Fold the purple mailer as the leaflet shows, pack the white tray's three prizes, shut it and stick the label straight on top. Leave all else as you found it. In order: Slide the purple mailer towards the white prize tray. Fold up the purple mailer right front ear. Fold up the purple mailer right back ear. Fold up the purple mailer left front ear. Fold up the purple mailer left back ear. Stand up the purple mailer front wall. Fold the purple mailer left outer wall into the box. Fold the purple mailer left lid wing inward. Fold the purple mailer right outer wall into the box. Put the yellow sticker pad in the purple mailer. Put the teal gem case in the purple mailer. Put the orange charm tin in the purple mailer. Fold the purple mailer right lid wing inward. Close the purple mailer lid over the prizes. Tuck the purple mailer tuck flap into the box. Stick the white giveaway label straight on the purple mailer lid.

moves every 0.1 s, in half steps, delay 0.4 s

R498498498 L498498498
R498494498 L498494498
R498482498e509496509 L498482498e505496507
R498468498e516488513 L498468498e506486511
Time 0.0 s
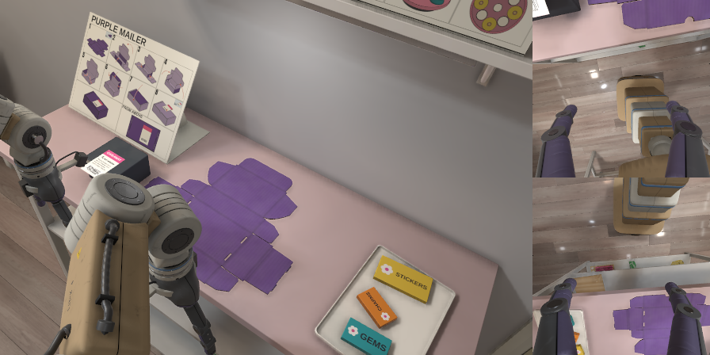C545 R477655326500600500425500566126t500426646i500574647e475583269 L409670382500600500575500434126t500575646i500426647e354591384

R498458498e514478514 L498458498e507476509
R498448498e506472515 L498448498e507470505
R498448498e502468512 L498448498e508468503
R498452498e500466510 L498452498e508466503
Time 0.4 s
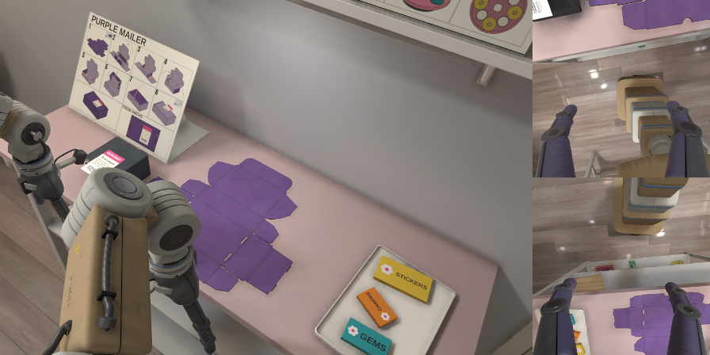C545 R477654326500600500425500566126t500426646i500574647e475582269 L409669382500600500575500434126t500575646i500426647e354590384

R498458498e499464506 L500456498e508468503
R498460498e497462504 L500458498e508468503
R498456498e495460503 L499456496e506466503
R498456498e497460504 L499456496e506466503
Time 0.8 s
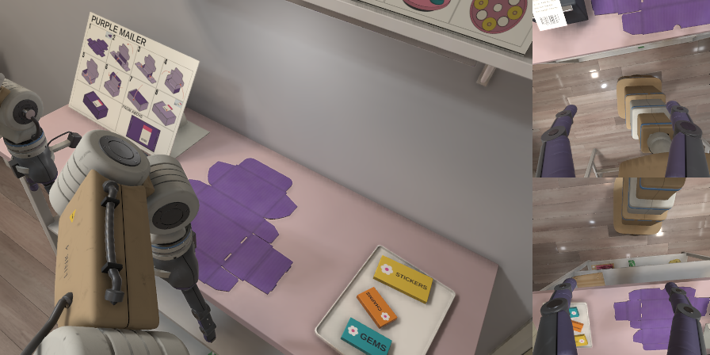C545 R477642326500600500425500566126t500426646i500574647e477576271 L409657382500600500575500434126t500575646i500426647e354584386

R498456498e497460504 L498456498e508466503
R498454498e497460504 L498454498e506464503
R498456498e497460504 L498454498e504462501
R498460498e499462504 L500458498e504462499
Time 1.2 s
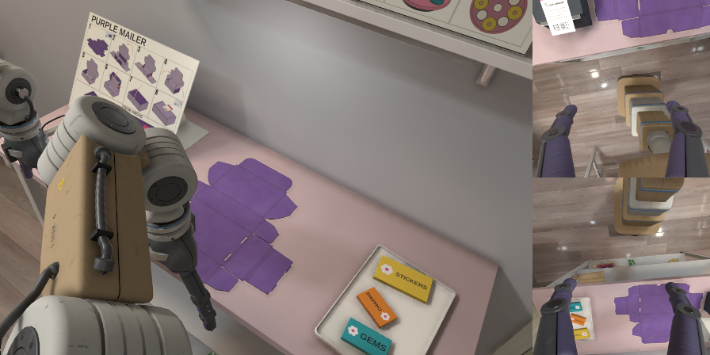C545 R477634326500600500425500566126t500426646i500574647e476567272 L409649382500600500575500434126t500575646i500426647e355576387

R499468496e506466503 L500470498e506466503
R501480496e508476503 L498480498e504478503
R500494498 L498492498
hold
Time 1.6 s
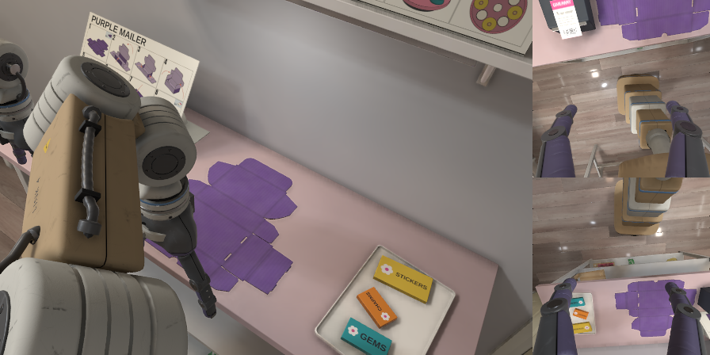C545 R476624327500600500425500566126t500426646i500574647e476558272 L409639382500600500575500434126t500575646i500426647e355568387

hold
hold
hold
B501499500
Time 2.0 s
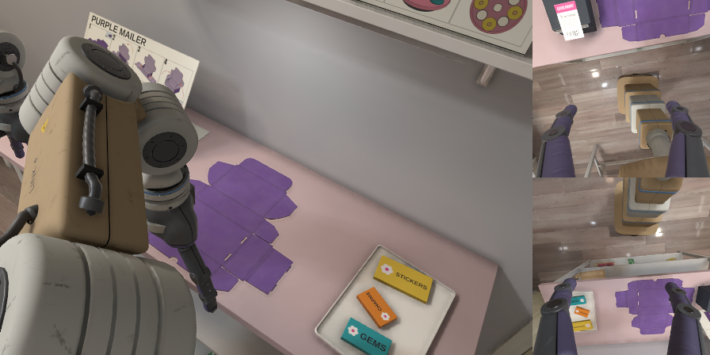C545 R477621327500600500425500566126t500426646i500574647e477553272 L409636382500600500575500434126t500575646i500426647e356563388

L498498498 B506496502
B513492505
B521488508
B527485509
B532481511
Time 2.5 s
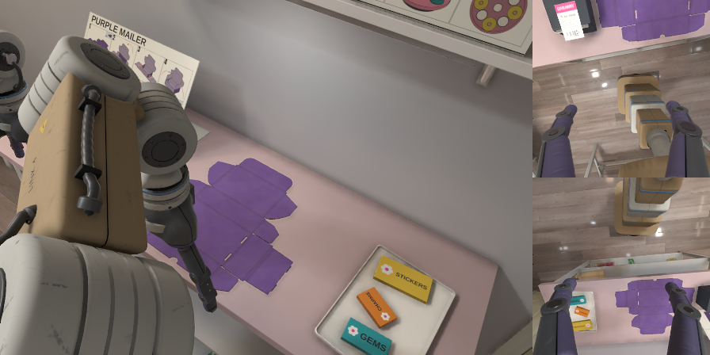C545 R477621327500600500425500566126t500426646i500574647e477553272 L409636382500600500575500434126t500575646i500426647e356563387

B536479513
B540477514
B541476515
B541476515
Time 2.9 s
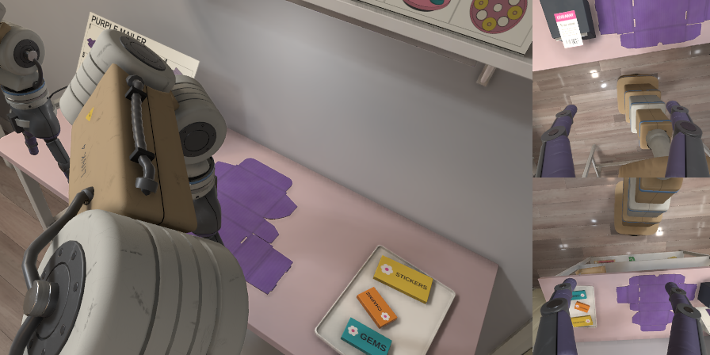C545 R483621331500600500424500565126t500426646i500574647e487553277 L414636385500600500576500435126t500575646i500426647e363563390

B541476514
B538478513
B534480512
B528483510
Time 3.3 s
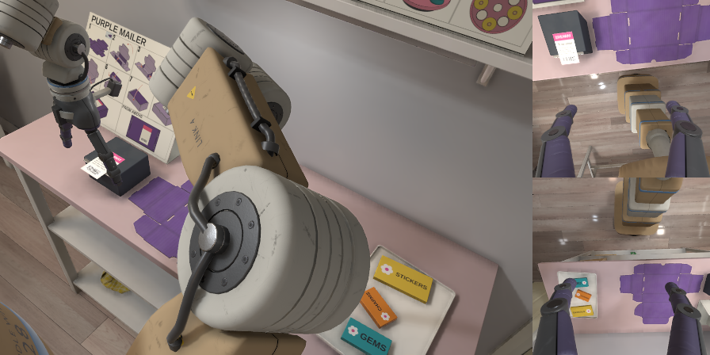C545 R501621342500600500421500561126t500426646i500574647e505553287 L430636393500600500579500439126t500575646i500426647e377563395

B522487508
B516491506
B509495503
hold
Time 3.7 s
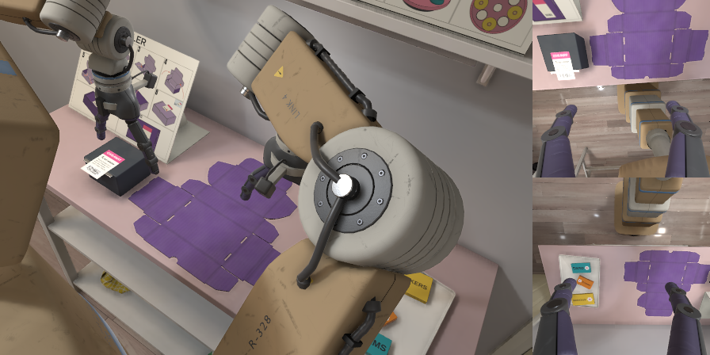C545 R517621353500600500419500558126t500426646i500574647e523553298 L444636401500600500581500442126t500575646i500426647e390563401

hold
hold
hold
hold
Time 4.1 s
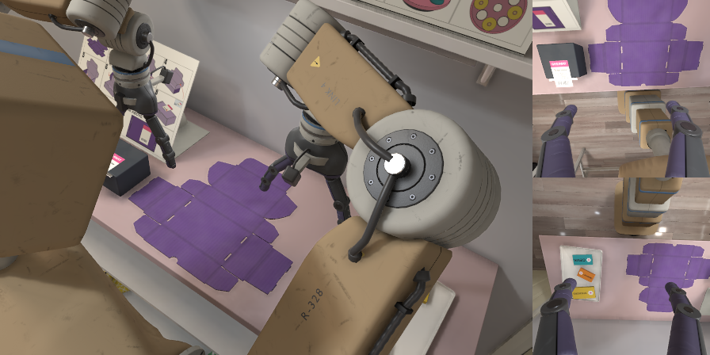C545 R524621358500600500418500557126t500426646i500574647e531553303 L450636405500600500582500443126t500575646i500426647e396563404

hold
hold
hold
hold
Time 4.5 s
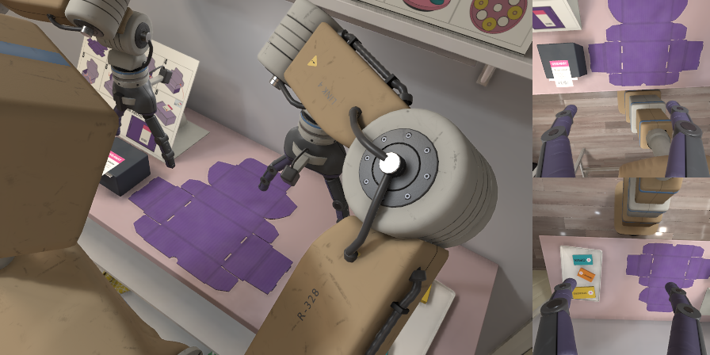C545 R524621358500600500418500557126t500426646i500574647e531553303 L449636405500600500582500443126t500575646i500426647e396563404

hold
hold
hold
hold
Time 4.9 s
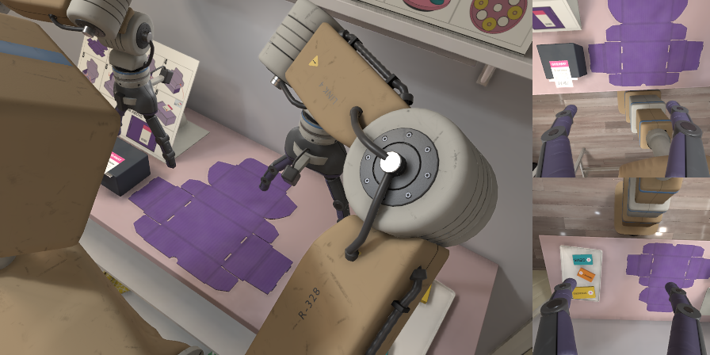C545 R524621358500600500418500557126t500426646i500574647e531553303 L450636405500600500582500443126t500575646i500426647e396563404

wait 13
R499510496t500512500i500488500 L502512500500478500500e506500499
R499522496502500502500 L505526505498452502500e510500498
R499526496t500511500i500489500e516508498 L509538507498430502500e515496494
R497524495502500502500t500507499i500490499e511504496 L513546510498414502500e516504498
R495526495502500502500t500506500i500489500e513506496 L511552510496406501500e518524513
R495532495504500503500t500506500i500489500e517510496 L510556512496400501500
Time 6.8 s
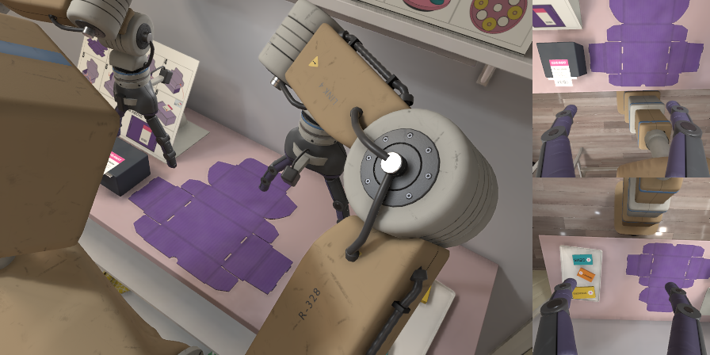C545 R524622358500600500418500557126t500428646i500572647e531553303 L450637405500600500586500449126t500575646i500426647e396563403

R494538497504500503500t500506500i500489500e522516499 L512554512496400501500
R495542495503500505500t500507500i500489497e526522504 L512554512498400502500
R497544495t500507500i500489493 L510554512498400502500
R495544493503500505500t500508500i500488487 L511554510500402500500
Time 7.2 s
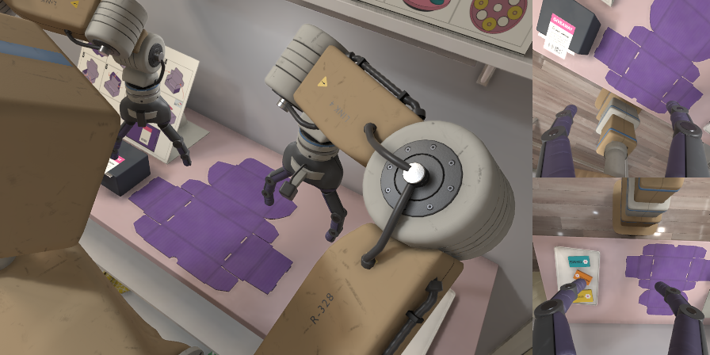C545 R523628357498600501418498557098t500441646i500556647e535555302 L453647407499600496600501507126t500575646i500426647e399564404

R495544495503500505500t500508497i500488486 L511554510503402496500
R495546495503500505500t500508494i500490490 L511554510505400495500
R495546495t500508491i500497495 L511554510505400495500
R495546495504500503500t500510489i500497499 L513554510505402495500e510544512
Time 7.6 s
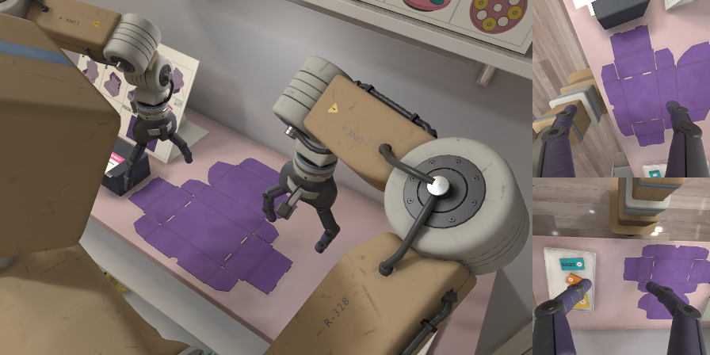C545 R522638357496600503418495557076t500449646i500542644e540559302 L455660410501600493568504573126t500575646i500426647e402575410

R495546493503500505500t500511489 L511554510507402493500e517542507
R495546493503500505500t500509495i500496499 L511554508507402495500e524546504
R497544495t500506503i500486495 L511558508505408495500e526550502
R497546495504500503500t500496503i500500499 L511564508505418495500e533554497
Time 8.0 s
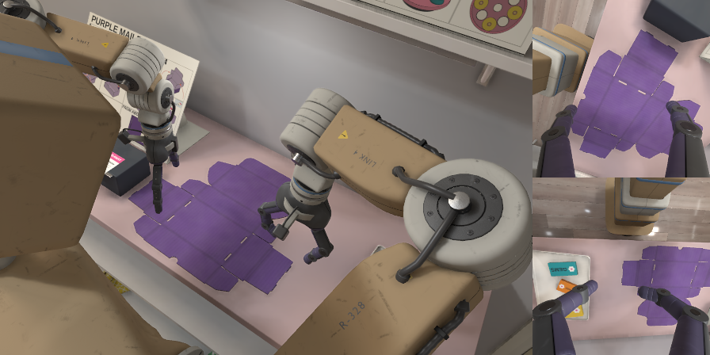C545 R521648357493600505418492557053t500460641i500530631e546565303 L458672413507600499501501600126t500575646i500426647e402586415

R494546497503500505500t500498497i500503501 L505564505505450497500e525550498
R495544495503500505500t500500495 L500558500502480498500e514542500
R495544495503500505500 L498546498
R495544495t500499500i500499500 L501528496
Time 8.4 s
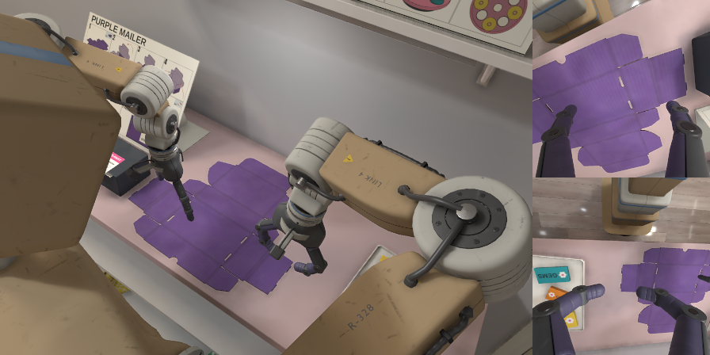C545 R521659356491599507418489556038t500471633i500525630e550571304 L461685416508599508435499576126t500575646i500426647e407596416

R495546495504500503500t500508497i500487495 L505514493
R494546497504500503500t500502499i500501500 L510506487
R496546497503500505500t500501500i500503501 L524504477
R496546497 L535504467502500502500
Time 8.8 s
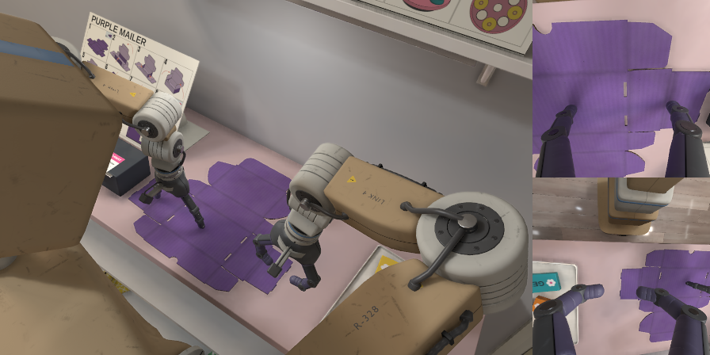C545 R520669356487599509419485556041t500470630i500527630e553578305 L462698417506599512419499558126t500575646i500426647e410605415

R494544497502500502500 L545504458502498502500i500502501
R492544499502500502500 L547504457t500498501
R492542501 L545502458
R490538502502500500500 L540502462502500502500t500497501
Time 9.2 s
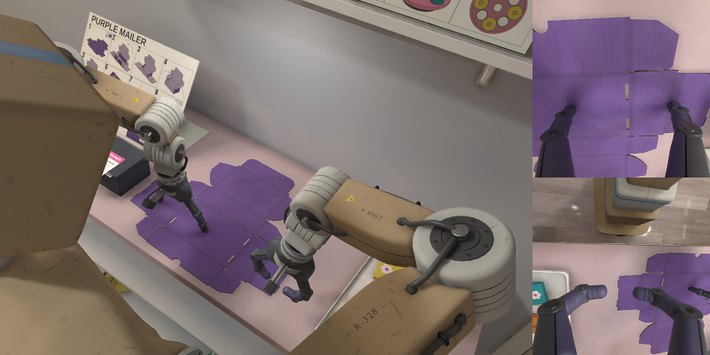C545 R519680355485598510419482556035t500473629i500525630e556586307 L465700415508599511419500558126t500576646i500425646e413607414

R489530504 L529504472i500503501
R491526503 L517504478t500497501i500504502
R493518503 L506508487
R494512501 L501514494
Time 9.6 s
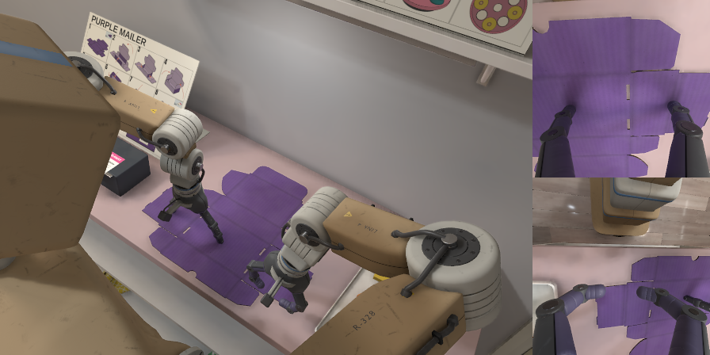C545 R518689355483598511419480556039t500472630i500528631e557593310 L474700408508599511418500557126t500576645i500425646e423608409

Lt500496502i500505502
hold
R500498500 L497514495501500504500t500495502
hold
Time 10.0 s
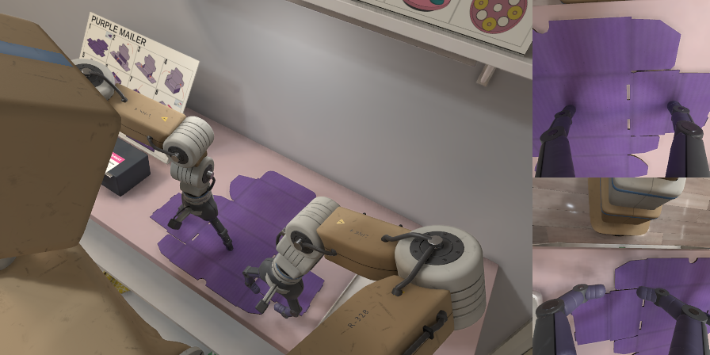C545 R516696357483598512419480555039t500472630i500528631e556598312 L480700403508599512417500556126t500576645i500425646e427609406

Lt500494502i500505502
hold
hold
R498496498 Lt500493503
R498494498 Li500506503
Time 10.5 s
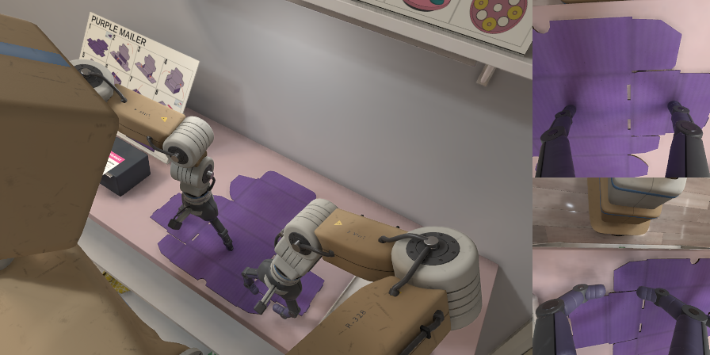C545 R516697357483598512419480555039t500472630i500528631e556599313 L480700403508599511417500556126t500576645i500425646e427609406

Lt500492503
Li500507503
hold
Lt500492503
R498506502 L497516495i500508503
R497520510
R497526510500498500500 L497518495t500491503i500509503
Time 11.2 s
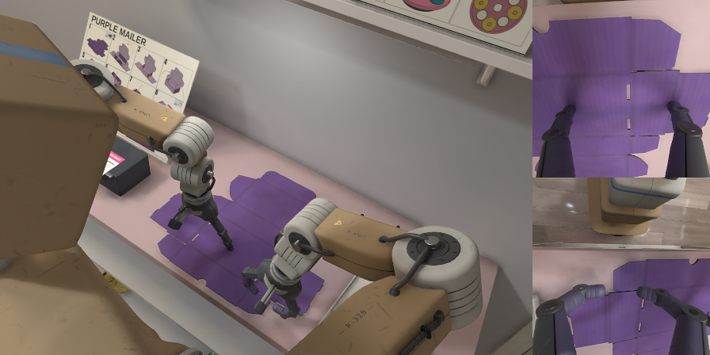C545 R515697357483598512419480555039t500472630i500528631e556598313 L480700403508599512417500556126t500576646i500424646e427609406

R495524505 L497520495
R493514503
R491504505 L497522495i500510503
R487500506 Lt500490503
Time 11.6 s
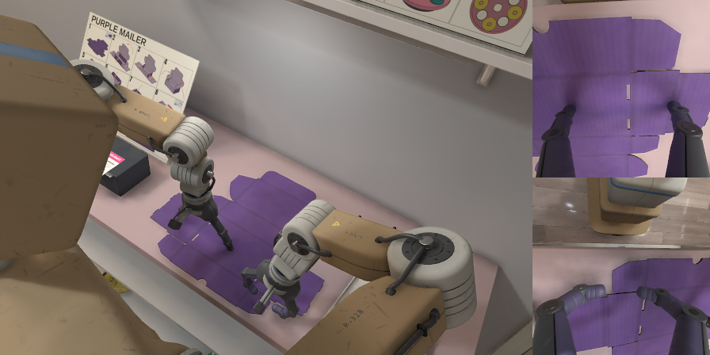C545 R515700358483598512419480555039t500472630i500528631e555600314 L480700403508599512417500556126t500576646i500424646e427609406

R487500508 Lt500489504
R489496506 Li500510504
R491492505 Li500511504
R493486503 Lt500488504
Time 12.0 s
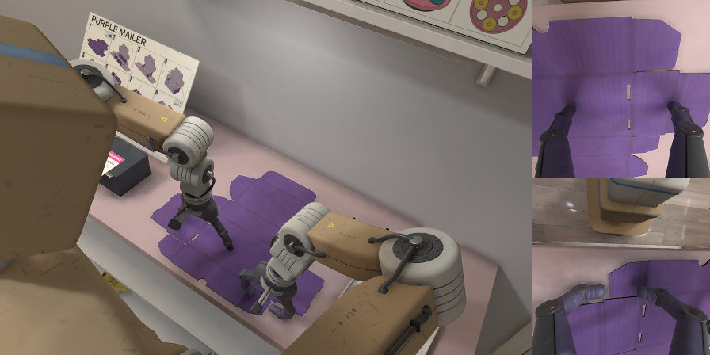C545 R514702359483598511419480555039t500472630i500528631e554603316 L480700403508599512417500556126t500576645i500425646e427609406

R493482503e500484500
R491480505t500503499e498482502 Li500512505
R489478506t500504499e495484503 Lt500487505
R487478506t500505498 Li500513505
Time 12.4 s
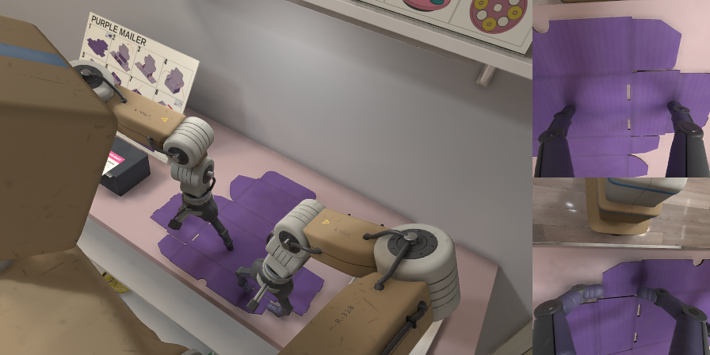C545 R513702360484598511419480555042t500469631i500528631e552603317 L480700403508599512417500556126t500576645i500424645e427609406

R484476510t500506498 Li500513505
R482476511t500507498
R480476513t500508497 Lt500486504i500513505
R491486505t500509497
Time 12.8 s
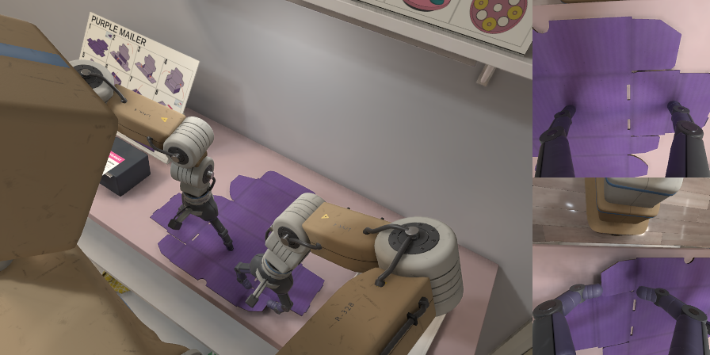C545 R512699360483598511419480555044t500467631i500528631e552600317 L480700403508599512417500556126t500576645i500424646e427609406

R514500490502500502500t500509498 Li500514505
R527514480t500507499 Lt500485505
R523526481t500501501
R512530490t500496502 Li500515505
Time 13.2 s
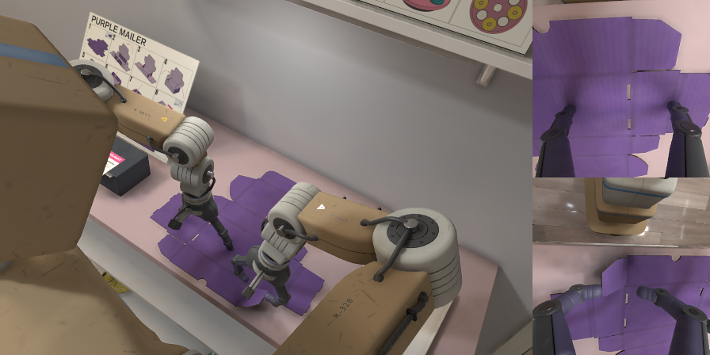C545 R510694362484598511419480555042t500469629i500528631e551597318 L480700403508599512417500556126t500576646i500425646e427609406

R500528498 Li500516505
R491518505t500496501
R480506513 Lt500485505
R473492516 Li500517506
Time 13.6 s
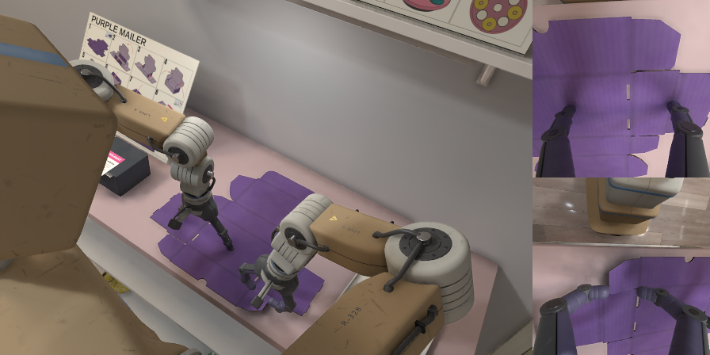C545 R514698359483598512419479555035t500476629i500528631e554599315 L480700403508599512417500556126t500576646i500424646e427609406

R471478518e481484519 Lt500484505
R469468520502500502500e479478517
R464460523505500507500 Le509510491
R460464524508500511500 Li500518506
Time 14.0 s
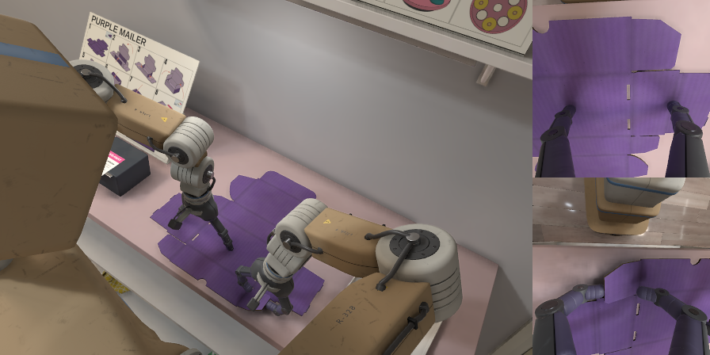C545 R512701361483598512419479555040t500471630i500528631e553602317 L480700403508599512417500556126t500576646i500424646e427609406

R455478528510500514500 Lt500484505
R453492529510500516500 Lt500483505
R457508528510500516500t500502499 Li500519506
R464520525510500514500 Li500519505
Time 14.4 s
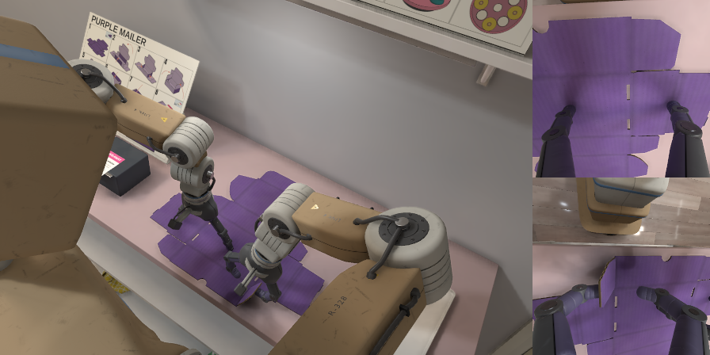C545 R506695365481597513420476555040t500471630i500528631e549599320 L480700403508599512417500556126t500575646i500424646e427608406

R473528516508500511500 Li500520505
R482526509505500507500
R491518503 Li500521506
R502492498
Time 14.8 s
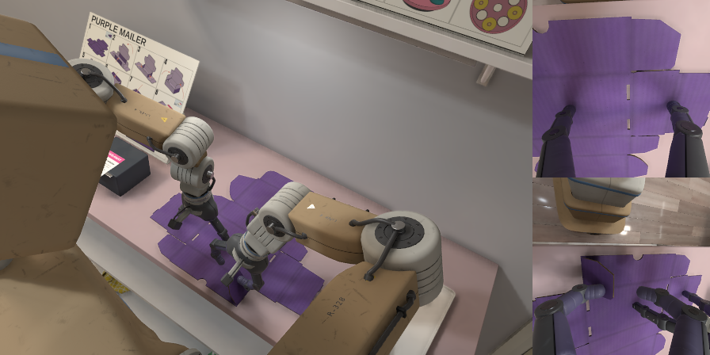C545 R495694372469593521423463552040t500471630i500528631e549602321 L480700403508599512417500556126t500575646i500424646e427608406

R513456492499500496500t500500501
R539430494495500491500 Lt500482505i500522507
R569426498490500486500e502426486
R599446517489500482500t500499500
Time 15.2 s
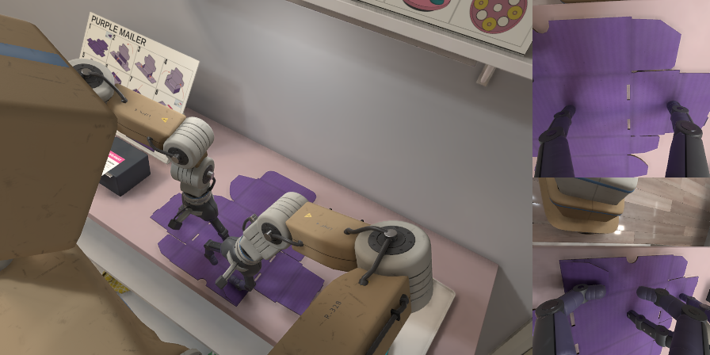C545 R492698374466591523425459551039t500472629i500528631e548608322 L480700403508599512417500556126t500576646i500424646e428608405

R621476541491502478500 Li500523507
R627512558497502481500
R622542565500502484500 Li500524507
R598556558502502488500
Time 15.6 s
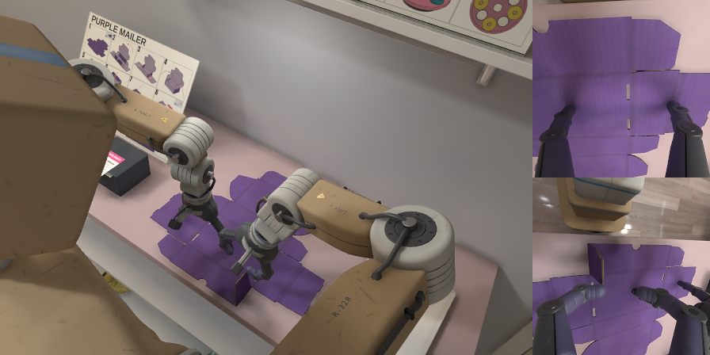C545 R504685374473594519422467553039t500472630i500528631e550597319 L480700403508599512417500556126t500575646i500424646e428608405

R566554542505502491500
R539540526 Li500525507
R515518510
hold
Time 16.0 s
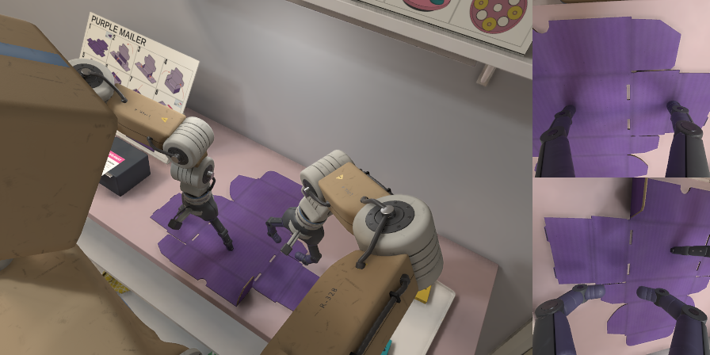C545 R530690386485597517419478555040t500471630i500528631e546597323 L480700403508599512417500556126t500575646i500424646e428608405

Li500525507
Li500526507
hold
R498500500
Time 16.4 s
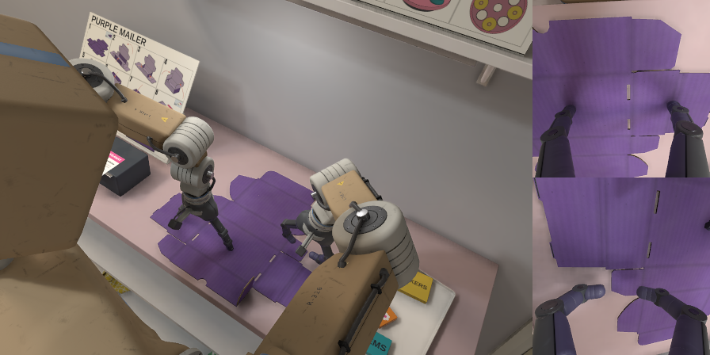C545 R538697391487597518419479555040t500471630i500528631e542604327 L480700403508599512417500556126t500575646i500425646e427608406

R498512500
R496526501 Lt500481506i500527507
R496526501
R496518499
R494508501 Li500527507
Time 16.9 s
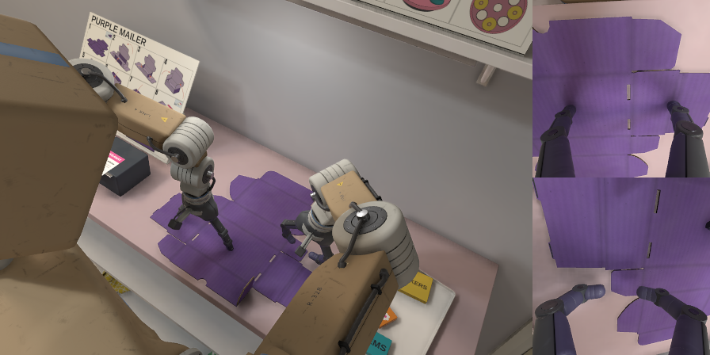C545 R537697391488597519419479555040t500471630i500528631e542604327 L480700403508599512417500556126t500576646i500425646e427608406

R489502504
R485500506t500500501 Li500528507
R485500506
R489494504
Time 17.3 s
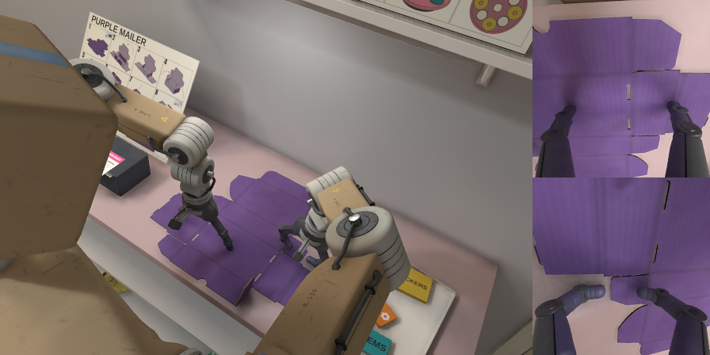C545 R537702391488597519419479555039t500472629i500528631e541608328 L480700403508599512417500556126t500575646i500425646e427608406

R491488503
R493486503 Li500528507
R491482503t500503500
R489478504
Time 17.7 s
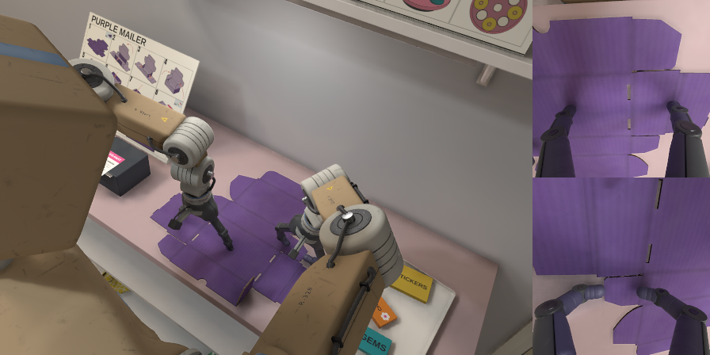C545 R535702392488598519419480555041t500470630i500528631e539609329 L480700403508599512417500556126t500575646i500425646e428608405

R487478506t500505499 Li500529507
R485478508t500506498
R482476509t500507498
R478476513t500508497
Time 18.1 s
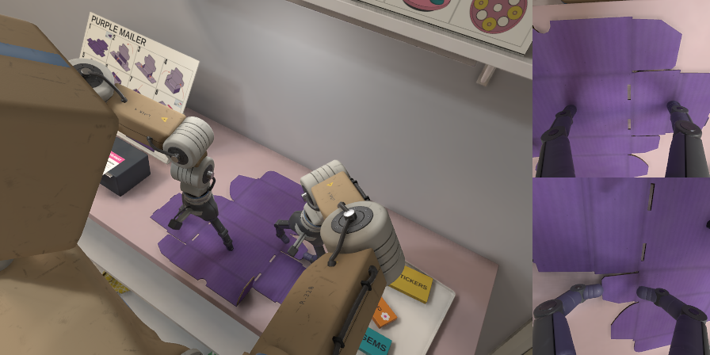C545 R534700393488598519419480555043t500468632i500528631e539607329 L480700403508599512417500556126t500576646i500425646e427608406

R480482511t500509497
R500494498t500509497
R521506483t500508498
R525520480t500505499 Li500527506
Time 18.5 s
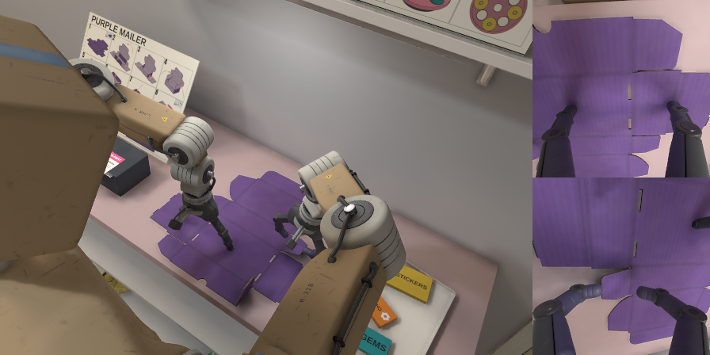C545 R533695394489598519419480555044t500467631i500528631e538604329 L480700402508599511417501556126t500575646i500426647e427608406

R519530485t500498501 Lt500482505
R505530495t500495502
R496522501
R483512507
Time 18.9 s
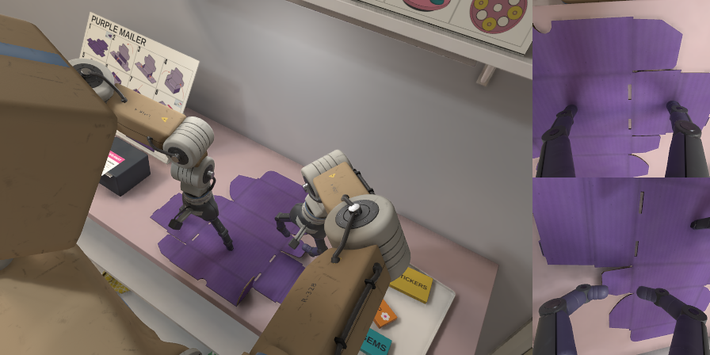C545 R535695392488597519419479555035t500476628i500528631e540603328 L480700402508599511417500556126t500575646i500426647e428608405

R476500514
R471486518 Lt500483505
R469474518
R466462521503500505500
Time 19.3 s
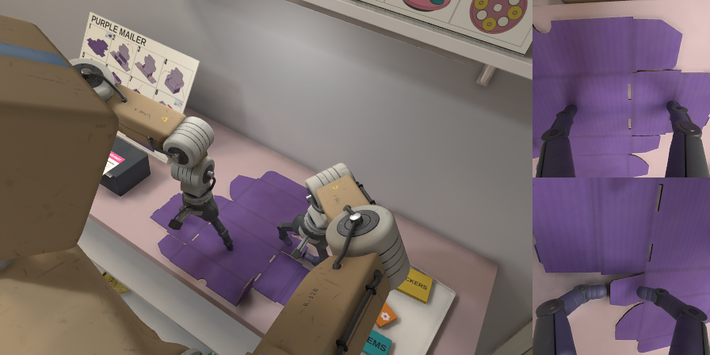C545 R536701392488597519419479555039t500472630i500528631e541608328 L480700402508599512417500556126t500575646i500426647e427608406

R462458525507500509500
R458470526510500514500 L494524497
R453484529510500516500
R455502528510500516500 Lt500484505
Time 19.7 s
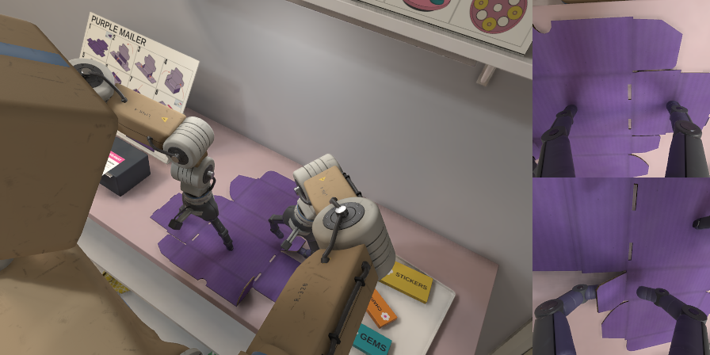C545 R530698396487597519419479555040t500471630i500528631e536607331 L480700402508599512417500556126t500575646i500426647e428608405

R458516524510500514500
R469524520508500511500
R478528513507500509500 Li500526506
R487522506
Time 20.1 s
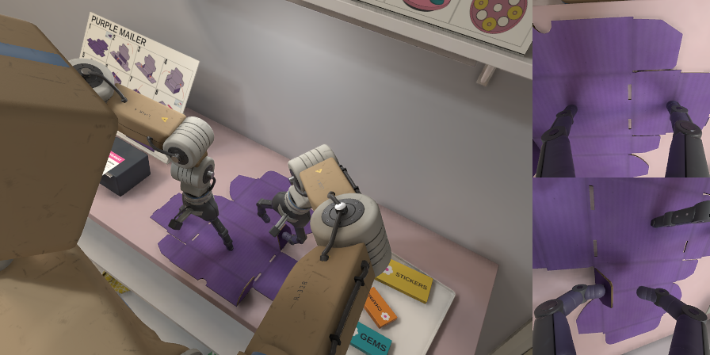C545 R520693402478594526422467553040t500471630i500528631e535606331 L480700402508599511417500556126t500575646i500426647e427608406

hold
R505472493500500498500
R515440480497500493500
R526426449492500485500e540422474 Lt500484505
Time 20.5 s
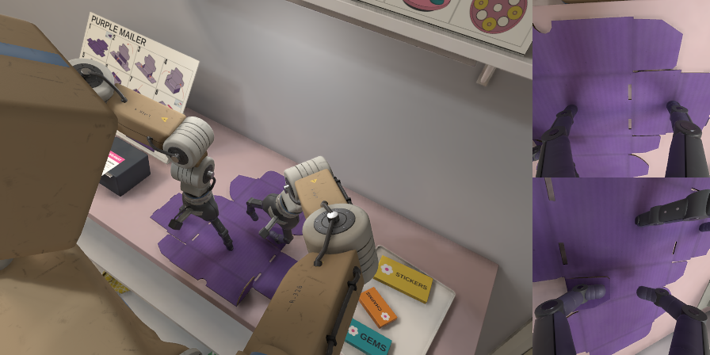C545 R514698406471591530425459551039t500472630i500528631e533613332 L480700402508599511417500556126t500575646i500427647e428608405

R527434419486500476500
R519462402481502467500
R513492399478502460500
R519508400479500462500 Li500525506
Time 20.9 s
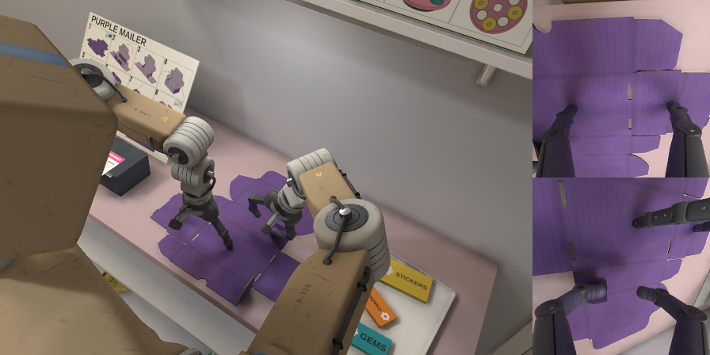C545 R516692405473592530424461551039t500472630i500528631e536608331 L480700402508599511417501556126t500575646i500427647e428608405

R528510409484500469500
R521506442491500482500 Lt500485504
R507500479
hold
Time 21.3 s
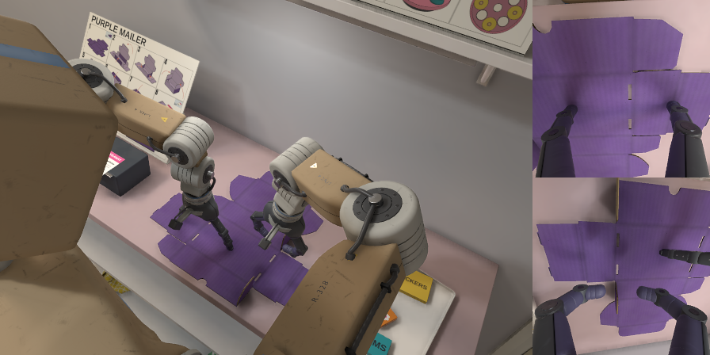C545 R520685385495598519418485555039t500472630i500528631e541594326 L480700402508599511417501556126t500575646i500427647e427608406

Lt500485505
hold
Li500524506
R500500500
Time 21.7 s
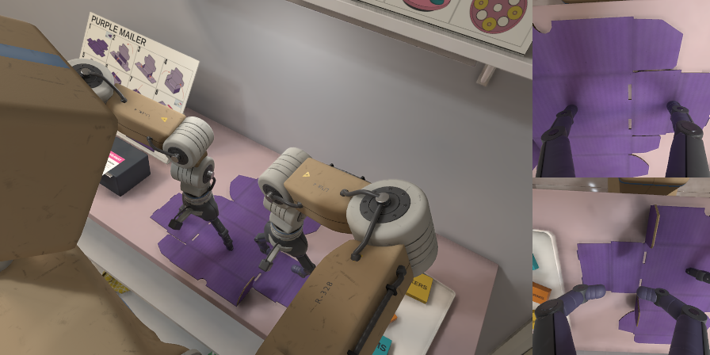C545 R525686373509599512417500556039t500472630i500528631e543592324 L480700402509599511417501556126t500575646i500427647e427608406

hold
R498500500
hold
hold
hold
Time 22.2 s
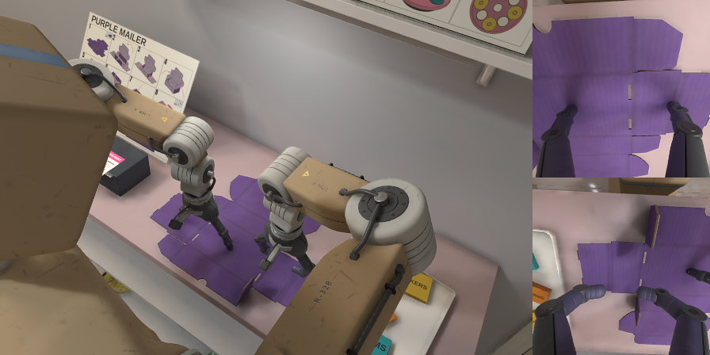C545 R525686373509599511417501556039t500472630i500528631e543592324 L480700402508599511417501556126t500575646i500427647e427608406

Rt500497502i500503502 Li500523507
Rt500480509i500520510
Rt500453508i500548510
Rt500439498i500565498 Li500523506
Rt500449489i500556488
hold
Rt500487492
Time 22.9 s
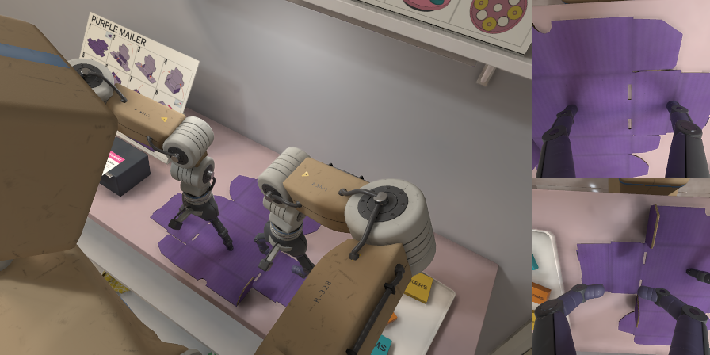C545 R525686373509599511417501556048t500467633i500532634e542592324 L480699402508599511417501556126t500575646i500426647e427608406

hold
Lt500486505i500522505
R498500498498500500500t500506506i500494504 L494516499t500484501i500518500
R497504495496500501500t500505505i500494503 L492504499499500504500t500486501i500513500
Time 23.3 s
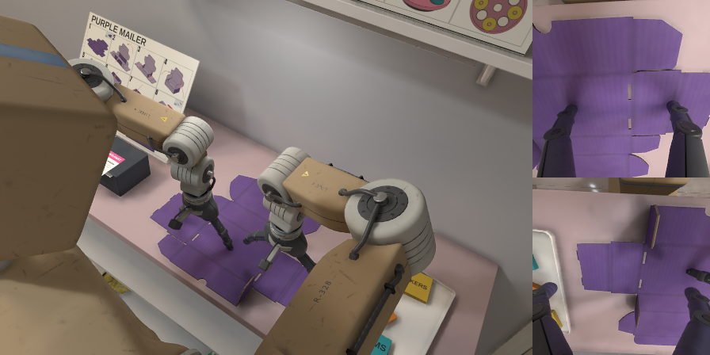C545 R525686373509599511417501556126t500407631i500594634e542592324 L480699402509599511417501556126t500575646i500427647e427608406

R493506495495500503500t500505505 L490488498498500502500t500487500i500513500
R489508492495500503500t500503502i500496503 L490474498498500498500t500493501i500514501
R488510488493500505500t500510506i500487508 L490462498498500498500t500506500i500513500
R486512488491500505500t500502501i500499500 L486460498496500497500i500512500e482470509
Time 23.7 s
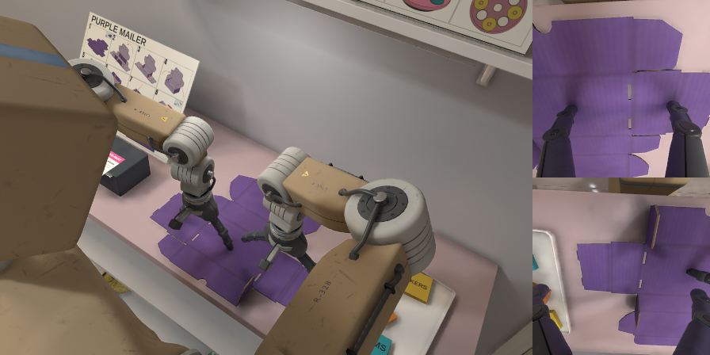C545 R525687373509599511417501556126t500400627i500600630e542592324 L480700402508599511417500556126t500575646i500426646e428608405

R485516490489500506500i500501499 L480466497492500497500i500512500e476464512
R481520489489500506500t500496498 L473474494490500497500i500512496e467472517
R477520490489500506500 L467482493490500497500i500512492e460490522
R473518494489500508500 L463488490488502496500i500513486
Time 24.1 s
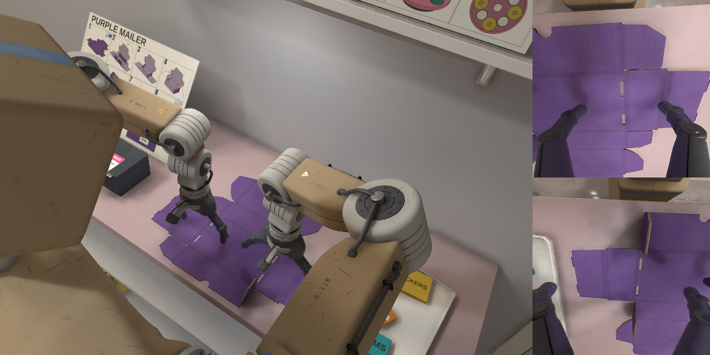C545 R523689371506600506417501556126t500407633i500592635e542594325 L479695403509599510417502556105t500564647i500443647e425605408

R470514499491500507500 L461496490488502496500i500512488
R467512505491500505500 L461498488488500496500t500489501i500507498
R466508509493500505500 L463498488488500496500t500472501i500517497
R468504511495502503500 L463502488488502496500t500486499i500502497
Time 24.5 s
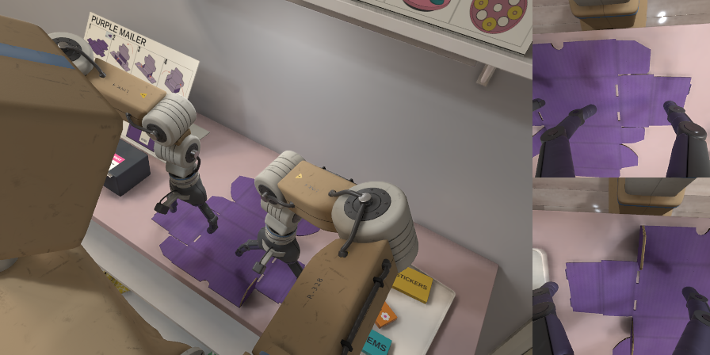C545 R519693369501600498417502556126t500407633i500592635e539597328 L474689402512599504417508556096t500571646i500459643e417600412

R470502510497502504500 L467506489490502497500t500487499i500499496
R470502510498500502500 L470512487492500497500t500492495i500495498
R474504510498498502500 L478516486494500499500t500488493
R478506509498500502500 L487520490496500499500t500490491
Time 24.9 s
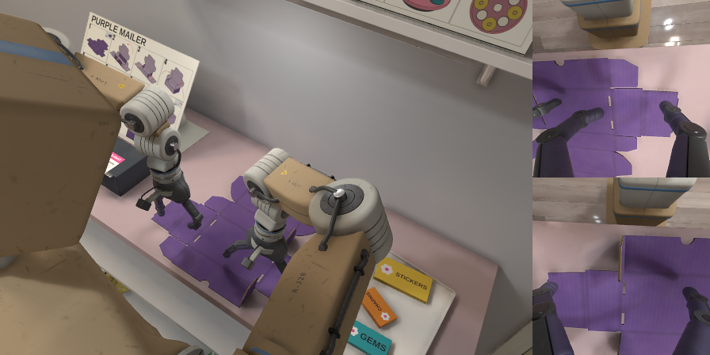C545 R512696371496600491417502556126t500406633i500592635e533601332 L465689400515599495418515555072t500560648i500471635e407601416

R485508506 L493520491t500492491
R492512501 L497518491t500486491i500506498
R496512497 L499514492t500484496i500518492
R501508496 L501510494t500501500i500499500
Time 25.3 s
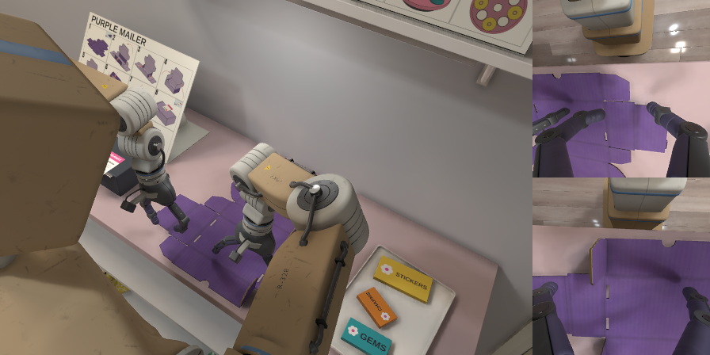C545 R506697374495599489417502556126t500406633i500592635e526603336 L459692398517598489419520555055t500543643i500472631e399604419

R501504496500500500500 L501504496t500503497i500495502
Lt500500496i500493503
Lt500498496i500495501
R501498496
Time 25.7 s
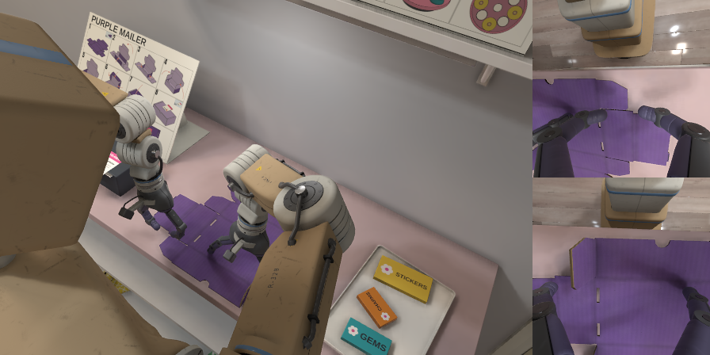C545 R504700375494599488417502556126t500406633i500592635e523605337 L458696397517598488419521554040t500531634i500474630e399607419

hold
hold
hold
R501498494 L501496494
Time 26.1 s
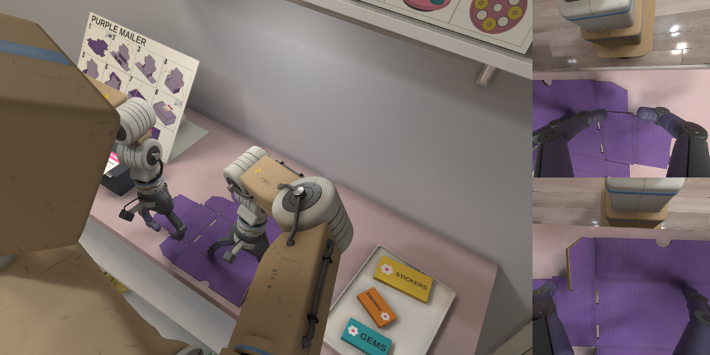C545 R504701375494599488417502556126t500406633i500592635e523606337 L458697396517598488419521554037t500528630i500474630e399608419

hold
L501496496
R501496496
hold
R501498496 L501500496
R505502493 L507512493
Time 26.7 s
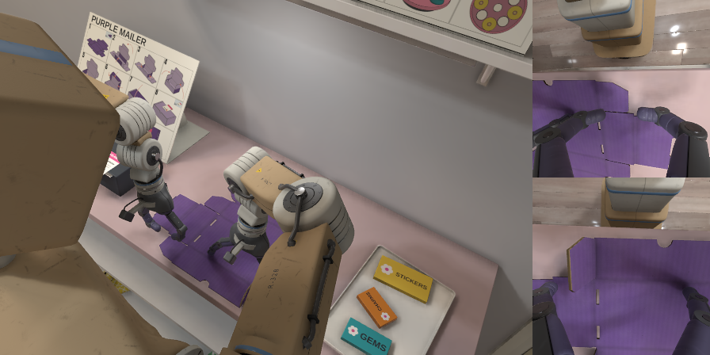C545 R504701375494599488417502556126t500406633i500592635e523606337 L458697396517598488419521554040t500528630i500472630e399608419

R509508491500498500500 L512526490
R507514493 L509524491500498500500
R503518494 L505516495
R501516496 L507508495
R501516496498500498500 L509502493
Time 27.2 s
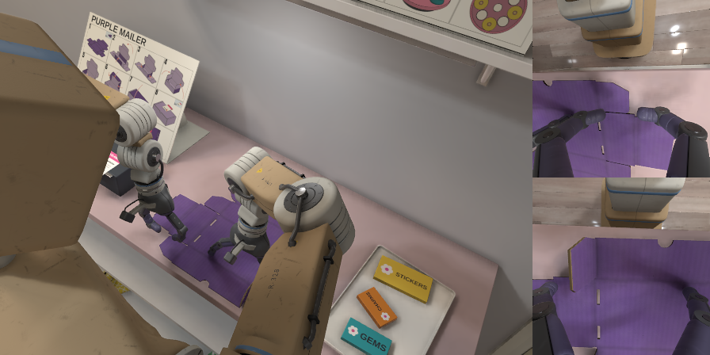C545 R504701374494599488417502556126t500406633i500592635e524606337 L459698395517598488419521555040t500528630i500472630e400609419

R501518496 L511500492
R503520494t500502502i500497502 L511498492
Rt500503502 L509492493t500500501
Ri500496503 L509488493
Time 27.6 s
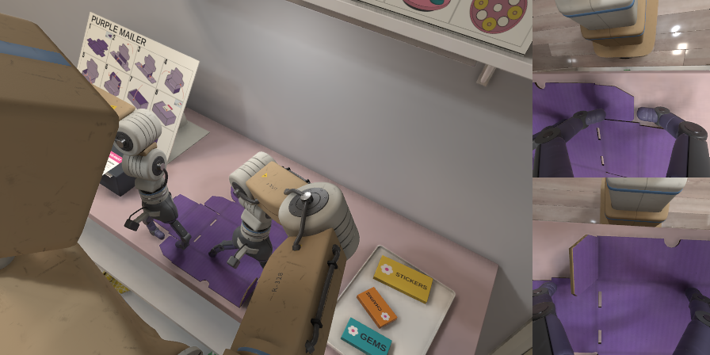C545 R505703374493599489417500555126t500405632i500595633e525607336 L461702394517598488418521554040t500528629i500472630e402612418

Rt500506504i500491505 L507484493t500497500
Rt500509506i500487508 L507480493
Rt500512507i500482509 L509478493t500494499
L512478490t500493498
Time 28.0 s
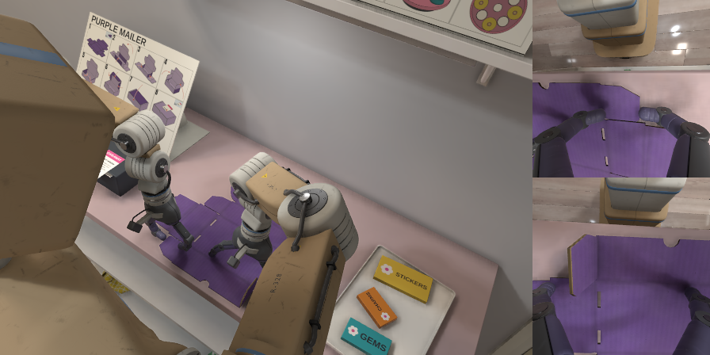C545 R505703374492599489417500555126t500404632i500594633e525607336 L462702393517598489418520554042t500531630i500472630e405612417

L516476488t500492498
Ri500483509 L518476487t500491497
L521478485t500490497
L518482487t500489497
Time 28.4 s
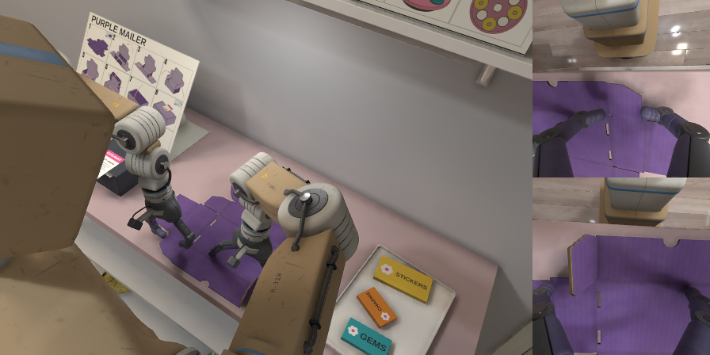C545 R505703374492599489417499555126t500405632i500594633e526607336 L463699393517598489418520554044t500533632i500472630e405610417

L500494500
L478508513t500491499
R501520494i500482510 L473522516
Rt500513508i500481510 L480530511t500501501
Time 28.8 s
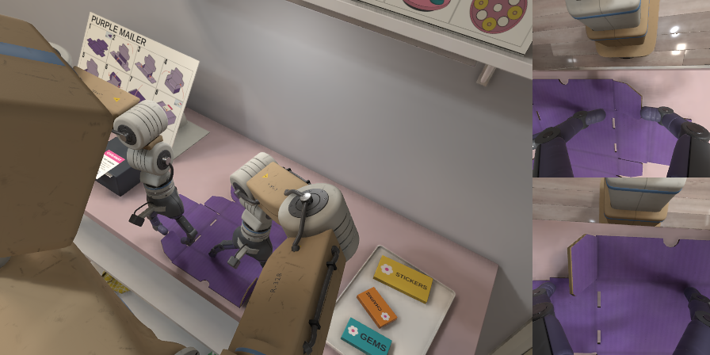C545 R505703374492599489417499555126t500405632i500594634e526608336 L465694392516598489418520554044t500533630i500472630e407607417

Ri500479511 L493530503t500505501
L503524496t500506501
L514512488t500504501
L523498483t500502501
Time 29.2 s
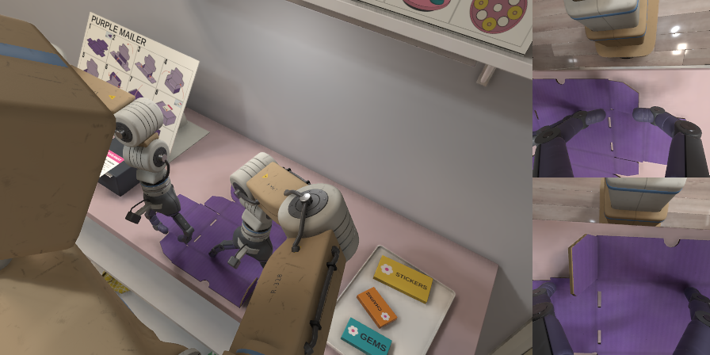C545 R505703374492599489417499555126t500405632i500594633e526608336 L462696394517598488418521554034t500522628i500472630e403608418

Ri500480510 L527484480
L529472480
L534464479497500495500
Rt500512508i500482510 L538460475493500491500
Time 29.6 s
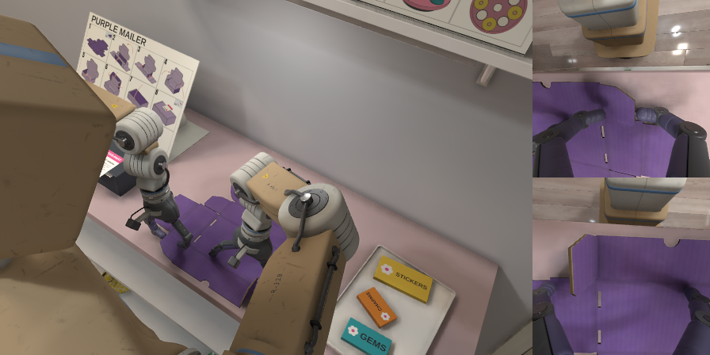C545 R505703374492599489417499555126t500405632i500594633e526607336 L462701393517598488418521554039t500528629i500472630e404612418

L543470470492500487500
L545484468490500484500t500499499
Rt500510506i500484509 L545500468490500484500e505516497
Rt500509505i500486508 L541514472490500484500e505524497
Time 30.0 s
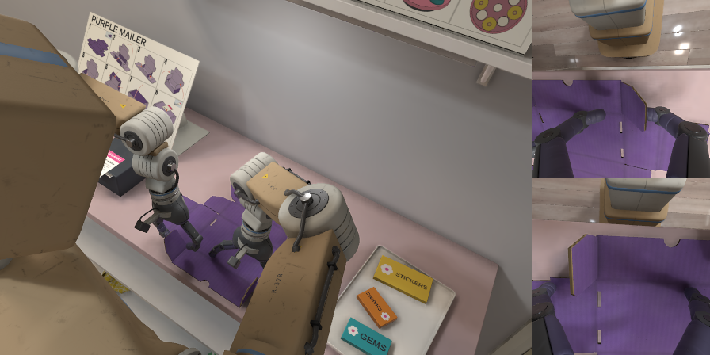C545 R505703374492599489417499555126t500405632i500594633e526607336 L468697390518598488418521554040t500529631i500472630e409610416

Rt500508505i500488507 L532524479492500487500
L521530485493500491500
Rt500511507i500484509 L511522492
Ri500482509 L505514495
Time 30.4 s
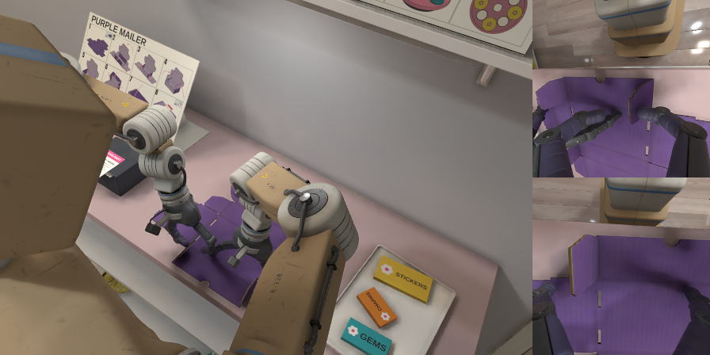C545 R505703374492599489416500555126t500405632i500594633e525607336 L478693383528594481422534552040t500529630i500472630e411611415

L503506496500500498500
Ri500483509
hold
Rt500510506i500485508 Lt500499501
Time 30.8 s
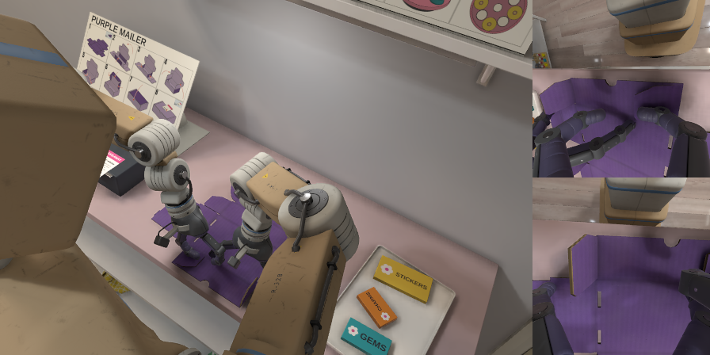C545 R505703374492599489416499555126t500405632i500594633e526607336 L483698380534591477424541550040t500528630i500472630e411617414

L500504498t500494501i500505500
Ri500486508 L494496501
L487484504500500500500
Rt500511507i500484509 L479474507503500505500i500505500
Rt500512508i500482510 L470472510505500507500t500499500i500504500
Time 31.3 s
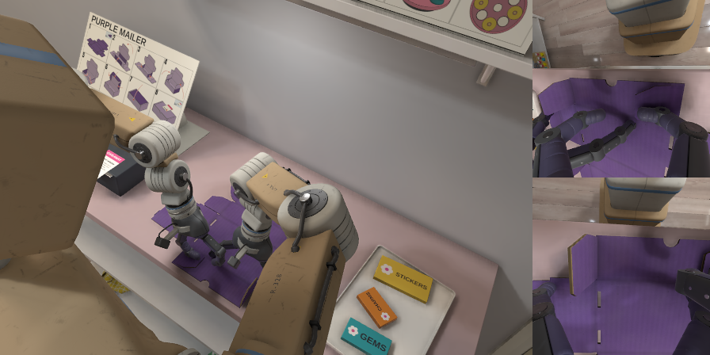C545 R505703374492599489417499555126t500405632i500594634e525608336 L483698380534591477424541550040t500529629i500472630e412617414

Rt500513508i500480510 L466482511505500509500t500498500i500504500
L464490509506500511500t500497500i500504500
Rt500512507i500481510 L462500508508500513500t500497500i500504500
Rt500511507i500483509 L465506507508502511500t500497500i500504500
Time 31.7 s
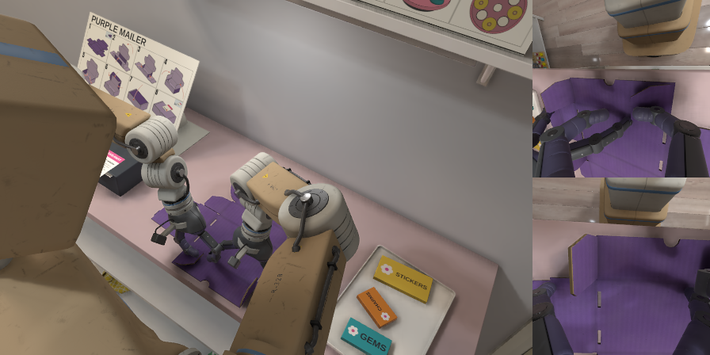C545 R505703374492599489416499555126t500405632i500594633e526607336 L481696381533592478423539551029t500523630i500477630e410615415

Ri500484509 L471510504506500511500t500497500i500504500
Rt500510506 L475514502505500509500t500497500i500504500
Ri500485508 L484514500t500496500i500504500
Rt500509506i500486508 L490512498t500496500i500504500
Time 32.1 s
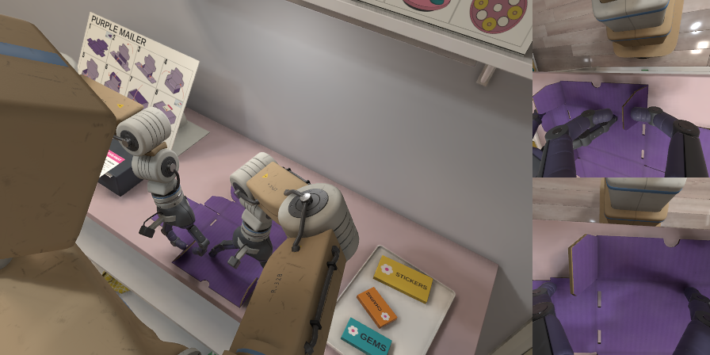C545 R505703374492599489416499555126t500405632i500594633e525607336 L474693383527595482421532552023t500520630i500481630e408611416

Rt500510506i500485508 L494508499t500496500i500504501
Ri500484509 L496504499t500496500i500504501
Lt500496500i500505500
Lt500496500i500505500
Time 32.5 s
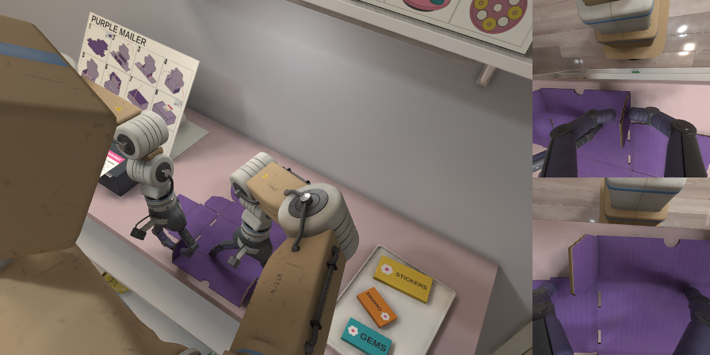C545 R505703374492599489416499555126t500405632i500594633e525607336 L467697384520597486419525553014t500516630i500486630e408611416

Rt500512507i500482509 Lt500496500i500505500
Ri500481510 Lt500498498i500505497
Lt500491493i500515489
Lt500485487i500524479
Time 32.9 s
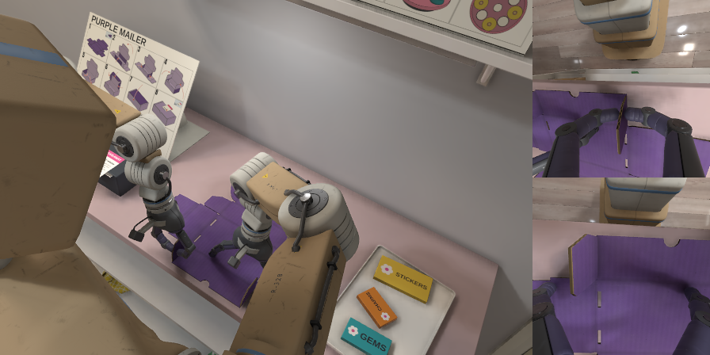C545 R505703374492599489416499555126t500405632i500594633e526607336 L466698384520597486419525553006t500512630i500490631e407612416

Lt500482486i500525478
Rt500513508i500480510 L505498497500500500500t500481486i500525479
Li500524480
hold
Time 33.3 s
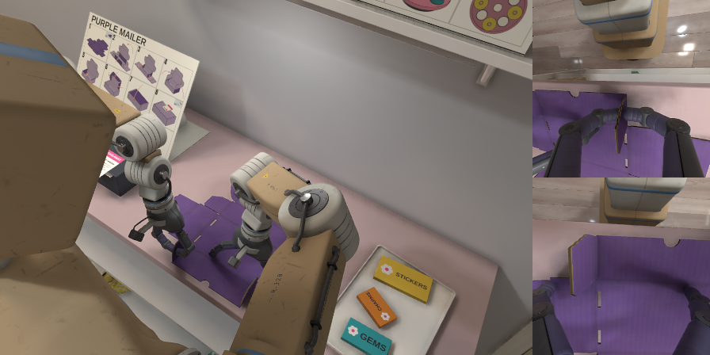C545 R505703374492599489416499555126t500405632i500594633e526607336 L466698384520597486419524553000t500510630i500494630e407612416

Ri500481510 L505496497
Rt500512507i500482509 L506492499
R501520492i500483509 L510486503
R499520492497498495500t500511507 L515480510
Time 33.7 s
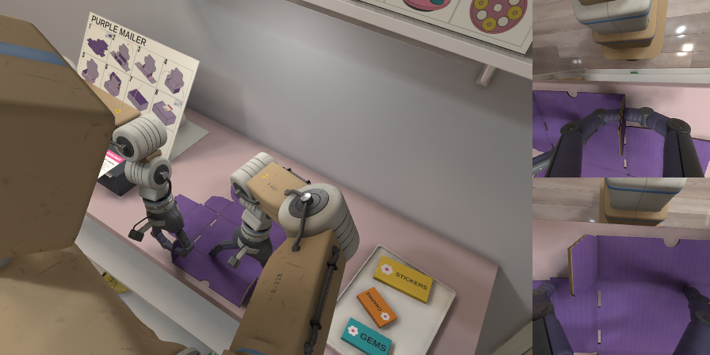C545 R505703374492599489416499555126t500405632i500594634e526607336 L466699385520597487419524553000t500510630i500495629e408612416

R500520490 L518476517e506476499
R498520490496496497500 L523474524e504476499
R496520487496494497500 L526474528
R494520485496492497500 L529478533
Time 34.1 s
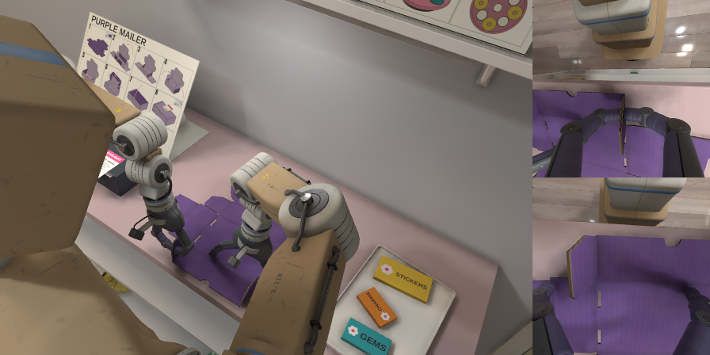C545 R505703374492599489417499555126t500405632i500594634e526607336 L466698385519597486419524553000t500510630i500496630e408612416

R494520485496490497500 L529486535
R495520483i500484509 L529496537
L529504537
Rt500510506i500485508 L525510532
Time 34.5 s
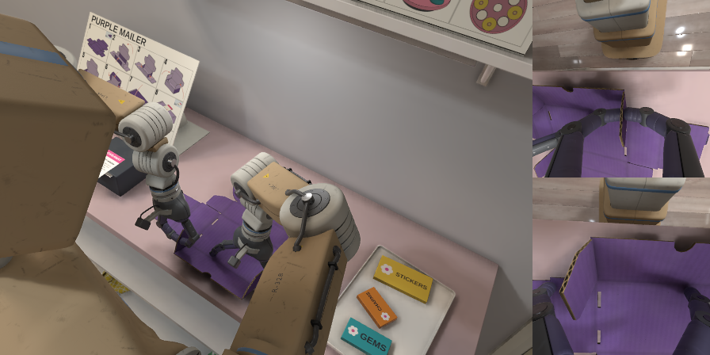C545 R505703374492599490417499556126t500405632i500594634e526607336 L469694390519597486419524553000t500510631i500496630e409608416

R492520485 L520514527
Rt500510506i500484509 L515514521
L510512514
Rt500511507i500482510 L507506507
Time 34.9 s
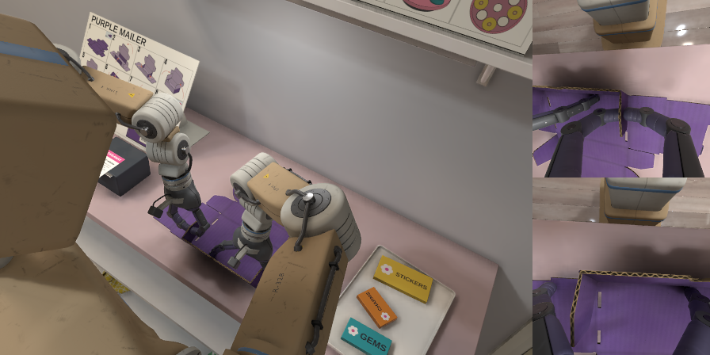C545 R505703374493599490417500555126t500406632i500594633e526607336 L474694396519597486419524553000t500510630i500495630e411607415

Rt500512507i500481510
Ri500480510
hold
Ri500481510 Lt500486490i500520486
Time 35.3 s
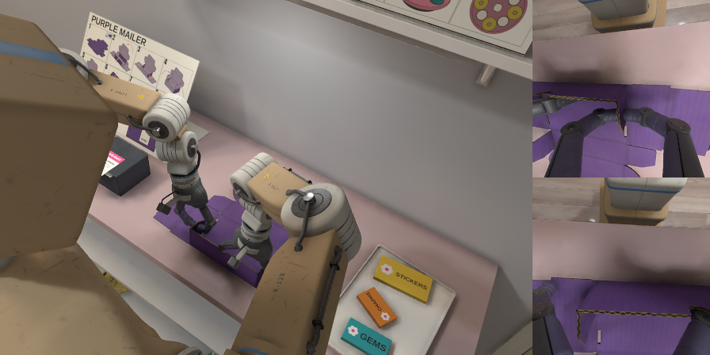C545 R505703374493599490417500555126t500406632i500594633e526607336 L477696400519597486419523554000t500510629i500495630e414609414

R494520487t500508505i500487508 L505502505t500495497i500508496
R496518489t500501501i500496503 L504500503t500501500i500500501
R497516491t500497498i500503499 L502496500t500503500i500498500
R499514494t500496497i500503498 L500490500t500505500i500496500
R499512494t500496497i500503498 L497470495500502500500t500517500i500480499
R501508496498492498500t500496497i500502499 L495452495500504500500t500520501i500477500
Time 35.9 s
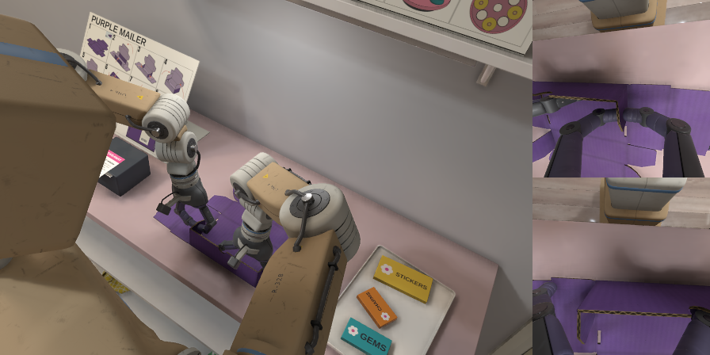C545 R505703374493599490417500555126t500406632i500594633e526607336 L477696400519597486419524554000t500510629i500494630e413609414

R501506494t500496497 L500440510502502502500t500513500i500482500
R501500494t500495497 L510442530503500505500t500504500i500492500
R501482496499502496500i500501499e489482504 L515470561508500503500t500499500
R504464503501508494500t500499500i500500501 L515506585510498498500e517494493
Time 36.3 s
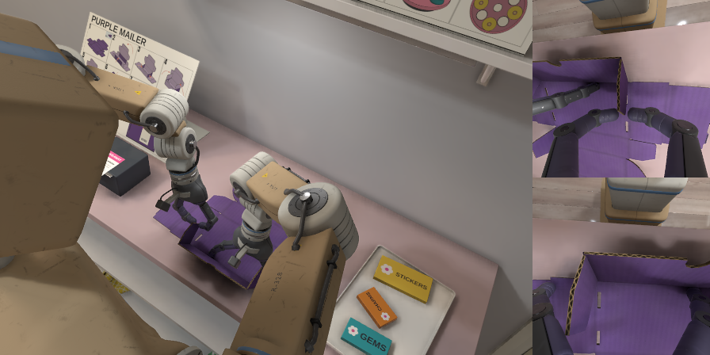C545 R505703374493599489416500554126t500405631i500596632e525607336 L477692400520597486420524554020t500521629i500485630e413607414

R515464519512508490500t500505503i500494505 L514536591509498493500
R527476534521502485500t500510506i500486509 L515554585509498493500
R539490550530500478500t500502501i500499500 L512558565
R548500560536500475500 L508546540
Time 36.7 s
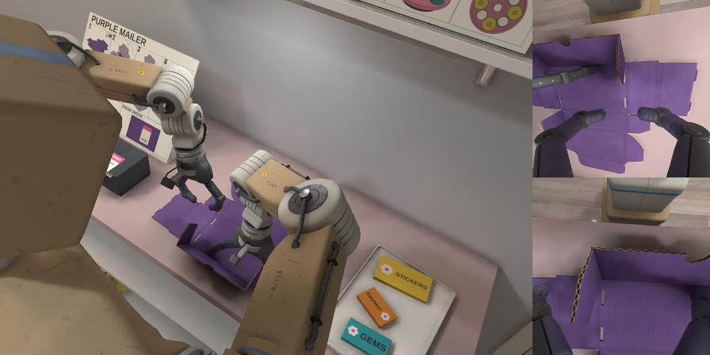C545 R506701375494599489416501555126t500400628i500599631e525606336 L479684411518598490419521555040t500529630i500472630e414601413

R544508555534498477500 L504524517504500499500
R535512546529498480500
R524516530522500487500
R512518514511500494500
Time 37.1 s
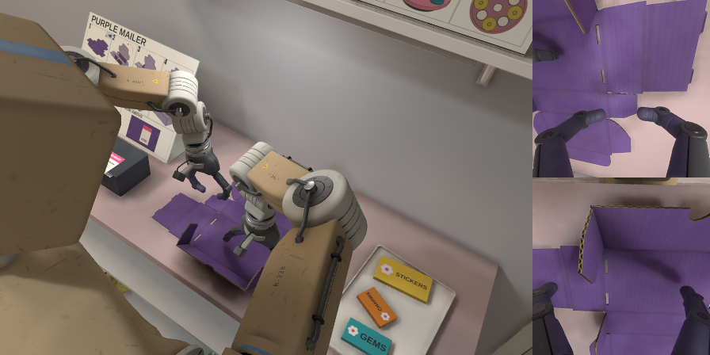C545 R513697385506600506418502557126t500406632i500592636e526601336 L482695427521598494419521555040t500529630i500472630e419606411

R504512503505500497500
R500502498
hold
hold
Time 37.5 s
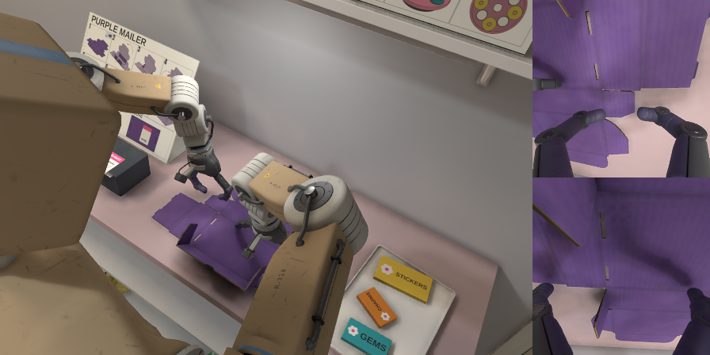C545 R520700393518596523418502557126t500403630i500597632e527604335 L483697429522598495420521556040t500529630i500472630e420608410

hold
hold
L499500496
L497500495
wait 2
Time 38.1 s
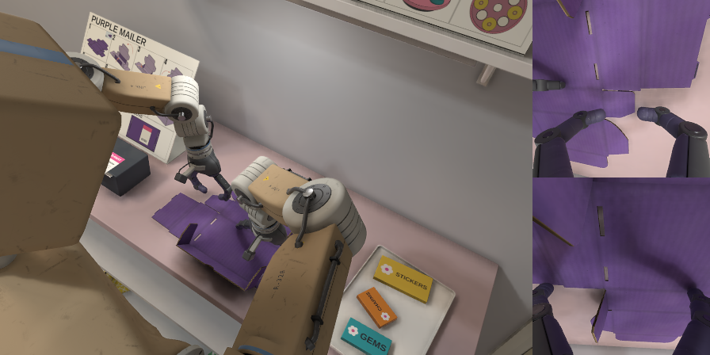C545 R521702394519595524418502557126t500403630i500597632e526605336 L483697429522597495419521556040t500529630i500472630e420608410

hold
R496504499500498500500e498516502 L495512495500498500500e507504497
R494508501e498524502 L493524495e505520497
R496514499e496524501 L497524495
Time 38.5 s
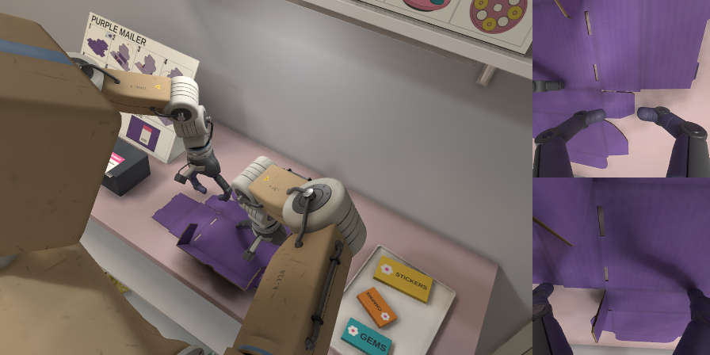C545 R521702394519595524418502557126t500403630i500597632e526605336 L483697429522598495419521556040t500529630i500472630e420609410

R498518498e496526501 L499518496
R499518496 L505508493
R499518496 L509502491
R499520496 L510500489
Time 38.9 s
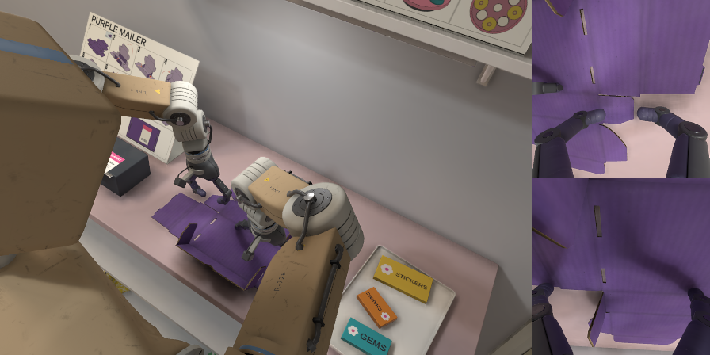C545 R520703395519595525417502556126t500403630i500598631e526607336 L482701428522598495419521555040t500529630i500472630e420610411

R499522494i500498501 L512500490
Rt500502502 L509496491t500499501
L507490491t500497501
Rt500503503 L507484491
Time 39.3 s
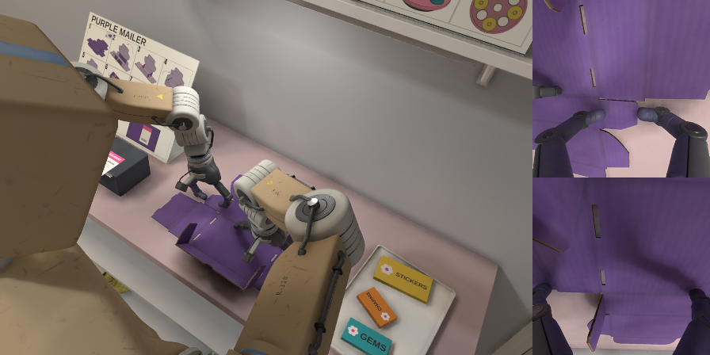C545 R520704395517595526417500556126t500401629i500599631e528609335 L483703428521598496419520555040t500529629i500472630e422612409

L509482491t500494499
Rt500504504i500498501 L509480491t500493499
Rt500505504 L512476490t500491498
L516474486t500490497
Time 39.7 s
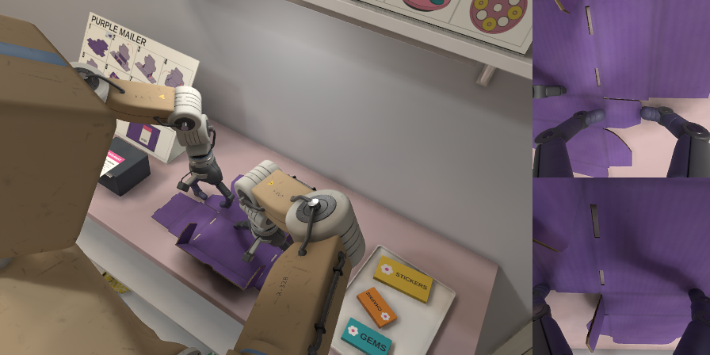C545 R520704396517595527417499556126t500400628i500598631e528609335 L484701427521598496419520555045t500533631i500472630e423612409

R501522494497500495500t500506504 L521476485t500489496
L523478483498500498500t500488496
Rt500507505 L521482483t500487496
Rt500507506 L501494496t500487497
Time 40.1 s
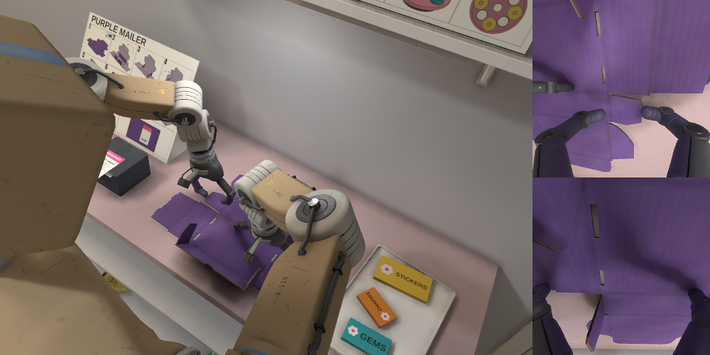C545 R520704395517595527417499556126t500400628i500598631e528609335 L485698426521598496419520555046t500534632i500472630e423610409

Rt500508506 L478510509
L474524512
Rt500508506 L482530509t500499501
Rt500509507 L493530503t500506502
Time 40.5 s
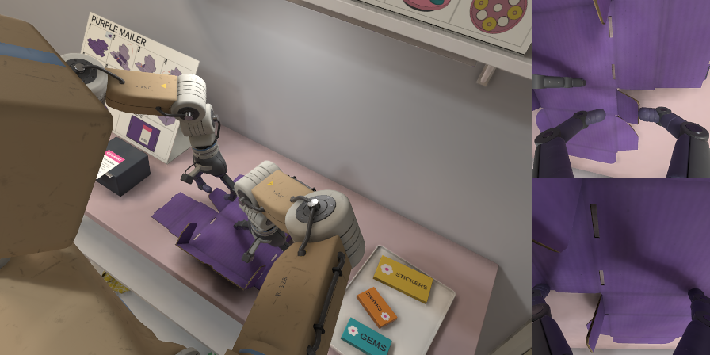C545 R520704396517595527417499556126t500400628i500598631e528609335 L487693425521598496418520554041t500530629i500472630e425607408

L503526496t500508502
Ri500497502 L514512490t500507502
Rt500510507 L523498483t500505501
L527484480t500503501
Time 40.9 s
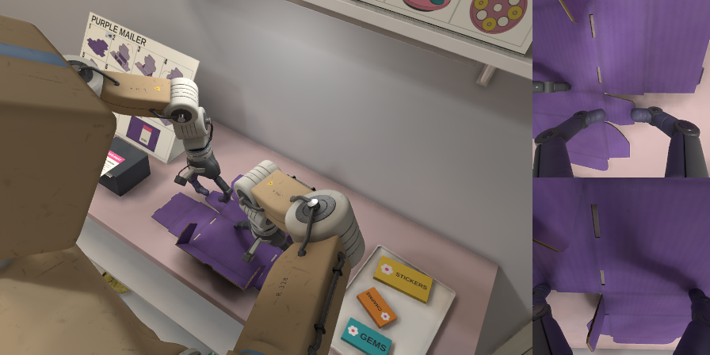C545 R520704395517595527417499556126t500401628i500598631e528609335 L482699428522597495419521554032t500520628i500472630e421610410

L529472480t500501500
Rt500510507 L532464479497500495500
L534462475493500491500t500499500
Ri500496503 L539470472492500487500
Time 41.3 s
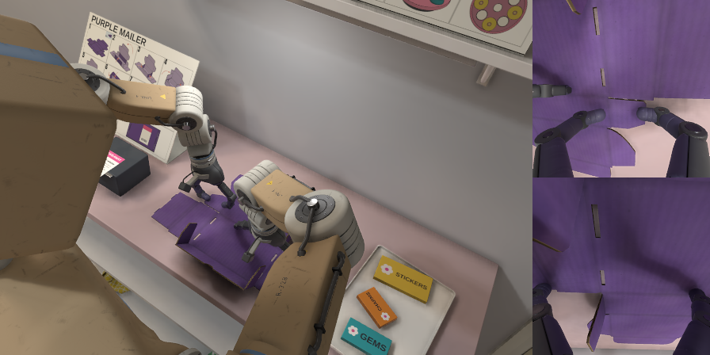C545 R520704395517595526417500556126t500401629i500599631e528609335 L485701426522597495419521554040t500528630i500472630e424612408

Rt500511507 L543484468490500484500
Ri500495503 L543502470490500484500
L538516473490500484500
L530524478492500487500
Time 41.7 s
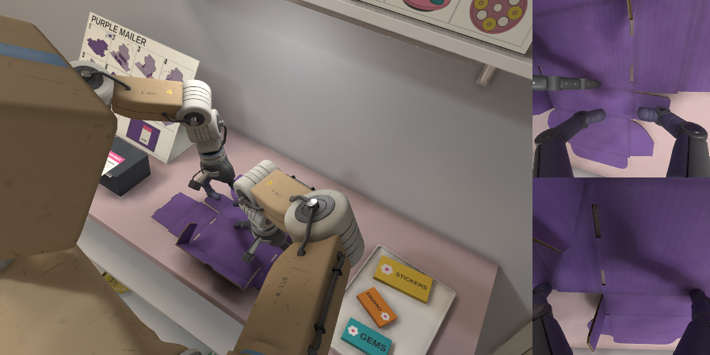C545 R520704395518595526417500556126t500401629i500599631e528609335 L493694421526596492420526554040t500529630i500472630e427610406

Ri500494504 L520526487495500491500
Rt500511508 L511522492497500493500
L503514494
Rt500512508i500493504 L500504498
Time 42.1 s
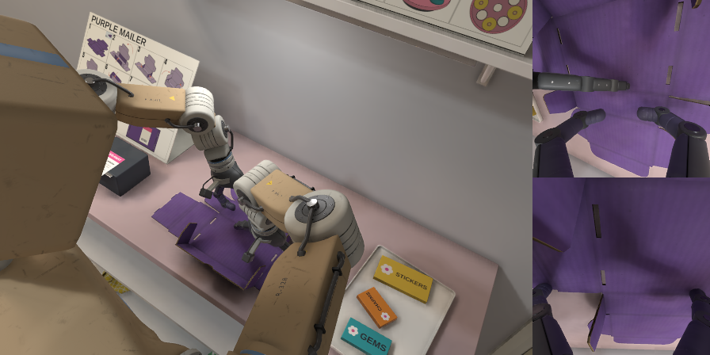C545 R520704395518595526417500556126t500402629i500599631e528609335 L502695415536592486423537552040t500529630i500472630e428613405

hold
hold
L491492505504498499500t500495500i500504500
Ri500493504 L482482511506498499500e470482524
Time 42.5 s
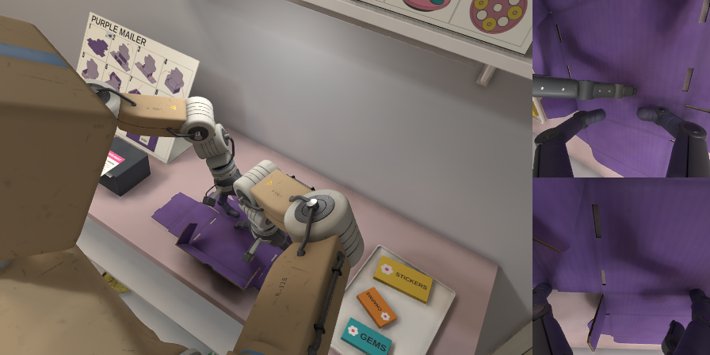C545 R520704395518595526417500556126t500402629i500599631e528609335 L505699413540590484425542550040t500528630i500472630e429617404

Rt500513508 L477472521506498501500i500504500e476472523
L476472523505500505500t500497500i500504500
Rt500513509 L476480525507500509500i500504500
Ri500492504 L476490527508500511500t500498500i500504500
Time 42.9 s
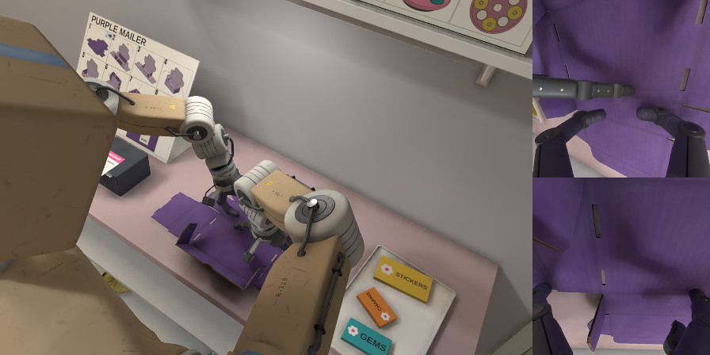C545 R520704395517595526417500556126t500401629i500599631e528609335 L505699413539591485424541551039t500528630i500472630e428617404

Rt500514509 L475498529508500513500t500498500i500504500
Rt500514509 L478504527506500511500t500497500i500504501
Ri500493504 L482510524507500509500t500497500i500504501
L487514520507500509500t500497500i500504500
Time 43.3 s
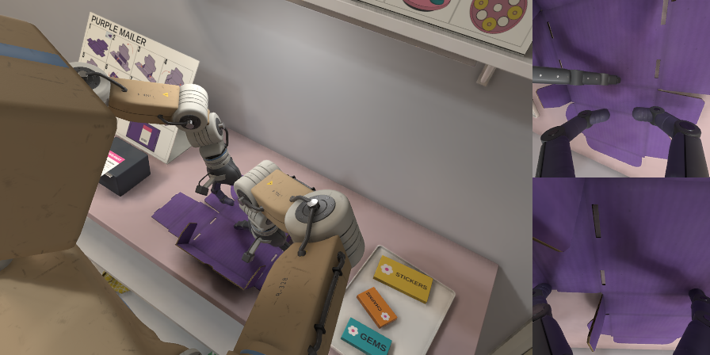C545 R520704395517595526417500556126t500401629i500598631e528609335 L499694419536593491422535552028t500522630i500478630e425611408

Rt500515509 L492516513t500497500i500505500
Ri500492504 L495512507t500497500i500505500
Rt500515510 L495508503502500498500t500496500i500505500
Ri500492505 Lt500496500i500505500
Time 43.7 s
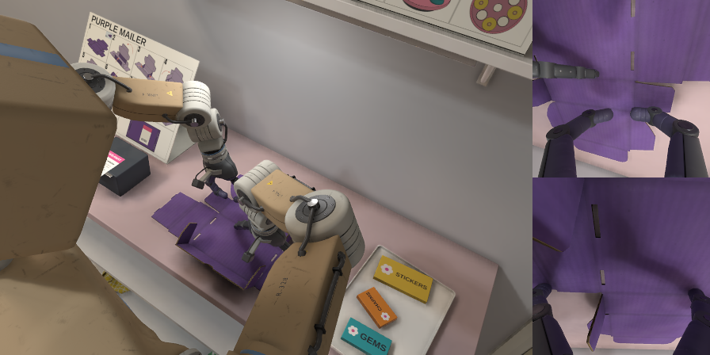C545 R520704395517595527417500556126t500401629i500598631e528609335 L494696425528596496420526554020t500519630i500482631e427610406

L498500500t500496500i500505500
Rt500516510 Lt500496500i500505500
Lt500496500i500505500
Lt500496500i500505500
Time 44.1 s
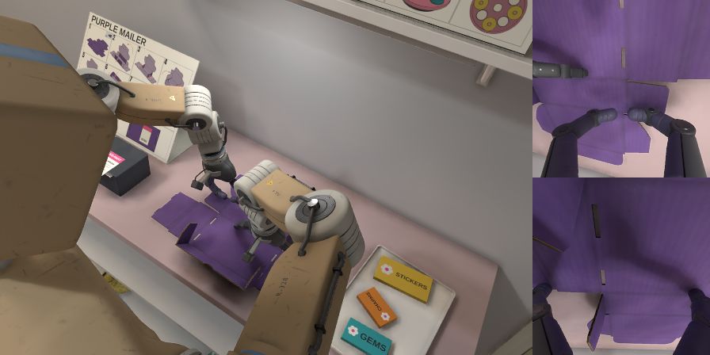C545 R520704395517595526417500556126t500402629i500598631e528609335 L494698427527596497420524554011t500515630i500488631e429612404

Lt500496500
Ri500491505 Lt500496500
Lt500495500
Lt500498498i500504497
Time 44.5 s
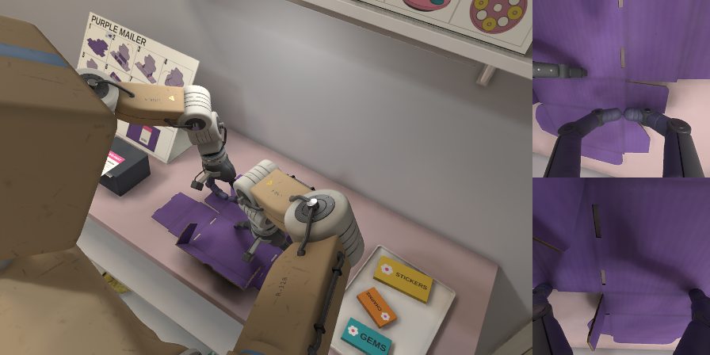C545 R520704395518595526417500556126t500402630i500598631e528609335 L494698427527596497420524554001t500511630i500493631e428612405

Li500505497
L500498500t500499498
hold
Rt500516510 L498498500
Ri500490506 Li500503498
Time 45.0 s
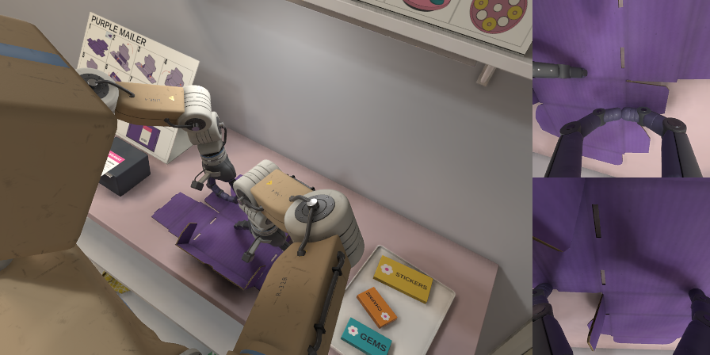C545 R520704395518595526417500556126t500402630i500598631e528609335 L494698427527596497420524554000t500507631i500494632e428612405

hold
L498496498502498500500
Rt500517510 L495490493504498501500t500499499
R501522496 L492486489506498501500
R500522498496502497500 L489480482508500499500
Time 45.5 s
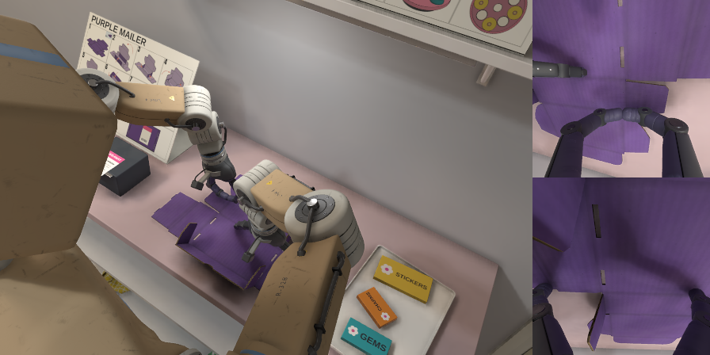C545 R520704395518595526417500556126t500402630i500598631e528609335 L494698427527596497420524554000t500508630i500495631e428612405

R500522498498504498500 L487478478510500500500
R502524500i500489506 L482480473512498502500
R502524500498504500500 L479484468512498502500i500502498
R504522503498506500500 L479488466514498502500
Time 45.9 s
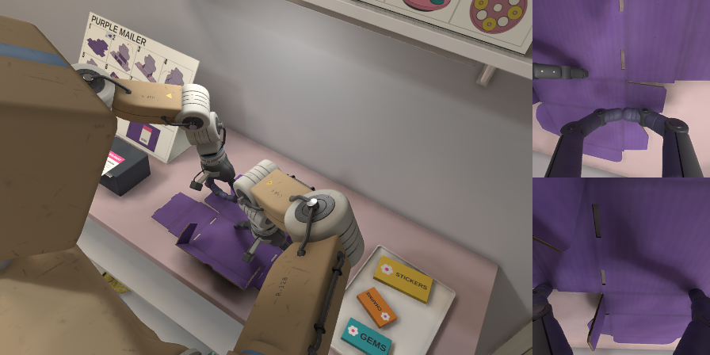C545 R520703395518595526417500556126t500402630i500598631e528609335 L493697426527596500419522554000t500509630i500495631e426611406

L479496466514498502500
L477504466514498502500
R502524498500504498500 L480510469514498502500t500499499
L484514473512500502500
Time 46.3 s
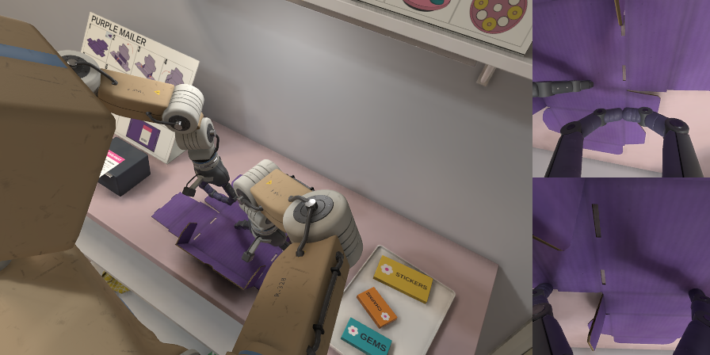C545 R520703395518595526417500556126t500402630i500598631e527609335 L489693421527596509418518555000t500509630i500495631e420607410

L487516478510500502500
R502524498498504500500 L490514486506500501500
L495508491504500501500
L499502496
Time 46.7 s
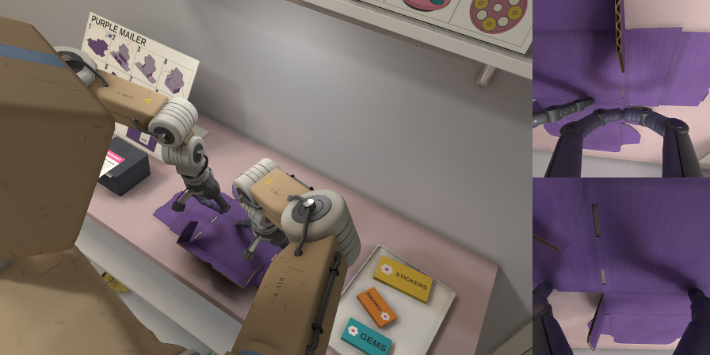C545 R520703396518595526418500558126t500402629i500598631e527610336 L484694414526595520417511555000t500509630i500495630e419607411

Rt500517510
Ri500489506
hold
hold
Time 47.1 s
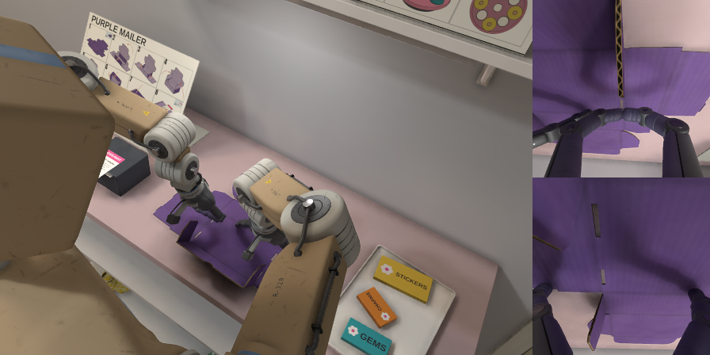C545 R520703396518595526418500558126t500402629i500598631e527610336 L482697412525594525417508556000t500509630i500495630e420608411

hold
hold
Rt500518510
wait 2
R503522496498502498500 L501496506498500500500t500501500i500500499
R501522496 L500492512494502501500t500509502i500490501
R499524496498500498500 L499486518488502500500t500518501i500479501e482486509
R499524494t500518511 L498482526486502502500t500519500i500477501
R499524492496498497500 L497482532484504502500
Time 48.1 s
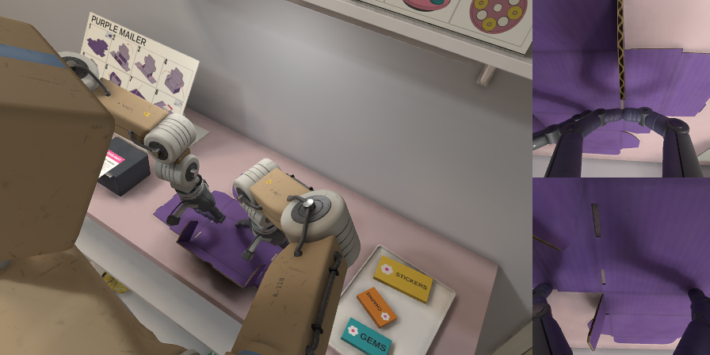C545 R520703396518595526418500558126t500402629i500598631e527610336 L482697411525594525417507556000t500509630i500495630e420608411

R497524491 L496486538482504501500
R497524491496496497500 L499490544479504503500i500497500
R496524489i500489507 L501496547479504503500
L499502544484502502500t500499500i500501500
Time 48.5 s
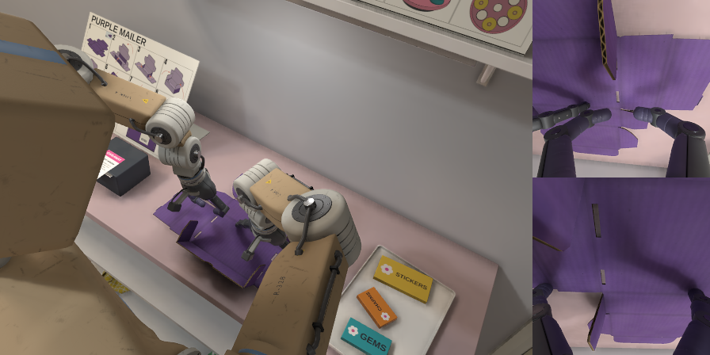C545 R520703396518595526418500558126t500403629i500598631e527609336 L482694416524596516418511556034t500526631i500476631e417606412

L500508538488502502500
Rt500517510 L500514524491502503500
Ri500488507 L502518514
Rt500516510 L499516506500500500500
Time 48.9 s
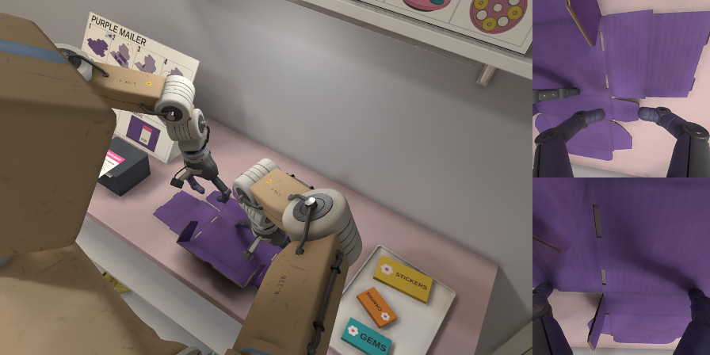C545 R520703396518595526418500557126t500403630i500598631e527609335 L482693426523597501420518556042t500530630i500471631e416606413

L500512500
L500506498
Ri500487507
hold
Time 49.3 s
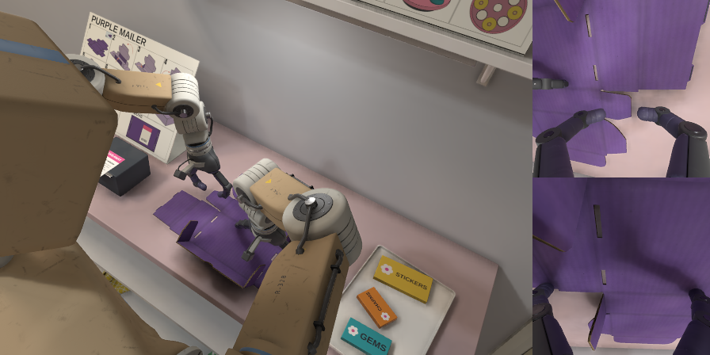C545 R521703396519595526418500557126t500403630i500599631e527609336 L482697431521598495420521556040t500529630i500472631e421609410

Rt500515509
hold
hold
L499498496
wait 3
R497524491i500488507 L501508496
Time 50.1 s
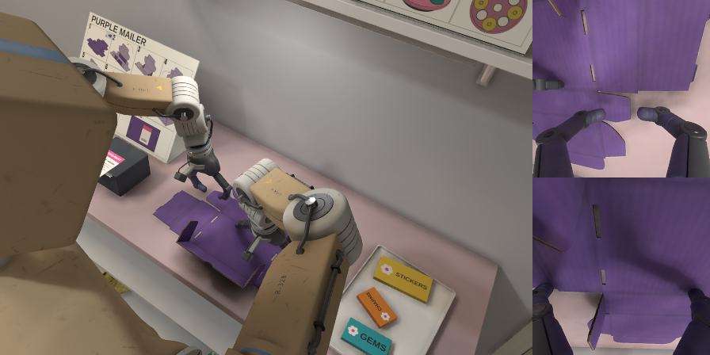C545 R520703396518595526418500557126t500403630i500598631e527609335 L482698431522598495420521556040t500529630i500472631e422610409

R497524493496498497500t500515509 L501520494
R497524495 L503520494
R496524497496500497500 L503514494
L507506493
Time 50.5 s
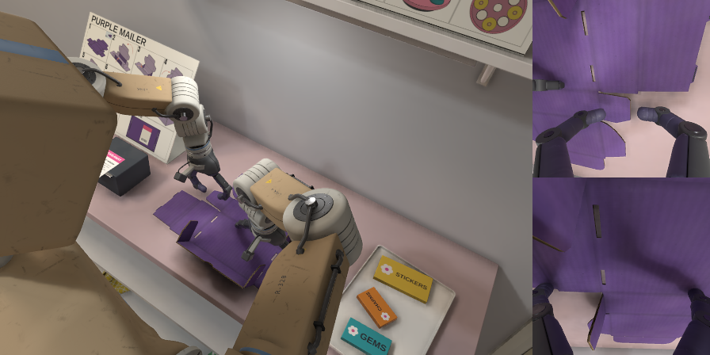C545 R520703396518595526418500557126t500403630i500598631e527609335 L482698431522597495420521556040t500529630i500472631e422610409

Rt500515509 L509502493
L509500491
L509496491
L509490493
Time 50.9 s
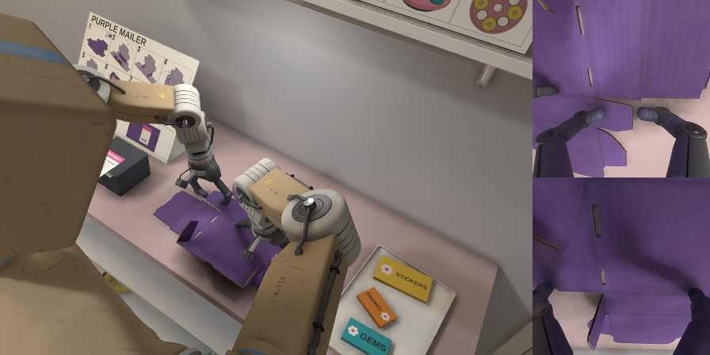C545 R520703396518595526418500558126t500403630i500598631e526609336 L483702430522598495420520556040t500529630i500472631e423613408

L507484495
L507482493
L509480491
L514482488
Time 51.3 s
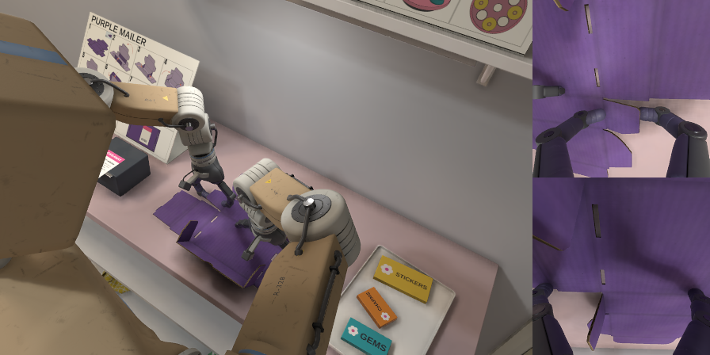C545 R520703396518595526418500558126t500403630i500598631e526610336 L485702428521598495420520556040t500529630i500472631e425614407

L518484487498500500500
L521482485496500497500t500499500
Rt500515508 L521478483495500493500
L525476480493500491500
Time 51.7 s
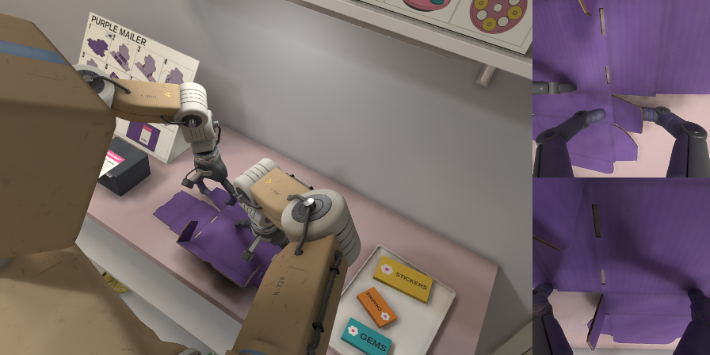C545 R520703396518595526418500558126t500402630i500598631e527610336 L487699427522598495420520556041t500529630i500472631e426612406

L532478477494500489500
Rt500515509 L536486473494500489500
L536496473492500489500
Rt500515510 L534508475492500487500t500498499
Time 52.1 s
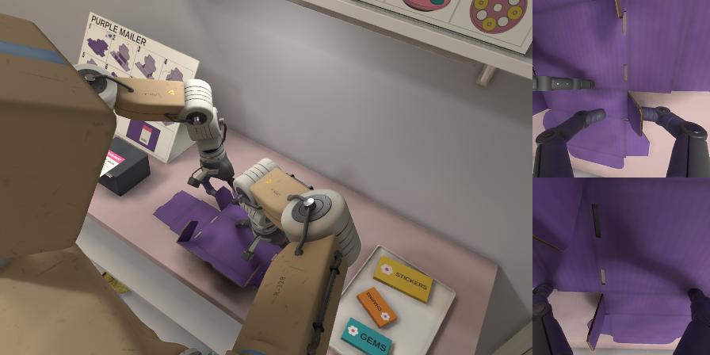C545 R520703396518595526418500557126t500402629i500598631e526610336 L492695423525597493421525555041t500529630i500472631e428610405

L530518478492500487500
L521524483494500489500
L516526486495500493500t500499500
Ri500488507 L509520491497500495500
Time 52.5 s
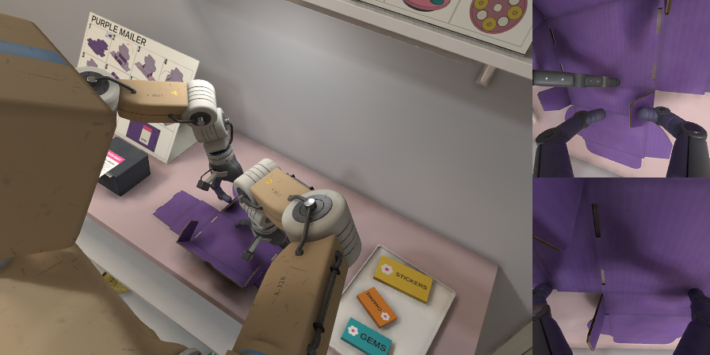C545 R520703396518595526418500557126t500402629i500598632e527610336 L500693418533594487423534554041t500529630i500472631e430611403

Rt500516510 L505512497
L500508498t500500501
hold
Lt500501501
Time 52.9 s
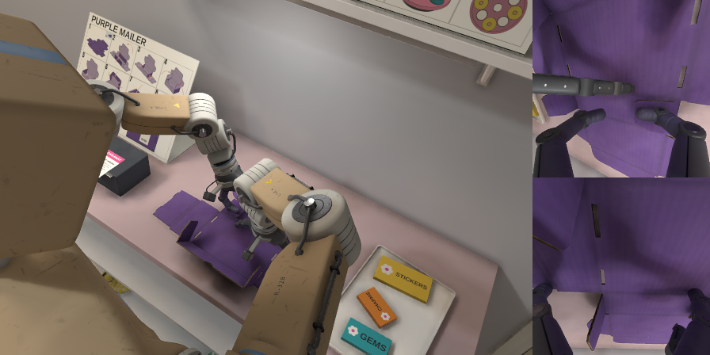C545 R520703396518595526418500557126t500402629i500597632e527610336 L505698414539591483425542552039t500527629i500472631e431616402

Lt500501501
L500506500t500495501i500505500
L493496505503498496500
L486486510507498497500i500505500
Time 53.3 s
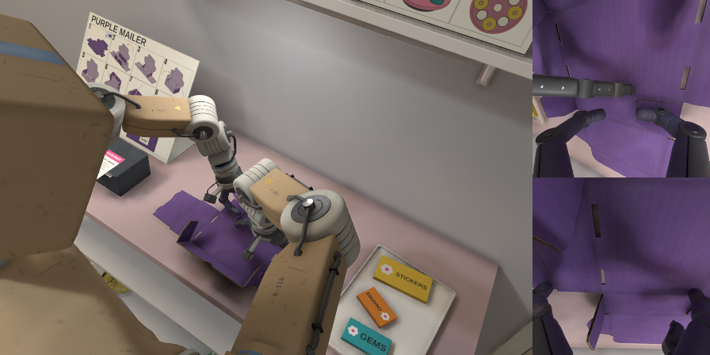C545 R520703396518595526418500557126t500402630i500597632e526610336 L505698414538591483425541552039t500527629i500472631e432617401

L481476517506498501500t500497500i500505500
L476472523505500505500i500505500
Ri500489507 L476480527507500507500t500498500i500505500
L475488529507500509500t500498500i500505500
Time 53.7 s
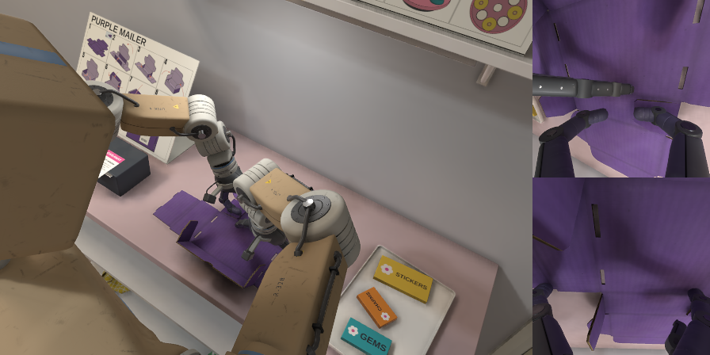C545 R520703396518595526418500557126t500402630i500598632e526610336 L505698415539591486425541552031t500523630i500476631e431617402

L477498529506500511500t500497500i500505500
L478506527508500513500t500497500i500505500
L482510524508500511500t500496500i500505500e519498483
L487514520507500507500t500496500i500505500
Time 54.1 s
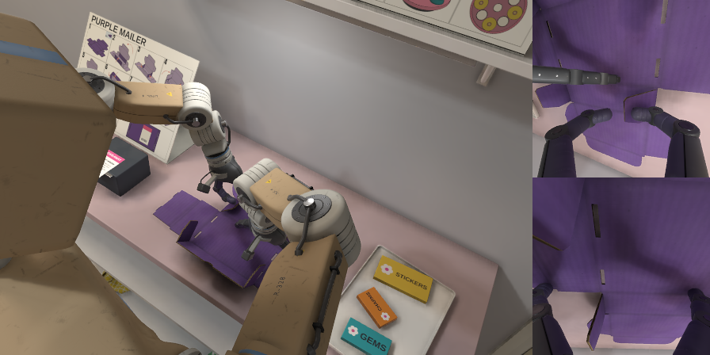C545 R520703396518595526418500557126t500402630i500598632e527610336 L500694420535593490423535554023t500521630i500481631e427613406

L492514515t500496500i500506500
L493512507t500496500i500506500
L495508503t500496500i500506500
L496504501502500498500t500496500i500505500
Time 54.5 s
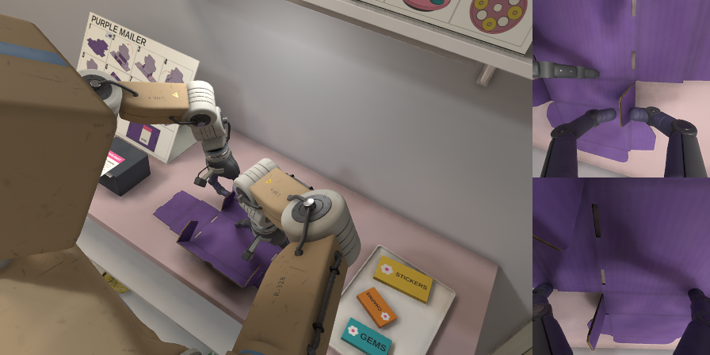C545 R520703396518595526418500558126t500403630i500598631e526610336 L496696427528596495421525555014t500517630i500487631e431611403

Lt500496500
Lt500498498i500505496
Lt500491493i500516488
Ri500488508 Lt500485488i500525479
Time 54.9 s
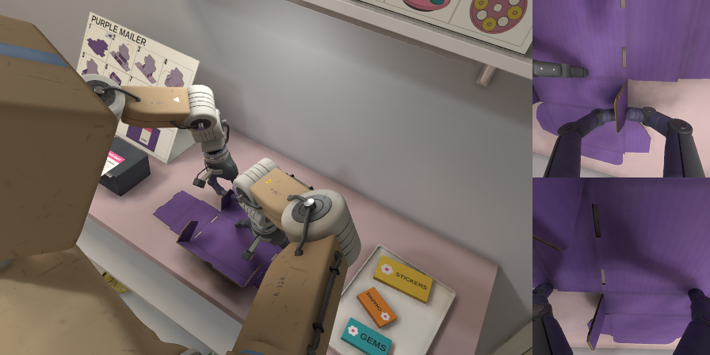C545 R520703396518595526418500557126t500403630i500598631e527610336 L495698428527596496421524556003t500512630i500493631e432613402

L500498498t500483487i500525478
Rt500515510 Lt500481486i500525479
hold
hold
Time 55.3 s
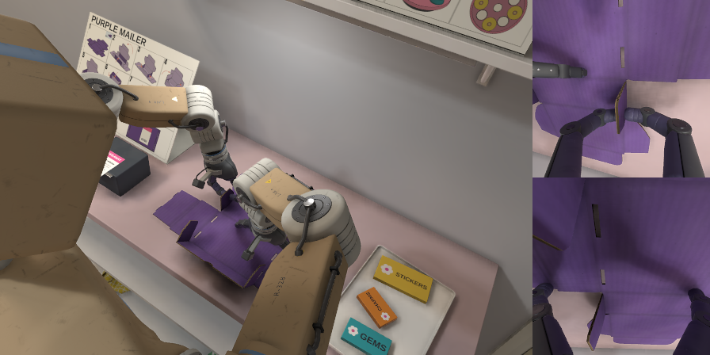C545 R520703396518595526418500558126t500403630i500598631e527610336 L494698428527596497421524556000t500511630i500495630e430613403

R496524497t500515509 L499492494502498500500
R498524498 L498488490504498501500
R498524500498502498500 L493482483506498499500
L488478476508498499500
R500524500498504498500i500487508 L482476469510498502500
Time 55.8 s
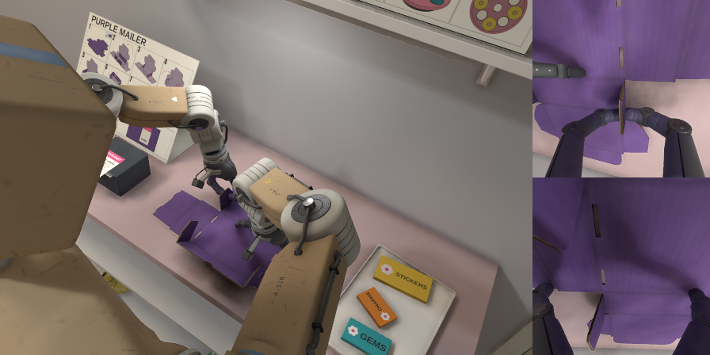C545 R520703396518595526418500558126t500403630i500598631e526610336 L494698429527596498421524556000t500511630i500497630e430613403

R502524502 L481476465510498502500
R502524502498506500500t500514508 L476482460512498502500
R504524503498508500500 L474490460512498502500
L474498460512498502500
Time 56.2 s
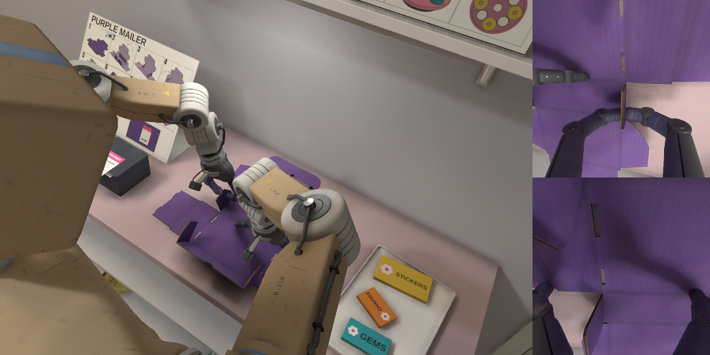C545 R520703396518595526418500557126t500403630i500598631e526610336 L493696427527596503420521556000t500511631i500497630e425610407

R504522503500508498500t500515509i500487508 L475504462512498502500
L477510466512498502500
L478514470510498502500
Rt500516510 L482514475506500501500
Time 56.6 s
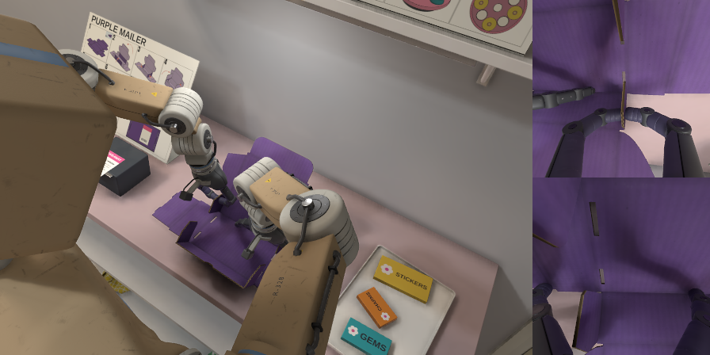C545 R520704397518595525418500558126t500402629i500598631e526610336 L488693419526595514419514557000t500511631i500497630e420607411

L487512482504500501500
Ri500486509 L488510486502500502500
Li500526476
hold
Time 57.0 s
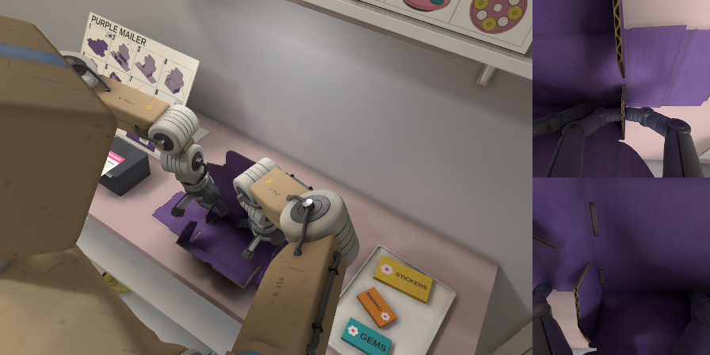C545 R520704397518595526418500557126t500402629i500598631e526610336 L484695414526594524418508557000t500510631i500497631e419608411

Rt500516510
R504520501t500511507i500491506
R501504496t500510507i500492506
R496482487498510500500i500493506
R494450473495506503500t500507505i500494505
R494422459495502509500t500499499i500497503
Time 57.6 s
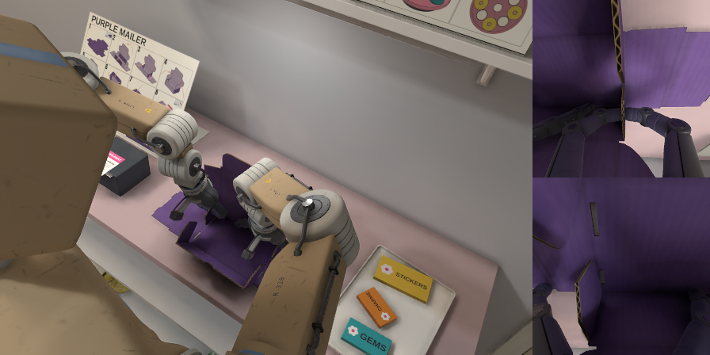C545 R520704397518595526418500557126t500402629i500598631e526610336 L484696414526593526418507557000t500510630i500496630e419609411

R501408443495504519500t500490493i500505497e563434461
R512414433493510531500t500489492i500509494e584444440
R536446423498530552500t500491493i500508493e620484403
R560478414502552569500
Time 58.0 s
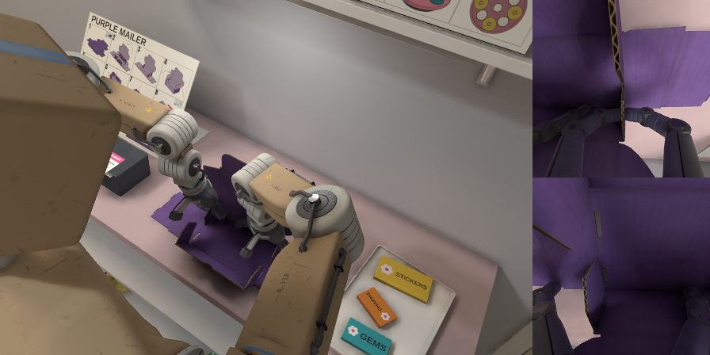C545 R519699394517596524419500558126t500411635i500593635e528606335 L484696413526593525418507557000t500510630i500496630e419609411

R570498410502564577500
R567506417502566577500
R548516440494568578500
R523526469482566576500
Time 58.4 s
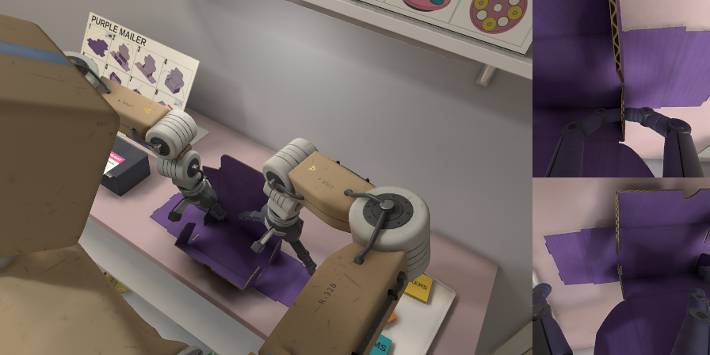C545 R522683381497598522427483566126t500400628i500600631e548596321 L483696413526593525418507557000t500510630i500496630e419609411

R498536498471562572500
R481542515465560570500
R466544527468554564500
R454544534473546555500
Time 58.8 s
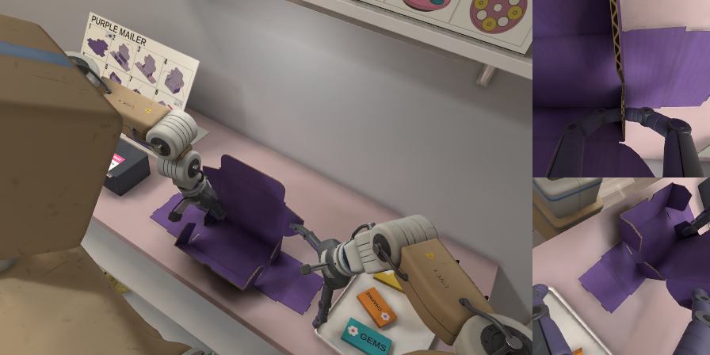C545 R534684365457584534485456589126t500399626i500600630e569610288 L483696413526593525418507557000t500511630i500496630e419609411

R450536535482530536500
R455520530
R471506518
hold
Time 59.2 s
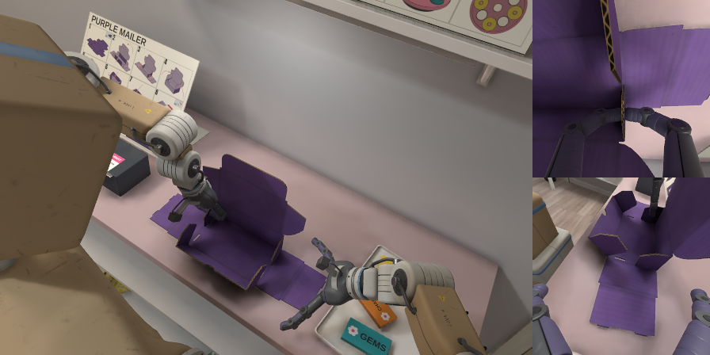C545 R531693367435563541543486589126t500399626i500600630e567625286 L483696413526593525418507557000t500510630i500496630e419609411

R496498499
hold
hold
hold
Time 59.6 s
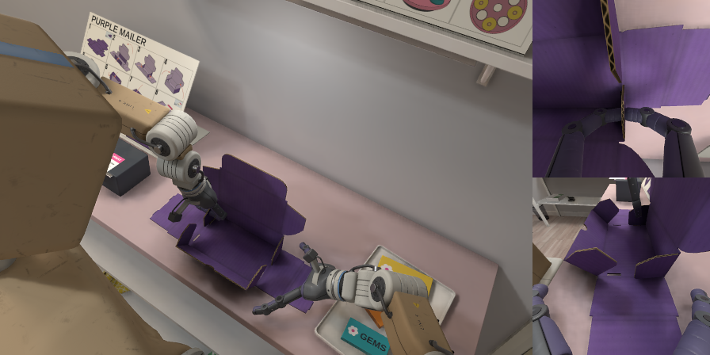C545 R523698373431556545555501583126t500399626i500600630e563634290 L483696413526593525418507557000t500510630i500496630e419609411

R496498501
hold
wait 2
R487494506500498500500t500511509i500488507e498492516
R476492512500494500500t500512510i500487508
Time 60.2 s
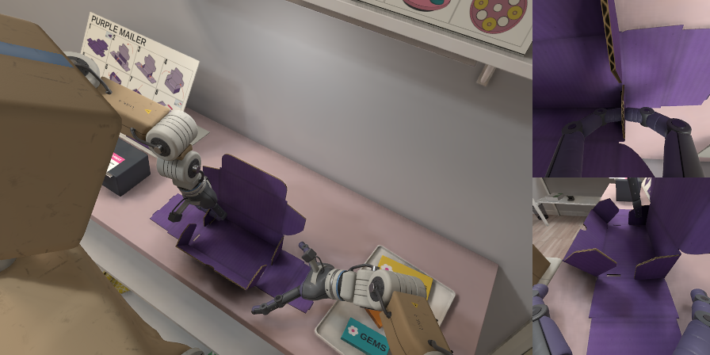C545 R522698374431556546555500583126t500399626i500600630e563634290 L483696413526593525418507557000t500510630i500496630e419609411

R469492520t500512510i500487509
R462496521t500511509i500489508
R460496522t500511508i500488508
R464496523t500512508i500486508
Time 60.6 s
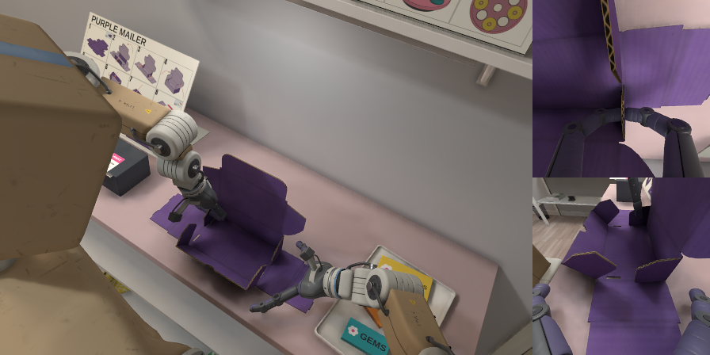C545 R521698375430556545554500584126t500403630i500596633e563633291 L483696413526593525418507557000t500510630i500496630e419609411

R477496519t500506503i500497502
R488492514500498500500t500512504i500482506
R496492512498498500500t500526508i500463508
R501492508t500537509i500443505
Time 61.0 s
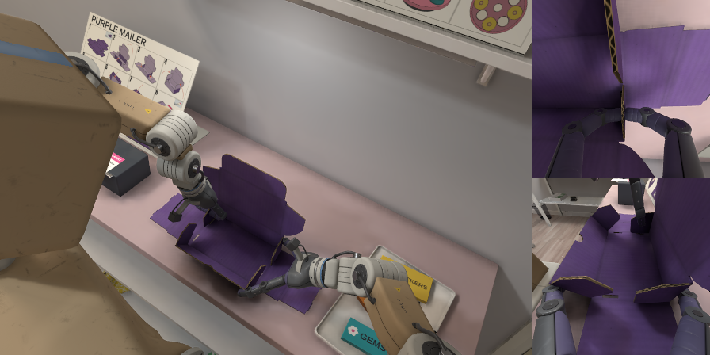C545 R515697379430556544553500585126t500415640i500585641e561634296 L483696413526593525418507557000t500510630i500496630e419609411

R501492506500500500500t500533507i500453502
R501494504500498500500t500535505i500450499
R503494505500498500500t500536505i500449499
R503496505500498500500
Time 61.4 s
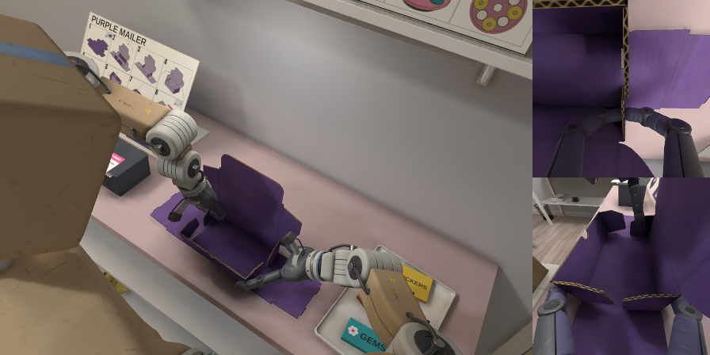C545 R513697382429556542552501586121t500427645i500565648e559634299 L483696413526593525418507557000t500511630i500496630e419609411

R503496507i500447498
R505498509500500500500
R505498509
R505498507498502500500
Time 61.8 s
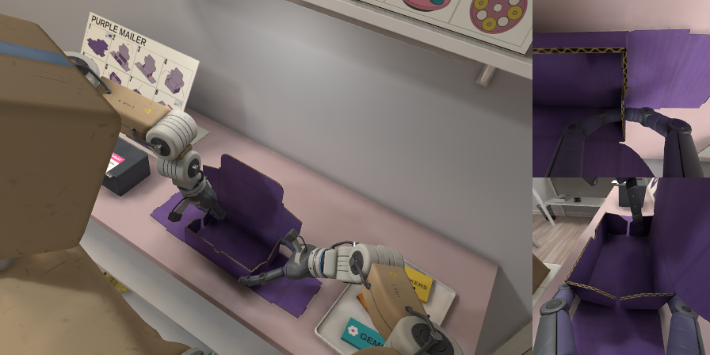C545 R514696382428556540550502587114t500433648i500564649e559633301 L483696413526593525418507557000t500511630i500496630e419609411

hold
hold
hold
L495504495t500490494i500515490
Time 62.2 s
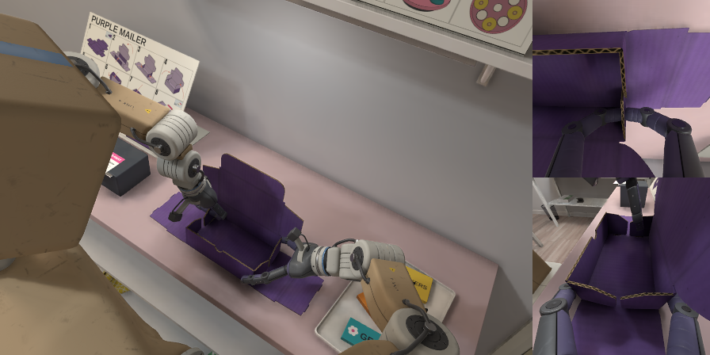C545 R514696383427556539548502588115t500432648i500564649e558632304 L483696413526593525418507557000t500511630i500496630e419609411

L495500495t500499500i500501500
R502498502 L495494495t500502500i500498500
L495484495t500505500i500496500
L494470501498498500500t500510500i500487500
Rt500534504i500445498e498504502 L493458507494496499500t500521501i500472499e487472506
L484446496483498491500i500475500e461468518
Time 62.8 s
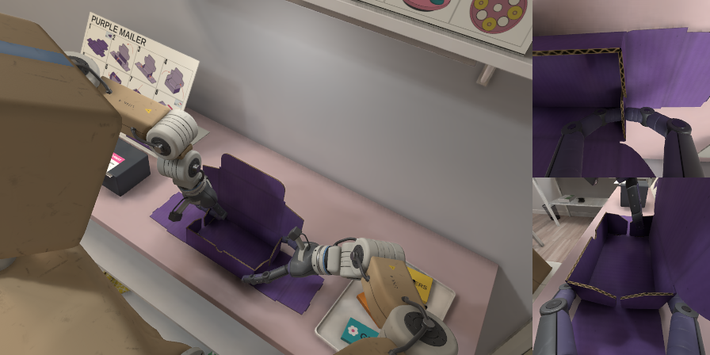C545 R515696383426556538547502588115t500433648i500564649e557631304 L483696413525593525418507557000t500511630i500496630e419609411

L470444485472498486500t500511500i500483500
L437470504462478486500t500503499i500494500
L406500532451454489500
L390516544447442492500
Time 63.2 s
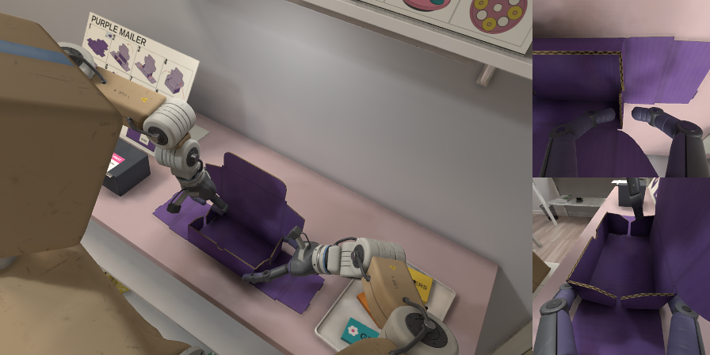C545 R515696384427556539549503587115t500433648i500565649e557632304 L482689413526594522417510555031t500526631i500479631e418605412

L386518545444438494500
L399516537444432497500
R498498498500500502500 L417516530443426501500
R498496498501500504500 L443512516442422507500e453520491
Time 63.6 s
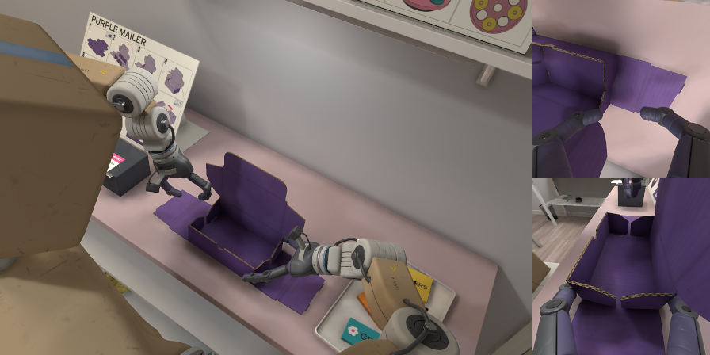C545 R515696384427556539549503587115t500433648i500565649e558632304 L471684415533594503411529536048t500533630i500468631e396604419

R501492496503500507500 L467510503444422512500e479516495
R503486496507500509500 L480522497447422514500
R503482494508500511500 L487540494453430515500
R503484494506500511500 L495550493472458510500
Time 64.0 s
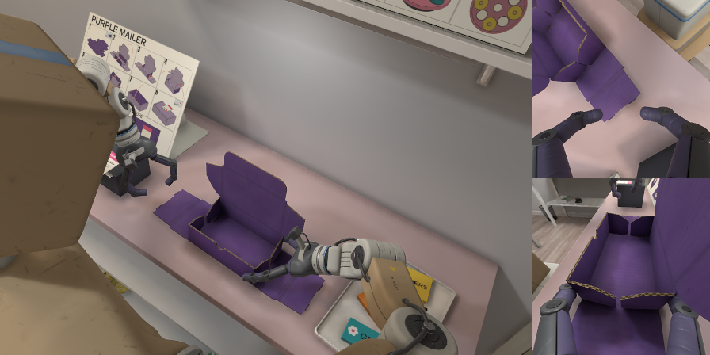C545 R515696384427556540549503587115t500433648i500565649e558632303 L448688424540590480412532466048t500533630i500468631e371612420

R503488494505500509500t500533504i500444498 L505552491490486502500
R501492496 L523536481493498491500
L537514471492500485500
R498500498500500498500 L534500473499500494500
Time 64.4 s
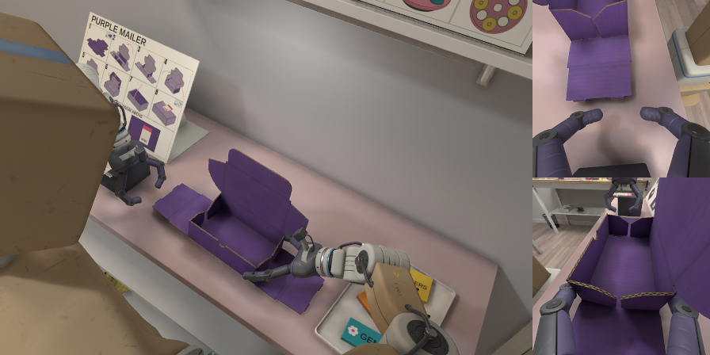C545 R516694384423549542549502587115t500433648i500564649e558633302 L444695423544584470442501418048t500533630i500468631e367618418

R496504497499500496500 L525494480507500509500
R496508499493500491500 L521488485513500518500
R494512499492498487500 L519480485516502525500
R494512501494498489500 L519468483522504530500
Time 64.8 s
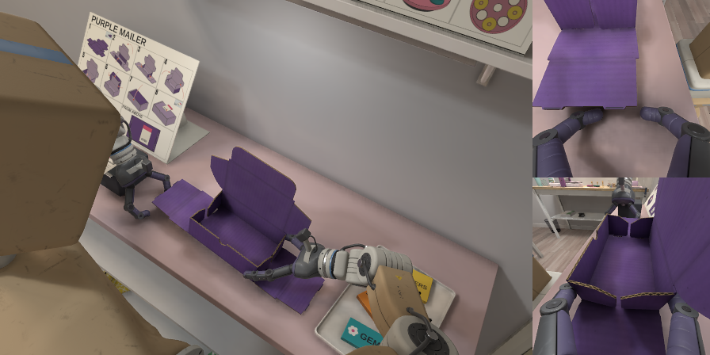C545 R516693383422546543549503587115t500433648i500564649e558634301 L449702420549580466444499417048t500533630i500468631e369624418

R494508499495500493500 L517460484524508530500e575452511
L510472489515506521500
L503488496507504509500
hold
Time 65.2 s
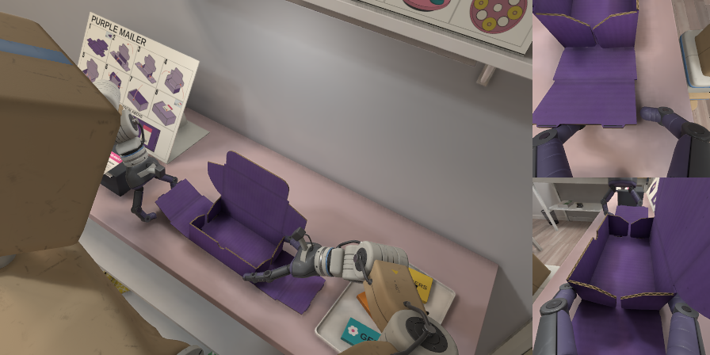C545 R516696384426554540549503587115t500433648i500565649e558633303 L453699416537589475444500417048t500533630i500468631e376622419

hold
Rt500524504i500456501 L508488499509510505500
Rt500508502i500485503 L518480503518518513500
Rt500499500i500501500 L520478503522522515500e571462497
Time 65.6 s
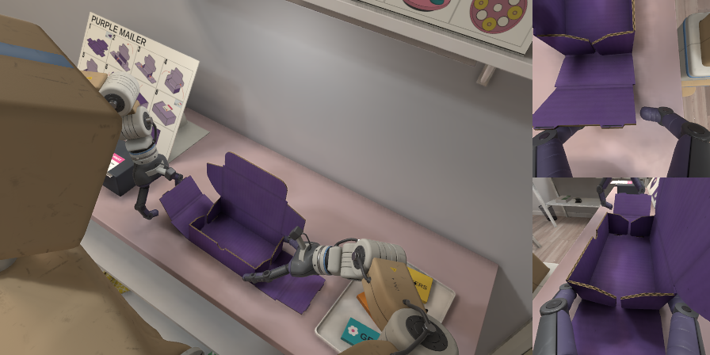C545 R516696384427556540549503587115t500433648i500565649e558632304 L455695415526595483442501419048t500533630i500468631e385616420

L518478503520522515500e566454492
L510484502513514510500
Ri500497501
Rt500503501
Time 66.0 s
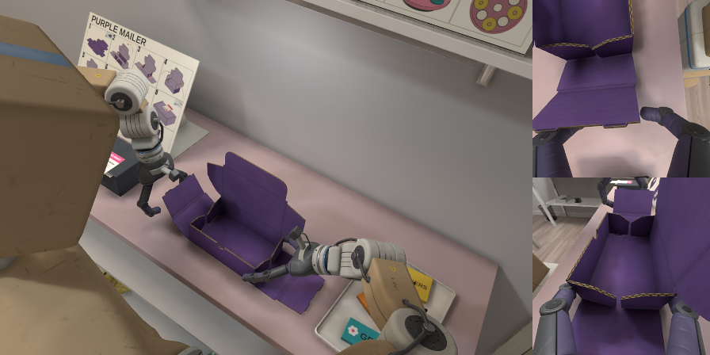C545 R515696384427556540550503587117t500432648i500566649e558632303 L457693416520597488435504424048t500533630i500468631e390613420

Rt500504501i500494502
R496500497t500505502 L500498498
Rt500506502i500493503 L502496498500506500500
R496500497500498500500t500506502i500492503 L512490502505536493500
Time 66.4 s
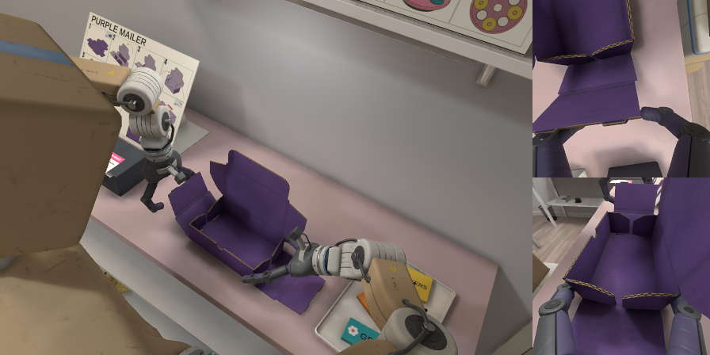C545 R515697384427556540550503587124t500429647i500570647e557632304 L459691417514599495429506430048t500533630i500468631e398607419

Rt500507502i500491503 L523484506511570481500
Rt500502500i500498500 L534486501511586467500
Rt500504501i500495501 L539492498508584459500
Rt500507502i500490503 L525496498505552470500
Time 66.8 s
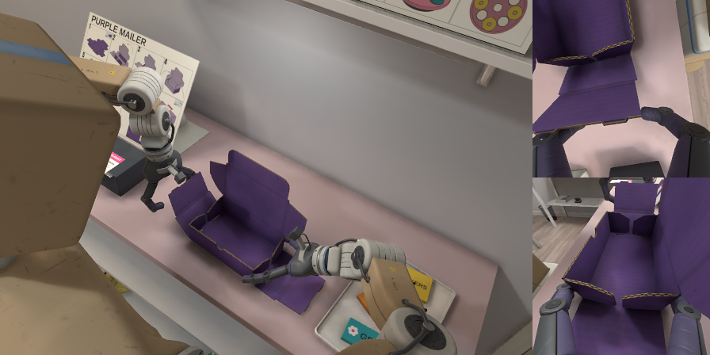C545 R515697384427556540550503587124t500429647i500570648e557632304 L459690417515599494426507434048t500533630i500468631e398607419

Ri500490503 L509496497502520488500
Rt500505502i500494502
Rt500503501i500497501
Rt500502500i500499500 L502498498501506496500
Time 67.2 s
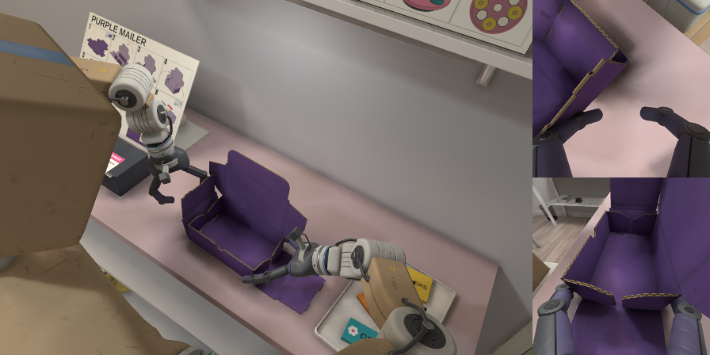C545 R515697384427556539549503587124t500429646i500569647e557632304 L467689418531594489406528480048t500533630i500468631e393608420

L518500501508532475500
Rt500502501 L538500502515560454500e475520502
Rt500502501i500498501 L556500504520568450500i500499501
Rt500502501i500499501 L564500504523562457500
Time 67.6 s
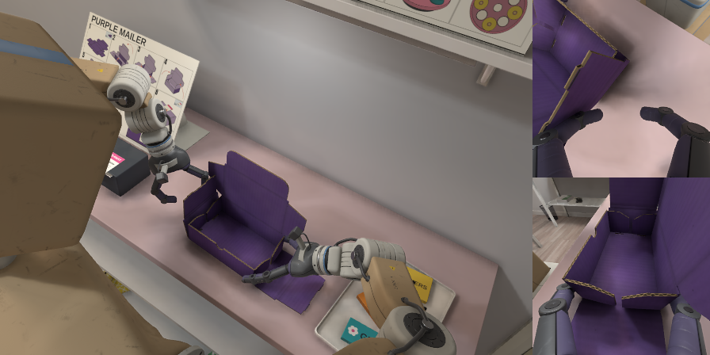C545 R515697384427556539549503587122t500430647i500568648e557632304 L468688418535593487406533489048t500533630i500468631e391608420

Rt500502501 L557500495520544475500
Ri500498501 L545500485516524490500
Rt500506502i500494502 L534506479514510504500i500495502
Rt500510503i500489504 L525512482512502512500i500493502
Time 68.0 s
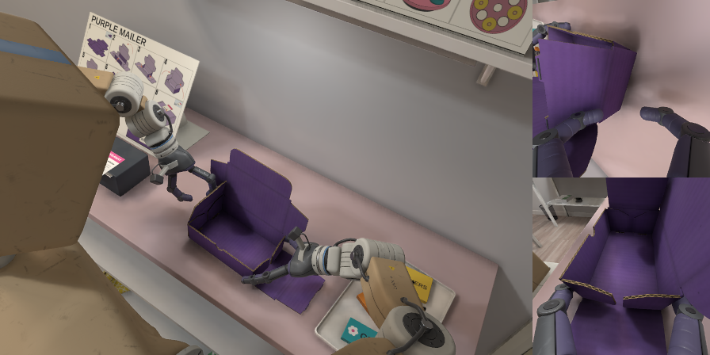C545 R515697384427556539549503587126t500428646i500571647e557632304 L478689418554581477425558530047t500533630i500469631e388612420

Rt500511503i500487504 L514510486509500509500i500492503
Li500492503
Rt500508503i500491503 L496502497
Rt500506502 Li500497502
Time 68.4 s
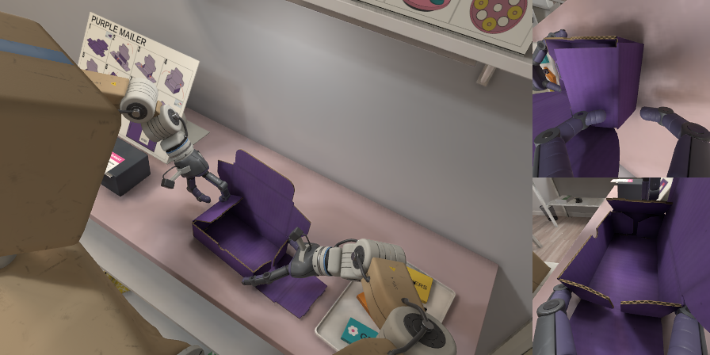C545 R516697384427556539549503587126t500426646i500572647e557632304 L487690416554581477434558548044t500533630i500473629e396613419

Rt500505502i500493502
Ri500494502 Li500500502
Li500501501
Rt500505502
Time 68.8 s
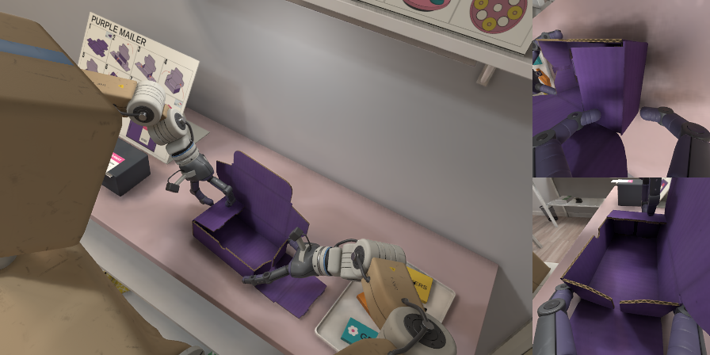C545 R515697384427556539549503587124t500429646i500570647e557632304 L488691416552583479433555550051t500533630i500465631e400612419

Li500502500
Rt500507502i500491503 L500500498502500502500t500496500i500507500
Rt500513503i500481504 L509512495513506510500i500507499
Rt500521504i500469505 L515524492528510518500
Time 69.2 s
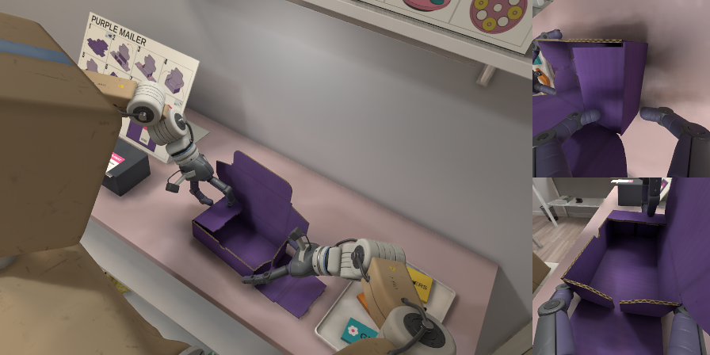C545 R515697384427556539549503587124t500429646i500570647e557632304 L488691416552583479433555550051t500533630i500465632e400613419

Rt500521504i500467505 L511526492539506526500t500495500i500499500
Rt500519503i500469504 L503522494542500529500t500493500
Rt500517503i500473504 L498518498544496531500
Rt500515503i500475504 L498514500546496529500t500499500e591482447
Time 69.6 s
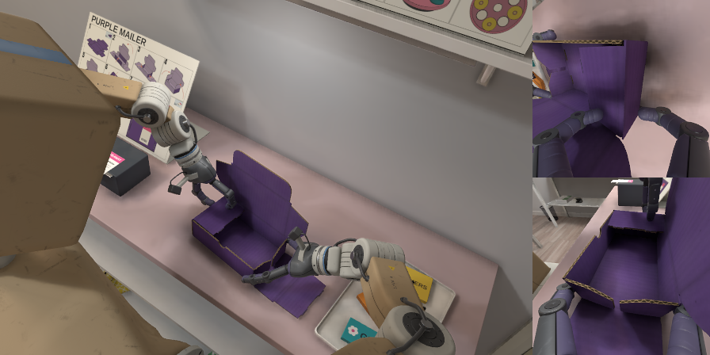C545 R515697384427556539549503587121t500431647i500569648e557632304 L489693415547586483432548555043t500529630i500470631e403612418

Rt500513503i500478504 L500510498542498527500t500500499i500508498
Rt500511503i500481504 L498508498539500524500t500501499
Rt500509502i500484503 L496504499534500517500i500507498
Rt500508502i500486503 L496502501529502510500t500498499
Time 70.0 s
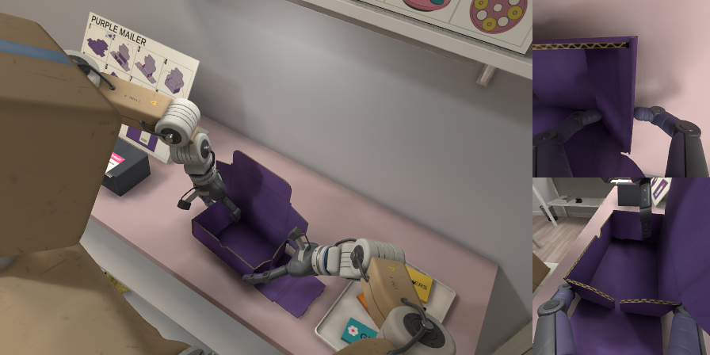C545 R515697384427556539549503587119t500432647i500568648e557632304 L490698415528595511425514565040t500523630i500467631e419608411

Rt500507502i500487503 L494500501523502506500t500497499
Rt500506502i500489503 L494498499516502500500i500503500
Rt500505502i500490503 L496498499507500497500
Ri500491502 L496500499497500493500i500504499
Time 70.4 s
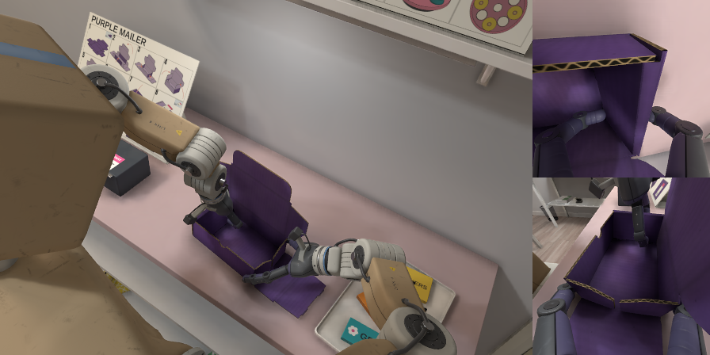C545 R515697384427556539549503587120t500432647i500569648e557633304 L490700416514592537425485565036t500524629i500472630e434607400

Ri500490503 L496502499486500484500t500497500i500505499
Rt500508502i500487503 L494500501479500477500t500497499i500506498
Ri500486503 L493500503474500472500t500496499i500506498
Rt500510502i500485503 L494500501473500467500t500496499i500507498
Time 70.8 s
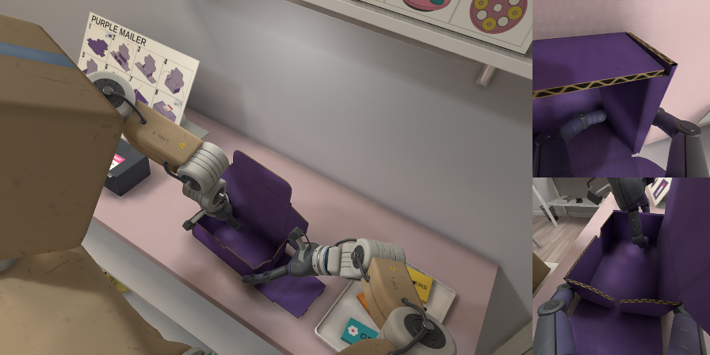C545 R515697384427556539549503587121t500431647i500569647e557633304 L490700417514588546426479564033t500522629i500473629e437608396

Rt500509502 L494498501475500468500t500496499i500507498e419508550
Ri500486503 L494496501474502470500t500496499i500508497
Rt500507502i500488503 L494494501474502470500t500495499i500508497
Rt500506502i500489503 L496494501474500470500t500495499i500509497
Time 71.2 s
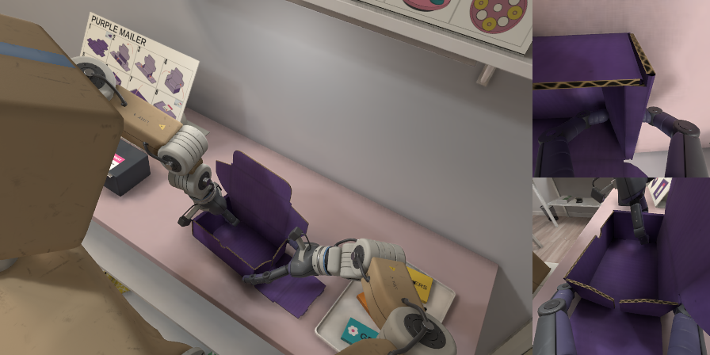C545 R515697384427556539549503587121t500431647i500569647e557632304 L490701417530590531424503565026t500519628i500477629e426608406

Rt500505501i500491502 L496494501476500472500t500494498i500510496
Ri500492502 L496492499480502475500t500493498i500512495
Rt500505501 L498492500488500484500i500514494
Rt500504501i500493502 L500494500495500493500t500492497i500515492
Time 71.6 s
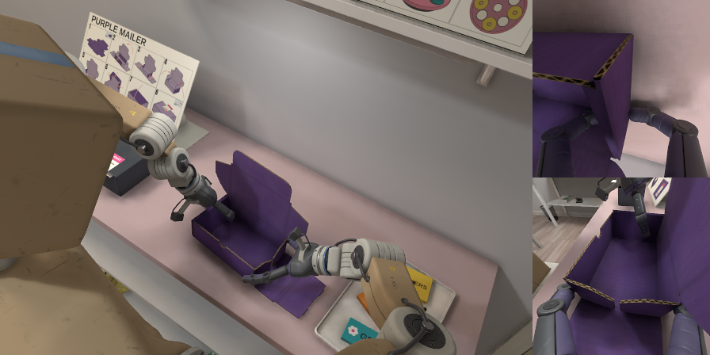C545 R515697384427556539549503587121t500431647i500569647e557633304 L489701417549586515428531562021t500517628i500479629e410611416

Rt500503501i500494502 Lt500491497i500517491
Rt500502501i500495501 Li500517490
Ri500496501 L498496498i500518489
Lt500490496
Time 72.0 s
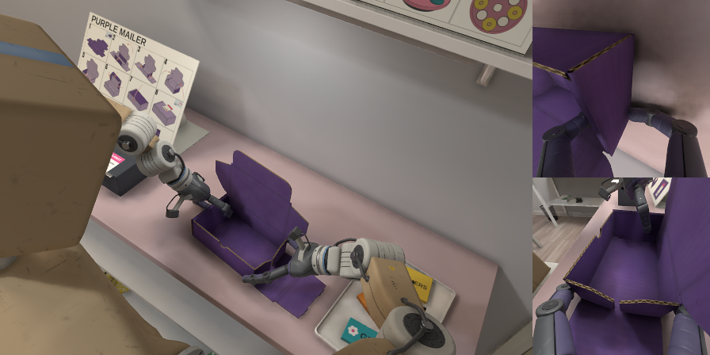C545 R515697384427556539549503587121t500431646i500569647e557633304 L489700417561579505433547558022t500516628i500478631e398616419

L498494498i500519488
Rt500502501 Lt500489495i500520487
hold
Lt500488495i500521486
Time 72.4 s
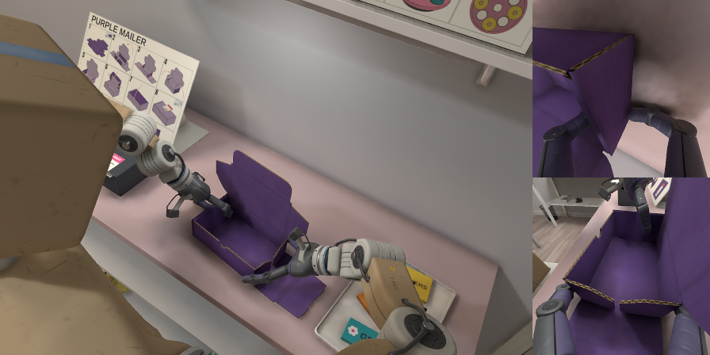C545 R515697384427556539549503587123t500430646i500570647e557633304 L489700417561579505434548558021t500516629i500479631e398616419

Rt500504501i500494502 Lt500488494i500522485
Rt500505501i500492502
Rt500506501 Lt500487494i500523484
Ri500491502 L501498494507500509500
Rt500504501i500493502 L503500490520502531500t500486493i500525483
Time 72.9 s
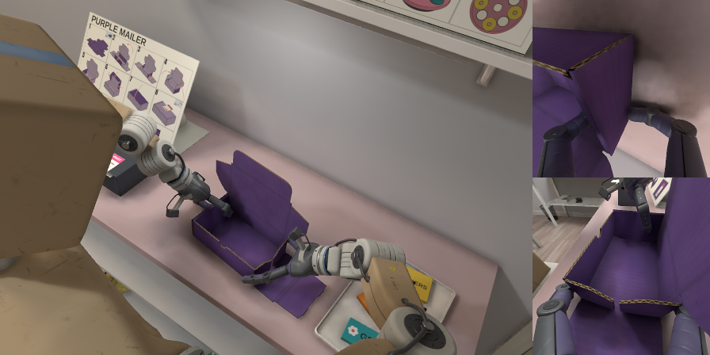C545 R515697384427556539549503587123t500430646i500570647e557633304 L489699417561579505434547558021t500516629i500479631e398615419

Rt500503501i500495502 L505500491530504545500e613458463
Rt500502501i500496501 L503500492531502547500t500485491e621460448
Ri500497501 L499502496528500543500t500483490
Rt500502501i500498501 L496504499524500540500t500482488i500522487
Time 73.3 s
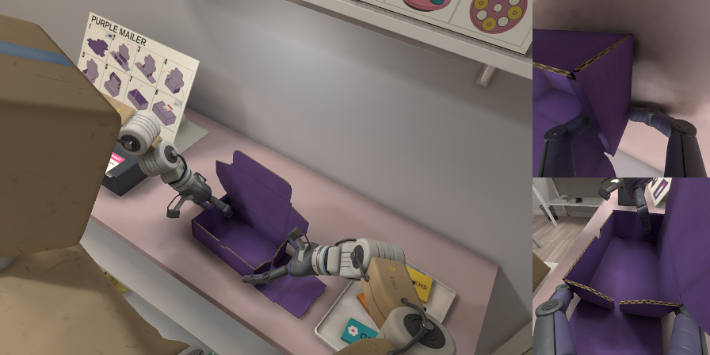C545 R515697384427556539549503587121t500431646i500569647e557633304 L489700417558581507432544559020t500516629i500479630e400615418

L494504499514500524500
Ri500498501 L492502499500500498500t500481487i500520491
Rt500505502i500494502 L492500499487502478500t500480486i500518492
Rt500509502i500491502 L494496499482502471500t500481488i500516494
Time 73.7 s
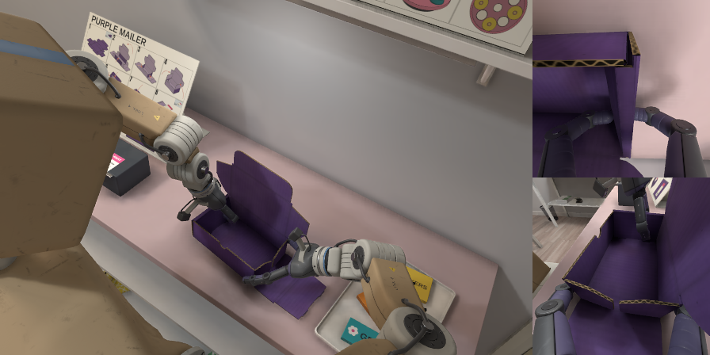C545 R515697384427556539549503587123t500429646i500569647e557632304 L490700416527593526425503566018t500517631i500483626e423606409

Rt500510503i500490503 L494496499479500468500i500517493
Rt500511503i500489503 L496498499479498468500t500481486i500519490
Rt500508502i500491502 L496498499479498468500i500521487
Rt500507502i500492502 L496498499479498466500e428532523
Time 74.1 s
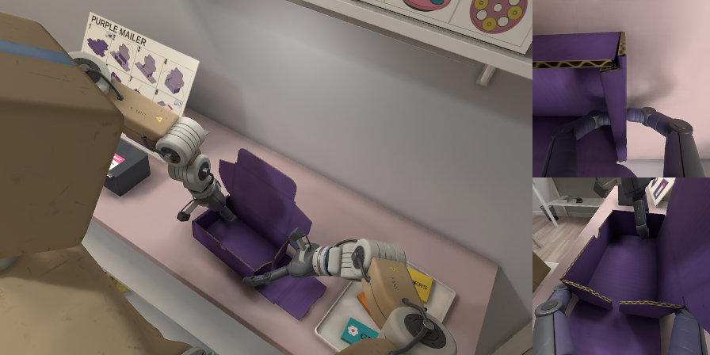C545 R516697384427556539549503587125t500428646i500569647e557632304 L489701417531592524425508566006t500512629i500490624e424607408

Ri500493502 L496496499482498473500
Rt500505502i500495502 Li500524483
Ri500496502
Rt500504501i500497501
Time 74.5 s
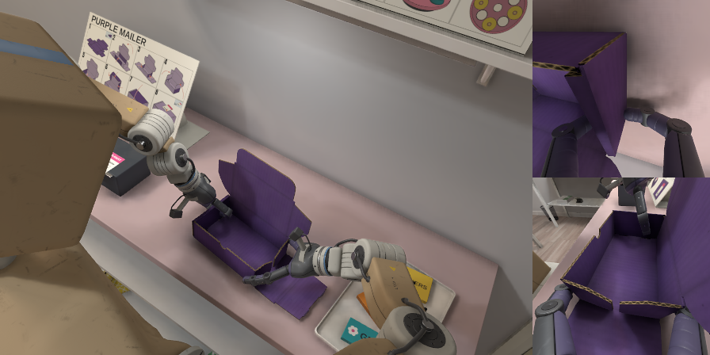C545 R516697384427556539549503587122t500430646i500569647e557632304 L489700417551586511429534562007t500511630i500487629e407611416

Ri500497501
Rt500506502i500494502 L501498496503500507500t500484489i500521486
L501498496515500521500t500487491i500517489
Rt500505502i500495502 L501500496523500534500t500489492i500514491
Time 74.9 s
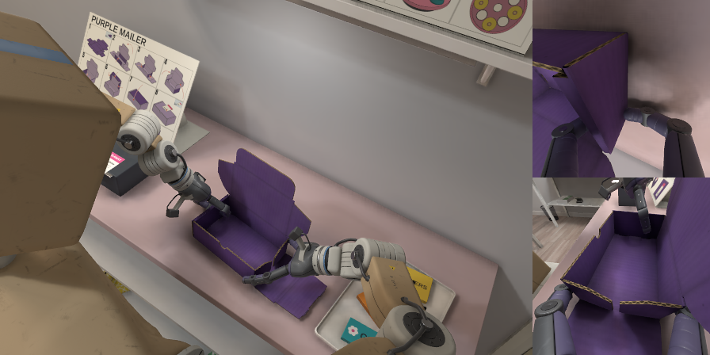C545 R515697384427556539549503587124t500429646i500569647e557632304 L489700417557582507432543560008t500511630i500486630e400614418

L500502498528500541500t500490493i500511493
Rt500506502i500494502 L498502498528500541500t500491494i500509496e607474446
Rt500508502i500492502 L496502499524500540500t500492495i500506498
Ri500491502 L496500499519498535500i500505499
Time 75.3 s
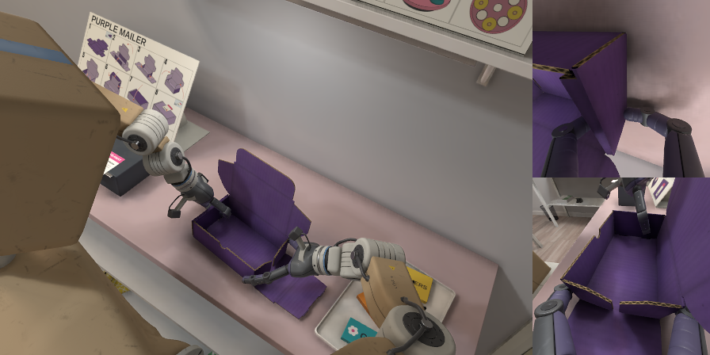C545 R515697384427556539549503587124t500429646i500569647e557632304 L489700417549586513429531563007t500511630i500487629e405612417

Rt500508502i500491502 L496500499512498528500t500493496
Ri500492502 L496500499507498519500t500494496i500504499
Rt500505502i500494502
Rt500504501i500496501 Li500504499
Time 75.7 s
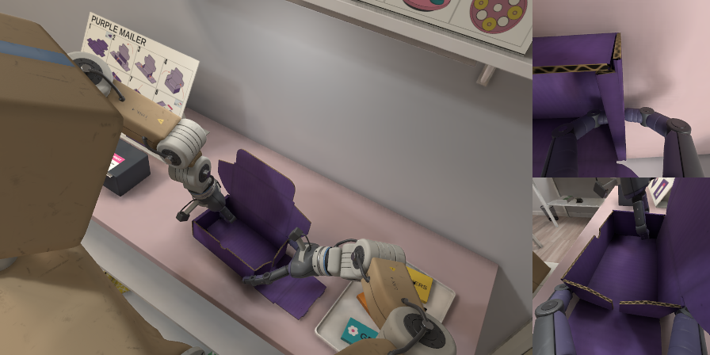C545 R515697384427556539549503587123t500430646i500569647e557632304 L488701417523593530425497566005t500510629i500489627e425606407

Rt500503501i500497501
Ri500498501
Rt500503501i500499500 L496500499504500503500t500497498i500502500
Rt500502501 L499502496505500505500t500500501i500501500
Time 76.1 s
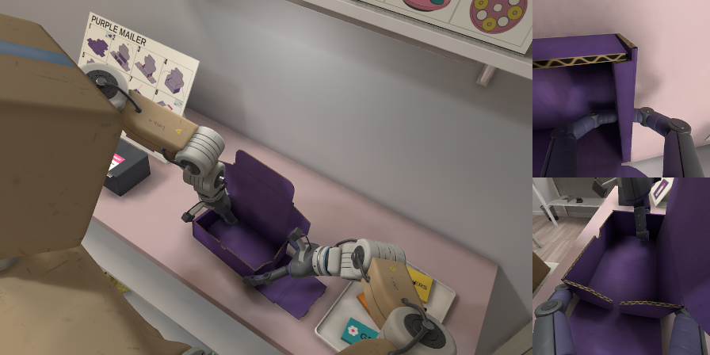C545 R515697384427556539549503587123t500430646i500569647e557632304 L488701417513593534425487565006t500510629i500488628e434606400

Rt500503501 L501502494t500502500i500498500
Rt500503501
Rt500503501 L498498498500500500500
L498498498i500501500
Rt500502501
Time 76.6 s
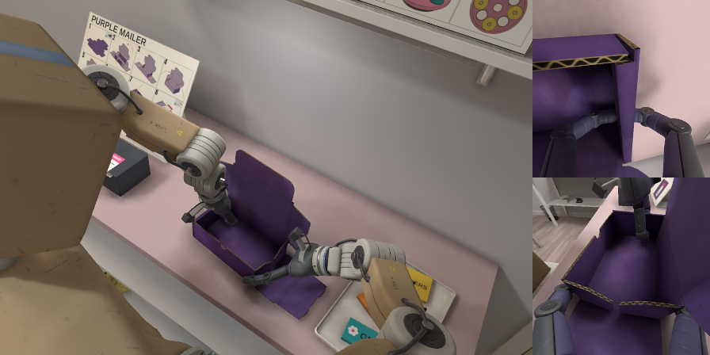C545 R515697384427556539549503587124t500429646i500570647e557632304 L488701417512593535426485565006t500511629i500488628e435607399

Ri500499501
Lt500498499
L496496499498500498500t500501499i500497500
Rt500505502i500495502 L494490499495500493500t500502499
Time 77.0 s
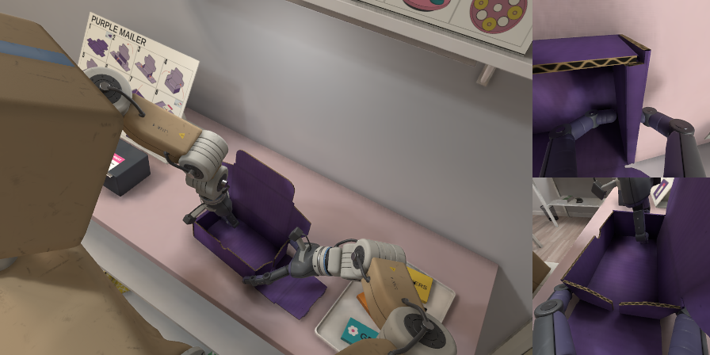C545 R515697384427556539549503587124t500429645i500570646e557632304 L489701417511593535426485565011t500514630i500487628e436607398

Rt500508502i500491502 L494482501491500491500
Rt500509503i500489503 L494472501489498492500
Rt500509502i500487503 L492462497487498494500
Ri500489503 L489454492487500494500
Rt500507502i500490503 L484446487486500496500
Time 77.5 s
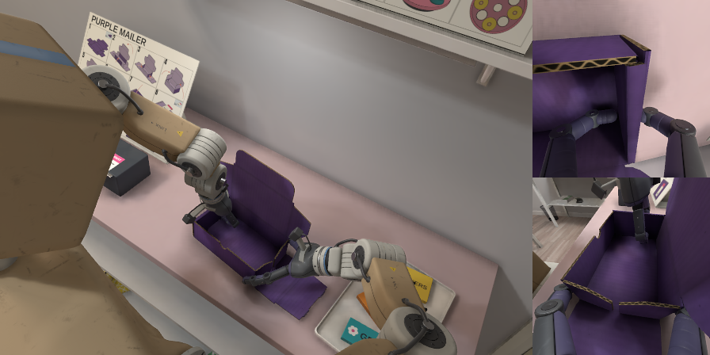C545 R516697384427556539549503587124t500429646i500570647e557632304 L489701416514593533426488566013t500516630i500486628e434607400

Rt500505501i500491502 L480444485486500498500
Rt500504501i500493502 L477458490488500500500t500502501i500499501
Rt500503501i500494502 L467476503i500498502
Rt500502501i500495501 L469498507t500502501i500497502
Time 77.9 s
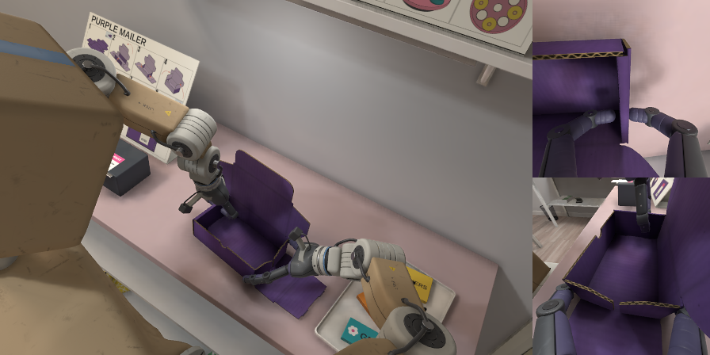C545 R515697384427556539549503587121t500431646i500569647e557632304 L488694416519595525425498566015t500516629i500485628e427602405

Ri500496501 L483514504
Rt500502501i500497501 L494522499t500501500i500498501
Ri500498501 L498522498
Rt500502501 L500516498e507506497
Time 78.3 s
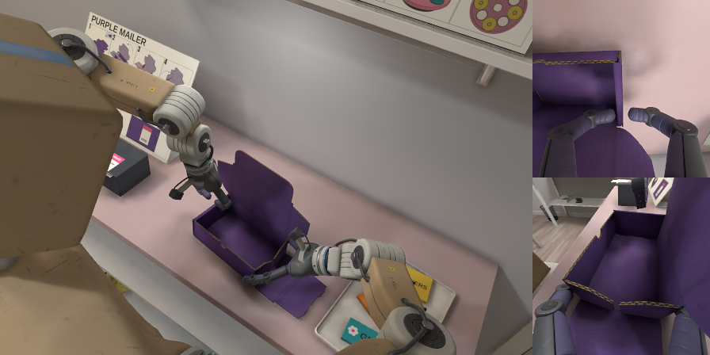C545 R515697384427556539549503587122t500431646i500570647e557632304 L484685414519597517425503566016t500517629i500485628e420596409

Ri500496501 L496516499i500498503
Rt500504501i500492502 L494516499i500497505
Rt500506502i500489503 L494518501i500496507
Li500495508
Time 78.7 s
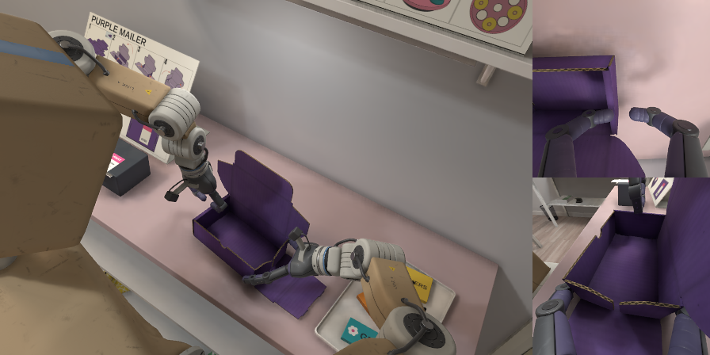C545 R515697384427556539549503587123t500430646i500570647e557632304 L482689415519597517425504566019t500518630i500483629e419599410

Rt500505501i500491502 L492518501i500494509
Ri500492502 L492508501i500493510
Rt500504501 L490490502i500491511
Ri500493502 L491472503i500491511
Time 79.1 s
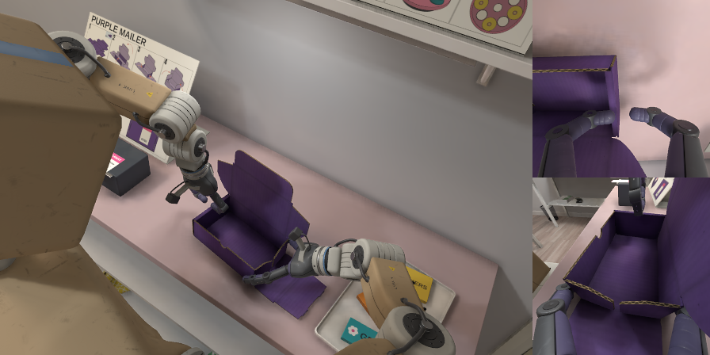C545 R515697384427556539549503587122t500431646i500570647e557632305 L482690414520597516425504566018t500519630i500485625e420599410

Rt500503501i500495502 L496456501i500491508
Rt500502501i500496502 L498458498i500498501
Ri500497501 L496478497i500504496
L496492497i500506494
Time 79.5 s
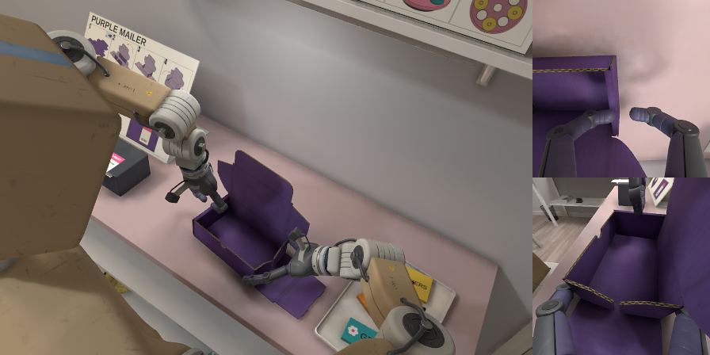C545 R515697384427556539549503587122t500431646i500570647e557632305 L482689414519597516425504566019t500519630i500483629e420598410

Rt500505501i500491502
Rt500506502i500489503
Ri500490503
Rt500505501i500492502
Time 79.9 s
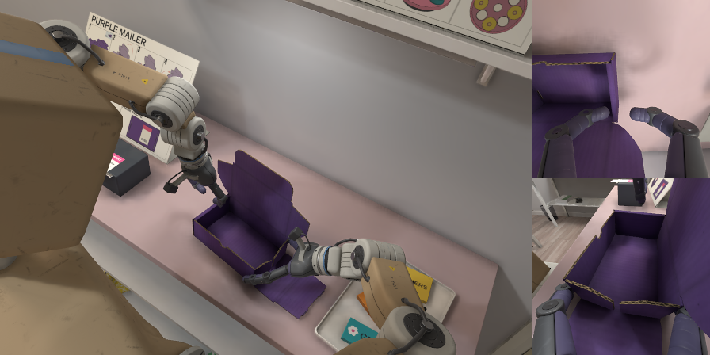C545 R515697384427556539549503587123t500430646i500570647e557632304 L481682415519597517425503566025t500519630i500477635e419594410

Rt500504501i500493502 L498498500
Rt500505501i500492502
Rt500504501i500493502
Rt500503501i500494502
Ri500495502
Rt500505501i500492502 L494496499498498498500t500507500i500493500
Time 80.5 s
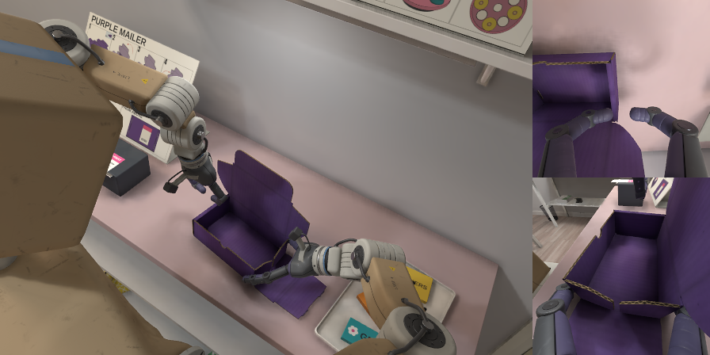C545 R515697384427556539549503587122t500431646i500569647e557632304 L481682415519597517425503566021t500519630i500481631e419594410

Rt500514503i500477504 L480486499483482489500t500510500i500491500
Rt500525504i500461504 L462474498467466481500
Rt500531504i500452502 L447466500454452473500i500495500
L439462501444444467500t500501500
R492496497500496500500t500529503i500451501 L446462508440444469500e363534526
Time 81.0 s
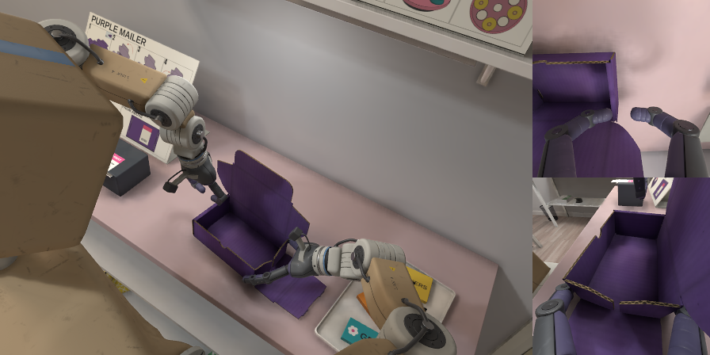C545 R515697384427556539549503587122t500431646i500569647e557632304 L481682415520597515423506564027t500522630i500479631e418594410

R489496494500494500500 L455466517434446470500e375540511
R485498494500490500500i500452501 L471476528429454473500
R483498493500486500500 L484484536431462477500
R485498494500486500500 L491488535442470481500
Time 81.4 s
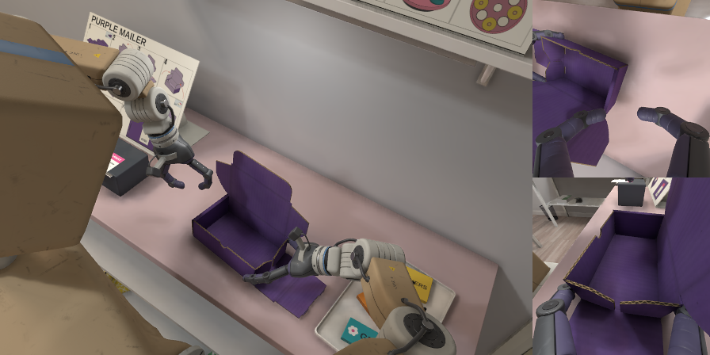C545 R515697384427556539549503587118t500434647i500568647e557632304 L471675415539592492411539524040t500529630i500472631e394598419

R489500492500490500500 L494492523460480486500
R491500493 L497494510477490492500
hold
hold
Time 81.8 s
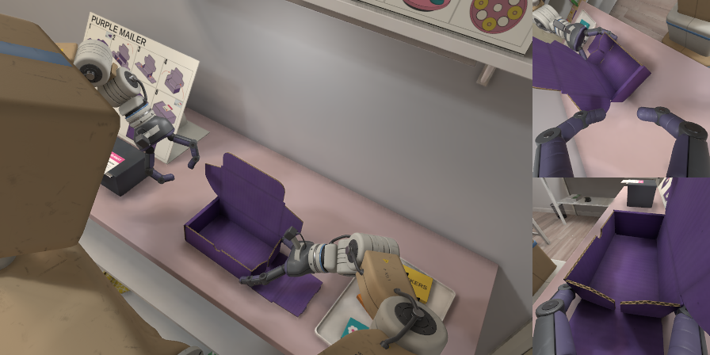C545 R512697383424556533541503591118t500434647i500569647e555631307 L466670421560572466420553471040t500529630i500472631e374607420

hold
hold
hold
L503498496
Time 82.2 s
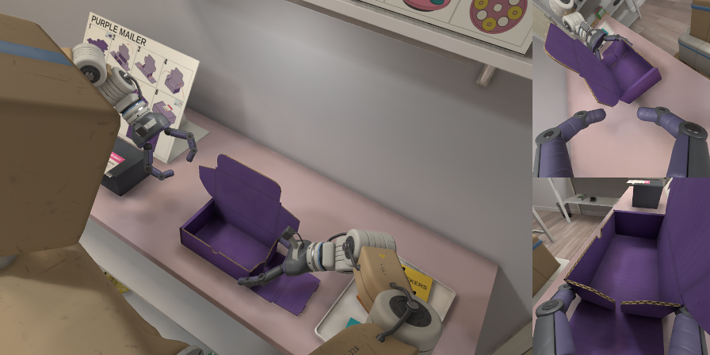C545 R511697383423556530538503592118t500435647i500569647e554631309 L465669423566564460425552458040t500529630i500472631e371611420

L503498494
hold
L501496496
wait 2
L516498527500498500500
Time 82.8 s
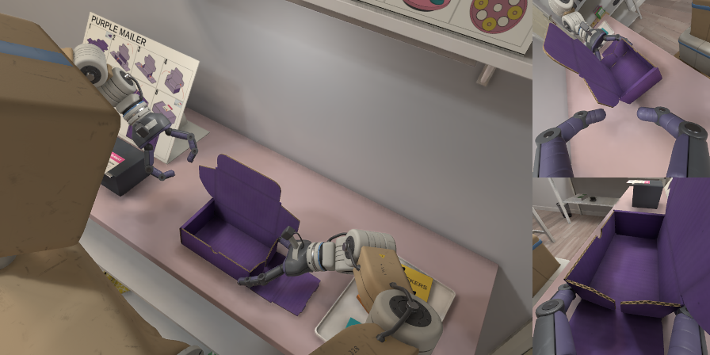C545 R511697383423556530538503592118t500435647i500569647e554631309 L466669423566564460425552459040t500529630i500472631e372612420

R499502496 L536502554
L557508551
L570514533
L572516507
L565516484
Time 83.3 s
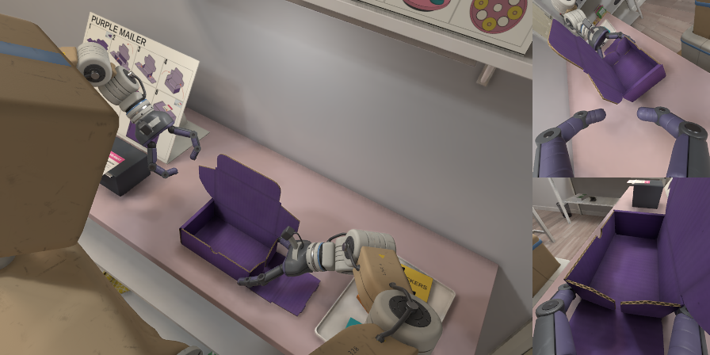C545 R511697382423556530538503592118t500435647i500569647e554631309 L468669427566564461426552458040t500529630i500472631e374611420

L536510465
L504504458
L486498457
L486496457
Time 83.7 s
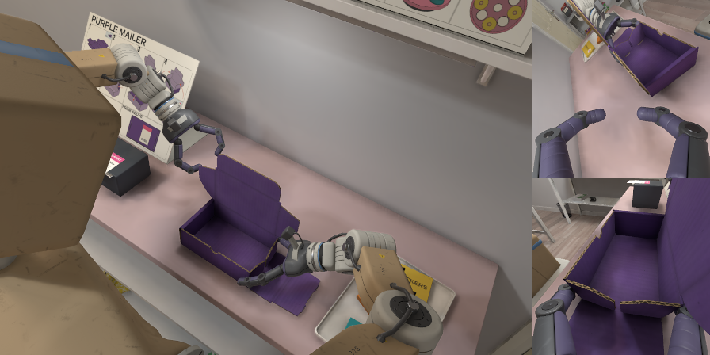C545 R511697382423556530538503592118t500434647i500569647e554631309 L483672432566564460425552458040t500529630i500472631e394612420

L493492454e473502502
L499492453
L509490457
L520488461
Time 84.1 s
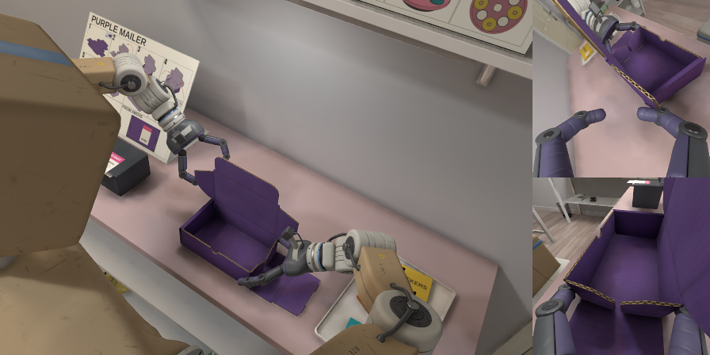C545 R511697382423556530538503592118t500434647i500569647e554631309 L484674425566564461425552458040t500528630i500472631e392615420

L532486464
Rt500528503i500450501 L535488471t500501501
L525492482
Ri500451501 Lt500500501
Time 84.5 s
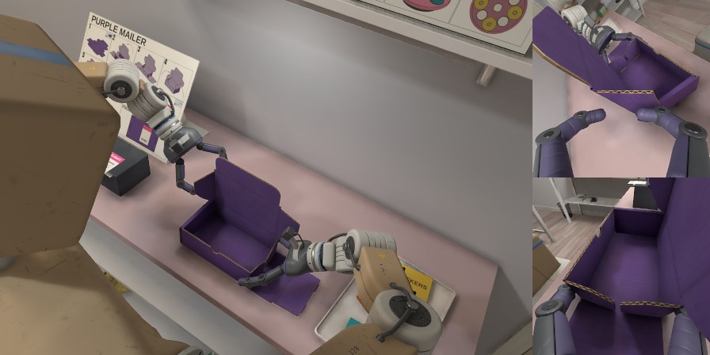C545 R511697382423556530538502593118t500434647i500568647e554631309 L484673417566564461425552458040t500528630i500472631e387615420

hold
hold
hold
L502500498491490505500i500505500
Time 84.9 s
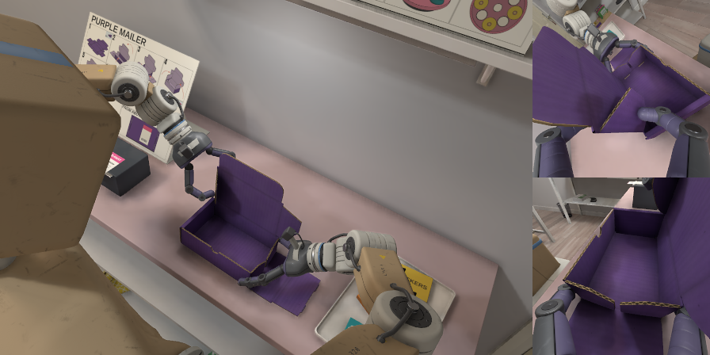C545 R511697382423556530538502593118t500434646i500568647e554631309 L490671411566564461425552458041t500529630i500472631e391616420

L505502497484482510500
L505502497484484510500i500505500
L502500498485486508500i500505500
L502498498487488508500i500505500
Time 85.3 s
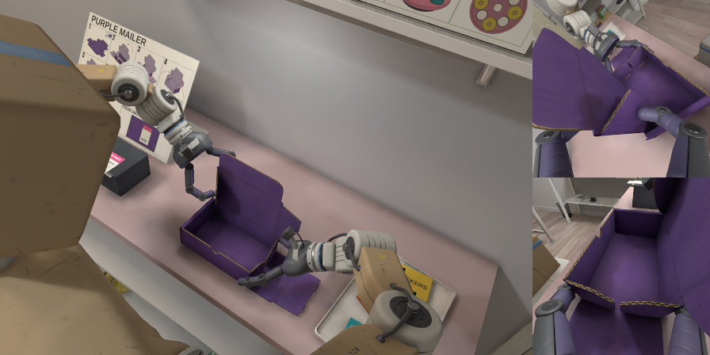C545 R511697382423556530538502592118t500434647i500568647e554631309 L490671411566564461425552458041t500530631i500472631e391616420

L502498498489488506500i500505500
L502498498489488506500i500505500
L502500498489488506500i500505500
L502500498489488506500i500505500
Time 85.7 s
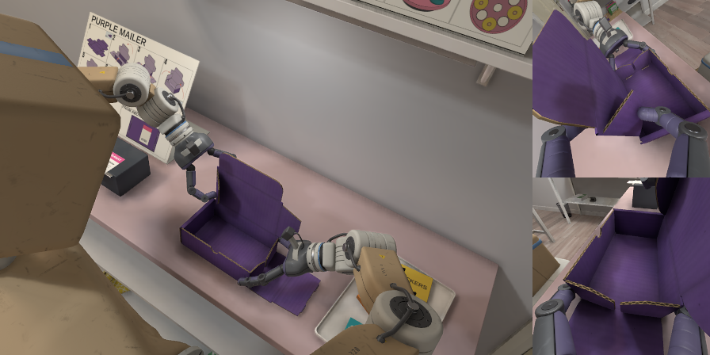C545 R511697382423556531538502592118t500434647i500568647e554631309 L491672412566564461428539442035t500529631i500478631e392617420

L502500498487488508500i500505500
L502498500487488508500i500505500
L502498500489488506500t500493498i500504498
L502498498489488506500t500487495i500511493
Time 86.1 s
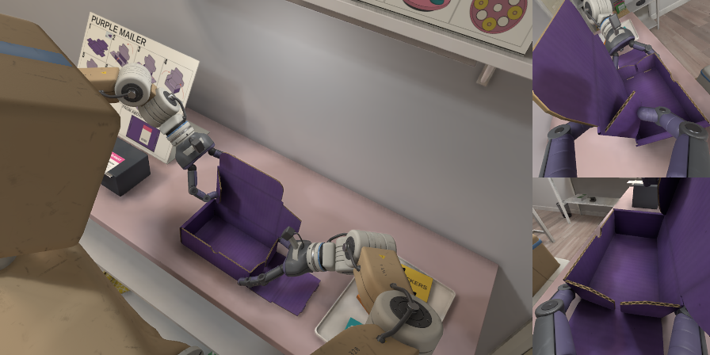C545 R511697382423556531538502592118t500434647i500568647e554631309 L492672412567564461432532434030t500529631i500483631e392618419

L502498498489488506500t500482492i500518487
L500498500489488506500t500485493i500519487
L500498500489490506500t500487496i500517490
L498498498493494505500t500489497i500515493
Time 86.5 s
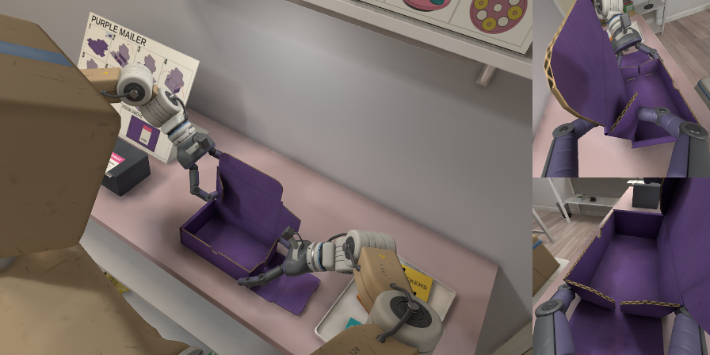C545 R511697383423556530538503592118t500434647i500568647e554631309 L492672412566564461437520425023t500527630i500488630e393619419

L498498498498498502500t500492498i500511495
Lt500492497i500513493
Lt500490495i500515490
Lt500492496i500512491
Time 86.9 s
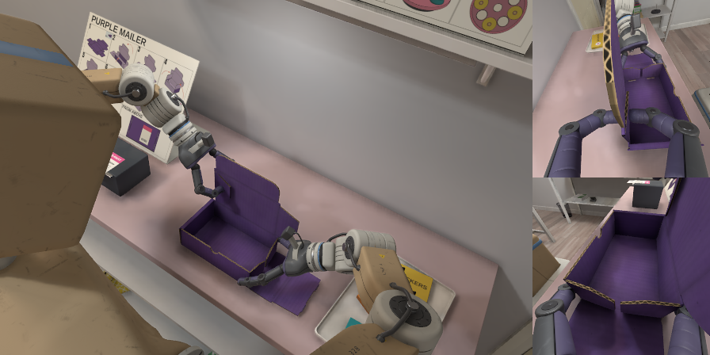C545 R511697383423556530538503592117t500434647i500568647e554631309 L493672413566564461442510419004t500516627i500496626e394620419

Lt500500504i500505502
Lt500531515i500469519
Lt500564510i500429517
Lt500580494i500407498
Lt500555486i500433489
Lt500528485i500464484
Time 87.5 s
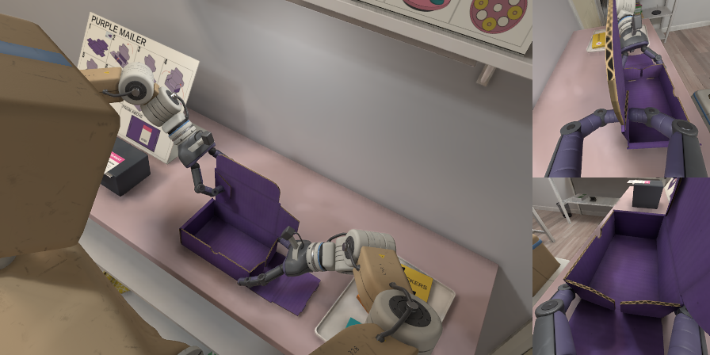C545 R511697383423556530538503592117t500434647i500568647e554631309 L492672413566564461443510419003t500517630i500497629e394620419

Lt500509493i500483488
hold
Li500493495
hold
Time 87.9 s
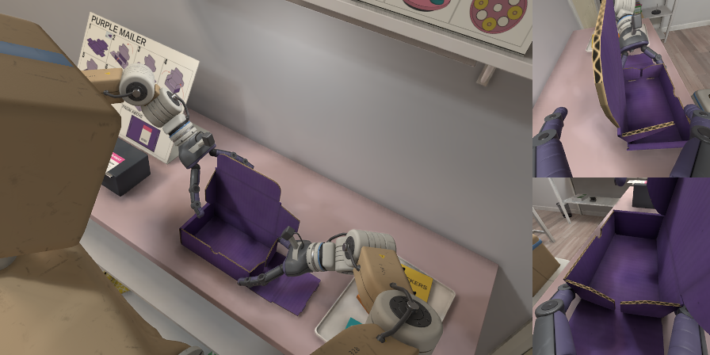C545 R511697383423556530538503592117t500434647i500568647e554631309 L493673413566564461443510419126t500592633i500415640e394620419

hold
Rt500522503i500460503 L485500494488498502500t500495504i500506503
R499500496t500508502i500485504 L469506491479496505500t500488510i500514509
R499498496t500499500i500501500 L451518487485498504500t500488510
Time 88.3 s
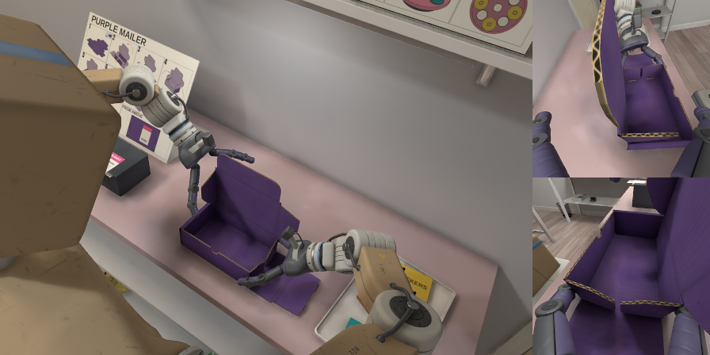C545 R511697383423556530538503592117t500434647i500568647e554631309 L493673413566564461443510419126t500601627i500398629e394620419

Rt500497500i500503500 L438532480t500488509i500512508e445518500
Rt500496501i500504500 L439550477t500488508i500510506
R501496496t500491498i500509497 L451560478t500490507i500507505
R505492493t500490497i500508497 L470566483t500497502i500506503
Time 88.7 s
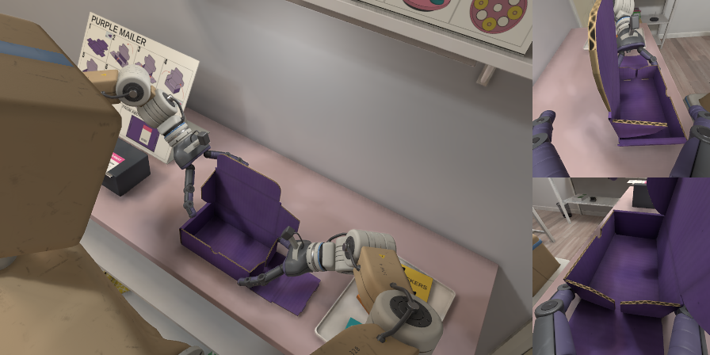C545 R511697383423556530538503592118t500434646i500569647e554631309 L490673412566562457444502417126t500597630i500403632e392621419

R512490490i500507497 L488566486t500498501i500504503
R527484480t500497499i500501500 L502552488i500504502
R541478470500502500500i500498500 L507534491t500491504i500516506
R550472463501522496500t500501500i500497501e548488426 L507518493t500499501i500506503
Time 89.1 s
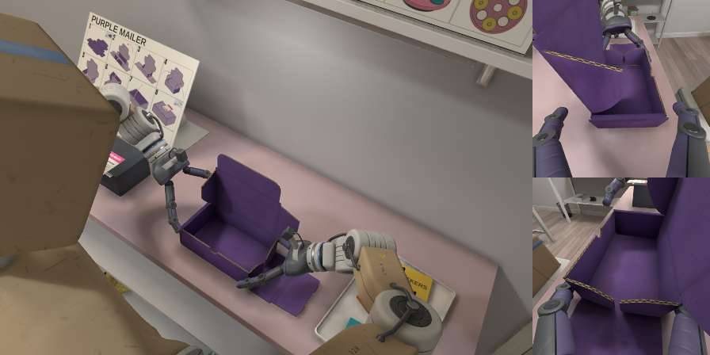C545 R511697382423556530538503592126t500428646i500575646e554631309 L478684408565562456444500417126t500582641i500416640e381627418

R552470465501538492500t500501500 L503504496t500489504i500520506
R534476477503530494500 Lt500504499i500493498
R511488492
Lt500507497i500487495
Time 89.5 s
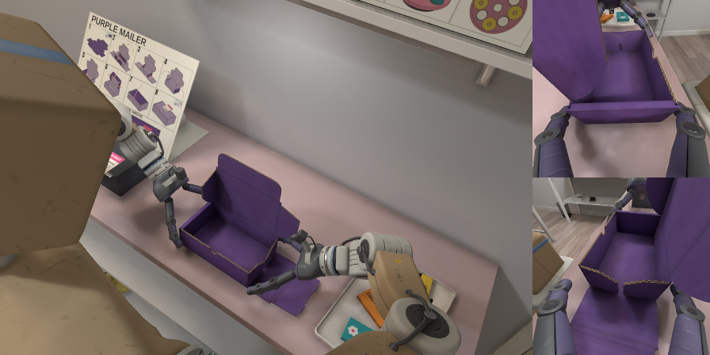C545 R518694378424557532541503591126t500421644i500579644e558629305 L477696406565561456444500417126t500577644i500426645e382633416

Lt500503499i500494498
R498498498 Li500498499
hold
R499498496 L496496497t500499500i500501500
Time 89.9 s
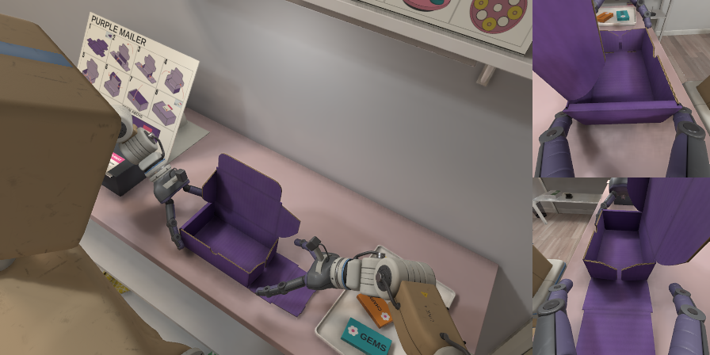C545 R524690375433559545556500583126t500421644i500578644e565628289 L477697406565562456444500417126t500578644i500424645e382634416

R499496494
R499496496
hold
hold
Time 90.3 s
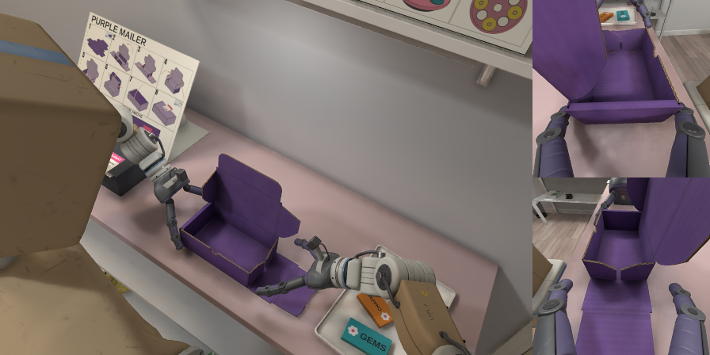C545 R524690375433559545556500583126t500422644i500578644e565628289 L477697406565562456444500417126t500580643i500420644e382634416

hold
Rt500501501i500499501 L498496498
Rt500503502i500497502
Rt500504502i500496502
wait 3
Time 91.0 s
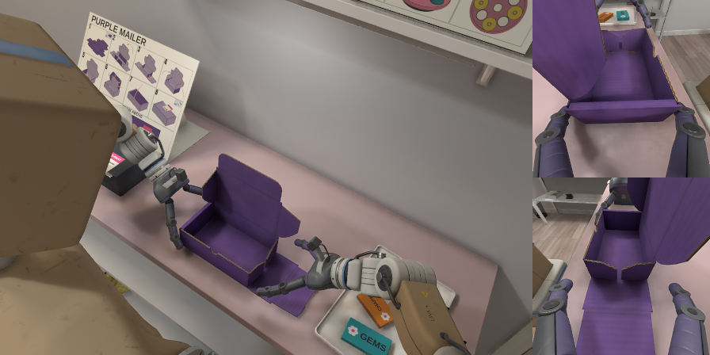C545 R524690374433559545556500583126t500422644i500578645e565628289 L477696406565562456444500417126t500579643i500421644e382634416

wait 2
R501498494498500498500t500512500i500487500 L501498494t500488503i500511503
R505496491 L501498492
R508496487498500498500t500511500i500489500 L501496494
R508496485498500498500t500507500i500489500 Lt500495501i500514501
R509496483499500496500t500506500i500488500 Lt500499501i500503501
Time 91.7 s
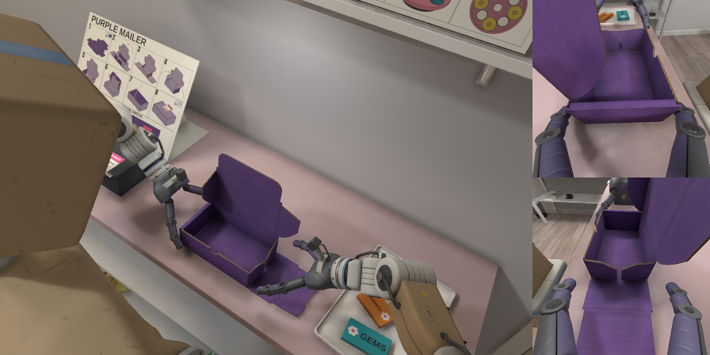C545 R524690374433559545556500583126t500426646i500574646e565628289 L477696406565562456444500417126t500579643i500421644e382633416

R511494481499500496500t500506500i500489500 L498498498t500493503i500515504
R515494478497500495500t500506500i500489500 Lt500481505i500529505
R518494476497500495500t500507500i500489495 Lt500473505i500542503
R518496474497500495500t500507500i500488492 Lt500474504
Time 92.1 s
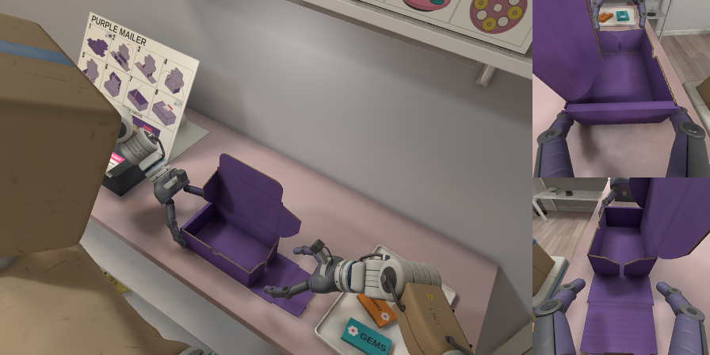C545 R526690372434560544556501583104t500439646i500560647e566627287 L478696405565562456444500417119t500568646i500432646e382634416

R518496472497500493500t500508500i500487485 Lt500474503i500543501
R519494470495500493500t500508497i500495493
R519494470495500495500t500508494i500496493
R520498473495500493500t500508491i500498496
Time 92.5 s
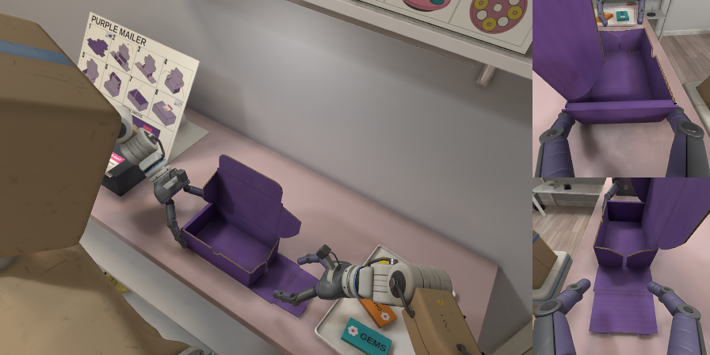C545 R530690367436564543556500583078t500448646i500543645e568625284 L478696405565561456444500417116t500566648i500434647e382634416

R518502474495500493500t500508491
R518508474495500493500t500505494
R517512478495500491500t500503496
R515518484495500491500t500502497
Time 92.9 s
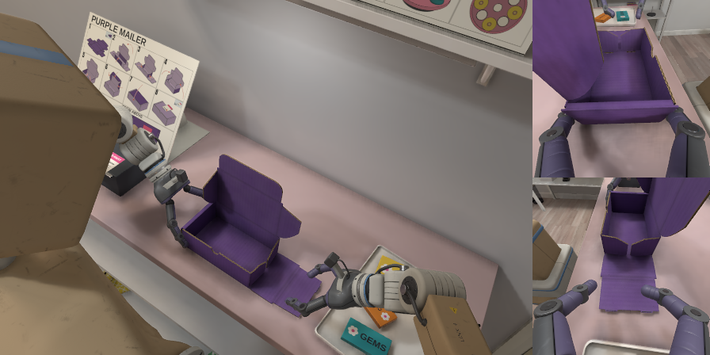C545 R535689361439568541556500583059t500458642i500534634e569623279 L478696405565561456444500417115t500565647i500434647e382634416

R512524486493500491500t500503496 L498498498498502500500
R510528489493500491500t500502500i500497499 L498496500497502495500
R503526494495500491500t500504501i500492497 L496496499495500493500
R494524501495500493500t500500499i500501500 L494494501492498489500
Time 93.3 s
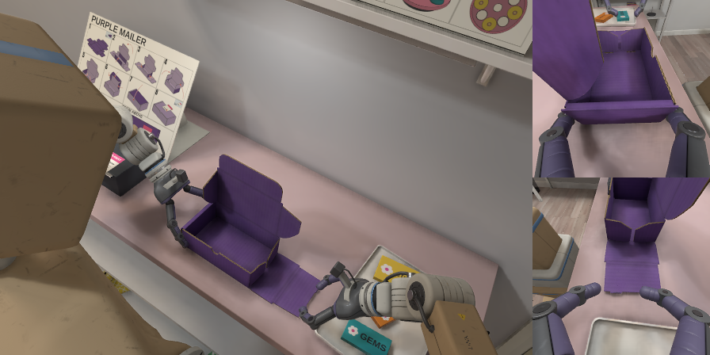C545 R539692356443573539557500582050t500465634i500532631e570621277 L478696405565561456444500417115t500565647i500434647e382634416

R485518508497500495500t500500497i500503501 L493492503490500484500
R482512509 L493492503492500485500
R480504509 L494494501494500489500
R482500509
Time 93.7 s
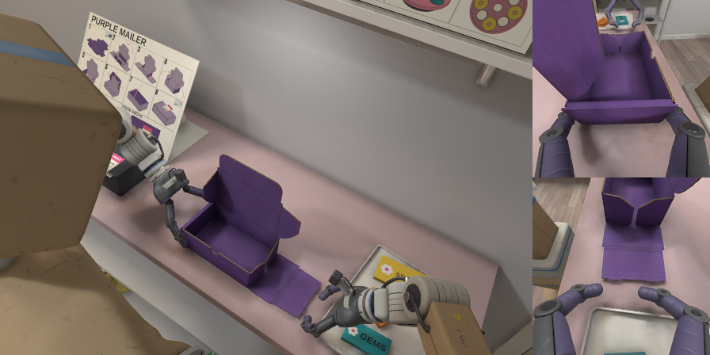C545 R541699354448578535556500583043t500468633i500528629e569622278 L478696405567558454443500418115t500565647i500434647e382635416

R485500508500500498500
R480498509495500493500e496492524 L500498498502500502500
R478494513492500487500 L501498496505500507500
R478486513487500480500 L501500496508500513500
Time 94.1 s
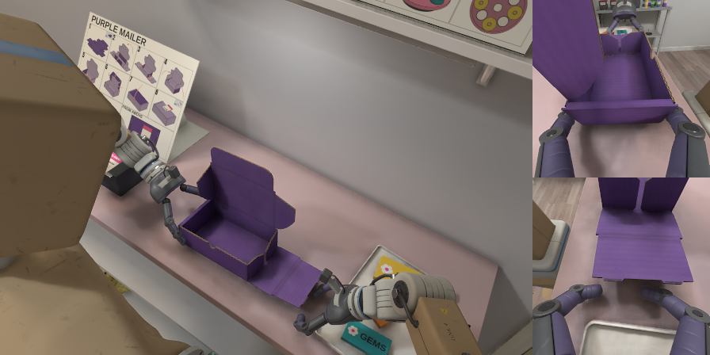C545 R538701357449579534556500583048t500467630i500532631e568624281 L477695406572549451443500418115t500565647i500434647e379637415

R478480511484500475500 L503502494512500516500
R480468509480496469500 L505506495510500514500
R481460507481490465500 L503508494505500509500e519490505
R478456511482480457500i500499500 L501508496503500505500
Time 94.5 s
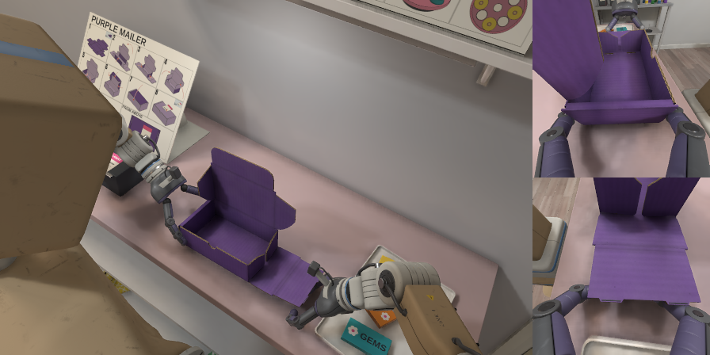C545 R535701359455584531557500582048t500467630i500532631e568623285 L477695406570552452443500418115t500565647i500434647e380637415

R478458513489468454500e453434596
R479464515505446466500e469438556
R485474518519428485500e494464511
R486486526533416499500e514496478 Le508506499
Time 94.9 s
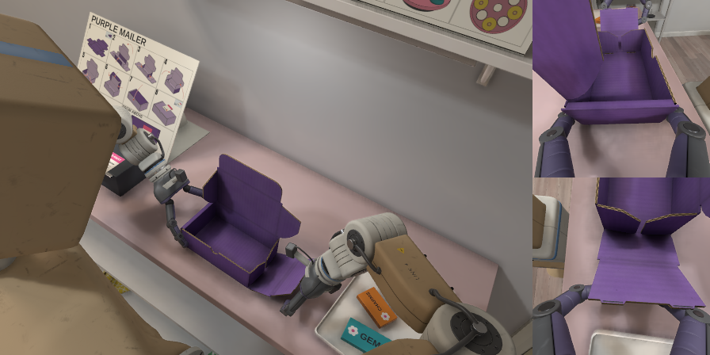C545 R531695361475595518553498585049t500467630i500533631e565616297 L478697405566561455444501417115t500566647i500434647e382634416

R484494536545410507500e526522460
R487498545556412506500e528538450
R488498553560416503500
R487498559555428498500i500500499
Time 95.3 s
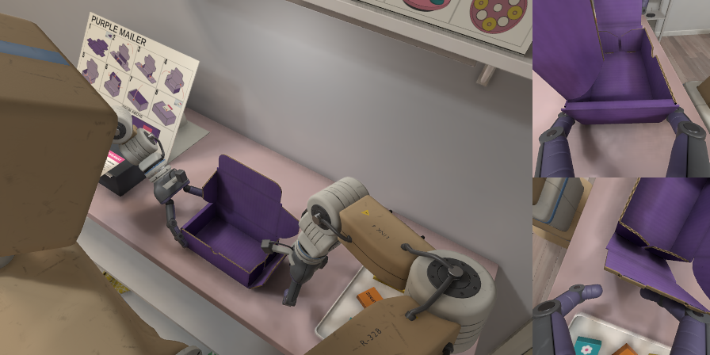C545 R528689365489598516520486597048t500467630i500532631e560605308 L478697405566561456443501418115t500566647i500434647e382633416

R482498562547440495500
R476500553532458491500
R474500537514476488500i500502501
R472508524500490486500i500505503
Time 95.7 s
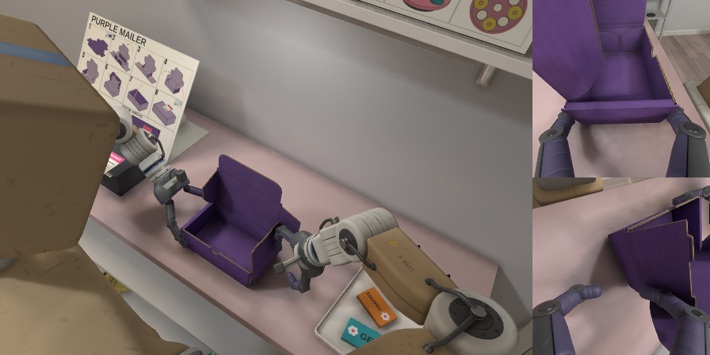C545 R524689377465585540455447572047t500467630i500531631e564611299 L478697405566561456444501417115t500566647i500434647e382634416

R475516518492498485500i500506504
R484512510i500507504
hold
R499500496
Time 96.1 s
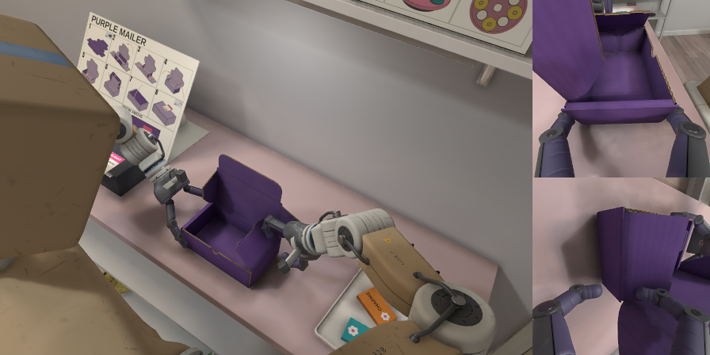C545 R520689387459579545434440546043t500467630i500527628e562614303 L478697405566561456444501417115t500566647i500434647e382634416

R499498496500500498500
hold
hold
R497512495494502485500t500504500i500494500
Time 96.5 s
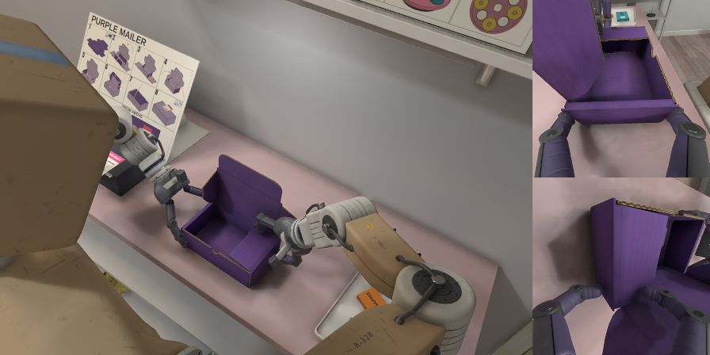C545 R518691389463583542431445548050t500467630i500534631e558614309 L478697405566561456444501417115t500566647i500434647e382634416

R495524491489506468500i500493499
R497528493487506455500t500504500i500498500e453476558
R499524496485504451500t500507500e432470575
R500520498484504449500t500507500e418476576
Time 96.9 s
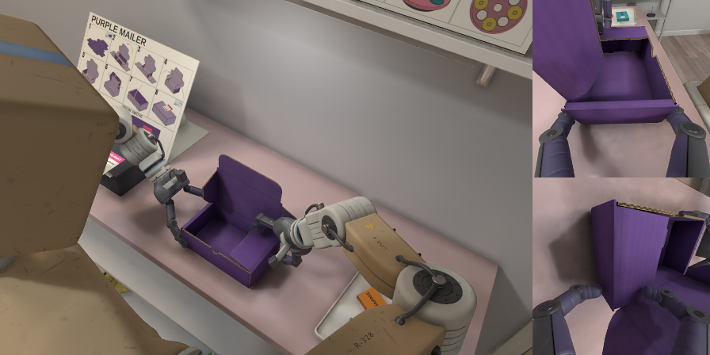C545 R518691389465584542430447548051t500467630i500535632e558613309 L478697405566561456444501417115t500566647i500434647e382634416

R498514498484504449500
R500510498485502451500
R500506498489500454500
R501504496494500463500t500499499i500493499
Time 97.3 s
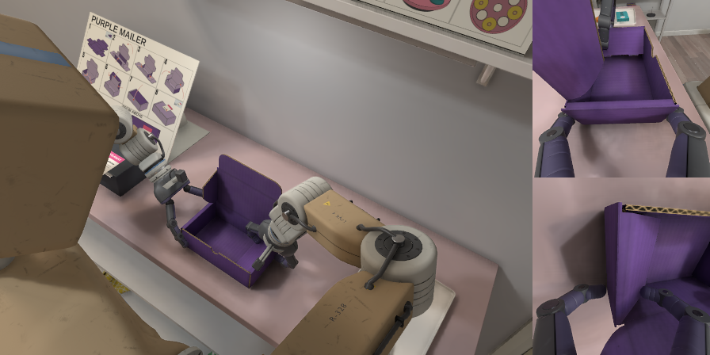C545 R518697388495594533420476555042t500474630i500533631e549609321 L478697405566561456444501417115t500566647i500434647e382634416

R501502496497498469500
R503502494500498476500t500500499i500492498
R503500494502498484500t500501499i500493498
R503498496505500495500t500503499i500492497
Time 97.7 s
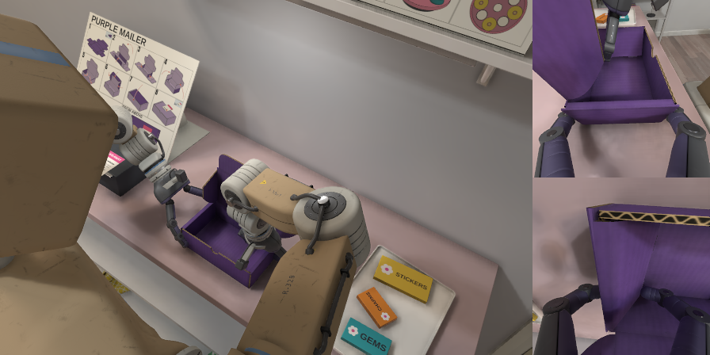C545 R519700388528593524418510556039t500478630i500533631e530607334 L478697405566561456444501417115t500566647i500434647e382634416

R503498496507500505500t500504499i500492497
R503500496511500518500t500504499i500491496
R505500495518500527500t500504499i500490496
R503498494521500532500t500505498i500492497
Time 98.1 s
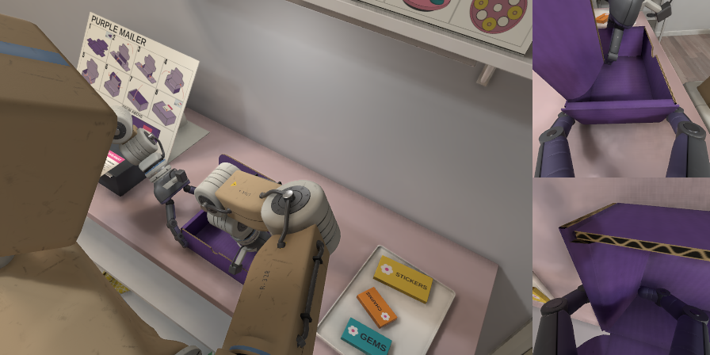C545 R519700388541588524419522555036t500477629i500530631e520609338 L478697405566561456444501417115t500566647i500434647e382634416

R503498494523500536500t500505498i500493498
R503498496523500536500t500505499i500493498e583504444
R503498494523500534500t500505499i500491498
R503496494523498532500t500506499i500490497
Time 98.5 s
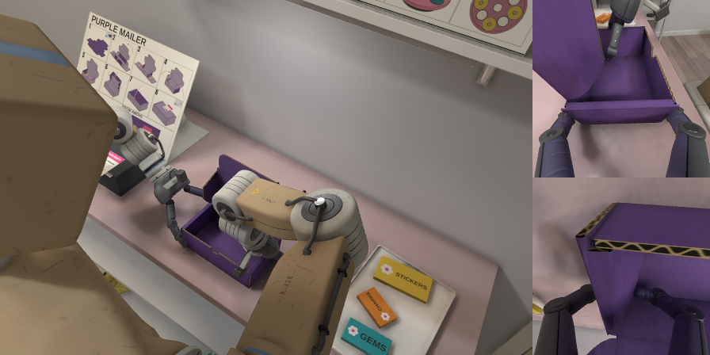C545 R519701388529590534418505557025t500481628i500523628e529609334 L478697405566561456443501417115t500566647i500434647e383634416

R503494496521498532500t500507498i500488495
R503494496520500531500t500507498i500487494
R500492498518500527500t500508498i500485493
R500492498513500518500t500508497i500483491
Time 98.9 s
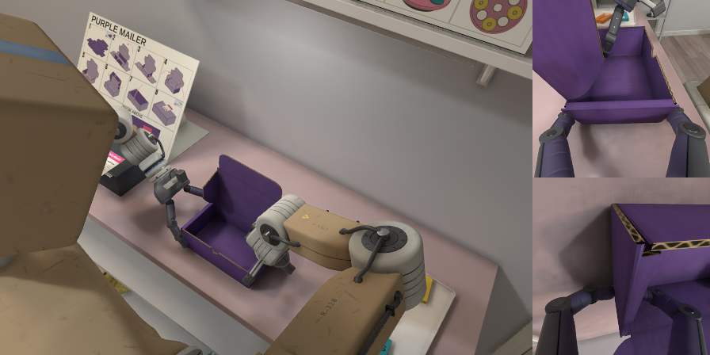C545 R520701388507587549420476555020t500484627i500521629e547610323 L478697405566561456443501418115t500566647i500434647e382633416

Rt500509496i500482490
Ri500481489
hold
R498496500498500498500t500510496i500479488
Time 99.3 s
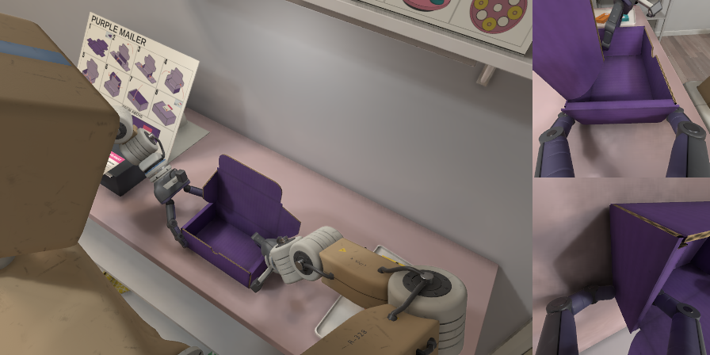C545 R520700387491580559427454550021t500485628i500522631e558615310 L478697405566561456444501417115t500566647i500434647e382633416

R493500503483498481500
R489502504467498465500t500511495i500478486
R489502504462498458500e406460601
R493502503466500460500t500513493i500480489e398472588
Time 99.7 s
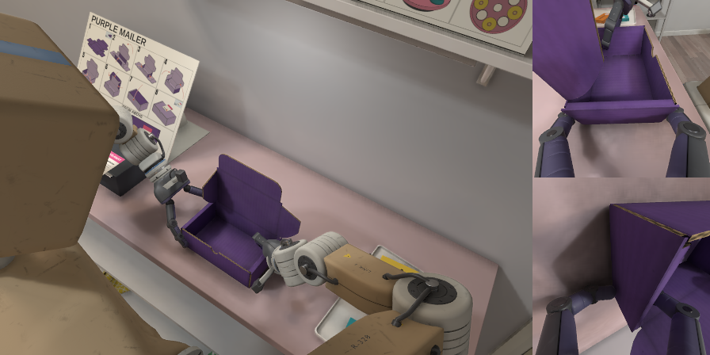C545 R520700387490579560427453550020t500485628i500522632e559616308 L478697405566561456444501417115t500566647i500434647e382633416

R496504499467500463500t500515491
R499504496472500469500
R501504496491500491500t500517489
R501502494511500510500
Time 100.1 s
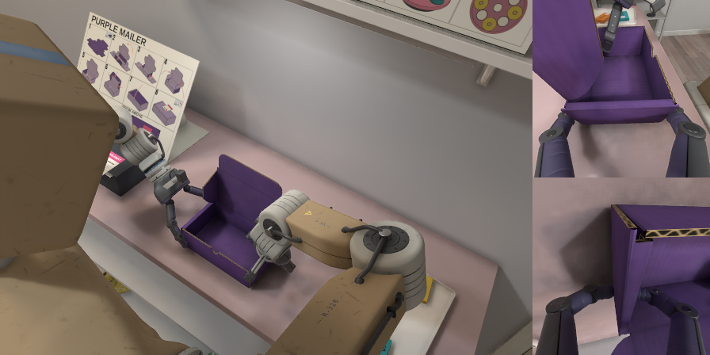C545 R519700388510591541419484556019t500483630i500519628e547609323 L478697405566561456444501417115t500566647i500434647e382633416

R503502492521498521500t500518488i500484494
R501500494524498528500t500518488i500483494
R497496495526500530500t500518488i500485494
R496496497526502528500i500483493e566518441
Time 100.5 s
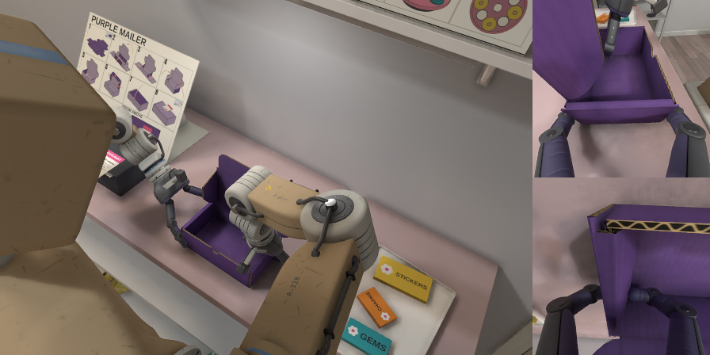C545 R520700388522593530418501557014t500485630i500515626e532607333 L478697405566561456444501417115t500566647i500434647e382634416

R496496497526502528500t500519487i500480489
R496496497524502528500i500478487
R496496499515500519500i500477485
R494496499507500509500
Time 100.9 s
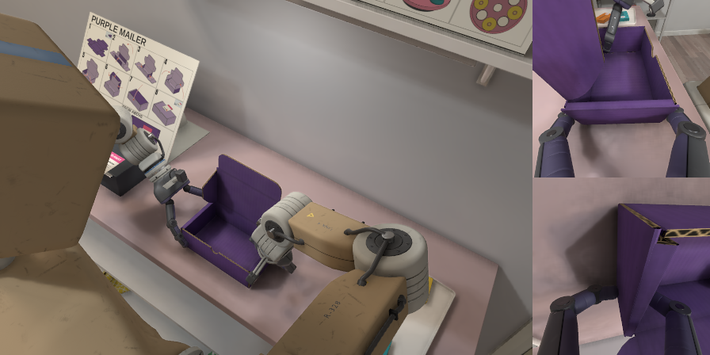C545 R520701387507589544419479555006t500489628i500512627e548610322 L478697405566561456444501417115t500566647i500434647e382634416

Ri500475482
hold
R494496501500500500500t500517488i500477484
R494498501490500488500t500514490i500482488
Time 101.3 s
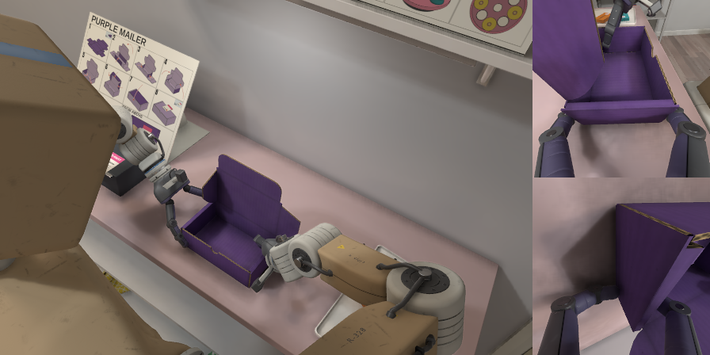C545 R520700387493582557425458551008t500490628i500514631e557614311 L478697405566561456444501417115t500566647i500434647e382634416

R494498501478500474500t500512492i500485491
R494500501471500465500t500510493i500488493 Lt500476503i500544501
R494500499469500463500t500509494i500491495
R496500499469500465500i500493498e404482572
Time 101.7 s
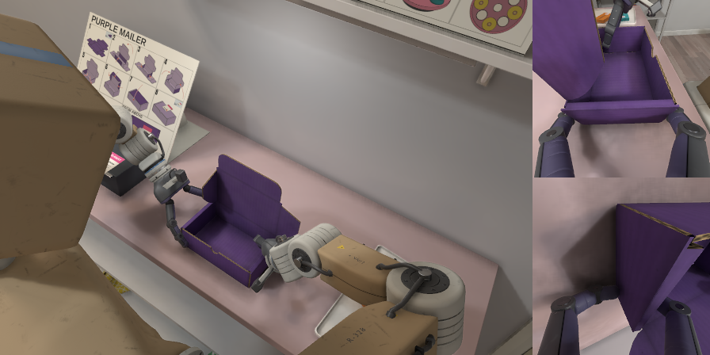C545 R520700387495582556424460551007t500490628i500514631e557614311 L478697405566561456444501417115t500566647i500434647e382634416

R498502498468502469500t500508495i500495499
R498502498473502478500i500497500
R498502498480502487500t500507496
R499500496489500492500i500497500
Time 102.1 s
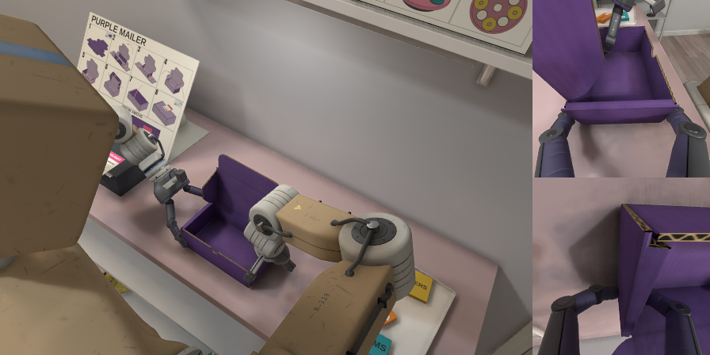C545 R521701387516591538418491556005t500490628i500512628e544609325 L478697406566561456444501417115t500566647i500434647e382634416

hold
hold
R496502499497500495500t500505497i500497500
R494504499495500493500t500502499i500499500
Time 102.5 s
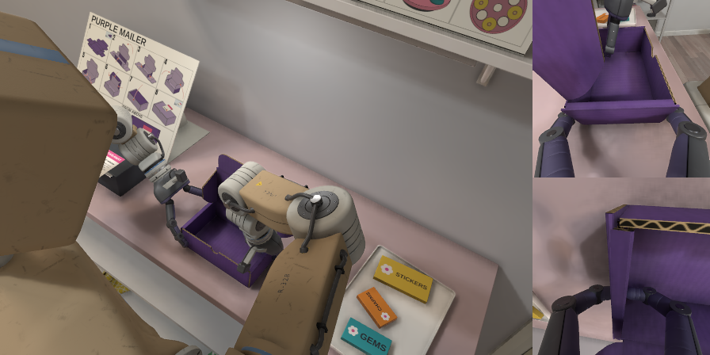C545 R521701387530593522418513556005t500491628i500513629e528608335 L478697406566561456444501417115t500566647i500434647e382633416

R492502501498500498500t500499500i500501500
Rt500498500i500503500
hold
Ri500501500
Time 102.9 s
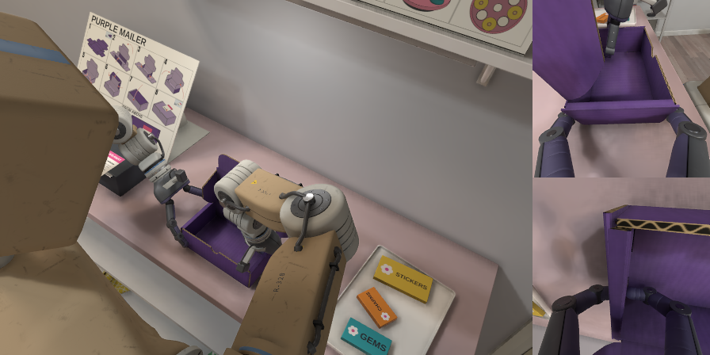C545 R521701387532593520419516556006t500490628i500513630e526608336 L478697406566561456444501417115t500566647i500434647e382633416

Ri500499500
hold
R498500498502500502500t500497500i500502500
R501496496503500507500t500495500i500504500
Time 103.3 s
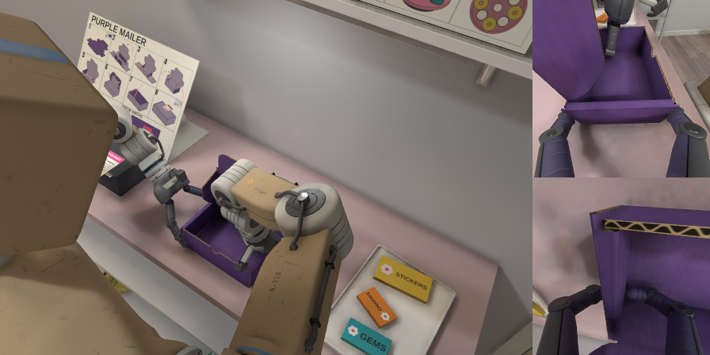C545 R520701387532593520419516556012t500486629i500515630e524608337 L478697406566561456444501417115t500566647i500434647e382633416

R501490496507500509500t500494501i500504501
R503478496506500511500
R503470494504500515500t500499501
R498458490502500516500
R492450485502500516500
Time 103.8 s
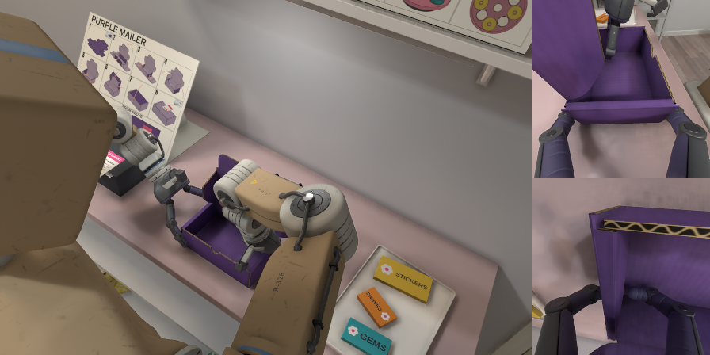C545 R520701387530593521418514556015t500484629i500516630e526608336 L478697406566561456444501417115t500566647i500434647e382633416

R491446478500502514500e527462480
R493450477498502512500
R504466472497500508500
R517488470
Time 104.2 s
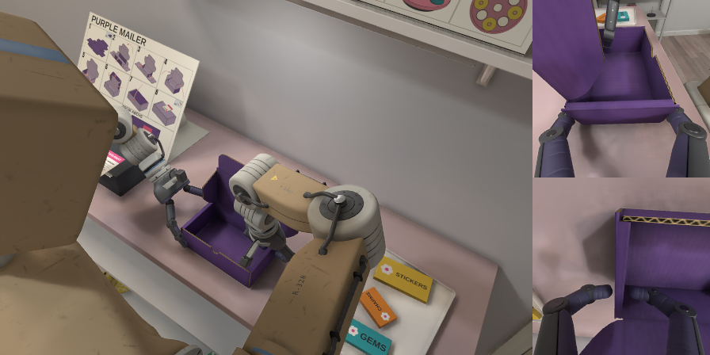C545 R519694386519595524417502556021t500481630i500518630e534604332 L478697406566561456444501417115t500566647i500434647e382633416

R514508478
R505520491
R500522498
R498520498
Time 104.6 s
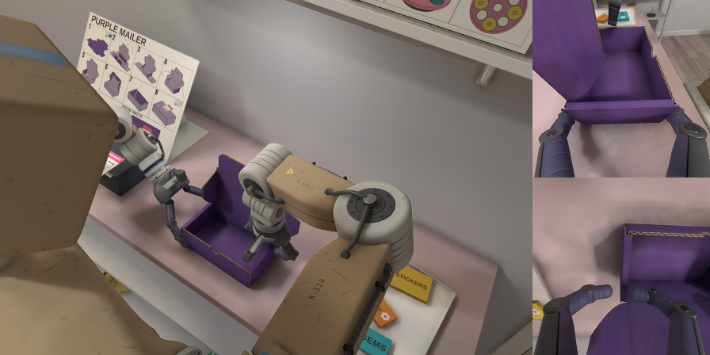C545 R518686382513596524418497557020t500481630i500518630e540597327 L478697406566561456444501417115t500566647i500434647e382634416

R501518496i500502502
R503518494i500504505
R503518492
R503518492i500506508
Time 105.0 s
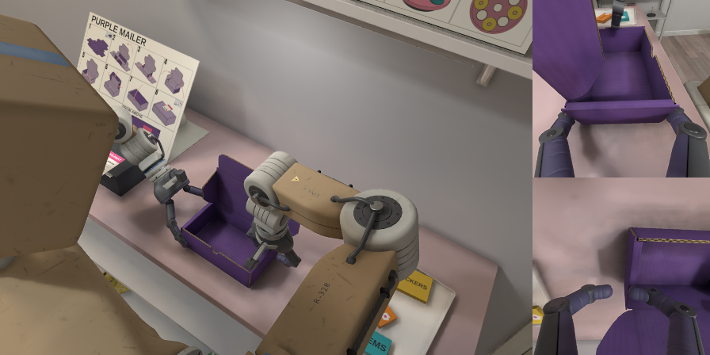C545 R520689380512596524418496557019t500481630i500516628e542599326 L478697406566561456444501417115t500566647i500434647e382634416

R503520492i500506509
R503518492i500508510
R505502491i500509511
R505484491i500510512
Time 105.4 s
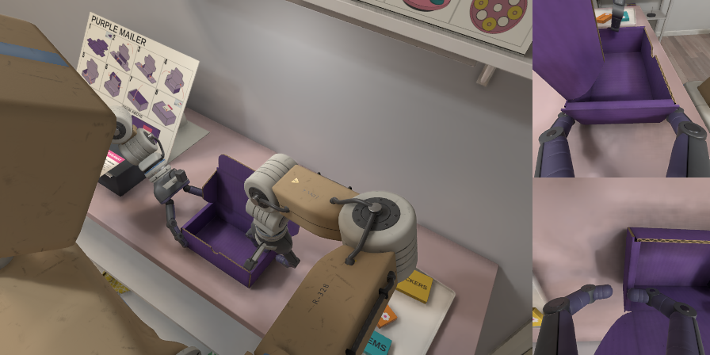C545 R519690380512596524418496557018t500481630i500515625e542600326 L478697405566561456444501417115t500566647i500434647e382634416

R503466492i500510511
R500456498
R500468498i500499498
Ri500495494
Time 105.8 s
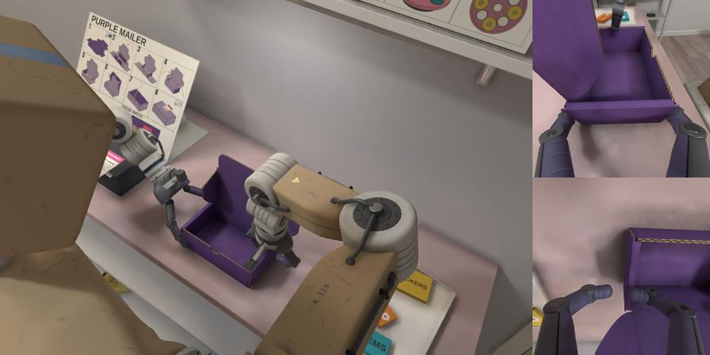C545 R520689380512596524418496557019t500481630i500517629e542600326 L478697405566561456444501417115t500566647i500434647e383634416

Ri500494494
hold
hold
Ri500499499
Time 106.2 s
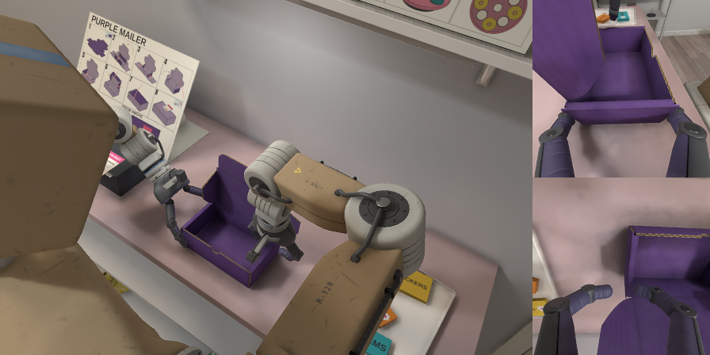C545 R520682380512596523418497557027t500481630i500525637e542595325 L478697406566561456444501417115t500566647i500434647e382634416

hold
R502498498
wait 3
Rt500496502i500503502
Rt500478510i500522511
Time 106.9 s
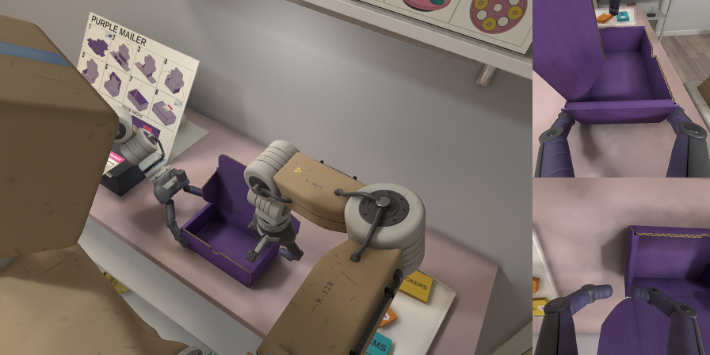C545 R520682380512596523418497557021t500481630i500519631e542595325 L478697406566561456444501417115t500566647i500434647e382634416

Rt500447510i500554512
Rt500429497i500574499
Rt500439486i500564487
hold
hold
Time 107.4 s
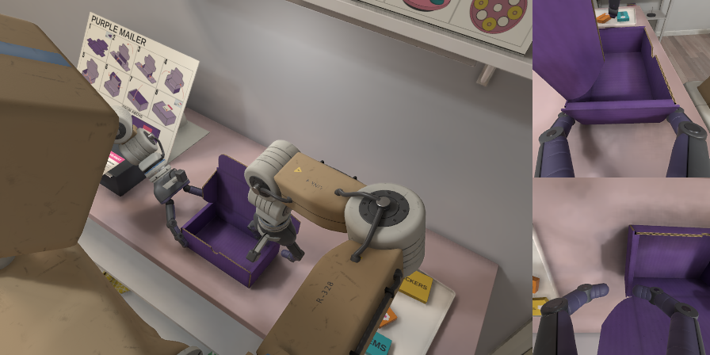C545 R520682380512596523418497557031t500475633i500523634e542595325 L478697406566561456444501417115t500566647i500434647e382634416

Ri500505496
hold
R512496488t500512510i500487508 L499504494
R533494471502498498500 L499500494
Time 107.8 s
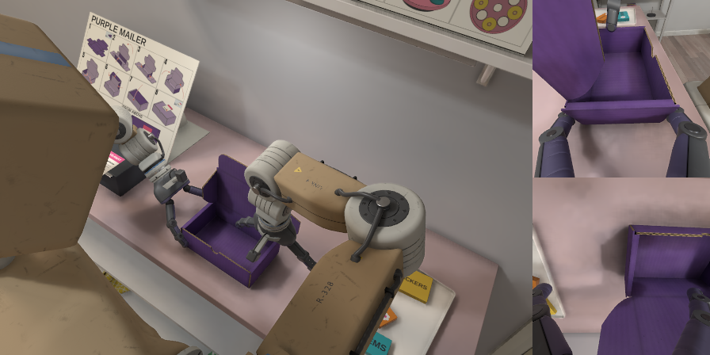C545 R520682380512596523418497557126t500400628i500599631e542595325 L478697406566561456444501417115t500566647i500434647e382634416

R558492452505498495500t500512510i500487508e552490451 L499498494
R579490435507498495500t500511509i500490507e565486429
R590488425507498493500t500504504i500495504 L503500492
R595488421507498493500t500506504i500495504 L510500487
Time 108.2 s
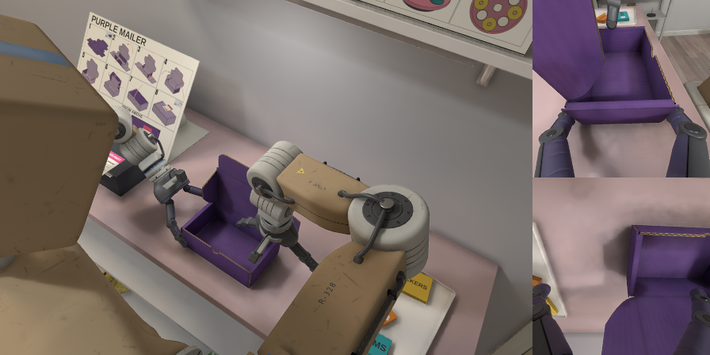C545 R522682378513596523418497556126t500404631i500596633e543595324 L478697406566561456444501417115t500566647i500434647e382634416

R595488423507496493500t500504502i500495502 L519500481
R596488426507496493500t500511505i500486506 L531500470
R601490447505498493500t500503501i500494503 L540500464
R608492480503498494500t500506502i500489505e521510430 L547500459
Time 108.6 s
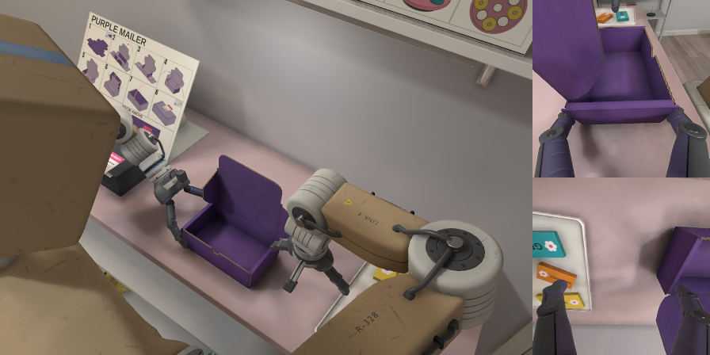C545 R540680365517594529416498555126t500415641i500585640e557593309 L478697405566561456444501417115t500566647i500434647e382634416

R606496522503496496500t500496498i500505498e506504477 L545500460
R601496556t500496498 L542500462
R594496573500496498500i500508497 L533500469
R589498578500496498500i500504498 L521500479
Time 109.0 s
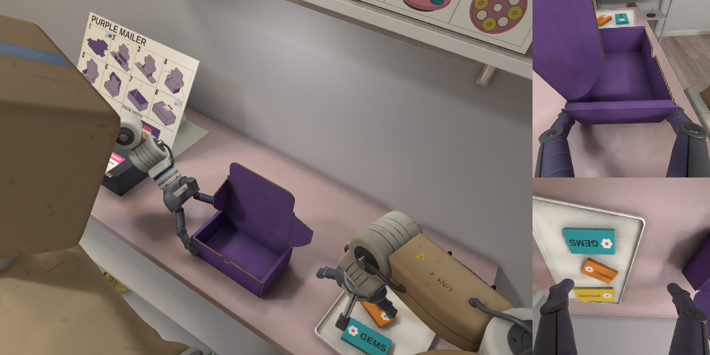C545 R561678352520592534415499553126t500423644i500576645e568595285 L485697399566561456444501417115t500566647i500434647e387635415

R582514575 L510500485
R569540563502498498500 L503504492
R548558546
R519562521 L497504495
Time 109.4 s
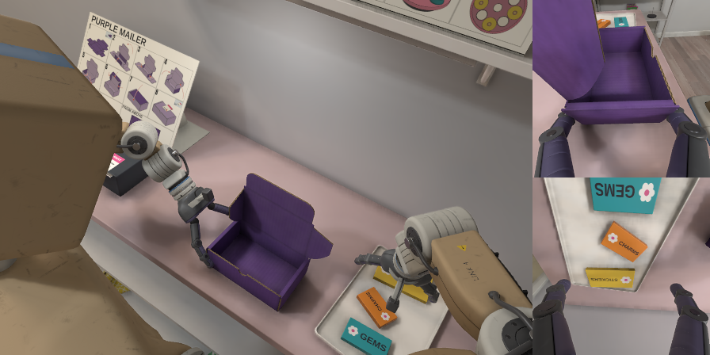C545 R584678364519592535413499550126t500419642i500580643e568596286 L494697392566561456444501417115t500566647i500434647e394638414

R499548506
R494520501500500498500
hold
hold
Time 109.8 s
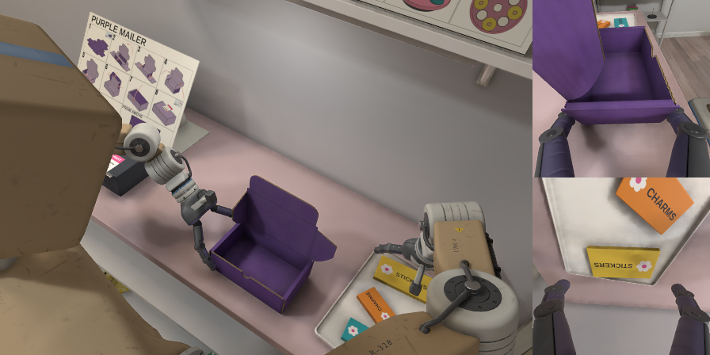C545 R598688375519592535413499549126t500418642i500581642e563603301 L495697391566561456444501417115t500566647i500434647e396638413

hold
hold
hold
R494496499
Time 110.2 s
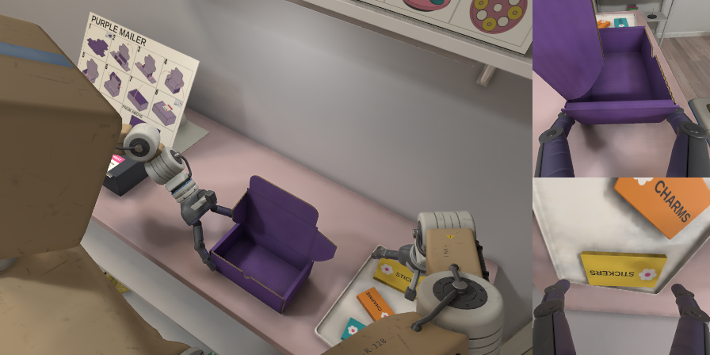C545 R598692375520591535413500549126t500418642i500581642e562608303 L495697391566561456444501417115t500566647i500434647e396638413

hold
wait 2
R498512498t500513504i500489504
R498526498500498500500
R496528497
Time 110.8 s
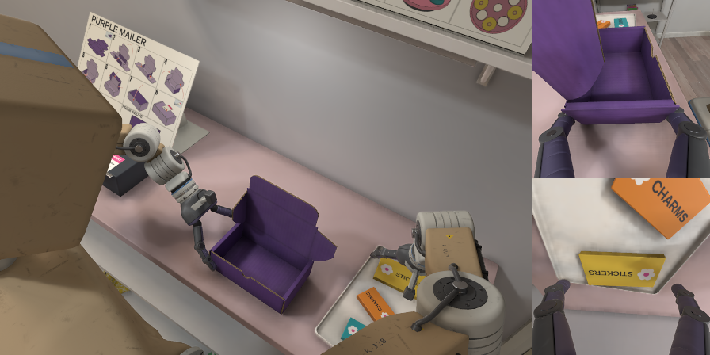C545 R597692376520591535413500549126t500418642i500581642e562608303 L495697391566561456444501417115t500566647i500434647e396638413

R496520497t500503501i500489501
R496514497i500493501
R498506500t500491498i500498501
R498502498t500499501i500490504
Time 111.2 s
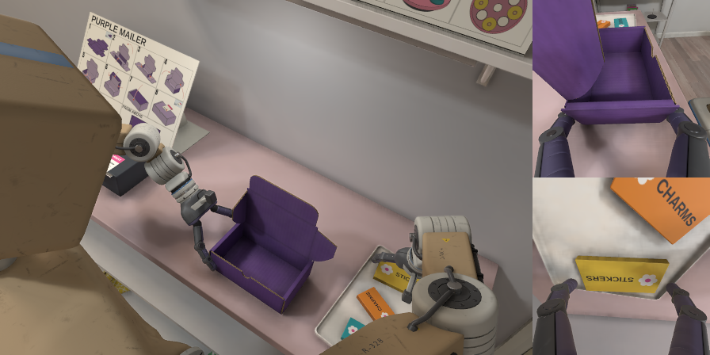C545 R597696376519592535412500548126t500429645i500572646e562610304 L495697391566561456444501417115t500566647i500434647e396638413

Rt500507503i500478505
Rt500521507i500465502
Ri500466501
Rt500518505
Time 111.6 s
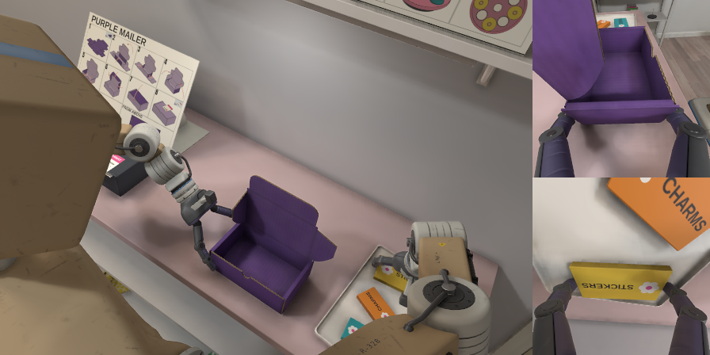C545 R597699376519591536412500548126t500426645i500569646e562612305 L495697391566561456444501417115t500566647i500434647e396638413

Ri500470501
hold
R499498496
R499474496
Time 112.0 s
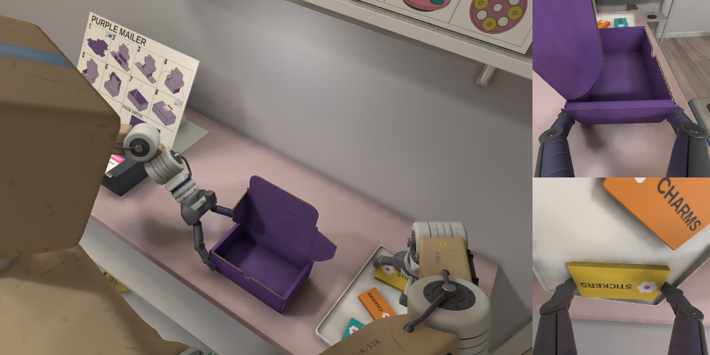C545 R597699376519591536412499548119t500428647i500564647e562612304 L495697391566561456444501417115t500566647i500434647e396638413

R497444495e503462496
R487412490
R473398476500502500500
R446424453
R421462431500504500500
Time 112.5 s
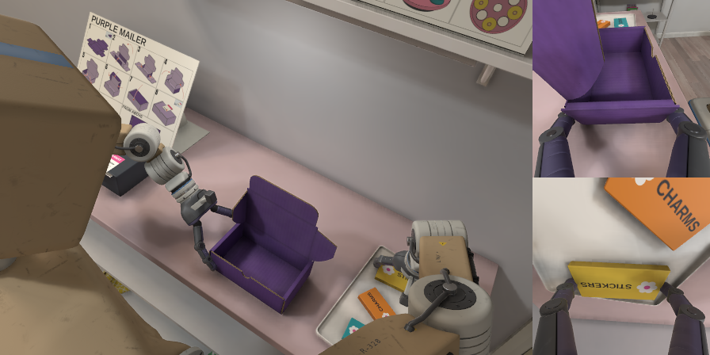C545 R597697376519591535412500548119t500428647i500564647e562611304 L495697391566561456444501417115t500566647i500434647e396638413

R409484421e521484428
R405492419500504502500e513486441
R402498424
R395498435498504502500
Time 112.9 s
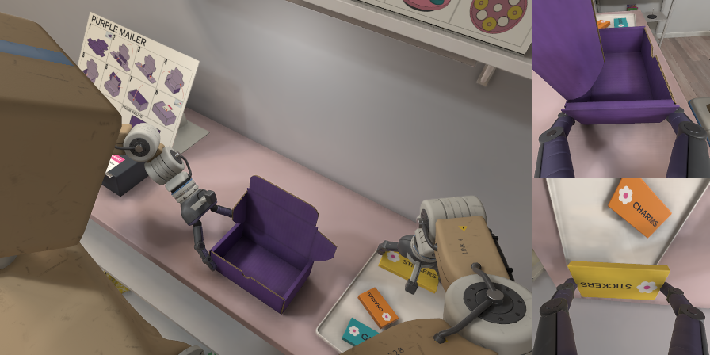C545 R593680372520591536413500549119t500428647i500564647e566598294 L495697391566561456444501417115t500566647i500434647e396638413

R390498475
R386500517498504502500
R388500548e456480619
R390500560500504500500e441480624
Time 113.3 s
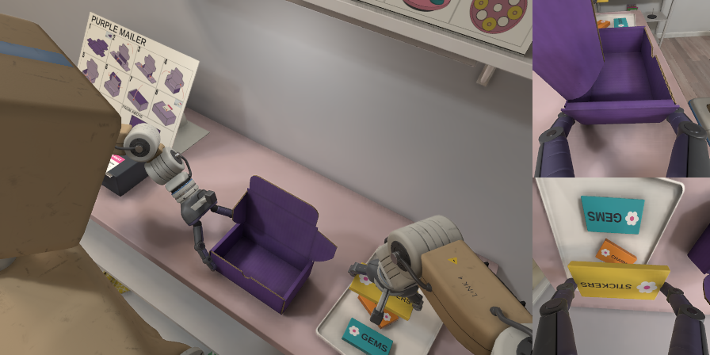C545 R571678354522591536414500551119t500428647i500564647e569596280 L495697391566561456444501417115t500566647i500434647e396638413

R393500563e425474618
R393500563500502502500e412480610
R396500561500502502500e411490594
R400502560e404494583
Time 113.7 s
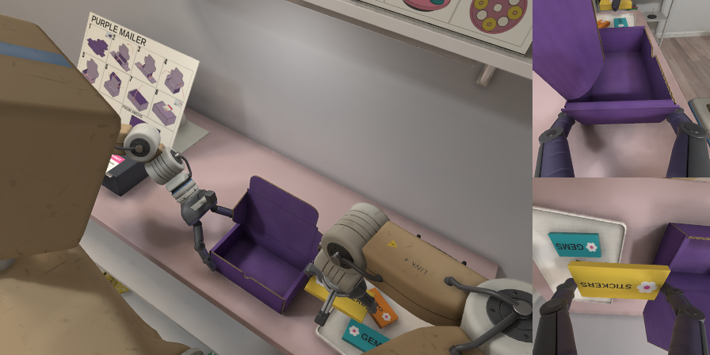C545 R548678356522591534416500554119t500428647i500564647e564593296 L495697391566561456444501417115t500566647i500434647e396638413

R422508547502502500500e420496559
R449512529e448506537
R476510512t500518504i500469501e477508517
hold
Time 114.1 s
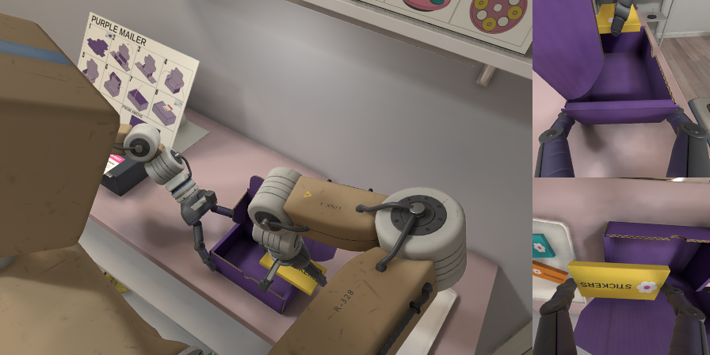C545 R528679368523591534417500556119t500428647i500564647e546588320 L495697391566561456444501417115t500566647i500434647e396638413

hold
R501496496
hold
hold
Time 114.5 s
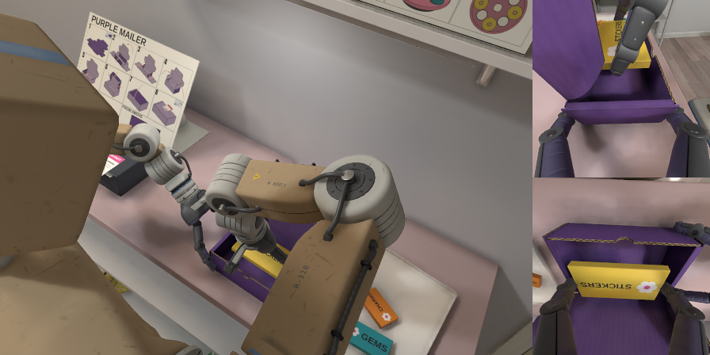C545 R513681378524591534418500557119t500427647i500563647e533588329 L495697391566561456444501417115t500566647i500434647e396638413

R503496496
R505498497
hold
hold
hold
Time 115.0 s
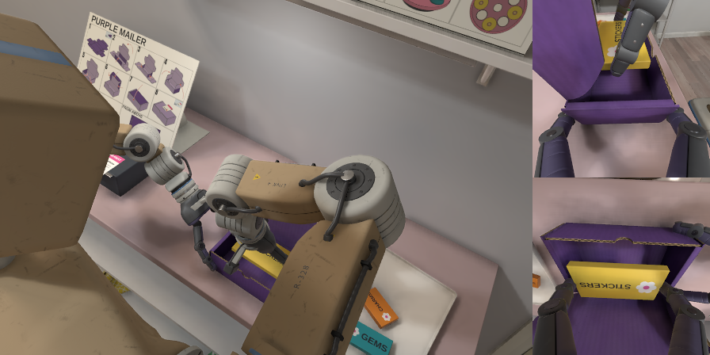C545 R513681378523591534418500557119t500427646i500562647e533588329 L495697391566561456444501417115t500566647i500434647e396638413

R499520496
R499546496
R501562496
R500564498500502500500
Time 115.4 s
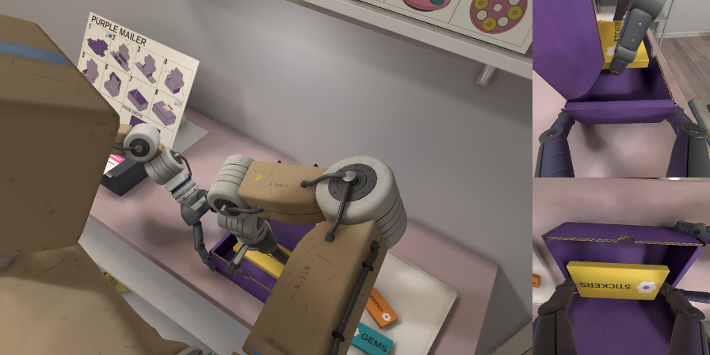C545 R514681378523591534418500557119t500427646i500562647e534588329 L495697391566561456444501417115t500566647i500434647e396638413

R499554496
R499534496
R501516496
hold
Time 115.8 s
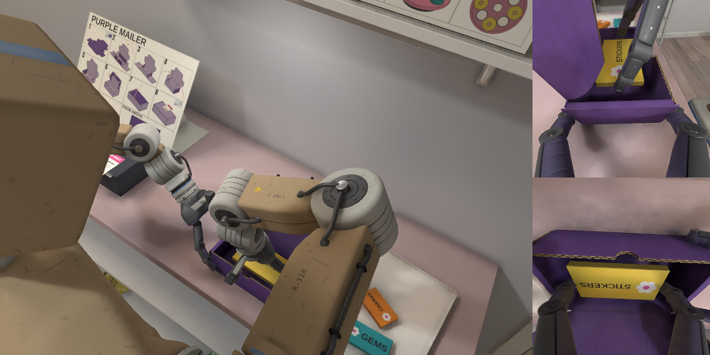C545 R514690378523591534418500557119t500427646i500562647e534595331 L495697391566561456444501417115t500566647i500434647e396638413

hold
Rt500509503i500485502
R498496498t500500501i500500501
R498492498t500498500i500502500
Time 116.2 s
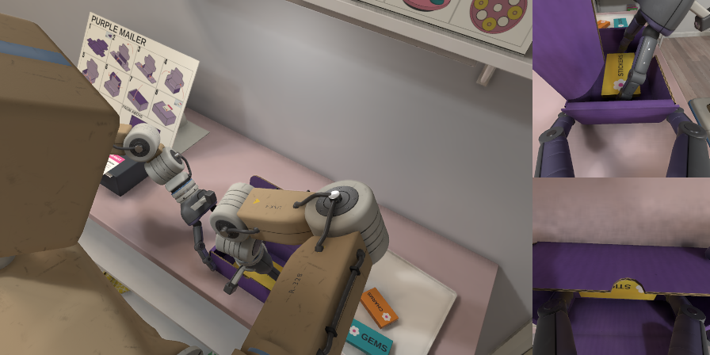C545 R514699377523591534418500558119t500426646i500562647e533602332 L495697391566561456444501417115t500566647i500434647e396638413

R500484498t500496499i500504500
R500454498t500494497i500510500
R503424496t500497498e506442487
R516404486498500502500t500503501e518426472
R536400473495498503500e539426453
R566432453491498505500t500502501
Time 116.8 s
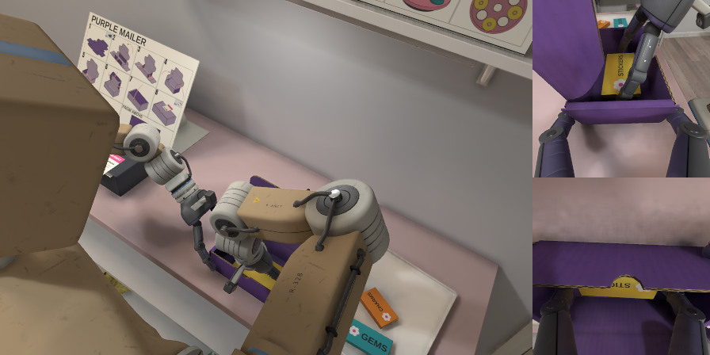C545 R514697377523591533418500558124t500424646i500565647e533601332 L495697391566561456444501417115t500566647i500434647e396638413

R591472437489498506500
R602496431487496508500
R602500429487496508500
R602502429487496508500e565506405
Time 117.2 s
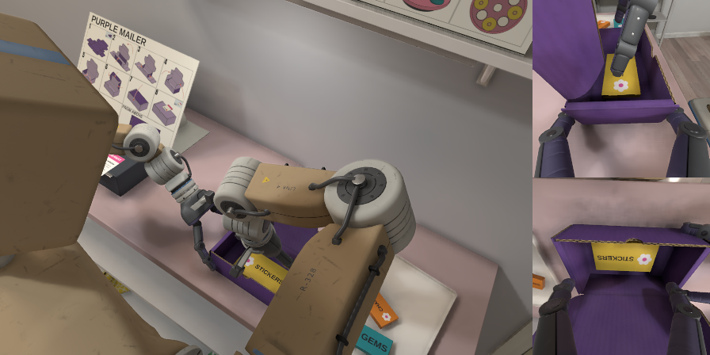C545 R516682376523592533418500557126t500424645i500575647e538586326 L495697391566561456444501417115t500566647i500434647e396638413

R602502429487496506500e553506407
R602504431487498506500e541510415
R597508434487498506500e531514428
R586530440489496506500e525528445
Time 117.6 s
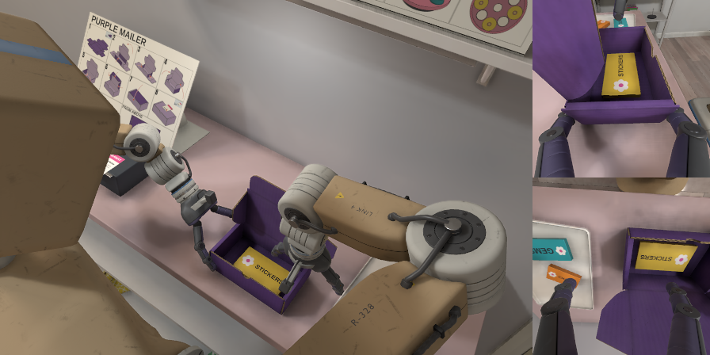C545 R537676361516595525416500555126t500425646i500575647e556585307 L495697391566561456444501417115t500566647i500434647e396638413

R570554452491496505500e519544469
R539564472494498501500e513550494
R510556489e507542509
R496532499
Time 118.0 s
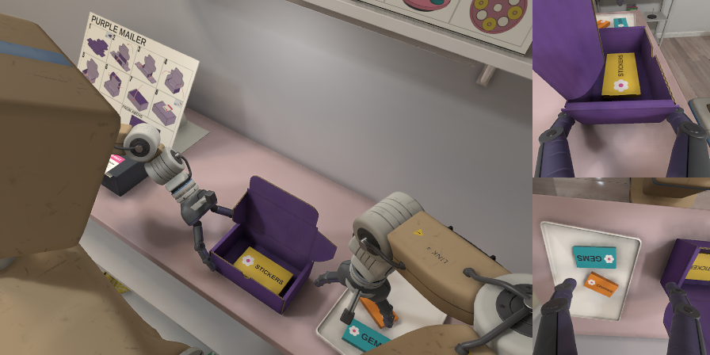C545 R557677347511598518415500553126t500426646i500575647e566587287 L495697391566561456444501417115t500566647i500434647e396638413

hold
hold
R498496500
R498500500t500505500i500493500
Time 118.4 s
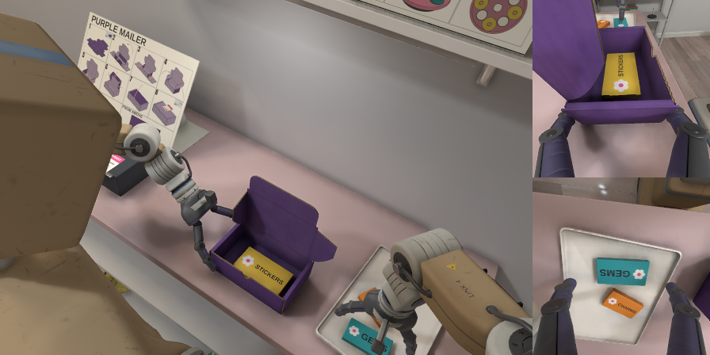C545 R569691339507599512414500551126t500426646i500575647e569596283 L495697391566561456444501417115t500566647i500434647e396638413

R500512498500502500500t500512500i500487500
R500524498
R500524498t500510499i500490499
R498520498t500507500i500489500
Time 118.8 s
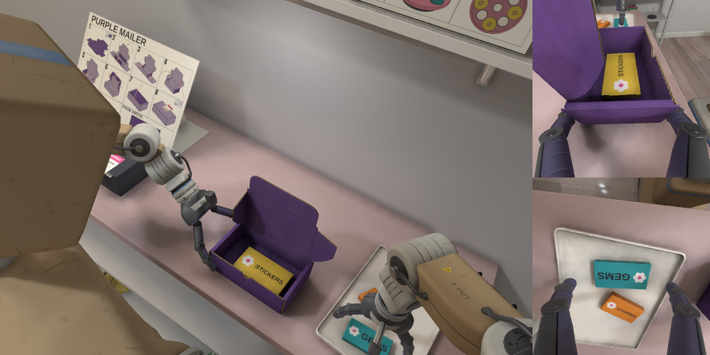C545 R569692339507599512414500551126t500426646i500574647e569597283 L495697391566561456444501417115t500566647i500434647e396638413

R498514500t500506500i500489500
R498506500t500505500i500488500
R498502498t500506500i500488500
Rt500508500i500494500
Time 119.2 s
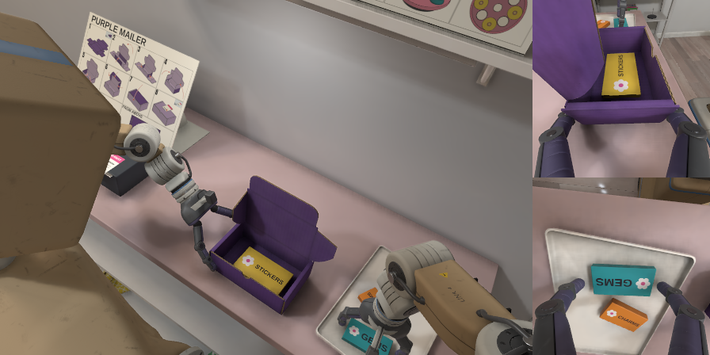C545 R569697339507599512415500552104t500439646i500560647e569600284 L495697391566561456444501417115t500566647i500434647e396638413

Rt500502500i500498500
Rt500503501i500488501
Rt500509501i500477500
Rt500515501i500470498
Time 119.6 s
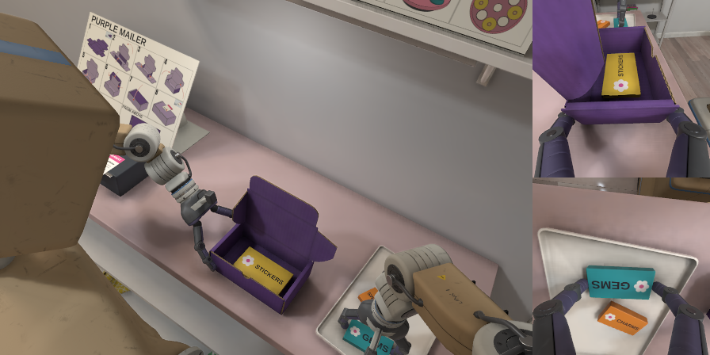C545 R569699339507599512414500552091t500444646i500552646e569601284 L495697391566561456444501417115t500566647i500434647e396638413

Rt500516500i500472498
Rt500519500i500470497
Rt500520499
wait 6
R501498496
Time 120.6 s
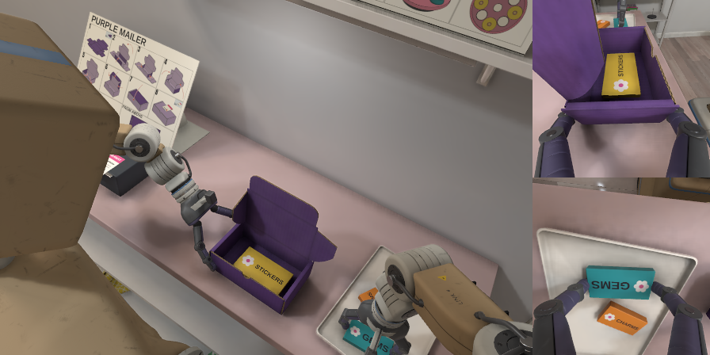C545 R569699339507599513414499552087t500446646i500550646e569601284 L495697391566561456444501417115t500566647i500434647e396638413

R501476496
R498448498
R489418504
R480404511
R451424531500502500500e481452533
R423456551
R410480561498502500500
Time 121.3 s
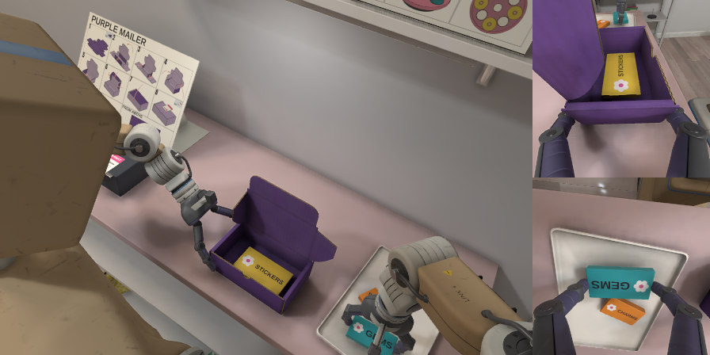C545 R569694339507599512415500552087t500446646i500550646e569598283 L495697391566561456444501417115t500566647i500434647e396638413

R403492564498504500500
R403498564
R405500562502502502500
R403500564502504502500e441500584
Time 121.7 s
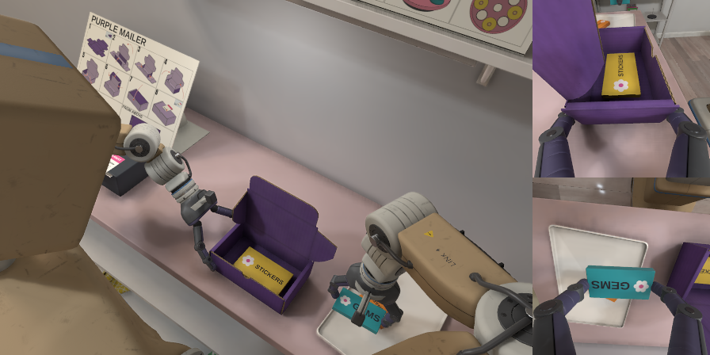C545 R560679345508599513415500553087t500446646i500550646e566589288 L495697391566561456444501417115t500566647i500434647e396638413

R403500564e431498583
R405498562500502500500
R410500559502502500500
R433508544502502500500
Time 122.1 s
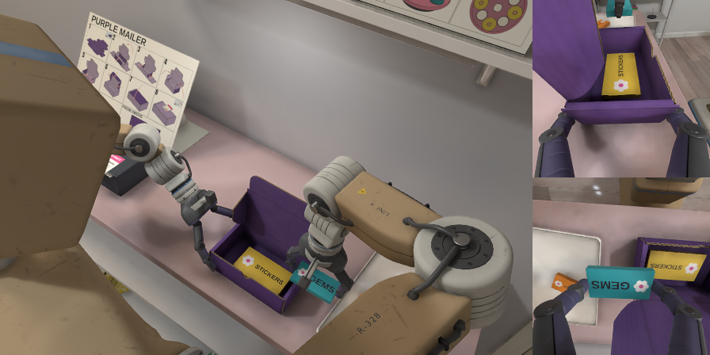C545 R537678361508599511417500555087t500446646i500550646e557589308 L495697391566561456444501417115t500566647i500434647e396638413

R455514528502502500500
R480510511
hold
hold
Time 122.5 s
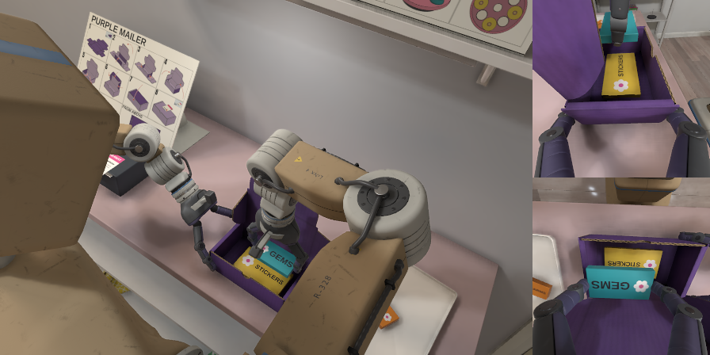C545 R520679374508599511418501557087t500446646i500550646e541589324 L495697391566561456444501417115t500566647i500434647e396638413

hold
R501518496
R501540496
R501552496
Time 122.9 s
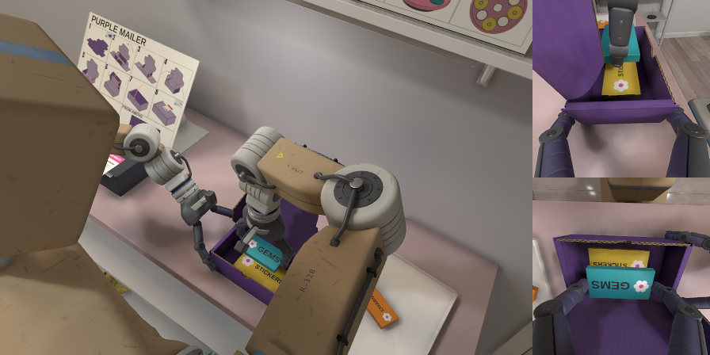C545 R514681378508599511418500557087t500446646i500550646e535591329 L495697391566561456444501417115t500566647i500434647e396638413

R501554496
R500544498
R500528498
R501512496
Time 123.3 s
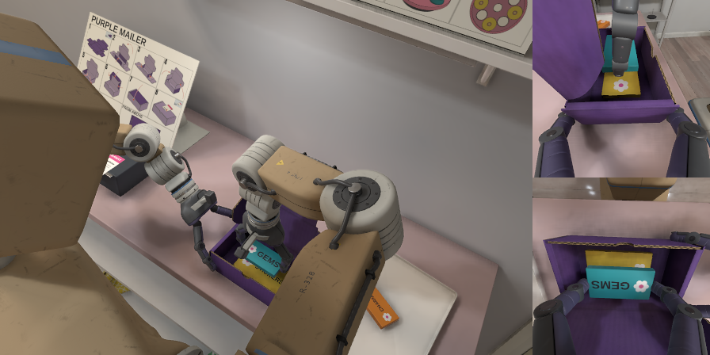C545 R514687378508599511418500557087t500446646i500550646e536594330 L495697391566561456444501417115t500566647i500434647e396638413

hold
hold
R500498498
Rt500514500i500477498
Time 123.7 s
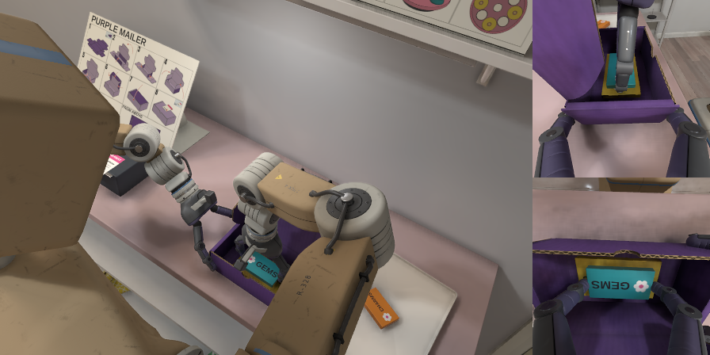C545 R514696378508599511418500557087t500446646i500550646e535601331 L495697391566561456444501417115t500566647i500434647e396638413

Rt500505500i500492500
R500494498t500499500i500501500
R500492498t500497500i500503500
R498486498t500495500i500505500
R498458498t500493500i500509500e496468497
R503430494t500497500i500507500
R519414485500502500500i500504500
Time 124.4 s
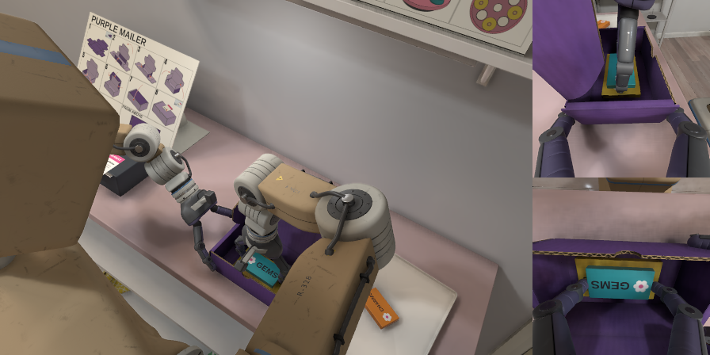C545 R514696378508599512418500557089t500445646i500551646e536601331 L495697391566561456444501417115t500566647i500434647e396638413

R539414472500506500500t500502500e528438464
R565444455498510500500e544448450
R586478442498512500500e560474440
R595498438500514502500e567496435
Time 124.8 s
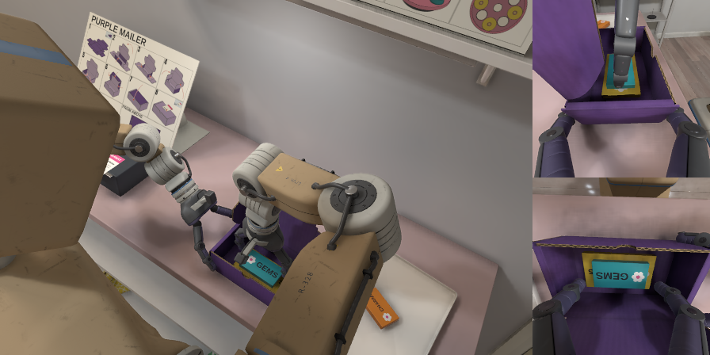C545 R514687378508599512418500557103t500438646i500558646e536595330 L495697391566561456444501417115t500566647i500434647e396638413

R595504436500514500500e563502433
R593504435498512500500
R595502436498514500500
R598502444500516500500
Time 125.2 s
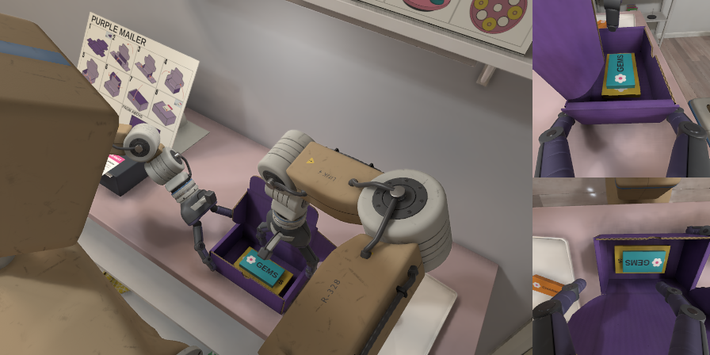C545 R525676371509599511421500562102t500440646i500559646e546585319 L495697391566561456444501417115t500566647i500434647e396638413

R600502457500518498500
R601504489498526498500
R598508521498534498500
R577532538500532498500
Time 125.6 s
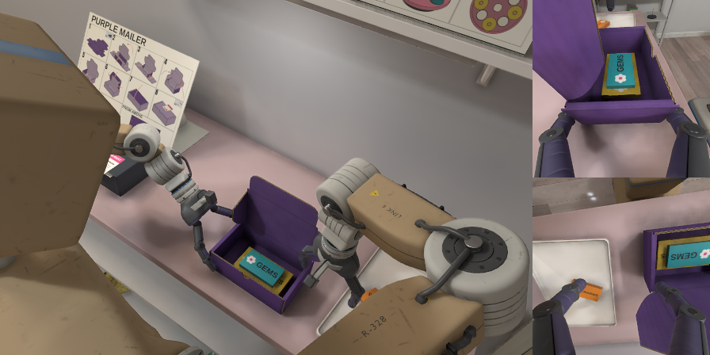C545 R548677355509599510429499570102t500440646i500559646e559586302 L495697391566561456444501417115t500566647i500434647e396638413

R553556538500526498500
R526562526500514498500
R507554509
R498530502
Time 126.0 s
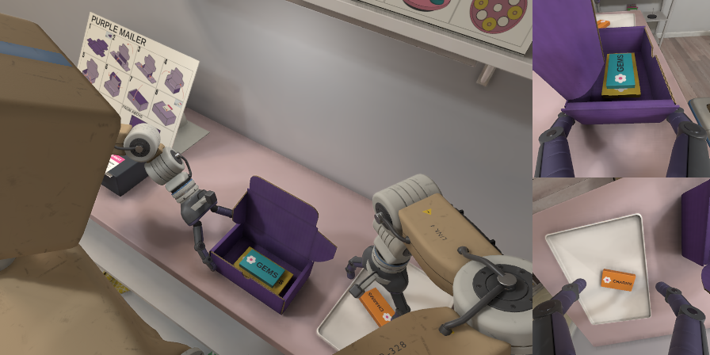C545 R570678352511599508443500582102t500440646i500559646e563589297 L495697391566561456444501417115t500566647i500434647e396638413

R496508499
hold
hold
hold
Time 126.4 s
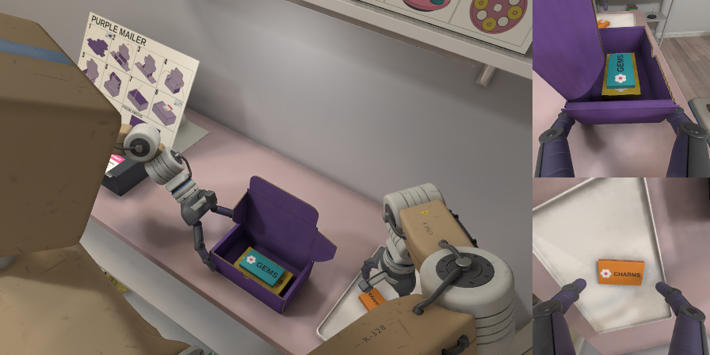C545 R578691357512599506454501589102t500440646i500559646e561598304 L495697391566561456444501417115t500566647i500434647e396638413

hold
R496496499
R496496501
hold
R496498497
hold
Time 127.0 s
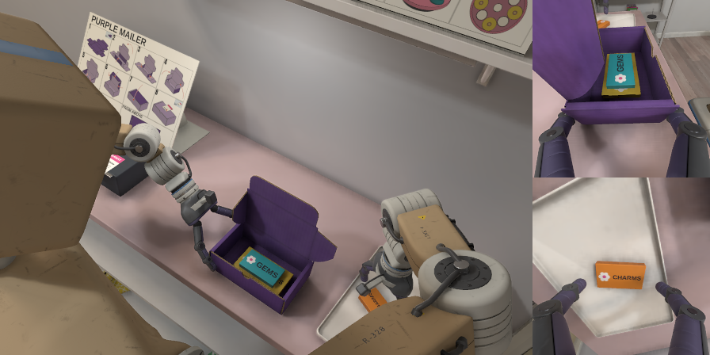C545 R578692357513599506453500588102t500440646i500559646e561599305 L495697391566561456444501417115t500566647i500434647e396638413

hold
R501510496t500512500i500488500
R503524492
R503528494i500488500
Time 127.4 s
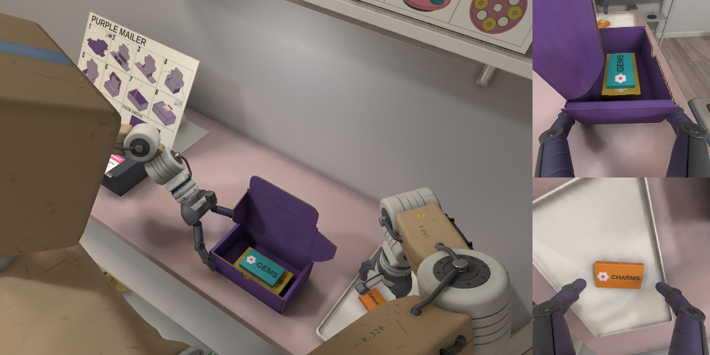C545 R578692358513599506453500588102t500440646i500559646e561599305 L495697391566561456444501417115t500566647i500434647e396638413

R501522496t500505500i500488500
R498512498t500503500i500495500
R498508498t500495500i500495500
Rt500503501i500486500
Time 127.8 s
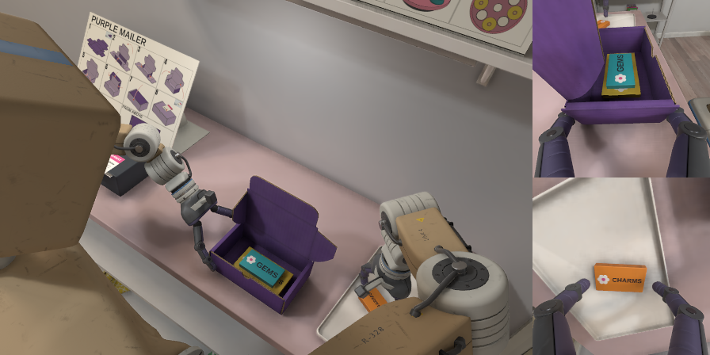C545 R578695357513599506453500588086t500449646i500551646e561601305 L495697391566561456444501417115t500566647i500434647e396638413

Rt500511500i500477498
Rt500515500i500476497
Rt500520498i500472496
Rt500520498
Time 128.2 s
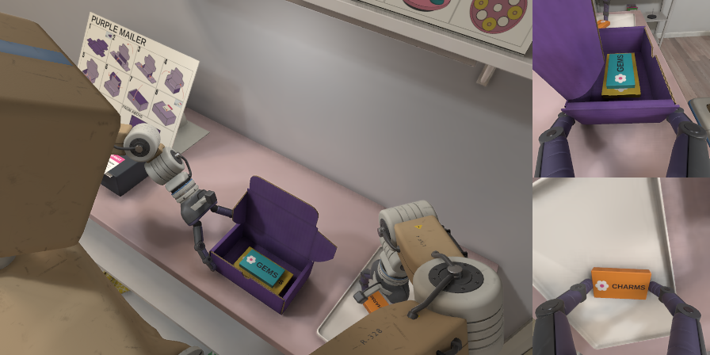C545 R578698357513599506453500589079t500451646i500546646e561603305 L495697391566561456444501417115t500566647i500434647e396638413

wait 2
R499496496i500472495
R499472496
R497442495
R485412490500496500500e500446486
R470400481500490500500e502436472
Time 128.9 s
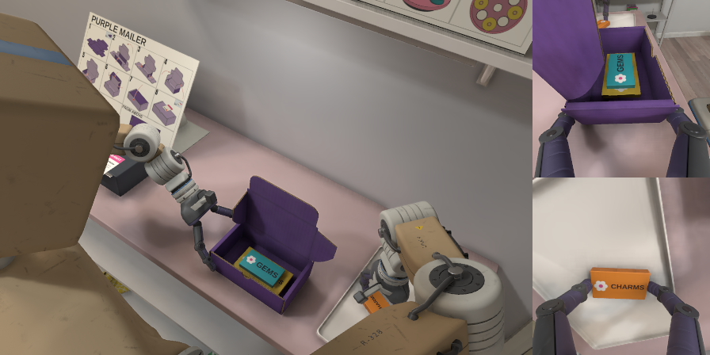C545 R578698357512599507453499588075t500451646i500543646e561603305 L495697391566561456444501417115t500566647i500434647e396638413

R441426463500476500500e508450459
R410462454498466500500e510468459
R394486480498468500500e496484499
R384496517498472502500e477490543
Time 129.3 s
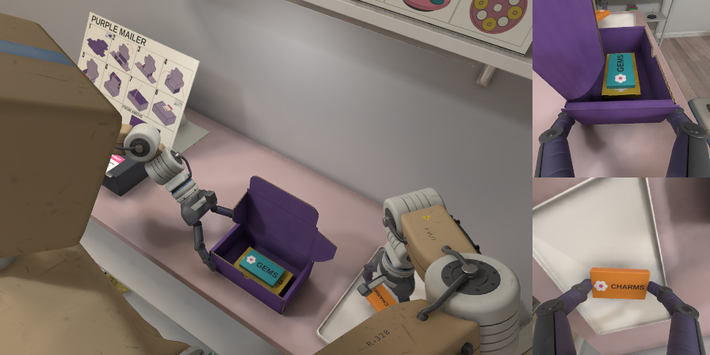C545 R577688356512599507452500588075t500451646i500544646e562596302 L495697391566561456444501417115t500566647i500434647e396638413

R388500546498478502500e463498571
R390500560500482502500e449500585 L496504499
R391500564500486502500e440502586
R393500565500486502500e433504583
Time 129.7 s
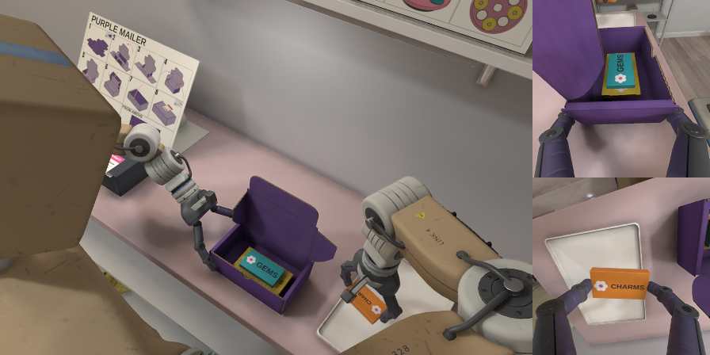C545 R560677350512599510435500576075t500451646i500544646e563588295 L495697391566561456444501417115t500566647i500434647e396638413

R395500565500484500500e425504578
R402504560502486500500e425510569
R422510547502490500500e440516551
R447514530502492500500e456518536
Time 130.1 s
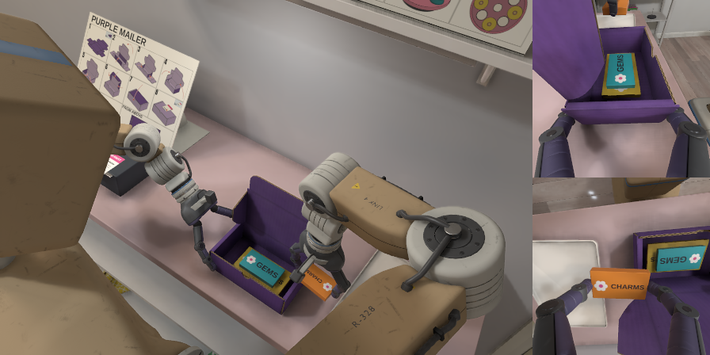C545 R540678360510599510426501567075t500451646i500543646e553587312 L495697391566561456444501417115t500566647i500435647e396638413

R476510514e479512517
R494502501e495502503
hold
hold
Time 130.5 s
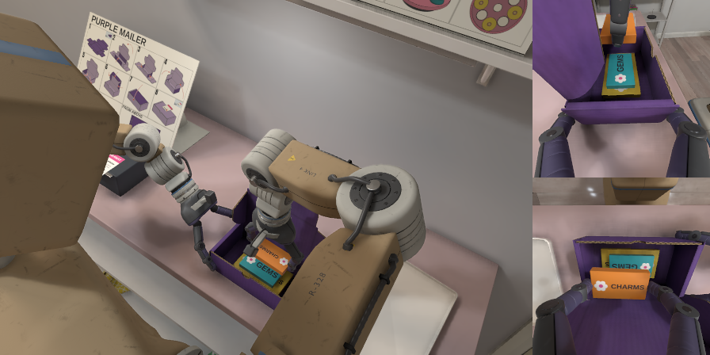C545 R517679375509599511419501559075t500451646i500543646e538589327 L495697391566561456444501417115t500566647i500434647e396638413

hold
hold
R502498498
hold
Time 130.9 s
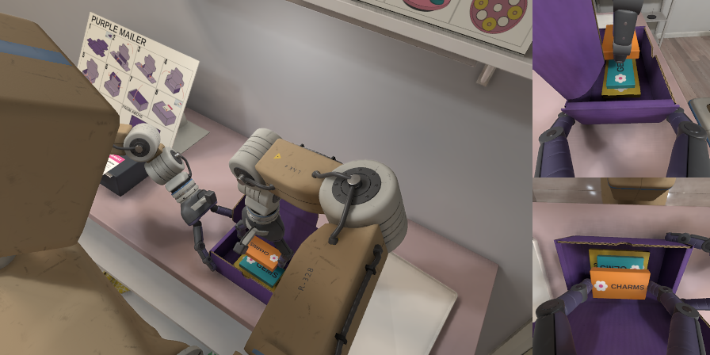C545 R513681377509599512418500557075t500451646i500543646e535590329 L495697391566561456444501417115t500566647i500434647e396638413

R503498496
hold
hold
hold
R500526498
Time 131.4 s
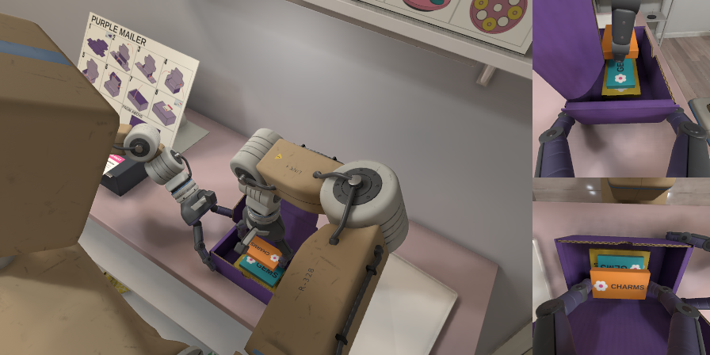C545 R514681377509599512418500557075t500451646i500543646e535590329 L495697391566561456444501417115t500566647i500434647e396638413

R500554498
R498554498
R498540498
R499520496
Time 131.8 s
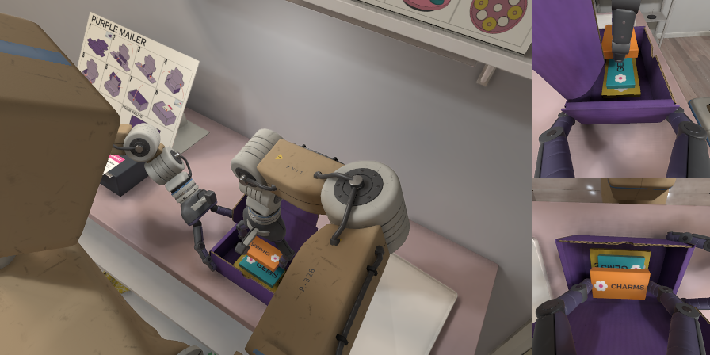C545 R514682377509599512418500557075t500451646i500544646e535590329 L495697391566561456444501417115t500566647i500434647e396638413

R501504496
hold
hold
Rt500513499i500478497
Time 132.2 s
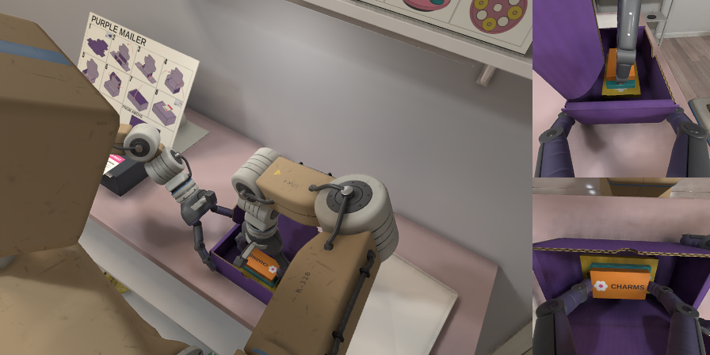C545 R514693377509599511418500557075t500451646i500543646e535597331 L495697391566561456444501417115t500566647i500435647e396638413

R500494498t500505500i500493500
R500492498t500499500i500501500
R498488498t500497500i500503500
R498480498t500495500i500505500
R501470496t500494500i500509500
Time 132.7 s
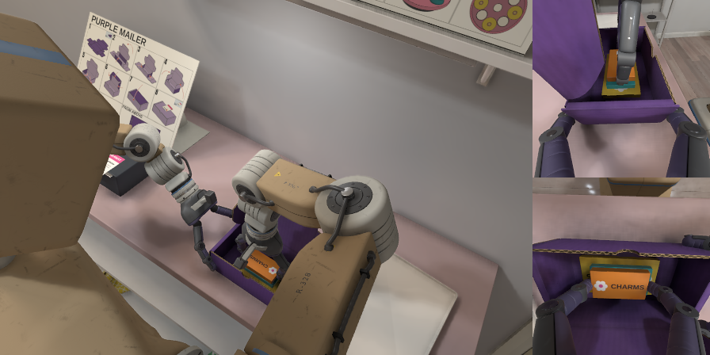C545 R514693377509599512418500557076t500451646i500544646e535598331 L495697391566561456444501417115t500566647i500434647e396638413

R501460496t500497500i500507500
R500458498t500501500
R500472498t500502500i500501500
hold
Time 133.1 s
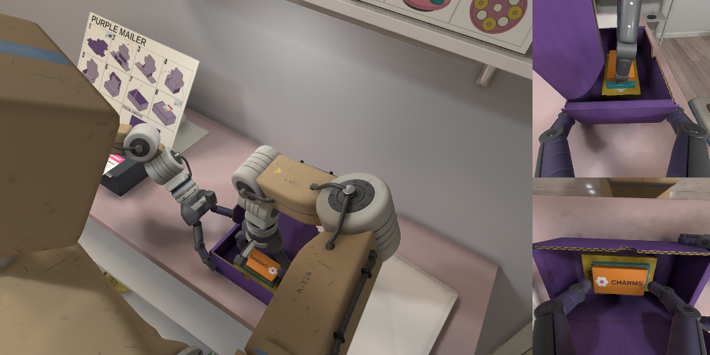C545 R514690377509599512418500557084t500447646i500547647e535596330 L495697391566561456444501417115t500566647i500434647e396638413

R498496498
hold
hold
hold
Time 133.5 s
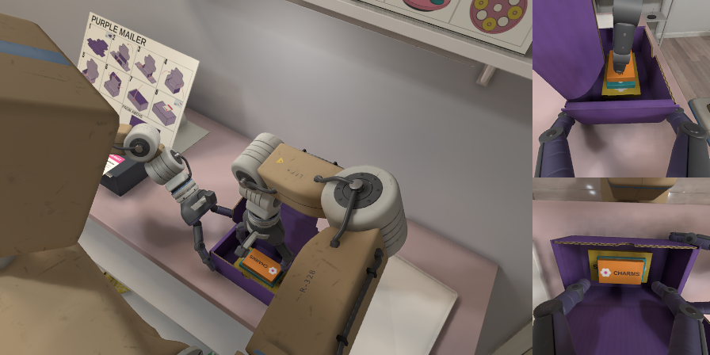C545 R514683377509599512418500557090t500446646i500553647e536592329 L495697391566561456444501417115t500566647i500434647e396638413

R505488495503502505500t500512500i500488500
R511478492506504511500
R518464487510508516500i500488500
R523454483513510518500t500505500i500488500
R527446480517512523500t500503500i500488500e570480428
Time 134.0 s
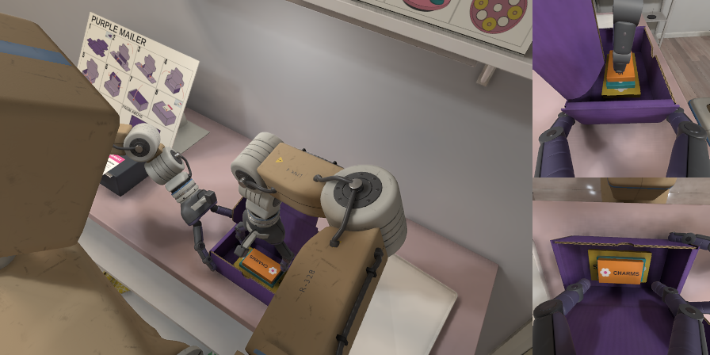C545 R514683377509599512418500557090t500446646i500553647e536592329 L495697391566561456444501417115t500566647i500434647e396638413

R529442480518514527500t500504500i500488500
R531442480516516531500t500511500i500495500
R533446481513516532500t500508500i500499500
R535452483511516534500t500509499i500487497
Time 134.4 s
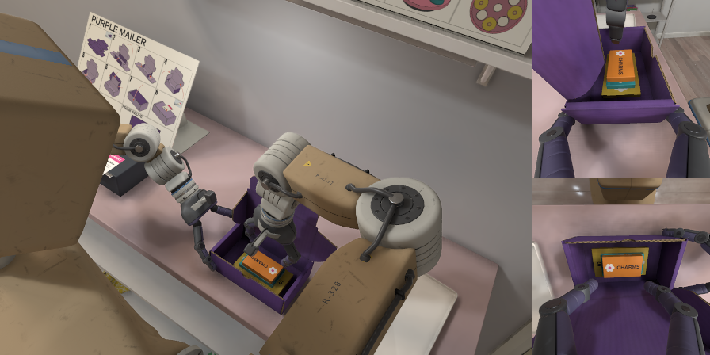C545 R517676375499598519422488561065t500458646i500540647e546589320 L495697391566561456444501417115t500566647i500434647e396638413

R537458481509516536500t500504500i500497500
R535462483507516533500t500509498i500487497
R533460485505516533500t500501500i500504501
R533462485505516535500
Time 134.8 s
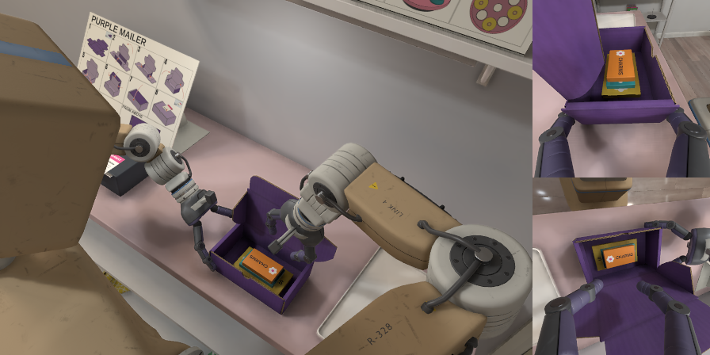C545 R523664372482593532434464567047t500467646i500531647e560588302 L495697391566561456444501417115t500566647i500434647e396638413

R534460487504516537500t500497501
R539460496501516535500
R540462506497516532500
R536466518493514529500
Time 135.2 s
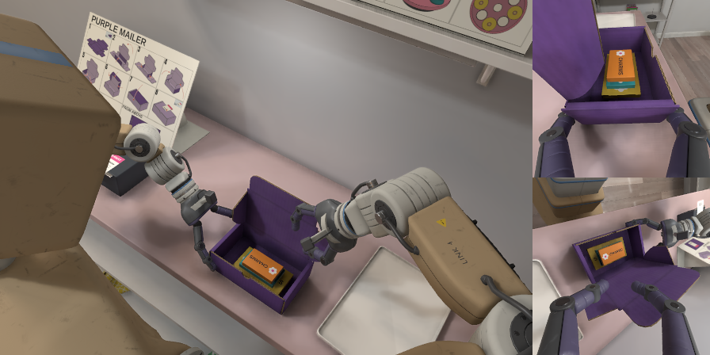C545 R530657369465585540452448570032t500474645i500522645e567592286 L495697391566561456444501417115t500566647i500434647e396638413

R529472525490512523500
R523478524490508515500
R514484514493504509500
R505490507
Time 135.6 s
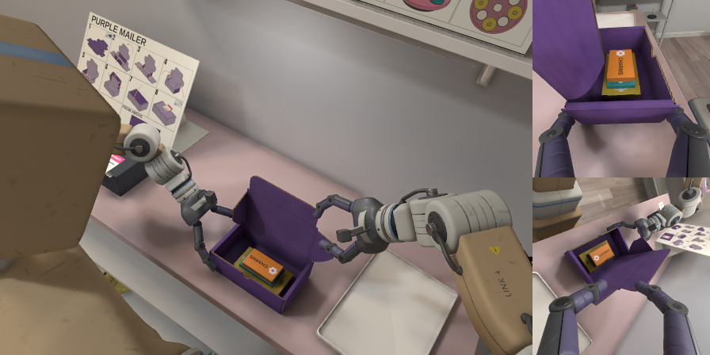C545 R539647368448571547480436574039t500471646i500528646e570596278 L495697391566561456444501417115t500566647i500434647e396638413

R500496502500502502500
hold
hold
hold
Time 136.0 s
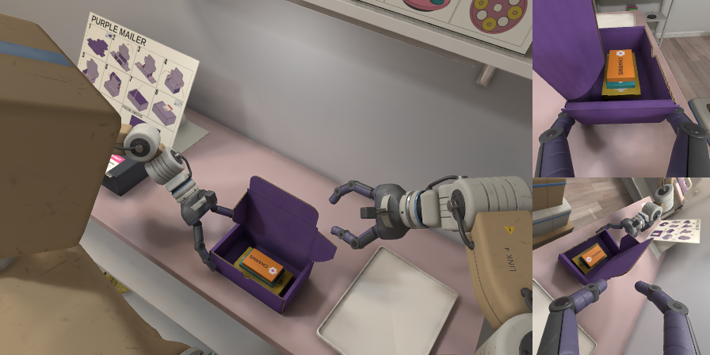C545 R545642372442567546493440579039t500471646i500528646e568594285 L495697391566561456444501417115t500566647i500435647e396638413

R496498497
R490506502
R476522514
R464534525
R457540530
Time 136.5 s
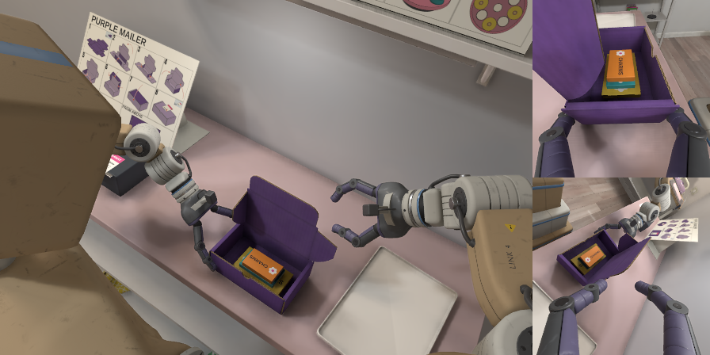C545 R545642373442567546494440579039t500471646i500528646e568594285 L495697391566561456444501417115t500566647i500435647e396638413

R460540526507494495500e496520524
R473530516518484487500e498512512
R485518506530472478500e502506502
R492508497541462472500e505502491
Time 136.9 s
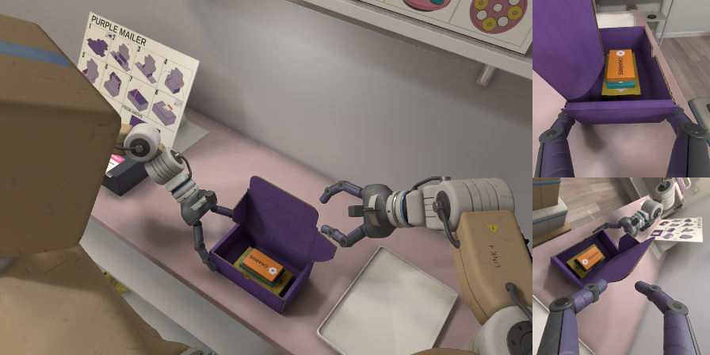C545 R540648377441567546494440580039t500471646i500528646e568597287 L495697391566561456444501417115t500566647i500435647e396638413

R494502489545456468500
R492502485548454467500
R489510482548452467500
R487520480545452468500
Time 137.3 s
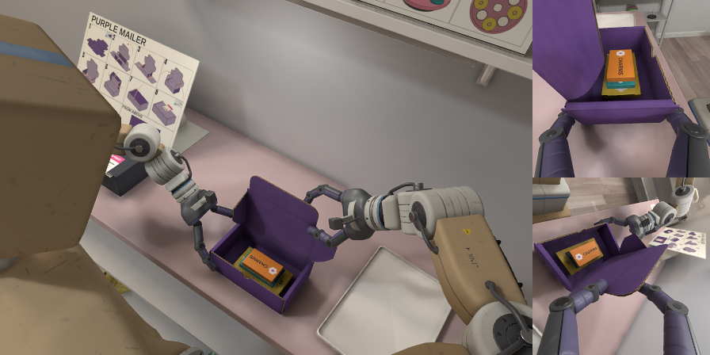C545 R535654380442567547479432570039t500471646i500528646e568600290 L495697391566561456444501417115t500566647i500434647e396638413

R484532483538460473500i500498500
R487546490527470482500t500496502i500496500
R491556495509486491500t500493502
R498556502493504503500t500494501i500494499
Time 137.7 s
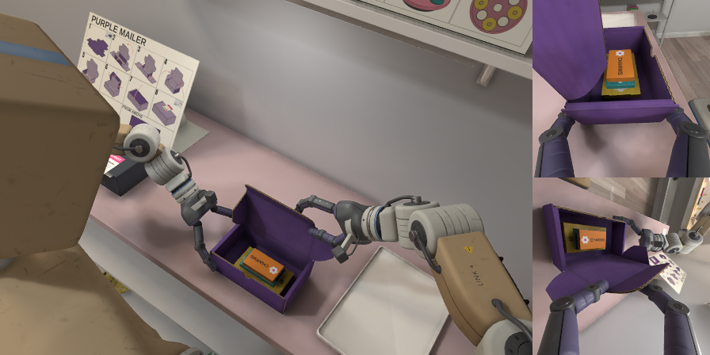C545 R533656377441563550440424525039t500474645i500530647e569601285 L495697391566561456444501417115t500566647i500434647e396638413

R499550504482518511500i500492499
R503540507473528518500t500504499i500493498
R503526507473528516500t500509498i500488498
R503514505482518509500t500509498i500489498
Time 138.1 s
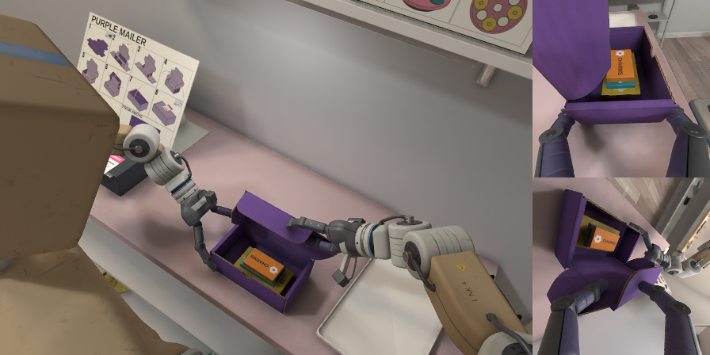C545 R532665375440562550430429504045t500471646i500533647e570604284 L495697391566561456445501417115t500566647i500434647e396638413

R500500498498502500500
R500484490516482486500t500495501i500498500
R503466482525472480500e502474486
R512450477525472482500i500500501e505466481
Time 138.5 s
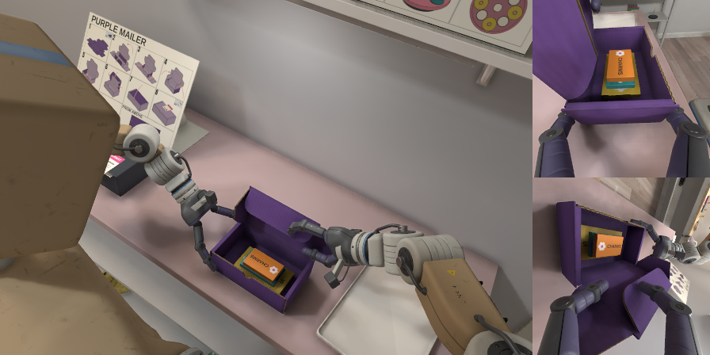C545 R533672377441563550441424526039t500475645i500531646e569609286 L495697391566561456445501417115t500566647i500434647e396638413

R528446474514484490500e506468477
R550452467498502502500i500498500e502474472
R557462468482518513500
R552478480468532523500
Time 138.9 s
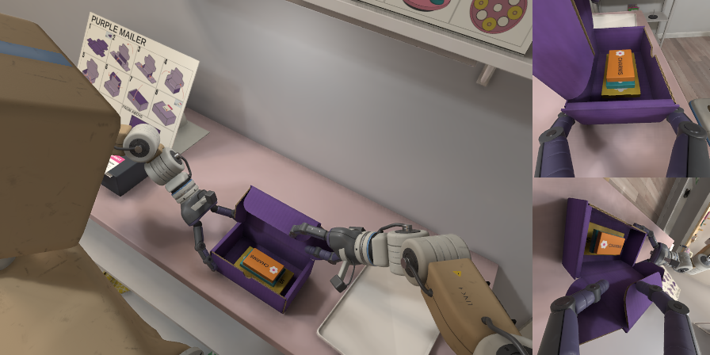C545 R533669375440563550433427512038t500474645i500529646e570607284 L495697391566561456445501417115t500566647i500434647e396638413

R544486489459540528500
R542490490457540530500
R543502507452546535500
R548524532445558542500
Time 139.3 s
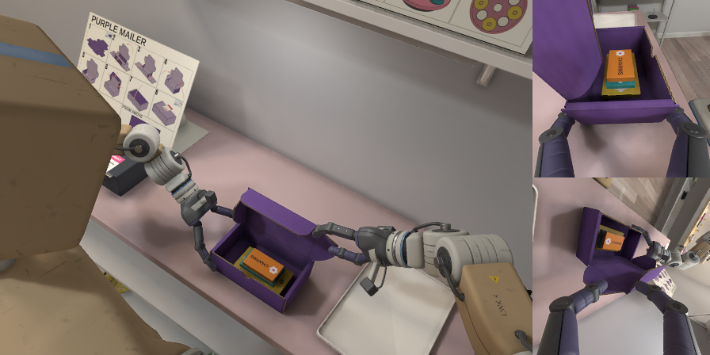C545 R544659368440563550435426516039t500472646i500528647e570601277 L495697391566561456444501417115t500566647i500434647e396638413

R539542548443560544500
R518550553447556541500
R502540543461544530500
R495520521482522513500
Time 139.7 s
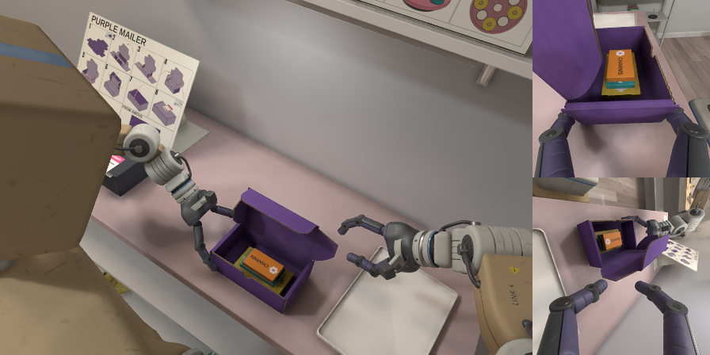C545 R555659368440564548468426559039t500472646i500528647e570601280 L495697391566561456444501417115t500566647i500434647e396638413

hold
hold
R496496497500500500500
hold
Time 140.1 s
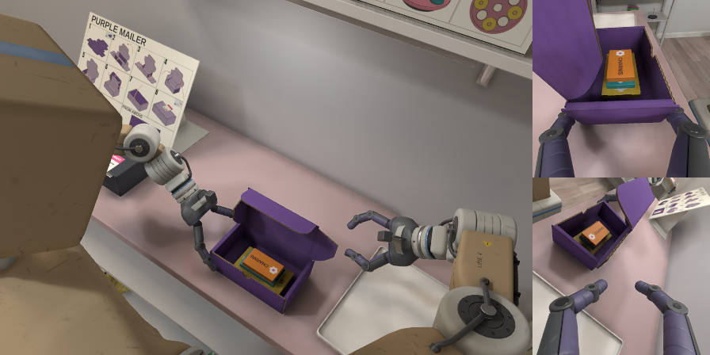C545 R559668377440564548510447584039t500472646i500528647e565607297 L495697391566561456444501417115t500566647i500434647e396638413

hold
R480508509
R465516517500498500500
R459512506
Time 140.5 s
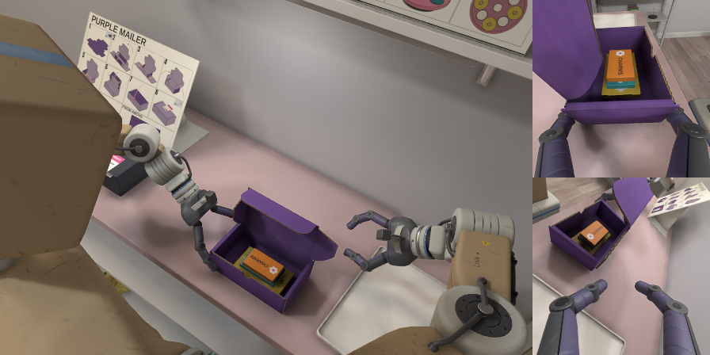C545 R559668378440564548513448585039t500472646i500528647e565608298 L495697391566561456444501417115t500566647i500434647e396638413

R461504488
R465500474
R466496471
R463492474e510502463
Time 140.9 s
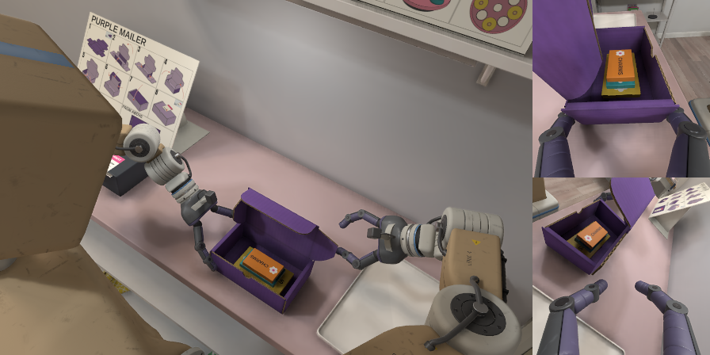C545 R555671381440564547512449585039t500472646i500528647e564609300 L495697391566561456444501417115t500566647i500434647e396638413

R456488481
R453486493t500498501
R453486501
R458490494497504504500
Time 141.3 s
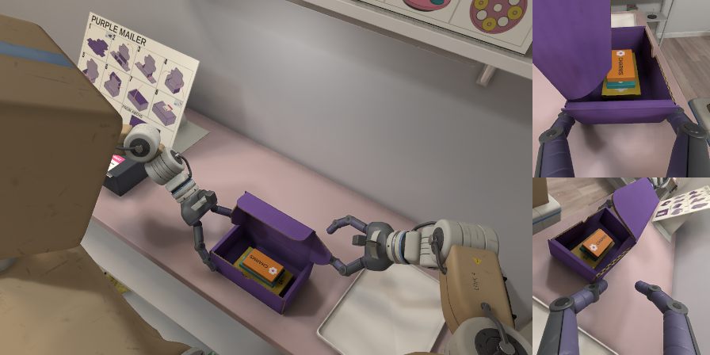C545 R548671376440564548512448585039t500472646i500528647e568612291 L495697391566561456444501417115t500566647i500435647e396638413

R469494481497510506500
R476498470510508502500t500499500
R477502464523502497500
R476510458535496495500
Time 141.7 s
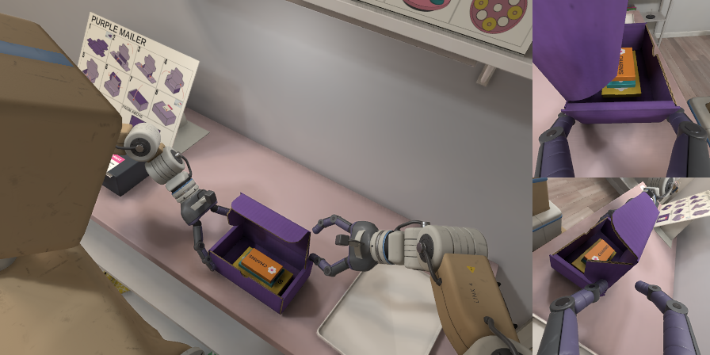C545 R539669375441565548512449585039t500472646i500528647e569612286 L495697391565561455443501418115t500566647i500435647e396638413

R472516455541494494500
R472524457541490494500i500497499 L496504501500496502500
R477526464535488493500t500501500
R487516478521492495500i500495499
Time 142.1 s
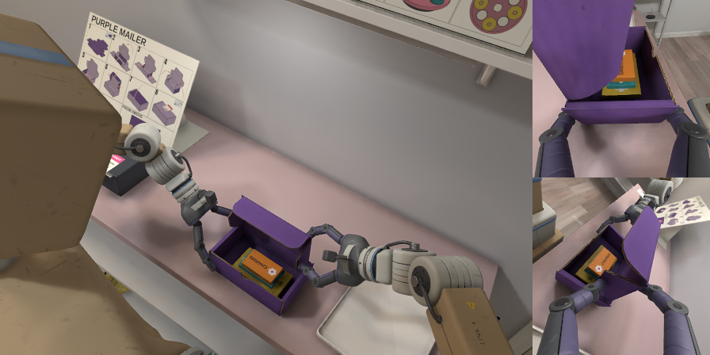C545 R534669368443560556515440579043t500470646i500530647e571616275 L495697390565561455443501418115t500566647i500435647e396638413

R493506491i500494499
Rt500501500i500493498
Rt500502500i500492498
R494500497502500500500i500492498
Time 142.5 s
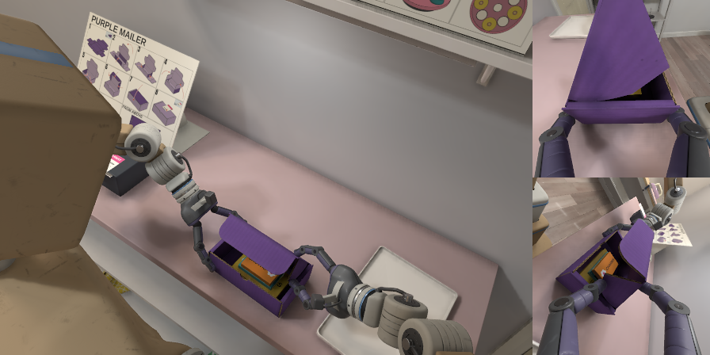C545 R530674361442547567508422562045t500470646i500532647e569622260 L495697390565561455442501418115t500566647i500435647e396638413

R489500490502504500500i500491498
R485498481493508503500t500502499
R486490484468512511500i500491498
R489482492442516520500
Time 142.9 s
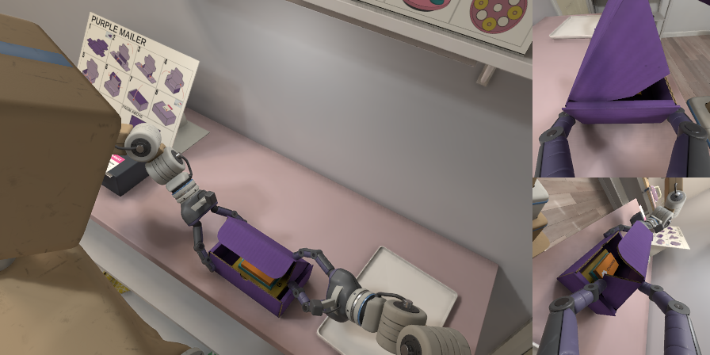C545 R530674361441545568507420559044t500470646i500531647e569623259 L495697390565561455442501418115t500566646i500435647e396638413

R490478497430518524500e511468560
R494478497425518527500i500495499e510460578
R498476502418514534500t500499500e502466606
R499474506417512542500i500496499e492472618
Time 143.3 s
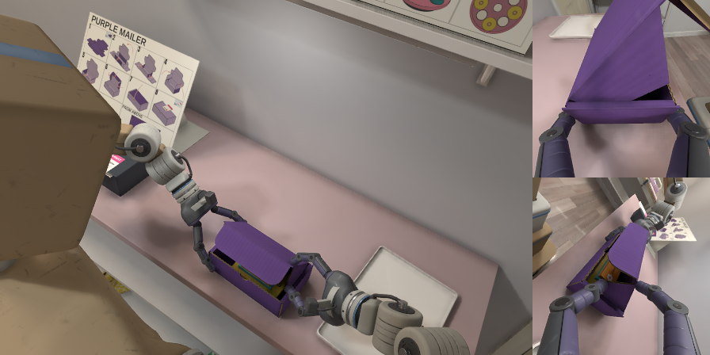C545 R528674358444551565516430570039t500472646i500527646e569622257 L495697390565561455442501418115t500566646i500435647e396638413

R488480510444522536500i500497500
R480492511473534520500i500498500
R478502509491538507500 Li500541501
R482508511500532500500i500499500 L498504502
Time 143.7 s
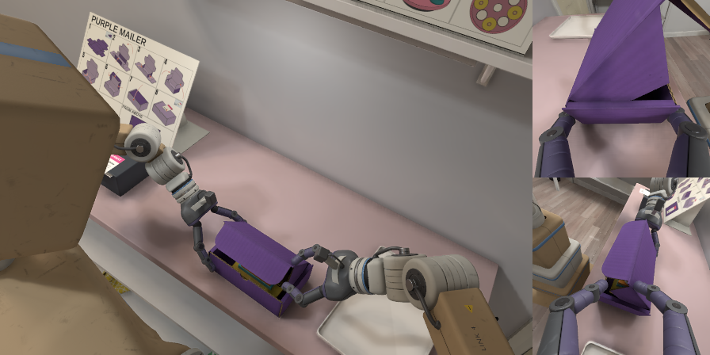C545 R527669357435567537536485592037t500472646i500525646e571615273 L495697390565561455442501418115t500566646i500435647e396638413

R488516514509520495500i500500501
R492524513516508490500i500501500
R497530508519500485500
R497534504523496481500i500501500
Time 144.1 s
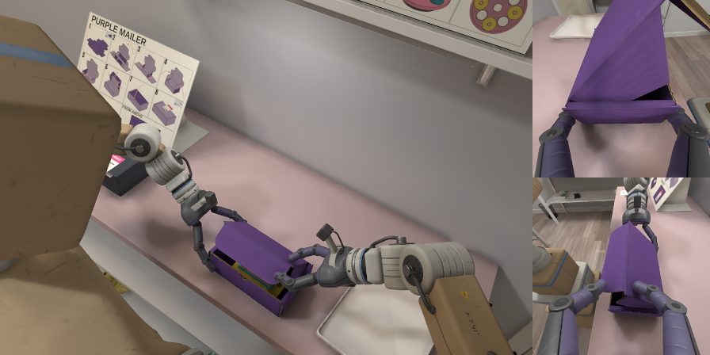C545 R524668360434564539557508582037t500471646i500525646e570616277 L495697390565561455442501418115t500567646i500435647e396638413

R498532502523496481500t500501501
R498530500523496483500i500501501
R496528497520498487500
R495524495516500490500t500503500
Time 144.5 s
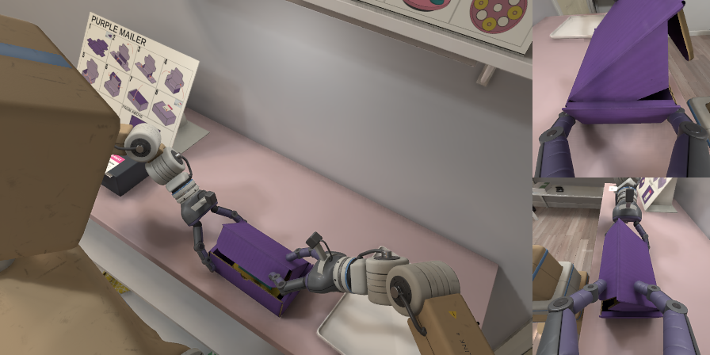C545 R523673362442564550561495579039t500471646i500526646e570620273 L495697390565561455443501418115t500567646i500435647e396638413

R493520493509500493500 L496504501
R493516493505500495500
R495512495t500504499
hold
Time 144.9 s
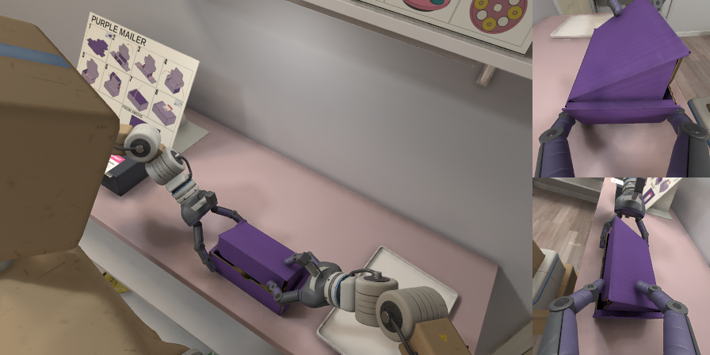C545 R523679362447563557558478578042t500469647i500528647e570624269 L495697390565561455443501418115t500566646i500435647e396638413

Rt500505499
Ri500496500
R498502500493500503500t500505499
R491496495468498521500i500495499
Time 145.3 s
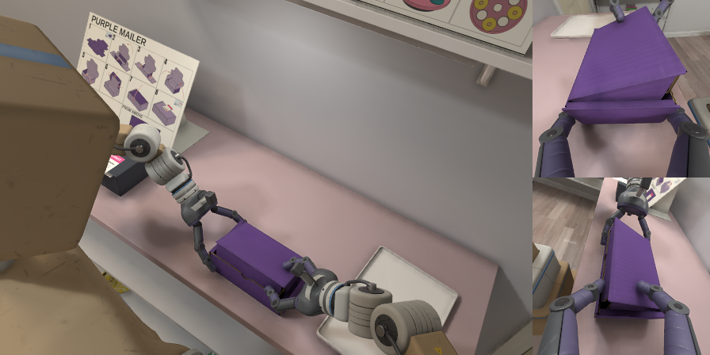C545 R522682361449561560557472577044t500470647i500530647e569625266 L495697390566561456443501418115t500566646i500435647e396638413

R483490489446496538500i500494499
R474498486455496532500t500503499
R472510486t500499500i500492499
R474520486t500497500
R481522489i500493499
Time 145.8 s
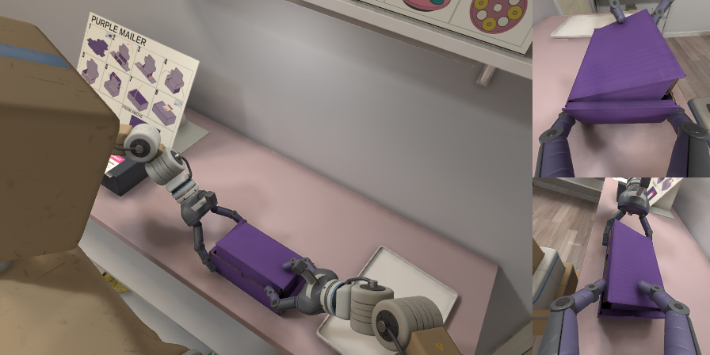C545 R521682360445563554559483579043t500472646i500532647e569625269 L495697390566561456443501418115t500566646i500435647e396638413

R487520494
R492514497
R494508497i500497500
R496504497i500498500
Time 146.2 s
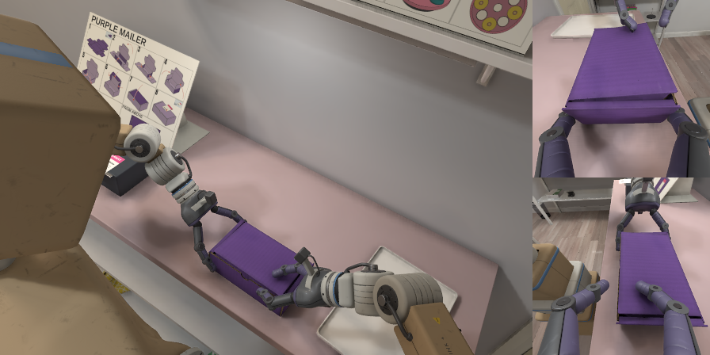C545 R517682358435564541558507581038t500474646i500529647e569625275 L495697390566561456443501418115t500567646i500435647e396638413

R501492496i500499500e502490502
R507480495e504482499
R523460495i500502501
R533452493i500503501
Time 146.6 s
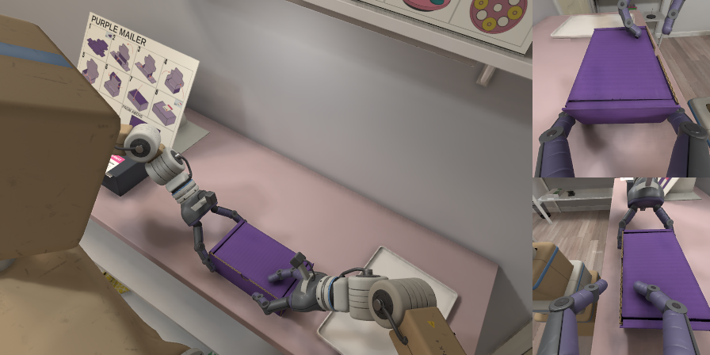C545 R515685358435564541558507581037t500472646i500525646e569627275 L495697390565561455443501418115t500567646i500435647e396638413

R523466495i500503501
hold
R498496500
Ri500501500
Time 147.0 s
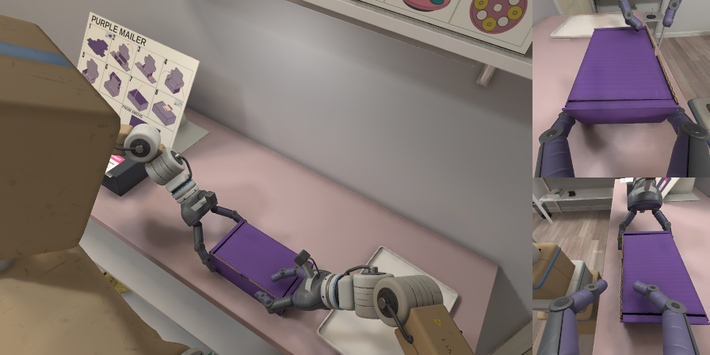C545 R518681357435564541558507581036t500472646i500525646e570623274 L495697390566561455443501418115t500567646i500435647e396638413

hold
hold
R496498499
hold
R496498501
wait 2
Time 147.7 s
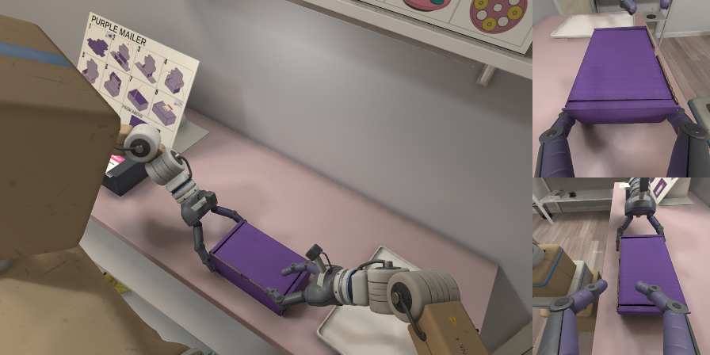C545 R521677356435564541558507581039t500472646i500528647e570621272 L495697390566561456443501418115t500567646i500435647e396638413

hold
R509494509502502498500t500504501i500495500 Lt500487503i500521503
R523490522505504495500 L496502501t500501500i500500501
R535486536507508493500t500505500i500495500 Lt500502500i500498500
R545484547511510492500t500504499i500494499 L496500501t500504500i500496500
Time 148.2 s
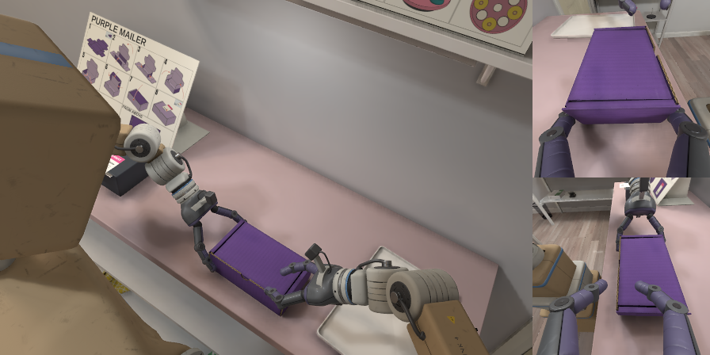C545 R521677356435564541558507581039t500472646i500528647e570621273 L495697390566561456443501418115t500567646i500435647e396638413

R551482552511510492500t500510497i500486496 Lt500507499i500493499
R547482548511510492500t500501500i500499500 L496492501t500507499i500491499
R535486538509508491500i500503501 L490480502500502500500i500494499
R526490526507506493500 L483466507500504500500t500501500i500498500
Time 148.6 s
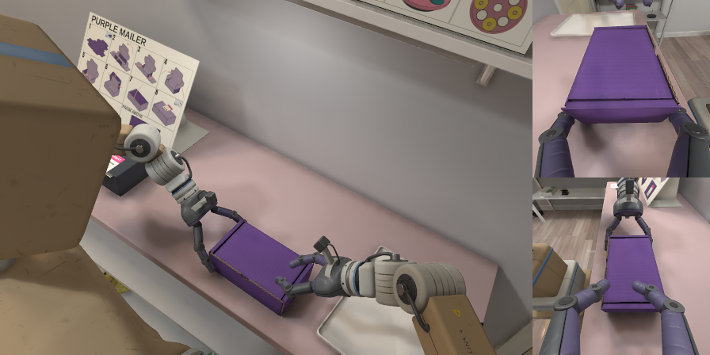C545 R527675362439564546561502579030t500476646i500523647e570621274 L495697390565561456444500417121t500570646i500432647e396638413

R512492512 L467454519500504500500e477466517
Rt500499500 L456450526i500501500e465462519
R496496499 L469464520t500499500
L487484506
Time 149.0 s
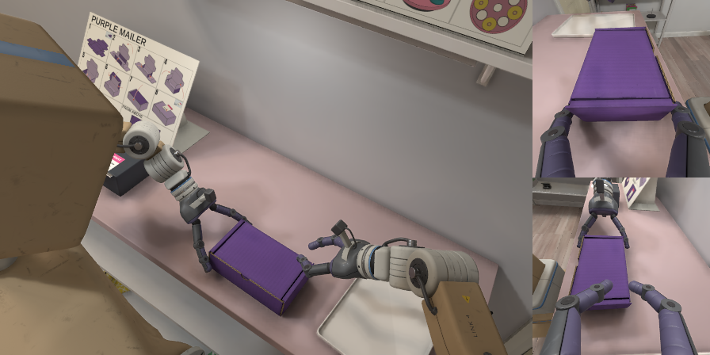C545 R536673372445564554565493575022t500480645i500518646e570620278 L494696391565562456443500418126t500577645i500424646e395637414

hold
hold
R498498498
hold
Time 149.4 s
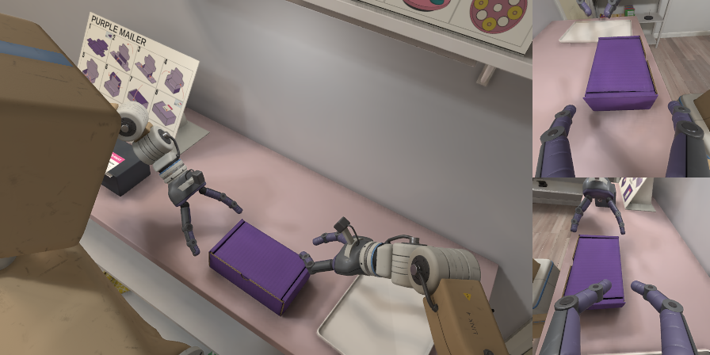C545 R538672373446564555566491574027t500478646i500522647e570619279 L488687395564562455442500418126t500576645i500425646e389631417

L498498500
hold
L498498500
L496498499
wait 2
L480476511t500487501i500511501
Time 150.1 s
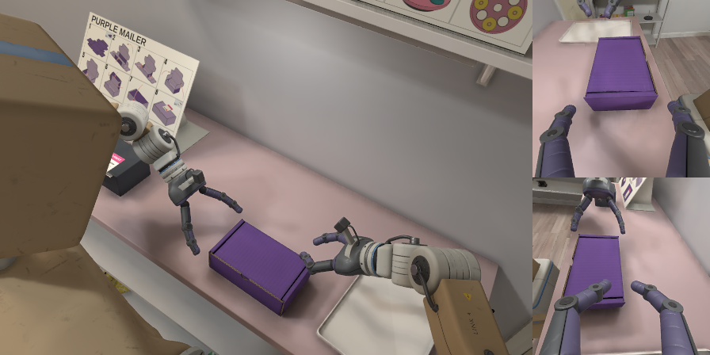C545 R538672373446564555566491574028t500478646i500522647e570619279 L488687396564562454442500419126t500576645i500425646e389631417

L458454524502500498500t500486501
L437450529509500495500t500487500i500513500
L423460527516498490500t500492500i500511500
L414474523524496486500t500494500i500511500
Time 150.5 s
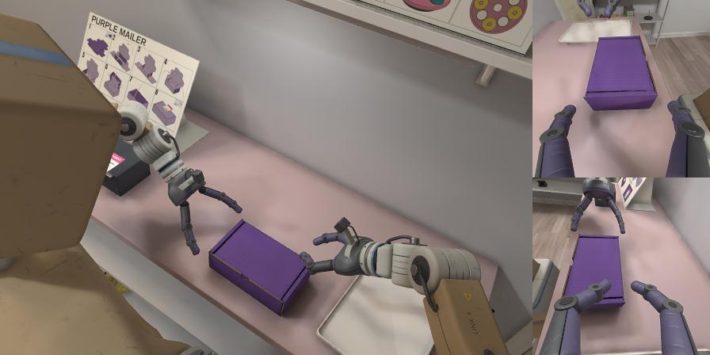C545 R538672373446564555566491574028t500477646i500522647e570619279 L487687396564562454442500419126t500576645i500425646e389631417

L410486519531496482500t500495500i500512500
L408492518535496481500t500495500i500511500
L410494517535496481500t500494500i500511500
L407496516537496481500t500493500i500512500
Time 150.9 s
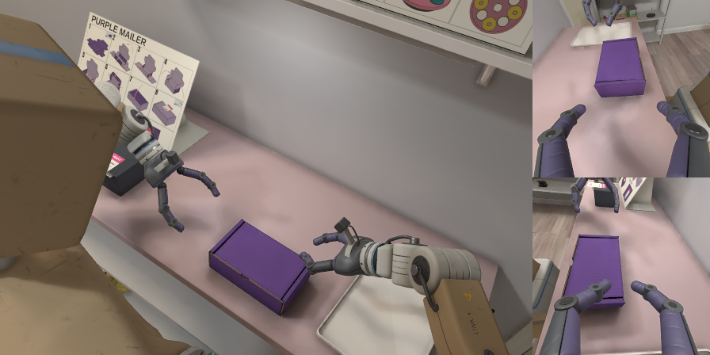C545 R538672373446564555566491574028t500478646i500522647e570619279 L474677402568562461444510418102t500560646i500441647e374626418

L409496514535496481500t500492500i500512500
L408498516535496481500t500492500i500512500
L411498515535496481500t500492500i500512500
L411498515537496481500t500492500i500512500
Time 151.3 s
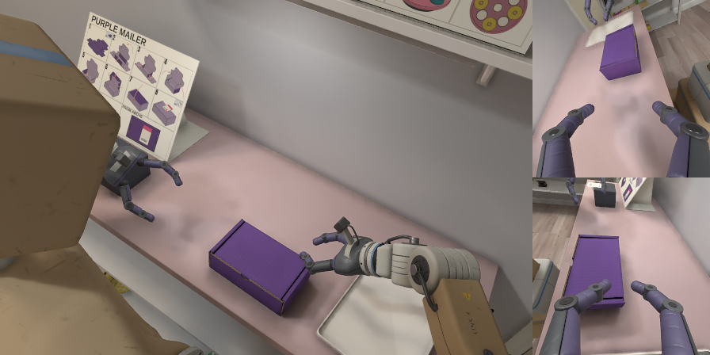C545 R538672373446564555566491574028t500477646i500522647e570619279 L454676407578560480450539423082t500553646i500454647e349623411

L408496516537496481500t500492500i500512500
L410496517536496479500t500488500i500506500
L410498519538494479500t500488500i500506500
L410500519538494479500t500488500e485490478
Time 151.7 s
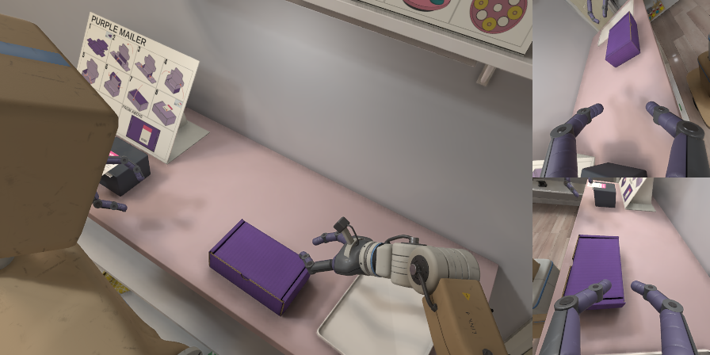C545 R538672373446564555566491574028t500477646i500522647e570619279 L434676412586551498460565436059t500543646i500468647e329615397

L410500519538494479500t500498500i500505499
L412502521538494479500t500492497i500515495
L420510522538494479500t500497499i500504499
L460528524529496484500t500489497i500512495
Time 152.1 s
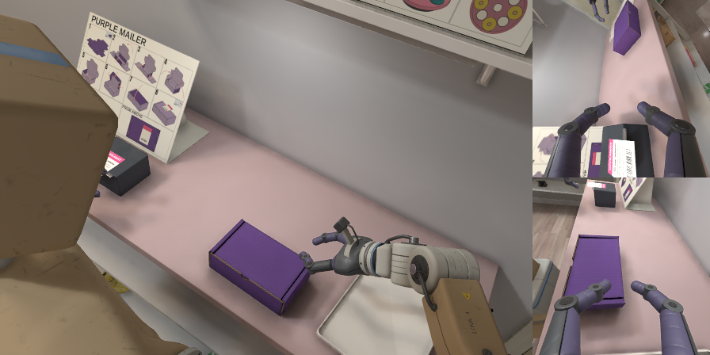C545 R538672373446564555566491574028t500477646i500522647e570619279 L415675416592537514472585455037t500530646i500477647e321604387

L502544529520498489500t500499501i500492502
L527542524
L530530515t500503502
L519514505
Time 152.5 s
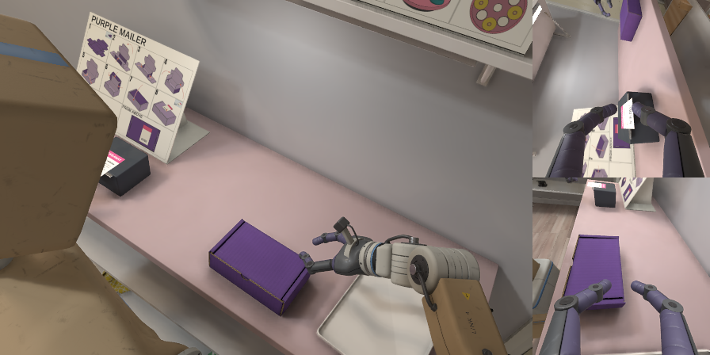C545 R538672373447564555566491574028t500477646i500522647e570619279 L397676422595519525486597480020t500523645i500486644e321608386

L508504499500500500500
L500498498
hold
hold
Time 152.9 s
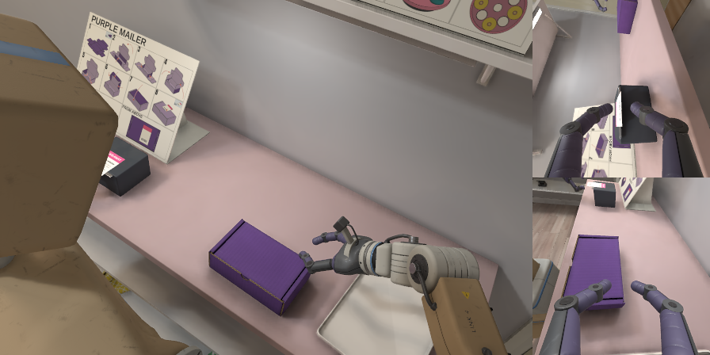C545 R538672374447564555566491574028t500477646i500522647e570619279 L401684427596513526490598486025t500522645i500480646e327621393

hold
L503496496
hold
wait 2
L509498509t500495500i500504500
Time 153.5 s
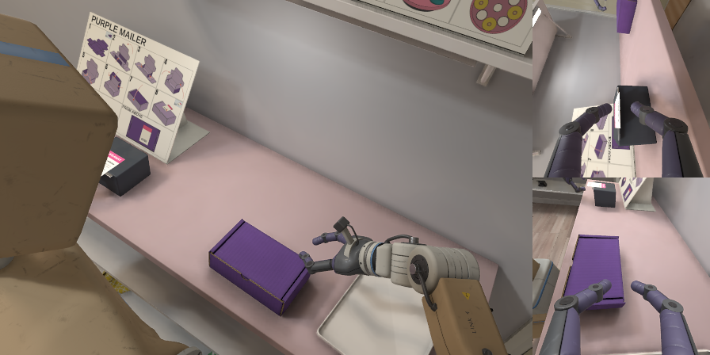C545 R538672374447564555566491574028t500477646i500522647e570619279 L401684427596513526490598485027t500522646i500479646e327622393

L515498519
L515498521
L512498516t500495500i500504500
L508496511i500504500
L505496505t500495500
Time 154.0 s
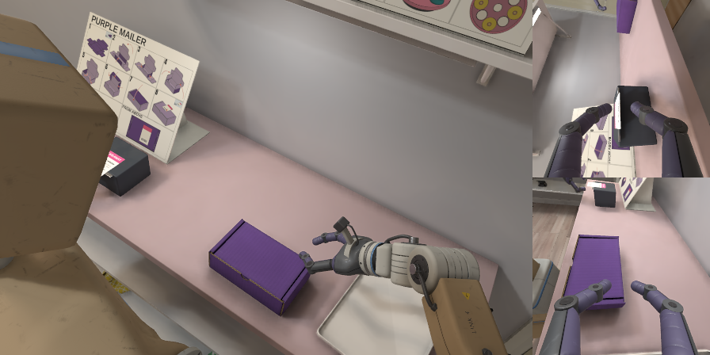C545 R538672373447564555566491574028t500477646i500522647e570619279 L402684427596513526490598485026t500521646i500479646e327622393

L504498503t500495500i500504500
Lt500495500i500504500
Lt500495500i500504500
Lt500495500i500504500
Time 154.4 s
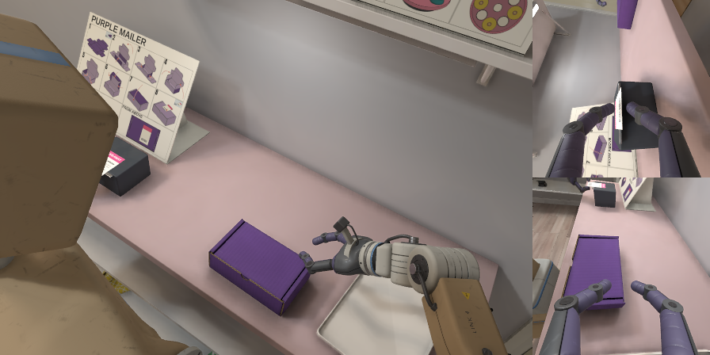C545 R538672374447564555566491574028t500477646i500522647e570619279 L405685432596513526490598485014t500515646i500484646e329623394

Lt500495500i500504500
Lt500497500i500504500
Li500502500
Lt500497498i500504498
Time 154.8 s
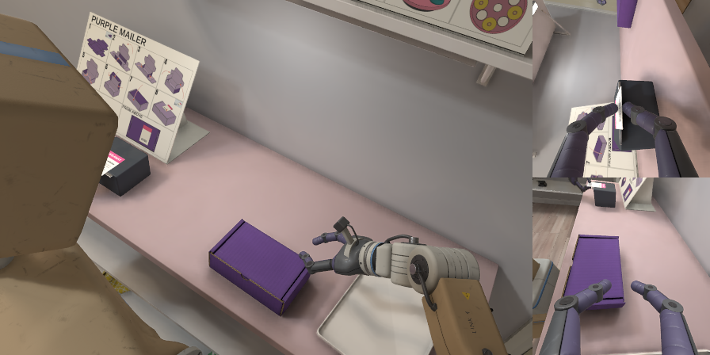C545 R538672374447564555566491574028t500477646i500522647e570619279 L406685432596513526490598485004t500509646i500488646e329623395

Lt500494497i500509496
Lt500492496i500512494
hold
Li500512495
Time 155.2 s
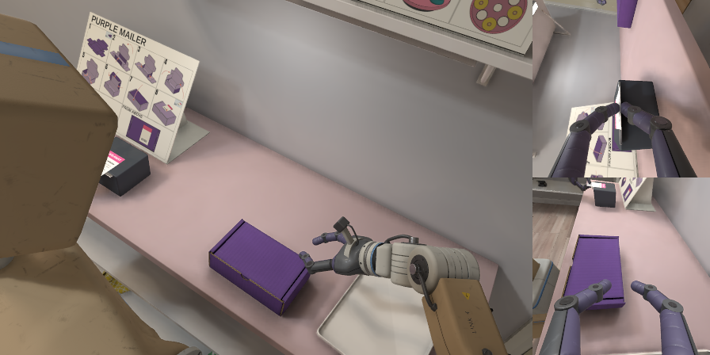C545 R538672374447564555566491574028t500477646i500522647e570619279 L406685432596513526490598485000t500506646i500491647e329623395

hold
hold
L498494498
L499490496
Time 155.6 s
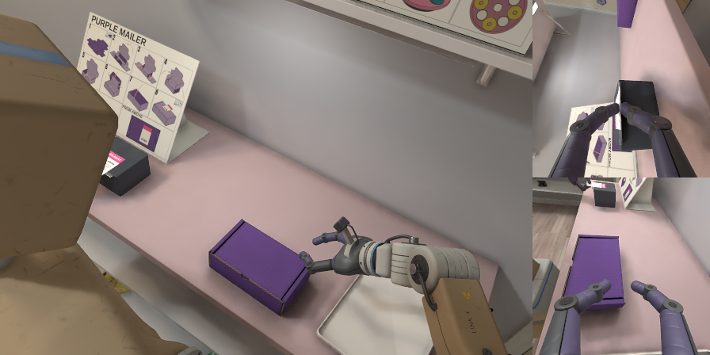C545 R538672374447564555566491574028t500477646i500522647e570619279 L406685432596513526490598485000t500505645i500492646e329623395

L497482493
L494472489
L484454473
L480438460
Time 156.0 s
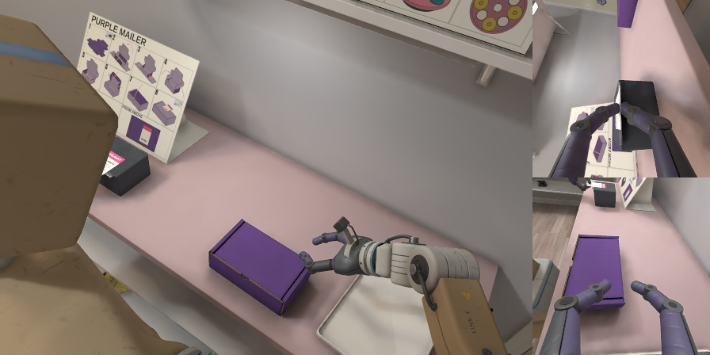C545 R538672374447564555566491574028t500477646i500522647e570619279 L406684432596513526490598485000t500505645i500492646e329623395

L491432442
L515440429498502500500
L554462435496502501500
L591482445495502503500
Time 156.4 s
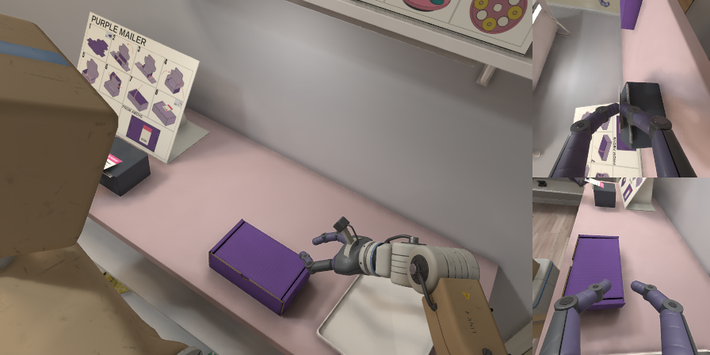C545 R538672374447564555566491574028t500477646i500522647e570619279 L404679430595514527490598485000t500504645i500492646e325617392

L609494452495502503500
L610494458495502503500
L615494463495502503500
L618494467495502505500
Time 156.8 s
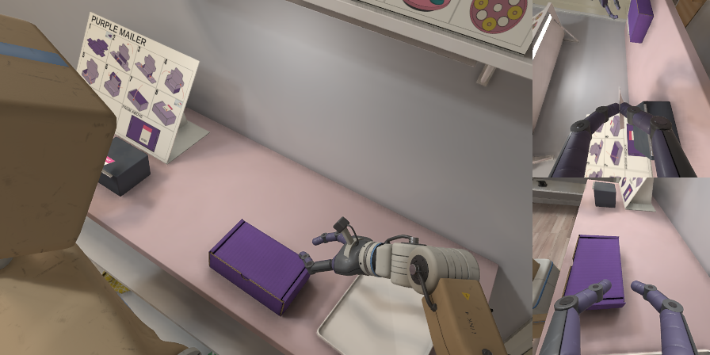C545 R538672373447564555566491574028t500477646i500522647e570619279 L408667417595515527489598484000t500504645i500492646e320606385

L620494472493502505500e568574557
L619492474493502503500e586574560
L617492465495502503500e597574555
L608494454495500505500e605574542
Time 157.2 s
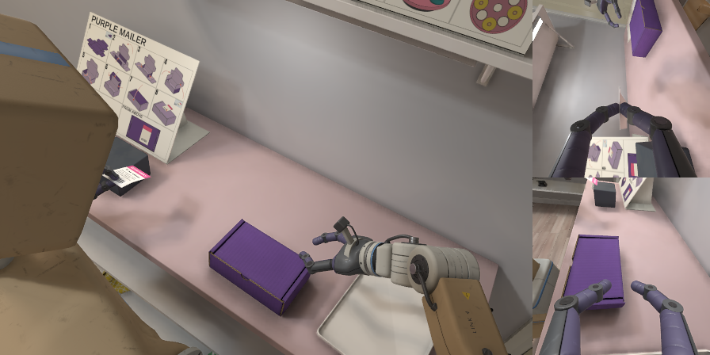C545 R538672374447564555566491574028t500477646i500522647e570619279 L429667409595517525487597481000t500504645i500492646e325616392

L600492440495500505500e613576529
L593492431495500503500e617576514
L589494433495500503500
L593494435493500503500
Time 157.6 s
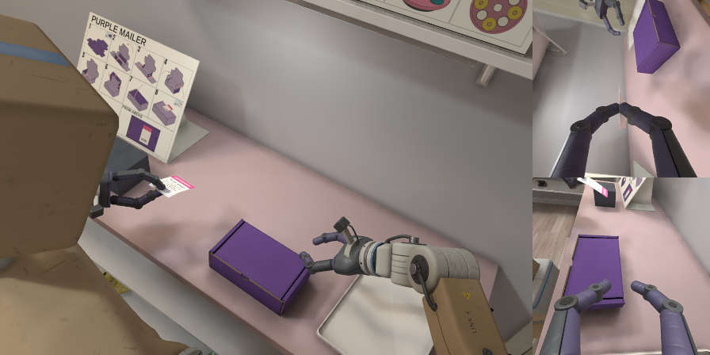C545 R538672374447564555566491574028t500477646i500522647e570619279 L455666403595521523485596477000t500504645i500492646e342632404

L596496440493500503500
L600500442493500505500e628528481
L595516446493500507500e614512481
L588530451491502507500e595508474
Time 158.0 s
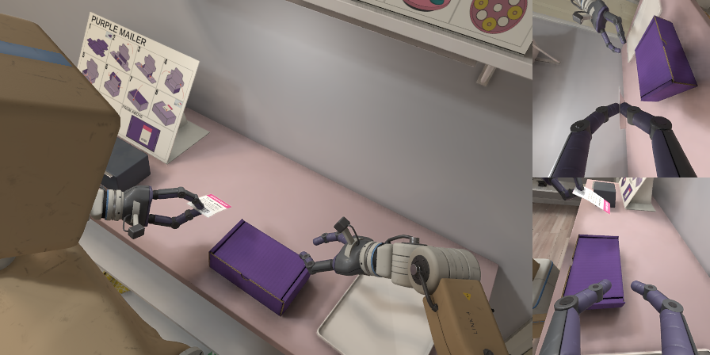C545 R538672373447564555566491574028t500477646i500522647e570619279 L480665388594525522481594473000t500504645i500492646e367649406

L567536462491502505500e565508473
L540532474493500503500e540506480
L517518484e520504489
Le504500499
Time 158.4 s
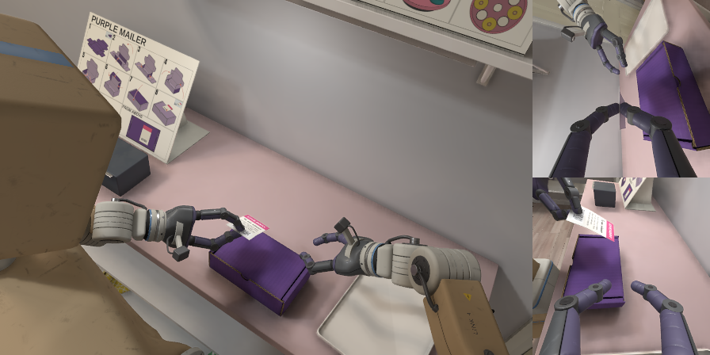C545 R539672373447564555566491574028t500477646i500522647e570619279 L501666376593530520477592469000t500504645i500492646e394657401

hold
L496498499
R496498499 L498500500500500502500
R491502505 L496504497495500503500
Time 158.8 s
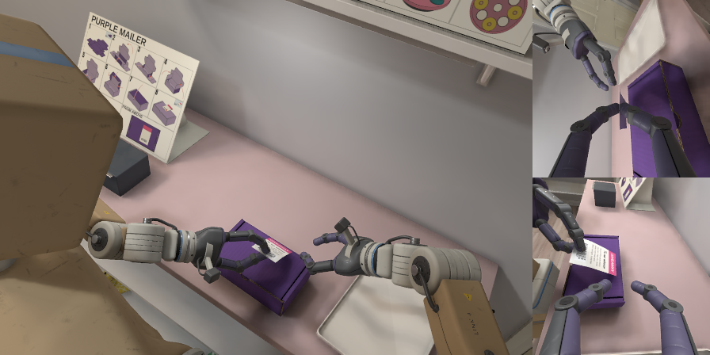C545 R539672373447564555566491574028t500477646i500522647e570619279 L512673370593533519475590465000t500504645i500492646e404658396

R486506510 L494508497493500505500
R480510513 L494516497489500506500
R473514516 L494522497486500510500
R468518521 L493524495484500510500
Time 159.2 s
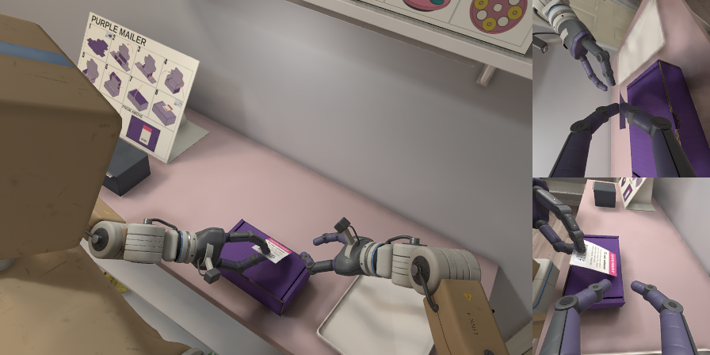C545 R538672373446564555566491574028t500477646i500522647e570619279 L512673370592534518474590464000t500504645i500492646e404658396

R466520525e491510533 L492522497486500510500
R468520525 L494516497489500508500
R470520522 L496512497491500507500
R476520514
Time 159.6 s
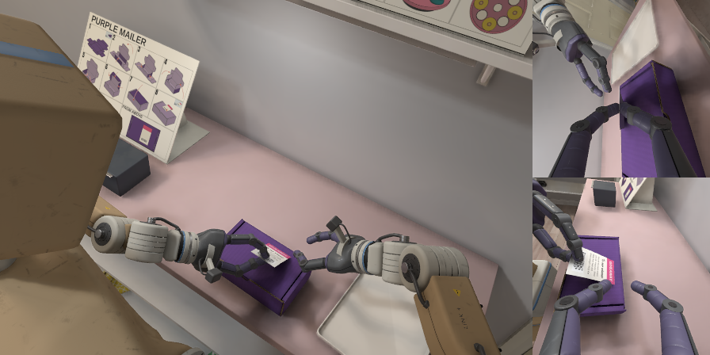C545 R535675376446564555566491574028t500477646i500522647e569621282 L512677369590540516470585457000t500504645i500492646e403659396

R481516507 L496500497
R485512504
R490512502
R494514501
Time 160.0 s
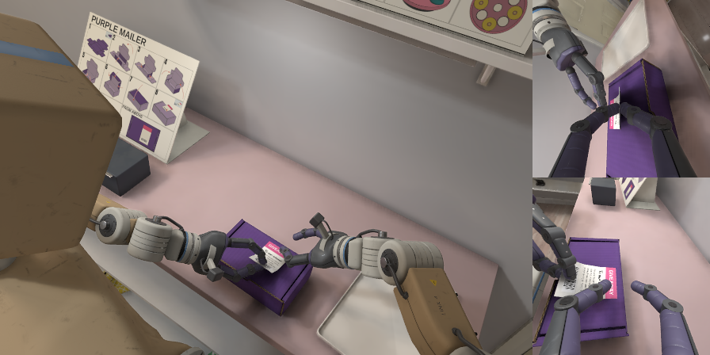C545 R529679381446564555566491574028t500477646i500522647e567624288 L511681369588546513465580451000t500504645i500492646e401660395

R496514499
R496514499
Rt500499501
R498512500t500498502
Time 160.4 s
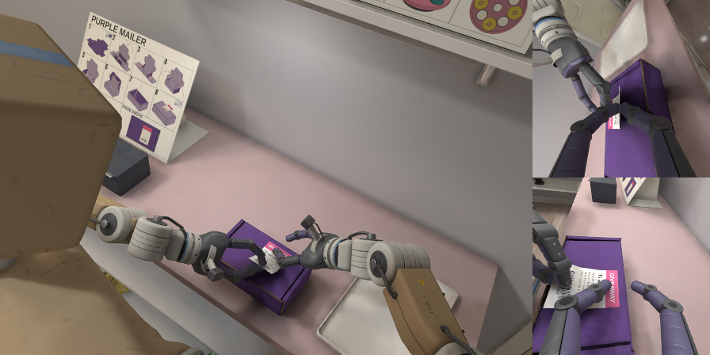C545 R526684383446564555566491574028t500477646i500522647e566627290 L511682369587547512464579450000t500504645i500492646e401660395

hold
Lt500494497i500509496
Rt500498502 Lt500498499i500503499
Lt500501500i500499500
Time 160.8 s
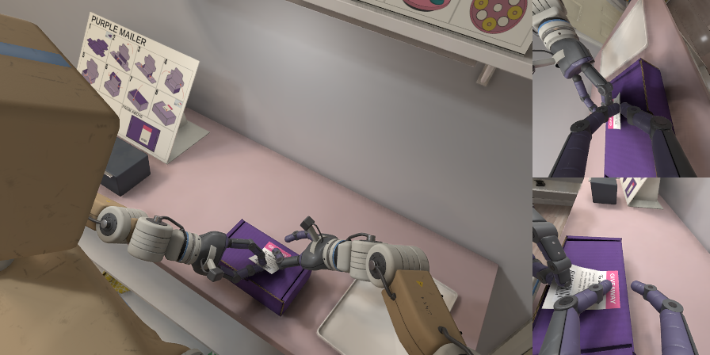C545 R525684383446563555566491575026t500479645i500522647e565627290 L511682369587547512464579450000t500504645i500492646e401660395

Rt500497502 Lt500503500i500497500
L498496500t500505500i500495500
Lt500510500i500493500
Lt500511500i500496500
Lt500509500
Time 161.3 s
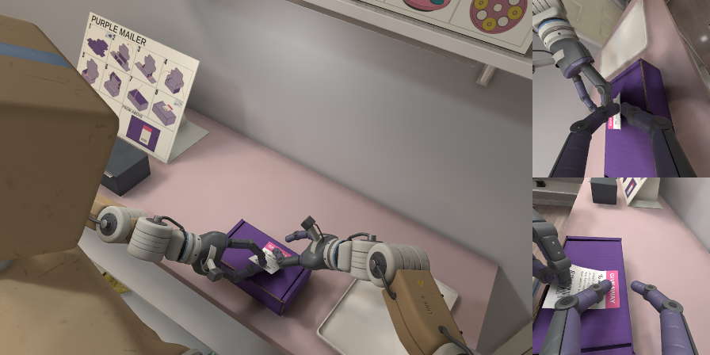C545 R526684383445563555566492575027t500478646i500522647e565627290 L511682369587547512464579450000t500505646i500491646e401660395

Lt500506500
hold
Rt500497502
L496494497t500500501
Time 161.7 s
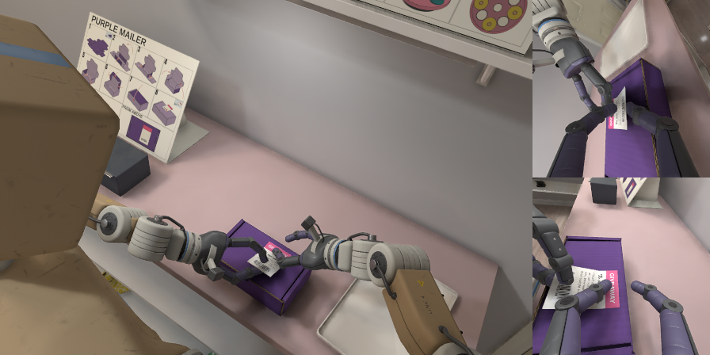C545 R526684383445563555566492575027t500478646i500522647e565627290 L511682369587547512464579450012t500514646i500486646e401660395

hold
Rt500496501 L496494497t500499500
Lt500498500
hold
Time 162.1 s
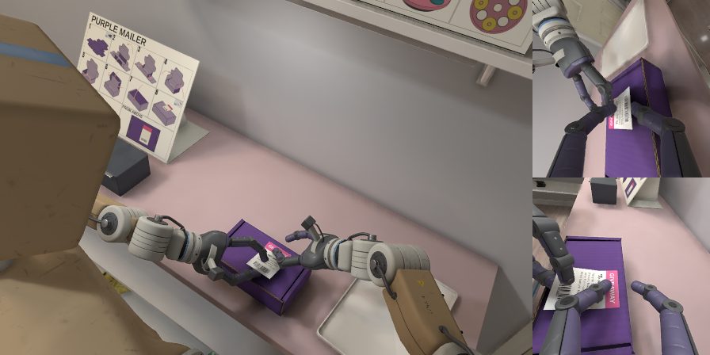C545 R526684383445563555566492575027t500478646i500522647e565627290 L511682369587547512464579450017t500519646i500486646e401660396

L496496497t500498500
hold
L496498497t500499500
L495498495t500499500
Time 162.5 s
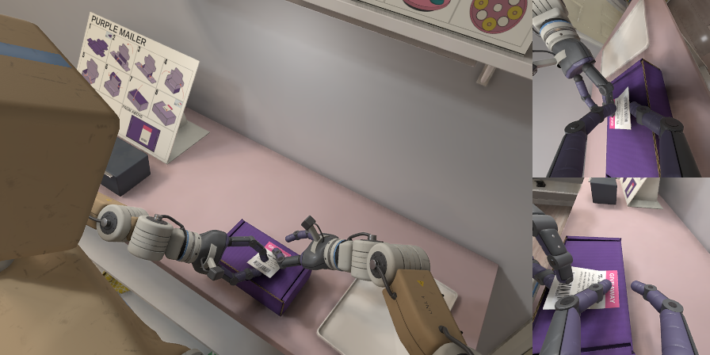C545 R526684384445563555566492575027t500478646i500522647e565627290 L511681369587547512464579450016t500518646i500486646e401660396

hold
hold
L495496495
Rt500496502
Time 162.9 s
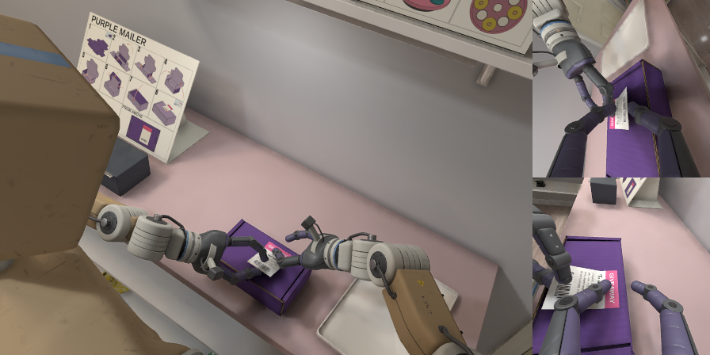C545 R526684384445563555566492575028t500478646i500522647e565627290 L511681369587547512464579450014t500516646i500486646e401660395

L495498495
L495498495t500500499
L494498497
hold
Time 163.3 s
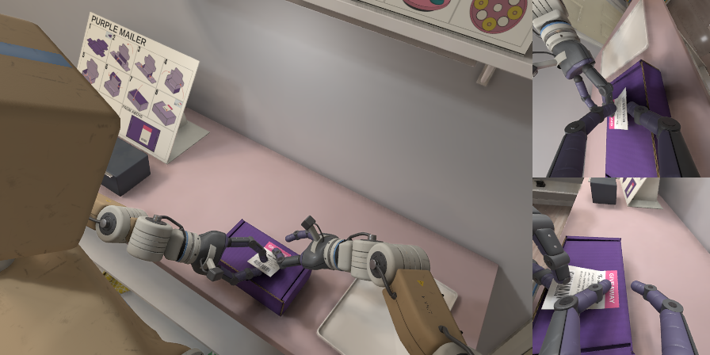C545 R526684384445563555566492575028t500477646i500522647e565627290 L511681368587547512464579450013t500515646i500486646e401660395

L496498499
L494498497
hold
L496498497
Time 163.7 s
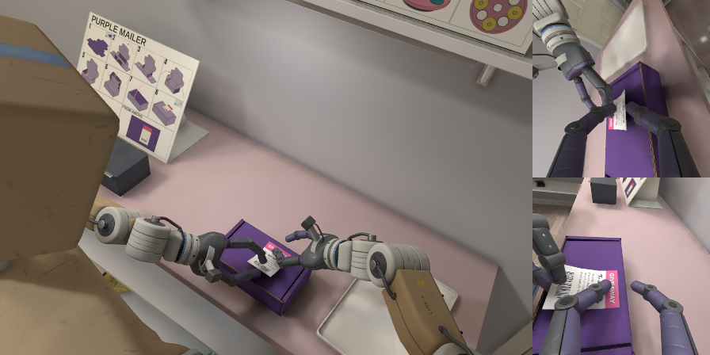C545 R526684384446563555566492575027t500478646i500522647e565627290 L510681367587547512464579450013t500515646i500486646e401660395

hold
hold
hold
hold
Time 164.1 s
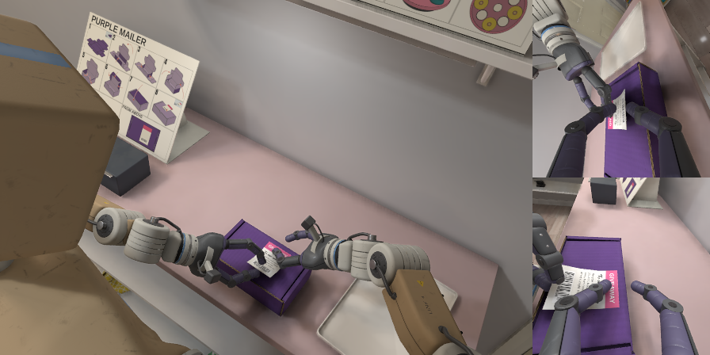C545 R526684384445563555566492575027t500478646i500522647e565627290 L510681367587547512464579450013t500515645i500486646e401661395

hold
L496498501
Rt500495502 L494498501
hold
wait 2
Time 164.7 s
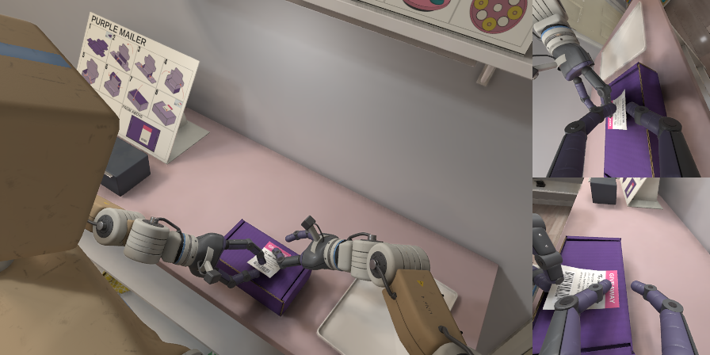C545 R526684384445563555566492575027t500478646i500522647e565627290 L510681367587547512464579450013t500515645i500486646e401661395

L496498497t500513500i500487500
L493498493t500525500i500475500
L490498488t500527500i500473500
R494512497 L488498488t500521500
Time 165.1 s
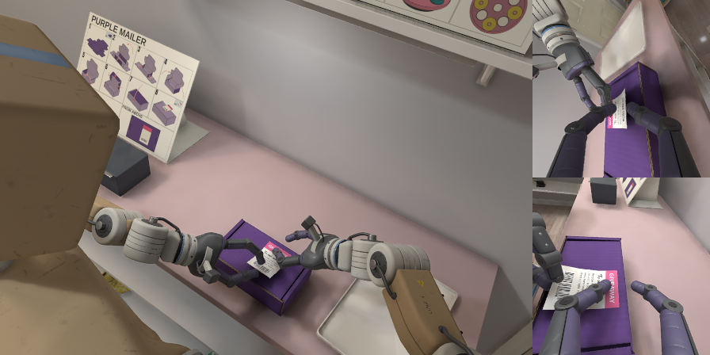C545 R526684384445563555566492575028t500478646i500522647e565627290 L509681367587547512464579450013t500515645i500486646e401661395

R495500493 L482500487t500522501e497498504
R496488487 L473498492t500523501
R489484478t500500501 L455488513t500525501
R480486473t500502500 L440480537t500524500
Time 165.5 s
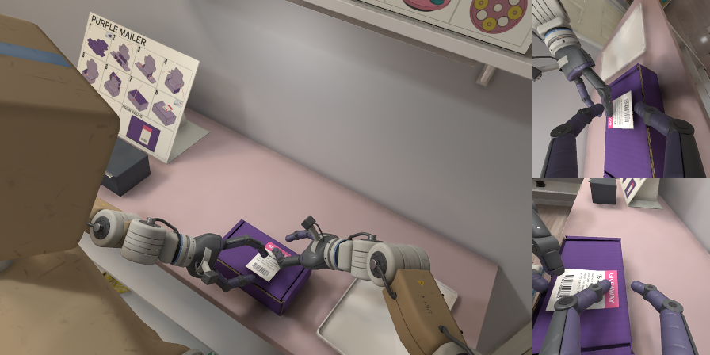C545 R526684384445563555566492575028t500477646i500522647e565627290 L509680366588547512465579450044t500527645i500467647e401661395

R479500477t500503499 L428476560t500520499e424464547
R488512486t500503498 L424470573t500513499e418442558
R495518495t500503498 L427468580t500506500e419428556
R496514497 L431466583t500497501e416420548
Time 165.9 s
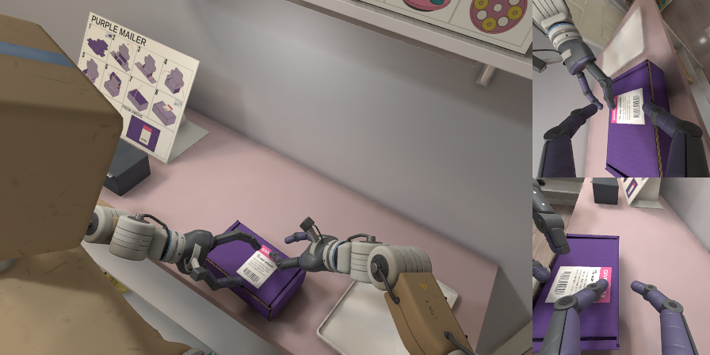C545 R524682380446564555566492574032t500473648i500522647e566626288 L503678367588547512465579449068t500542646i500457646e397660397

R498512498 L435468579t500488501e416422534
R500510498 L438470577t500487501
R499498496t500501501 L450474563t500490500
R494486489 L465480543t500495500
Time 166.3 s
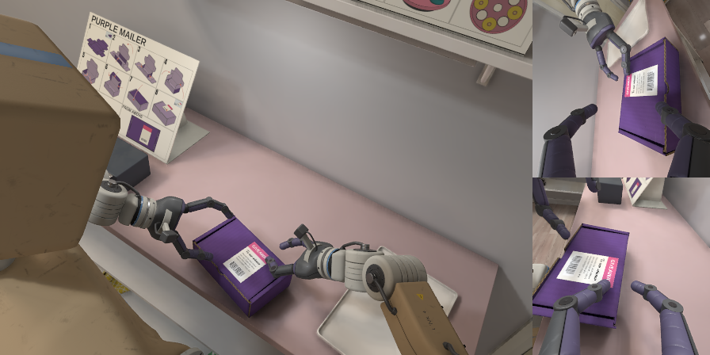C545 R522684378446563555566491574029t500476646i500522647e567628285 L487671383588547512465579450084t500558645i500457646e380650408

R484482475 L481486521
R475488464 L493494503
R480502471t500499500
R490516484 L498498498
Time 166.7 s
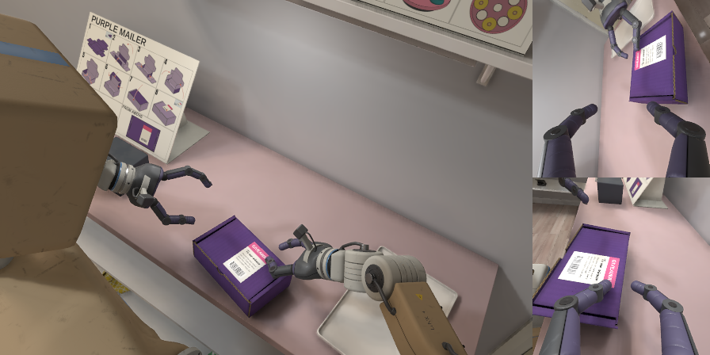C545 R522684377446564555566492574027t500478646i500522647e567628285 L476666398587547512465579450071t500545646i500457646e363635412

R497518493e500502502
R498514498
R498510498
R500512498
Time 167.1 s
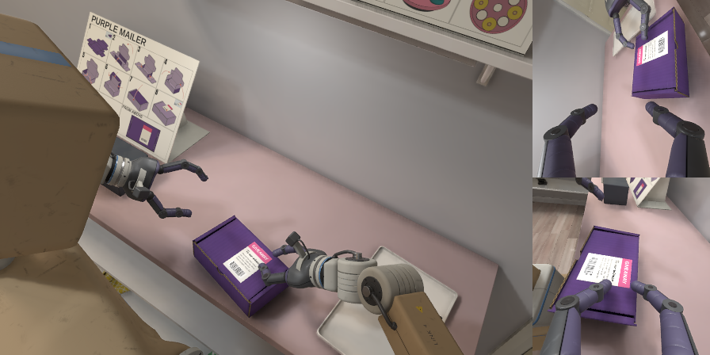C545 R518683372447564555566491574027t500478646i500522647e568628280 L474665400587547512464579450070t500544646i500457646e359633412

hold
hold
hold
Rt500498501 L500498498
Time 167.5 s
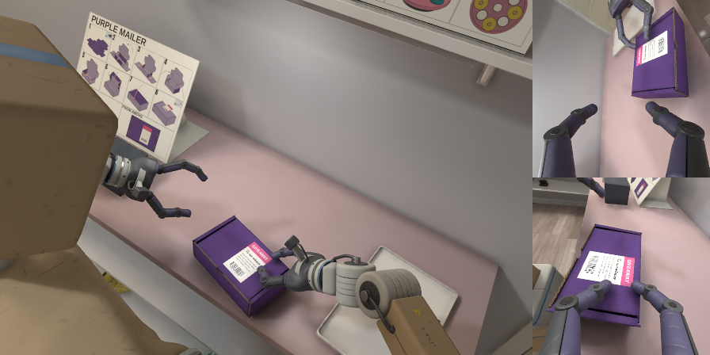C545 R517685372446563556566491574027t500478645i500522647e568628280 L474665400587547512464579450070t500544646i500457646e359633412

L502498498
hold
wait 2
R514478488t500484501i500512500
R530446478t500471500i500521500
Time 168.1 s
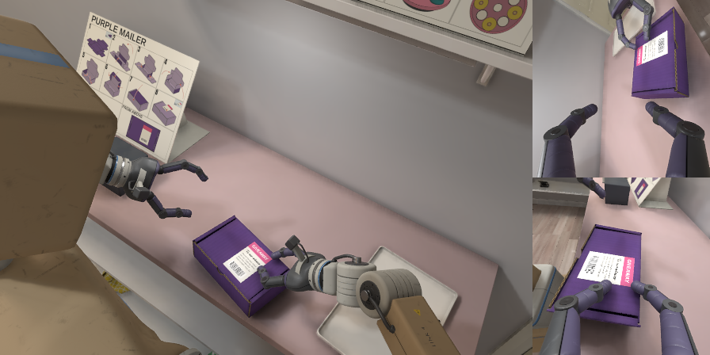C545 R517685372445563555566492574027t500478645i500522647e568628280 L474665400587547512464579450070t500544646i500457646e360633412

R543424470t500477500
R555426460t500491499
R561436457t500501500
R563442459t500503500
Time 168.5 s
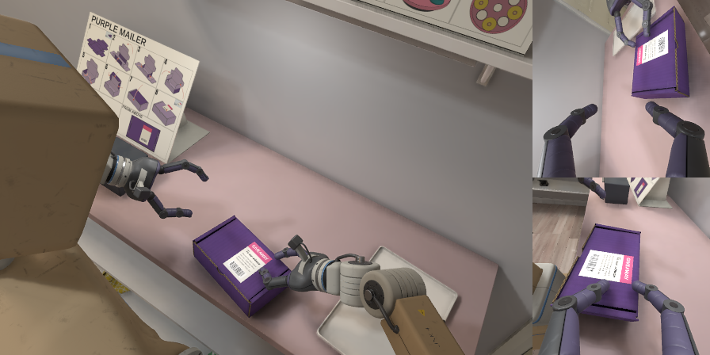C545 R520682371446564555566492574040t500470647i500527647e568627279 L475665400587547512464579450070t500544646i500457646e360633413

R549454469t500502500
R534468479
R518482489
hold
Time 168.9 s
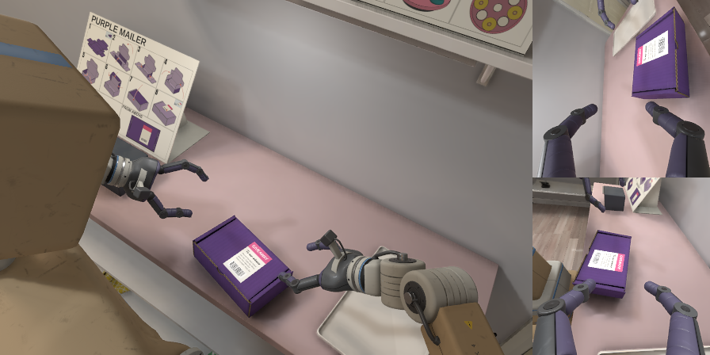C545 R532667362447564556567491574070t500455646i500542647e571618268 L475665400587547512464579450070t500544646i500457646e360633412

hold
hold
R478512515500506500500
R456528534500512500500
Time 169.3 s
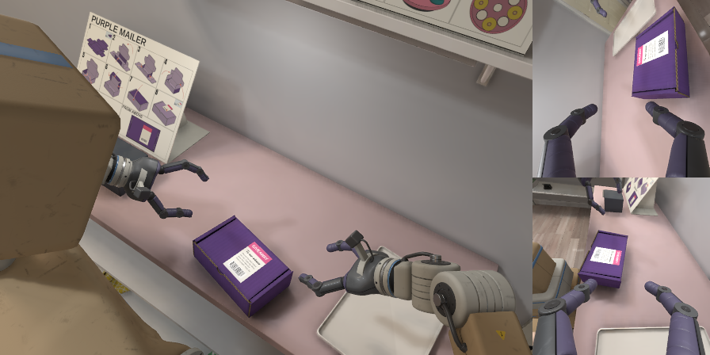C545 R539662358447564555566491574069t500456646i500542647e571615263 L475665400587547512464579450070t500544646i500457646e360633412

R437542553500518500500e497528546
R425552565500522500500
R421556567500522500500
R430556558500520500500
R449552543502514498500
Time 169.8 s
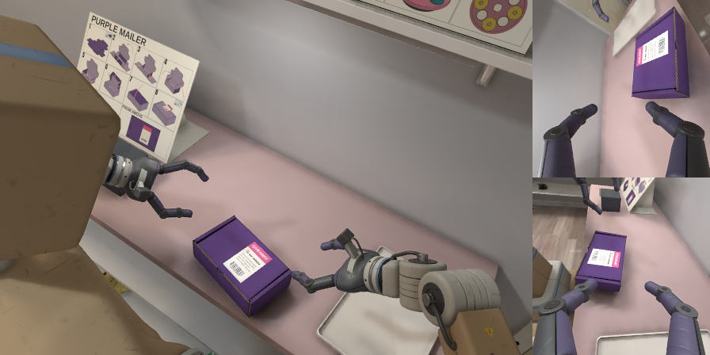C545 R536664361448564557568491572069t500456646i500543647e571617266 L475665400587547512464579450070t500544646i500457646e360633413

R468546525
R487534508
R494522499
R498510498
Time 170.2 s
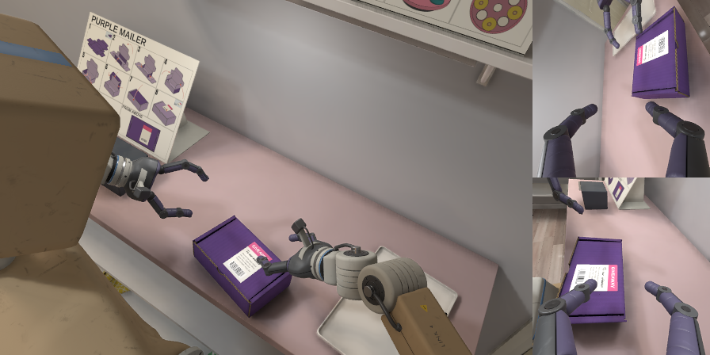C545 R521676375456564563578492562069t500456646i500543647e568626280 L475665400587547512464579450070t500544646i500457646e360633412

R500510498
R500510498
R500508498t500499501
R497496495
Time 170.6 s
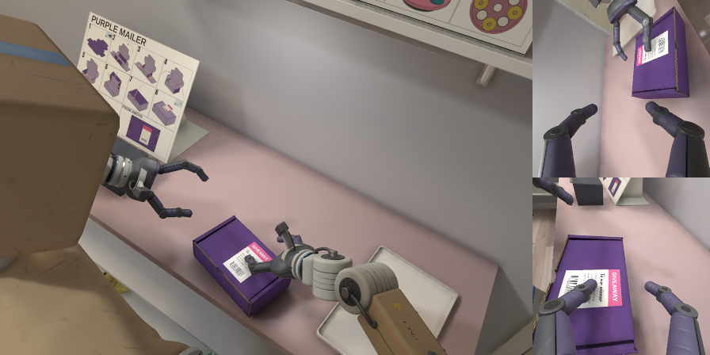C545 R516684380460564566581491558069t500456646i500543647e566632283 L475665400587547512464579450070t500544646i500457646e360633412

R491484491
R479480479e505488495
R468488469
R474502474
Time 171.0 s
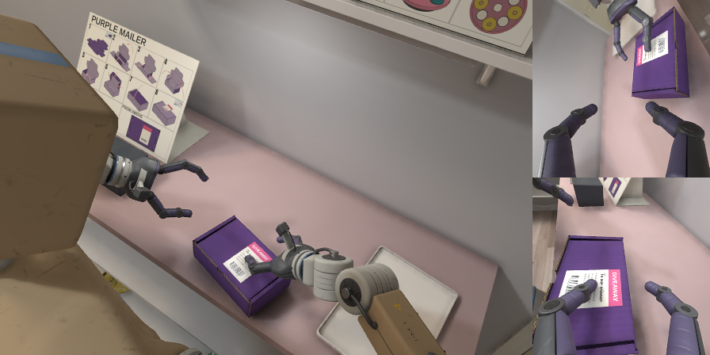C545 R516684380459563566581492558069t500457646i500543647e566632284 L475665400587547512464579450070t500544646i500457646e360633412

R486514486
R495518495
R498514498
R500510498
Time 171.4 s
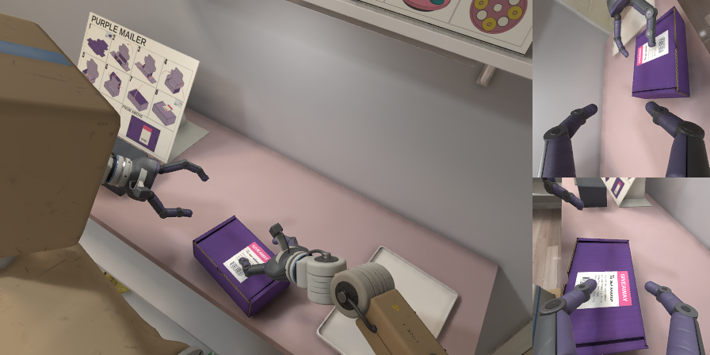C545 R512682376460564566581491558070t500456646i500543647e566630282 L475665400587547512464579450070t500544646i500457646e360633412

R500510498
hold
R500510498
hold
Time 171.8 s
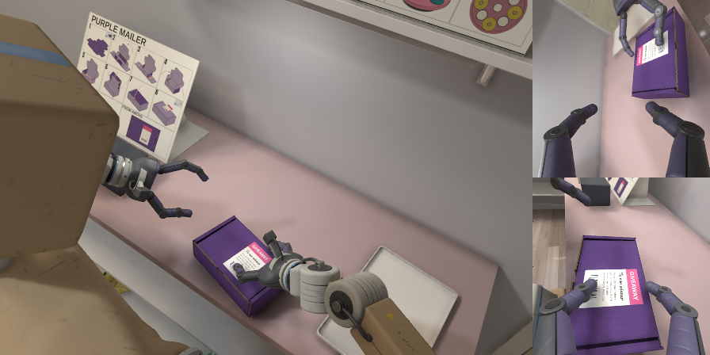C545 R510684375460563566581491558069t500456646i500543647e566632281 L475665400587547512464579450070t500544646i500457646e360633412

Rt500501500
hold
hold
R513472484
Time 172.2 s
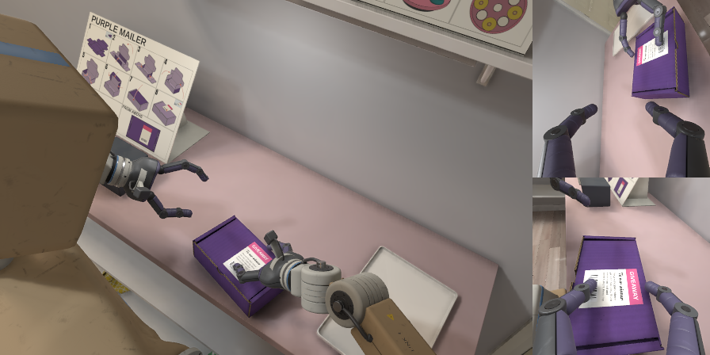C545 R510685375459563566581493558070t500456646i500543647e566632281 L475665400587547512464579450070t500544646i500457646e360633412

R529438468
R549422455
R565430443
R576436439500500500500t500499500
R578444441
R562456451
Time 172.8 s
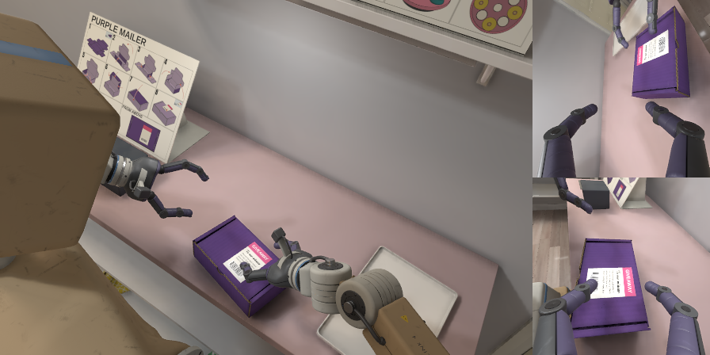C545 R514677371460564566581491558069t500457646i500543647e568628277 L475665400587547512464579450070t500544646i500457646e360633412

R544466466
R523480481
R507492493
hold
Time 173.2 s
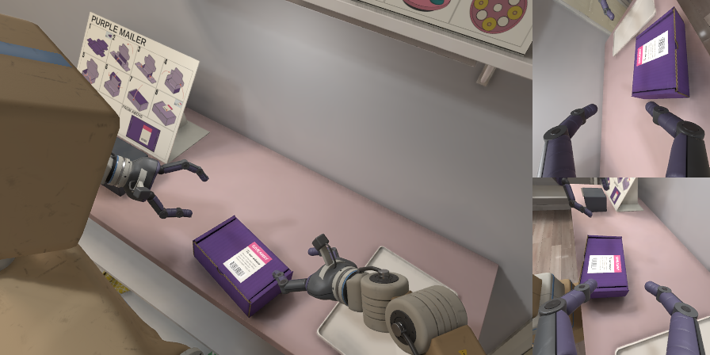C545 R530664358460564566581491558069t500456646i500543647e570618260 L475665400587547512464579450070t500544646i500457646e359633412

hold
hold
hold
hold
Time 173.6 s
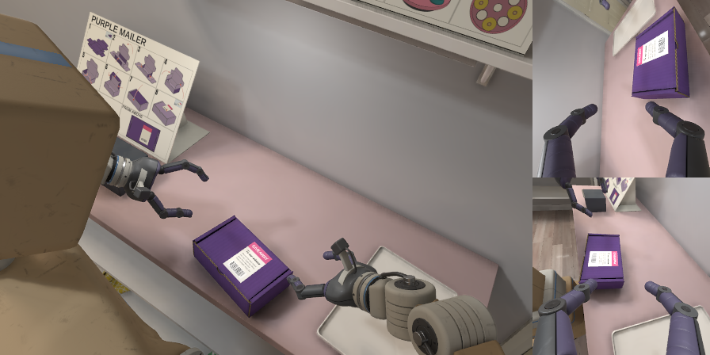C545 R535661355460564566581491558070t500456646i500543647e570615254 L475665400587547512464579450070t500544646i500457646e360633412

hold
hold
hold
hold
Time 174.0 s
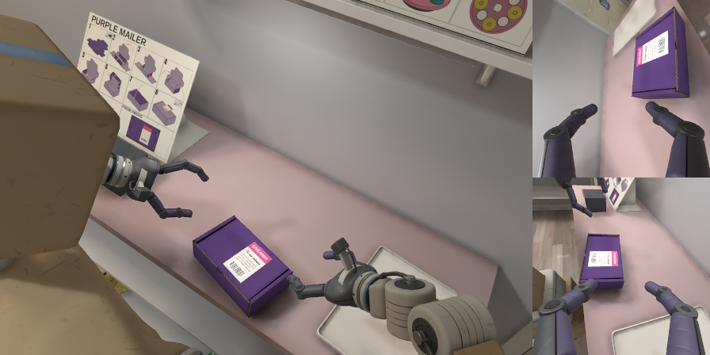C545 R535661355460564566581491558070t500456646i500543647e570615254 L475665400587547512464579450070t500544646i500457646e360633412

hold
hold
hold
hold
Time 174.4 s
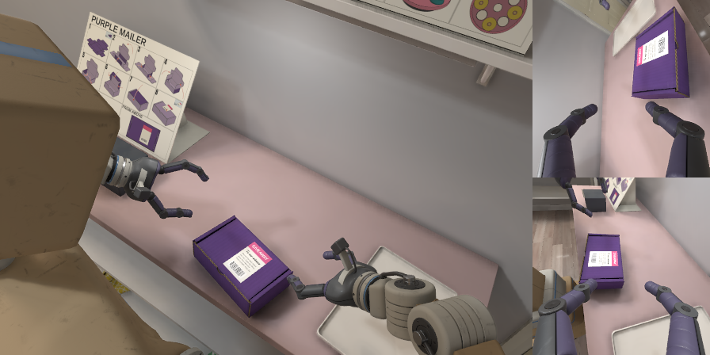C545 R535661355460564566581491558070t500456646i500543647e570615254 L475665400587547512464579450070t500544646i500457646e360633412

done
